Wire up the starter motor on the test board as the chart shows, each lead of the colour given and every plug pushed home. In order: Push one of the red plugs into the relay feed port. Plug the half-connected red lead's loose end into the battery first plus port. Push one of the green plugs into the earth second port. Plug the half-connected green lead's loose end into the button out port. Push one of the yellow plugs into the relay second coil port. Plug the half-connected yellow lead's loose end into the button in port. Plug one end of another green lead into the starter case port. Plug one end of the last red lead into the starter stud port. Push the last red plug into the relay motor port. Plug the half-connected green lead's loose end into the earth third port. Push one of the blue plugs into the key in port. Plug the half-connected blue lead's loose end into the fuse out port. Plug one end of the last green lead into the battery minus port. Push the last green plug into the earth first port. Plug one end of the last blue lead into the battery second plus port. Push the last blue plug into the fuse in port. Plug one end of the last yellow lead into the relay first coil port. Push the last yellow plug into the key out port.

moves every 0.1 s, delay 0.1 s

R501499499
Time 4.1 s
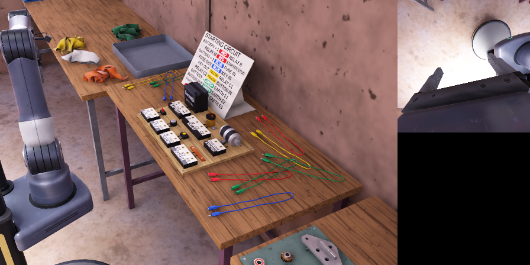C534 R335693635500600501571501430110e363627555

B503498498
B511493491
B521486482
B532479474
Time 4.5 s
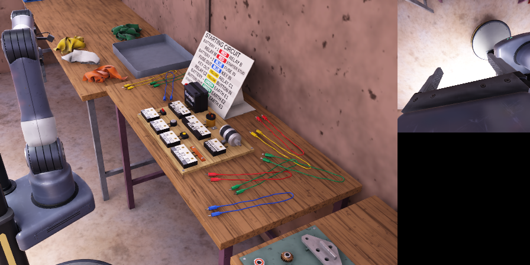C534 R343693636500600501569500428110e369626556

B540473467
B545469462
B550465457
B551464456
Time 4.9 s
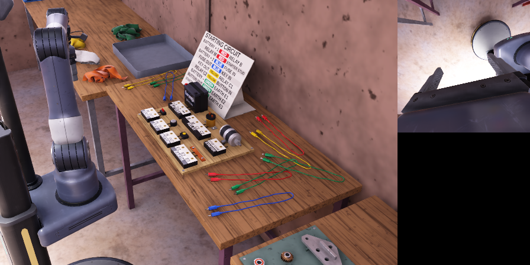C534 R379693641500600501561501420110e396626558

B551465457
B548467459
B543470463
B536475470
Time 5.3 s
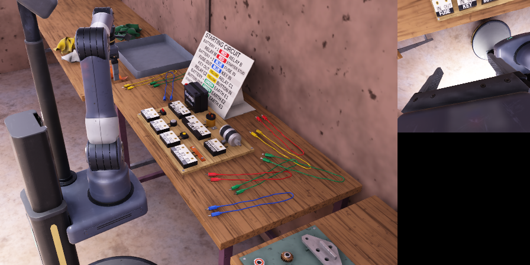C534 R422693642500600501549501413110e424627558

B529481476
B518489485
B508495493
hold
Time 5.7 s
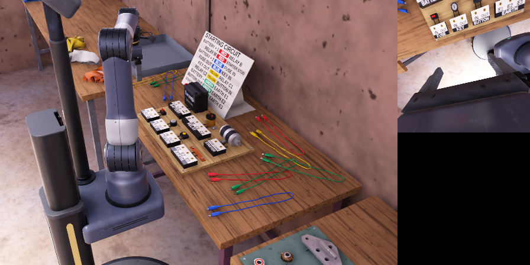C534 R434693641500600501546501411110e436627557

hold
hold
hold
hold
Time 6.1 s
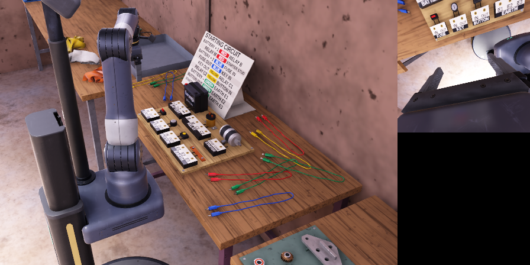C534 R433693641500600501546501411110e435627557

hold
R501494499502500500460
R502488500504501500460
R511484502505504501460
R522486504504508502460
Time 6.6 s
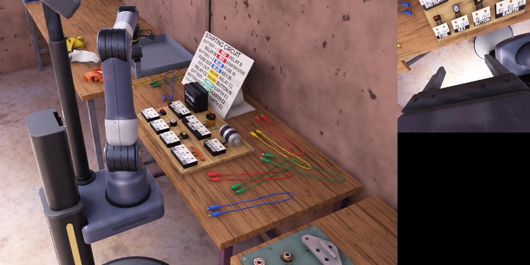C534 R435689642499600505544505410087e436626555

R535491506504513503460
R544496507503516504460
R545499507503517505461
R545500507503518505500
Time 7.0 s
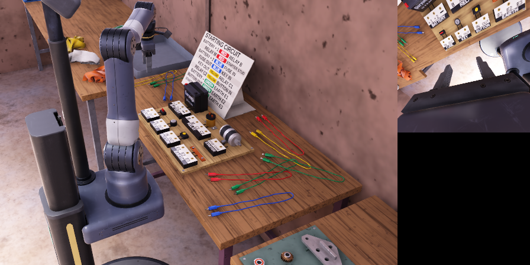C534 R452686645495599511522511403051e439626556

R544500507503518505500
R544500507504517505500
R545500508505517505500
R547499508505518505500
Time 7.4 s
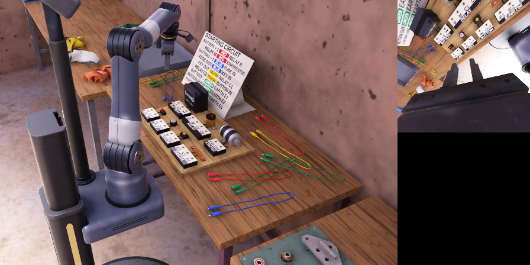C534 R472686649490598518495518402030e445628560

R549499508505518505500
R550499509506517505500
R552499509507516505500
R553499510507516505500
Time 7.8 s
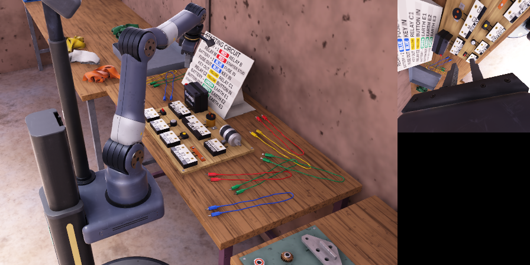C534 R493686653488595529468524408030e454631566

R555499510507516504500
R555499510508516504500
R554498510509515504500
R554499510509514503500
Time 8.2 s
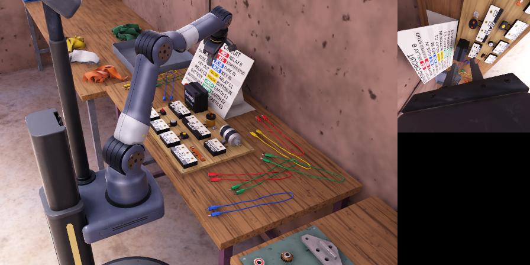C534 R521686659490589544444532424030e466636572

R553500510509513503500
R553502509509512503500
R551511509508511504500
R548521508507511505500
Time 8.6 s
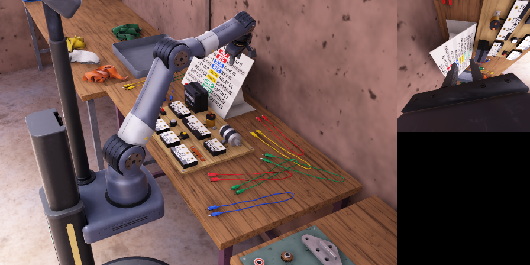C534 R541688663493584554431536437030e480646576

R540532507505510508500
R531539505504509510500
R523546504503509511500
R518548502502508512500
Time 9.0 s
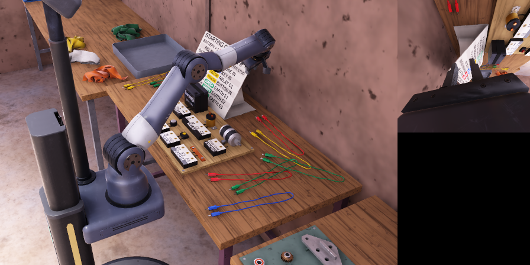C534 R557707666489579561417526451030e493659581

R516550502502508513500
R517551502502508512500
R516549503502508511500
R516549503503508510500
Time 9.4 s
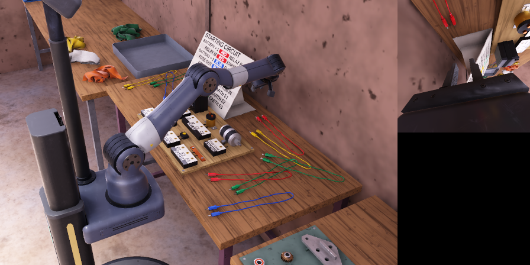C534 R563727668483575564409513460030e503673583

R516551502503508509500
R515549502502506508500
R510544501501504506500
R505538500500503503500
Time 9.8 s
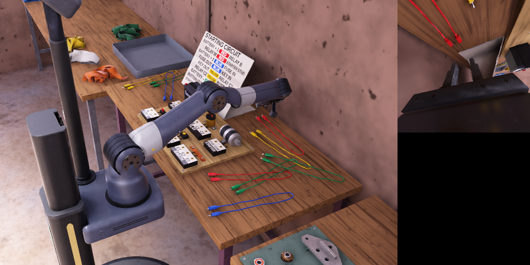C534 R570751669479571568405501470030e511692585

R502526499500501502500
R500515499500500501500
R499508499
hold
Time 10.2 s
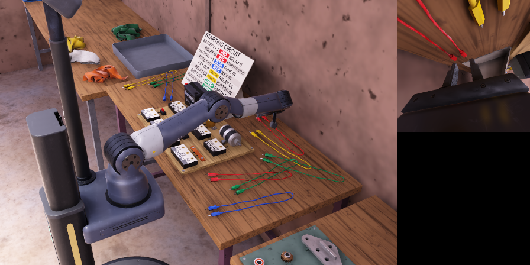C534 R570757669479571568405500470030e512698586

hold
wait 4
R499498498
hold
R500498498
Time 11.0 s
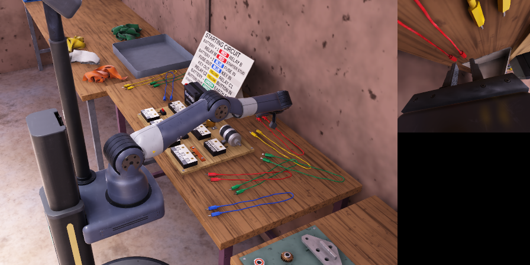C534 R570757669479571567405500470030e512697586

hold
hold
R497502504500501500497
R496506510500502500500
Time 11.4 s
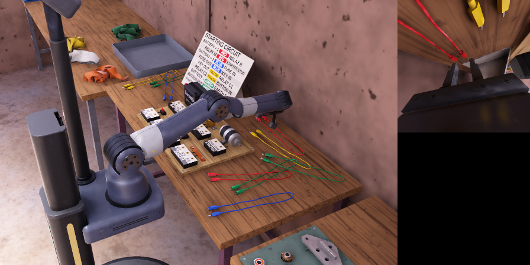C534 R570757669479571568405500470030e512697586

R495513513500502500500
R496518513500502500500
R497516508
R498510502
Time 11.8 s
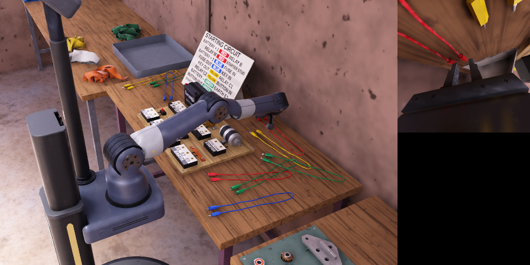C534 R569763674481571568404500473027e511703589

R500504499
R500501499
hold
R499499499500500500473
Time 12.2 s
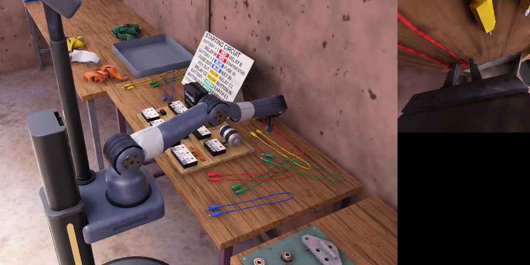C534 R568766675481571568404500473027e511704589

hold
hold
hold
hold
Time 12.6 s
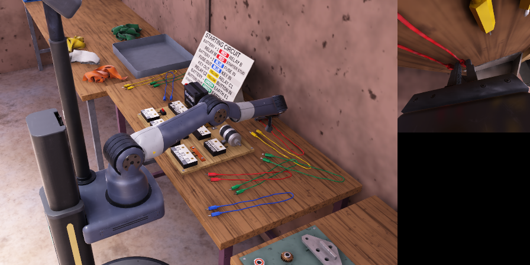C534 R568766675481571568404500473012e511704589

hold
R500498499
R500493499
R499486498501500499500
R498474498500500497500
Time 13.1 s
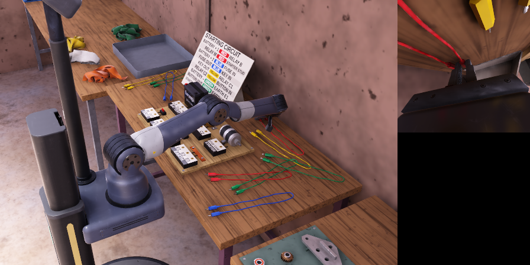C534 R568762674482571568404501473012e511701589

R497465498497499495500
R493461498492497492500
R487463497488496490500
R478467496485495490500
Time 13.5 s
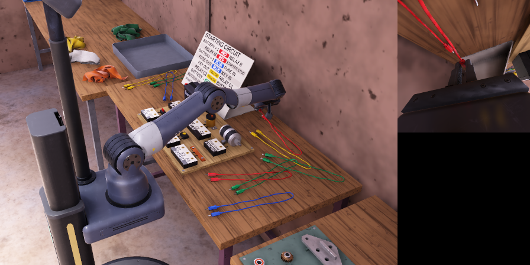C534 R566748674487579560405508469012e506686590

R471475494484495491500
R466485494484494492500
R465492495484494492500
R463496495483493492500
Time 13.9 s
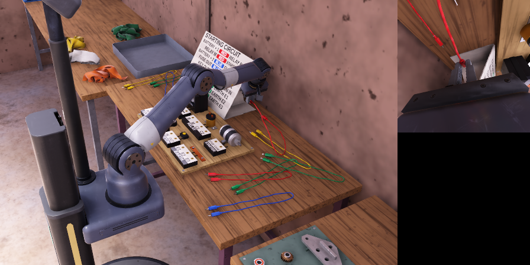C534 R552740672495592539410512459012e494670593

R464498494484493492500
R464499494485492492500
R466499495485492492500
R466499495485492491500
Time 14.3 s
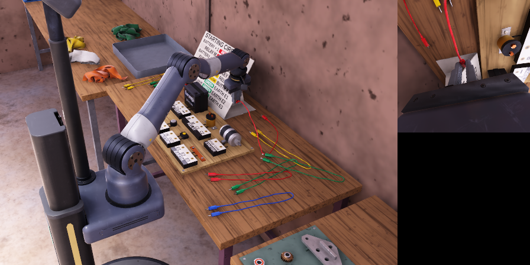C534 R537740670504599517416512447012e483663597

R466499495486491490500
R467498495487491490500
R469498495488491489500
R469498496488490489500
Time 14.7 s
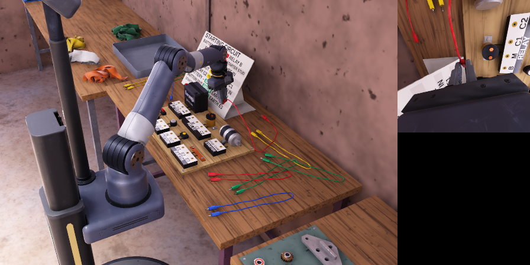C534 R521740669521598496428513432012e471658600

R469498496488490489500
R471498496489490489500
R471497497490489488500
R471497497490489488500
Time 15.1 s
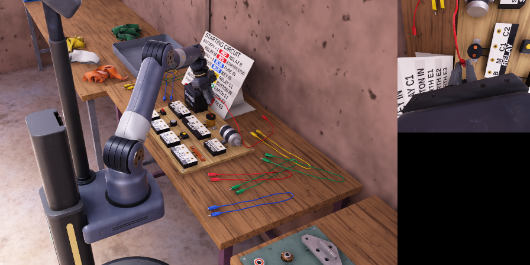C534 R509740668537592486440512421012e460654602

R472497497491489489500
R473497498492489489500
R473498498492488488500
R472499498491488488500
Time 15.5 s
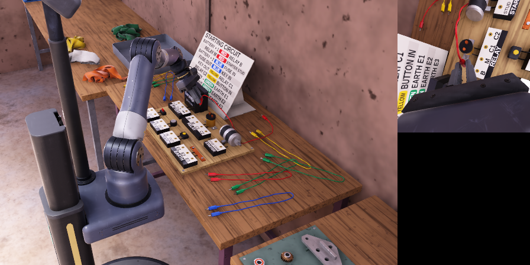C534 R497739667555582483457510410012e450653603

R474502499492488489500
R485515498492492491500
R497527496492496495500
R502526496494499498500
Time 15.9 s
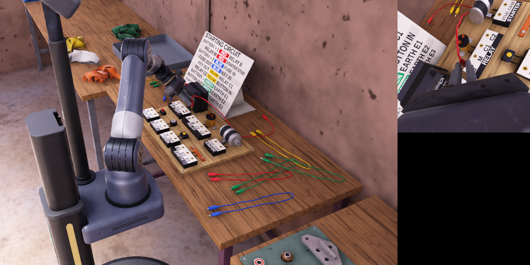C534 R491745667567572481469503405012e444656608

R502516497497500500500
R501507498
hold
R500500499500500500500
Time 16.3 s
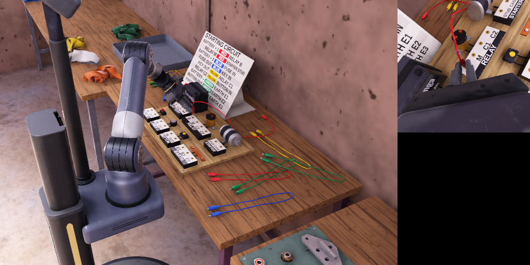C534 R491750666567571479470500405012e444659610

hold
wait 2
R500500499
R501502499
R501504499
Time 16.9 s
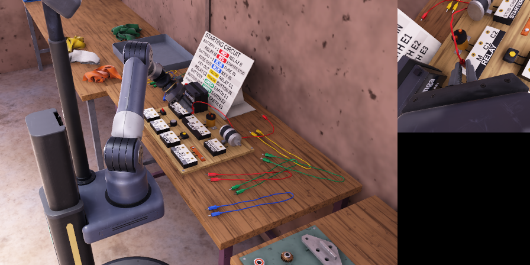C534 R491750666567571479470500405012e444660610

R501505499
R500506499
R500506499
R500503499
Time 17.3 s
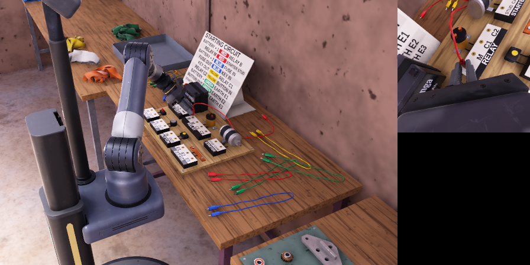C534 R491753666567571478469500405012e444661611

R500502499
hold
hold
R500505499
R500509499
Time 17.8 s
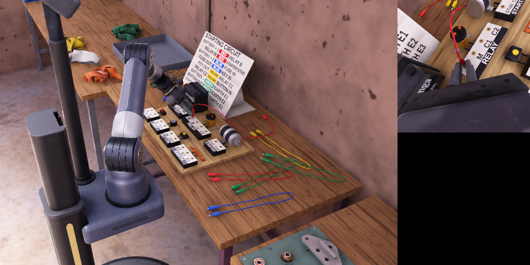C534 R491754666568571478469500405012e444662612

R500509499
R500510499
hold
hold
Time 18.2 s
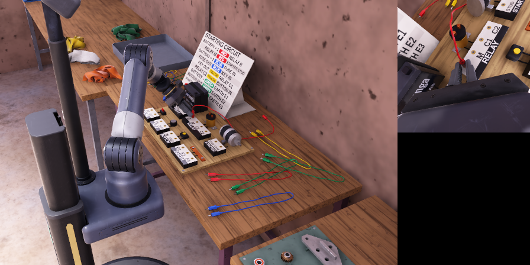C534 R491756666568570478469500405012e444663613

R500502499
R500500499
R500499499
hold
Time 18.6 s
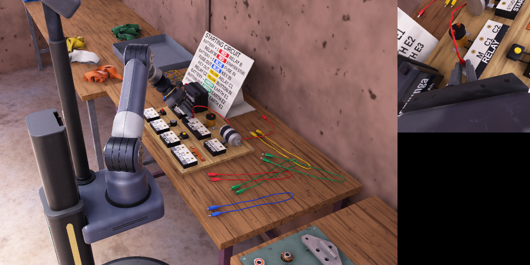C534 R491756666568570478469500405012e444662612

hold
hold
hold
R500499499500500500511
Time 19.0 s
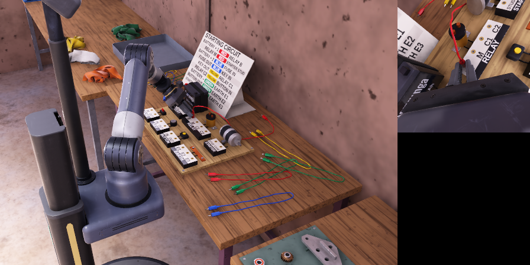C534 R491756666567571478469500405012e444662612

hold
hold
hold
R498497500501499500500
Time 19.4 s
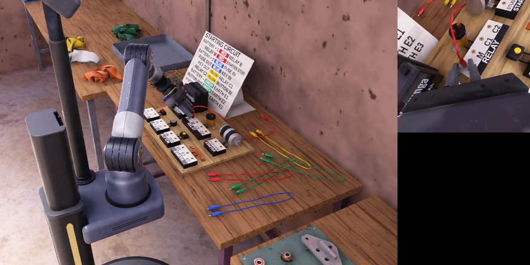C534 R491756666567571478470500405023e444662612

R496492501
R492484502502498500500
R487475504504497500500
R486464505507498500507
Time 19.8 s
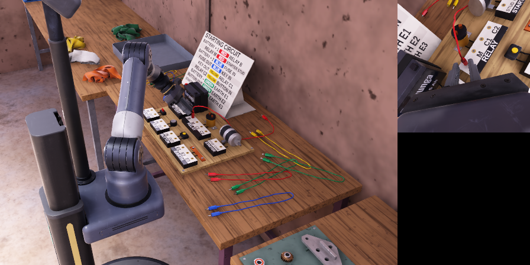C534 R488749668568571483472503404023e442658609

R490454506510500502500
R499455504512503506500
R509462502512506509500
R517471500511509511500
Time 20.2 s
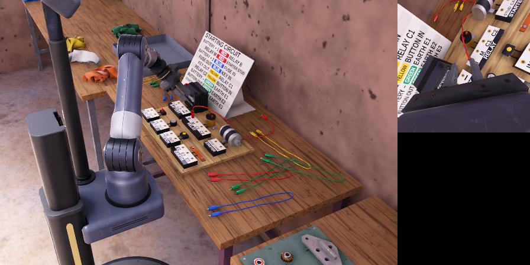C534 R488730670560580493466518408030e443647599

R522479499511511513500
R526486498510511513500
R529490498509510512500
R530494499509510512500
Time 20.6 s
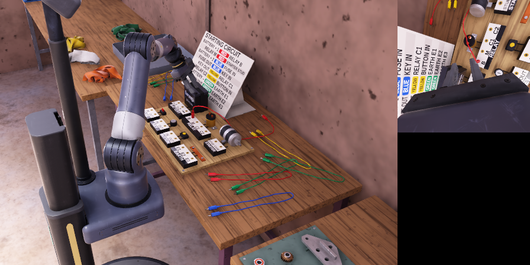C534 R498724670545589497450522416030e451645594

R531497499510510512500
R533499498510511512500
R533500498511510512500
R534501499511510512500
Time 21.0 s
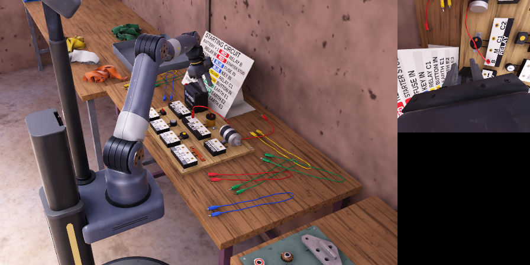C534 R514724670526596507432523431030e461646592

R536500499512510512500
R536500500513509512500
R537499500514509511500
R537498500514508510500
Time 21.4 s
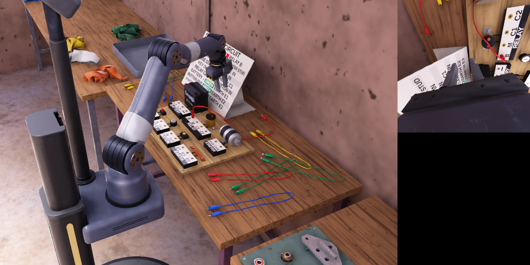C534 R528724670512597521420522444030e473650590

R538498500514508509500
R538498500514508509500
R538498500515508508500
R540500500516508508500
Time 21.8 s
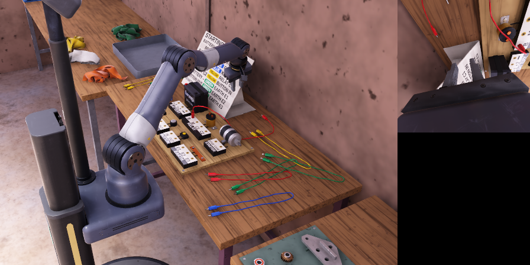C534 R545723671503592540412521458030e485656588

R541502501517507508500
R540506501517507507500
R539512500516507508500
R534520500516506509500
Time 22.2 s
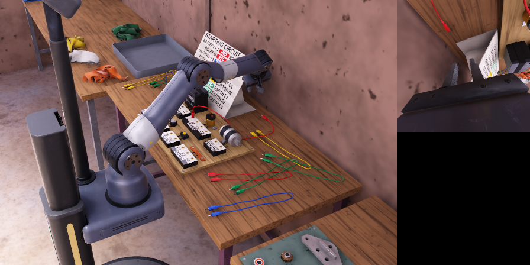C534 R563726671497579561405518473030e498667585

R528529501516506510500
R523534501515506510500
R519539500514506510500
R515542500511505510500
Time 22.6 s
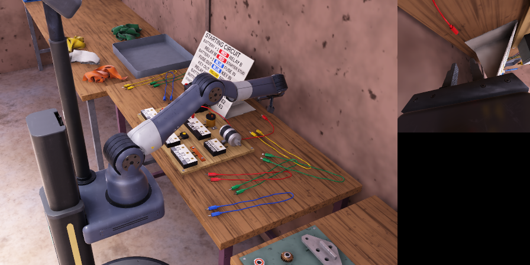C534 R574742672492563577402507484030e509684584

R509539500507503507500
R503531499504502504500
R500522498501501502500
R499511499
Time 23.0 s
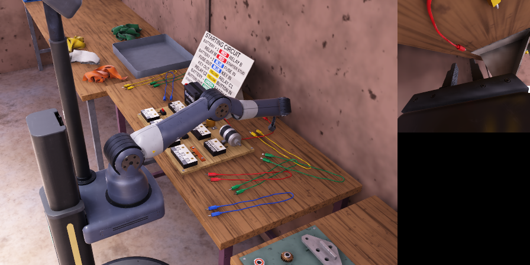C534 R577756672490557581401500487030e513696584

hold
R500500499500500500500
hold
hold
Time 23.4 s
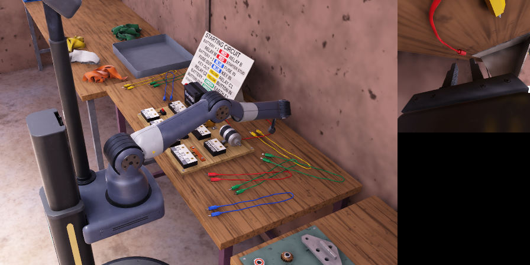C534 R577757672490557581401500487030e513697584

R499498499
hold
R499500502
R498503508
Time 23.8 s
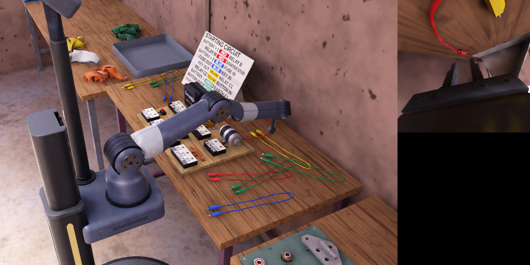C534 R577757673490557581401500487030e513697584

R498509512501501500500
R498516514
R498517512
R498513505
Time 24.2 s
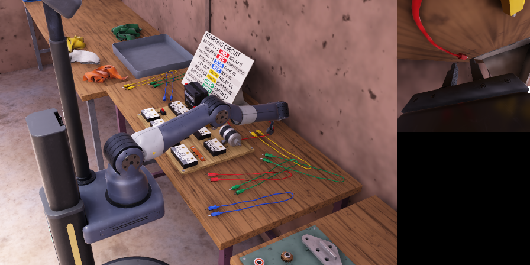C534 R576763678490557582401500488030e513706587

R499507500
hold
hold
R500499499500500500470
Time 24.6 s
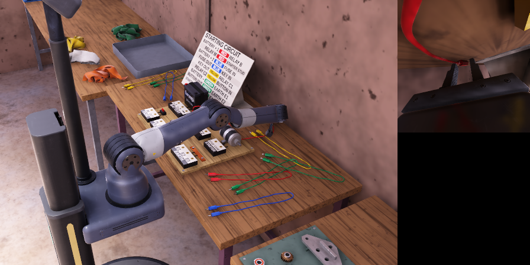C534 R576765679490557582401500488030e513707587

hold
hold
hold
hold
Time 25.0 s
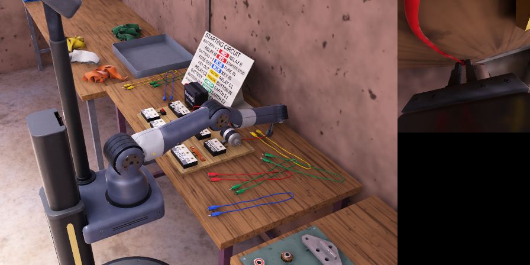C534 R576765679490557582401500488012e513708587

hold
R499498499
R499493499
R499486499
R499476499500500499500
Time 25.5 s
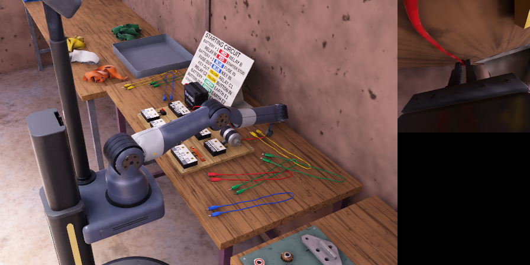C534 R576763679490557582401500488012e513706587

R497467499500499497500
R493458500497496494500
R489452501495494492500
R485450502492492490500
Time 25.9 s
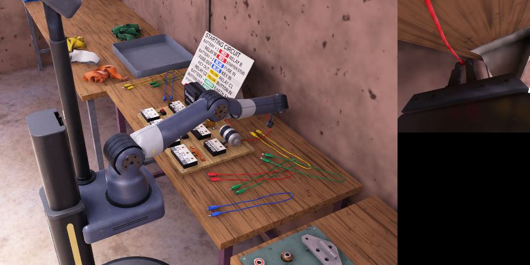C534 R574748679491559580401506484012e510692587

R482451502490491488500
R481452502490492487500
R480453503490492487500
R475457503490492488500
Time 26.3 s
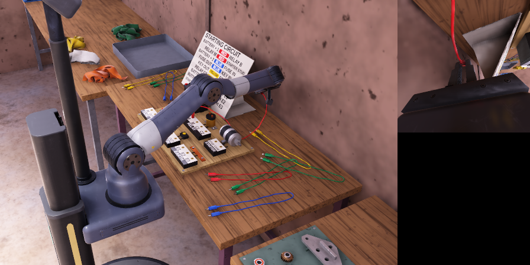C534 R566727680494571570407521471012e501677589

R469462505489492489500
R462469507488491489500
R457479508487490491500
R453489508487490492500
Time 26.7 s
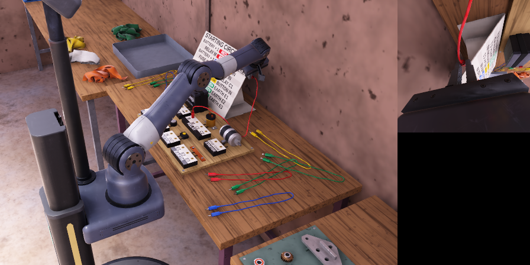C534 R552713683499583556416530455012e490666593

R452496508486491492500
R453499508486491492500
R453500508487491492500
R454500508487491492500
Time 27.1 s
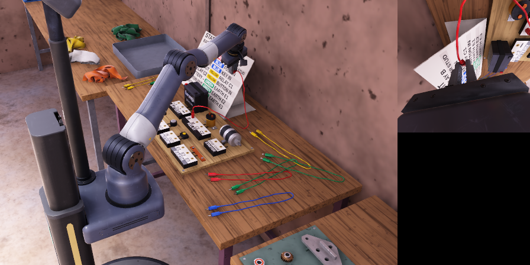C534 R529711688504593536428528436012e478660598

R454499508487491491500
R453499509488490490500
R454499508489491489500
R454499509489491488500
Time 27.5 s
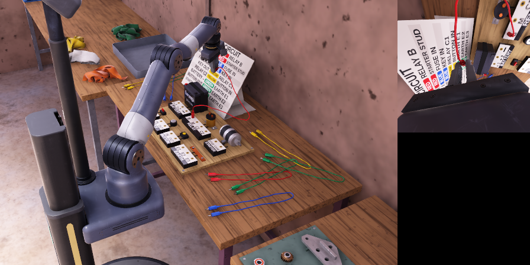C534 R511712692513597521441525423012e465659604

R453499510489491488500
R455503509490492488500
R457508509490492487500
R461517508489493487500
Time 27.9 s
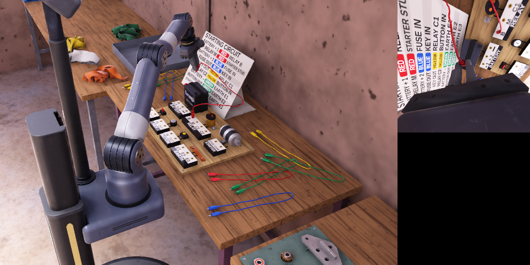C534 R491713696529595508455521413012e452661610

R465524507489494488500
R472532504488495488500
R478539502488496488500
R484544502489497490500
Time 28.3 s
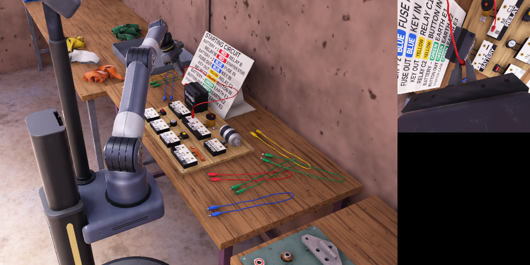C534 R477725699546588495466512407012e442672619

R487547501490497492500
R494542499493499496500
R499536497495500499500
R502524497497500500500
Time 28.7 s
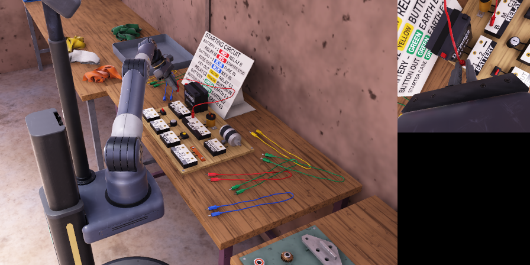C534 R473744700555582485470503405012e439686625

R502516497498500500500
R501507498
hold
hold
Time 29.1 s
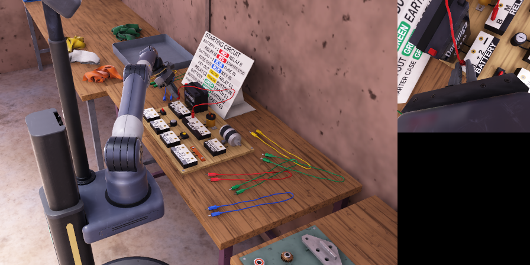C534 R474751700555582483470500405012e439688626

hold
hold
R500498497
hold
R501501498
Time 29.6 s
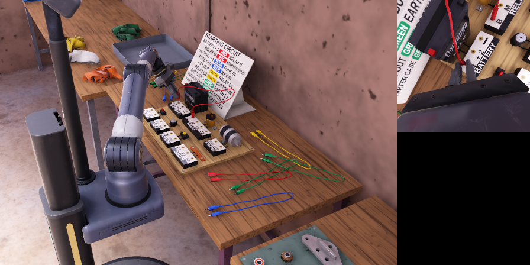C534 R474750699555582483470500405012e439687626

R501504498
R500506498
R499506499
R500504499
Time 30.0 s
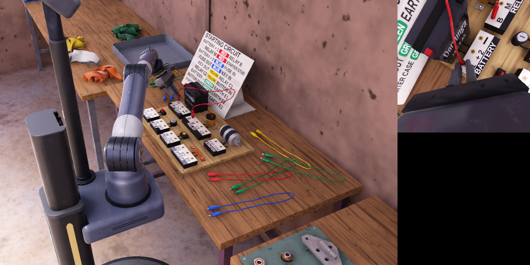C534 R474753699555582483470501405012e439688626

hold
R500501498
hold
hold
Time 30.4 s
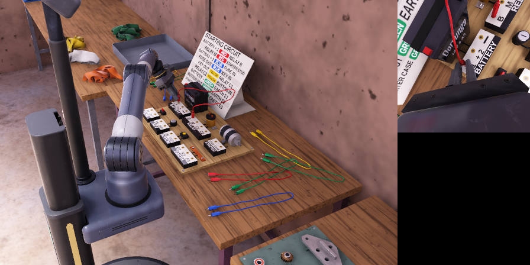C534 R474753699555582483470501405012e439688626

R500505498
R500508498
R500510498
R500509498
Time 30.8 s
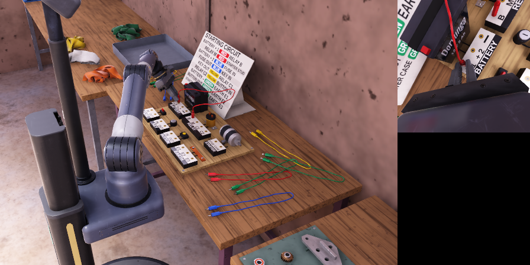C534 R474754699556581483470501405012e439689626

R500509498
hold
R500502498
R500499498
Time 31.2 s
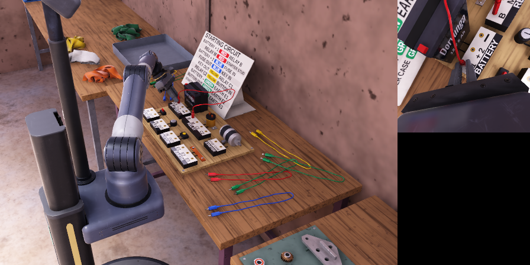C534 R474756699555581483470501405012e439689626

R500498498
hold
hold
R500498498500500500511
hold
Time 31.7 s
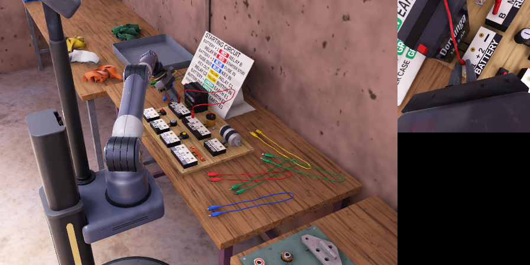C534 R474755699555582483470501405015e439689626

hold
hold
R499497500
R497491501501500500500
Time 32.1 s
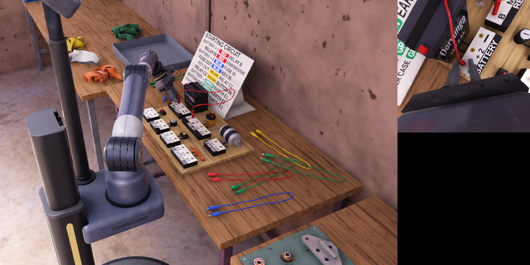C534 R474755699555582483470501405023e439689626

R493482501502499500507
R488472503504498500500
R488463502505498501500
R492452499505498501500
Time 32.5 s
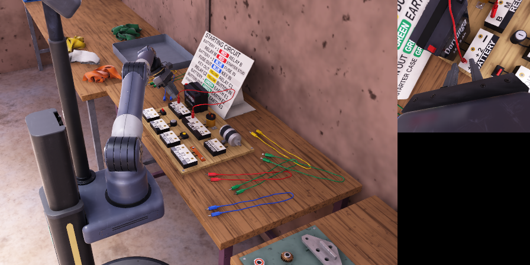C534 R469744701555583489472505404030e437681623

R503452490503499503500
R514455480501501505500
R526467470497502508500
R532480463494503510500
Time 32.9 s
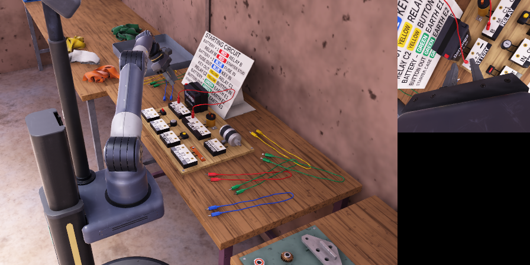C534 R473727695550586491472506404030e441666615

R536490458493504512500
R536496457493504512500
R535499458493504512500
R536500457494505513500
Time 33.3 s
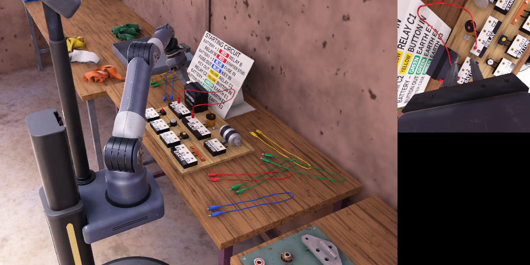C534 R489723678534592479467491406030e453657607

R535500459496505513500
R536499459497505514500
R535499459499506513500
R535499459500506513500
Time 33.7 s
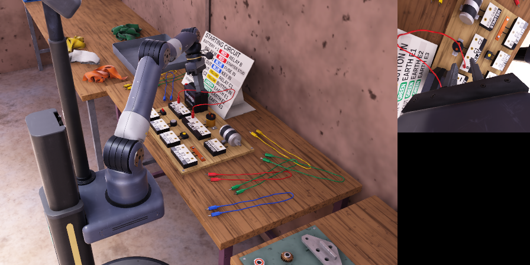C534 R505723660513595472463479409030e464653599

R534500460501506513500
R535500461503507512500
R536499460505507511500
R535498461506507511500
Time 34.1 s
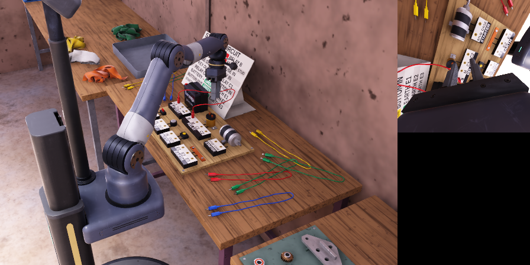C534 R520724643492597475459474412030e476652589

R535499462506507510500
R537500462508506509500
R537499462509506509500
R536498463510506507500
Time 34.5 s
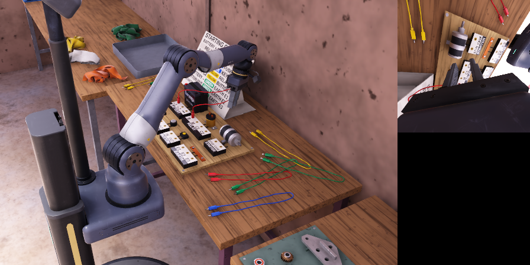C534 R537723627476596488455478414030e488653579

R537499463511506506500
R538500462512506505500
R537503463512505504500
R536508465512504503500
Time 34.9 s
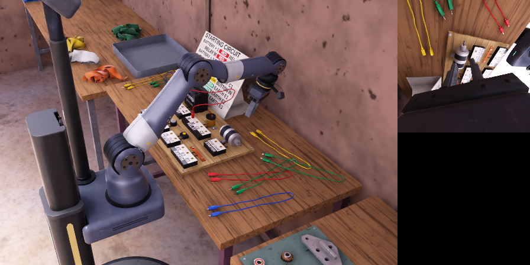C534 R555724609466594509448489415030e499657568

R533517468511503504500
R529528472511502505500
R523538477511501506500
R516545482509500507500
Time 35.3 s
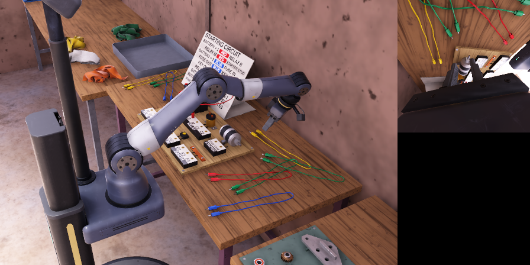C534 R567733598461589524446498416030e512670560

R510547487506500506500
R506543493504500505500
R502532497502500504500
R500523498
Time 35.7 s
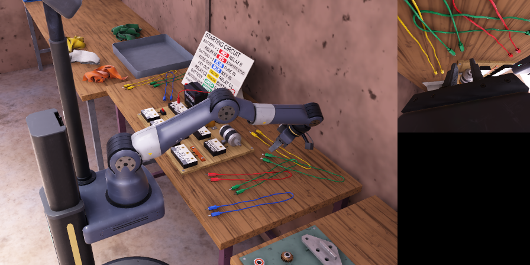C534 R572754593452582531446500416030e520685557

R499512499500500501500
hold
hold
hold
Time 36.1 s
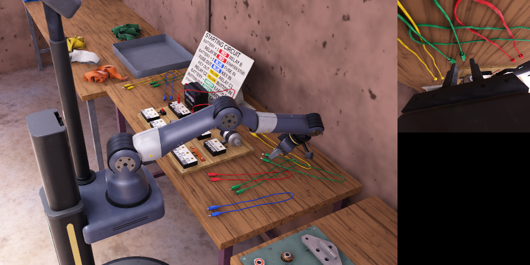C534 R572757593451581531446500416030e521688557

hold
hold
R499500500
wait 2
R499499500
hold
R498499500500500500493
R497501501499501499500
R495504503499503498500
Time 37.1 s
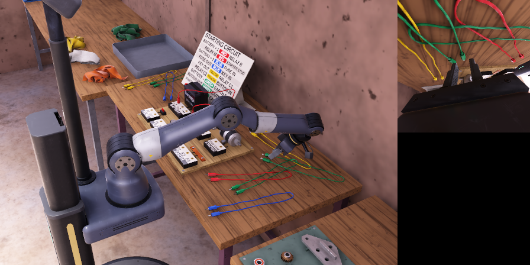C534 R571757593452582531446500416023e520686557

R491507506498505497500
R489510507497506496500
R490513506498504497500
R494514503499502499500
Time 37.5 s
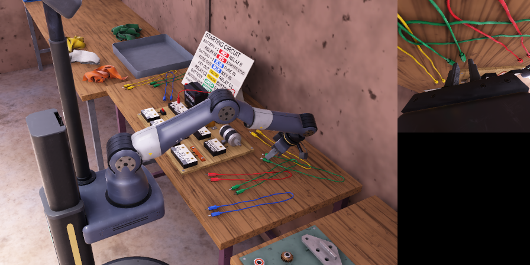C534 R568761596457585532440500420023e517679559

R497512501
R498508500
hold
hold
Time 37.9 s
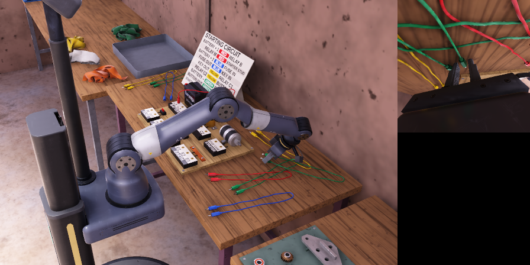C534 R567766597458585532439499421023e517680559

R500499499500500499477
hold
hold
hold
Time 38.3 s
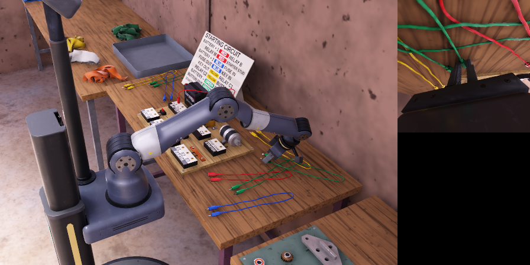C534 R567766596458585532439499421012e517680559

R499498500
R499493500
R499487500
R499476499500500499500
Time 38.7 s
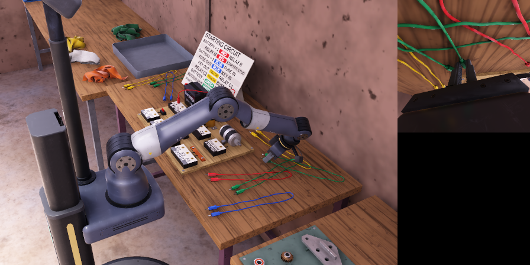C534 R567764597458585532439500421012e517679559

R498465499499499497500
R494458499496498492500
R489455499493497487500
R486454499491497484500
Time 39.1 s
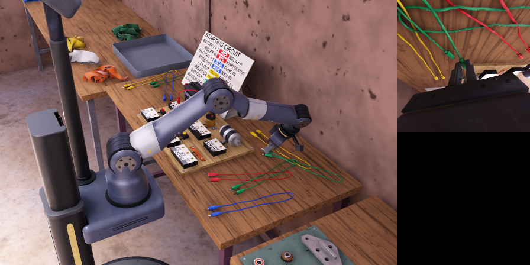C534 R566749596465590528441502420012e508663559

R483456499491497484500
R478461499491496484500
R473466500491496484500
R466473500491496484500
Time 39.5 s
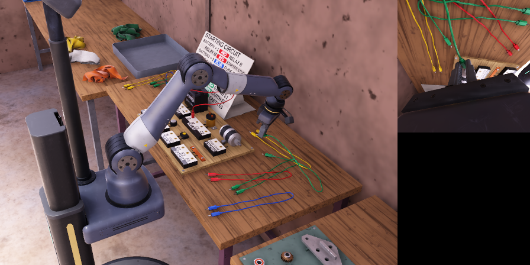C534 R557731596488598514446505416012e487643560

R461481500492497484500
R458488501492497484500
R456493501491496483500
R456497501491496483500
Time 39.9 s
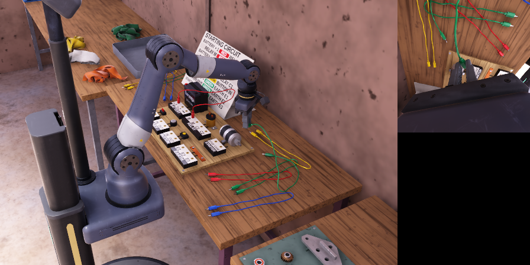C534 R538724597516599499452507412012e463631556

R457498501492497484500
R456498502491497484500
R456498502491496484500
R456498502491496484500
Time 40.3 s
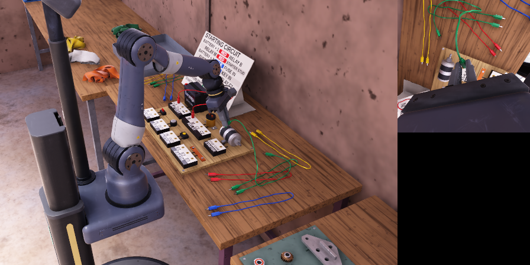C534 R519723598540591488459506409012e447626551

R457497501492497484500
R458499501492497484500
R458503501491497484500
R459510502491497484500
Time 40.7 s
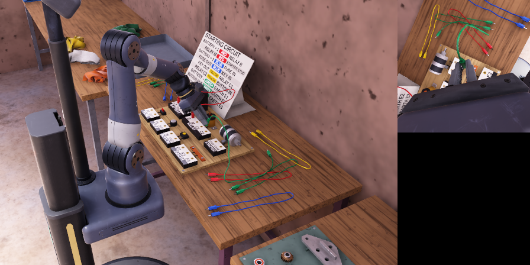C534 R502723599560578481464505407012e440625550

R464519502492497485500
R472532501493497486500
R480542500494498489500
R490543499497500495500
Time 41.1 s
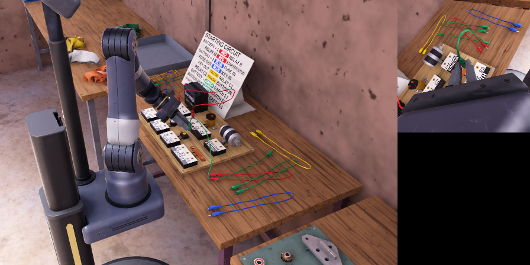C534 R486736600578558476470501405012e438630570

R498539498499500499500
R502528497
R502517498
R501508498
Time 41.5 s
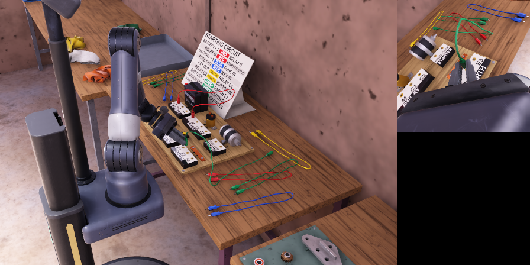C534 R486749600578557475470500405012e439637584

hold
hold
hold
hold
hold
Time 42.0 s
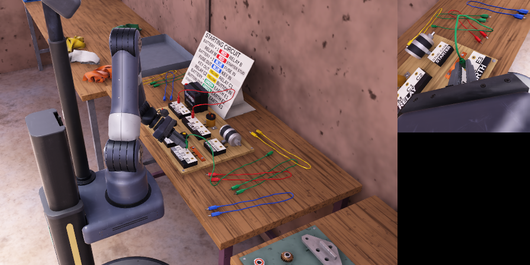C534 R486750599578557475470500405012e439637585

hold
R501500499
R502500499
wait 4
R501502499500500499500
R502505500499500498500
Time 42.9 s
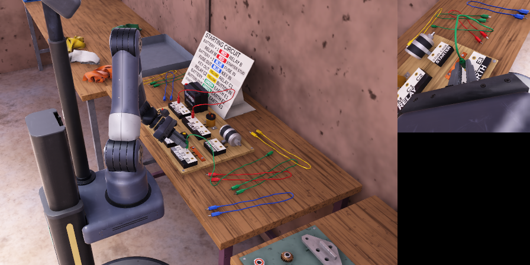C534 R487750599578557475470500405012e439637585

R502506500499500498500
R501505499
R500506499
R500507499
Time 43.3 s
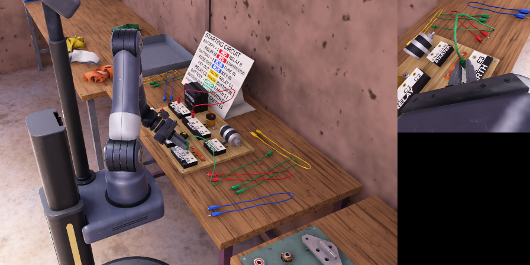C534 R487753599579555475470500405012e439640590

hold
R500502499
hold
hold
R500505499
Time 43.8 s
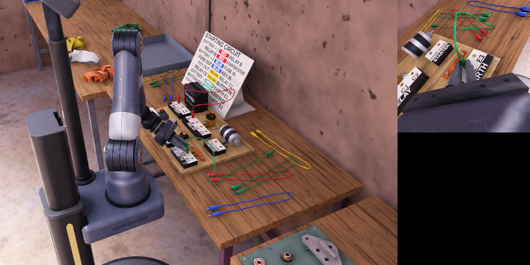C534 R487754600580555475470500405012e439641591

R500508499
R500509499
R500509499
R500508499
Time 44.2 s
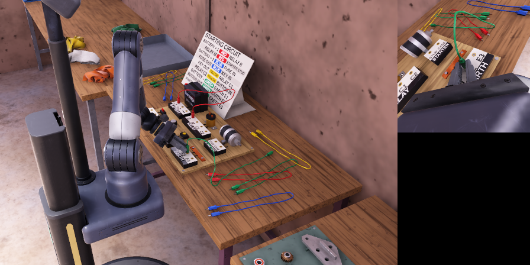C534 R487756600580554475470500405012e439643594

R500505499
R500502499
R500500499
R500499499
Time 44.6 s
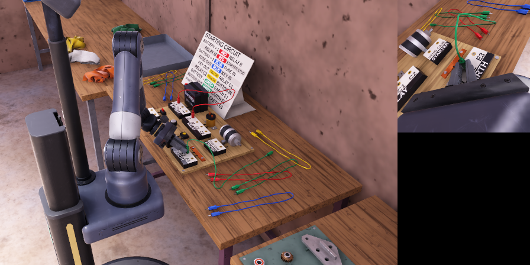C534 R487756600580554475470500405012e439643593

hold
R500499499
hold
R500499499500500500511
hold
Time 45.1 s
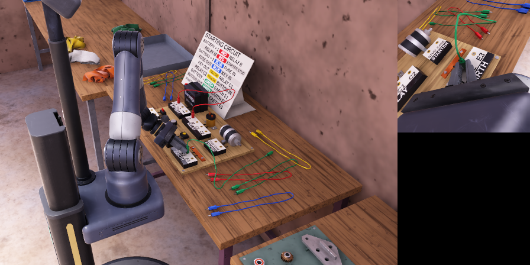C534 R487756600579555475470500405012e439642593

hold
hold
R500499499
R497495500
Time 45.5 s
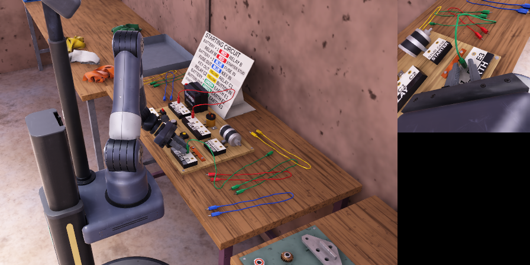C534 R487756600579555475470500405023e439642592

R493490501
R486481504
R482472505501501500507
R485461505503502501500
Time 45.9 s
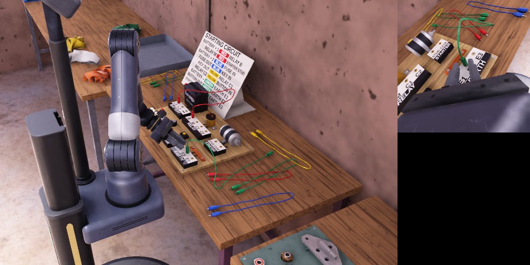C534 R481748601579555475469501405028e435637585

R492454504505504502500
R503458502509508503500
R513465500513510504500
R520474499514511505500
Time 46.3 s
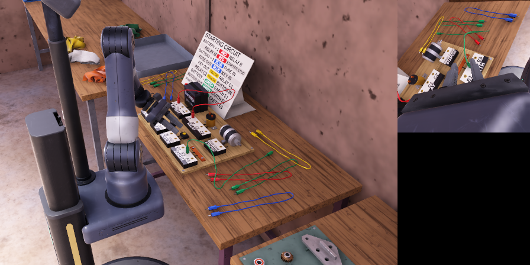C534 R483729603573564475458513410030e437628564

R524480498515511505500
R526486498515511505500
R529490498515512505500
R530495498514511505500
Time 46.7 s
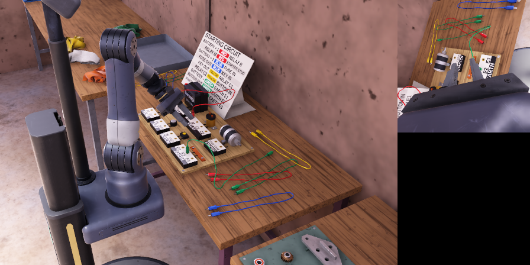C534 R493724602564574478443526422030e439626552

R530497499514511505500
R531499499515511505500
R531500499515511505500
R531501499515511505500
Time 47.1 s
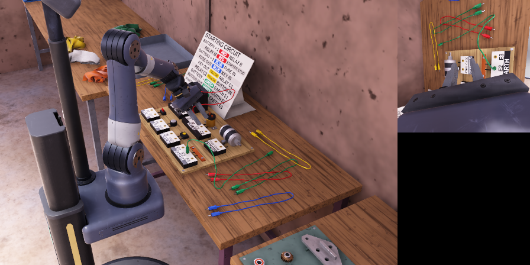C534 R508723602553584487427537442030e442626550

R531501499515511505500
R531501499514511505500
R532501499515511505500
R531501500515511505500
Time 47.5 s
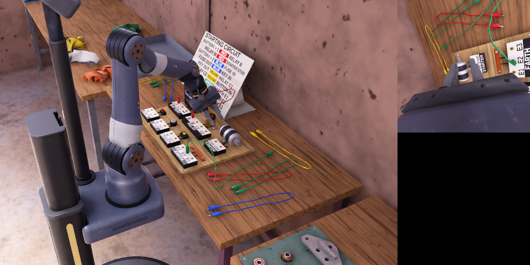C534 R520724602546589496417541461030e446626551

R532500500515511504500
R532500500515511504500
R531500499515511505500
R531500499514511505500
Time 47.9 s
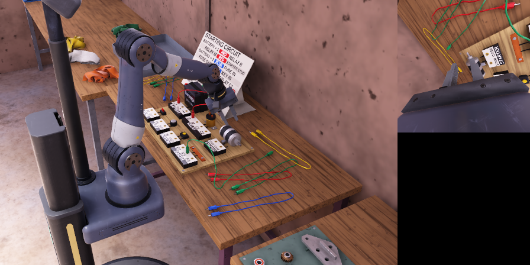C534 R534724602539591509410540485030e453627552

R532500500515511505500
R531502500515511505500
R532504500515511505500
R531508500514511505500
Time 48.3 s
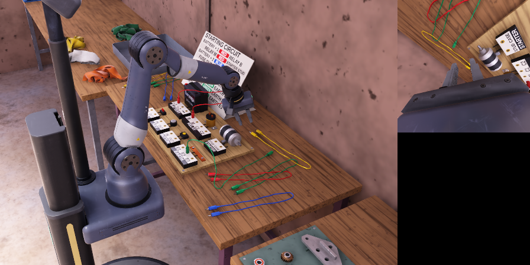C534 R550725602534590525406532512030e463630554

R529512500514511505500
R526516500515511505500
R524520500515511505500
R519523500515511505500
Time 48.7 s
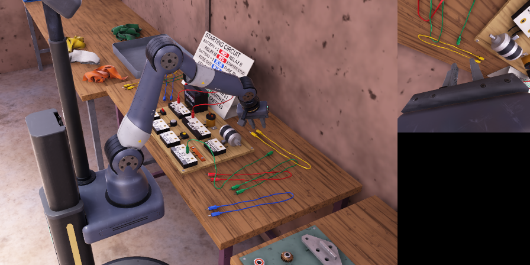C534 R562733603532586539408519533030e475635555

R515526501515512504500
R513530501515512504500
R512532501514510505500
R510535500511508504500
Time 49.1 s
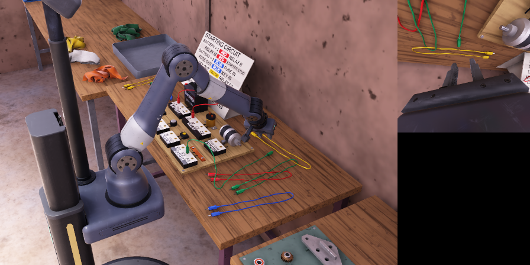C534 R567745603533580551413505549030e487642555

R506534500507506502500
R502527500504503501500
R500517499
R499507499
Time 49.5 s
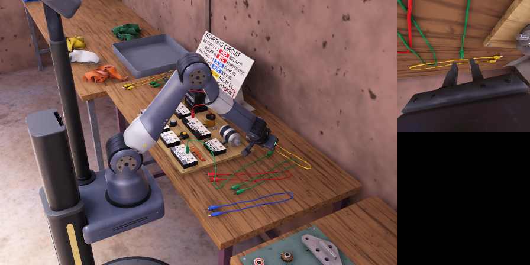C534 R569757603534577554416499554030e495649556

hold
hold
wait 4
R498499500
hold
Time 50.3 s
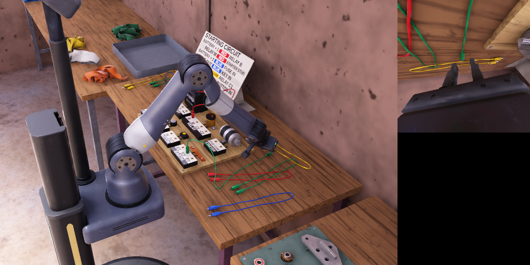C534 R569757603534577554416499554030e495649556

hold
hold
R502501502500501500497
R504503504500503500500
R506507508500506499500
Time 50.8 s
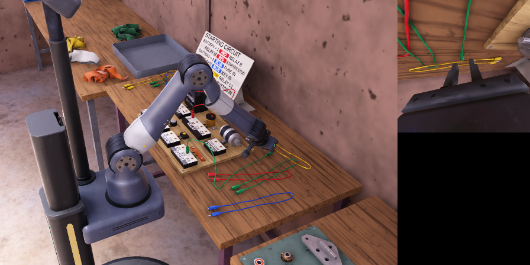C534 R570758604535577554417499555027e496650557

R508509511500508499500
R507512509500506499500
R504513505500503500500
R501512502
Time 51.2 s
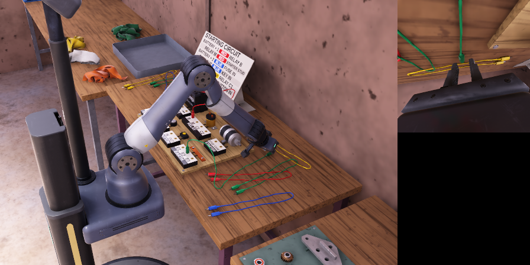C534 R573764608540577550422500562027e498653561

R500508500
R500503499500500499500
hold
hold
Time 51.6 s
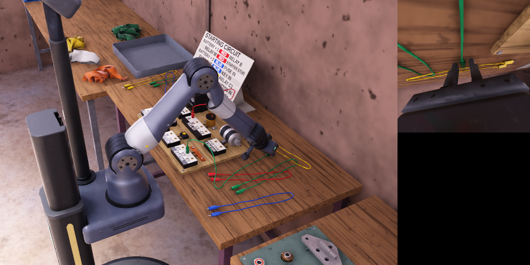C534 R573766609540576550422500562027e500655561

hold
R499499500500500500473
hold
hold
hold
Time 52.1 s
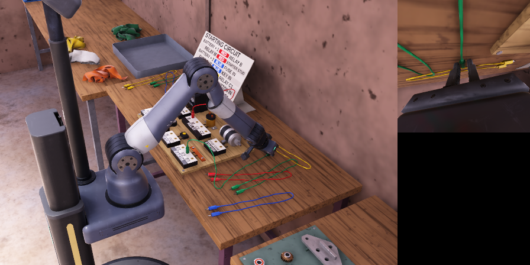C534 R573766609540576550422500563013e500655562

R499500499
hold
R499496499
R499491499
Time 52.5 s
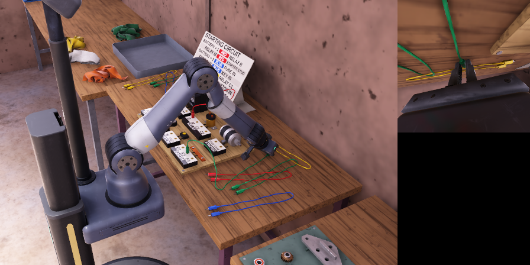C534 R573766609540576550422500562012e499654561

R499481499499500500500
R498470499498499500500
R495463500495496500500
R491459501490493500500
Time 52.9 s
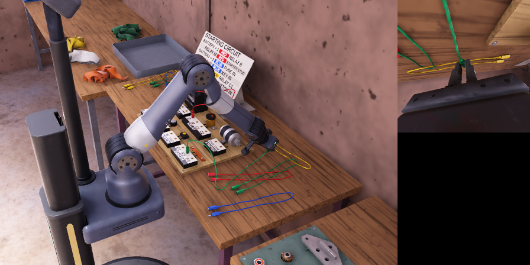C534 R572756609540578549421502561012e493648560

R487459501487491500500
R485461501485490499500
R482465501484490499500
R479466501483490500500
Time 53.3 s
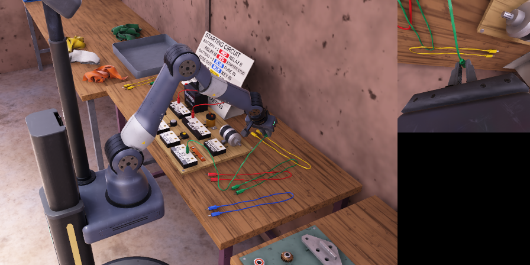C534 R565737610534587535413515546012e481639559

R475470502484490500500
R471475503484489500500
R466482504484489500500
R462487506484489500500
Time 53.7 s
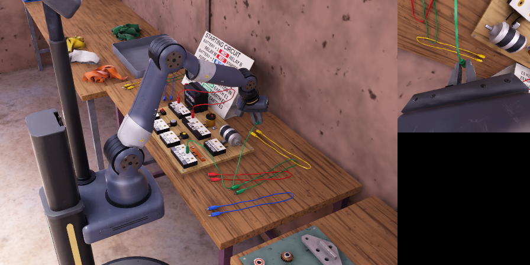C534 R555727611531593521408524530012e470634560

R460492507484489499500
R461497506484490500500
R461499506484490500500
R460499506483490500500
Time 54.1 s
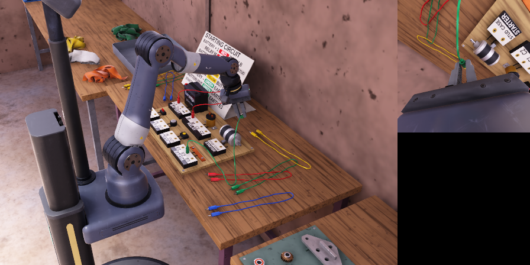C534 R538724614530595502405530509012e462632563

R460499506484490500500
R461499506484489500500
R462499506484489500500
R462499506484490500500
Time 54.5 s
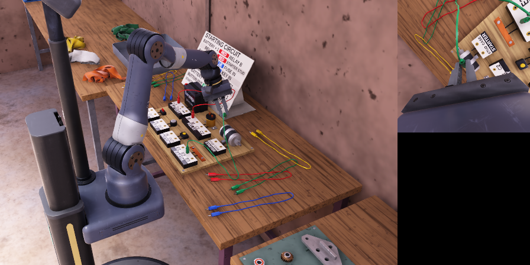C534 R518724617532593481406529483012e456631567

R461499506484490500500
R461498506484490500500
R462498507485490500500
R461498507484490500500
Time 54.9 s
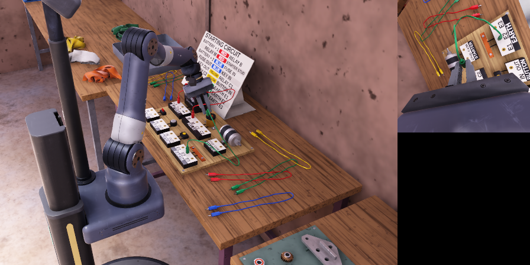C534 R501724620537586465411524462012e450632573

R461500507484490500500
R463502507484490500500
R464507506484490500500
R466513506484490500500
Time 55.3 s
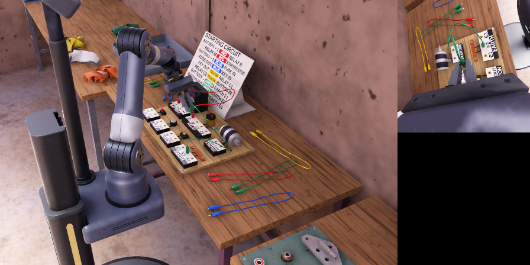C534 R485725624544575452418512444012e444636582

R471523504485491500500
R476536503487492500500
R484543501491494500500
R493542498496497500500
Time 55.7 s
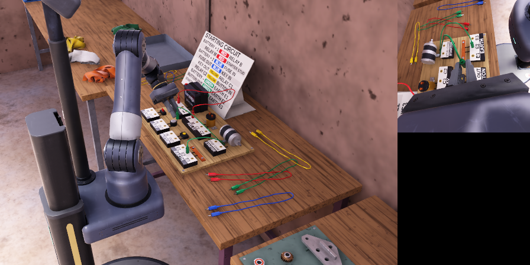C534 R474737626551565444425501434012e440645596

R499534496
R501524497
R501512498
hold
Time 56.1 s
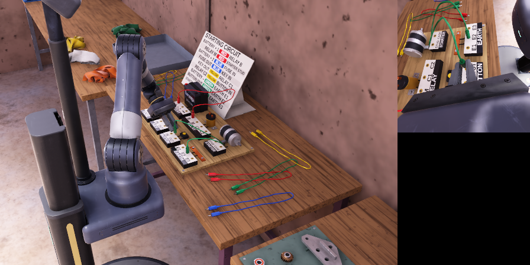C534 R474751625552564443426500433012e440650602

hold
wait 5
R501500499
hold
hold
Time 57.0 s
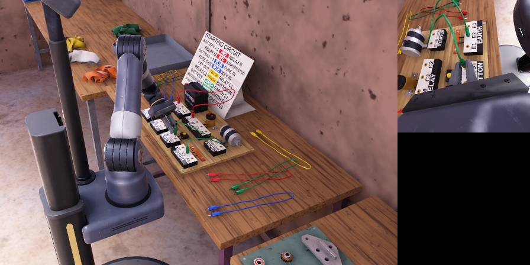C534 R474751625552564444426500433012e440650602

hold
R500500499498500499500
R501501498497500499500
R501503499
R500504499
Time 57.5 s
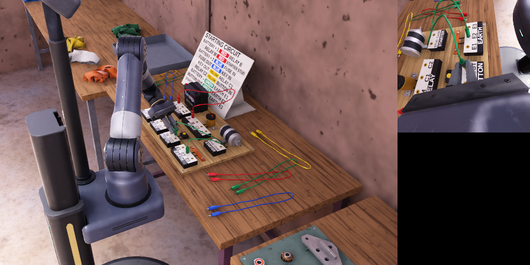C534 R474752625552562442426499433012e440651603

R500506499
R500507498
R500505498
R501505498
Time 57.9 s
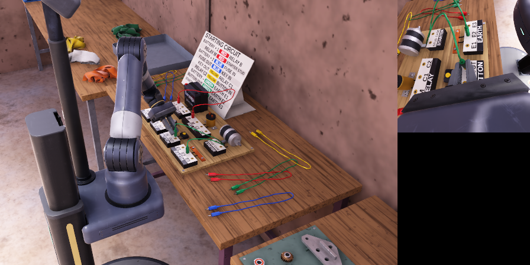C534 R474754625552562442426499433012e440652605

hold
hold
R501505498
R501509498
R501509498
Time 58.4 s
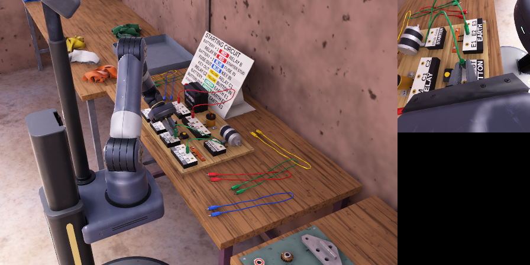C534 R474755625552562442426499433012e440653605

R501510498
hold
hold
R501503498
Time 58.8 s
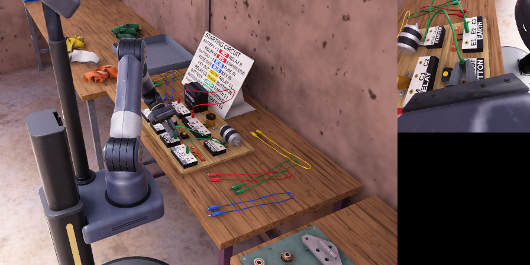C534 R474756625553562441426499433012e440654606

R501500498
hold
R501499498
hold
hold
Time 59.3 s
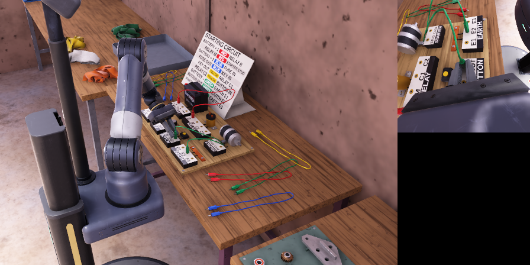C534 R474756625552563442426499433012e440654605

R501499498499500499511
hold
R501500499500500500500
R500500499
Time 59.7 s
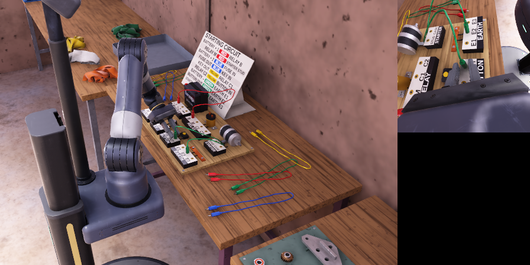C534 R474756625552562442426499433023e440654606

R499497500
R497492503
R493485507
R489477511
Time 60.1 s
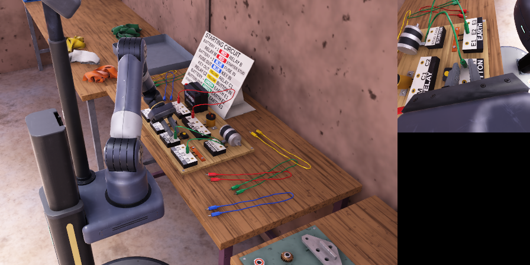C534 R473753626552562442426499433023e439653605

R490467514501500500507
R494457515502500501500
R503454511505500504500
R516456506509501508500
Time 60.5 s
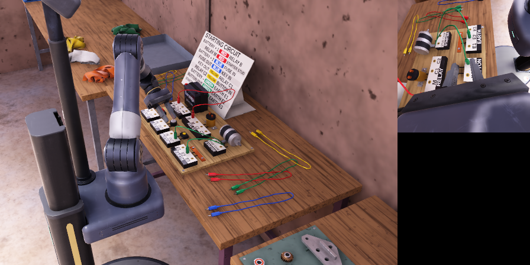C534 R471733633549568446426500433030e438646597

R529464503512501510500
R538476502513501511500
R544486503514501512500
R548494504515501512500
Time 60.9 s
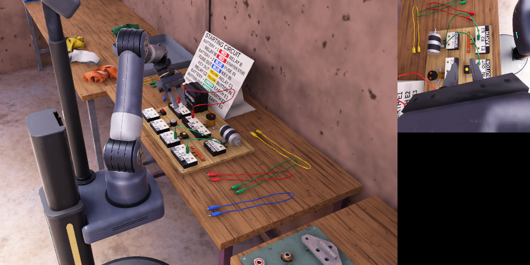C534 R488724635535585461425500434030e447638585

R549498503515501512500
R549501503515501512500
R548501504515501511500
R548501503515500511500
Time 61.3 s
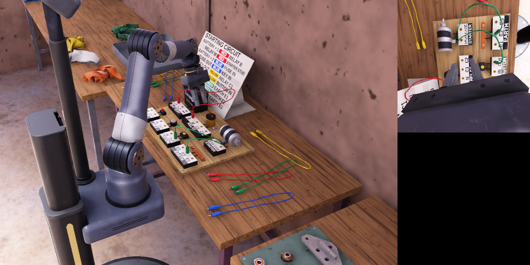C534 R507724636520595478424501435030e458637580

R547501503514500512500
R548501503515501512500
R547501504515501511500
R548499504515501511500
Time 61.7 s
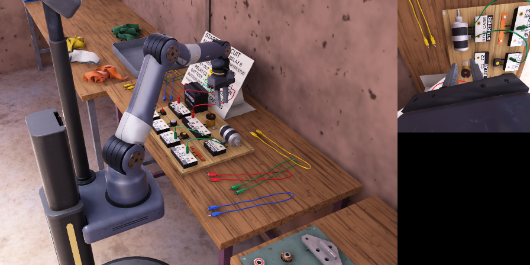C534 R528724638502600499423501436030e472642579

R549500504515501512500
R547501503514501512500
R546504503514501512500
R545510504515501512500
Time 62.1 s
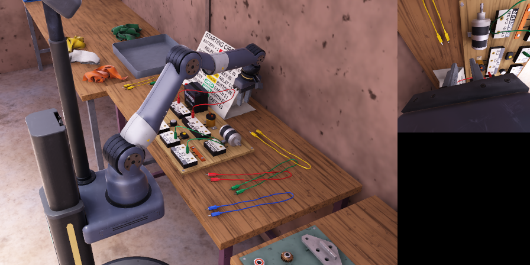C534 R549725640484597520422501437030e491655579

R541520504515502512500
R534529504515502511500
R527538503515501511500
R521544503514501511500
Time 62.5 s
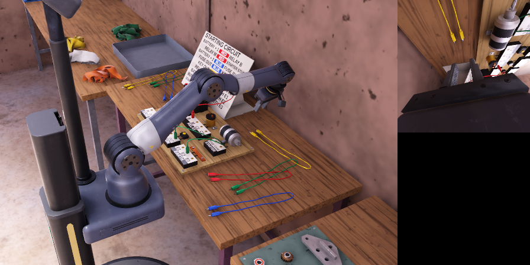C534 R565737642468585541421501438030e509679578

R514543502511501509500
R507539501507501505500
R503532500504501503500
R500521500
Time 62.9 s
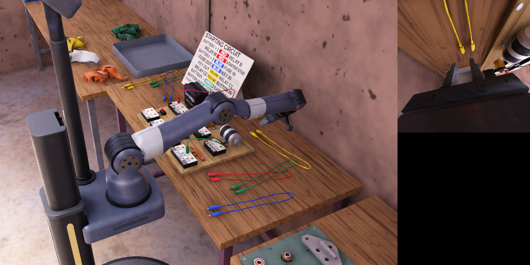C534 R570756643461576551421500439030e517697577

R500512499500500500500
hold
hold
hold
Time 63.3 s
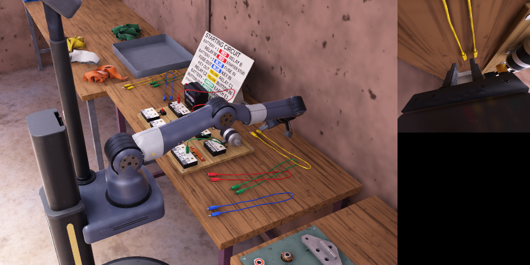C534 R570758643461577551421500439030e517699577

hold
hold
R498499499
hold
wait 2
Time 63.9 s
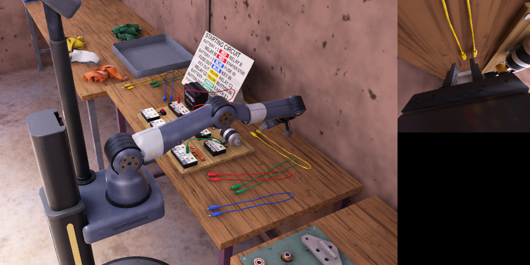C534 R570757643461577551421500439030e517699577

R495502504500501500493
R491506508
R489512510500501500500
R490517510500502500500
R493515506
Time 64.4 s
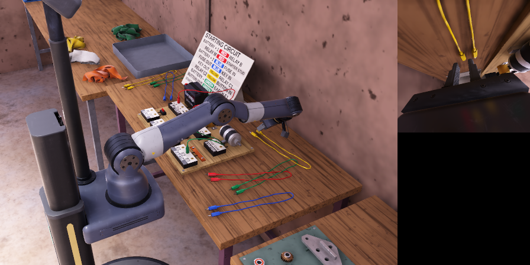C534 R566762647462577552420500441023e515696579

R498510501
hold
hold
hold
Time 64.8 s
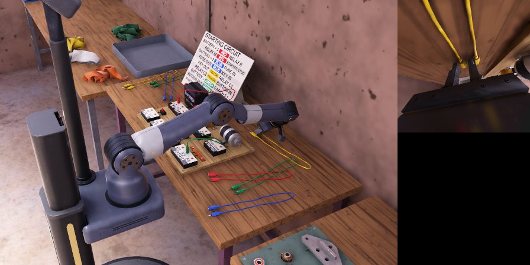C534 R565766648462577552419500441023e515697580

R499499499500500499477
hold
R499499500500500500500
hold
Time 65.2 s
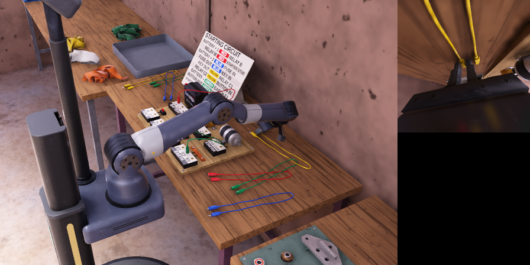C534 R565766648463577552419500441013e515697580

R499497499
R499491499500500499500
R501480498501500498500
R502469497501501497500
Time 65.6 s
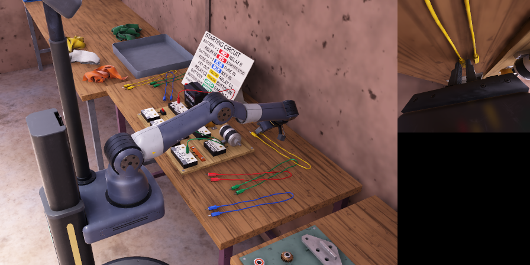C534 R565763648463577552419501441012e514693579

R507463488501503497500
R514462476500505497500
R521463465498507496500
R524467460497508496500
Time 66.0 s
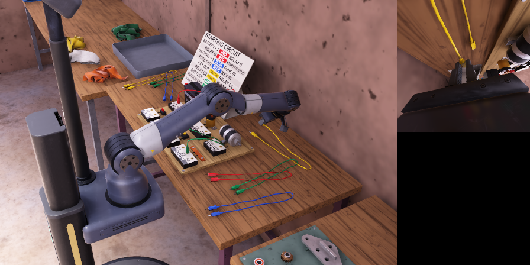C534 R571746639471579554415506447012e513681573

R525470458497509495500
R525472457496509494500
R525471458495509493500
R526472458494510493500
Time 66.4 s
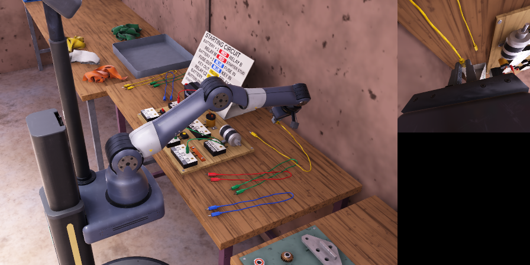C534 R581735623484583553410510457012e511671564

R526470458494510492500
R525467460494510491500
R523462464494510489500
R520457469495510488500
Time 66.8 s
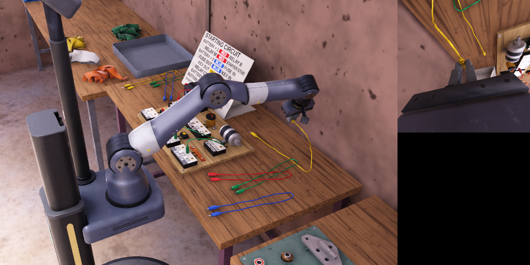C534 R593722605502588547406518470012e509664557

R517452475496509486500
R513448483497508485500
R509445491497508484500
R506442497498507482500
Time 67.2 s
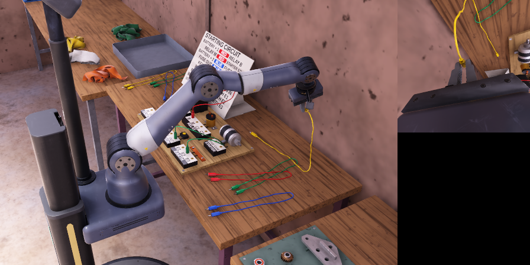C534 R600697596530587539410539483012e500653554

R503444501499505483500
R502441502499505482500
R502442503499505482500
R501441503500504482500
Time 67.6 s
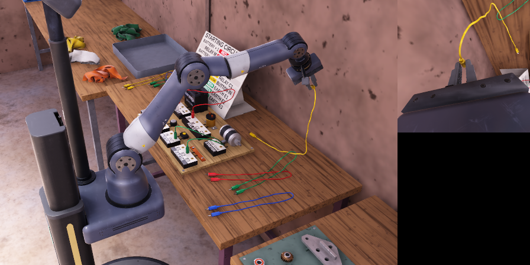C534 R601675596552578535420559488012e489644554

R501441503501504482500
R501440503502504482500
R501442503502504482500
R501445503502503483500
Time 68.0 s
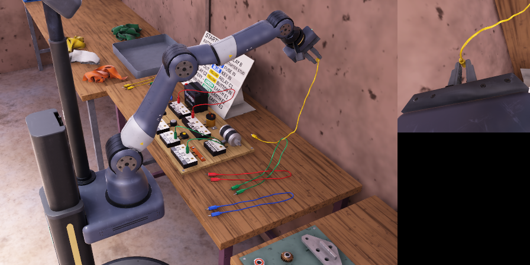C534 R602650598573561533438578494012e482639554

R500449503502503485500
R500457502502502488500
R500462501502502489500
R500465501502502490500
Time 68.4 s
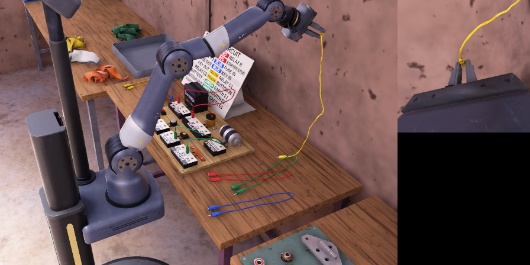C534 R602629599585543531455589498012e480638555

R499465502501501491500
R499466503501501491500
R498467506502501491500
R495469510502501492500
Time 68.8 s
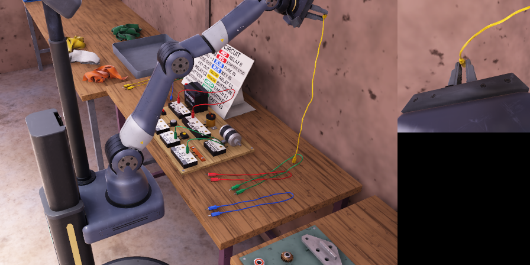C534 R602614601590530530468595501012e481639557

R493474516502499493500
R490481522501498494500
R488487526500498496500
R486493529500497498500
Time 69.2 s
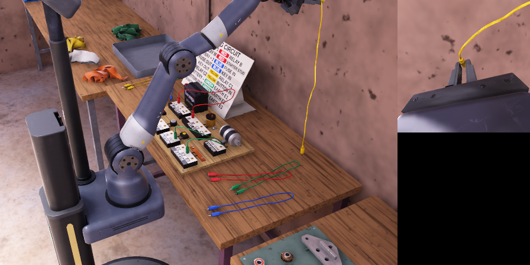C534 R599604609592521532477597502012e482640561

R487498529500497498500
R486500528500497499500
R486500528499497499500
R487500528499497499500
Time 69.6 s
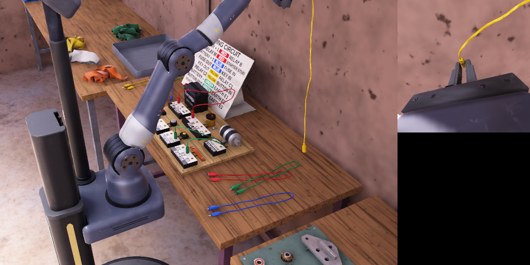C534 R593604622591519536479598501012e480641566

R486501528499496499500
R486501528500496499500
R485502527500497499500
R484506526498497500500
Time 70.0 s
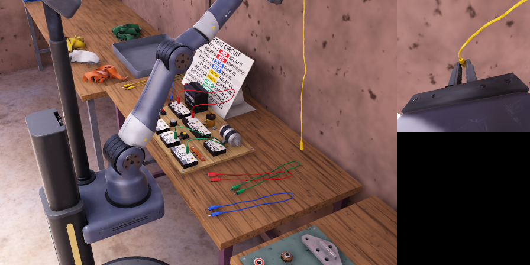C534 R587604635590518540480598499012e478642571

R483511523497497501500
R483516519496498502500
R483521515495498504500
R483525510494499505500
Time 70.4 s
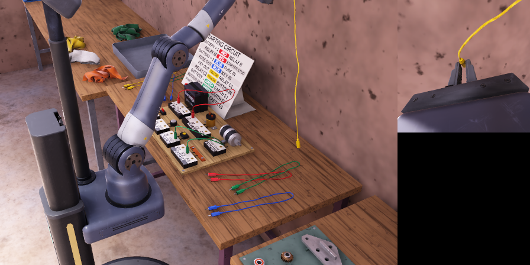C534 R581610645588522542478597493012e473640572

R484527505494499505500
R484528503493499505500
R485529501493500505500
R485531501493500505500
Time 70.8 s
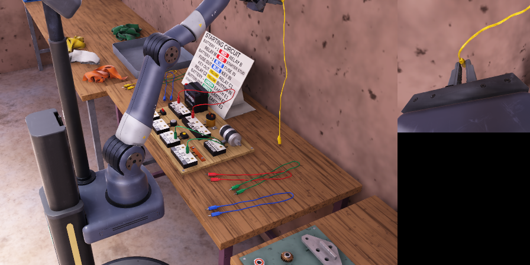C534 R573625648585534540471594482012e467636570

R486532499492501505500
R486537497491502506500
R485544495489503507500
R486550491487503508500
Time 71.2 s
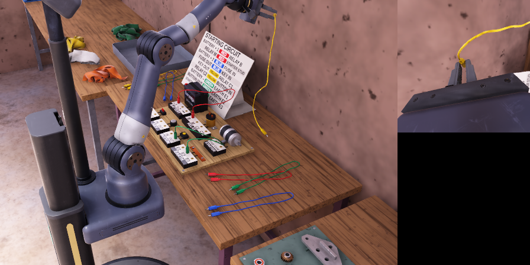C534 R567642648583546532462588470012e463634568

R488553488487504508500
R489556485486505508500
R489554485485505508500
R487555485484504507500
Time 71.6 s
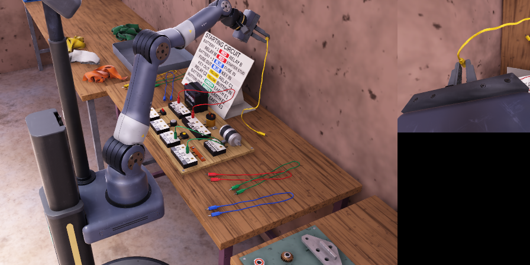C534 R562666643578561515450575456012e462634569

R483552487485503506500
R478551488485502506500
R473548490484501505500
R468545493484499503500
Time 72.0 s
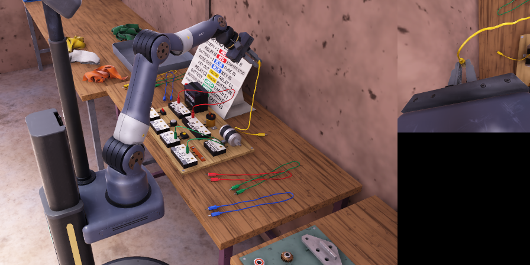C534 R553688638573568498443558442012e461635572

R463539496485496502500
R457536498486494502500
R466525499490495501500
R484511499
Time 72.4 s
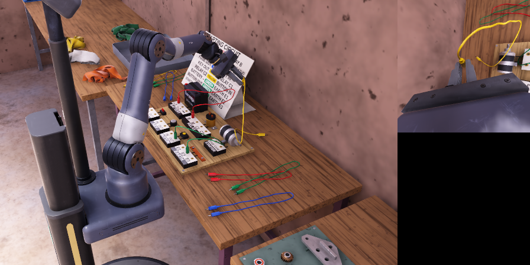C534 R539703637572569490447545428012e456634575

R497501498499500501500
R500499498
hold
hold
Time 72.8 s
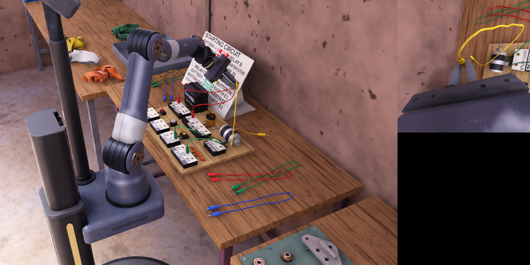C534 R537704637572569488447543427012e456634575

hold
R501500499
hold
hold
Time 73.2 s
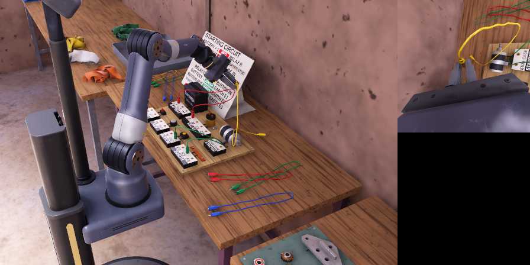C534 R537704637572569488447543427012e456635575

hold
hold
R480511500494495499500
R460523501489491499500
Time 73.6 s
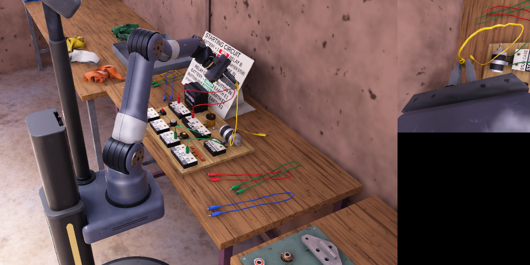C534 R534707638572568488449541424012e455634575

R454529502488490499500
R457533502487490500500
R462539502487490501500
R467542501487491502500
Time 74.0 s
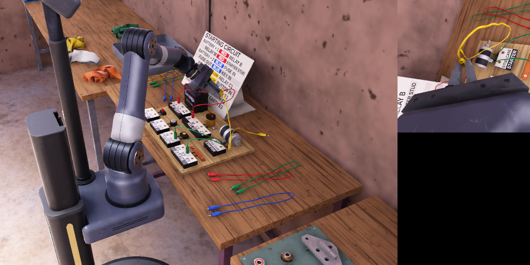C534 R515721639575565487462525411012e449636580

R473546500487492502500
R479549499487493502500
R489547497489496503500
R496541497491499503500
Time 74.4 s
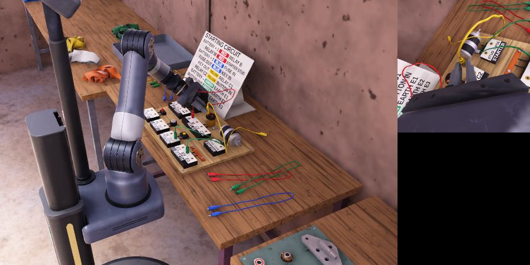C534 R506740639575564482471508405012e449644593

R501528497494501502500
R502517497497501501500
R501507498
hold
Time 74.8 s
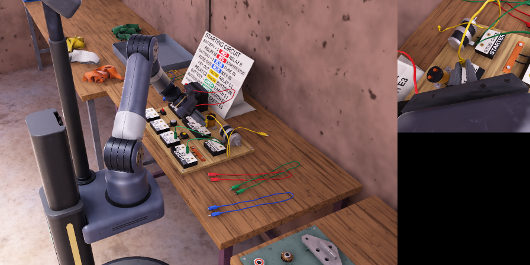C534 R506751638573564477470500405012e451649599

hold
hold
hold
hold
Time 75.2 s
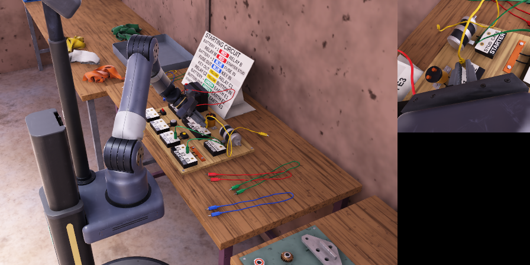C534 R506751639573564477470500405012e450649599

R500499498
R500500498
R500502498
R500504499
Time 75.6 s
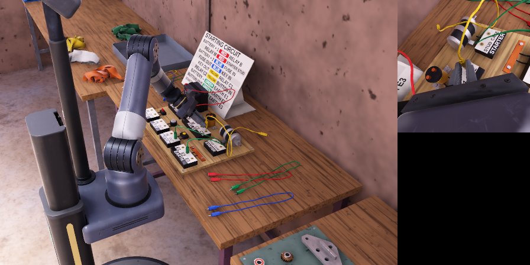C534 R506751638573564477470500405012e451649599

R500506499
R500507499
hold
hold
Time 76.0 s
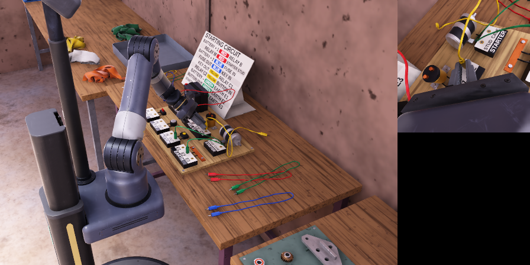C534 R506754638573564477470500405012e451650601

hold
hold
hold
hold
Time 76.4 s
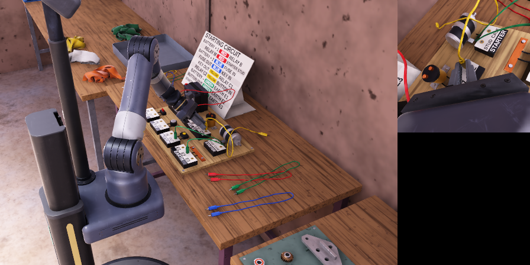C534 R506754638573564477470500405012e451650600

hold
hold
hold
hold
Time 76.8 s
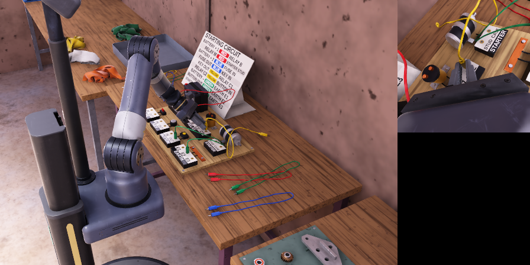C534 R506754638573564477470500405012e451650600

hold
hold
hold
R500505499
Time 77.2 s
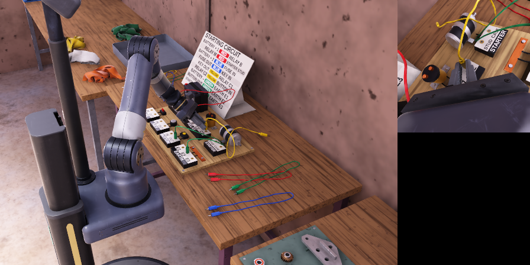C534 R506754638573564477470500405012e451650600

R500508499
R500509499
R500509499
R500509499
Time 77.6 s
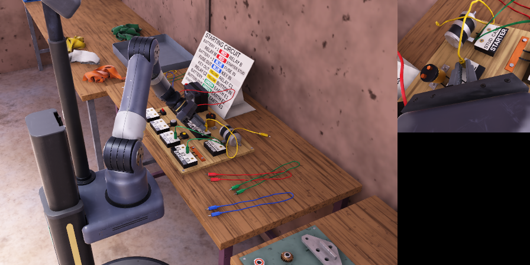C534 R506755638574563477470500405012e451652602

R500505498500500502500
R500502499
R500499499
hold
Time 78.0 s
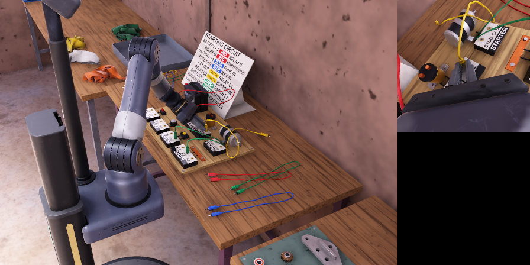C534 R506756638574563477470500405012e451652602

hold
R500498499500500500511
hold
hold
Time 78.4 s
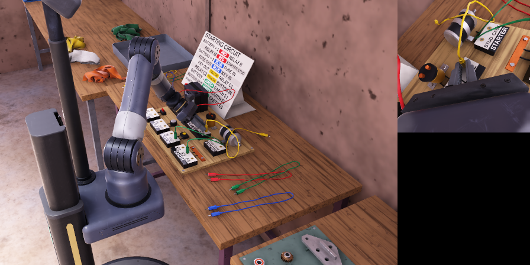C534 R506756638573564477470500405020e451651602

hold
R499497499501499500500
R496493500
R490485503502498500507
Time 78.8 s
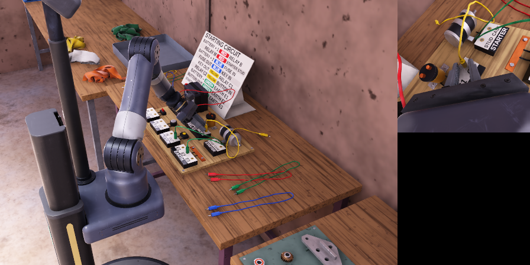C534 R505755639573564478471500404023e450650601

R485475506504496499500
R485466506504493499500
R489458507502491500500
R497459506497489501500
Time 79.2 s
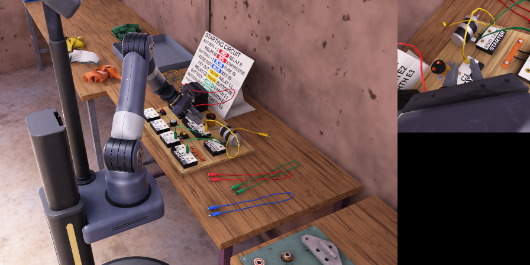C534 R500743641575564487478505402030e445642591

R504467503492487502500
R510475501488486503500
R512480500487487503500
R515483500486487502500
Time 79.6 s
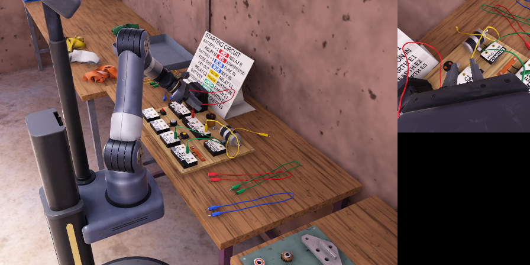C534 R503729643575566493500489401030e445637583

R517485500485487502500
R519488499486488502500
R520491499486489502500
R521493499485488502500
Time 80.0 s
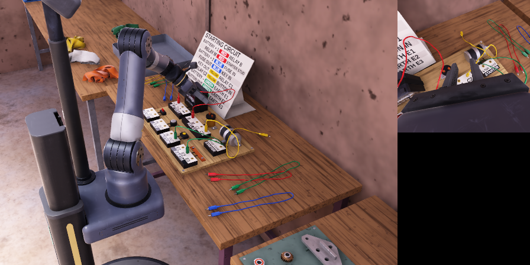C534 R510724643574567493517471406030e448636581

R520495500485488503500
R521496500485489503500
R521497499485489503500
R520498499485488503500
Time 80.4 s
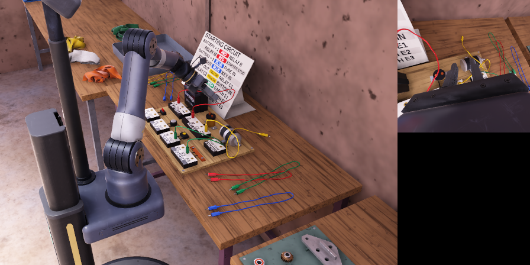C534 R519722644573568490534451420030e452637582

R520499499486488503500
R520499500486488503500
R520499499486488503500
R520500499485488503500
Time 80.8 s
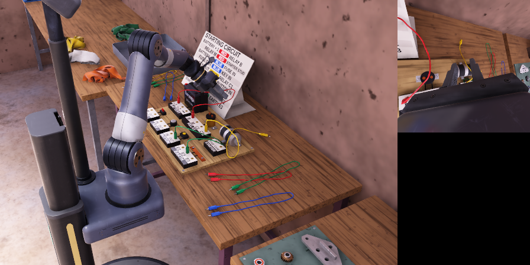C534 R528721644572569488550438440030e456639584

R520500499485488503500
R520499500486488503500
R520499499487488503500
R520500499486487503500
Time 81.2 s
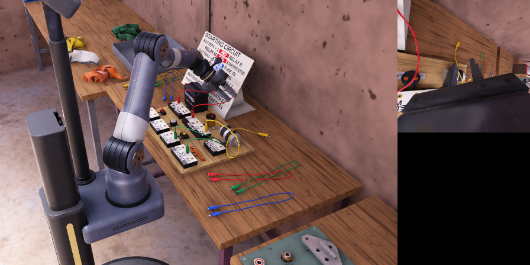C534 R536722644571569486562430465030e461642586

R520501499486487504500
R519502500486488504500
R519503499487488503500
R518505499487487504500
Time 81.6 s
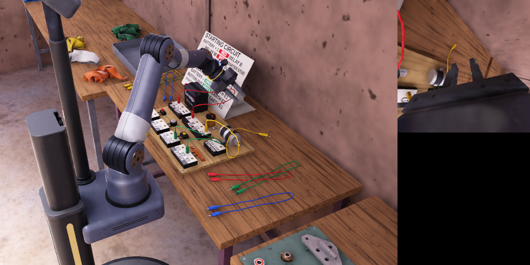C534 R545723644570570484570429493030e466645588

R518505499486487504500
R516507500486487504500
R515508499487488504500
R514509499487488504500
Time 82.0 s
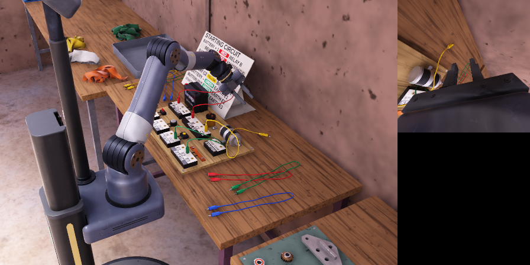C534 R553726645568571483573435521030e471649591

R513511499487487505500
R511512499487487505500
R510513498487487505500
R508513499487487505500
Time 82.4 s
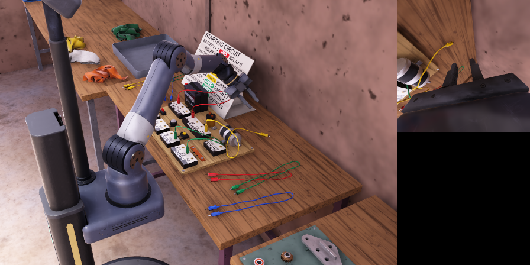C534 R559731645567572481571447547030e475654593

R507514499487487505500
R506514499487487505500
R506514499488487505500
R506514498488487506500
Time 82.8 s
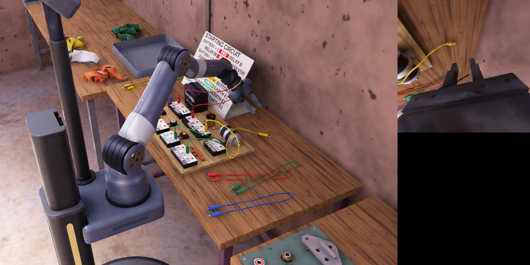C534 R562738645565573480562464570030e479659596

R505514498488487506500
R504516499488487505500
R504518499488487505500
R504520499489488506500
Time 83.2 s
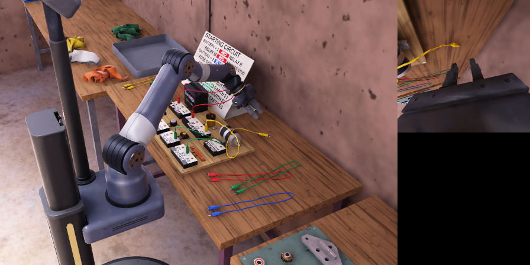C534 R564745645563575478549484586030e482664598

R503524498490490506500
R502524498493494504500
R501518498496498502500
R499510498499499501500
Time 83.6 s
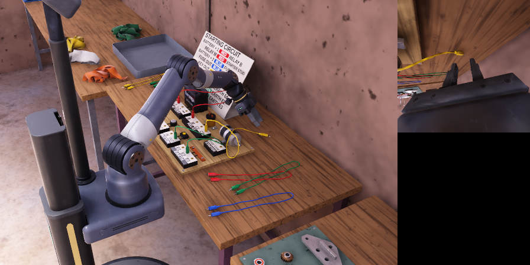C534 R566755645560576476538499592030e485670601

R499504499
hold
hold
hold
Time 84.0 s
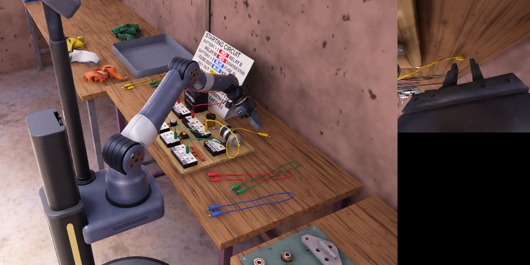C534 R566757645560576476538500593030e485671601

R501499498500499501493
R503500497500496503500
R504501496501492505500
R504501496502488506500
R504502495502486508500
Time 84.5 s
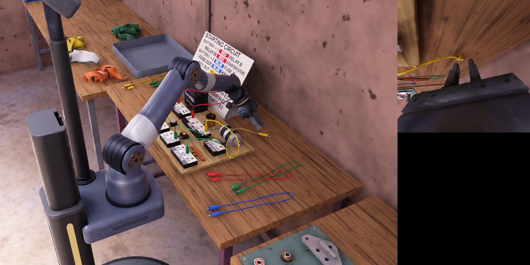C534 R567758644557580481530501595023e486668598

R505503495502485509500
R505503496502485509500
R505504495502485509500
R505508494502489507500
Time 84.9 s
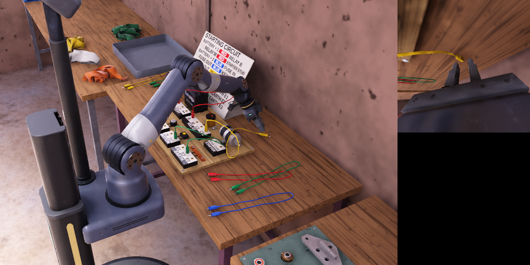C534 R569760643549587495508501600023e490666593

R506512493501494504500
R503512495
R501509498500499500500
hold
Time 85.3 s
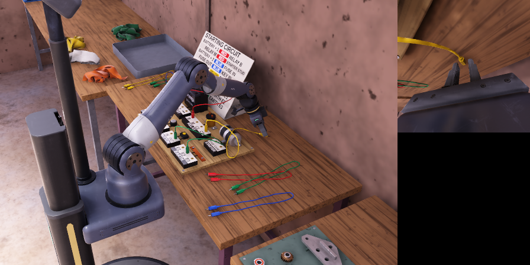C534 R571764641545589500499500600023e493668592

R500501499
hold
R499499499500500500477
hold
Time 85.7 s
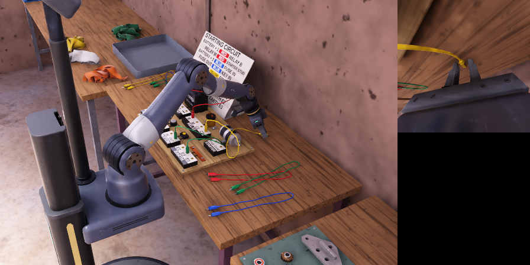C534 R571765641545589500499501600016e493668592

hold
hold
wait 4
R500493499
R500485499501501500500
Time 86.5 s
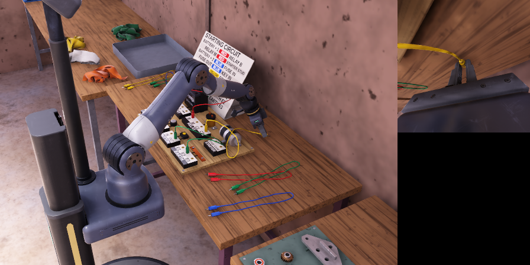C534 R571765641545589500499501600012e492667592

R498474499502503500500
R497465498504505501500
R494460499507510501500
R491463499510514501500
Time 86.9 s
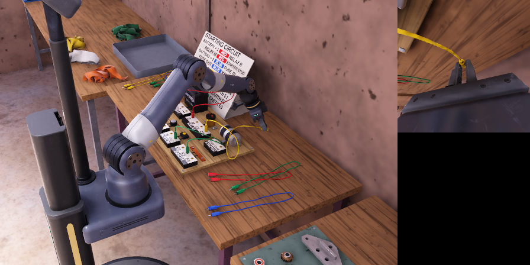C534 R571753641544590502505496600012e489660588

R489468499511515501500
R489472499511516501500
R489473499511516501500
R487474499511515502500
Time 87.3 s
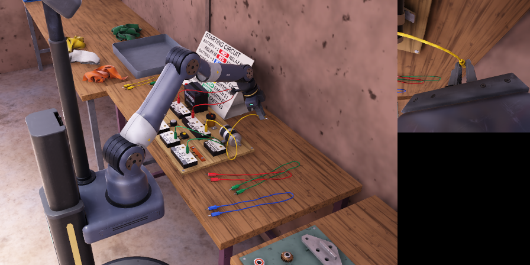C534 R566740641544590506528480594012e483652583

R485475499511515502500
R482477499511516501500
R479480498511516501500
R477483498511515501500
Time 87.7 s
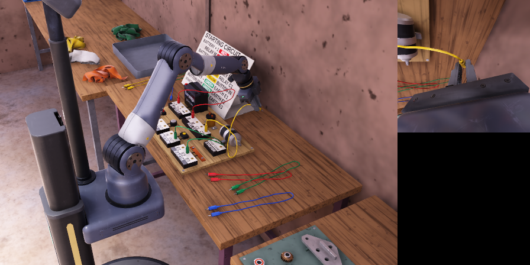C534 R559729641544589511549466580012e476645579

R475486497512515501500
R474489497511516502500
R472492498511516502500
R472494498511516501500
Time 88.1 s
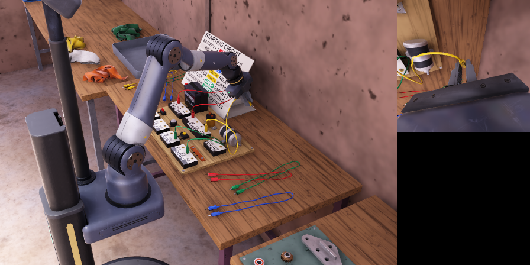C534 R549724640545588516567455560012e468638574

R472497497511515501500
R472498497511515502500
R472499497511515502500
R473499497511516501500
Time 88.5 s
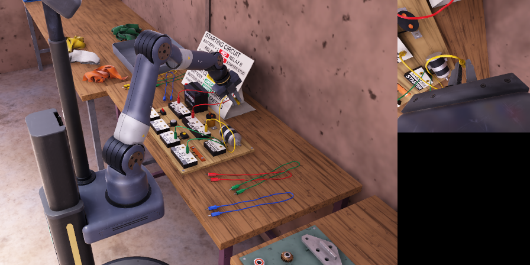C534 R536723639548586519579448534012e460633569

R473499497511516501500
R473498498511515502500
R473499497511515502500
R472499497512516501500
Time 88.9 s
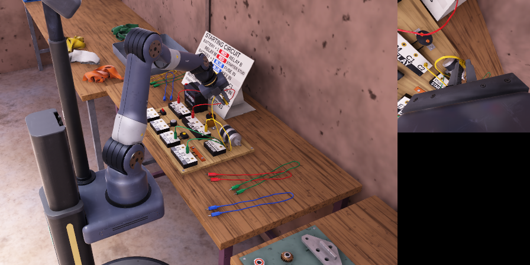C534 R524723639551583522584447506012e453630565

R472499497512516501500
R472499497511516502500
R472499497511516502500
R473499497511516501500
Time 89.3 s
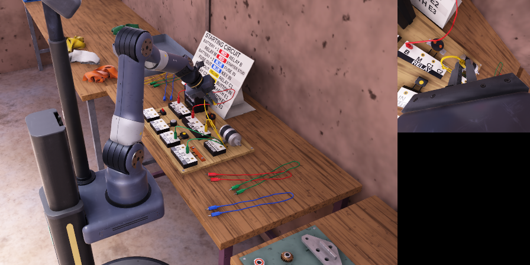C534 R512723638555580523583450477012e447628561

R473499497512516501500
R473499497512516501500
R474499496511515502500
R473499497511515502500
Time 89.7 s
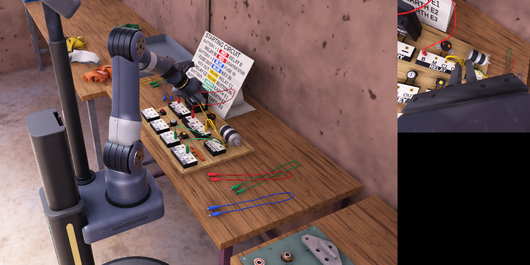C534 R499722637560577523574459446012e442627558

R473499497511516501500
R473500497511516501500
R473501497512515502500
R473503496512516502500
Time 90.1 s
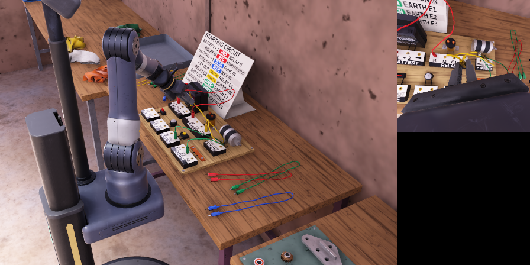C534 R488722636563574522561469427012e439627557

R475504496511516501500
R475507497511515501500
R475512497511515501500
R478517497511515502500
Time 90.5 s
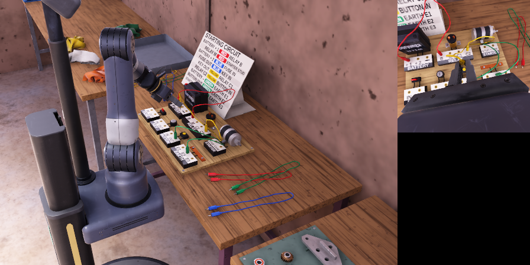C534 R476725634567572519542485411012e436627561

R480527497511515502500
R483538497510514501500
R490542498506508501500
R497540499503503501500
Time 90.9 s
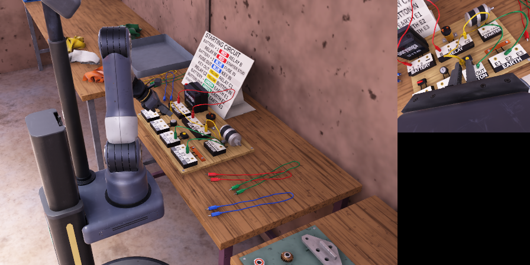C534 R468741634569570515522499403012e432632574

R501530499
R502518499
R502507499
R501501499
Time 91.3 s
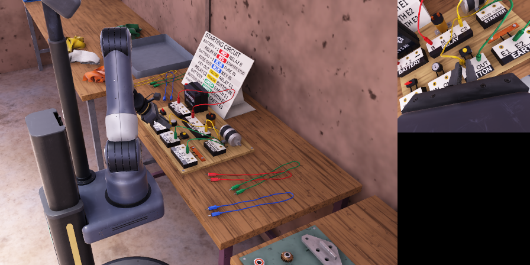C534 R468750634569571516522500402012e432636582

hold
R500500499
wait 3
R502502500501500499500
R503504501
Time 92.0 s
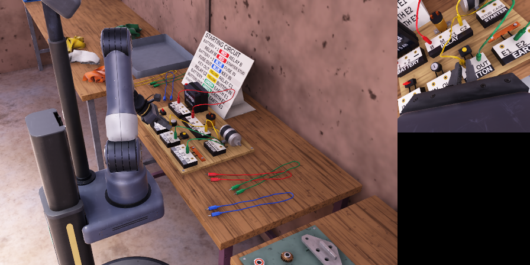C534 R468750634569571516522501402012e432636583

R502505501501500499500
R501504500
R501506499
R501507499
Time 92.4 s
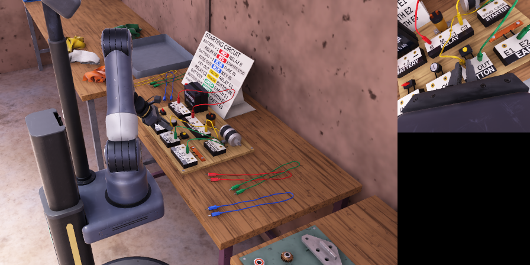C534 R469753634570569517522502402012e432638585

hold
R500502499
hold
hold
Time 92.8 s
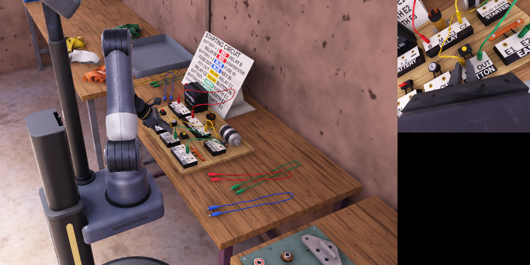C534 R469754634570569517522501402012e431638586

R500505499
R500509499
R500509499
R500509500
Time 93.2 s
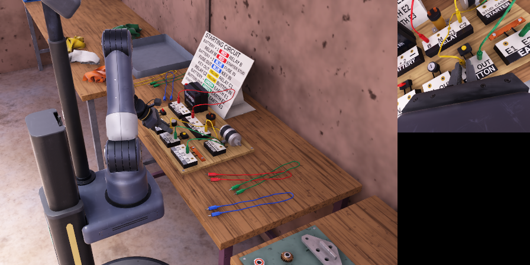C534 R469755634571568517522502402012e431639588

R500508500
R500505500
R500502500
R500500500
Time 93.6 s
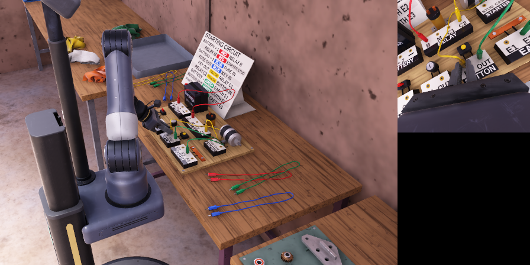C534 R469756634571568517521501402012e431640589

R500499500
hold
hold
R500499500501500500511
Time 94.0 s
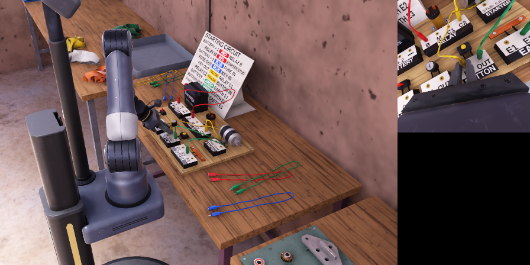C534 R469756634570569516521501402012e431639588

hold
hold
hold
R499497498
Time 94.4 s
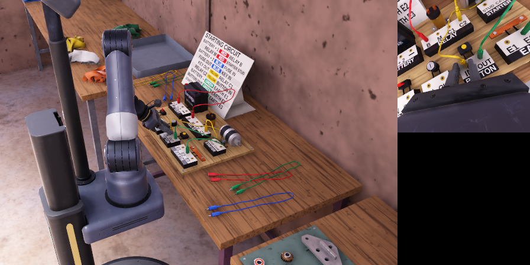C534 R469756634570569517521502402023e431639588

R496492497
R491484497500500500506
R486475496
R485464494499500501500
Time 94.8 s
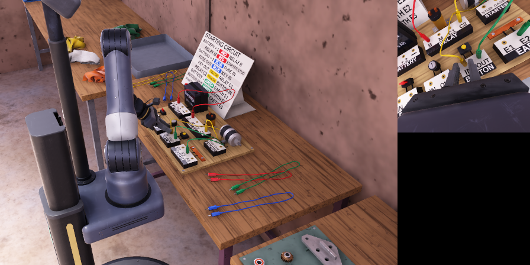C534 R466751634570569517522502402029e430636582

R489454490498499503500
R499452486497499507500
R511458482495498511500
R522466478493497514500
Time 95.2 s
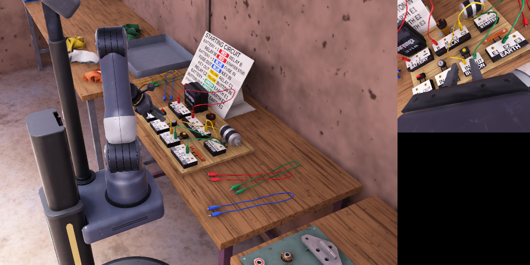C534 R463732629564575515523500403029e434627558

R529478473492496516500
R533488470492496516500
R533495469492496515500
R533499469492496516500
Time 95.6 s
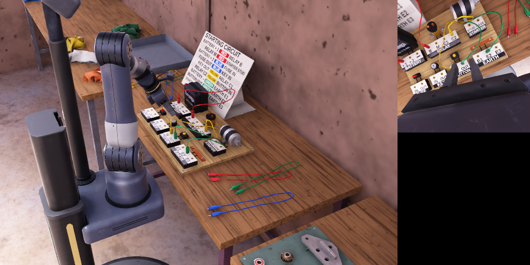C534 R476724617544589509529496405029e436625541

R535501468492496516500
R537501466492496517500
R535501466491496517500
R536501465491496516500
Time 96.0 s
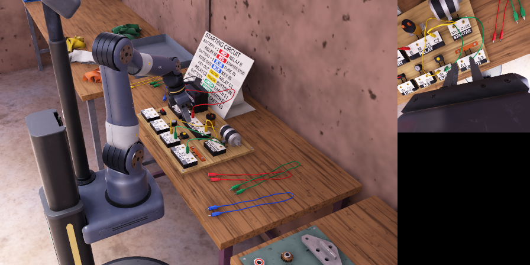C534 R492724603520598501537493407029e439625543

R536501466491496516500
R535501466491496517500
R537500465491495517500
R537500465491495517500
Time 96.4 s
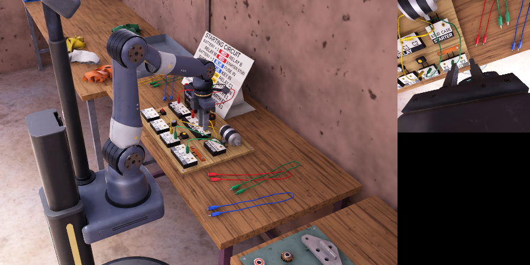C534 R509724586492599488545493411029e452627551

R536501465490496517500
R535505466490496517500
R535510467491495517500
R533519468491495517500
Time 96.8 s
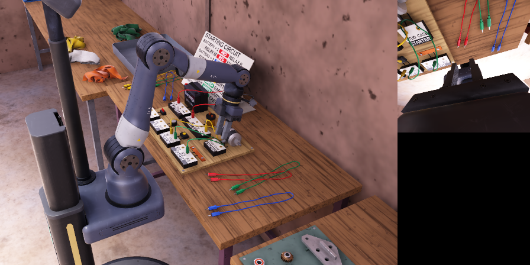C534 R523725573471592476552494415029e475635556

R526528473491496516500
R520536478491496516500
R516543482492495515500
R511545487493496512500
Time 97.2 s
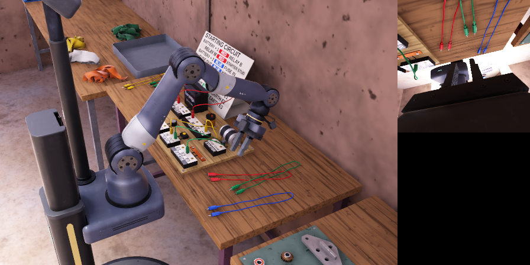C534 R534738562451579463558498419029e497652560

R506542492495498508500
R502533496498499504500
R500522498
R499512499
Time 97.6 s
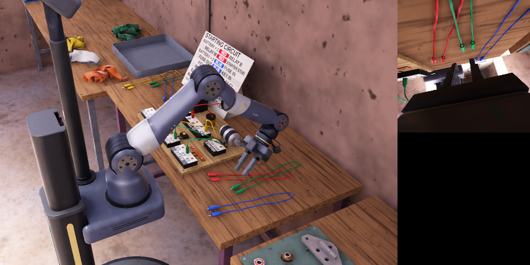C534 R537756560444570457561500420029e506663563

hold
hold
hold
hold
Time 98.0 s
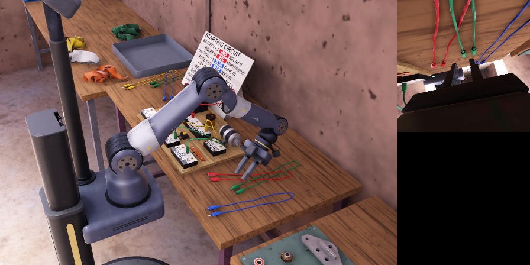C534 R537757560444571457561500421029e507664563

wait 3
R495502497500501499492
R492505494501503499500
R489509490502505498500
R488512489502506498500
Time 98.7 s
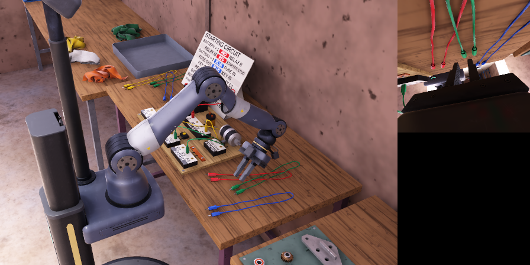C534 R534760557443573461556500417021e506662561

R491513492501504499500
R495513496
R498511499
R499508499
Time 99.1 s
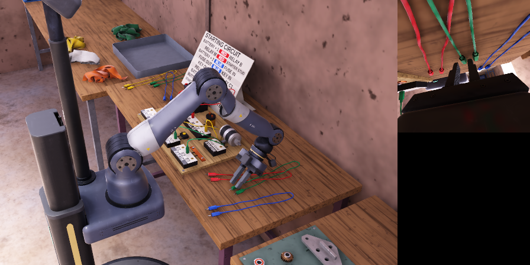C534 R532765555443573463554500416021e508664560

R500504499
hold
hold
R499500500500500499479
hold
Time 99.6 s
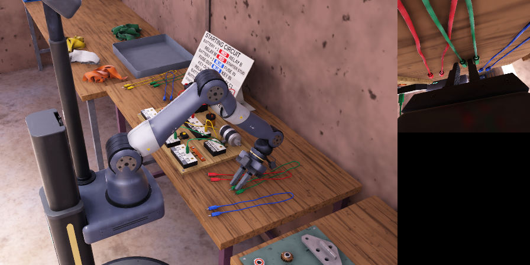C534 R532766555443573463554500416021e508664560

R499500499
hold
hold
hold
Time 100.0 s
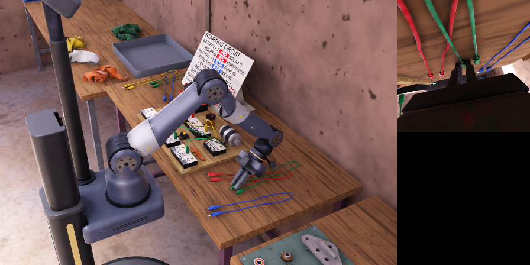C534 R532766555443573463554500416012e508664560

R499495499
R499488499501500500500
R500477500503499498500
R500469502505498496500
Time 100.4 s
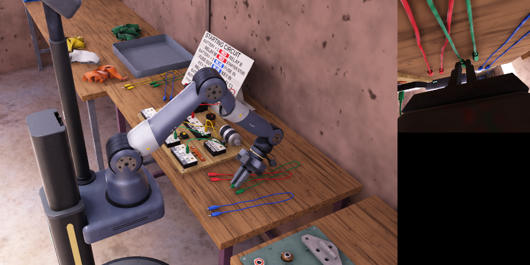C534 R532761555444575464555501416012e505660559

R499469504509496493500
R499471507512495491500
R499472509514494490500
R499474511514494490500
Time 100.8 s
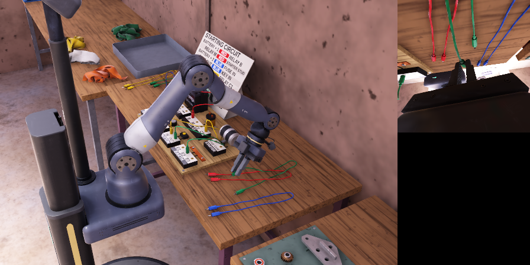C534 R532749558457586473561507421012e493647555

R498473512514494490500
R498474513514494490500
R498474514514494489500
R497475515514495489500
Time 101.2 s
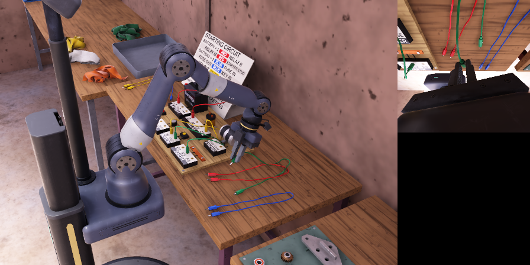C534 R532737564473596489570512430012e478636551

R496477517514495490500
R495478520514494490500
R494481523514494490500
R493484525514494489500
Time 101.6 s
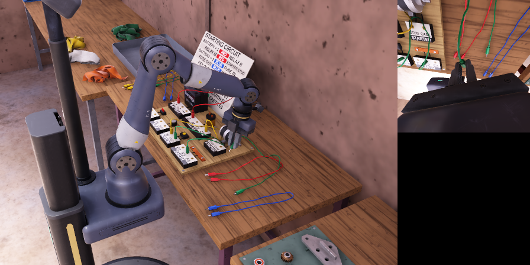C534 R529727574491599511579514440012e465630547

R492489527514494489500
R492493529514494490500
R492496530514494490500
R491499530514494489500
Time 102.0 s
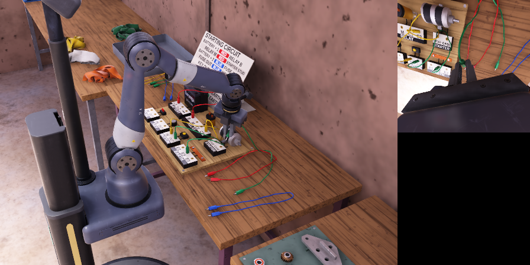C534 R526724587504595531586512451012e455627545

R491503529514494489500
R491507528514494490500
R491511527515494490500
R492515524515494490500
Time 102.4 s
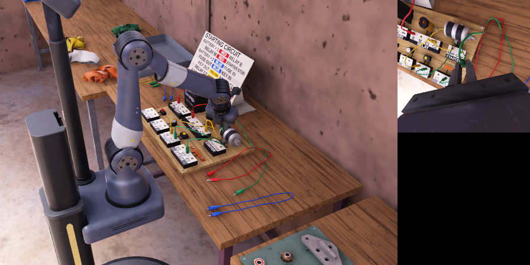C534 R522727599514586548591508460012e451626545

R495517518513494491500
R496520514511495491500
R497522512510496492500
R497525511508496494500
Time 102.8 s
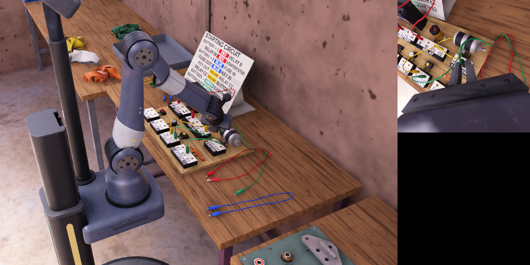C534 R520737606521573565595501468012e458628548

R499530509505498496500
R500532507
R500526504
R500516502
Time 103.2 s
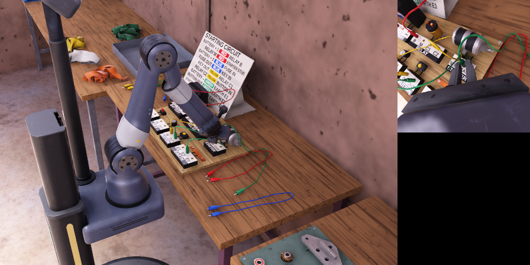C534 R520749609522571567595500469012e470633554

R500507501
hold
hold
hold
hold
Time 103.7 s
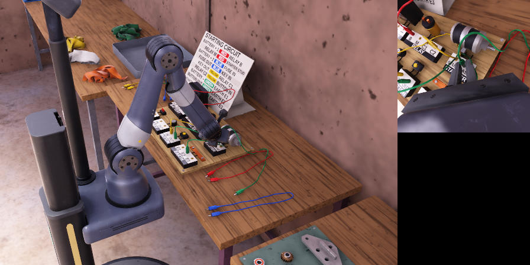C534 R520751609522571567595500469012e472634555

R501499500
R503500500
R504501500
R504501499
R502502499
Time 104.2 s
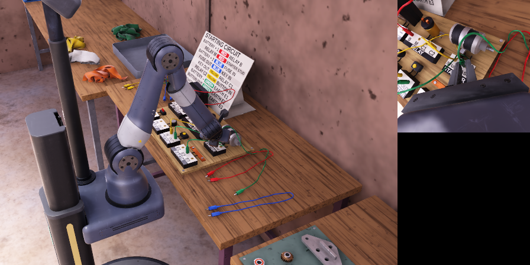C534 R522751610522571567595500469012e473634555

R501504499
R500506500
R500507500
hold
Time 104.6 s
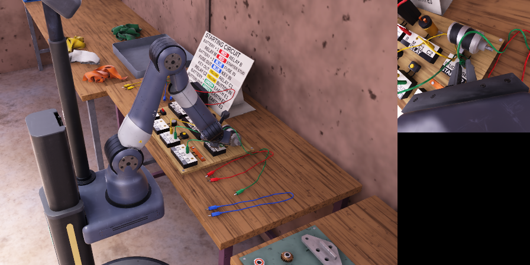C534 R522753610522571567595500469012e476636556

hold
hold
R500505499
R499509499
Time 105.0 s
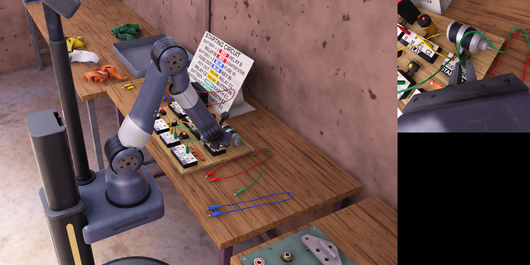C534 R522755610522570568595500469012e477636556

R500510499
R500509500
hold
hold
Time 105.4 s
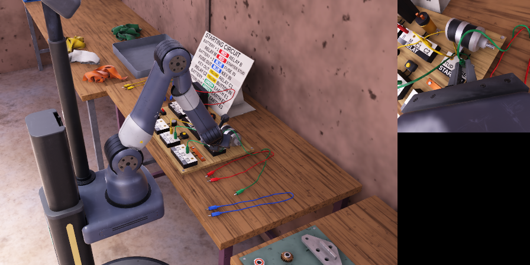C534 R522756610522570568595500469012e479637557

R500501500
R500499500
R500498499
hold
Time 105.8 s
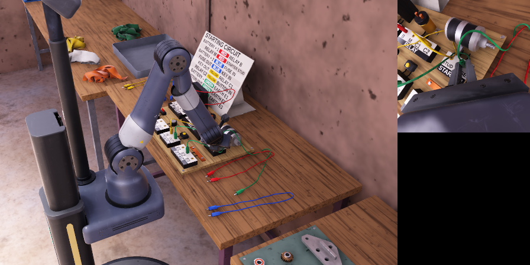C534 R522756610522571567595500469012e478637557

hold
hold
R500498499500500500511
hold
hold
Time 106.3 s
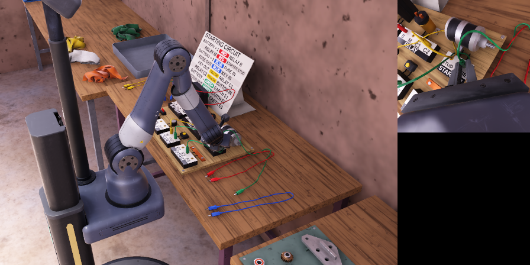C534 R522756610522571567595500469023e478637557

hold
R499498498
R498493496
R496485492500500500507
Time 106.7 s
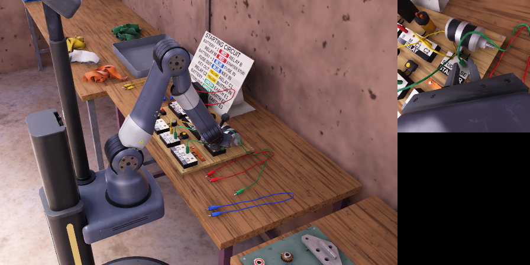C534 R522754608522571567595500469024e476636556

R495477487
R495474484499500501500
R495475483495501503500
R495481485491502505500
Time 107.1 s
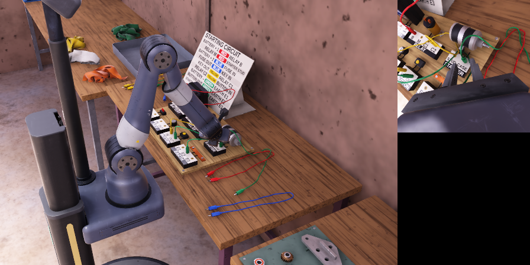C534 R520743602520575563595501468030e465630549

R497489488489503506500
R498495490488503508500
R498498490486504508500
R498500488485504509500
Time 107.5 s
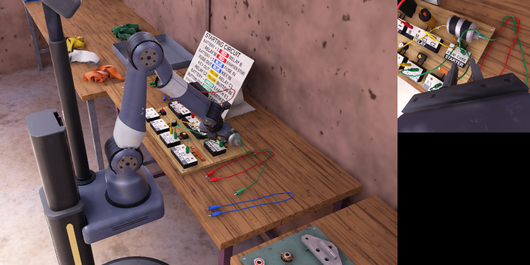C534 R519741598515586549593505464030e458628548

R499500486485504509500
R499501485484504509500
R499502485484504509500
R498503485484504509500
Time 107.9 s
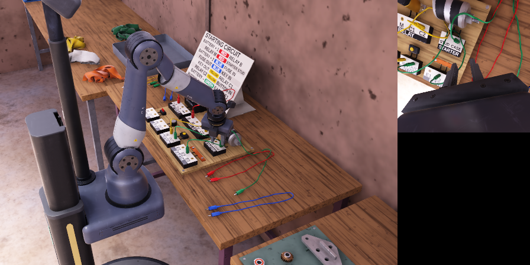C534 R518741592505596527590508457030e459628550

R498504485484505509500
R498505487484505509500
R498507489485504509500
R498508490484504509500
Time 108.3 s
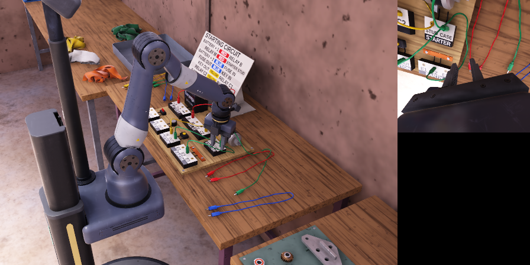C534 R517744586492600504585509449030e465631554

R498508491484504509500
R498508491484504509500
R497508493485504508500
R497508494485504508500
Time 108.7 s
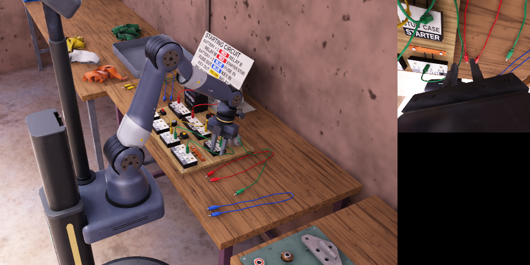C534 R516748583477595479580506441030e474636561

R497507494485504509500
R497507494485504509500
R497508495485504509500
R498508496486504508500
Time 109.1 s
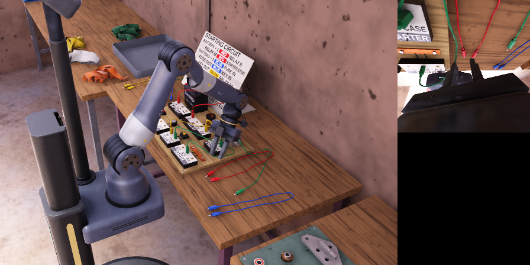C534 R515751581464585462576503435030e483644569

R498509497488503507500
R498510497492502505500
R498511498496501503500
R499508499
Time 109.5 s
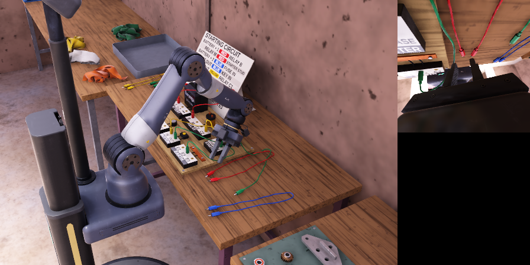C534 R515756580456577453574500432030e490651574

hold
hold
hold
R497502497500501500493
R495506494
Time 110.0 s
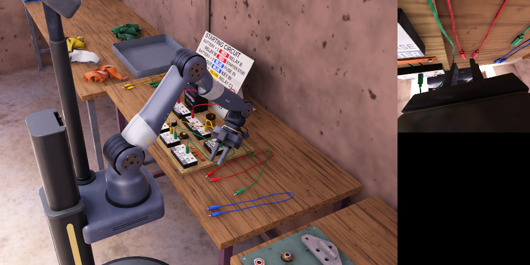C534 R514757580456577453573500432027e490652575

R491512490500502499500
R488516488500503499500
R491517490
R495516494
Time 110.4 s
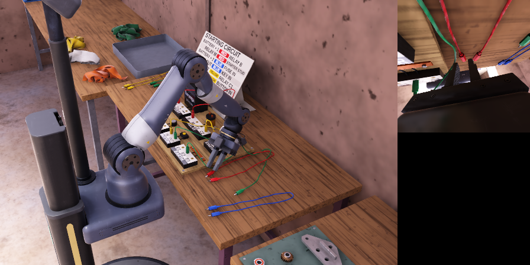C534 R510764575455577454571500430023e492653574

R498512497
R499508499
R500505499
R500504499500500499477
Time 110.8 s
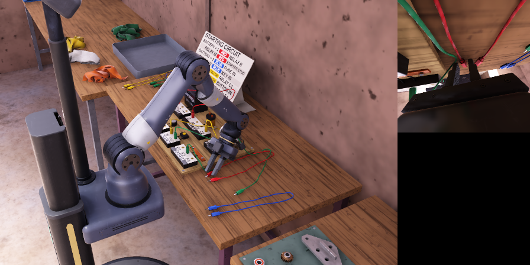C534 R510766575455576454571500430024e493655575

hold
R500504499500500499500
hold
R502503497
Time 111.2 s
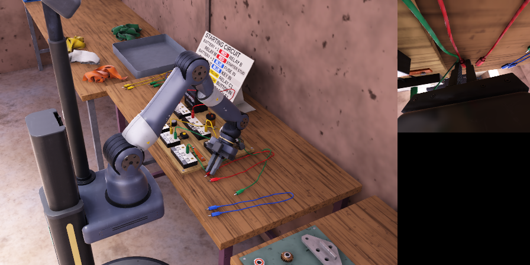C534 R509766576454576455571501430012e493655575

R502498497500500498500
R502492497500500496500
R502482498500499493500
R502474500500499490500
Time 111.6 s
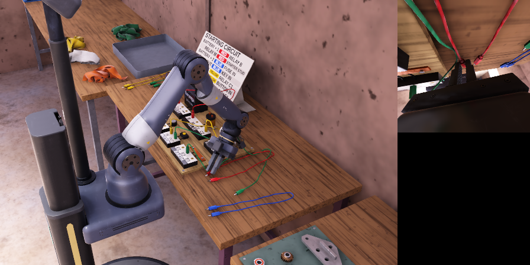C534 R510763575458579455571497430012e490651573

R503474501500499485500
R503478502500498483500
R503480503500498482500
R504481504501498481500
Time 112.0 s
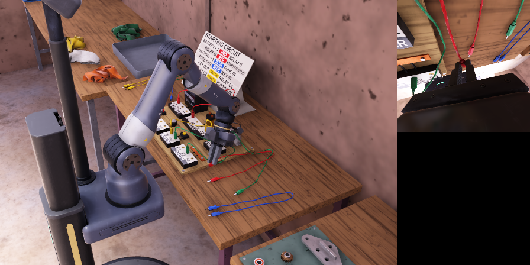C534 R512753576479586454570480431012e477640569

R504481505503498481500
R504482506504498482500
R504482507506498482500
R504482508507499483500
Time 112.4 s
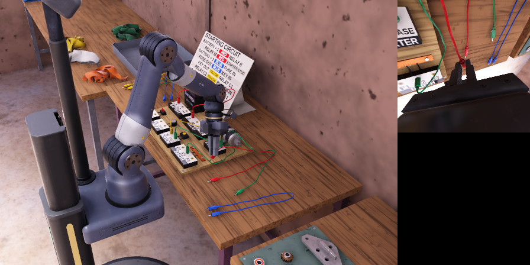C534 R514744580509591461563464431012e464633563

R503481508508499483500
R503481508509499483500
R503481509510498484500
R503482510511498485500
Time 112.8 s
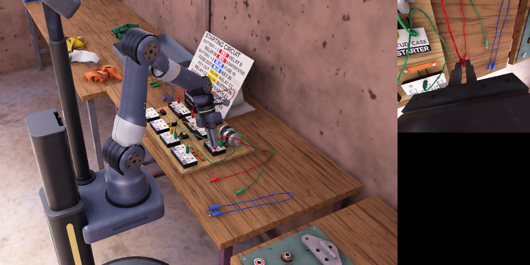C534 R515736583530591472556459427012e452628555

R502482511512499486500
R502482513513499486500
R502482515514498487500
R502483517515498488500
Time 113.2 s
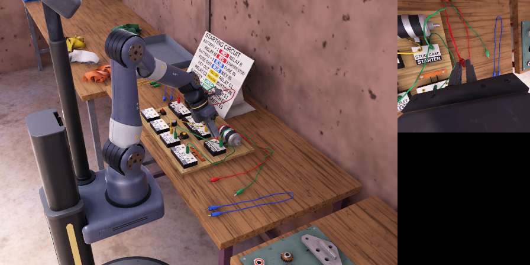C534 R516728590551586492548464420012e442625546

R501486521515498488500
R501489524515498489500
R501494527516498490500
R500499529517498491500
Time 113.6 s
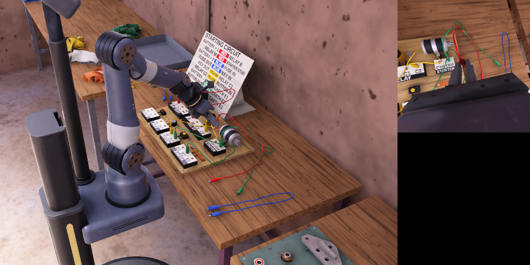C534 R516724600563577510546474415012e439625543

R499505527515498493500
R499509524514498495500
R499511519512498496500
R499513515510499498500
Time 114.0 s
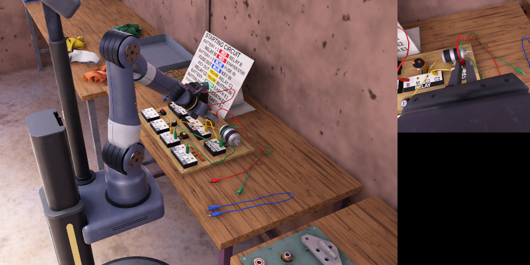C534 R516727610569567527546488412012e442625548

R499514511509500499500
R499515510509500499500
R500519510508500499500
R501525510506500500500
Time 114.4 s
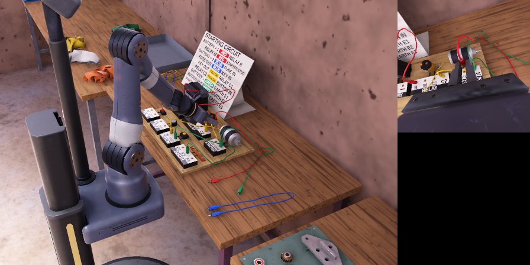C534 R516734615570563535547498411012e448627557

R502531509503500501500
R502534507500500502500
R503528504499500502500
R502517501
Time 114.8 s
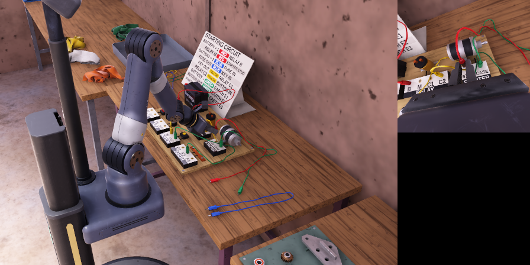C534 R517748619568564536547500411012e458633570

R501507499
hold
R500500498
hold
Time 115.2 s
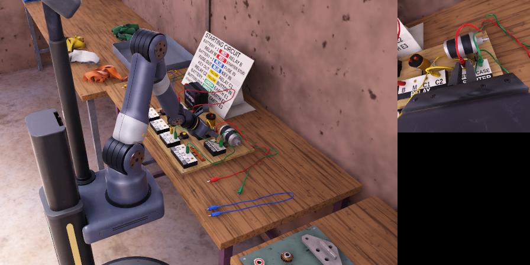C534 R517750619568564536547501412012e459634572

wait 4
R501499500
hold
hold
hold
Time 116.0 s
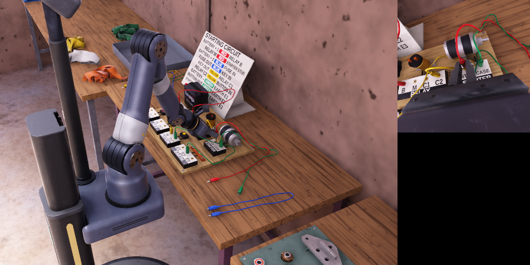C534 R517750619568564536547500411012e459634572

R502497500
R504495501
R505498503
R506502504499500500500
R502504501
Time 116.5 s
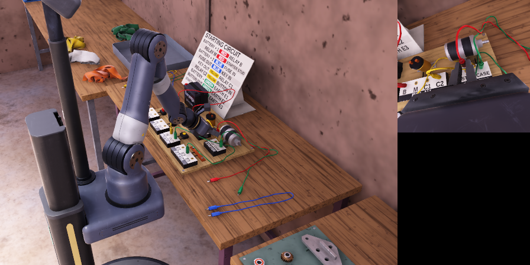C534 R519749620568564536547500411012e460634572

R497504497
R494503496
R494501497
hold
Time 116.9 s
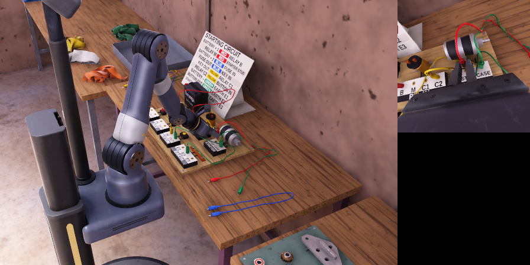C534 R518751619568564535546500411012e460635573

R499499498
hold
hold
hold
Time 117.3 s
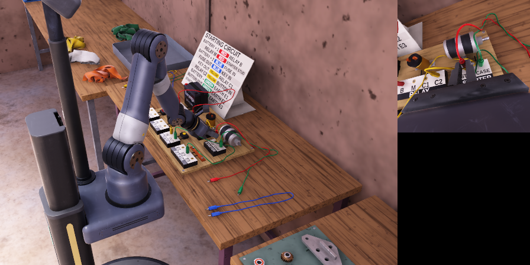C534 R517751619568564535546500411012e459635573

R499500499500500501500
R498500499500500502500
R499502499
R500504499
R500506499
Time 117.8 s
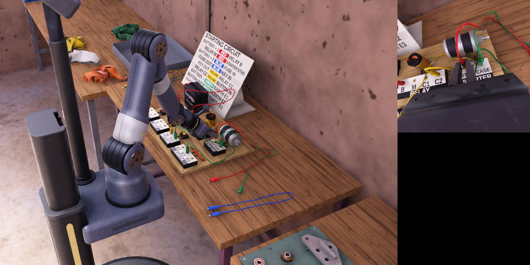C534 R517752619567565535546500411012e460635573

R499507499
R499505499
hold
hold
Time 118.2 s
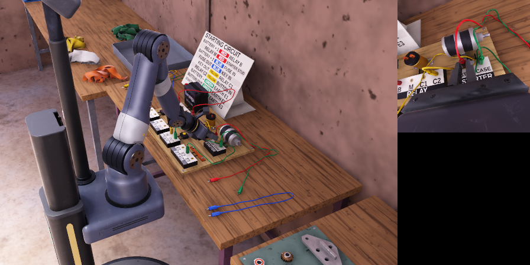C534 R517753619567565536546500411012e461636575

R500505499
R500509499
R500510499
R500510499
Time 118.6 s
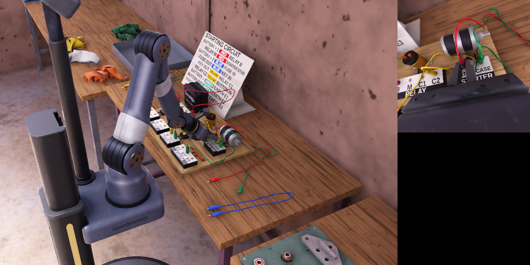C534 R517755619568564536546500411012e462637576

hold
hold
R500502499
R500500499
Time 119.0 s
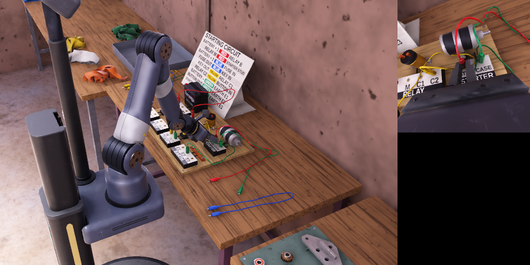C534 R517756619568564536546500411012e463638577

R500499499
hold
hold
R500499499500500500511
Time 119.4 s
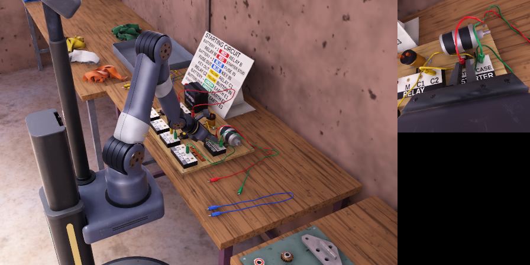C534 R517756619567565535547500412012e462637577

hold
hold
hold
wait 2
R498498498
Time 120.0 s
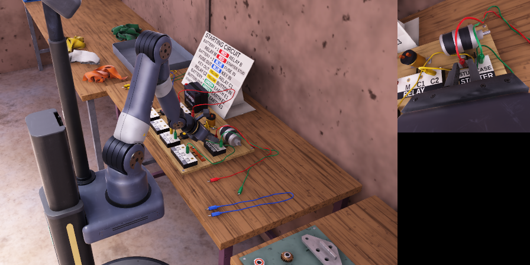C534 R517756619567565535547500411023e462637576

R496493497
R492485495501500500500
R487477493502499499500
R485469490502499498507
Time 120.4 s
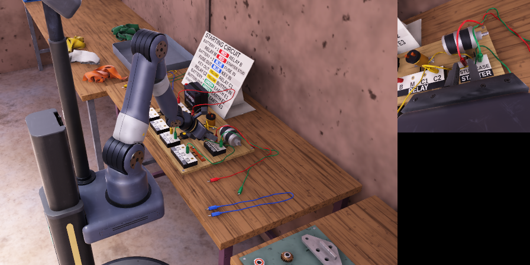C534 R513750617567564537547501412023e457633570

R486462487
R491463486498501499500
R498472487496501499500
R502479490495502500500
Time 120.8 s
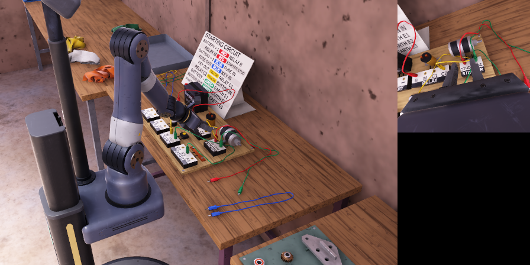C534 R509735612568564535547499412030e445626553

R504482490494503501500
R505483489493503502500
R506484486492504503500
R508485482490505504500
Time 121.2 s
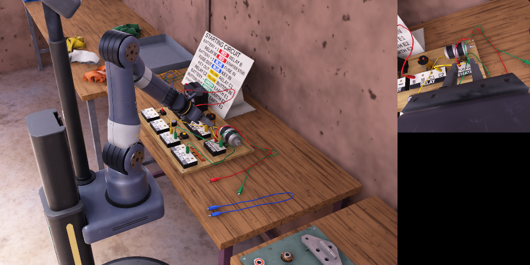C534 R511727607568569525542491410030e439625544

R509487478488506506500
R510490475487508508500
R510494474487508509500
R509498474488508511500
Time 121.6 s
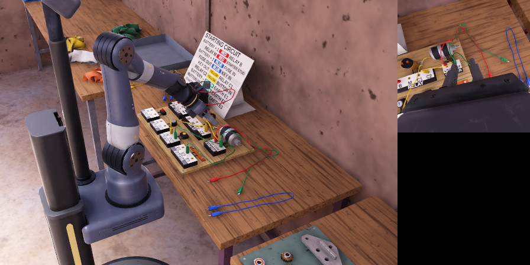C534 R515723597562579505534479409030e438625542

R509500474488508512500
R508501476488508512500
R506503478489508513500
R505505479490507514500
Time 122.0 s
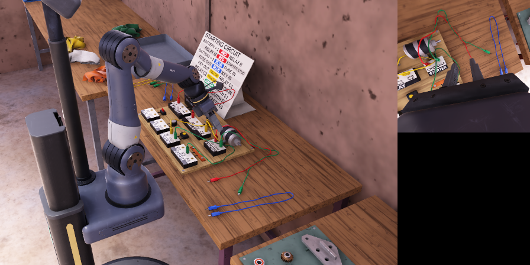C534 R519723586545588484529469409030e443625546

R505507480491507515500
R504509482492507515500
R503510484493506515500
R502511485494506516500
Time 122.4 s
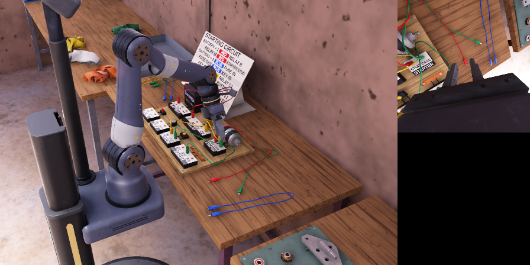C534 R520728578518593468528464411030e452627552

R502513486495506516500
R501514488496505517500
R500514489497505517500
R499514491498505517500
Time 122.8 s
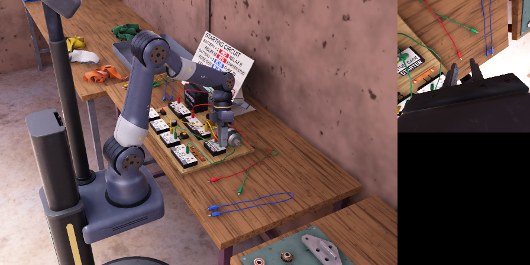C534 R521733574495593463530466411030e465632557

R499515492499504518500
R499515493501504518500
R499515493502504517500
R499515494503504517500
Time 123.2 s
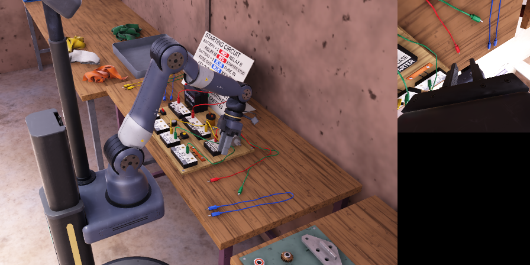C534 R521740571468588465532475409030e479638561

R498515495504504518500
R498515496505504517500
R498516496506503517500
R498519497506503515500
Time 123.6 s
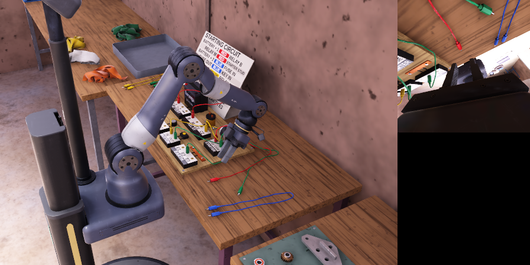C534 R520747569444579473532490406030e492647561

R498522498505503513500
R498520498503502509500
R499516499501501504500
R499510499500500502500
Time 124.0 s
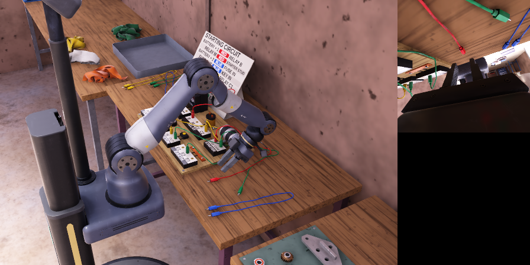C534 R520756568433571479529499404030e501656561

R499504499
hold
hold
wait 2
R499500500
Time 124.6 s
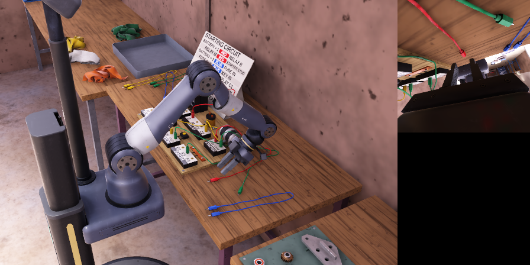C534 R520757568432570478530499405030e502657561

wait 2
R499499499
hold
R499500499500500500493
R496502498
R493504497501498499500
R487509495501496499500
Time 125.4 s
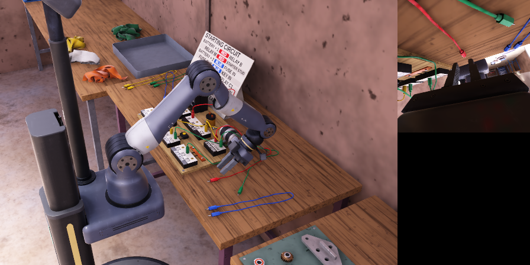C534 R519758568432570478530500405023e501656561

R484513493501496499500
R487515494
R493514497500499500500
R497511499
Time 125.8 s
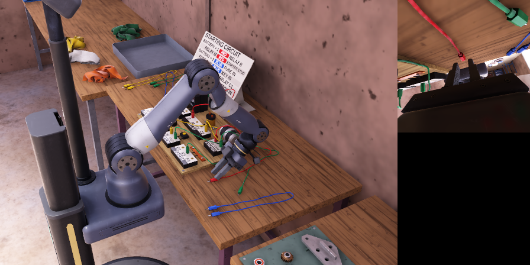C534 R513764566434571476534500406023e502657562

R499508499
hold
hold
hold
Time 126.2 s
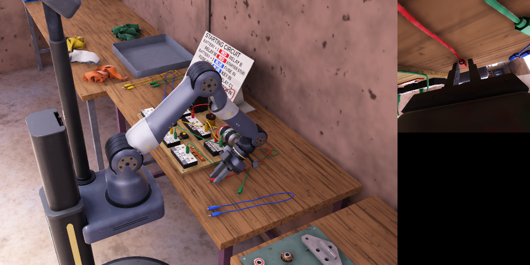C534 R513766566434571476535500406023e503658562

R499500500500500500477
hold
hold
hold
hold
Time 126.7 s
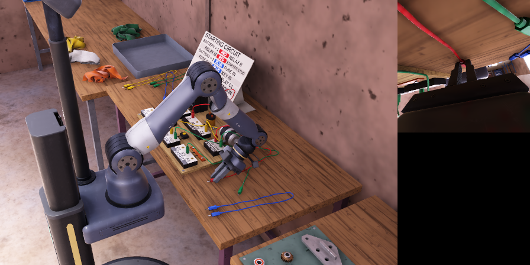C534 R513766566434571476535500406012e503658563

hold
R499496499
R499491499
R500481500501500498500
R500470501501500497500
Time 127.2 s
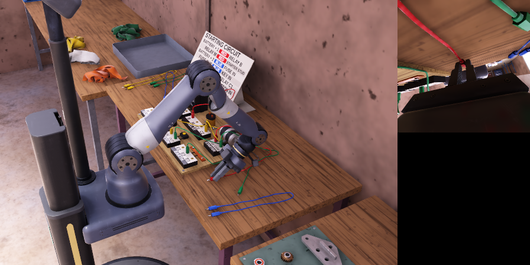C534 R513762566435572476535500406012e500655562

R499461505503499493500
R498456510505499488500
R498454515507499485500
R498457517508499484500
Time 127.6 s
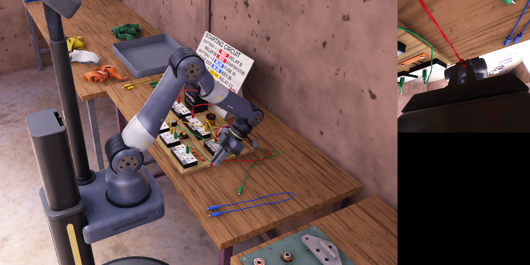C534 R513744570448583480536501407012e484641558

R497460522508499483500
R495465527508499483500
R494470533508499482500
R492478538508499483500
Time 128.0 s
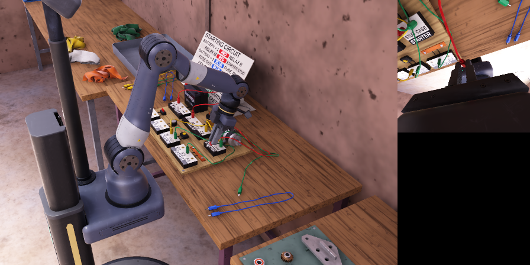C534 R511729582472596490538502408012e463630553

R491485543508499483500
R491493544508499483500
R490497546508499482500
R490499546508499482500
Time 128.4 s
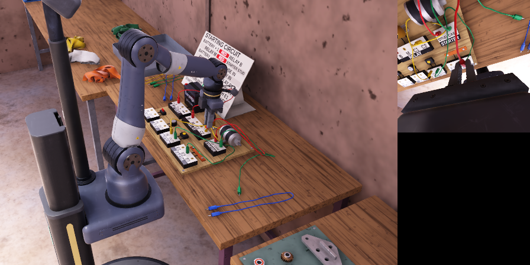C534 R507724602498600501540502408012e451627552

R491499546508498482500
R491500546509498483500
R490499547509499482500
R490499546508499482500
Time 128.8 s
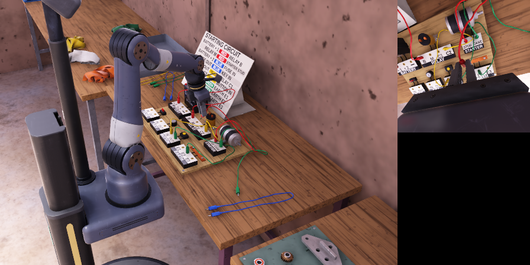C534 R502724622525596513542502409012e446627554

R491500546508498483500
R491503546508498483500
R491508544508499483500
R491514541508499482500
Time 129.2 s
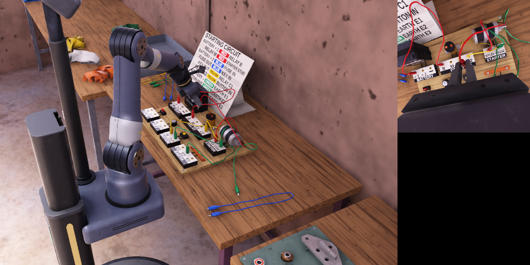C534 R498725642547585524544501410012e445628563

R493523535508498484500
R495533526506498488500
R499541517504499491500
R502542510
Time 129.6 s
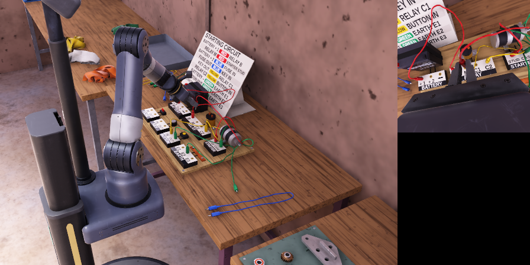C534 R496741655563571532546500411012e446635580

R503534505
R503523501
R502512499
hold
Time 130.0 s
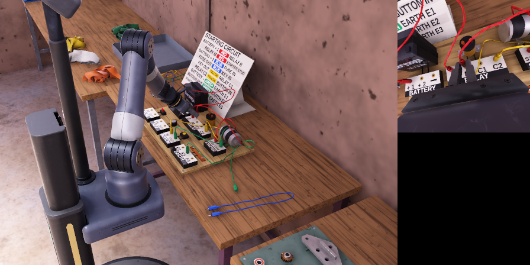C534 R496750656563571532546500411012e448640588

hold
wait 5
R501500499
hold
hold
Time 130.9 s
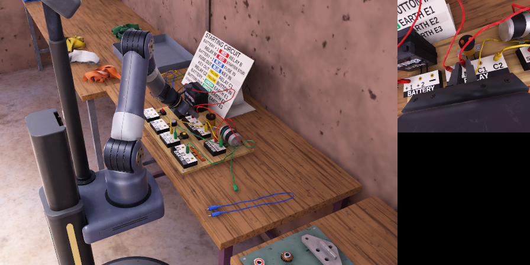C534 R497750656563571532546500411012e448640589

hold
R500499499
hold
R500500499
R500501500
R500503501
R500504500
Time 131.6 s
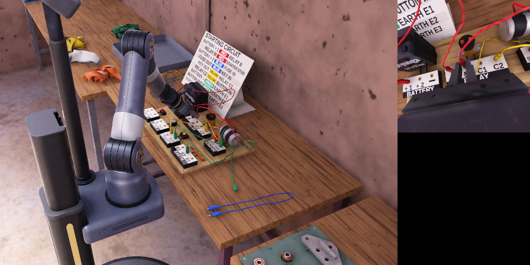C534 R497751657563571532546500411012e448641590

R500505499
R500506499
R500506499
hold
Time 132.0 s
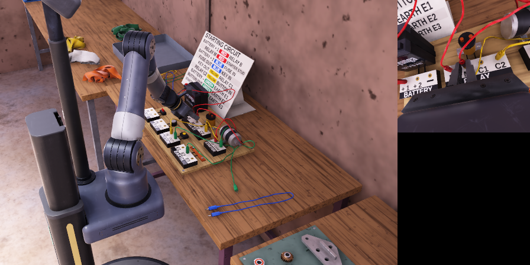C534 R497753657563571532546500411012e449642591

hold
hold
R500505499
R500509499
R500510499
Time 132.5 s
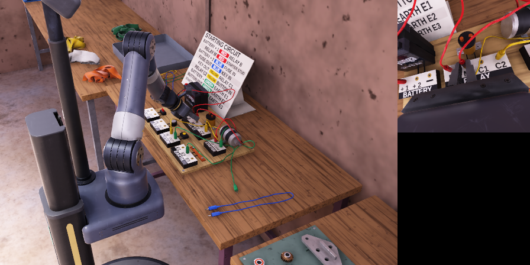C534 R497755657563570532546500411012e449643592

R500509499
R500509499
R500505499
R500502499
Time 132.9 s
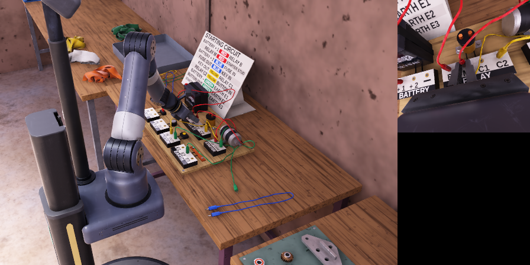C534 R497756657564570533546500411012e449644593

R500499499
hold
hold
R500498499501500500511
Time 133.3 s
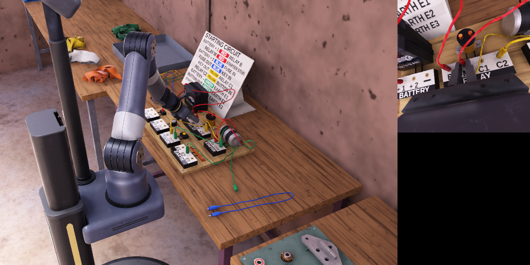C534 R497756657563571532546500411012e449644593

hold
hold
hold
hold
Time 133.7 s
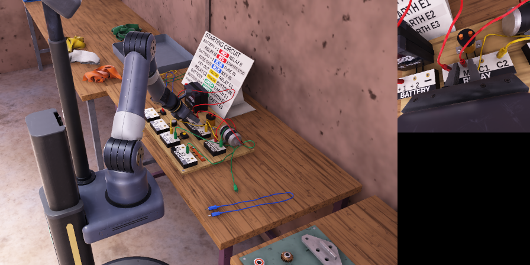C534 R497756657563570533546501411023e449643593

R498495497
R494488496
R489479494
R486471491499500500507
R487461487498499501500
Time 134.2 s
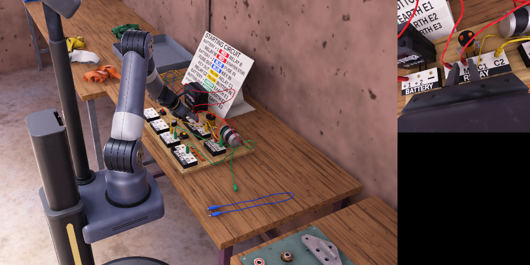C534 R493749655563571533546500411023e445638586

R490456484496497502500
R497459482493495503500
R503467483490494505500
R508474480489493506500
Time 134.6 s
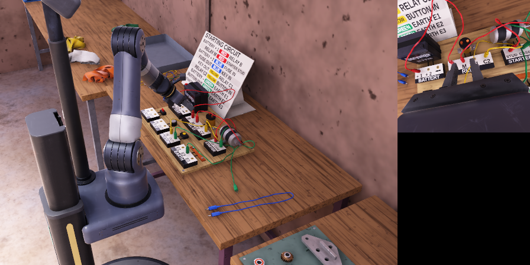C534 R490732648559575530551495414030e443630568

R511480475488493507500
R514485470486492507500
R516490467485491508500
R517494464485490508500
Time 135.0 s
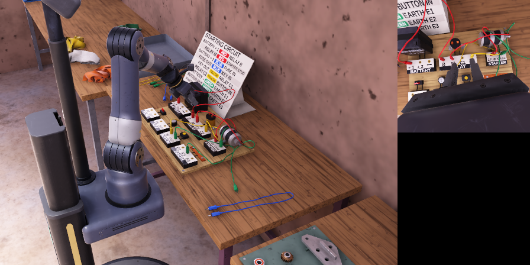C534 R496724635545587519563484424030e443627558

R517497463485490508500
R518500461485490508500
R518500461485490508500
R518500461485490507500
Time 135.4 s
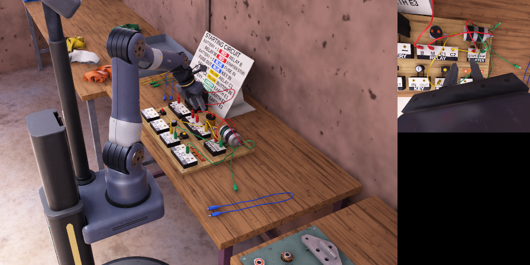C534 R503723621534594508574478437030e445626554

R518500462485491507500
R518500462485491507500
R518500462485490508500
R518500462485491508500
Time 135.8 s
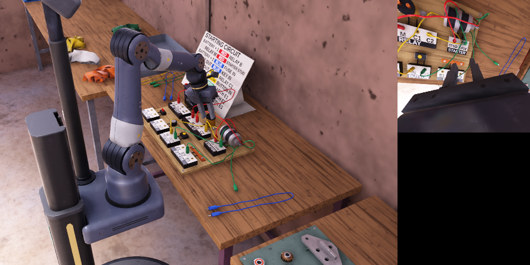C534 R510723605523597491585475453030e449627554

R518500461484491507500
R518500461485490507500
R518500462485490507500
R518503463485491507500
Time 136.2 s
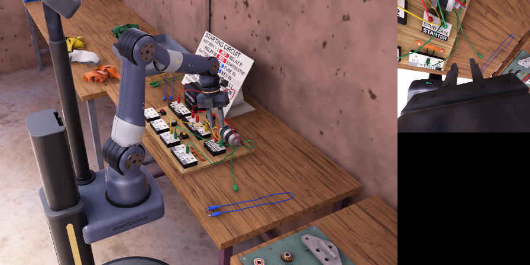C534 R518724588515595472593477472030e455628555

R518507463485491507500
R517513465485490507500
R516519468485490507500
R513525473485490507500
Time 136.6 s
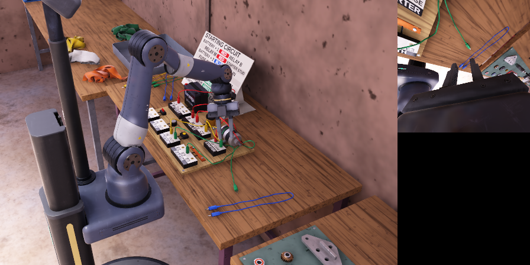C534 R526728573510588453598484491030e464632559

R510530477485491507500
R509535480485490507500
R508537483486491507500
R505537488490493505500
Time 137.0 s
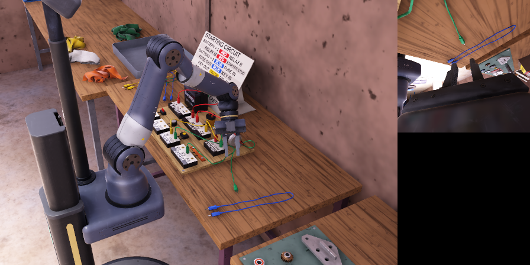C534 R531744563508575434600497509030e478640568

R503535493494496503500
R501527496497498501500
R500516499499499500500
R499507499
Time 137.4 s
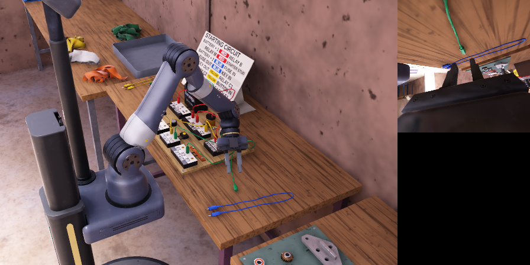C534 R532756561509571430599500513030e485647573

R499502499
hold
hold
R500501497500500500493
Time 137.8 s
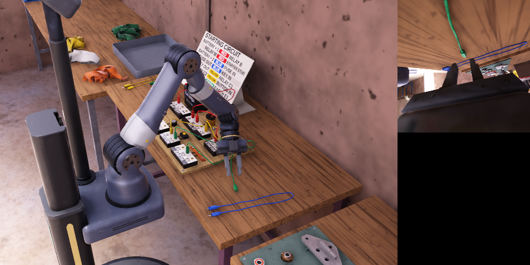C534 R532757561509571430599500513030e485647573

R501504492
R502510486
R503514483501499500500
R502515486
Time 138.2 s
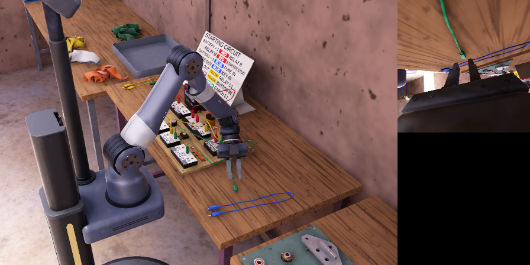C534 R533761556509571430599500513023e488649572

R501514492
R500512497
R500508499
hold
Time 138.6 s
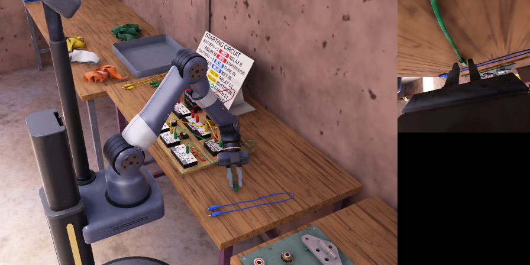C534 R534766554509571430599500514023e491652572

hold
R499500500500500500477
hold
hold
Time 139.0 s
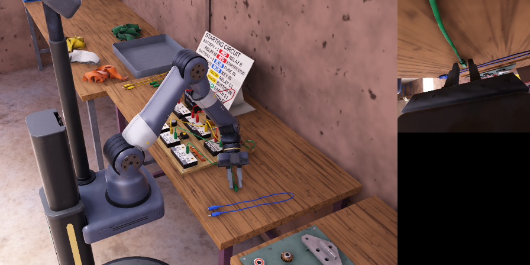C534 R534766554510571430599500514015e491652573

R499500499
R499499499
R500494499501500499500
R500488499502500498500
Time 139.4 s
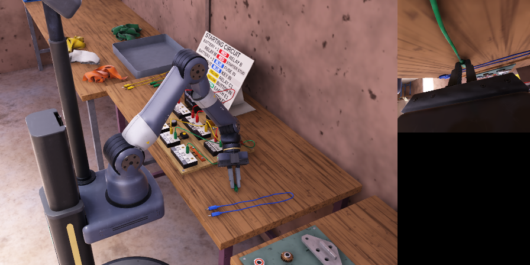C534 R534765554510572431599499514012e491651572

R499482500505501498500
R498479501508503500500
R497479502511504503500
R496481504514504505500
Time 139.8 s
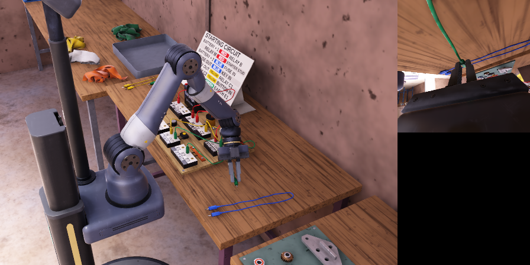C534 R533757555507579439599499510012e484644566

R494481506517503506500
R493482506518503505500
R492483507518502505500
R491484508519500505500
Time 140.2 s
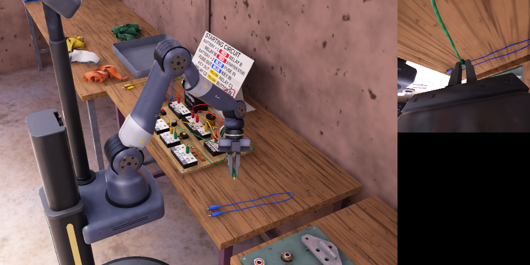C534 R530749558498593465600505507012e476636556

R489484510519499504500
R487485511518499503500
R485488512518498503500
R484491513519497503500
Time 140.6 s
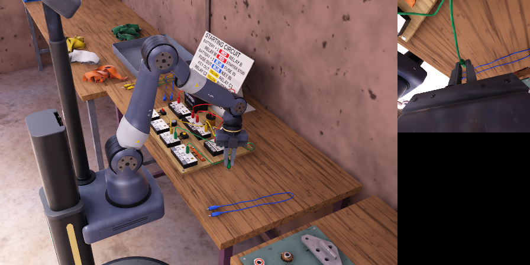C534 R525743563494599488599507511012e467631549

R482492514519496503500
R481493515519496503500
R480495516519497502500
R480497516518498501500
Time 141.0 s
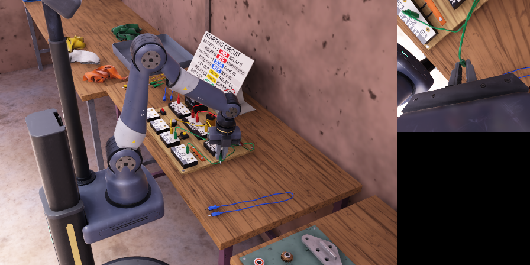C534 R516740570490598519598506519012e460628545

R480497516519498501500
R479497516519498500500
R479497516519499499500
R478497517519500498500
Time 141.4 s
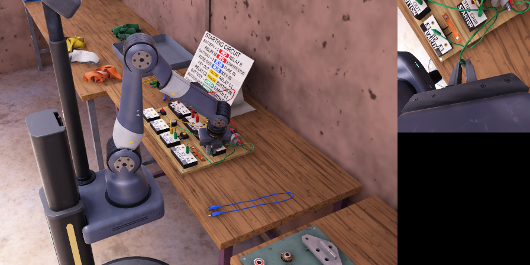C534 R508739576490590542598500522012e455627542

R478498518519500497500
R477498518518501496500
R474500520517501496500
R473505520515501498500
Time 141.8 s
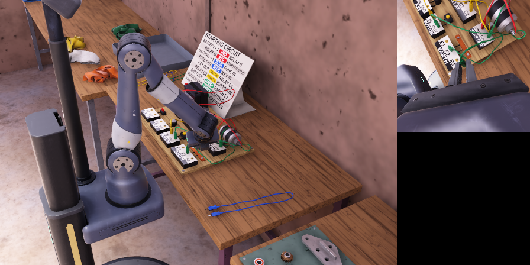C534 R496739586496574567597488519012e451626541

R480517515509499504500
R489526508502498510500
R496524504499498510500
R498515502499498506500
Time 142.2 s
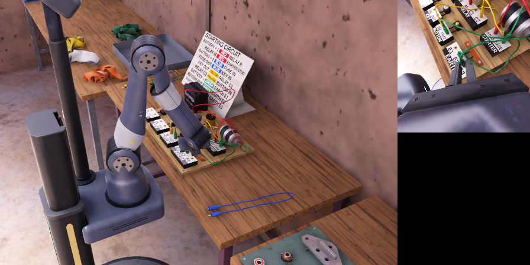C534 R492749590486571569598499521012e465630543

R499507500
R499502499500500501500
hold
hold
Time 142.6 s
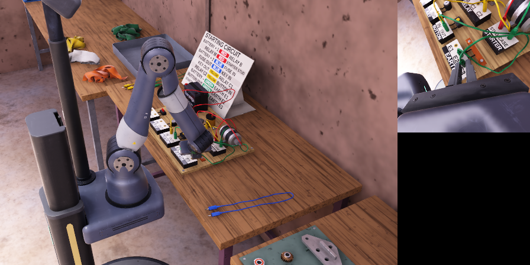C534 R492750590485571569598500521012e468631544

hold
R502501500
R504503499
R503505499
R501505499
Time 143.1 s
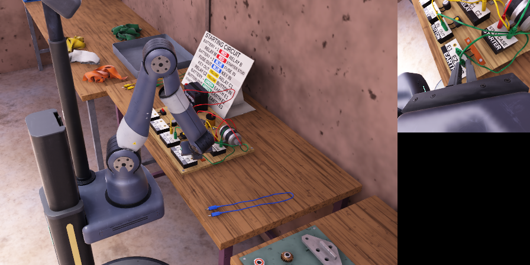C534 R493751589484570569598500522012e471632544

R500506500
R500507500
hold
hold
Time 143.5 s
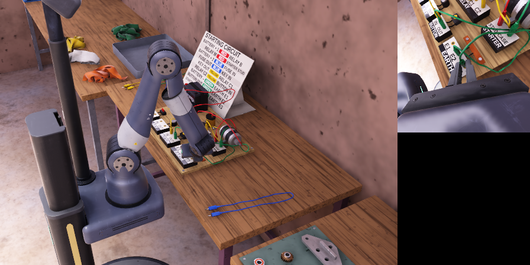C534 R493754589485570569598500521012e474633544

hold
R499505500
R499509500
R499510500
R499509500
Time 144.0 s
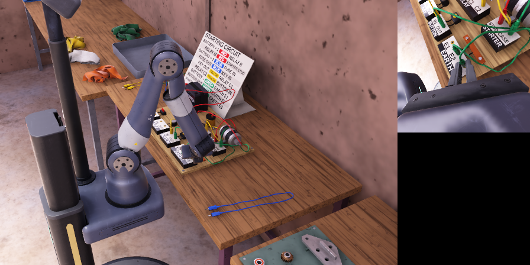C534 R493756589485570570598500521012e476634545

hold
hold
R499502500
R499499500
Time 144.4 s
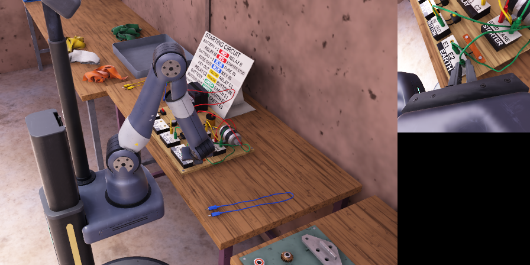C534 R493756589485570570598500521012e477635545

hold
hold
hold
R499499499500500500511
hold
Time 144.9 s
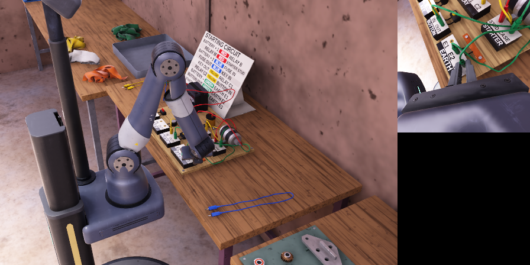C534 R493756589485571569598500521012e476634545

hold
hold
R501497499
R502492496
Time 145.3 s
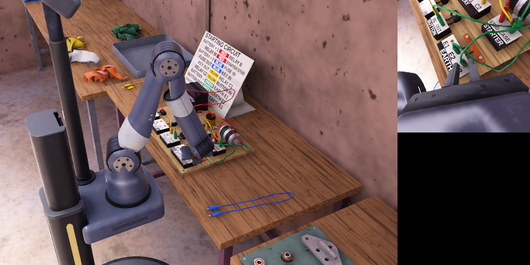C534 R493756589485571569598500521023e475634545

R502484491
R502475485
R505468481498501501507
R507463479495504503500
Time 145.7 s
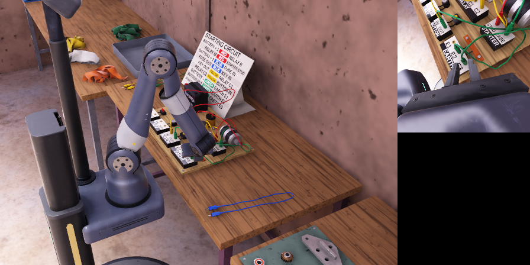C534 R495745583485571568598501521026e463629541

R507465480492507505500
R506472483488509507500
R506479486487510508500
R507481487487510508500
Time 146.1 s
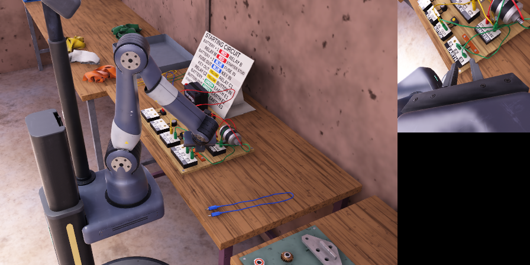C534 R497732576486580558599512507030e446625539

R508483485486510508500
R508486483486510508500
R510488481486511508500
R511491479487511508500
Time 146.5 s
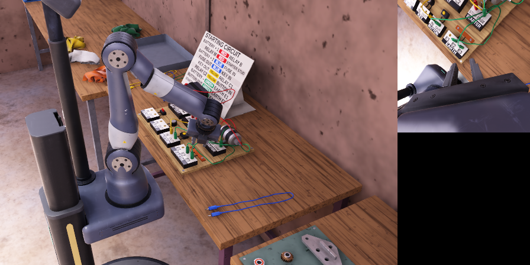C534 R501726568484589543596523487030e441625539

R511494478486510508500
R511496478486510508500
R511497477487510508500
R511499476487510508500
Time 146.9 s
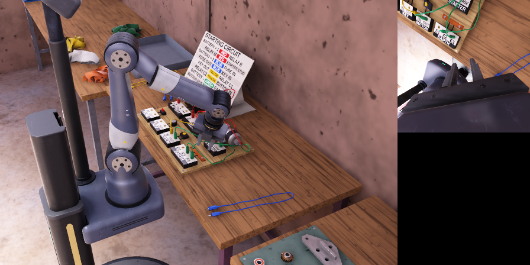C534 R505724560479593529590530469030e446625540

R511501476486511508500
R510503477486511508500
R510505477486510508500
R510507478486510507500
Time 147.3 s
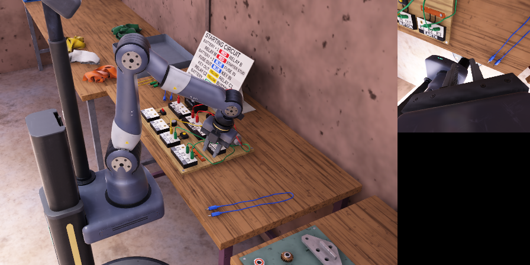C534 R510724550471595514580532449030e455627540

R509509479486510508500
R508511480486510508500
R507514482486510508500
R506517484487510507500
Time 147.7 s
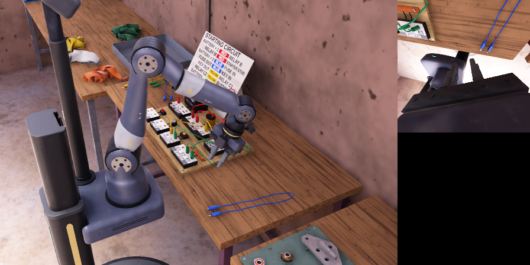C534 R514729541461592499567528431030e467630540

R505519486486510508500
R504519488486510508500
R503520490486510507500
R502519490486510507500
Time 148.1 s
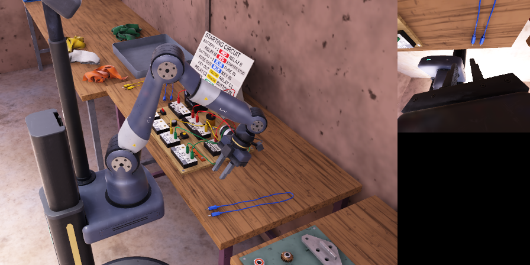C534 R516738534448584487550518415030e481637540

R501520490486511508500
R501521492487510508500
R501524494488509507500
R500527495490508505500
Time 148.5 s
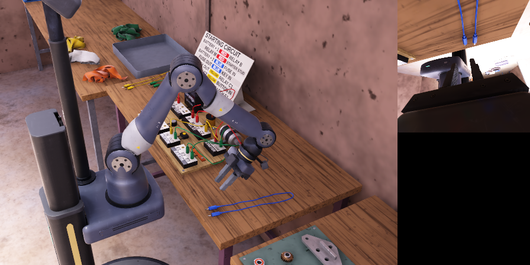C534 R517747531437575481536506407030e494646541

R500525496493505503500
R500519498
R499512500
R499504500500500500500
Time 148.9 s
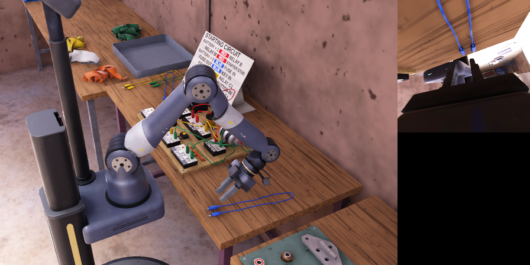C534 R517757530432570478530500405030e501652541

hold
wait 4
R499500500
hold
hold
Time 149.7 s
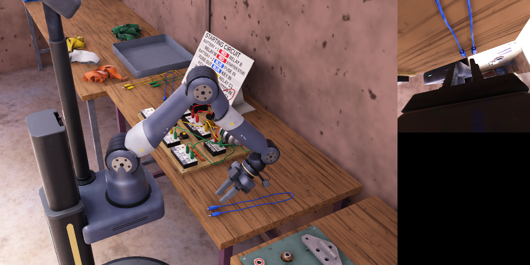C534 R517757530432570478530500405030e501652541

R493503498500500499493
R488508496501501499500
R485514495
R485519495
R491517497
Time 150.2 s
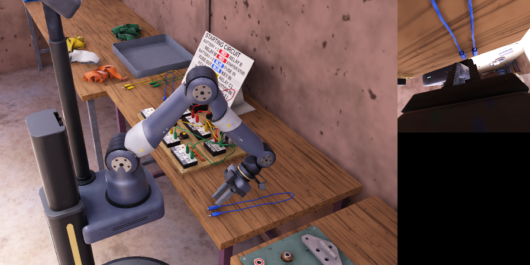C534 R512762528433571480529500404023e502653540

R496512499
R499506500500500499500
hold
hold
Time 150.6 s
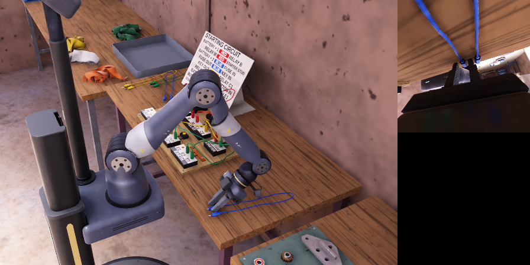C534 R511766528433571480529500404023e503654539

R500500500500500500477
hold
hold
hold
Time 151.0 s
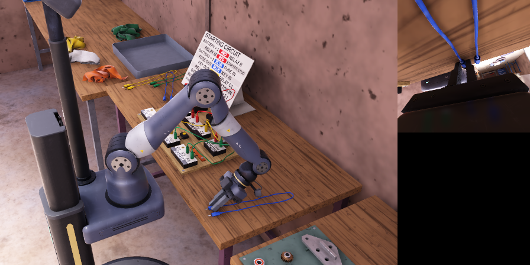C534 R511767528433571480529500404013e503655539

R499498500
R499494500
R499487500
R499475500500500499500
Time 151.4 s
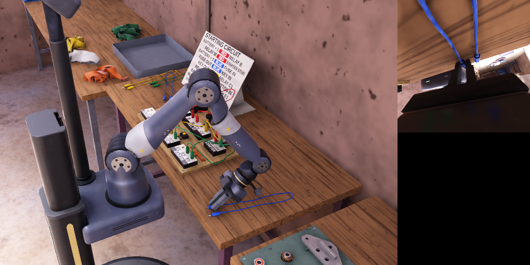C534 R511764528433571480529500404012e502653539

R498464502500501498500
R496456507501501495500
R495452513501502491500
R493452518502503488500
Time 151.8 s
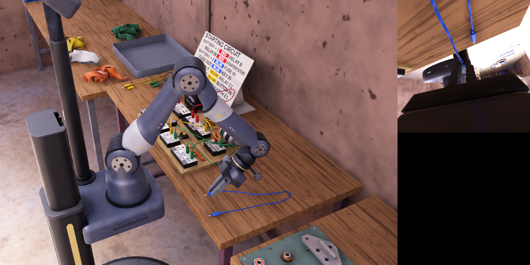C534 R509743532441579482527498404012e486640540

R491453521502503486500
R488459528502503485500
R485466536502502485500
R482478542502502485500
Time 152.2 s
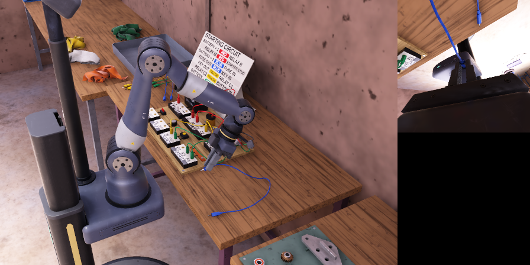C534 R505728544458589486523495403012e460628542

R480487547502503485500
R479494549502503485500
R479499549503503485500
R479501550503503484500
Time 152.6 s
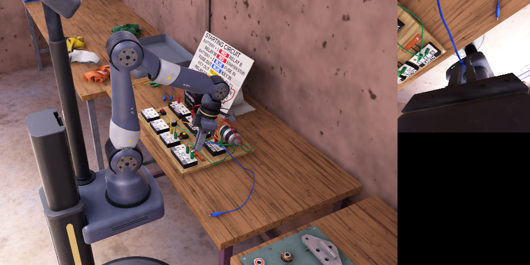C534 R495724565479597489518493402012e441625541

R480501549503503484500
R479501551503503485500
R480501551503503485500
R480501550503503485500
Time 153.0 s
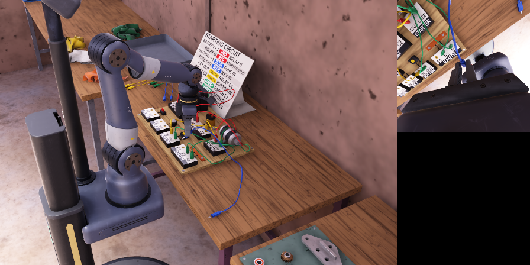C534 R485724589505600493511492401012e434625537

R480500549503502485500
R481500550503502484500
R481500550503503484500
R479500551502503484500
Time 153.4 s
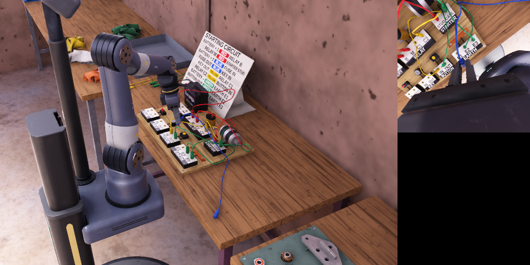C534 R477724608525597495506494400012e437625542

R479499552502502485500
R479499551503502485500
R480499550503502484500
R479500551502502484500
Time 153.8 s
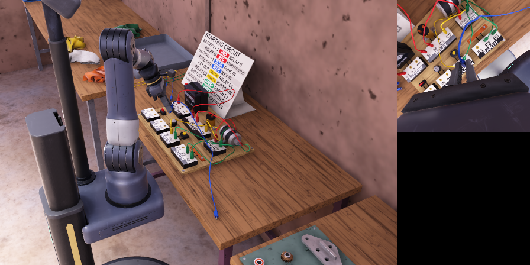C534 R467723630547588497501496400012e437627560

R479502549502502485500
R480509546502502485500
R481518544502502485500
R486531534502502489500
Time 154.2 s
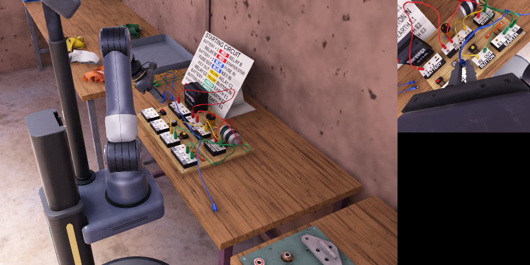C534 R458728651566575496496498400012e430637584

R492541523502501493500
R498543512501500496500
R501541506
R503528501
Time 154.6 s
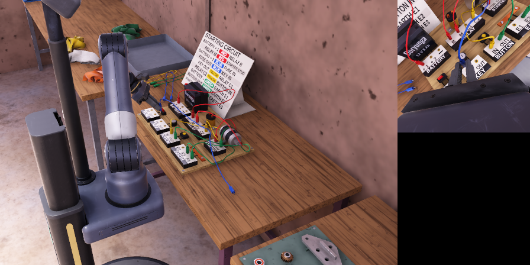C534 R456746659571570496495500400012e425648599

R503518499
R502508498
hold
hold
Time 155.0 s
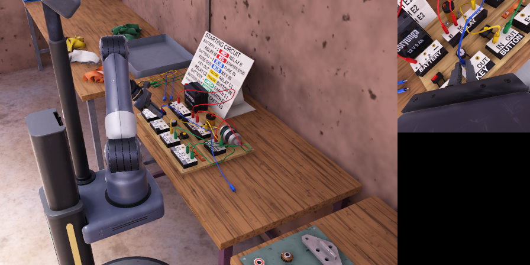C534 R457751658571571496495500400012e425650601

hold
hold
hold
hold
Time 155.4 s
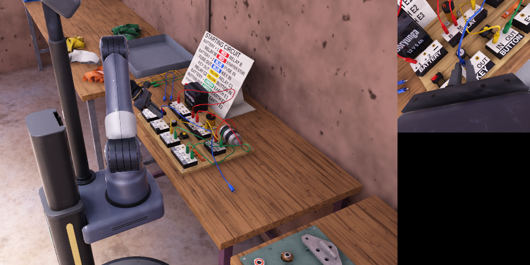C534 R457751658571571496495500400012e425650601

R501499499
hold
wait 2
R499500499
R497502499
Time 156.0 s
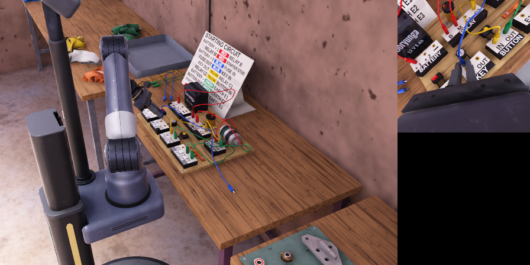C534 R457751658571571496495500400012e426650601

R497503499
R499504499
R501506499
R501507499
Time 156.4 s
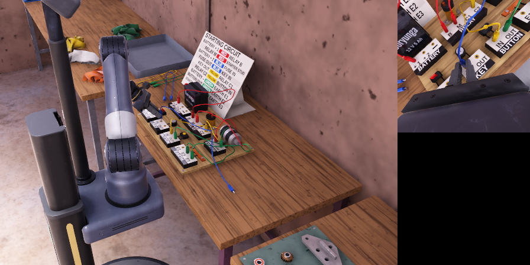C534 R456752658571571496495500400012e425651602

R500505499
hold
R501501499
hold
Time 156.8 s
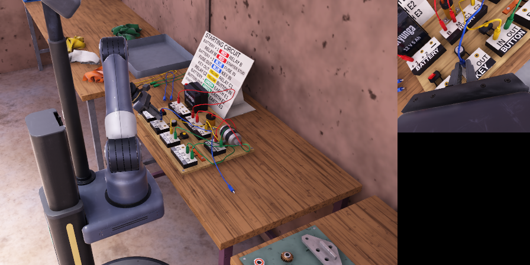C534 R456754658571570496495500400012e425651603

R501501499
R501505499
R501508499
R501509499
R501509499
R501509499
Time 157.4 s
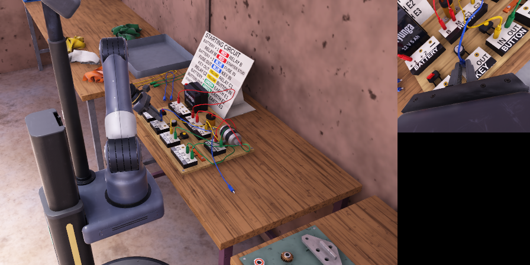C534 R456756658572570496495500400012e424653604

R501505499
R501502499
R501499499
hold
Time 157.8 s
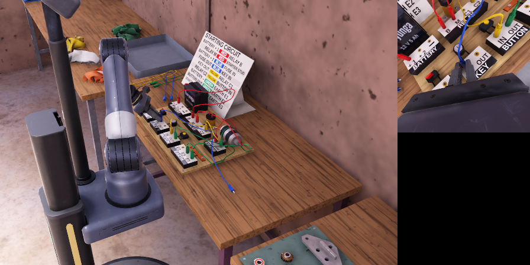C534 R456756658571570496495500400012e424653604

hold
R501498499501500500511
hold
R501499499500500500500
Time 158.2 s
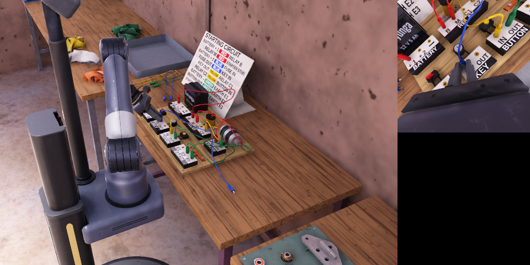C534 R456756658571571497495501400023e425652603

R500500499
R498497499
R496492500
R492484500
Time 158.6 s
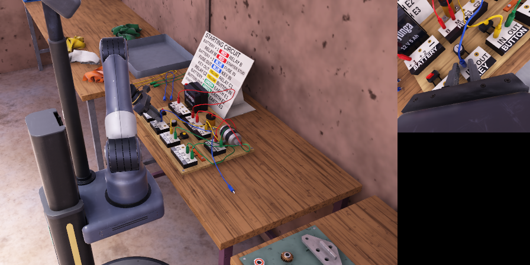C534 R455754658571571497495500400023e424652603

R487476500
R485467498499499500507
R486457495498498501500
R494453490496496503500
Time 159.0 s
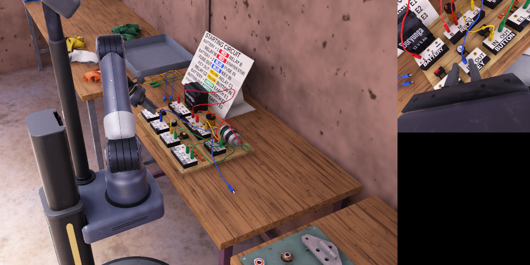C534 R449740658570571497497499400030e423645595

R506456484493493506500
R515465479490490508500
R520475475489489509500
R522486472488489509500
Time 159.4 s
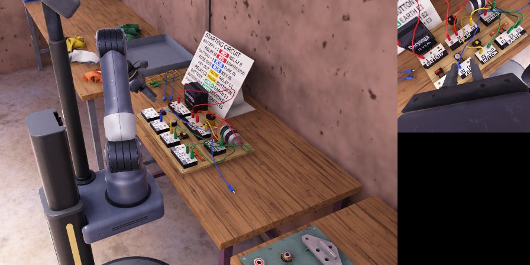C534 R454725649563578497512486402030e429635580

R524492470488489509500
R524496469488488509500
R524498469488488509500
R524500469489489508500
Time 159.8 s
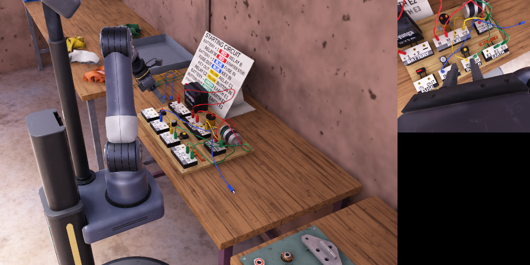C534 R465723637553585493532472409030e435630569

R525501468489489508500
R524500468488489509500
R524500468488488509500
R524500469489488509500
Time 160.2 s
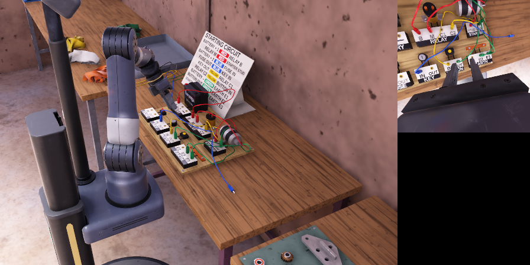C534 R475723623543589486551463422030e439627560

R524500468489489509500
R524500468488489509500
R525499468488488509500
R524499468488488508500
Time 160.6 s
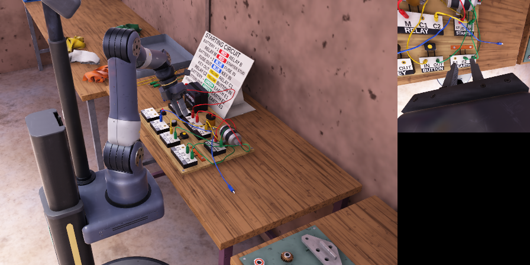C534 R487723608533591476571460442030e442626555

R524499468488488508500
R524499469488488509500
R525499468488488509500
R525500468489488508500
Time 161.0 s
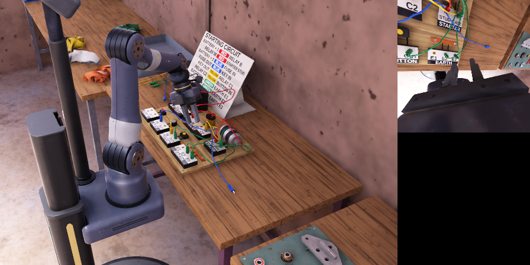C534 R497723596527591467583461461030e444626553

R525499468489488508500
R524499468488489509500
R525500469488489509500
R525502469488488508500
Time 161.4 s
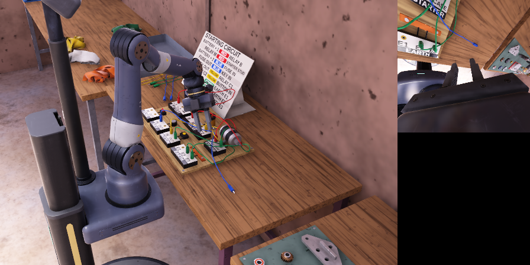C534 R509723581521587455594469485030e449627554

R525505469488488508500
R523509471489488508500
R522515472489488508500
R520522475488488508500
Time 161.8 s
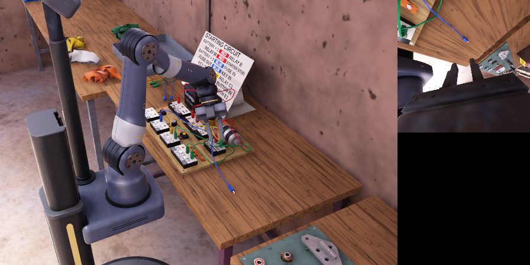C534 R519729568519580444598481507030e456629557

R516527480488488508500
R514534483489488509500
R512539485490489508500
R509541487491491506500
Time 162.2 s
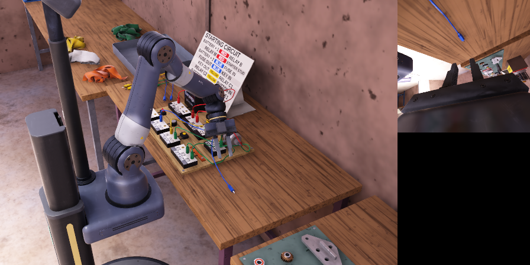C534 R525742562520574435597495523030e469635565

R505538492494493504500
R502531496
R500521498
R500511499500500500500
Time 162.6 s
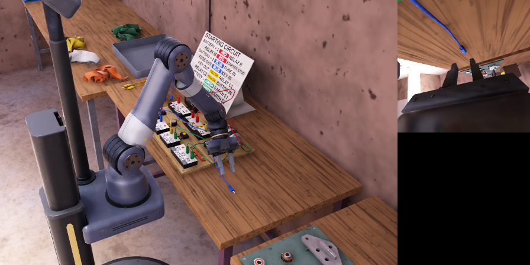C534 R526756559521571432596500529030e479643572

R500504499
hold
hold
R501501497500498500493
R502504494500497500500
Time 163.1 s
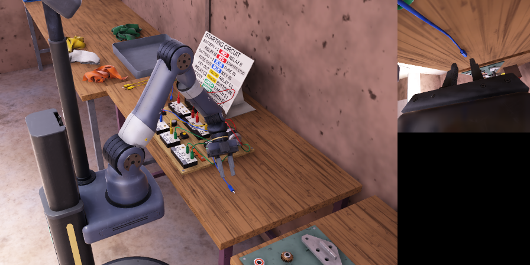C534 R527757559521571432595500530030e480643572

R505508489501494500500
R507512486501492501500
R505515488501494501500
R503516492501497500500
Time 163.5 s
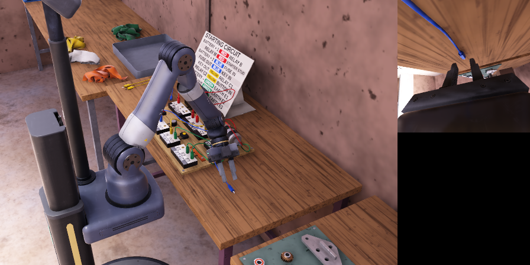C534 R529761555526571435592501538028e483645571

R501513496
R500509498
R499504499
hold
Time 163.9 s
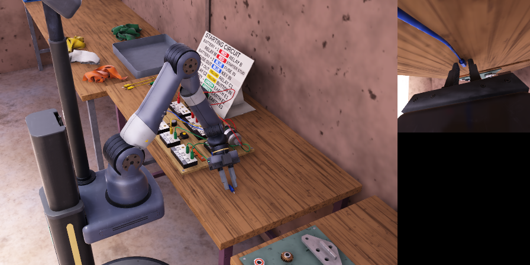C534 R530766553528571436592500540023e486647572

hold
R499500499500500500476
hold
R499500499
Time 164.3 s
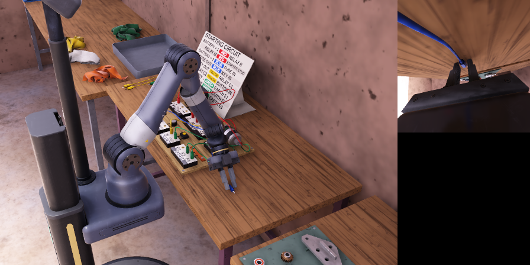C534 R530766553528571436592500540013e485647572

hold
hold
R500495499
R500488499
R499478500
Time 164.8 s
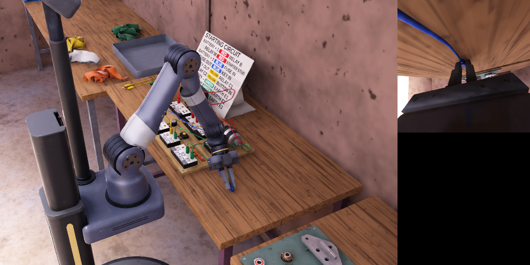C534 R530764553528571436592500540012e484645571

R498470501502501500500
R496461505505503499500
R493454510508506498500
R489451515512508497500
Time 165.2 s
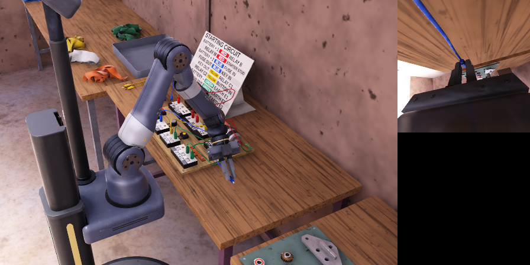C534 R528750555527574439593497537012e471635563

R486453518515509497500
R482457524516509497500
R479463530516510496500
R474472537516510496500
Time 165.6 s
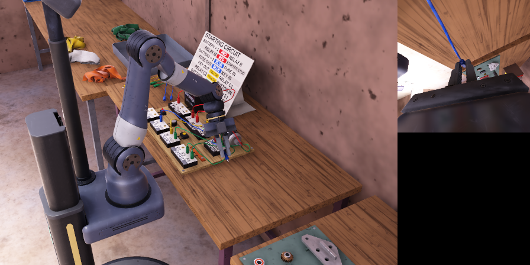C534 R521730565524585454596485522012e452627552

R471482541516510497500
R469491544516510497500
R467498546517510497500
R468501545516510497500
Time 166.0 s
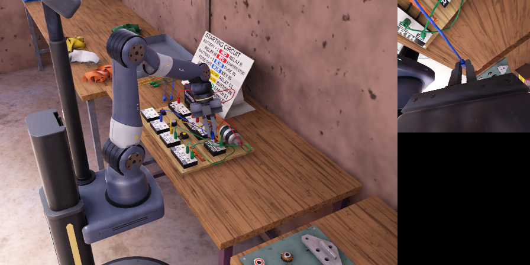C534 R508723583523593472597477503012e443625547

R468501546517510497500
R468502547517510497500
R467502546517510497500
R468501546517509497500
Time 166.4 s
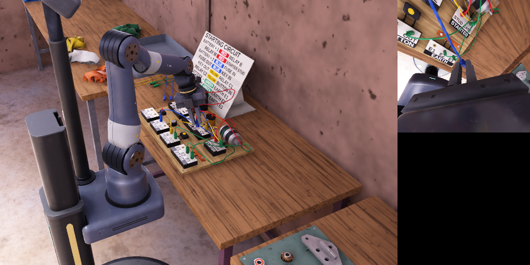C534 R494724603525596491595474483012e440625546

R469500546517509497500
R469500546517510497500
R468501546517510496500
R468501547517510496500
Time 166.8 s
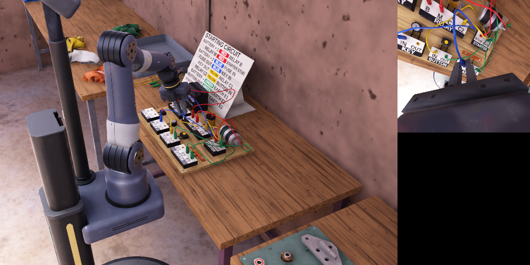C534 R480723623530595511590475463012e439625548

R468500547517509497500
R469499546517509497500
R469499547517510497500
R469501546517509496500
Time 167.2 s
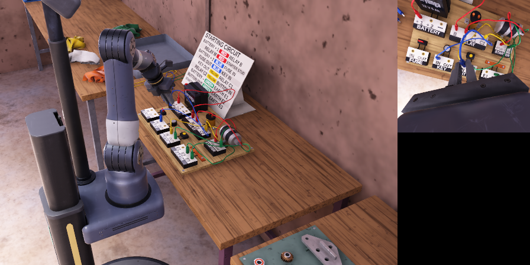C534 R464723646539587530580483443012e437627557

R469504546517509496500
R469510544517509497500
R472518541516508497500
R479531532513506497500
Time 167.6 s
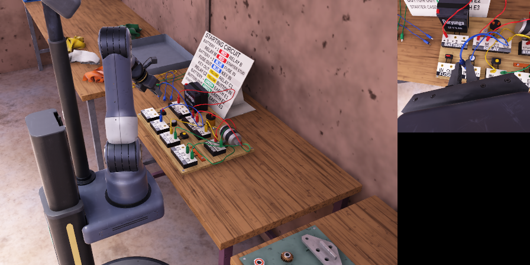C534 R453726663548577542572493431012e431631573

R485543523509505498500
R493546515505503499500
R499541508
R502530503
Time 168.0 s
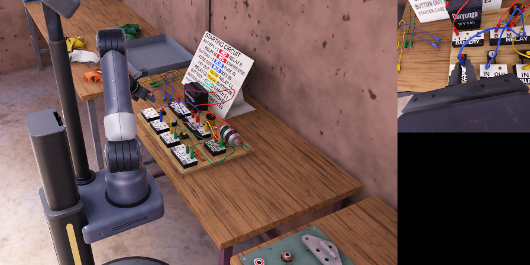C534 R447743672553571547567499426012e427640589

R502518501
R501508500
hold
hold
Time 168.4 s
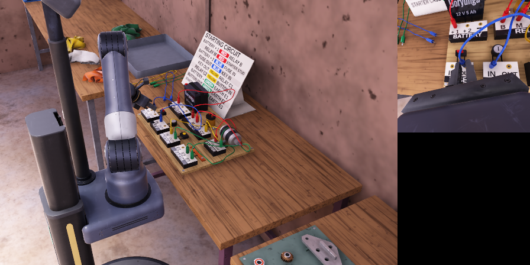C534 R448750673553571547567499426012e426643593

hold
hold
R502500499
R502501500
R502503500
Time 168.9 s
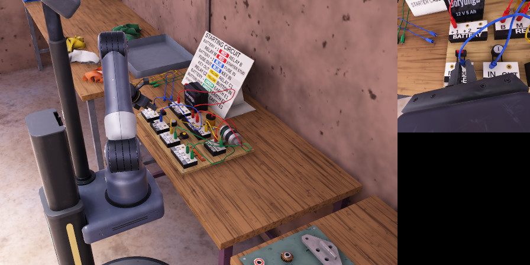C534 R448751673553571547567499426012e426643593

R501504499
R500506499
R500507499
hold
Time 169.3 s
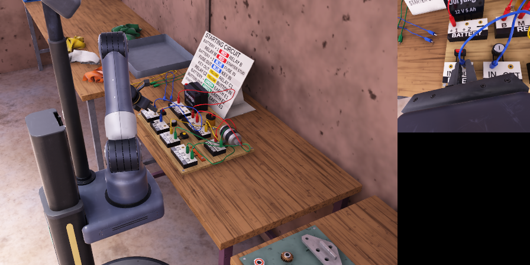C534 R448753673553571547567499426012e426644595

R501502499
hold
hold
R501505499
R501508499
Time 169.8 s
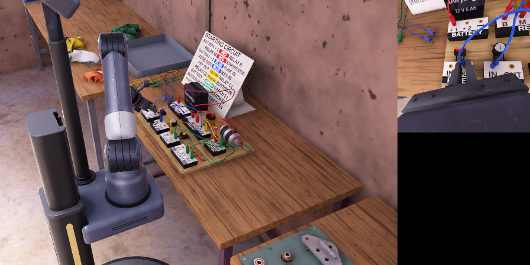C534 R448754673553570548567500426012e426645595

R501510499
R501510499
hold
R501505499
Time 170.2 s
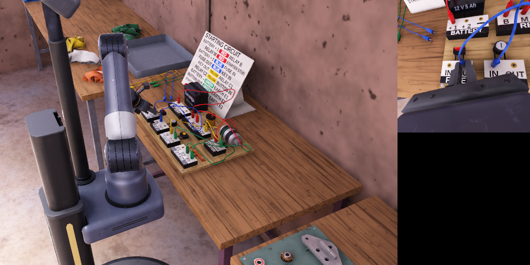C534 R448756673553570548567500426012e426646597

R501502499
R501499499
hold
hold
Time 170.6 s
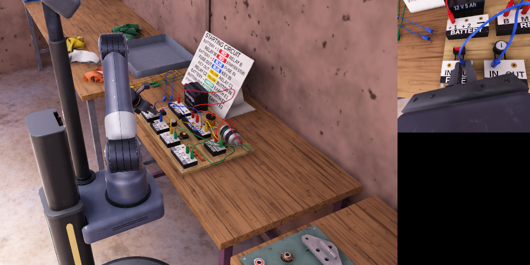C534 R448756673553571547567499426012e426646597

R501499499500500500511
hold
R500499499
hold
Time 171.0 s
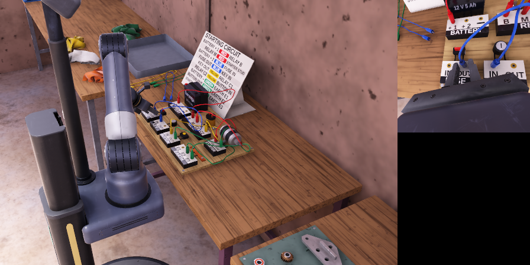C534 R448756673553571547567499426023e426646596

R499498499
R498495497
R496490495
R493481492
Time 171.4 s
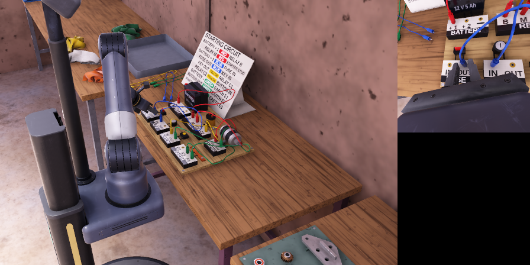C534 R447753672552571547567499426023e426644595

R490473489500500500507
R490464485499500502500
R493457483497501504500
R500458483494501508500
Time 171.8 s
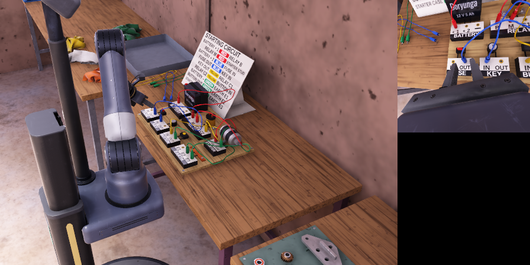C534 R443739667551573546567500426030e427636581

R505463484491501512500
R510468484489502513500
R513470482488502514500
R517476479488502515500
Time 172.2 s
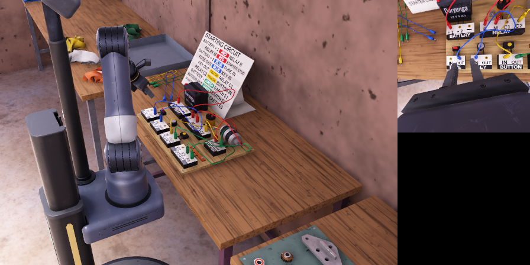C534 R448723658534589531565501424030e433630568

R520480475488502515500
R522487473489501514500
R524492472489501514500
R524496471489502514500
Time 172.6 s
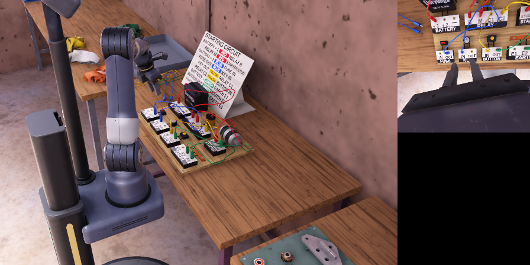C534 R456718648516597517564503423030e438628561

R524498470488502514500
R525499470488502514500
R525500470489501514500
R525500470489501514500
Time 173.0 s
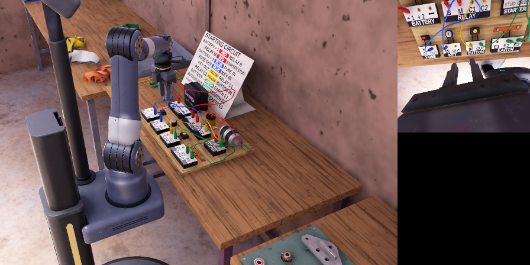C534 R468717634492600498562503421030e444628561

R524499469488502514500
R524499470488502514500
R525499470488502514500
R525498471489501514500
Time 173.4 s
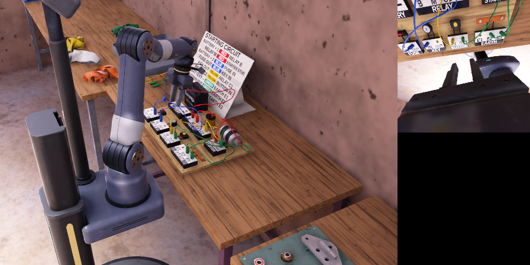C534 R477717623473595483559502419030e452630566

R524498471489501514500
R524498470488501514500
R524498471489501513500
R525497471491501511500
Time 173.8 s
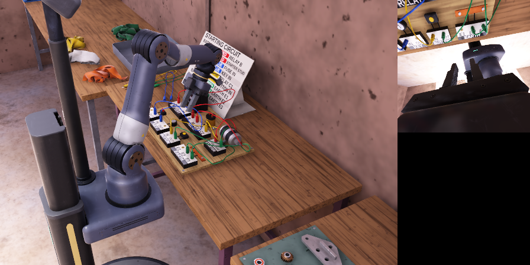C534 R488716611454583469557501418030e464635570

R524498473493501508500
R518499479495501505500
R511499487
R505499494
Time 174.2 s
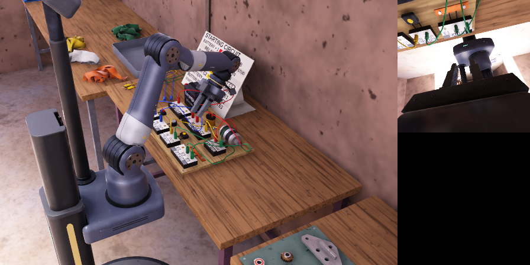C534 R497716602446576464556500417030e471638570

hold
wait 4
R499500499
hold
hold
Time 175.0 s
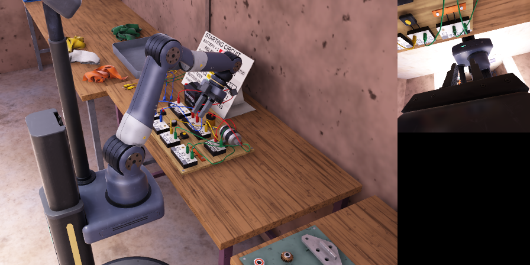C534 R497716601447577464556500417030e471638570

hold
B500502500
B500507500
B500515500
B500523500
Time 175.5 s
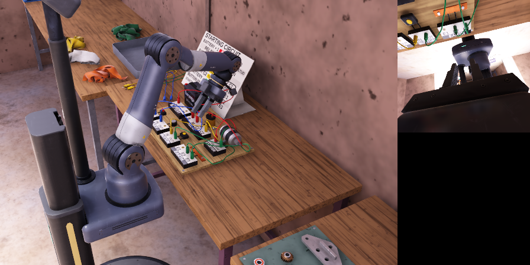C534 R495716605447577464556500417030e469638573

B500531500
B500538500
B500545500
B500550500
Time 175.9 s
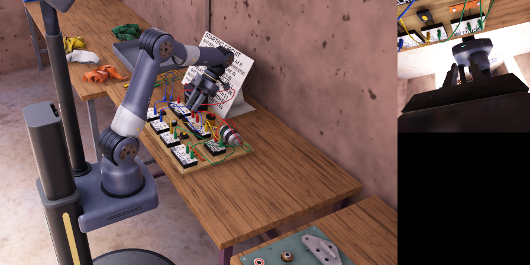C534 R488716618447577464556500417030e462638587

B501556500
B501560500
B500564500
B500567500
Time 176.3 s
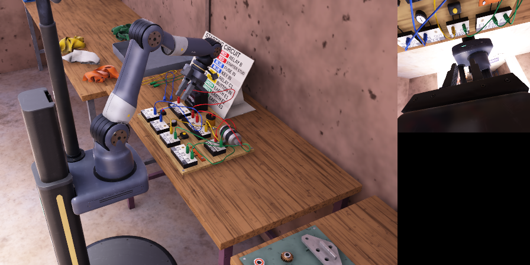C534 R476716641447577464556500417030e450638610

B500570500
B500570500
B500571500
B501571500
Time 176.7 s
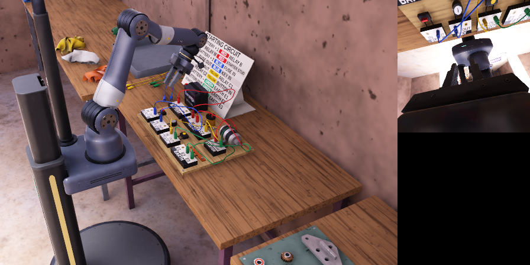C534 R460716672447577464556500417030e436638638

B501569500
B500565500
B500563500
B500560500
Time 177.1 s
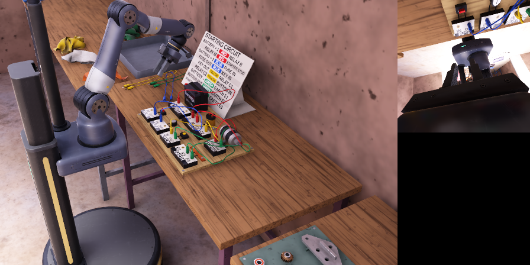C534 R449716695447577464556500417030e422638664

B500554500
B500549500
B500541500
B500535500
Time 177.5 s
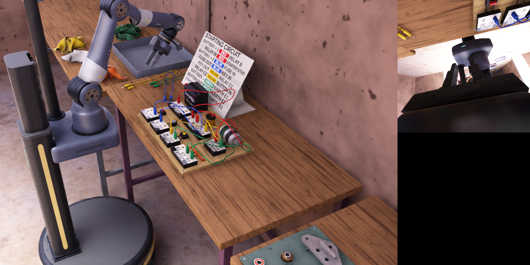C534 R439716714447577464556500417030e412638683

B500528500
B501521500
B501513500
B500506500
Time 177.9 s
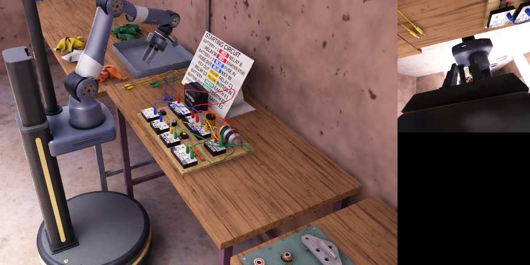C534 R434716723447577464556500417030e408638692

hold
hold
hold
hold
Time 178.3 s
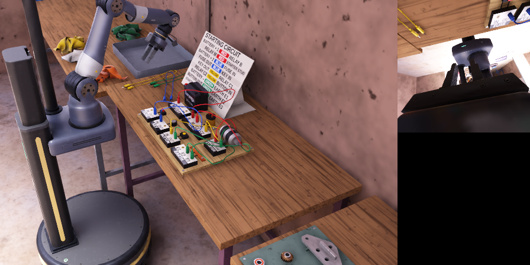C534 R434716723447577464556500417030e408638692

R500494499501500499500
R501489501503500497500
R504486508505499495500
R507487519505498494500
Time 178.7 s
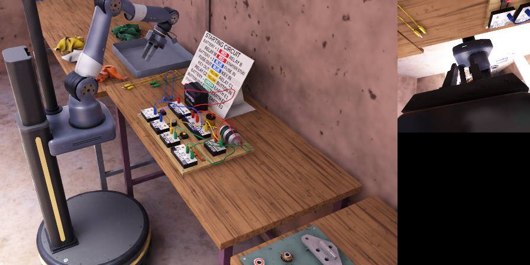C534 R436711726451581467557501418030e406636690

R513492533506497494500
R517500544506496494500
R517510548505496496500
R515520544503497498500
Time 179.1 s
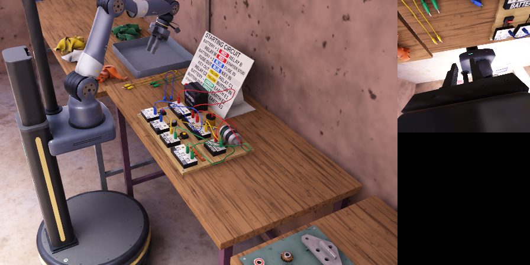C534 R442713745459586471562503421030e410642699

R513532535500498500500
R509541527498499502500
R506546519496500504500
R504549515495501505500
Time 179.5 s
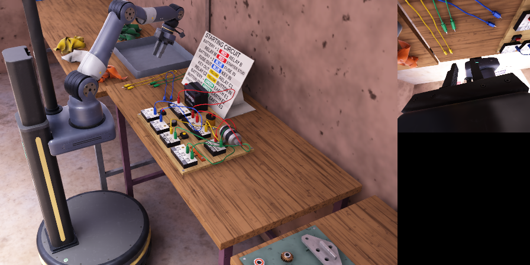C534 R446731756456583466562502422030e418656713

R503550513496501504500
R503549511496501504500
R502543506496501503500
R501536502497501503500
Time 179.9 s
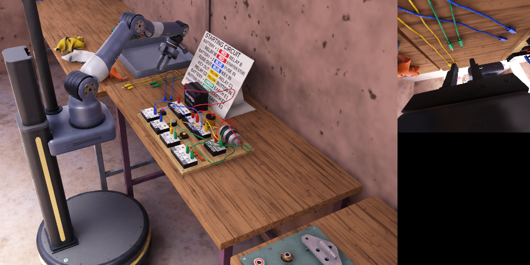C534 R447749761451578462561500421030e425673722

R500525500498500502500
R500515499499500501500
R499507499
hold
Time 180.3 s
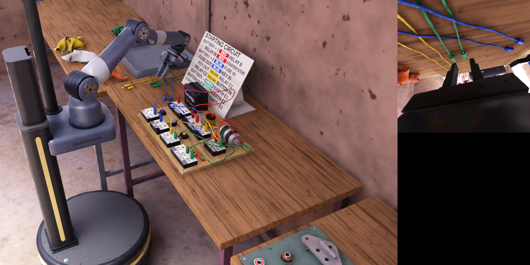C534 R447757761449576461561500421030e427680724

hold
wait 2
R497501496500501500493
R494504493500502500500
R490509490501504499500
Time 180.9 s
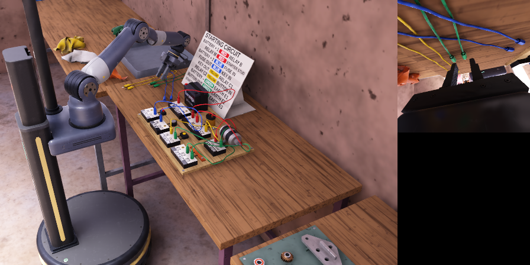C534 R446758760449577461560500420023e427678724

R488513488501506499500
R490515489
R495515493
R497512497
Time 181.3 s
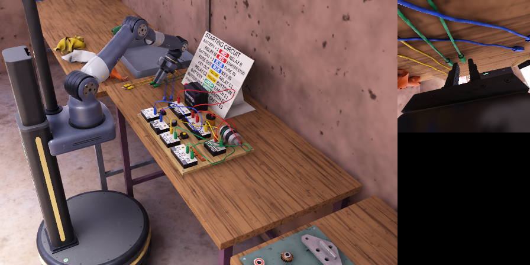C534 R443764756447577465556500417023e427675722

R499507499
R499503499
hold
R500502499500501499477
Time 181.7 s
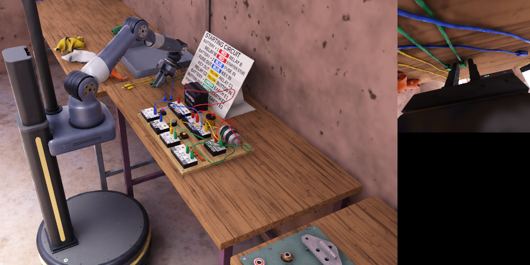C534 R442766756447577465556500417023e427676723

hold
hold
hold
hold
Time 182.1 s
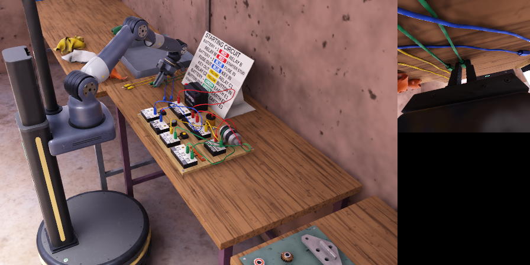C534 R442766757447577465555500416012e427676723

hold
R500499497
R500494497500499499500
R501483498501499498500
R502470500502500497500
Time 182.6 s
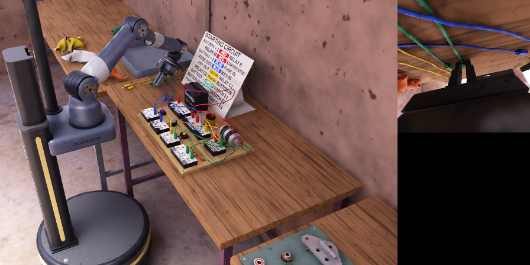C534 R443763756448578465555500417012e426673722

R506461504502501494500
R512455509502502491500
R517454513503503487500
R521456514503504484500
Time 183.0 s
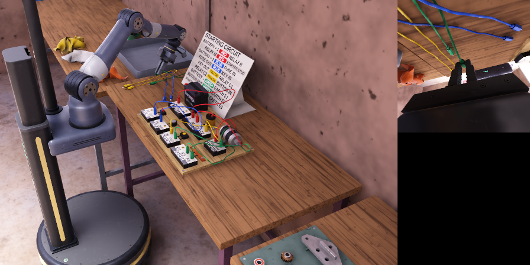C534 R447745760458586470553495415012e421664718

R522458515502505482500
R522460515502506482500
R520460513503506482500
R518458511504506482500
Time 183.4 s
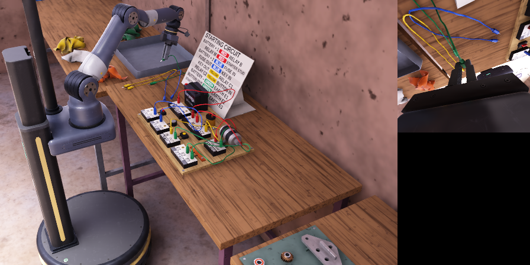C534 R458725767483596476541485410012e417658716

R516454510505506482500
R514454509505506483500
R512453507505506484500
R510451505506507484500
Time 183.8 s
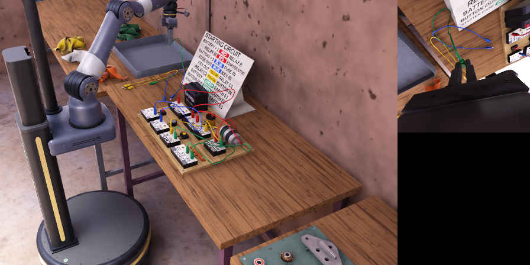C534 R463708771503599483530483406012e411652713

R508448503506507483500
R505448502507506483500
R504448501507506484500
R504446500508506484500
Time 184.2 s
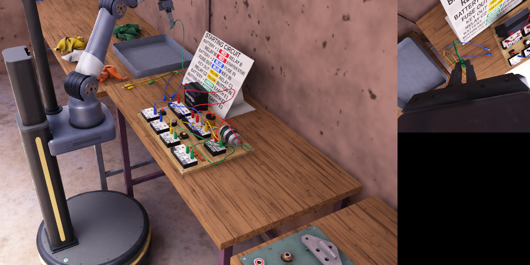C534 R466685773526596492516488402012e405645708

R504446497508507484500
R504447490508507484500
R506466479506506486500
R507494464503506488500
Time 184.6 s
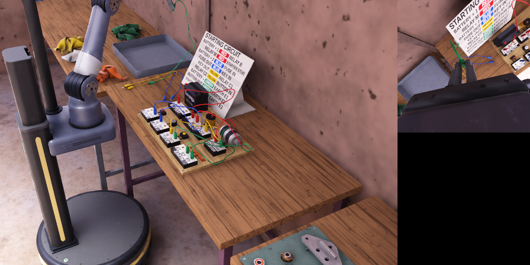C534 R468665769547588499504496400012e398638701

R508517454501506489500
R507526453500505490500
R507529455499504490500
R507530455499504491500
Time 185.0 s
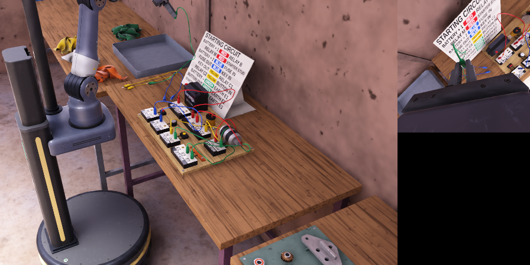C534 R472675750560580495496497400012e389629683

R507531455500504491500
R507531454500504492500
R506530455500504492500
R506530455500504492500
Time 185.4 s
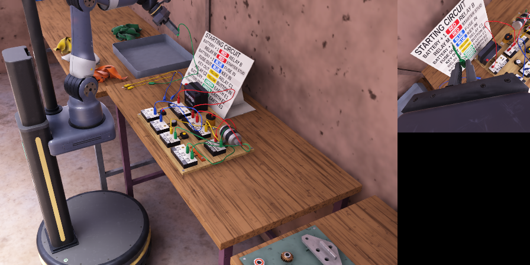C534 R475689730570571491489498401012e383626672

R506531456500504493500
R506531456501504494500
R506531455501504494500
R506531456501504495500
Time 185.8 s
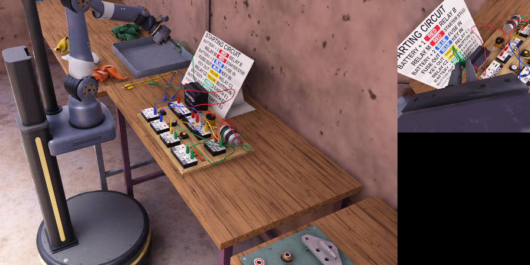C534 R479704709576563487483501402012e380625667

R506533457502505496500
R505534459502505496500
R504537462501505497500
R504541465501505499500
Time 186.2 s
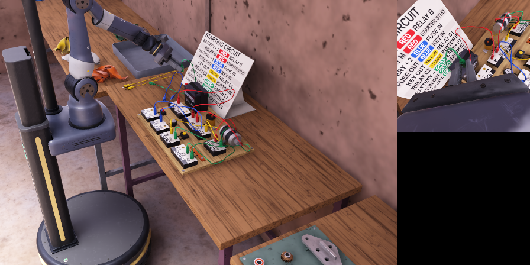C534 R481718693578560484477504403012e384626668

R504544470501504500500
R503548474500504502500
R503547480499503504500
R504542488498502504500
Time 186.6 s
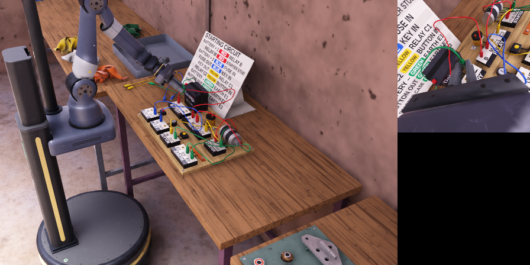C534 R483738682576562479471503404012e399630674

R503535493498501503500
R502523497499501502500
R501512498
R501504499500500501500
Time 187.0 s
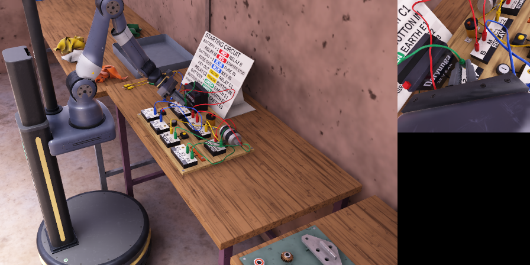C534 R484750680573564477470500405012e411635679

hold
hold
hold
hold
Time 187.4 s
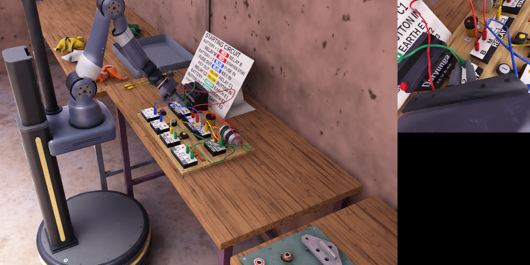C534 R484750680573565477470500405012e411635679

R502502500500500501500
R504505500
R503505500501500501500
R500505500
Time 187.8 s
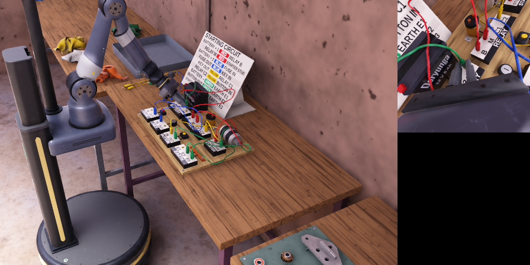C534 R485752680572566477470500405012e412636679

R499506499
R499507499
R500504500
R500502500
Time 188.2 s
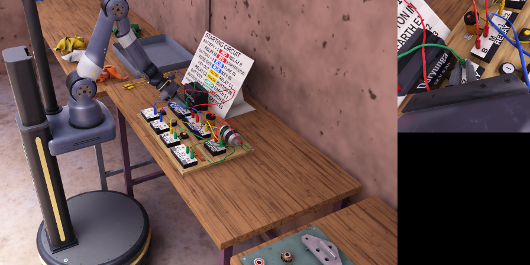C534 R485754680572566477470500405012e414637680

hold
hold
hold
hold
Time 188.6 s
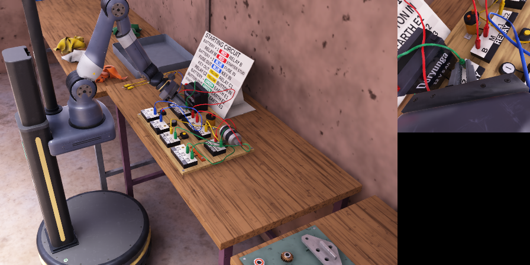C534 R485754680572565477470500405012e415637680

hold
hold
hold
hold
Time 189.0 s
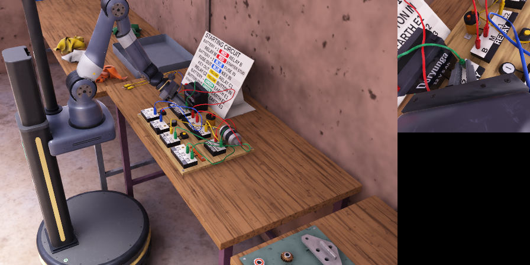C534 R485754680572565477470500405012e415637680

hold
hold
hold
hold
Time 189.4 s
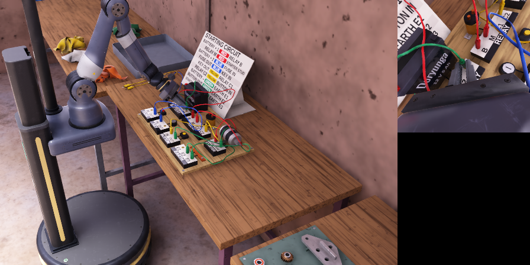C534 R485754680572565477470500405012e415637680

R500505500
R500509500
R500510500
R500510500
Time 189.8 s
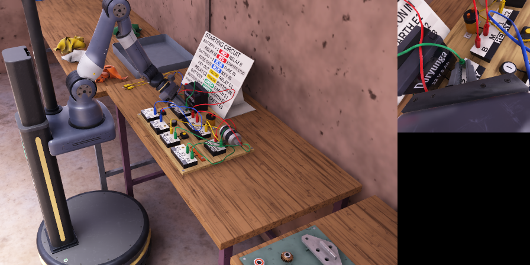C534 R485755680573565477470500405012e416638681

hold
hold
R500502500
R500500500
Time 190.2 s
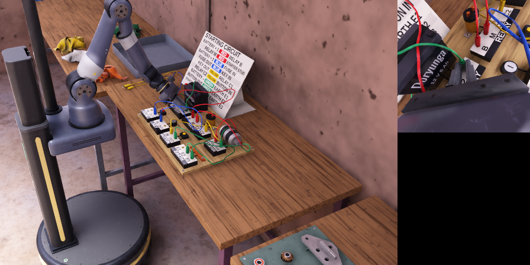C534 R485756680573565477470500405012e417639681

R500499500
hold
hold
R500499500500500500511
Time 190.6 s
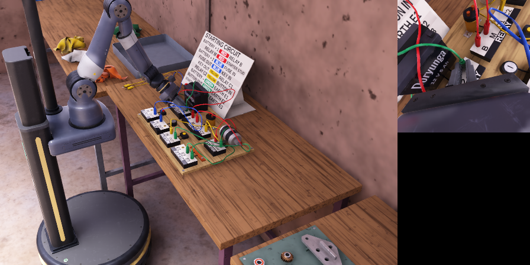C534 R485756680572566477470500405012e417638681

hold
hold
hold
R498497500
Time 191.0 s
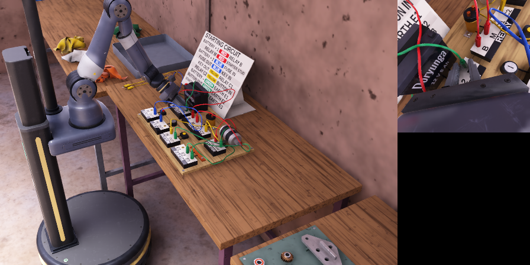C534 R485756680572566477470500405023e417638681

R495493500
R490485502
R485476504
R482468507500500501507
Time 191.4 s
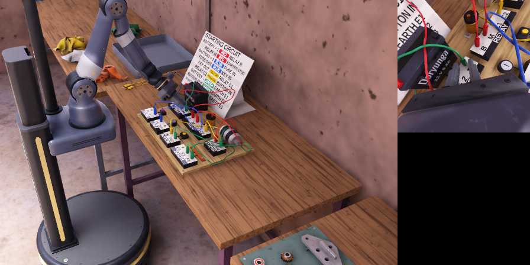C534 R481750682572566477470500405023e409634679

R481463509501500503500
R484465510502500505500
R489470511502500507500
R493475513503500510500
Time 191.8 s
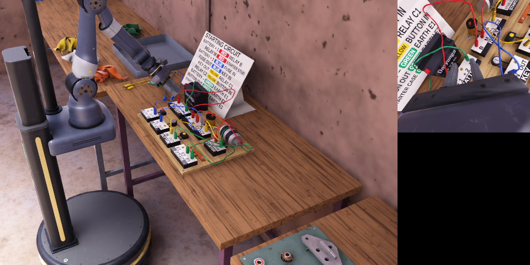C534 R474734687566572479470500405030e391627671

R494477515504500513500
R492478521504501515500
R489482530505501517500
R487488536506500518500
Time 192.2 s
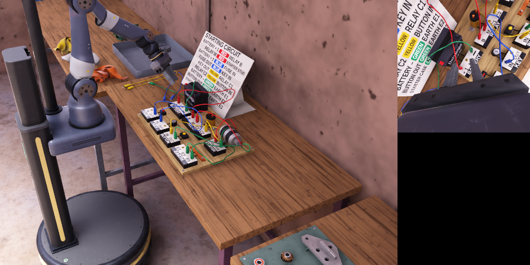C534 R471726696550585484469500405030e384626668

R486493538506500518500
R485497540506500518500
R484500541506500518500
R484502541506500518500
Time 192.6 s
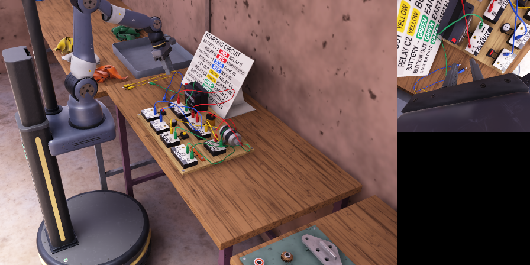C534 R463723716523597493470500405030e389627673

R485502541506500519500
R485502541506500519500
R485502540506501519500
R484503540505501519500
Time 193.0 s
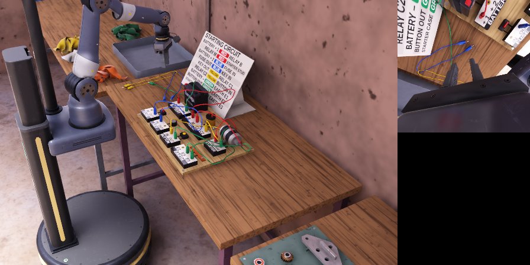C534 R457724732499600501470500405030e399631682

R485507540505500518500
R485512538506500518500
R486517534506501518500
R487524531506501518500
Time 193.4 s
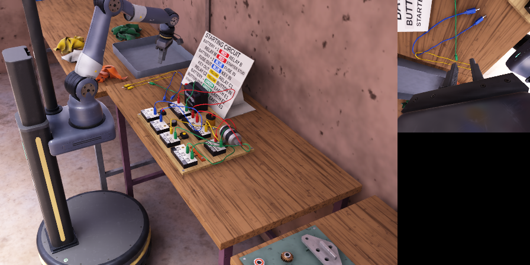C534 R451728749472596509470500405030e409638692

R489530526506501518500
R490534520506500519500
R491537515506500518500
R493538512505501515500
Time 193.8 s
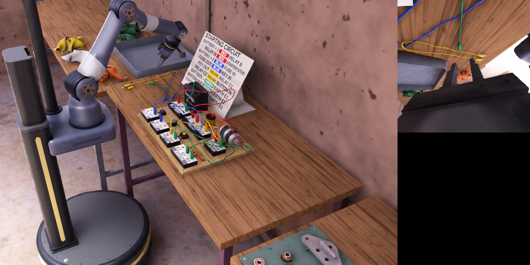C534 R446743759447583516470500405030e422651702

R495536508503501510500
R497530503502500505500
R498521500501500502500
R499511499
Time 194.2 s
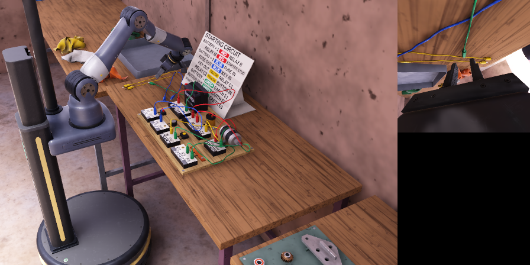C534 R445757761439577519470500405030e429660707

hold
R500500499
hold
hold
R497500499500502500493
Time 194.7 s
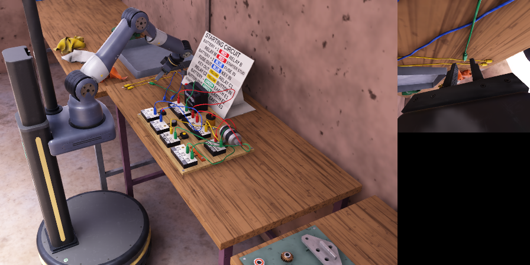C534 R445757762439577519470500405030e429661707

R494501500500504500500
R492503501501508500500
R490504502501511500500
R488505502500514500500
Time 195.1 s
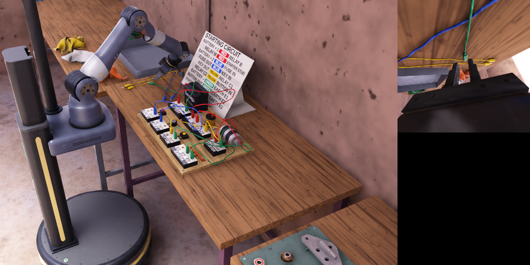C534 R442759762441577526459500409023e428658706

R487506502500514500500
R488511501500509500500
R490514501500504500500
R494513500
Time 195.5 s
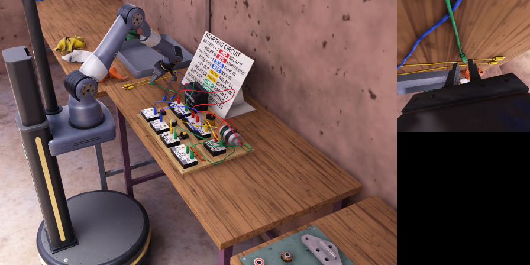C534 R437764764445577534447500415023e426657706

R497509499
hold
R500501499
R500499499500501499477
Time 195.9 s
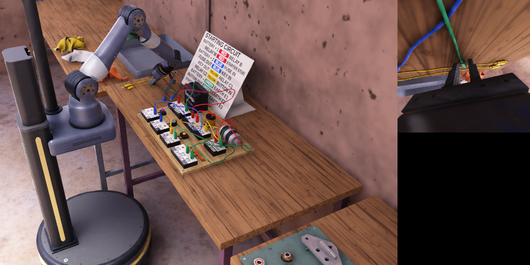C534 R436766764445576534447500415023e426658707

hold
R500499499500500500500
hold
hold
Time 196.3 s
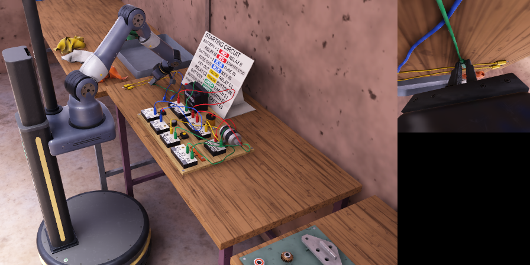C534 R437766764446577534446500416012e426658707

R499494499501500500500
R500486499501500499500
R501474498502499497500
R501464497503499496500
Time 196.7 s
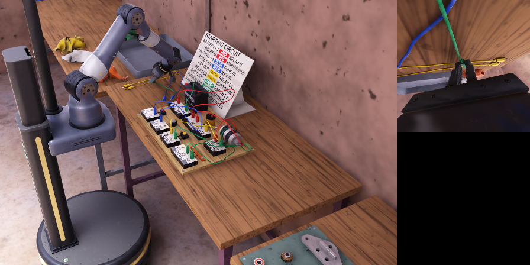C534 R437760764447577535447502415012e424654704

R503454494505498494500
R505447491507497491500
R507447487508495488500
R508449486508494486500
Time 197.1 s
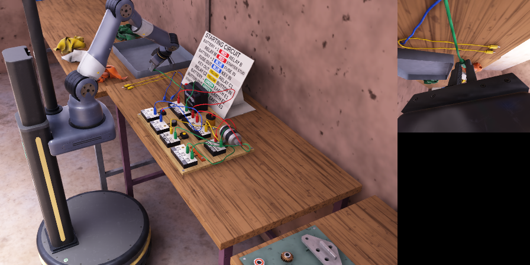C534 R439739760456580541452517414012e413641693

R509450485508494484500
R510453482507494484500
R512456477506495483500
R514459471506496482500
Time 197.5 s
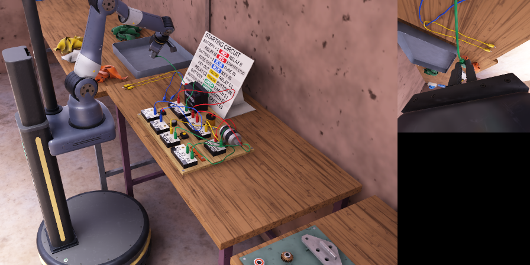C534 R445716751476584548468540414012e399631680

R516464464505496482500
R519470459503497482500
R521476454501499481500
R521483452500500481500
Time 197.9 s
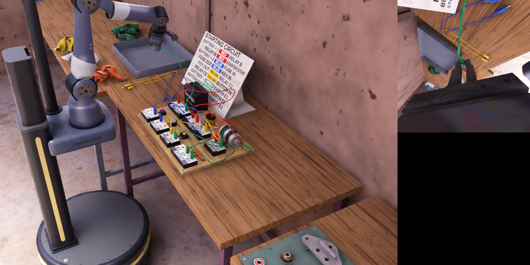C534 R452705735495586551482549415012e385626667

R522485448499500481500
R523487447498500481500
R522490448497500481500
R522491447496501481500
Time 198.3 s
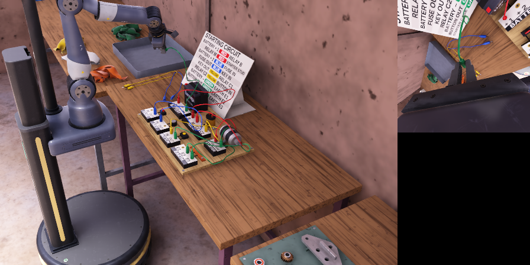C534 R461699712520585550497551414012e373625660

R521493446495501482500
R519496445494501483500
R517500445493502484500
R515504443492502484500
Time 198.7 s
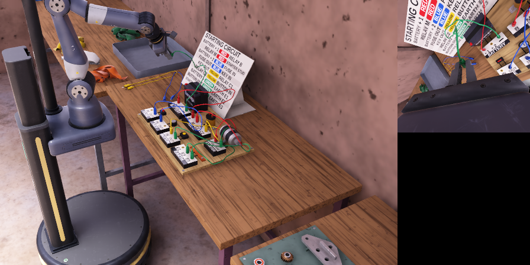C534 R470697689542580543508544410012e364625660

R513508443492502485500
R511512444491502487500
R510515444491501488500
R508517445491501489500
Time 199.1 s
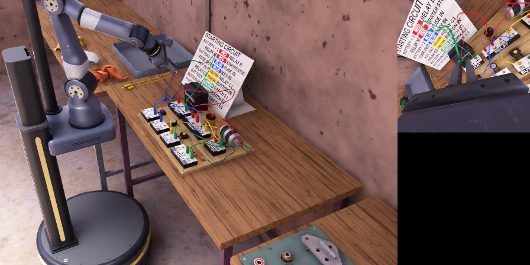C534 R475702662560574531515528405012e364625663

R507519444491501490500
R507519445491501490500
R507518447491501491500
R507519445491500491500
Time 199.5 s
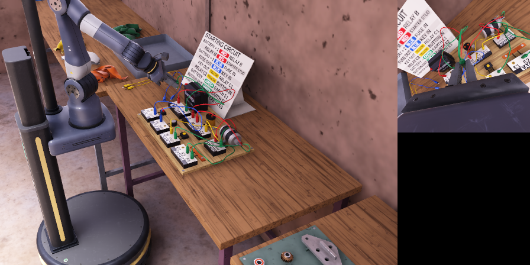C534 R477709641570568522517515403012e373625661

R507522447491500492500
R506526450491499493500
R505533455492499495500
R504539462494499496500
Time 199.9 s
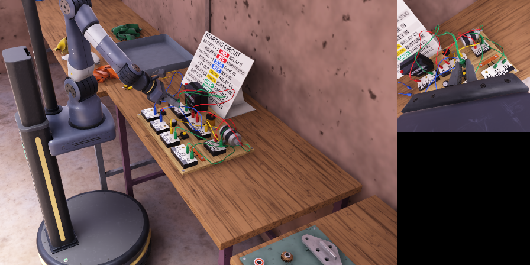C534 R480722617576563515520499402012e387626649

R504546470497499498500
R503550477499499500500
R504548486501499502500
R504542494502500503500
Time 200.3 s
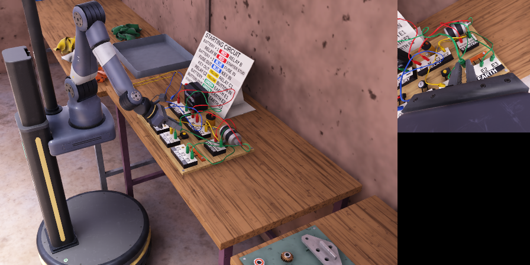C534 R481741608576563516522498402012e402634632

R503529499
R502517501501500501500
R501508501
R500502501500500501500
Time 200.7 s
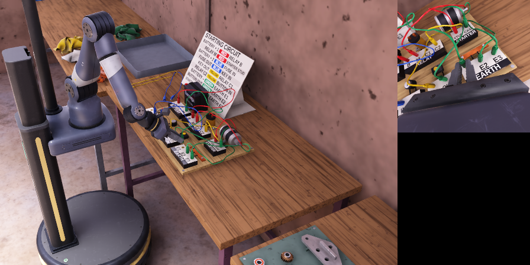C534 R483750608575564517521500402012e408639627

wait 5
R500499501
hold
hold
hold
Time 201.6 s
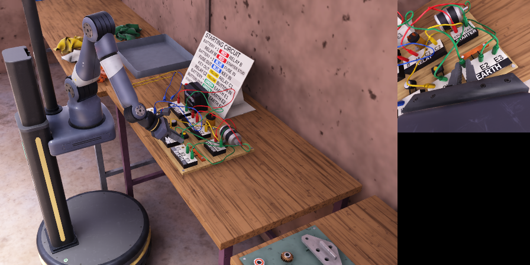C534 R483750608574565516521500402012e408639627

R501501499
R502503498
R501504499
R500505500
R500506500
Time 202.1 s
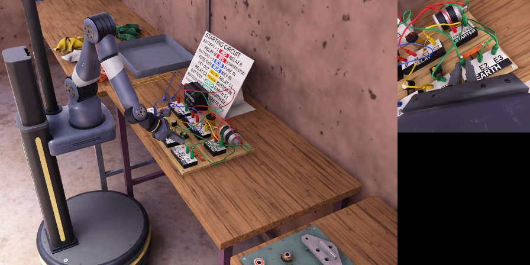C534 R483751608574565516521500402012e410640626

R500507500
hold
hold
hold
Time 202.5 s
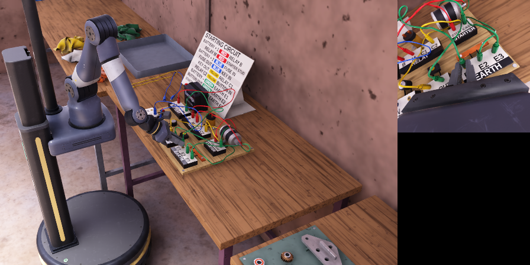C534 R483753607575564516521500402012e411641625

R500505501
R500509501
R500510501
R500510501
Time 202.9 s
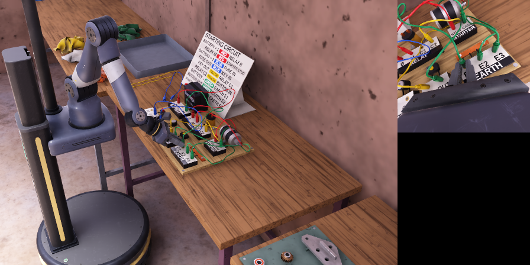C534 R483755607575564516521500402012e412642624

hold
hold
R500502501
R500500501
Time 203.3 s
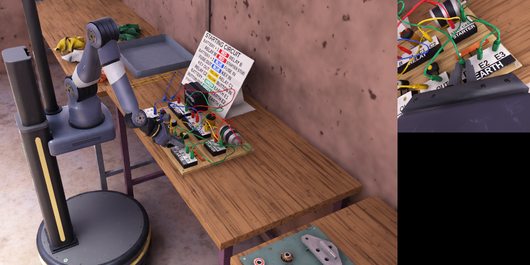C534 R483756607575564516521500402012e412642623

R500499501
hold
hold
R500499501500500500511
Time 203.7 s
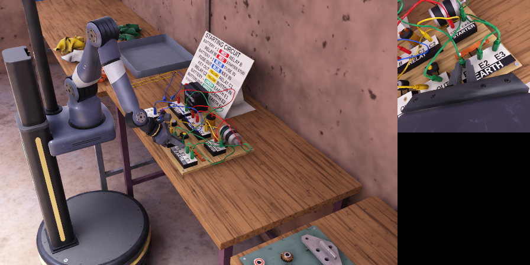C534 R483756608574565516521500402012e412642624

hold
hold
hold
R498497500
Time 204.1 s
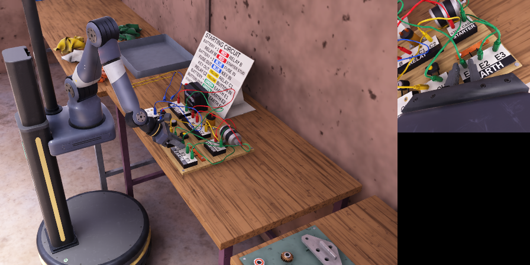C534 R483756608574565516521500402023e412642624

R495493499
R490486498
R485478497
R482468499500500500507
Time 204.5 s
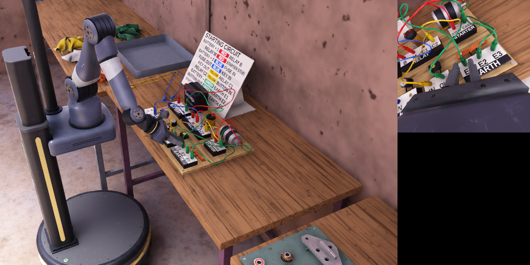C534 R479750607575565516521500402023e407638627

R481459502499499501500
R485455509497498503500
R492456518495496507500
R496462529492494510500
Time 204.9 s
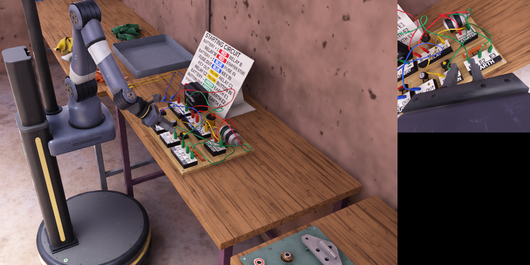C534 R473731611571569516524497403030e391629642

R498472539490492512500
R499483546490492512500
R499492548490492513500
R498498550489492513500
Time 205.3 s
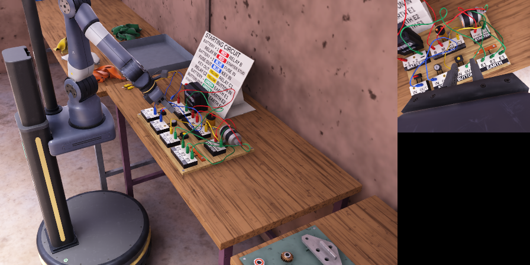C534 R472723630555583511536488408030e380625657

R499500550489492513500
R499501548490492513500
R499502547490492513500
R498502549490492513500
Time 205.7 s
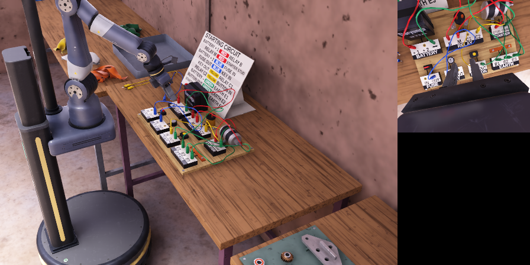C534 R472723654535594500552481417030e378625660

R498501548490493513500
R498501549490492513500
R499501548490492513500
R499500549490492513500
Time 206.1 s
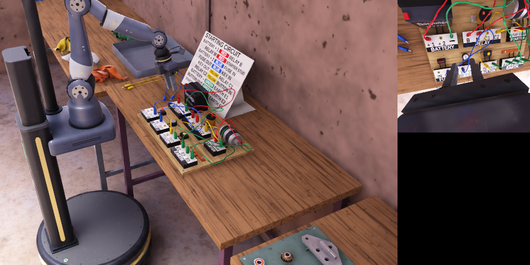C534 R471723673519598489563480425030e387626664

R499500549490492513500
R498500548490492513500
R499500549490493513500
R499501549490493513500
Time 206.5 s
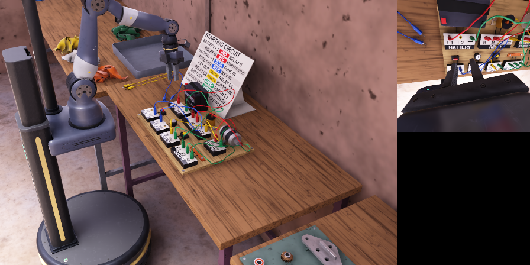C534 R470723698500596473576482438030e401630675

R499502548490492513500
R499505546490492513500
R499511546490492513500
R499521540490492513500
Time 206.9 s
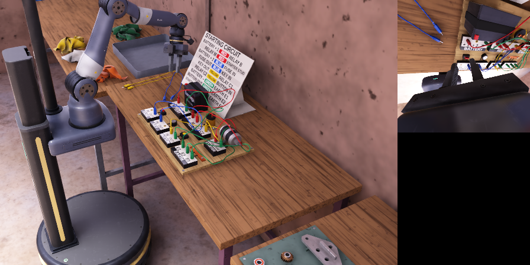C534 R470726716488590459585488448030e415641692

R499531533490492513500
R499539526490493512500
R499544520491494511500
R499544513494495508500
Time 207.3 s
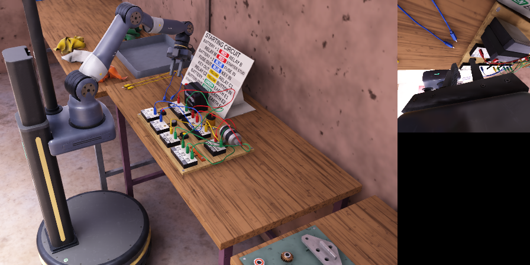C534 R470742728477580444591497459030e426660709

R499540507497497505500
R499531503499499502500
R499519500
R499511499
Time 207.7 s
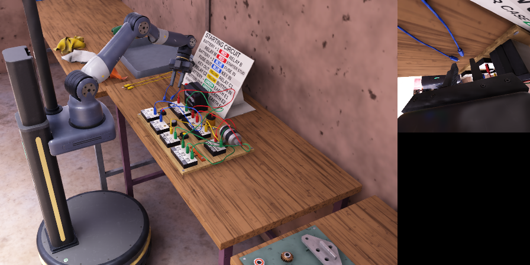C534 R469756731475577441592500462030e430670715

hold
R500500499
hold
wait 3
R499499498
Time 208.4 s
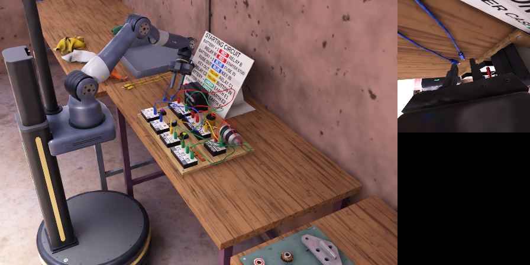C534 R469757731475577441592500461030e431670715

hold
hold
hold
R498501496500500500493
R496504492
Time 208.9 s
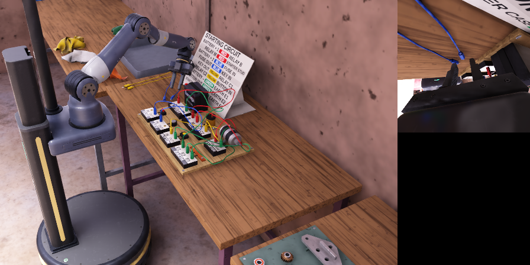C534 R469757730475577441592500461030e430670714

R493508487
R491513484
R492515488
R496514493
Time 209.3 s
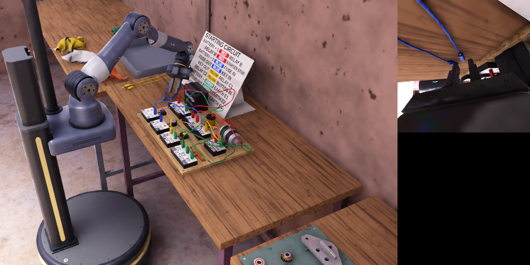C534 R466763725475577441592500461023e430668713

R498511497
R499507498
R499503499
hold
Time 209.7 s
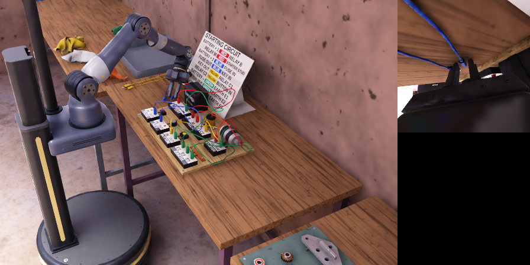C534 R466766725475577441592500461023e431670714

hold
R500499499500500500477
hold
hold
hold
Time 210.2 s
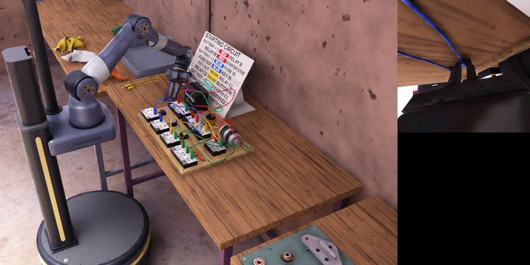C534 R466766725475577441592500461013e431670714

R499496499501500499500
R499491499
R499485500504500499500
R500480500508501501500
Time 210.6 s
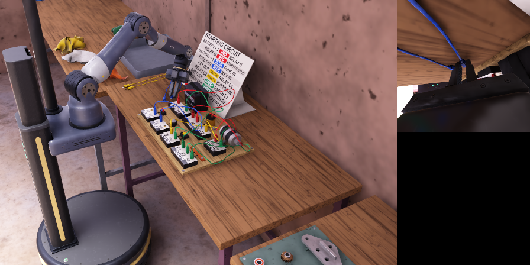C534 R466764725476578442592500461012e430666712

R499478500513502503500
R498481501516502505500
R498485501517502506500
R498487501518502506500
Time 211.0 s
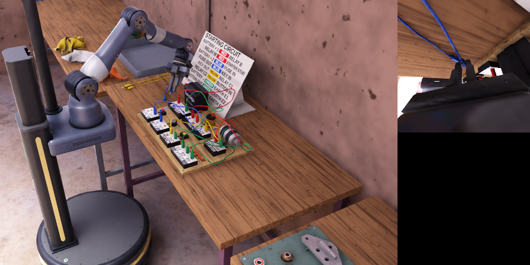C534 R465755725469587462591515461012e428657704

R499488501518502505500
R499487501519502504500
R499487500519503503500
R499487500519503503500
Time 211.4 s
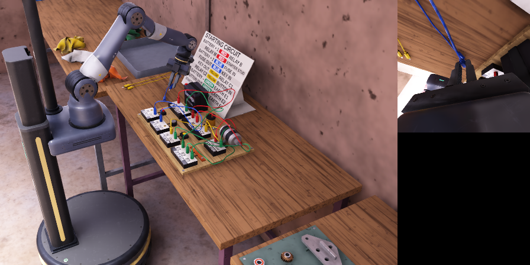C534 R465750726463592485589529464012e427650694

R499487499519503502500
R500486499519504501500
R500485499518504500500
R501485499518505499500
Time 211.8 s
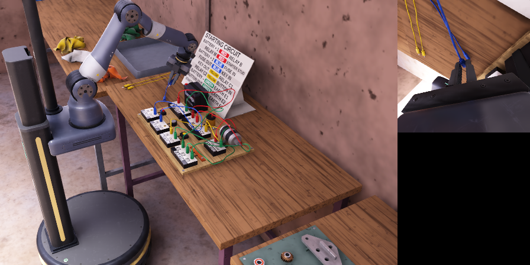C534 R465745726461591513586541470012e424645685

R501485498519506498500
R501485498518506497500
R502485498517506496500
R502484497517506495500
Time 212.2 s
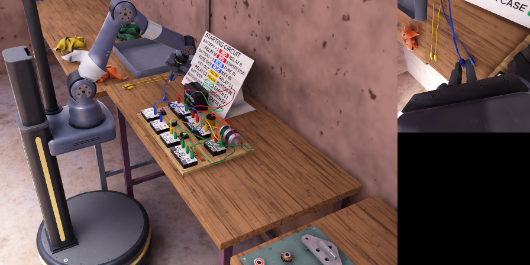C534 R466738726467585540585545474012e420639677

R502484496517507494500
R503484496516508493500
R503484495515509493500
R504484494514510492500
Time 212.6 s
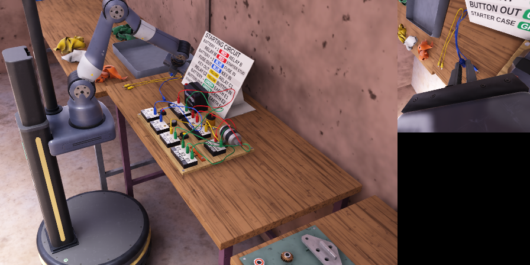C534 R467731724480575564587543476012e414635670

R505484492513511491500
R505485490511511491500
R505487489510512490500
R505488487509513489500
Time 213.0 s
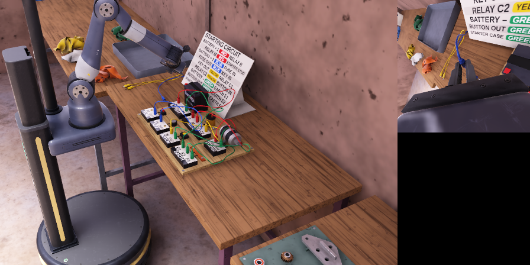C534 R470725721501563578588537469012e406631665

R505489485508514490500
R506491483506515490500
R507494482505515490500
R507496480503516490500
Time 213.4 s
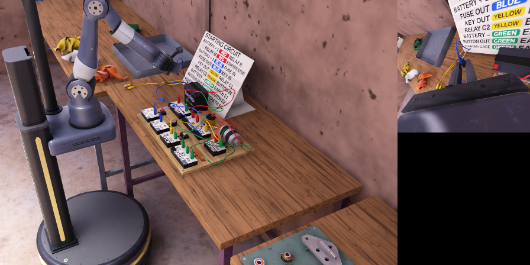C534 R472721714528551581584527454012e398628662

R507499478501516491500
R506501476499517491500
R507504476497517492500
R507508475496517493500
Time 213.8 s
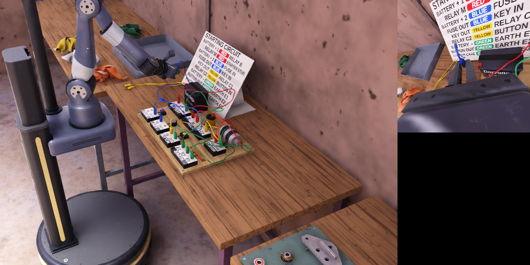C534 R476721703557545569572515432012e392627661

R506514475493517495500
R505520475490516498500
R504527478489515501500
R504534481488513504500
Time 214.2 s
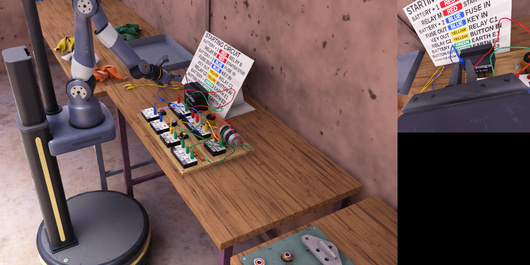C534 R478728693572548550556504417012e394627662

R503539486489509507500
R502541492494505509500
R503535496497502508500
R502523499499500505500
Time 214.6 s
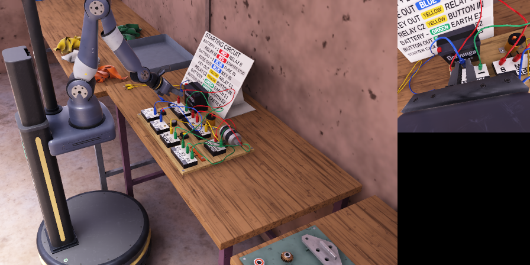C534 R480745688570562535546499411012e408632664

R500512500500500503500
R500505500
hold
hold
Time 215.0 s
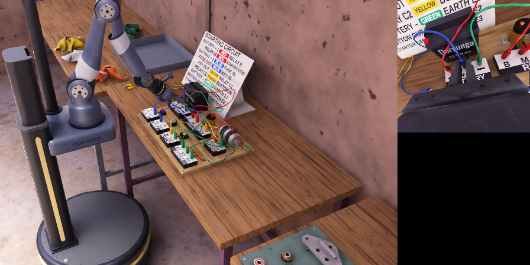C534 R480750688568564535546500411012e411633664

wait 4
R500500500
hold
hold
R500499500
hold
R500500500
R500502502
R500504503
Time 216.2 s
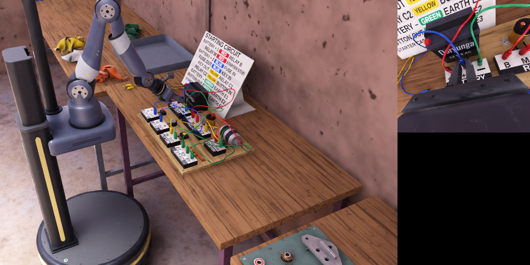C534 R480750689568564535546500411012e411633665

R500505502
R500505501
R500506500
R500507499
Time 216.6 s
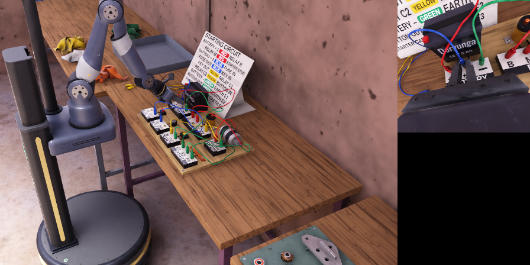C534 R480753690568564535546500411012e414635666

R500505499
hold
hold
hold
R500505500
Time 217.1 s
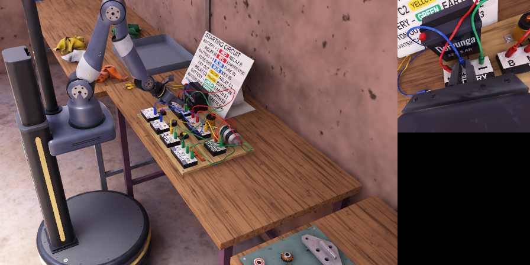C534 R480754689568564535546500411012e416635666

R500509500
R500510500
R500510500
hold
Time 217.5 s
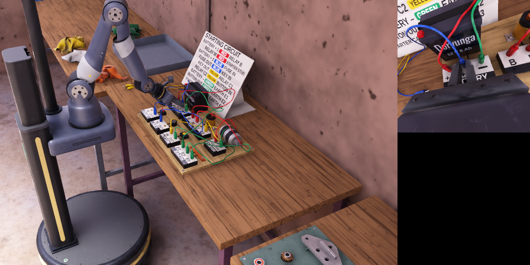C534 R480756689569563535546500411012e419637666

hold
R500502500
R500499500
hold
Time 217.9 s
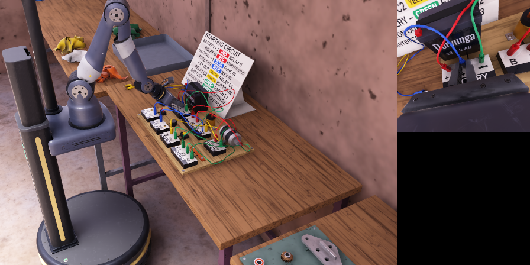C534 R480756689568564535546500411012e418637666

hold
R500499500500500500511
hold
hold
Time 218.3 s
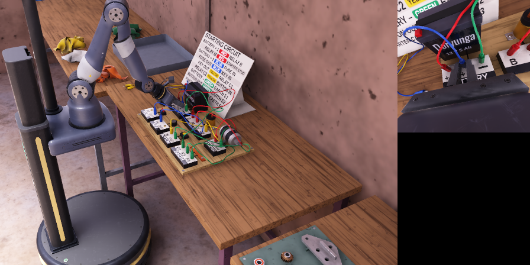C534 R481756689568564535546500411023e418637666

hold
R499499500
R497495498
R494489496500500499507
R488479493500501498500
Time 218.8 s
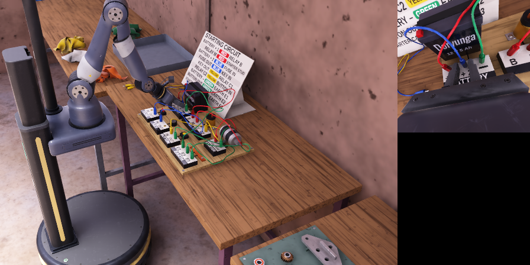C534 R480754689568564535546499411023e415635665

R483471492500500498500
R481462495499498497500
R482458500498495497500
R487465506496491498500
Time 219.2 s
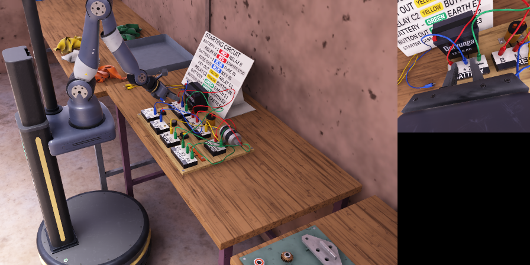C534 R473741687570562535547497412030e393627662

R492473509495489500500
R495481510495490501500
R496483510494490501500
R495485512494489502500
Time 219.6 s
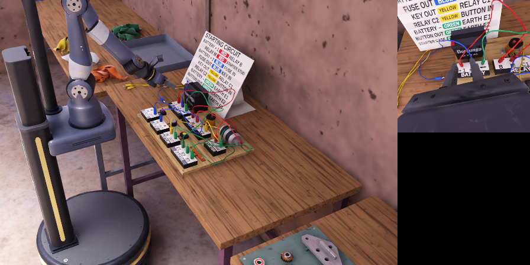C534 R469729691565564541560490420030e378625661

R493487515493488503500
R492490517492487504500
R491492519491486505500
R490494519490485506500
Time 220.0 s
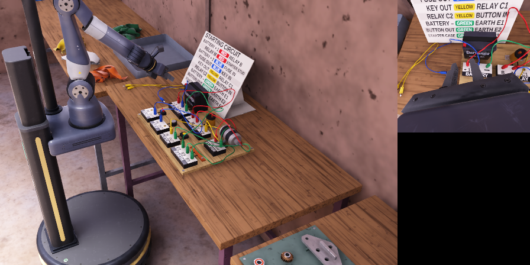C534 R466724698554572544574485434030e373625660

R489497518489485506500
R490499518488485506500
R490500517488486506500
R491501516488487506500
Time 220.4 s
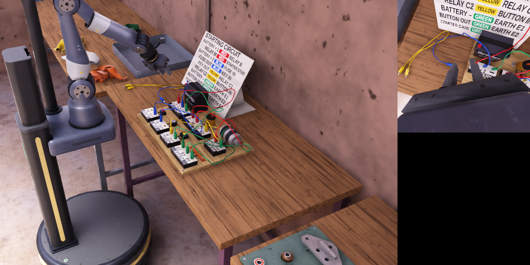C534 R461723706537583541588483455030e374625661

R491502515488487506500
R491503515487487505500
R492503514486488505500
R493505513485489505500
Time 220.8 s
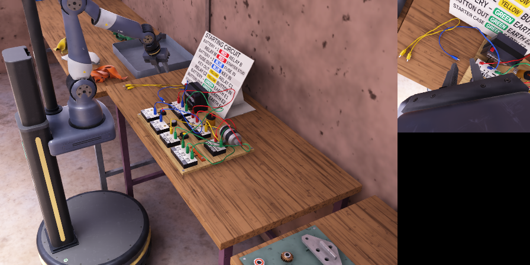C534 R457724713524593529596483476030e380625664

R493506512485489504500
R493507511485489504500
R494508510485490503500
R494509510484490503500
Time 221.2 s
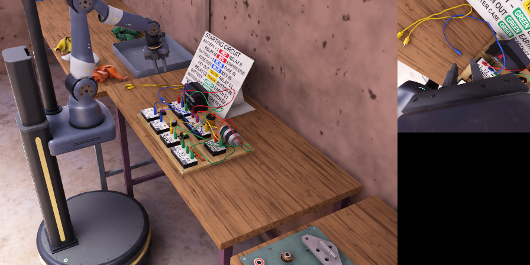C534 R454727719514599507599486498030e387627671

R494510509483491502500
R496512507483491501500
R496513505483491501500
R497512504483492500500
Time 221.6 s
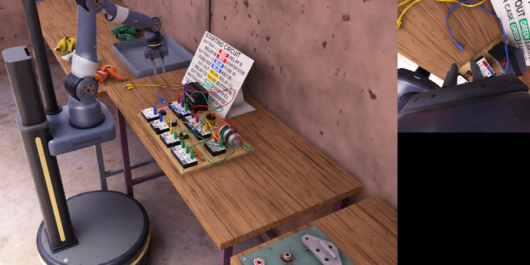C534 R452732722512598486599490513030e394630682

R498513504483493499500
R498514503483493498500
R498514502483492498500
R499512502483492497500
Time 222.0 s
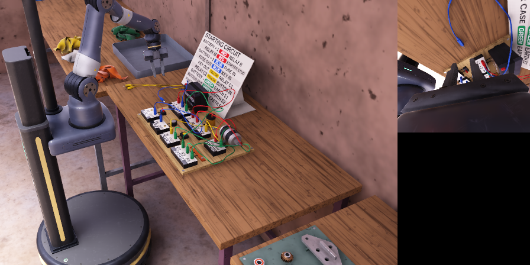C534 R451738724517591462596493526030e399635694

R500513502483492496500
R500513502484492495500
R500513501484492495500
R501513501484492494500
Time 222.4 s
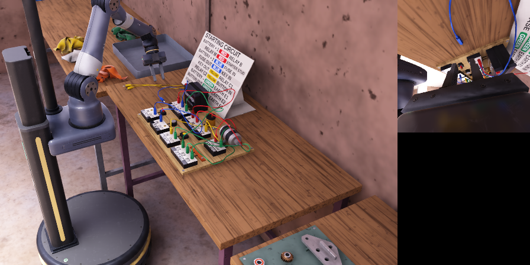C534 R451743725528577443592496539030e401643707

R501515502485492494500
R500519501486492495500
R500522500489493496500
R500519499493496498500
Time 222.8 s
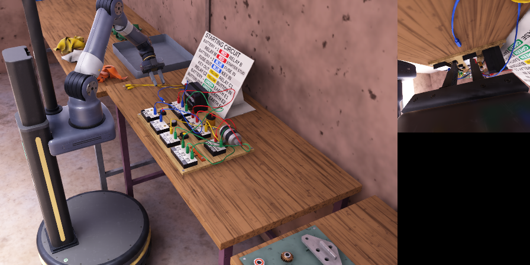C534 R451753726542559431586499551030e403652719

R500514499
R500507499
hold
hold
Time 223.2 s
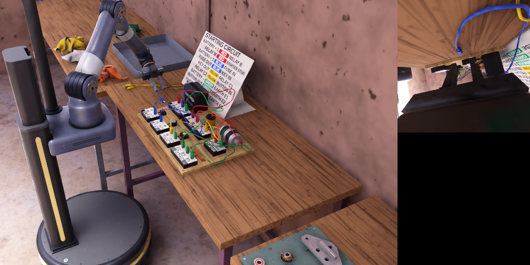C534 R451756726543557430585500552030e404655722

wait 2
R501502496500500501493
R502505492
R504509486500501500500
R506513483500502500500
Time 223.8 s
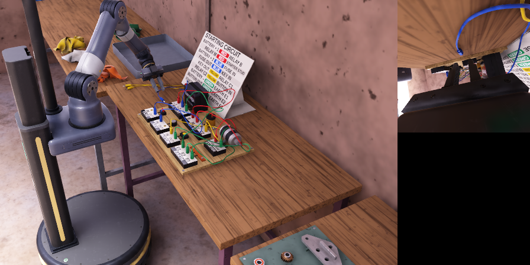C534 R452758724542557430585500552023e405656721

R505515486
R502514493
R501511496
R500508498
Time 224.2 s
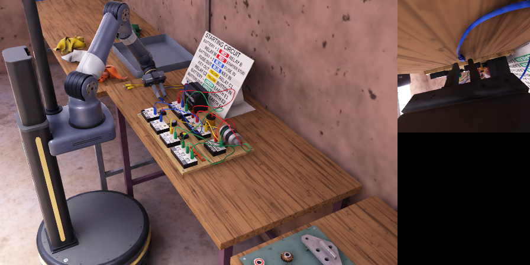C534 R454765720541557429586501551023e408659723

R500504499
hold
hold
R500500499501500500477
hold
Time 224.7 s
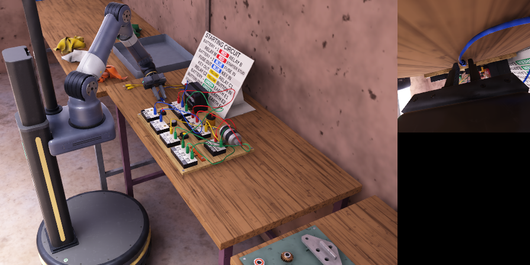C534 R454766720541557429586501551023e408660723

hold
hold
hold
hold
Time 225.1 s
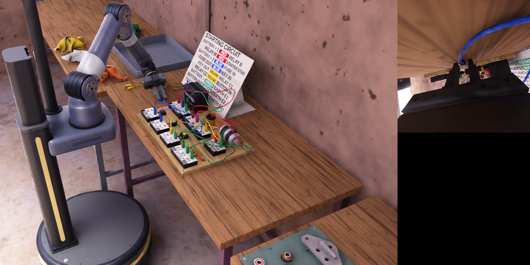C534 R454766720541558430586500551013e408660723

hold
hold
R499496499
R499491499
R500484499501501499500
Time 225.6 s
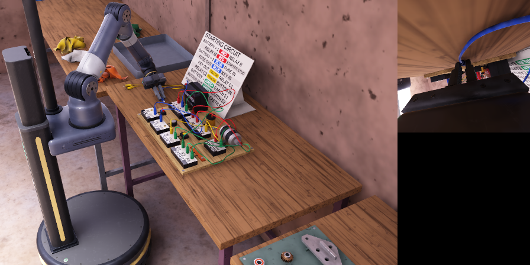C534 R454765720541558430586500551012e408659722

R500478498503504498500
R499476498505507496500
R499477497508510493500
R498480496510512492500
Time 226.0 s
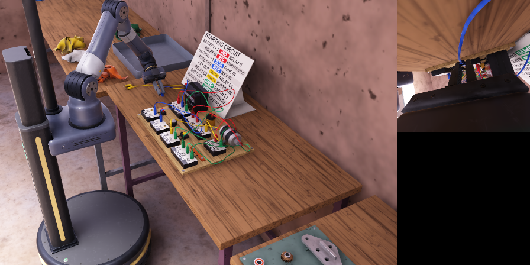C534 R453755719538561430590491542012e406652716

R498482496510513492500
R498483496510513491500
R498484495511513491500
R497484494511513491500
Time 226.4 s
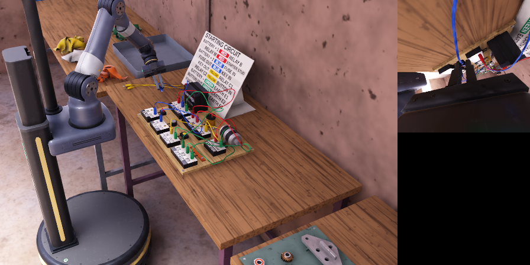C534 R453749718534566433594476523012e404645709

R497484494510512492500
R497484494510512492500
R498484493511513491500
R497485493511513491500
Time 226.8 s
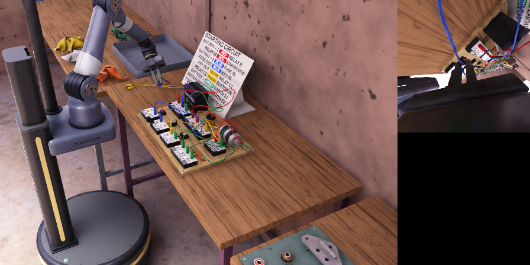C534 R451741715530573439592460497012e400639701

R497485494511513492500
R498485494510513492500
R498484493510513491500
R497484492511513491500
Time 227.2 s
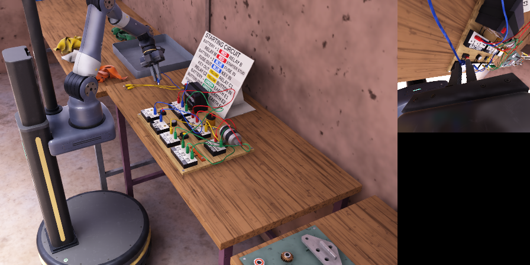C534 R450735713528578445584452476012e396634692

R497485491511513491500
R497487491510512492500
R497487490510512492500
R496488488511513491500
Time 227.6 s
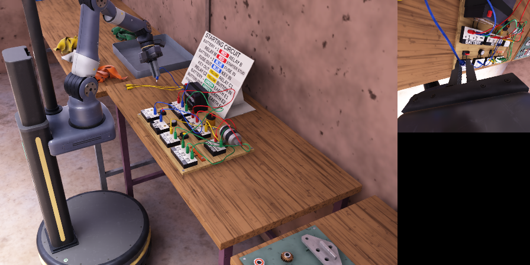C534 R449729710529583452571448452012e390629683

R496489488511513491500
R496490486511513491500
R496493485511513492500
R495495485510513492500
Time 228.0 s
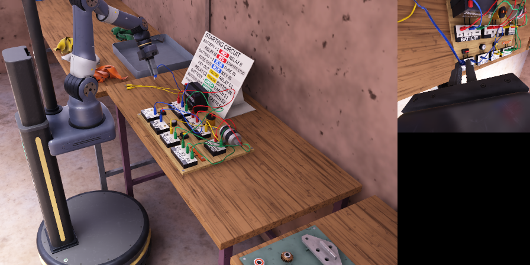C534 R447725704532586461552449431012e383626673

R495497484510513492500
R496499484511512491500
R496501484510512491500
R495503484510513491500
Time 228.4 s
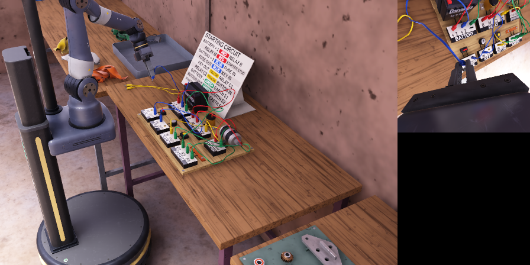C534 R446724698536588468531457415012e376625664

R496504485511513492500
R496506485511513492500
R496508486510512491500
R497510487510512491500
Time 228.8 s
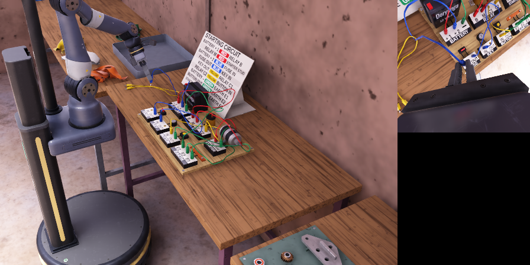C534 R444727691543587475506470405012e370625658

R497511488511513491500
R498513490511513491500
R499514492511512492500
R500518492510512492500
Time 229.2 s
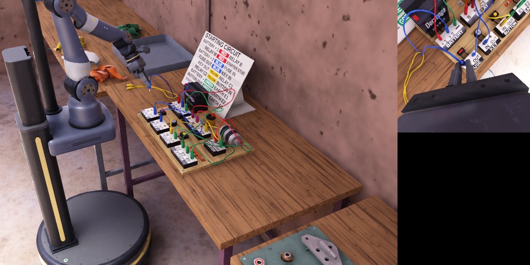C534 R443731687549585480487485402012e368625656

R500523491510513492500
R501529492508510493500
R502532494
R502530496502501499500
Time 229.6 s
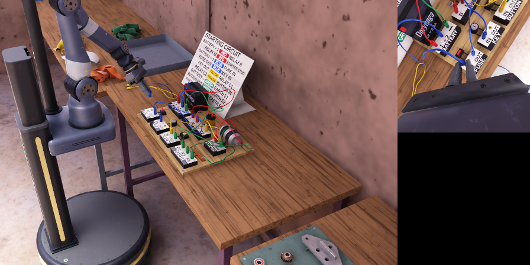C534 R443742683555582482471499404012e377625664

R502521497501501500500
R501510499
hold
R500500499
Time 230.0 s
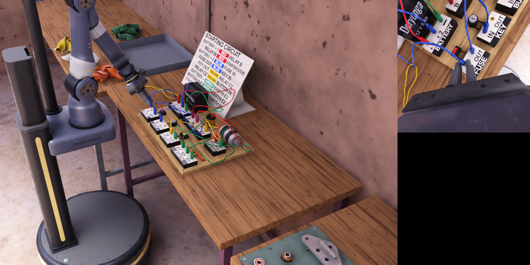C534 R444750683555582483470500405012e384626670

R500500499
hold
hold
R501501500
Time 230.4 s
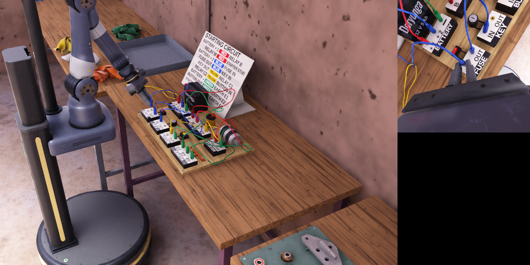C534 R444750682555582483470500405012e384626670

R501503501
R500505501
R500505501
R500506500
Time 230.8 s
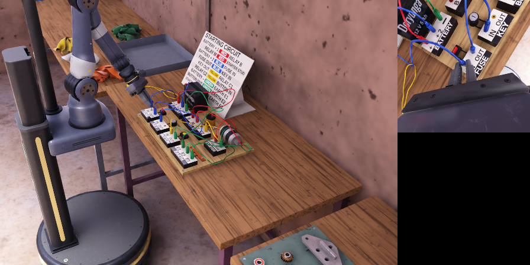C534 R444752683555582483470500405012e387627672

R500507499
R500505499
hold
hold
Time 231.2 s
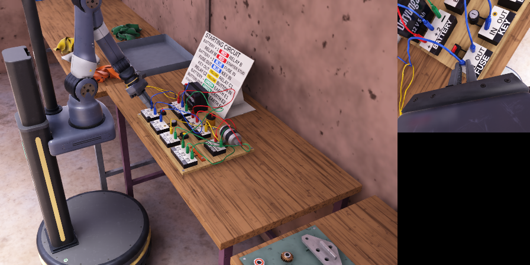C534 R444754683555582483470500405012e389627674

R500505499
R500509499
R500509499
R500510499
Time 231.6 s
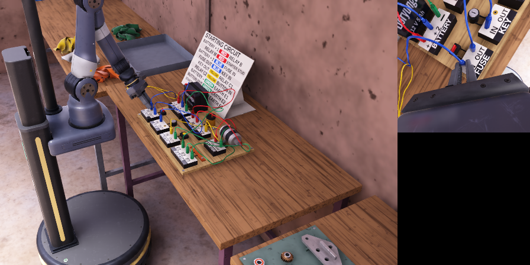C534 R444756683556581483470500405012e392628676

hold
hold
R500502500
R500500500
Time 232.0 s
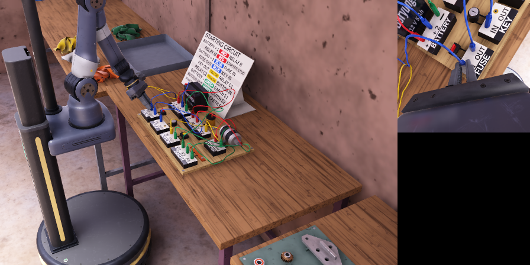C534 R444756683555581482470500405012e392628677

hold
R500499500
hold
hold
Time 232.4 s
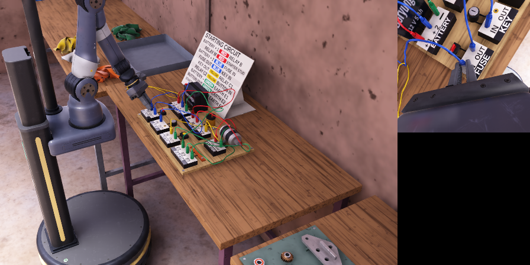C534 R444756683555582483470500405012e392628676

R500499500500500500511
hold
hold
hold
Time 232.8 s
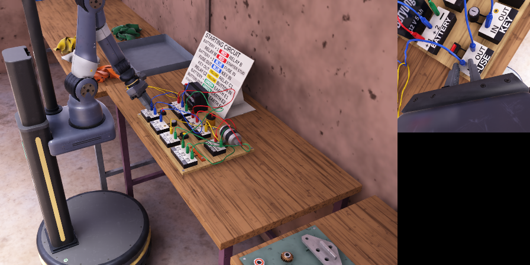C534 R444756683555582482470500405023e392628676

hold
R498496499
R496490500
R493482502
R490474503500500500507
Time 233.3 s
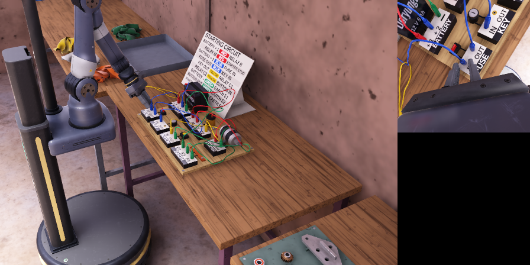C534 R442752684555582483470500405023e385626671

R488465506500500501500
R487460509500500503500
R487461512501499509500
R490466516502498514500
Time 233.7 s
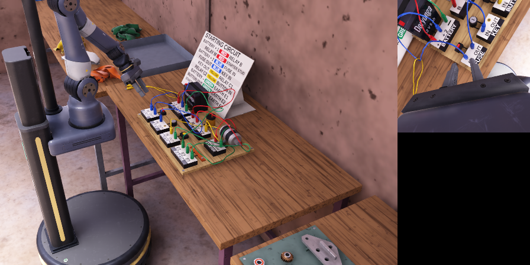C534 R436734688548587484471498404030e367625654

R492473522502497517500
R491478528502497518500
R490484533503497518500
R490490535503497518500
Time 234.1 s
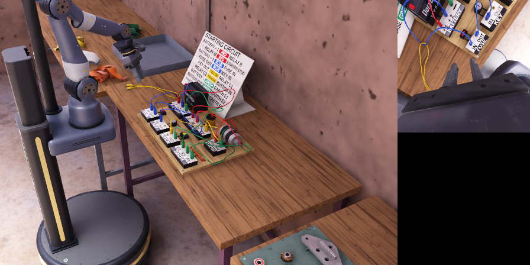C534 R432725699527596489476496403030e366625653

R490495536502497519500
R490498537502497519500
R490500537503497518500
R489501537503498518500
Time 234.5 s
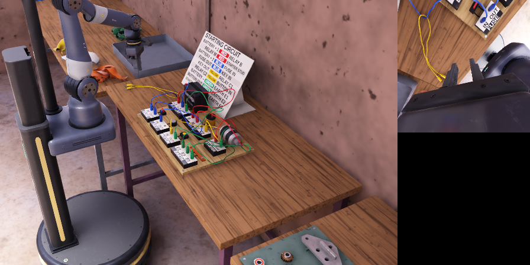C534 R427724715500600493483493402030e377625664

R489500537502498519500
R489500537502497519500
R489501536503497518500
R489503535503497518500
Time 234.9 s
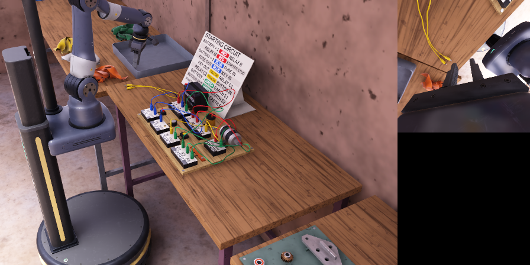C534 R422724732474596496489493401030e388628678

R489507535503497518500
R489511533502498518500
R490516529502498518500
R491522526503497519500
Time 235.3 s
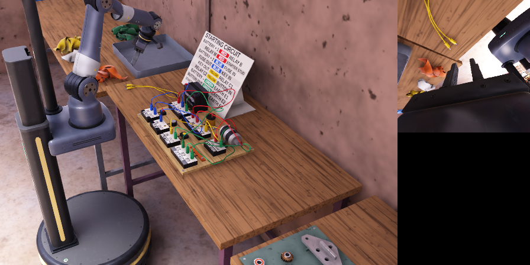C534 R417729747449586497496494400030e400635693

R492526521503497519500
R493529517503497518500
R494532514503498518500
R494533512503498517500
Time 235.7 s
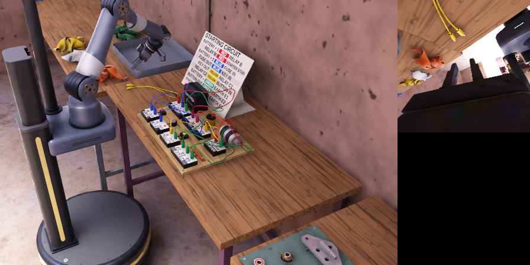C534 R414741755427568497502497400030e414649707

R495534508502498513500
R497532504501499509500
R499524501501500504500
R499516499
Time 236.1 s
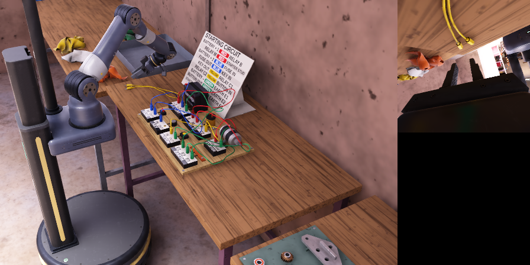C534 R413755758418557496504500400030e422662715

R499506499
hold
R500499499
hold
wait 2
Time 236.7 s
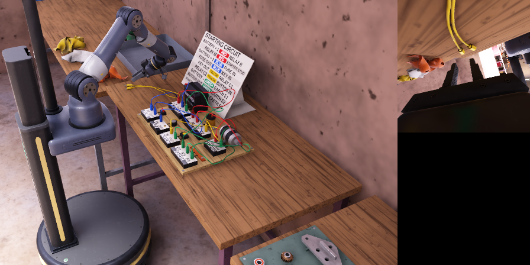C534 R412757758418557497504500400030e422662716

hold
R499499498
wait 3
R496502499500499500490
R491506499
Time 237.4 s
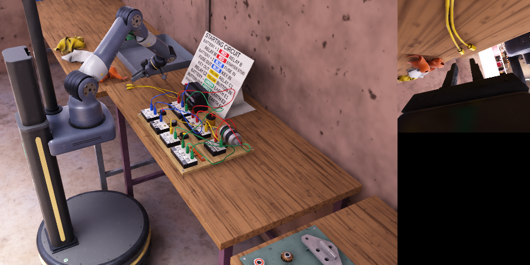C534 R412757758418557496504500400025e422662716

R487510499500498500500
R486512498
R491512498
R497511499
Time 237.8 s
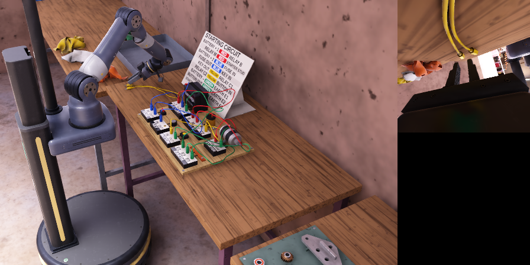C534 R407762758418557495506500400020e421664719

R499510499
R499508499
hold
R500500499
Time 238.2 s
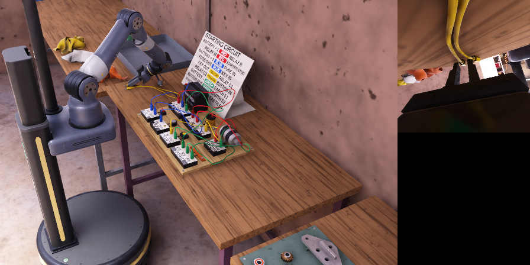C534 R407766758418557495506500400020e422666720

R500499499501500499480
hold
R500499499500500500500
hold
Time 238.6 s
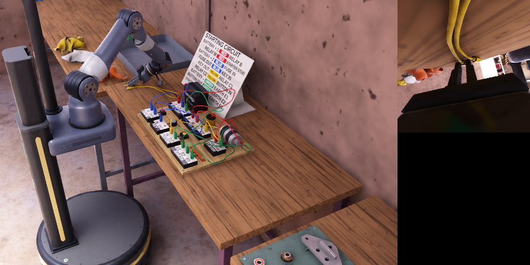C534 R407766758418557495506500400012e421666720

hold
hold
R499494498
R500486498
R501475498500499499500
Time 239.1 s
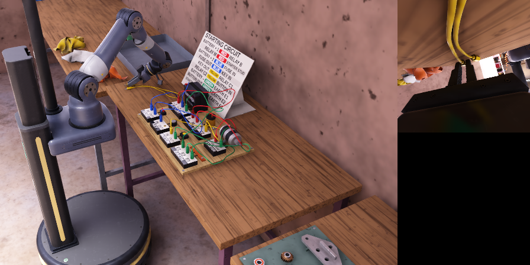C534 R407763758418558495506500400012e421664719

R502466497501499498500
R504457493502499495500
R508452488502498491500
R512451484503497488500
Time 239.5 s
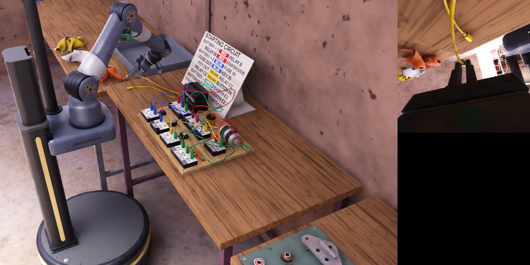C534 R409746755424564495508502400012e414651710

R516453481504497486500
R521458475504496485500
R524465469504496485500
R528475464504496486500
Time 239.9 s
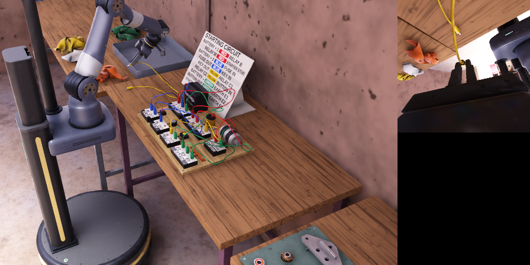C534 R418728745440580496514506401012e404637694

R532485460504496486500
R535494457504497485500
R536499455504497484500
R536501455503496484500
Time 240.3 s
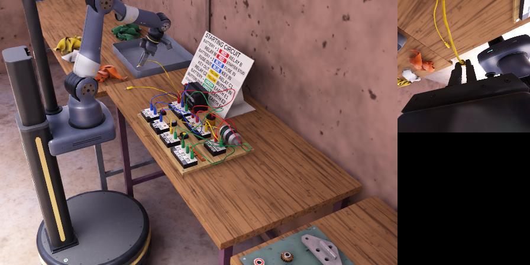C534 R433724727459591500520509402012e398631680

R535502456503496484500
R535502457504496485500
R536502456504496485500
R536501456504497484500
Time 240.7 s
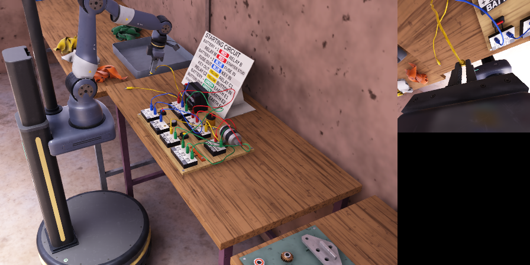C534 R450724705484599505528509404012e393628671

R536501456504497484500
R536501457504496484500
R536501457504496484500
R536500457504497484500
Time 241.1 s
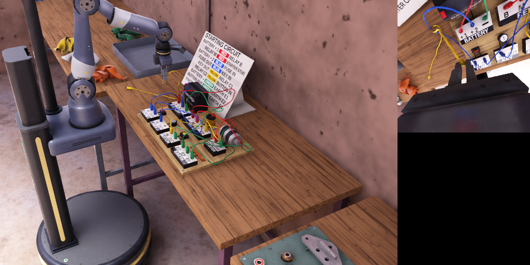C534 R466724686507599511535508407012e389626665

R536500457504497485500
R536500457504497485500
R536500457504497484500
R536501457504497484500
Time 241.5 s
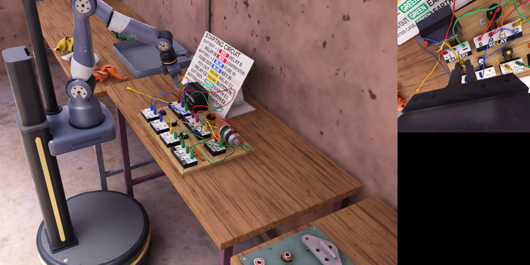C534 R481724668528594518541505409012e391627660

R536504457504497484500
R535510459504497485500
R533519461503498486500
R527533470503498488500
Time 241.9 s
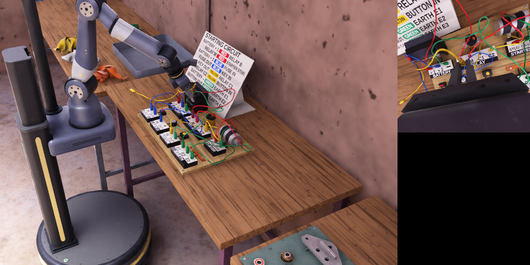C534 R494728652545586524545502411012e401629654

R519543480502499492500
R512544489501500496500
R508539496
R504529499
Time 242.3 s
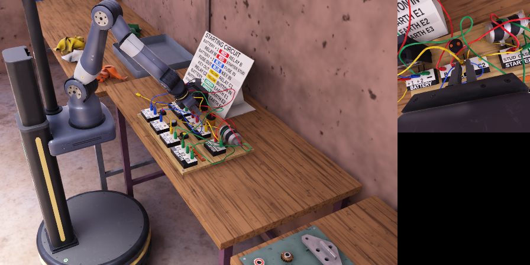C534 R501746646550582526546500411012e415636648

R502518501
R500508501
hold
hold
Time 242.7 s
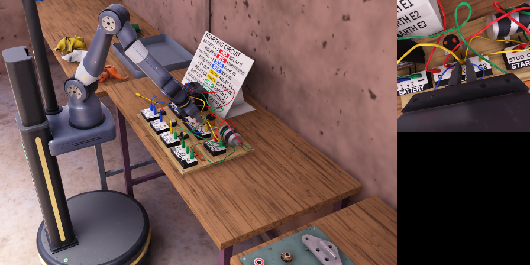C534 R501751647551582526546500411012e419638647

hold
R500500500
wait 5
R499500501
hold
R500499501
hold
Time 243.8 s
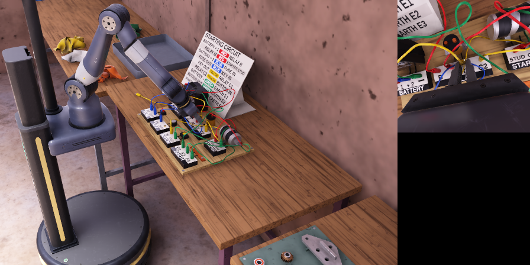C534 R501751647551582526546500411012e419638647

hold
R499495500
R499489500
R499484500
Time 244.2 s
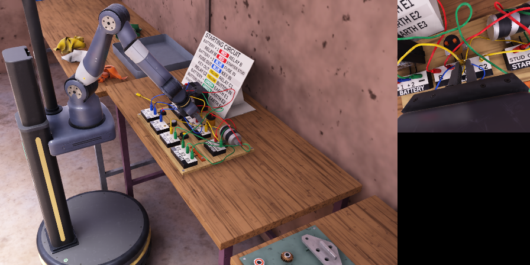C534 R501749647551582526546500411012e418637647

R501482499
R508487498
R513495498
R510507499
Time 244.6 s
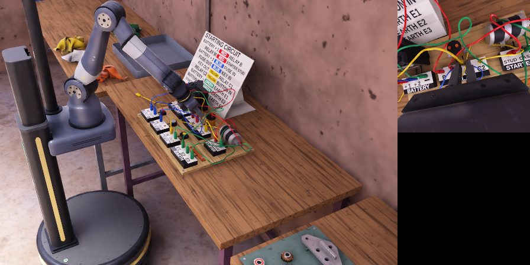C534 R504743647550582526546500411012e416637648

R504515499500500499500
R501517499
R499514499
R499510500
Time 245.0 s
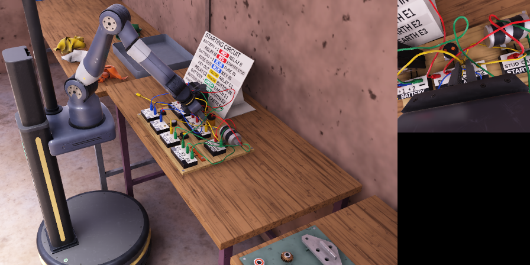C534 R506749646551582526546500411012e421640646

R499507500
R496504500
R493501499
R491499500
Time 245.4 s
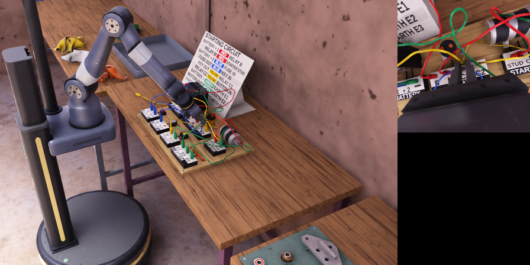C534 R505752646551582526546500411012e422640646

R492499503
R494499506
R496499508
R497500508
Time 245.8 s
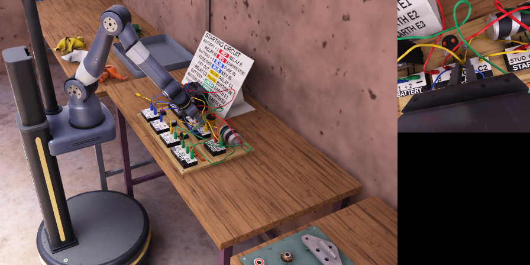C534 R502752648551582526546500411012e420639647

R498500507
R498500505
R499499501
R500499496
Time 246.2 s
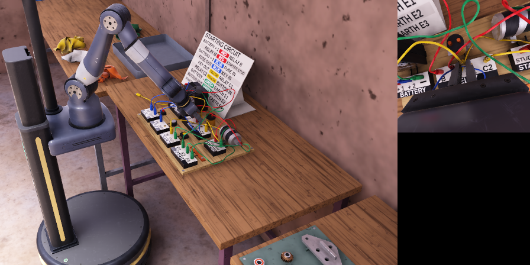C534 R501752650551582526546500411012e420639648

R502498492
R502497492
R501496494
R501497496
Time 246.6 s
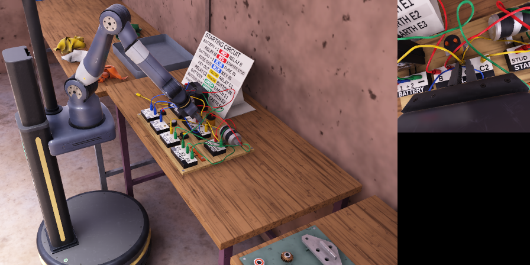C534 R502751647551582526546500411012e420639647

hold
hold
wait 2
R496499500
R493499500
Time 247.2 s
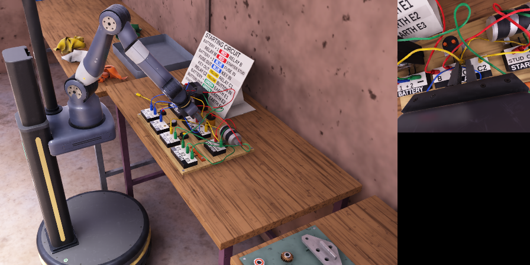C534 R502751647551582526546500411012e419639647

R492499500
R493500500
hold
hold
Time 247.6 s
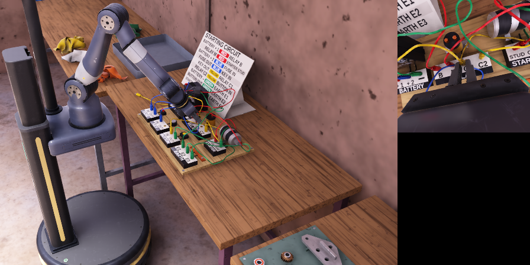C534 R499751647551582526546500411012e418638647

R502499500
R505499500
R507500500
R506500501
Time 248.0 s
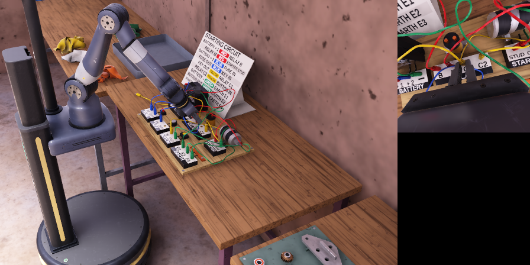C534 R501751646551582526546500411012e419638647

R503499501
R501499500
hold
hold
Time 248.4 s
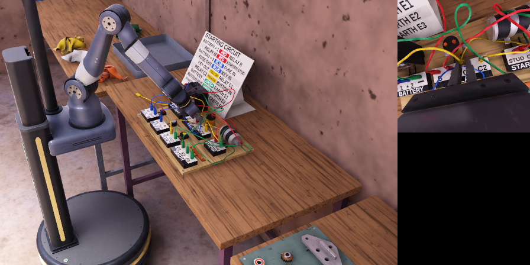C534 R502751647551582526546500411012e420639647

hold
R500494500
R500490500
R504490503
R508494506
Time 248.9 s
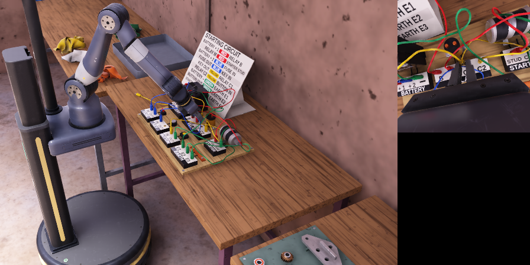C534 R503748647551582526546500411012e418638647

R506504505
R502511501
R500511500
R499508499
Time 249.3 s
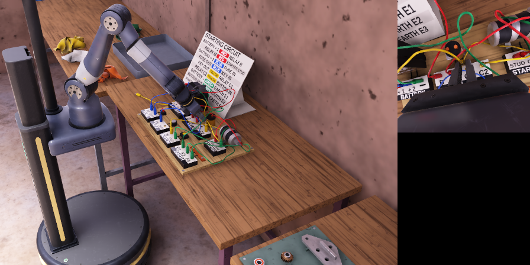C534 R505751648551582526546500411012e421640647

R496504498
R494501496
R494499496
R494499496
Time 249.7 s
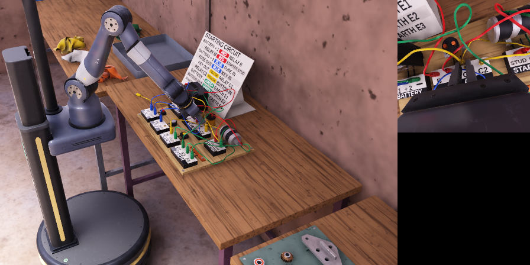C534 R503752647551582526546500411012e421640647

hold
hold
hold
hold
R499500500
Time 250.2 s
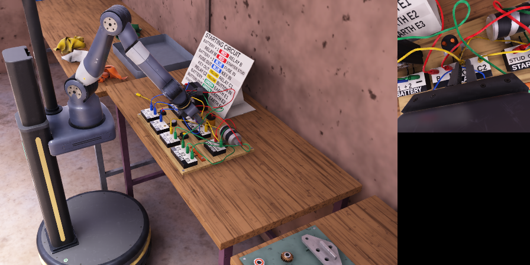C534 R502752646551582526546500411012e420639646

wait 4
R499500500
R499503500
R499507500
hold
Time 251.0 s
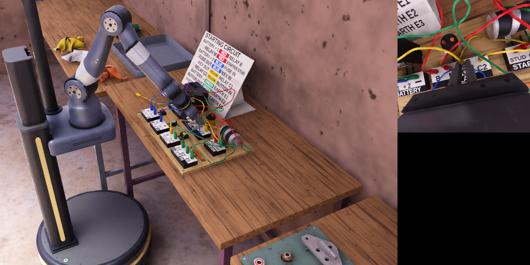C534 R502754646551582526546500411012e421640646

R499503500
hold
hold
R499506500
R499509500
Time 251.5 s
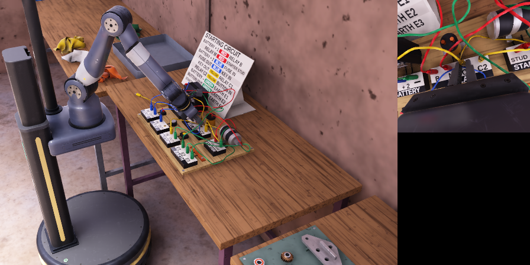C534 R502754646552582526546500411012e422640646

R500510500
R500511500
hold
hold
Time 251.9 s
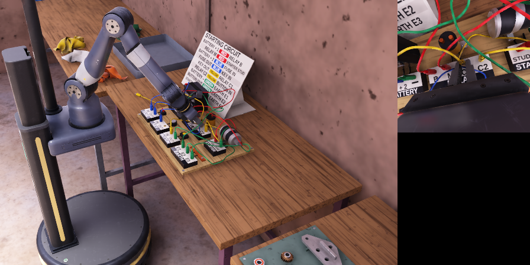C534 R502756646552581527546500411012e423641645

R499503500
R499500500
hold
hold
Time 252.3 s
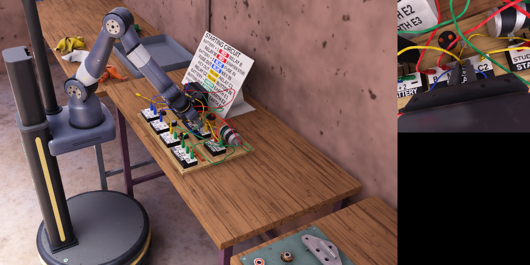C534 R502756646551582526546500411012e423641646

R499500500500500501511
hold
hold
R500499500
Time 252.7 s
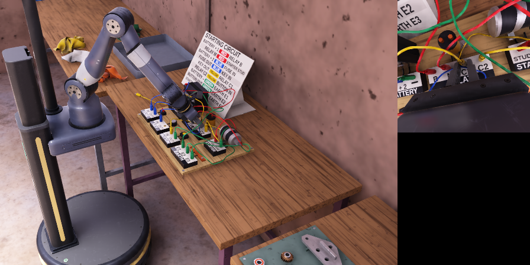C534 R502756646551582526546500411023e423641646

R500498500
R498494499
R495488497
R491479496
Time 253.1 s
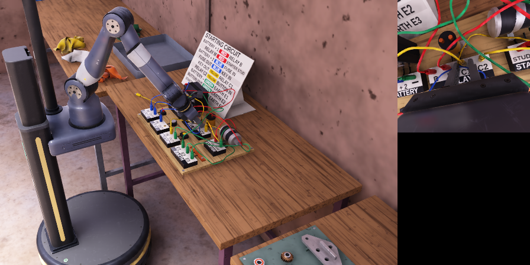C534 R502755646551582526546500411023e421640646

R487469495500500500507
R484459497500501501500
R482454502500503504500
R482456510501506508500
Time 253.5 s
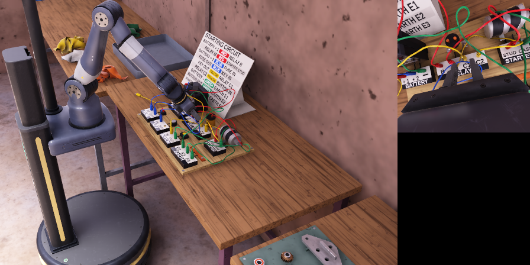C534 R496740645550583526545501411030e406632650

R482464517502508512500
R479473524502509515500
R475482530502510516500
R473490533502511516500
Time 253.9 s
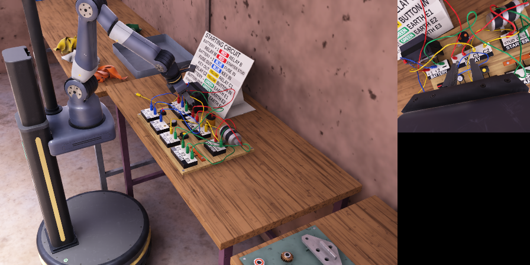C534 R487725653537590522533510406030e394627656

R472495535502511516500
R471499536502510516500
R471500536502510516500
R471501536503511516500
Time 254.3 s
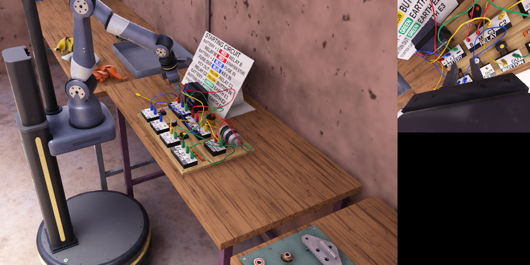C534 R474723668518596520513518403030e389626660

R471501536503511516500
R471500536503510516500
R471500536503510516500
R471500537502511516500
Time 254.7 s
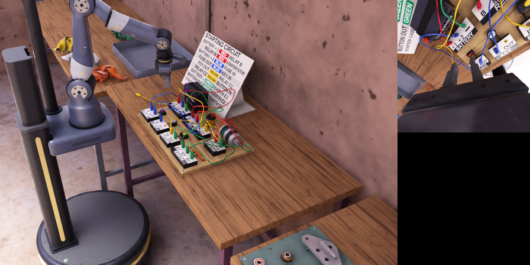C534 R462724684499598522493522403030e389626663

R471500537502511516500
R472499537503510516500
R471500537504510516500
R472502537503511516500
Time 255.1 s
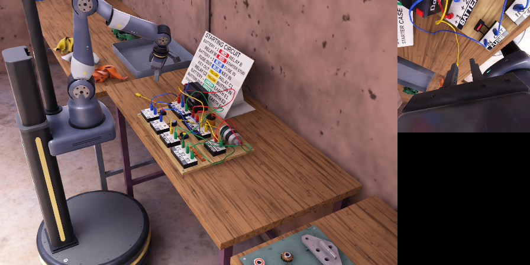C534 R449723700480594526472520406030e390627665

R472505537503511516500
R473511535503511516500
R475517532503511516500
R479525528503511515500
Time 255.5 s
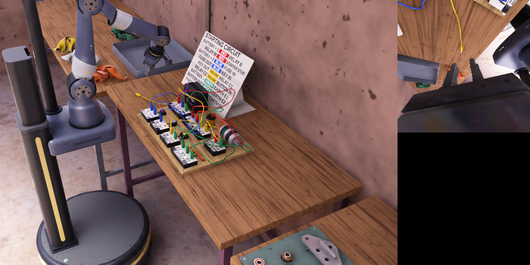C534 R436728717462586535450513414030e396628670

R482532524503511515500
R486537519503511515500
R488540516503510515500
R492540511503507511500
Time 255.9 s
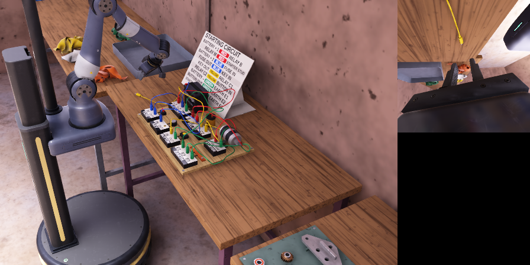C534 R429744726450574545436502423030e411635678

R495537506502505506500
R498526502
R499516500
R499508499
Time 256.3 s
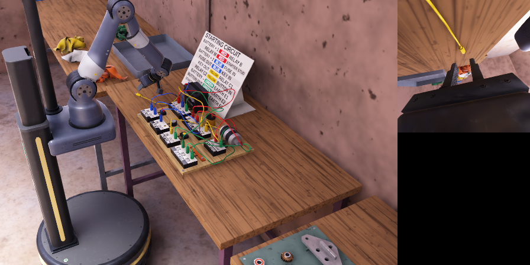C534 R428756728447570548433500426030e421641682

hold
hold
hold
hold
R496503503500499500493
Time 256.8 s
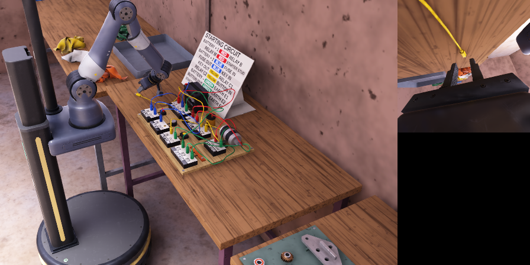C534 R428757728448571548432500426030e421642683

R491508506
R488515508499498500500
R488519508499498500500
R492517505
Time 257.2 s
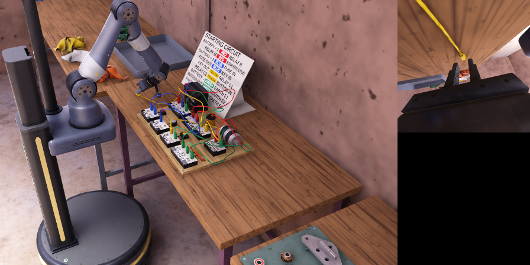C534 R424763731446571546434499424023e424645687

R497511501
R500505499
hold
hold
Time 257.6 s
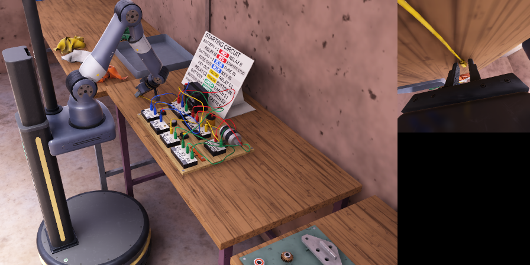C534 R423766732446571546434499424023e426647689

R500500500500500500477
hold
hold
R499499499
R499498499
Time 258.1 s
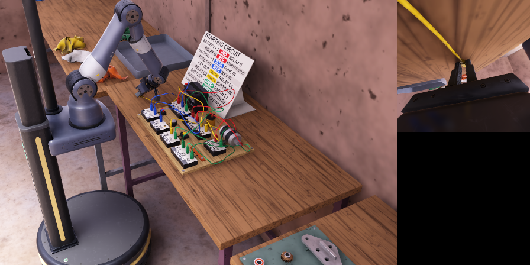C534 R423766732446571546434499424012e426647689

R499493499
R500487499500499499500
R501476498500498497500
R501466497500497495500
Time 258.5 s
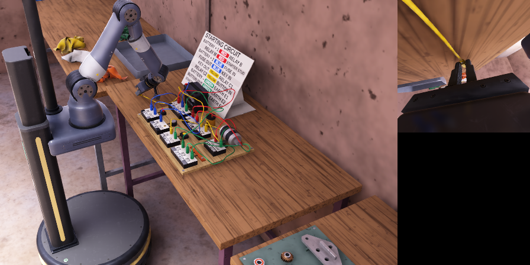C534 R423762732447572545435500424012e421643687

R502460493501494491500
R504461489501491487500
R506464486500489485500
R507466485500489485500
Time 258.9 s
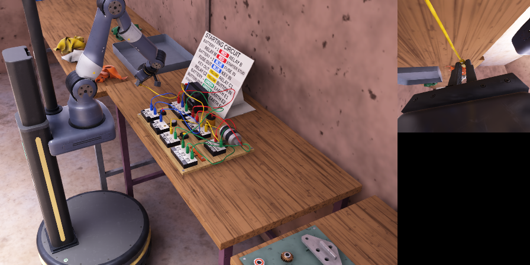C534 R425744728456581540446512416012e404632677

R507469484500489485500
R508470482500489484500
R510473478500489484500
R511476474500489484500
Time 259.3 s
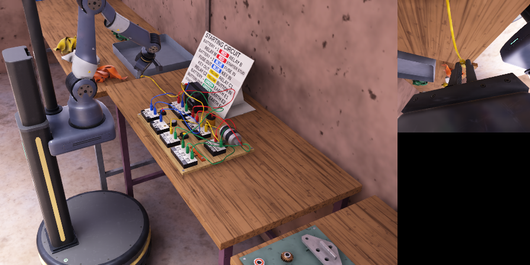C534 R429731720471589534465523409012e387626668

R513481470500490485500
R513487468500490485500
R515492466500489484500
R515495466500489484500
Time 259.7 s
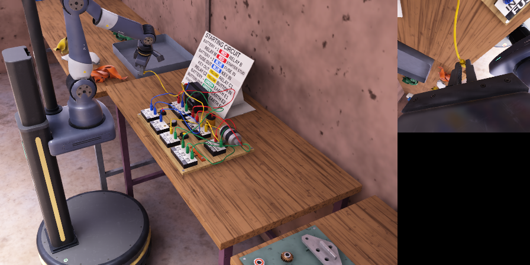C534 R434724708485594531483529406012e375625661

R515498466500490484500
R515500465500490484500
R515500465500489484500
R516500465500489484500
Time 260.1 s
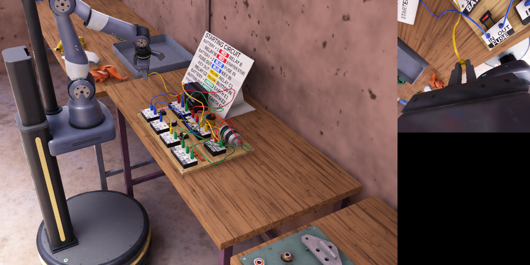C534 R440724693503595531506531405012e367625659

R516500465500490484500
R515500466500490484500
R515500466500490484500
R515500467500490484500
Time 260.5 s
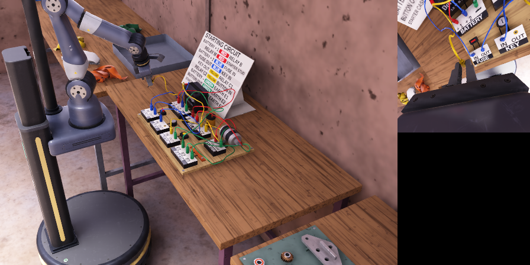C534 R448723676523591534531526408012e363625661

R516500466500490484500
R515501467500490484500
R515504467500489484500
R514508468500489484500
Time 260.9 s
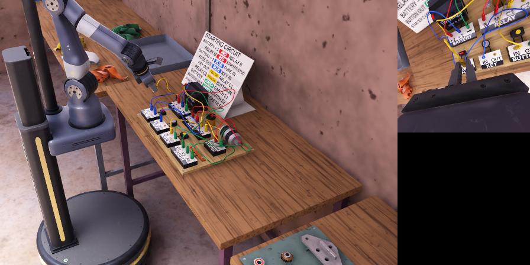C534 R453724663537585538548518414012e368625662

R513513472500490485500
R511518475500491485500
R510528480500492486500
R509537484500493488500
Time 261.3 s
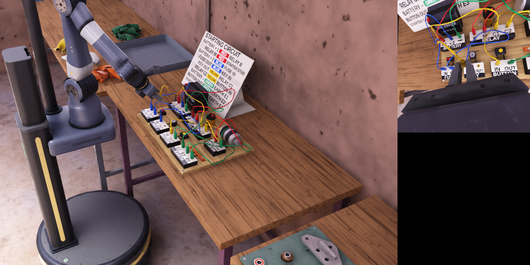C534 R459730651549575545563506422012e383626654

R507540491499495493500
R505538496
R503528501
R501518502
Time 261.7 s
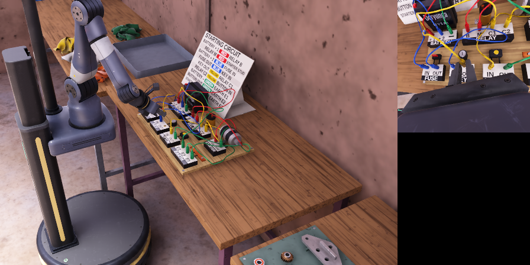C534 R462747647552571548567500426012e400631641

R500508501
hold
hold
hold
hold
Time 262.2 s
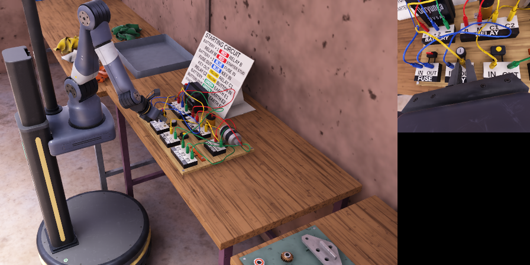C534 R462750648552571547567500426012e402632640

R501501500500500499500
R501502500499500499500
R500503500
R500504501
R500506500
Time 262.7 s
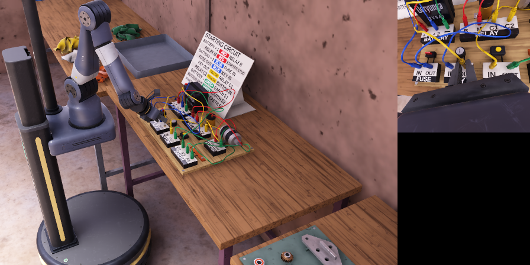C534 R462751648553571547567499426012e404633639

R500507500
R500505500
hold
hold
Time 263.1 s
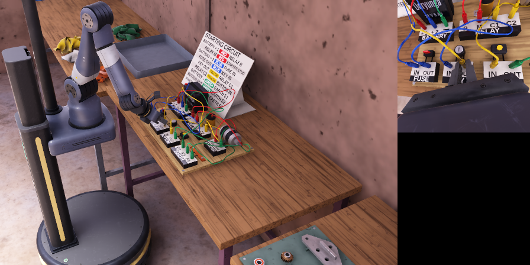C534 R462753648553571547567499426012e405634638

hold
R500505500
R500509500
R500509500500500500500
R500509501
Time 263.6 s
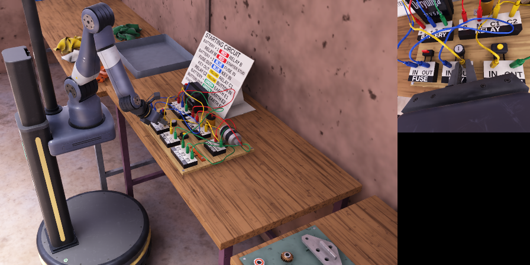C534 R462755648553570547567499426012e407635636

R501508501
hold
R500502500
R500499500
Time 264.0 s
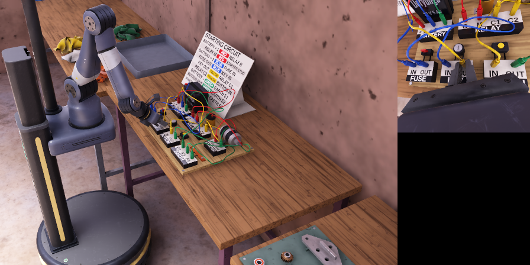C534 R462756648553570547567499426012e408635636

hold
hold
R500499500500500500511
hold
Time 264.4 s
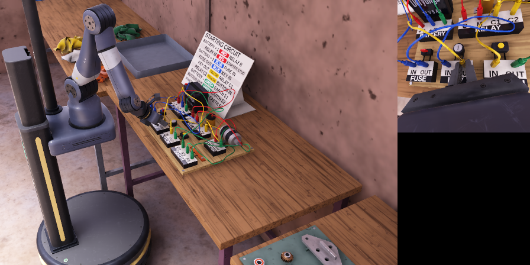C534 R462756648553571547567499426016e407635637

hold
hold
R500499500
R498495499
R495489496
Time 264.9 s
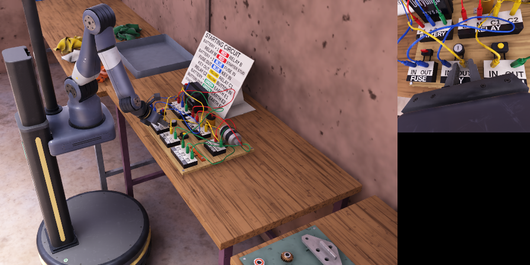C534 R462755648553571547567499426023e406634637

R491480492
R488471490500500500537
R487463489
R489460490
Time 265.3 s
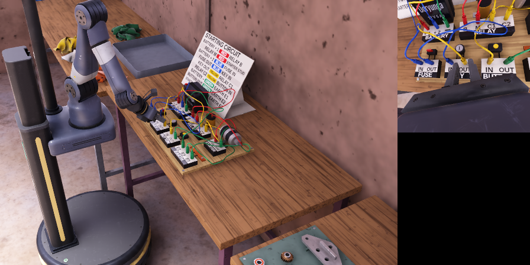C534 R457743643553571547567499426033e393629643

R492457493
R493457496
R487461493
R477468488
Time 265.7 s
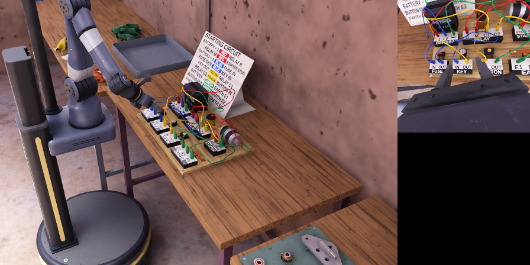C534 R454726641553571547567499426060e378625656

R470477484
R465484482
R466489482
R469491484
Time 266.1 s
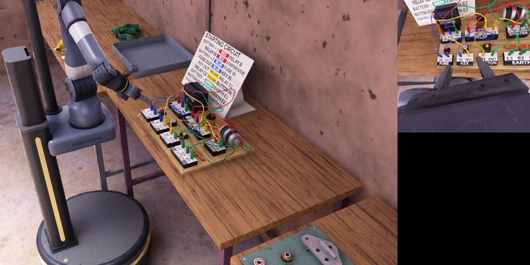C534 R440717634553571546567499426060e371625663

R477493488
R487496493
R494499496
hold
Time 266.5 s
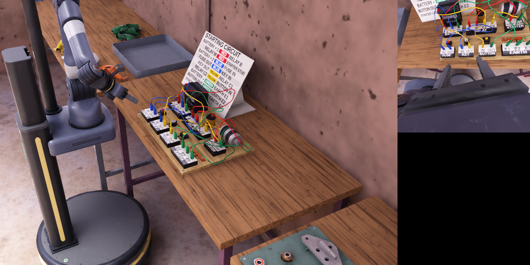C534 R431714629553571547567499426060e371625665

hold
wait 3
R501500500
hold
R501501500
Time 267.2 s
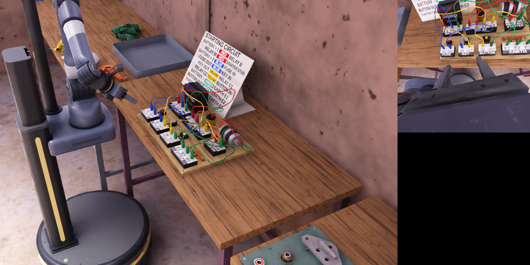C534 R431714629553571547567499426060e371625665

hold
hold
hold
hold
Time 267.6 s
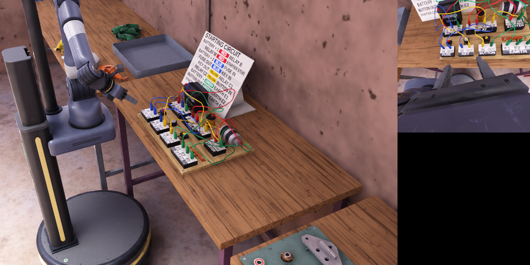C534 R431715629553571547567499426060e371625665

hold
hold
hold
hold
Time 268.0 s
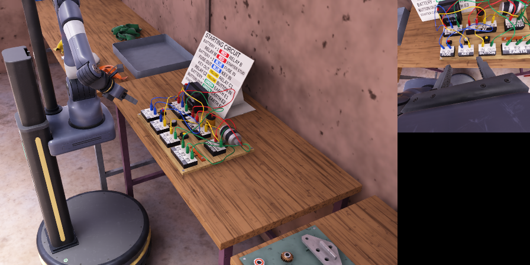C534 R431715629553571547567499426060e371625665

hold
hold
hold
hold
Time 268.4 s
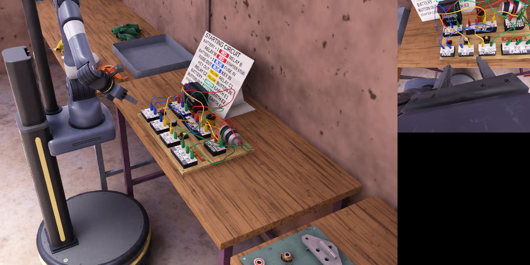C534 R431715629553571547567499426060e371625665

done
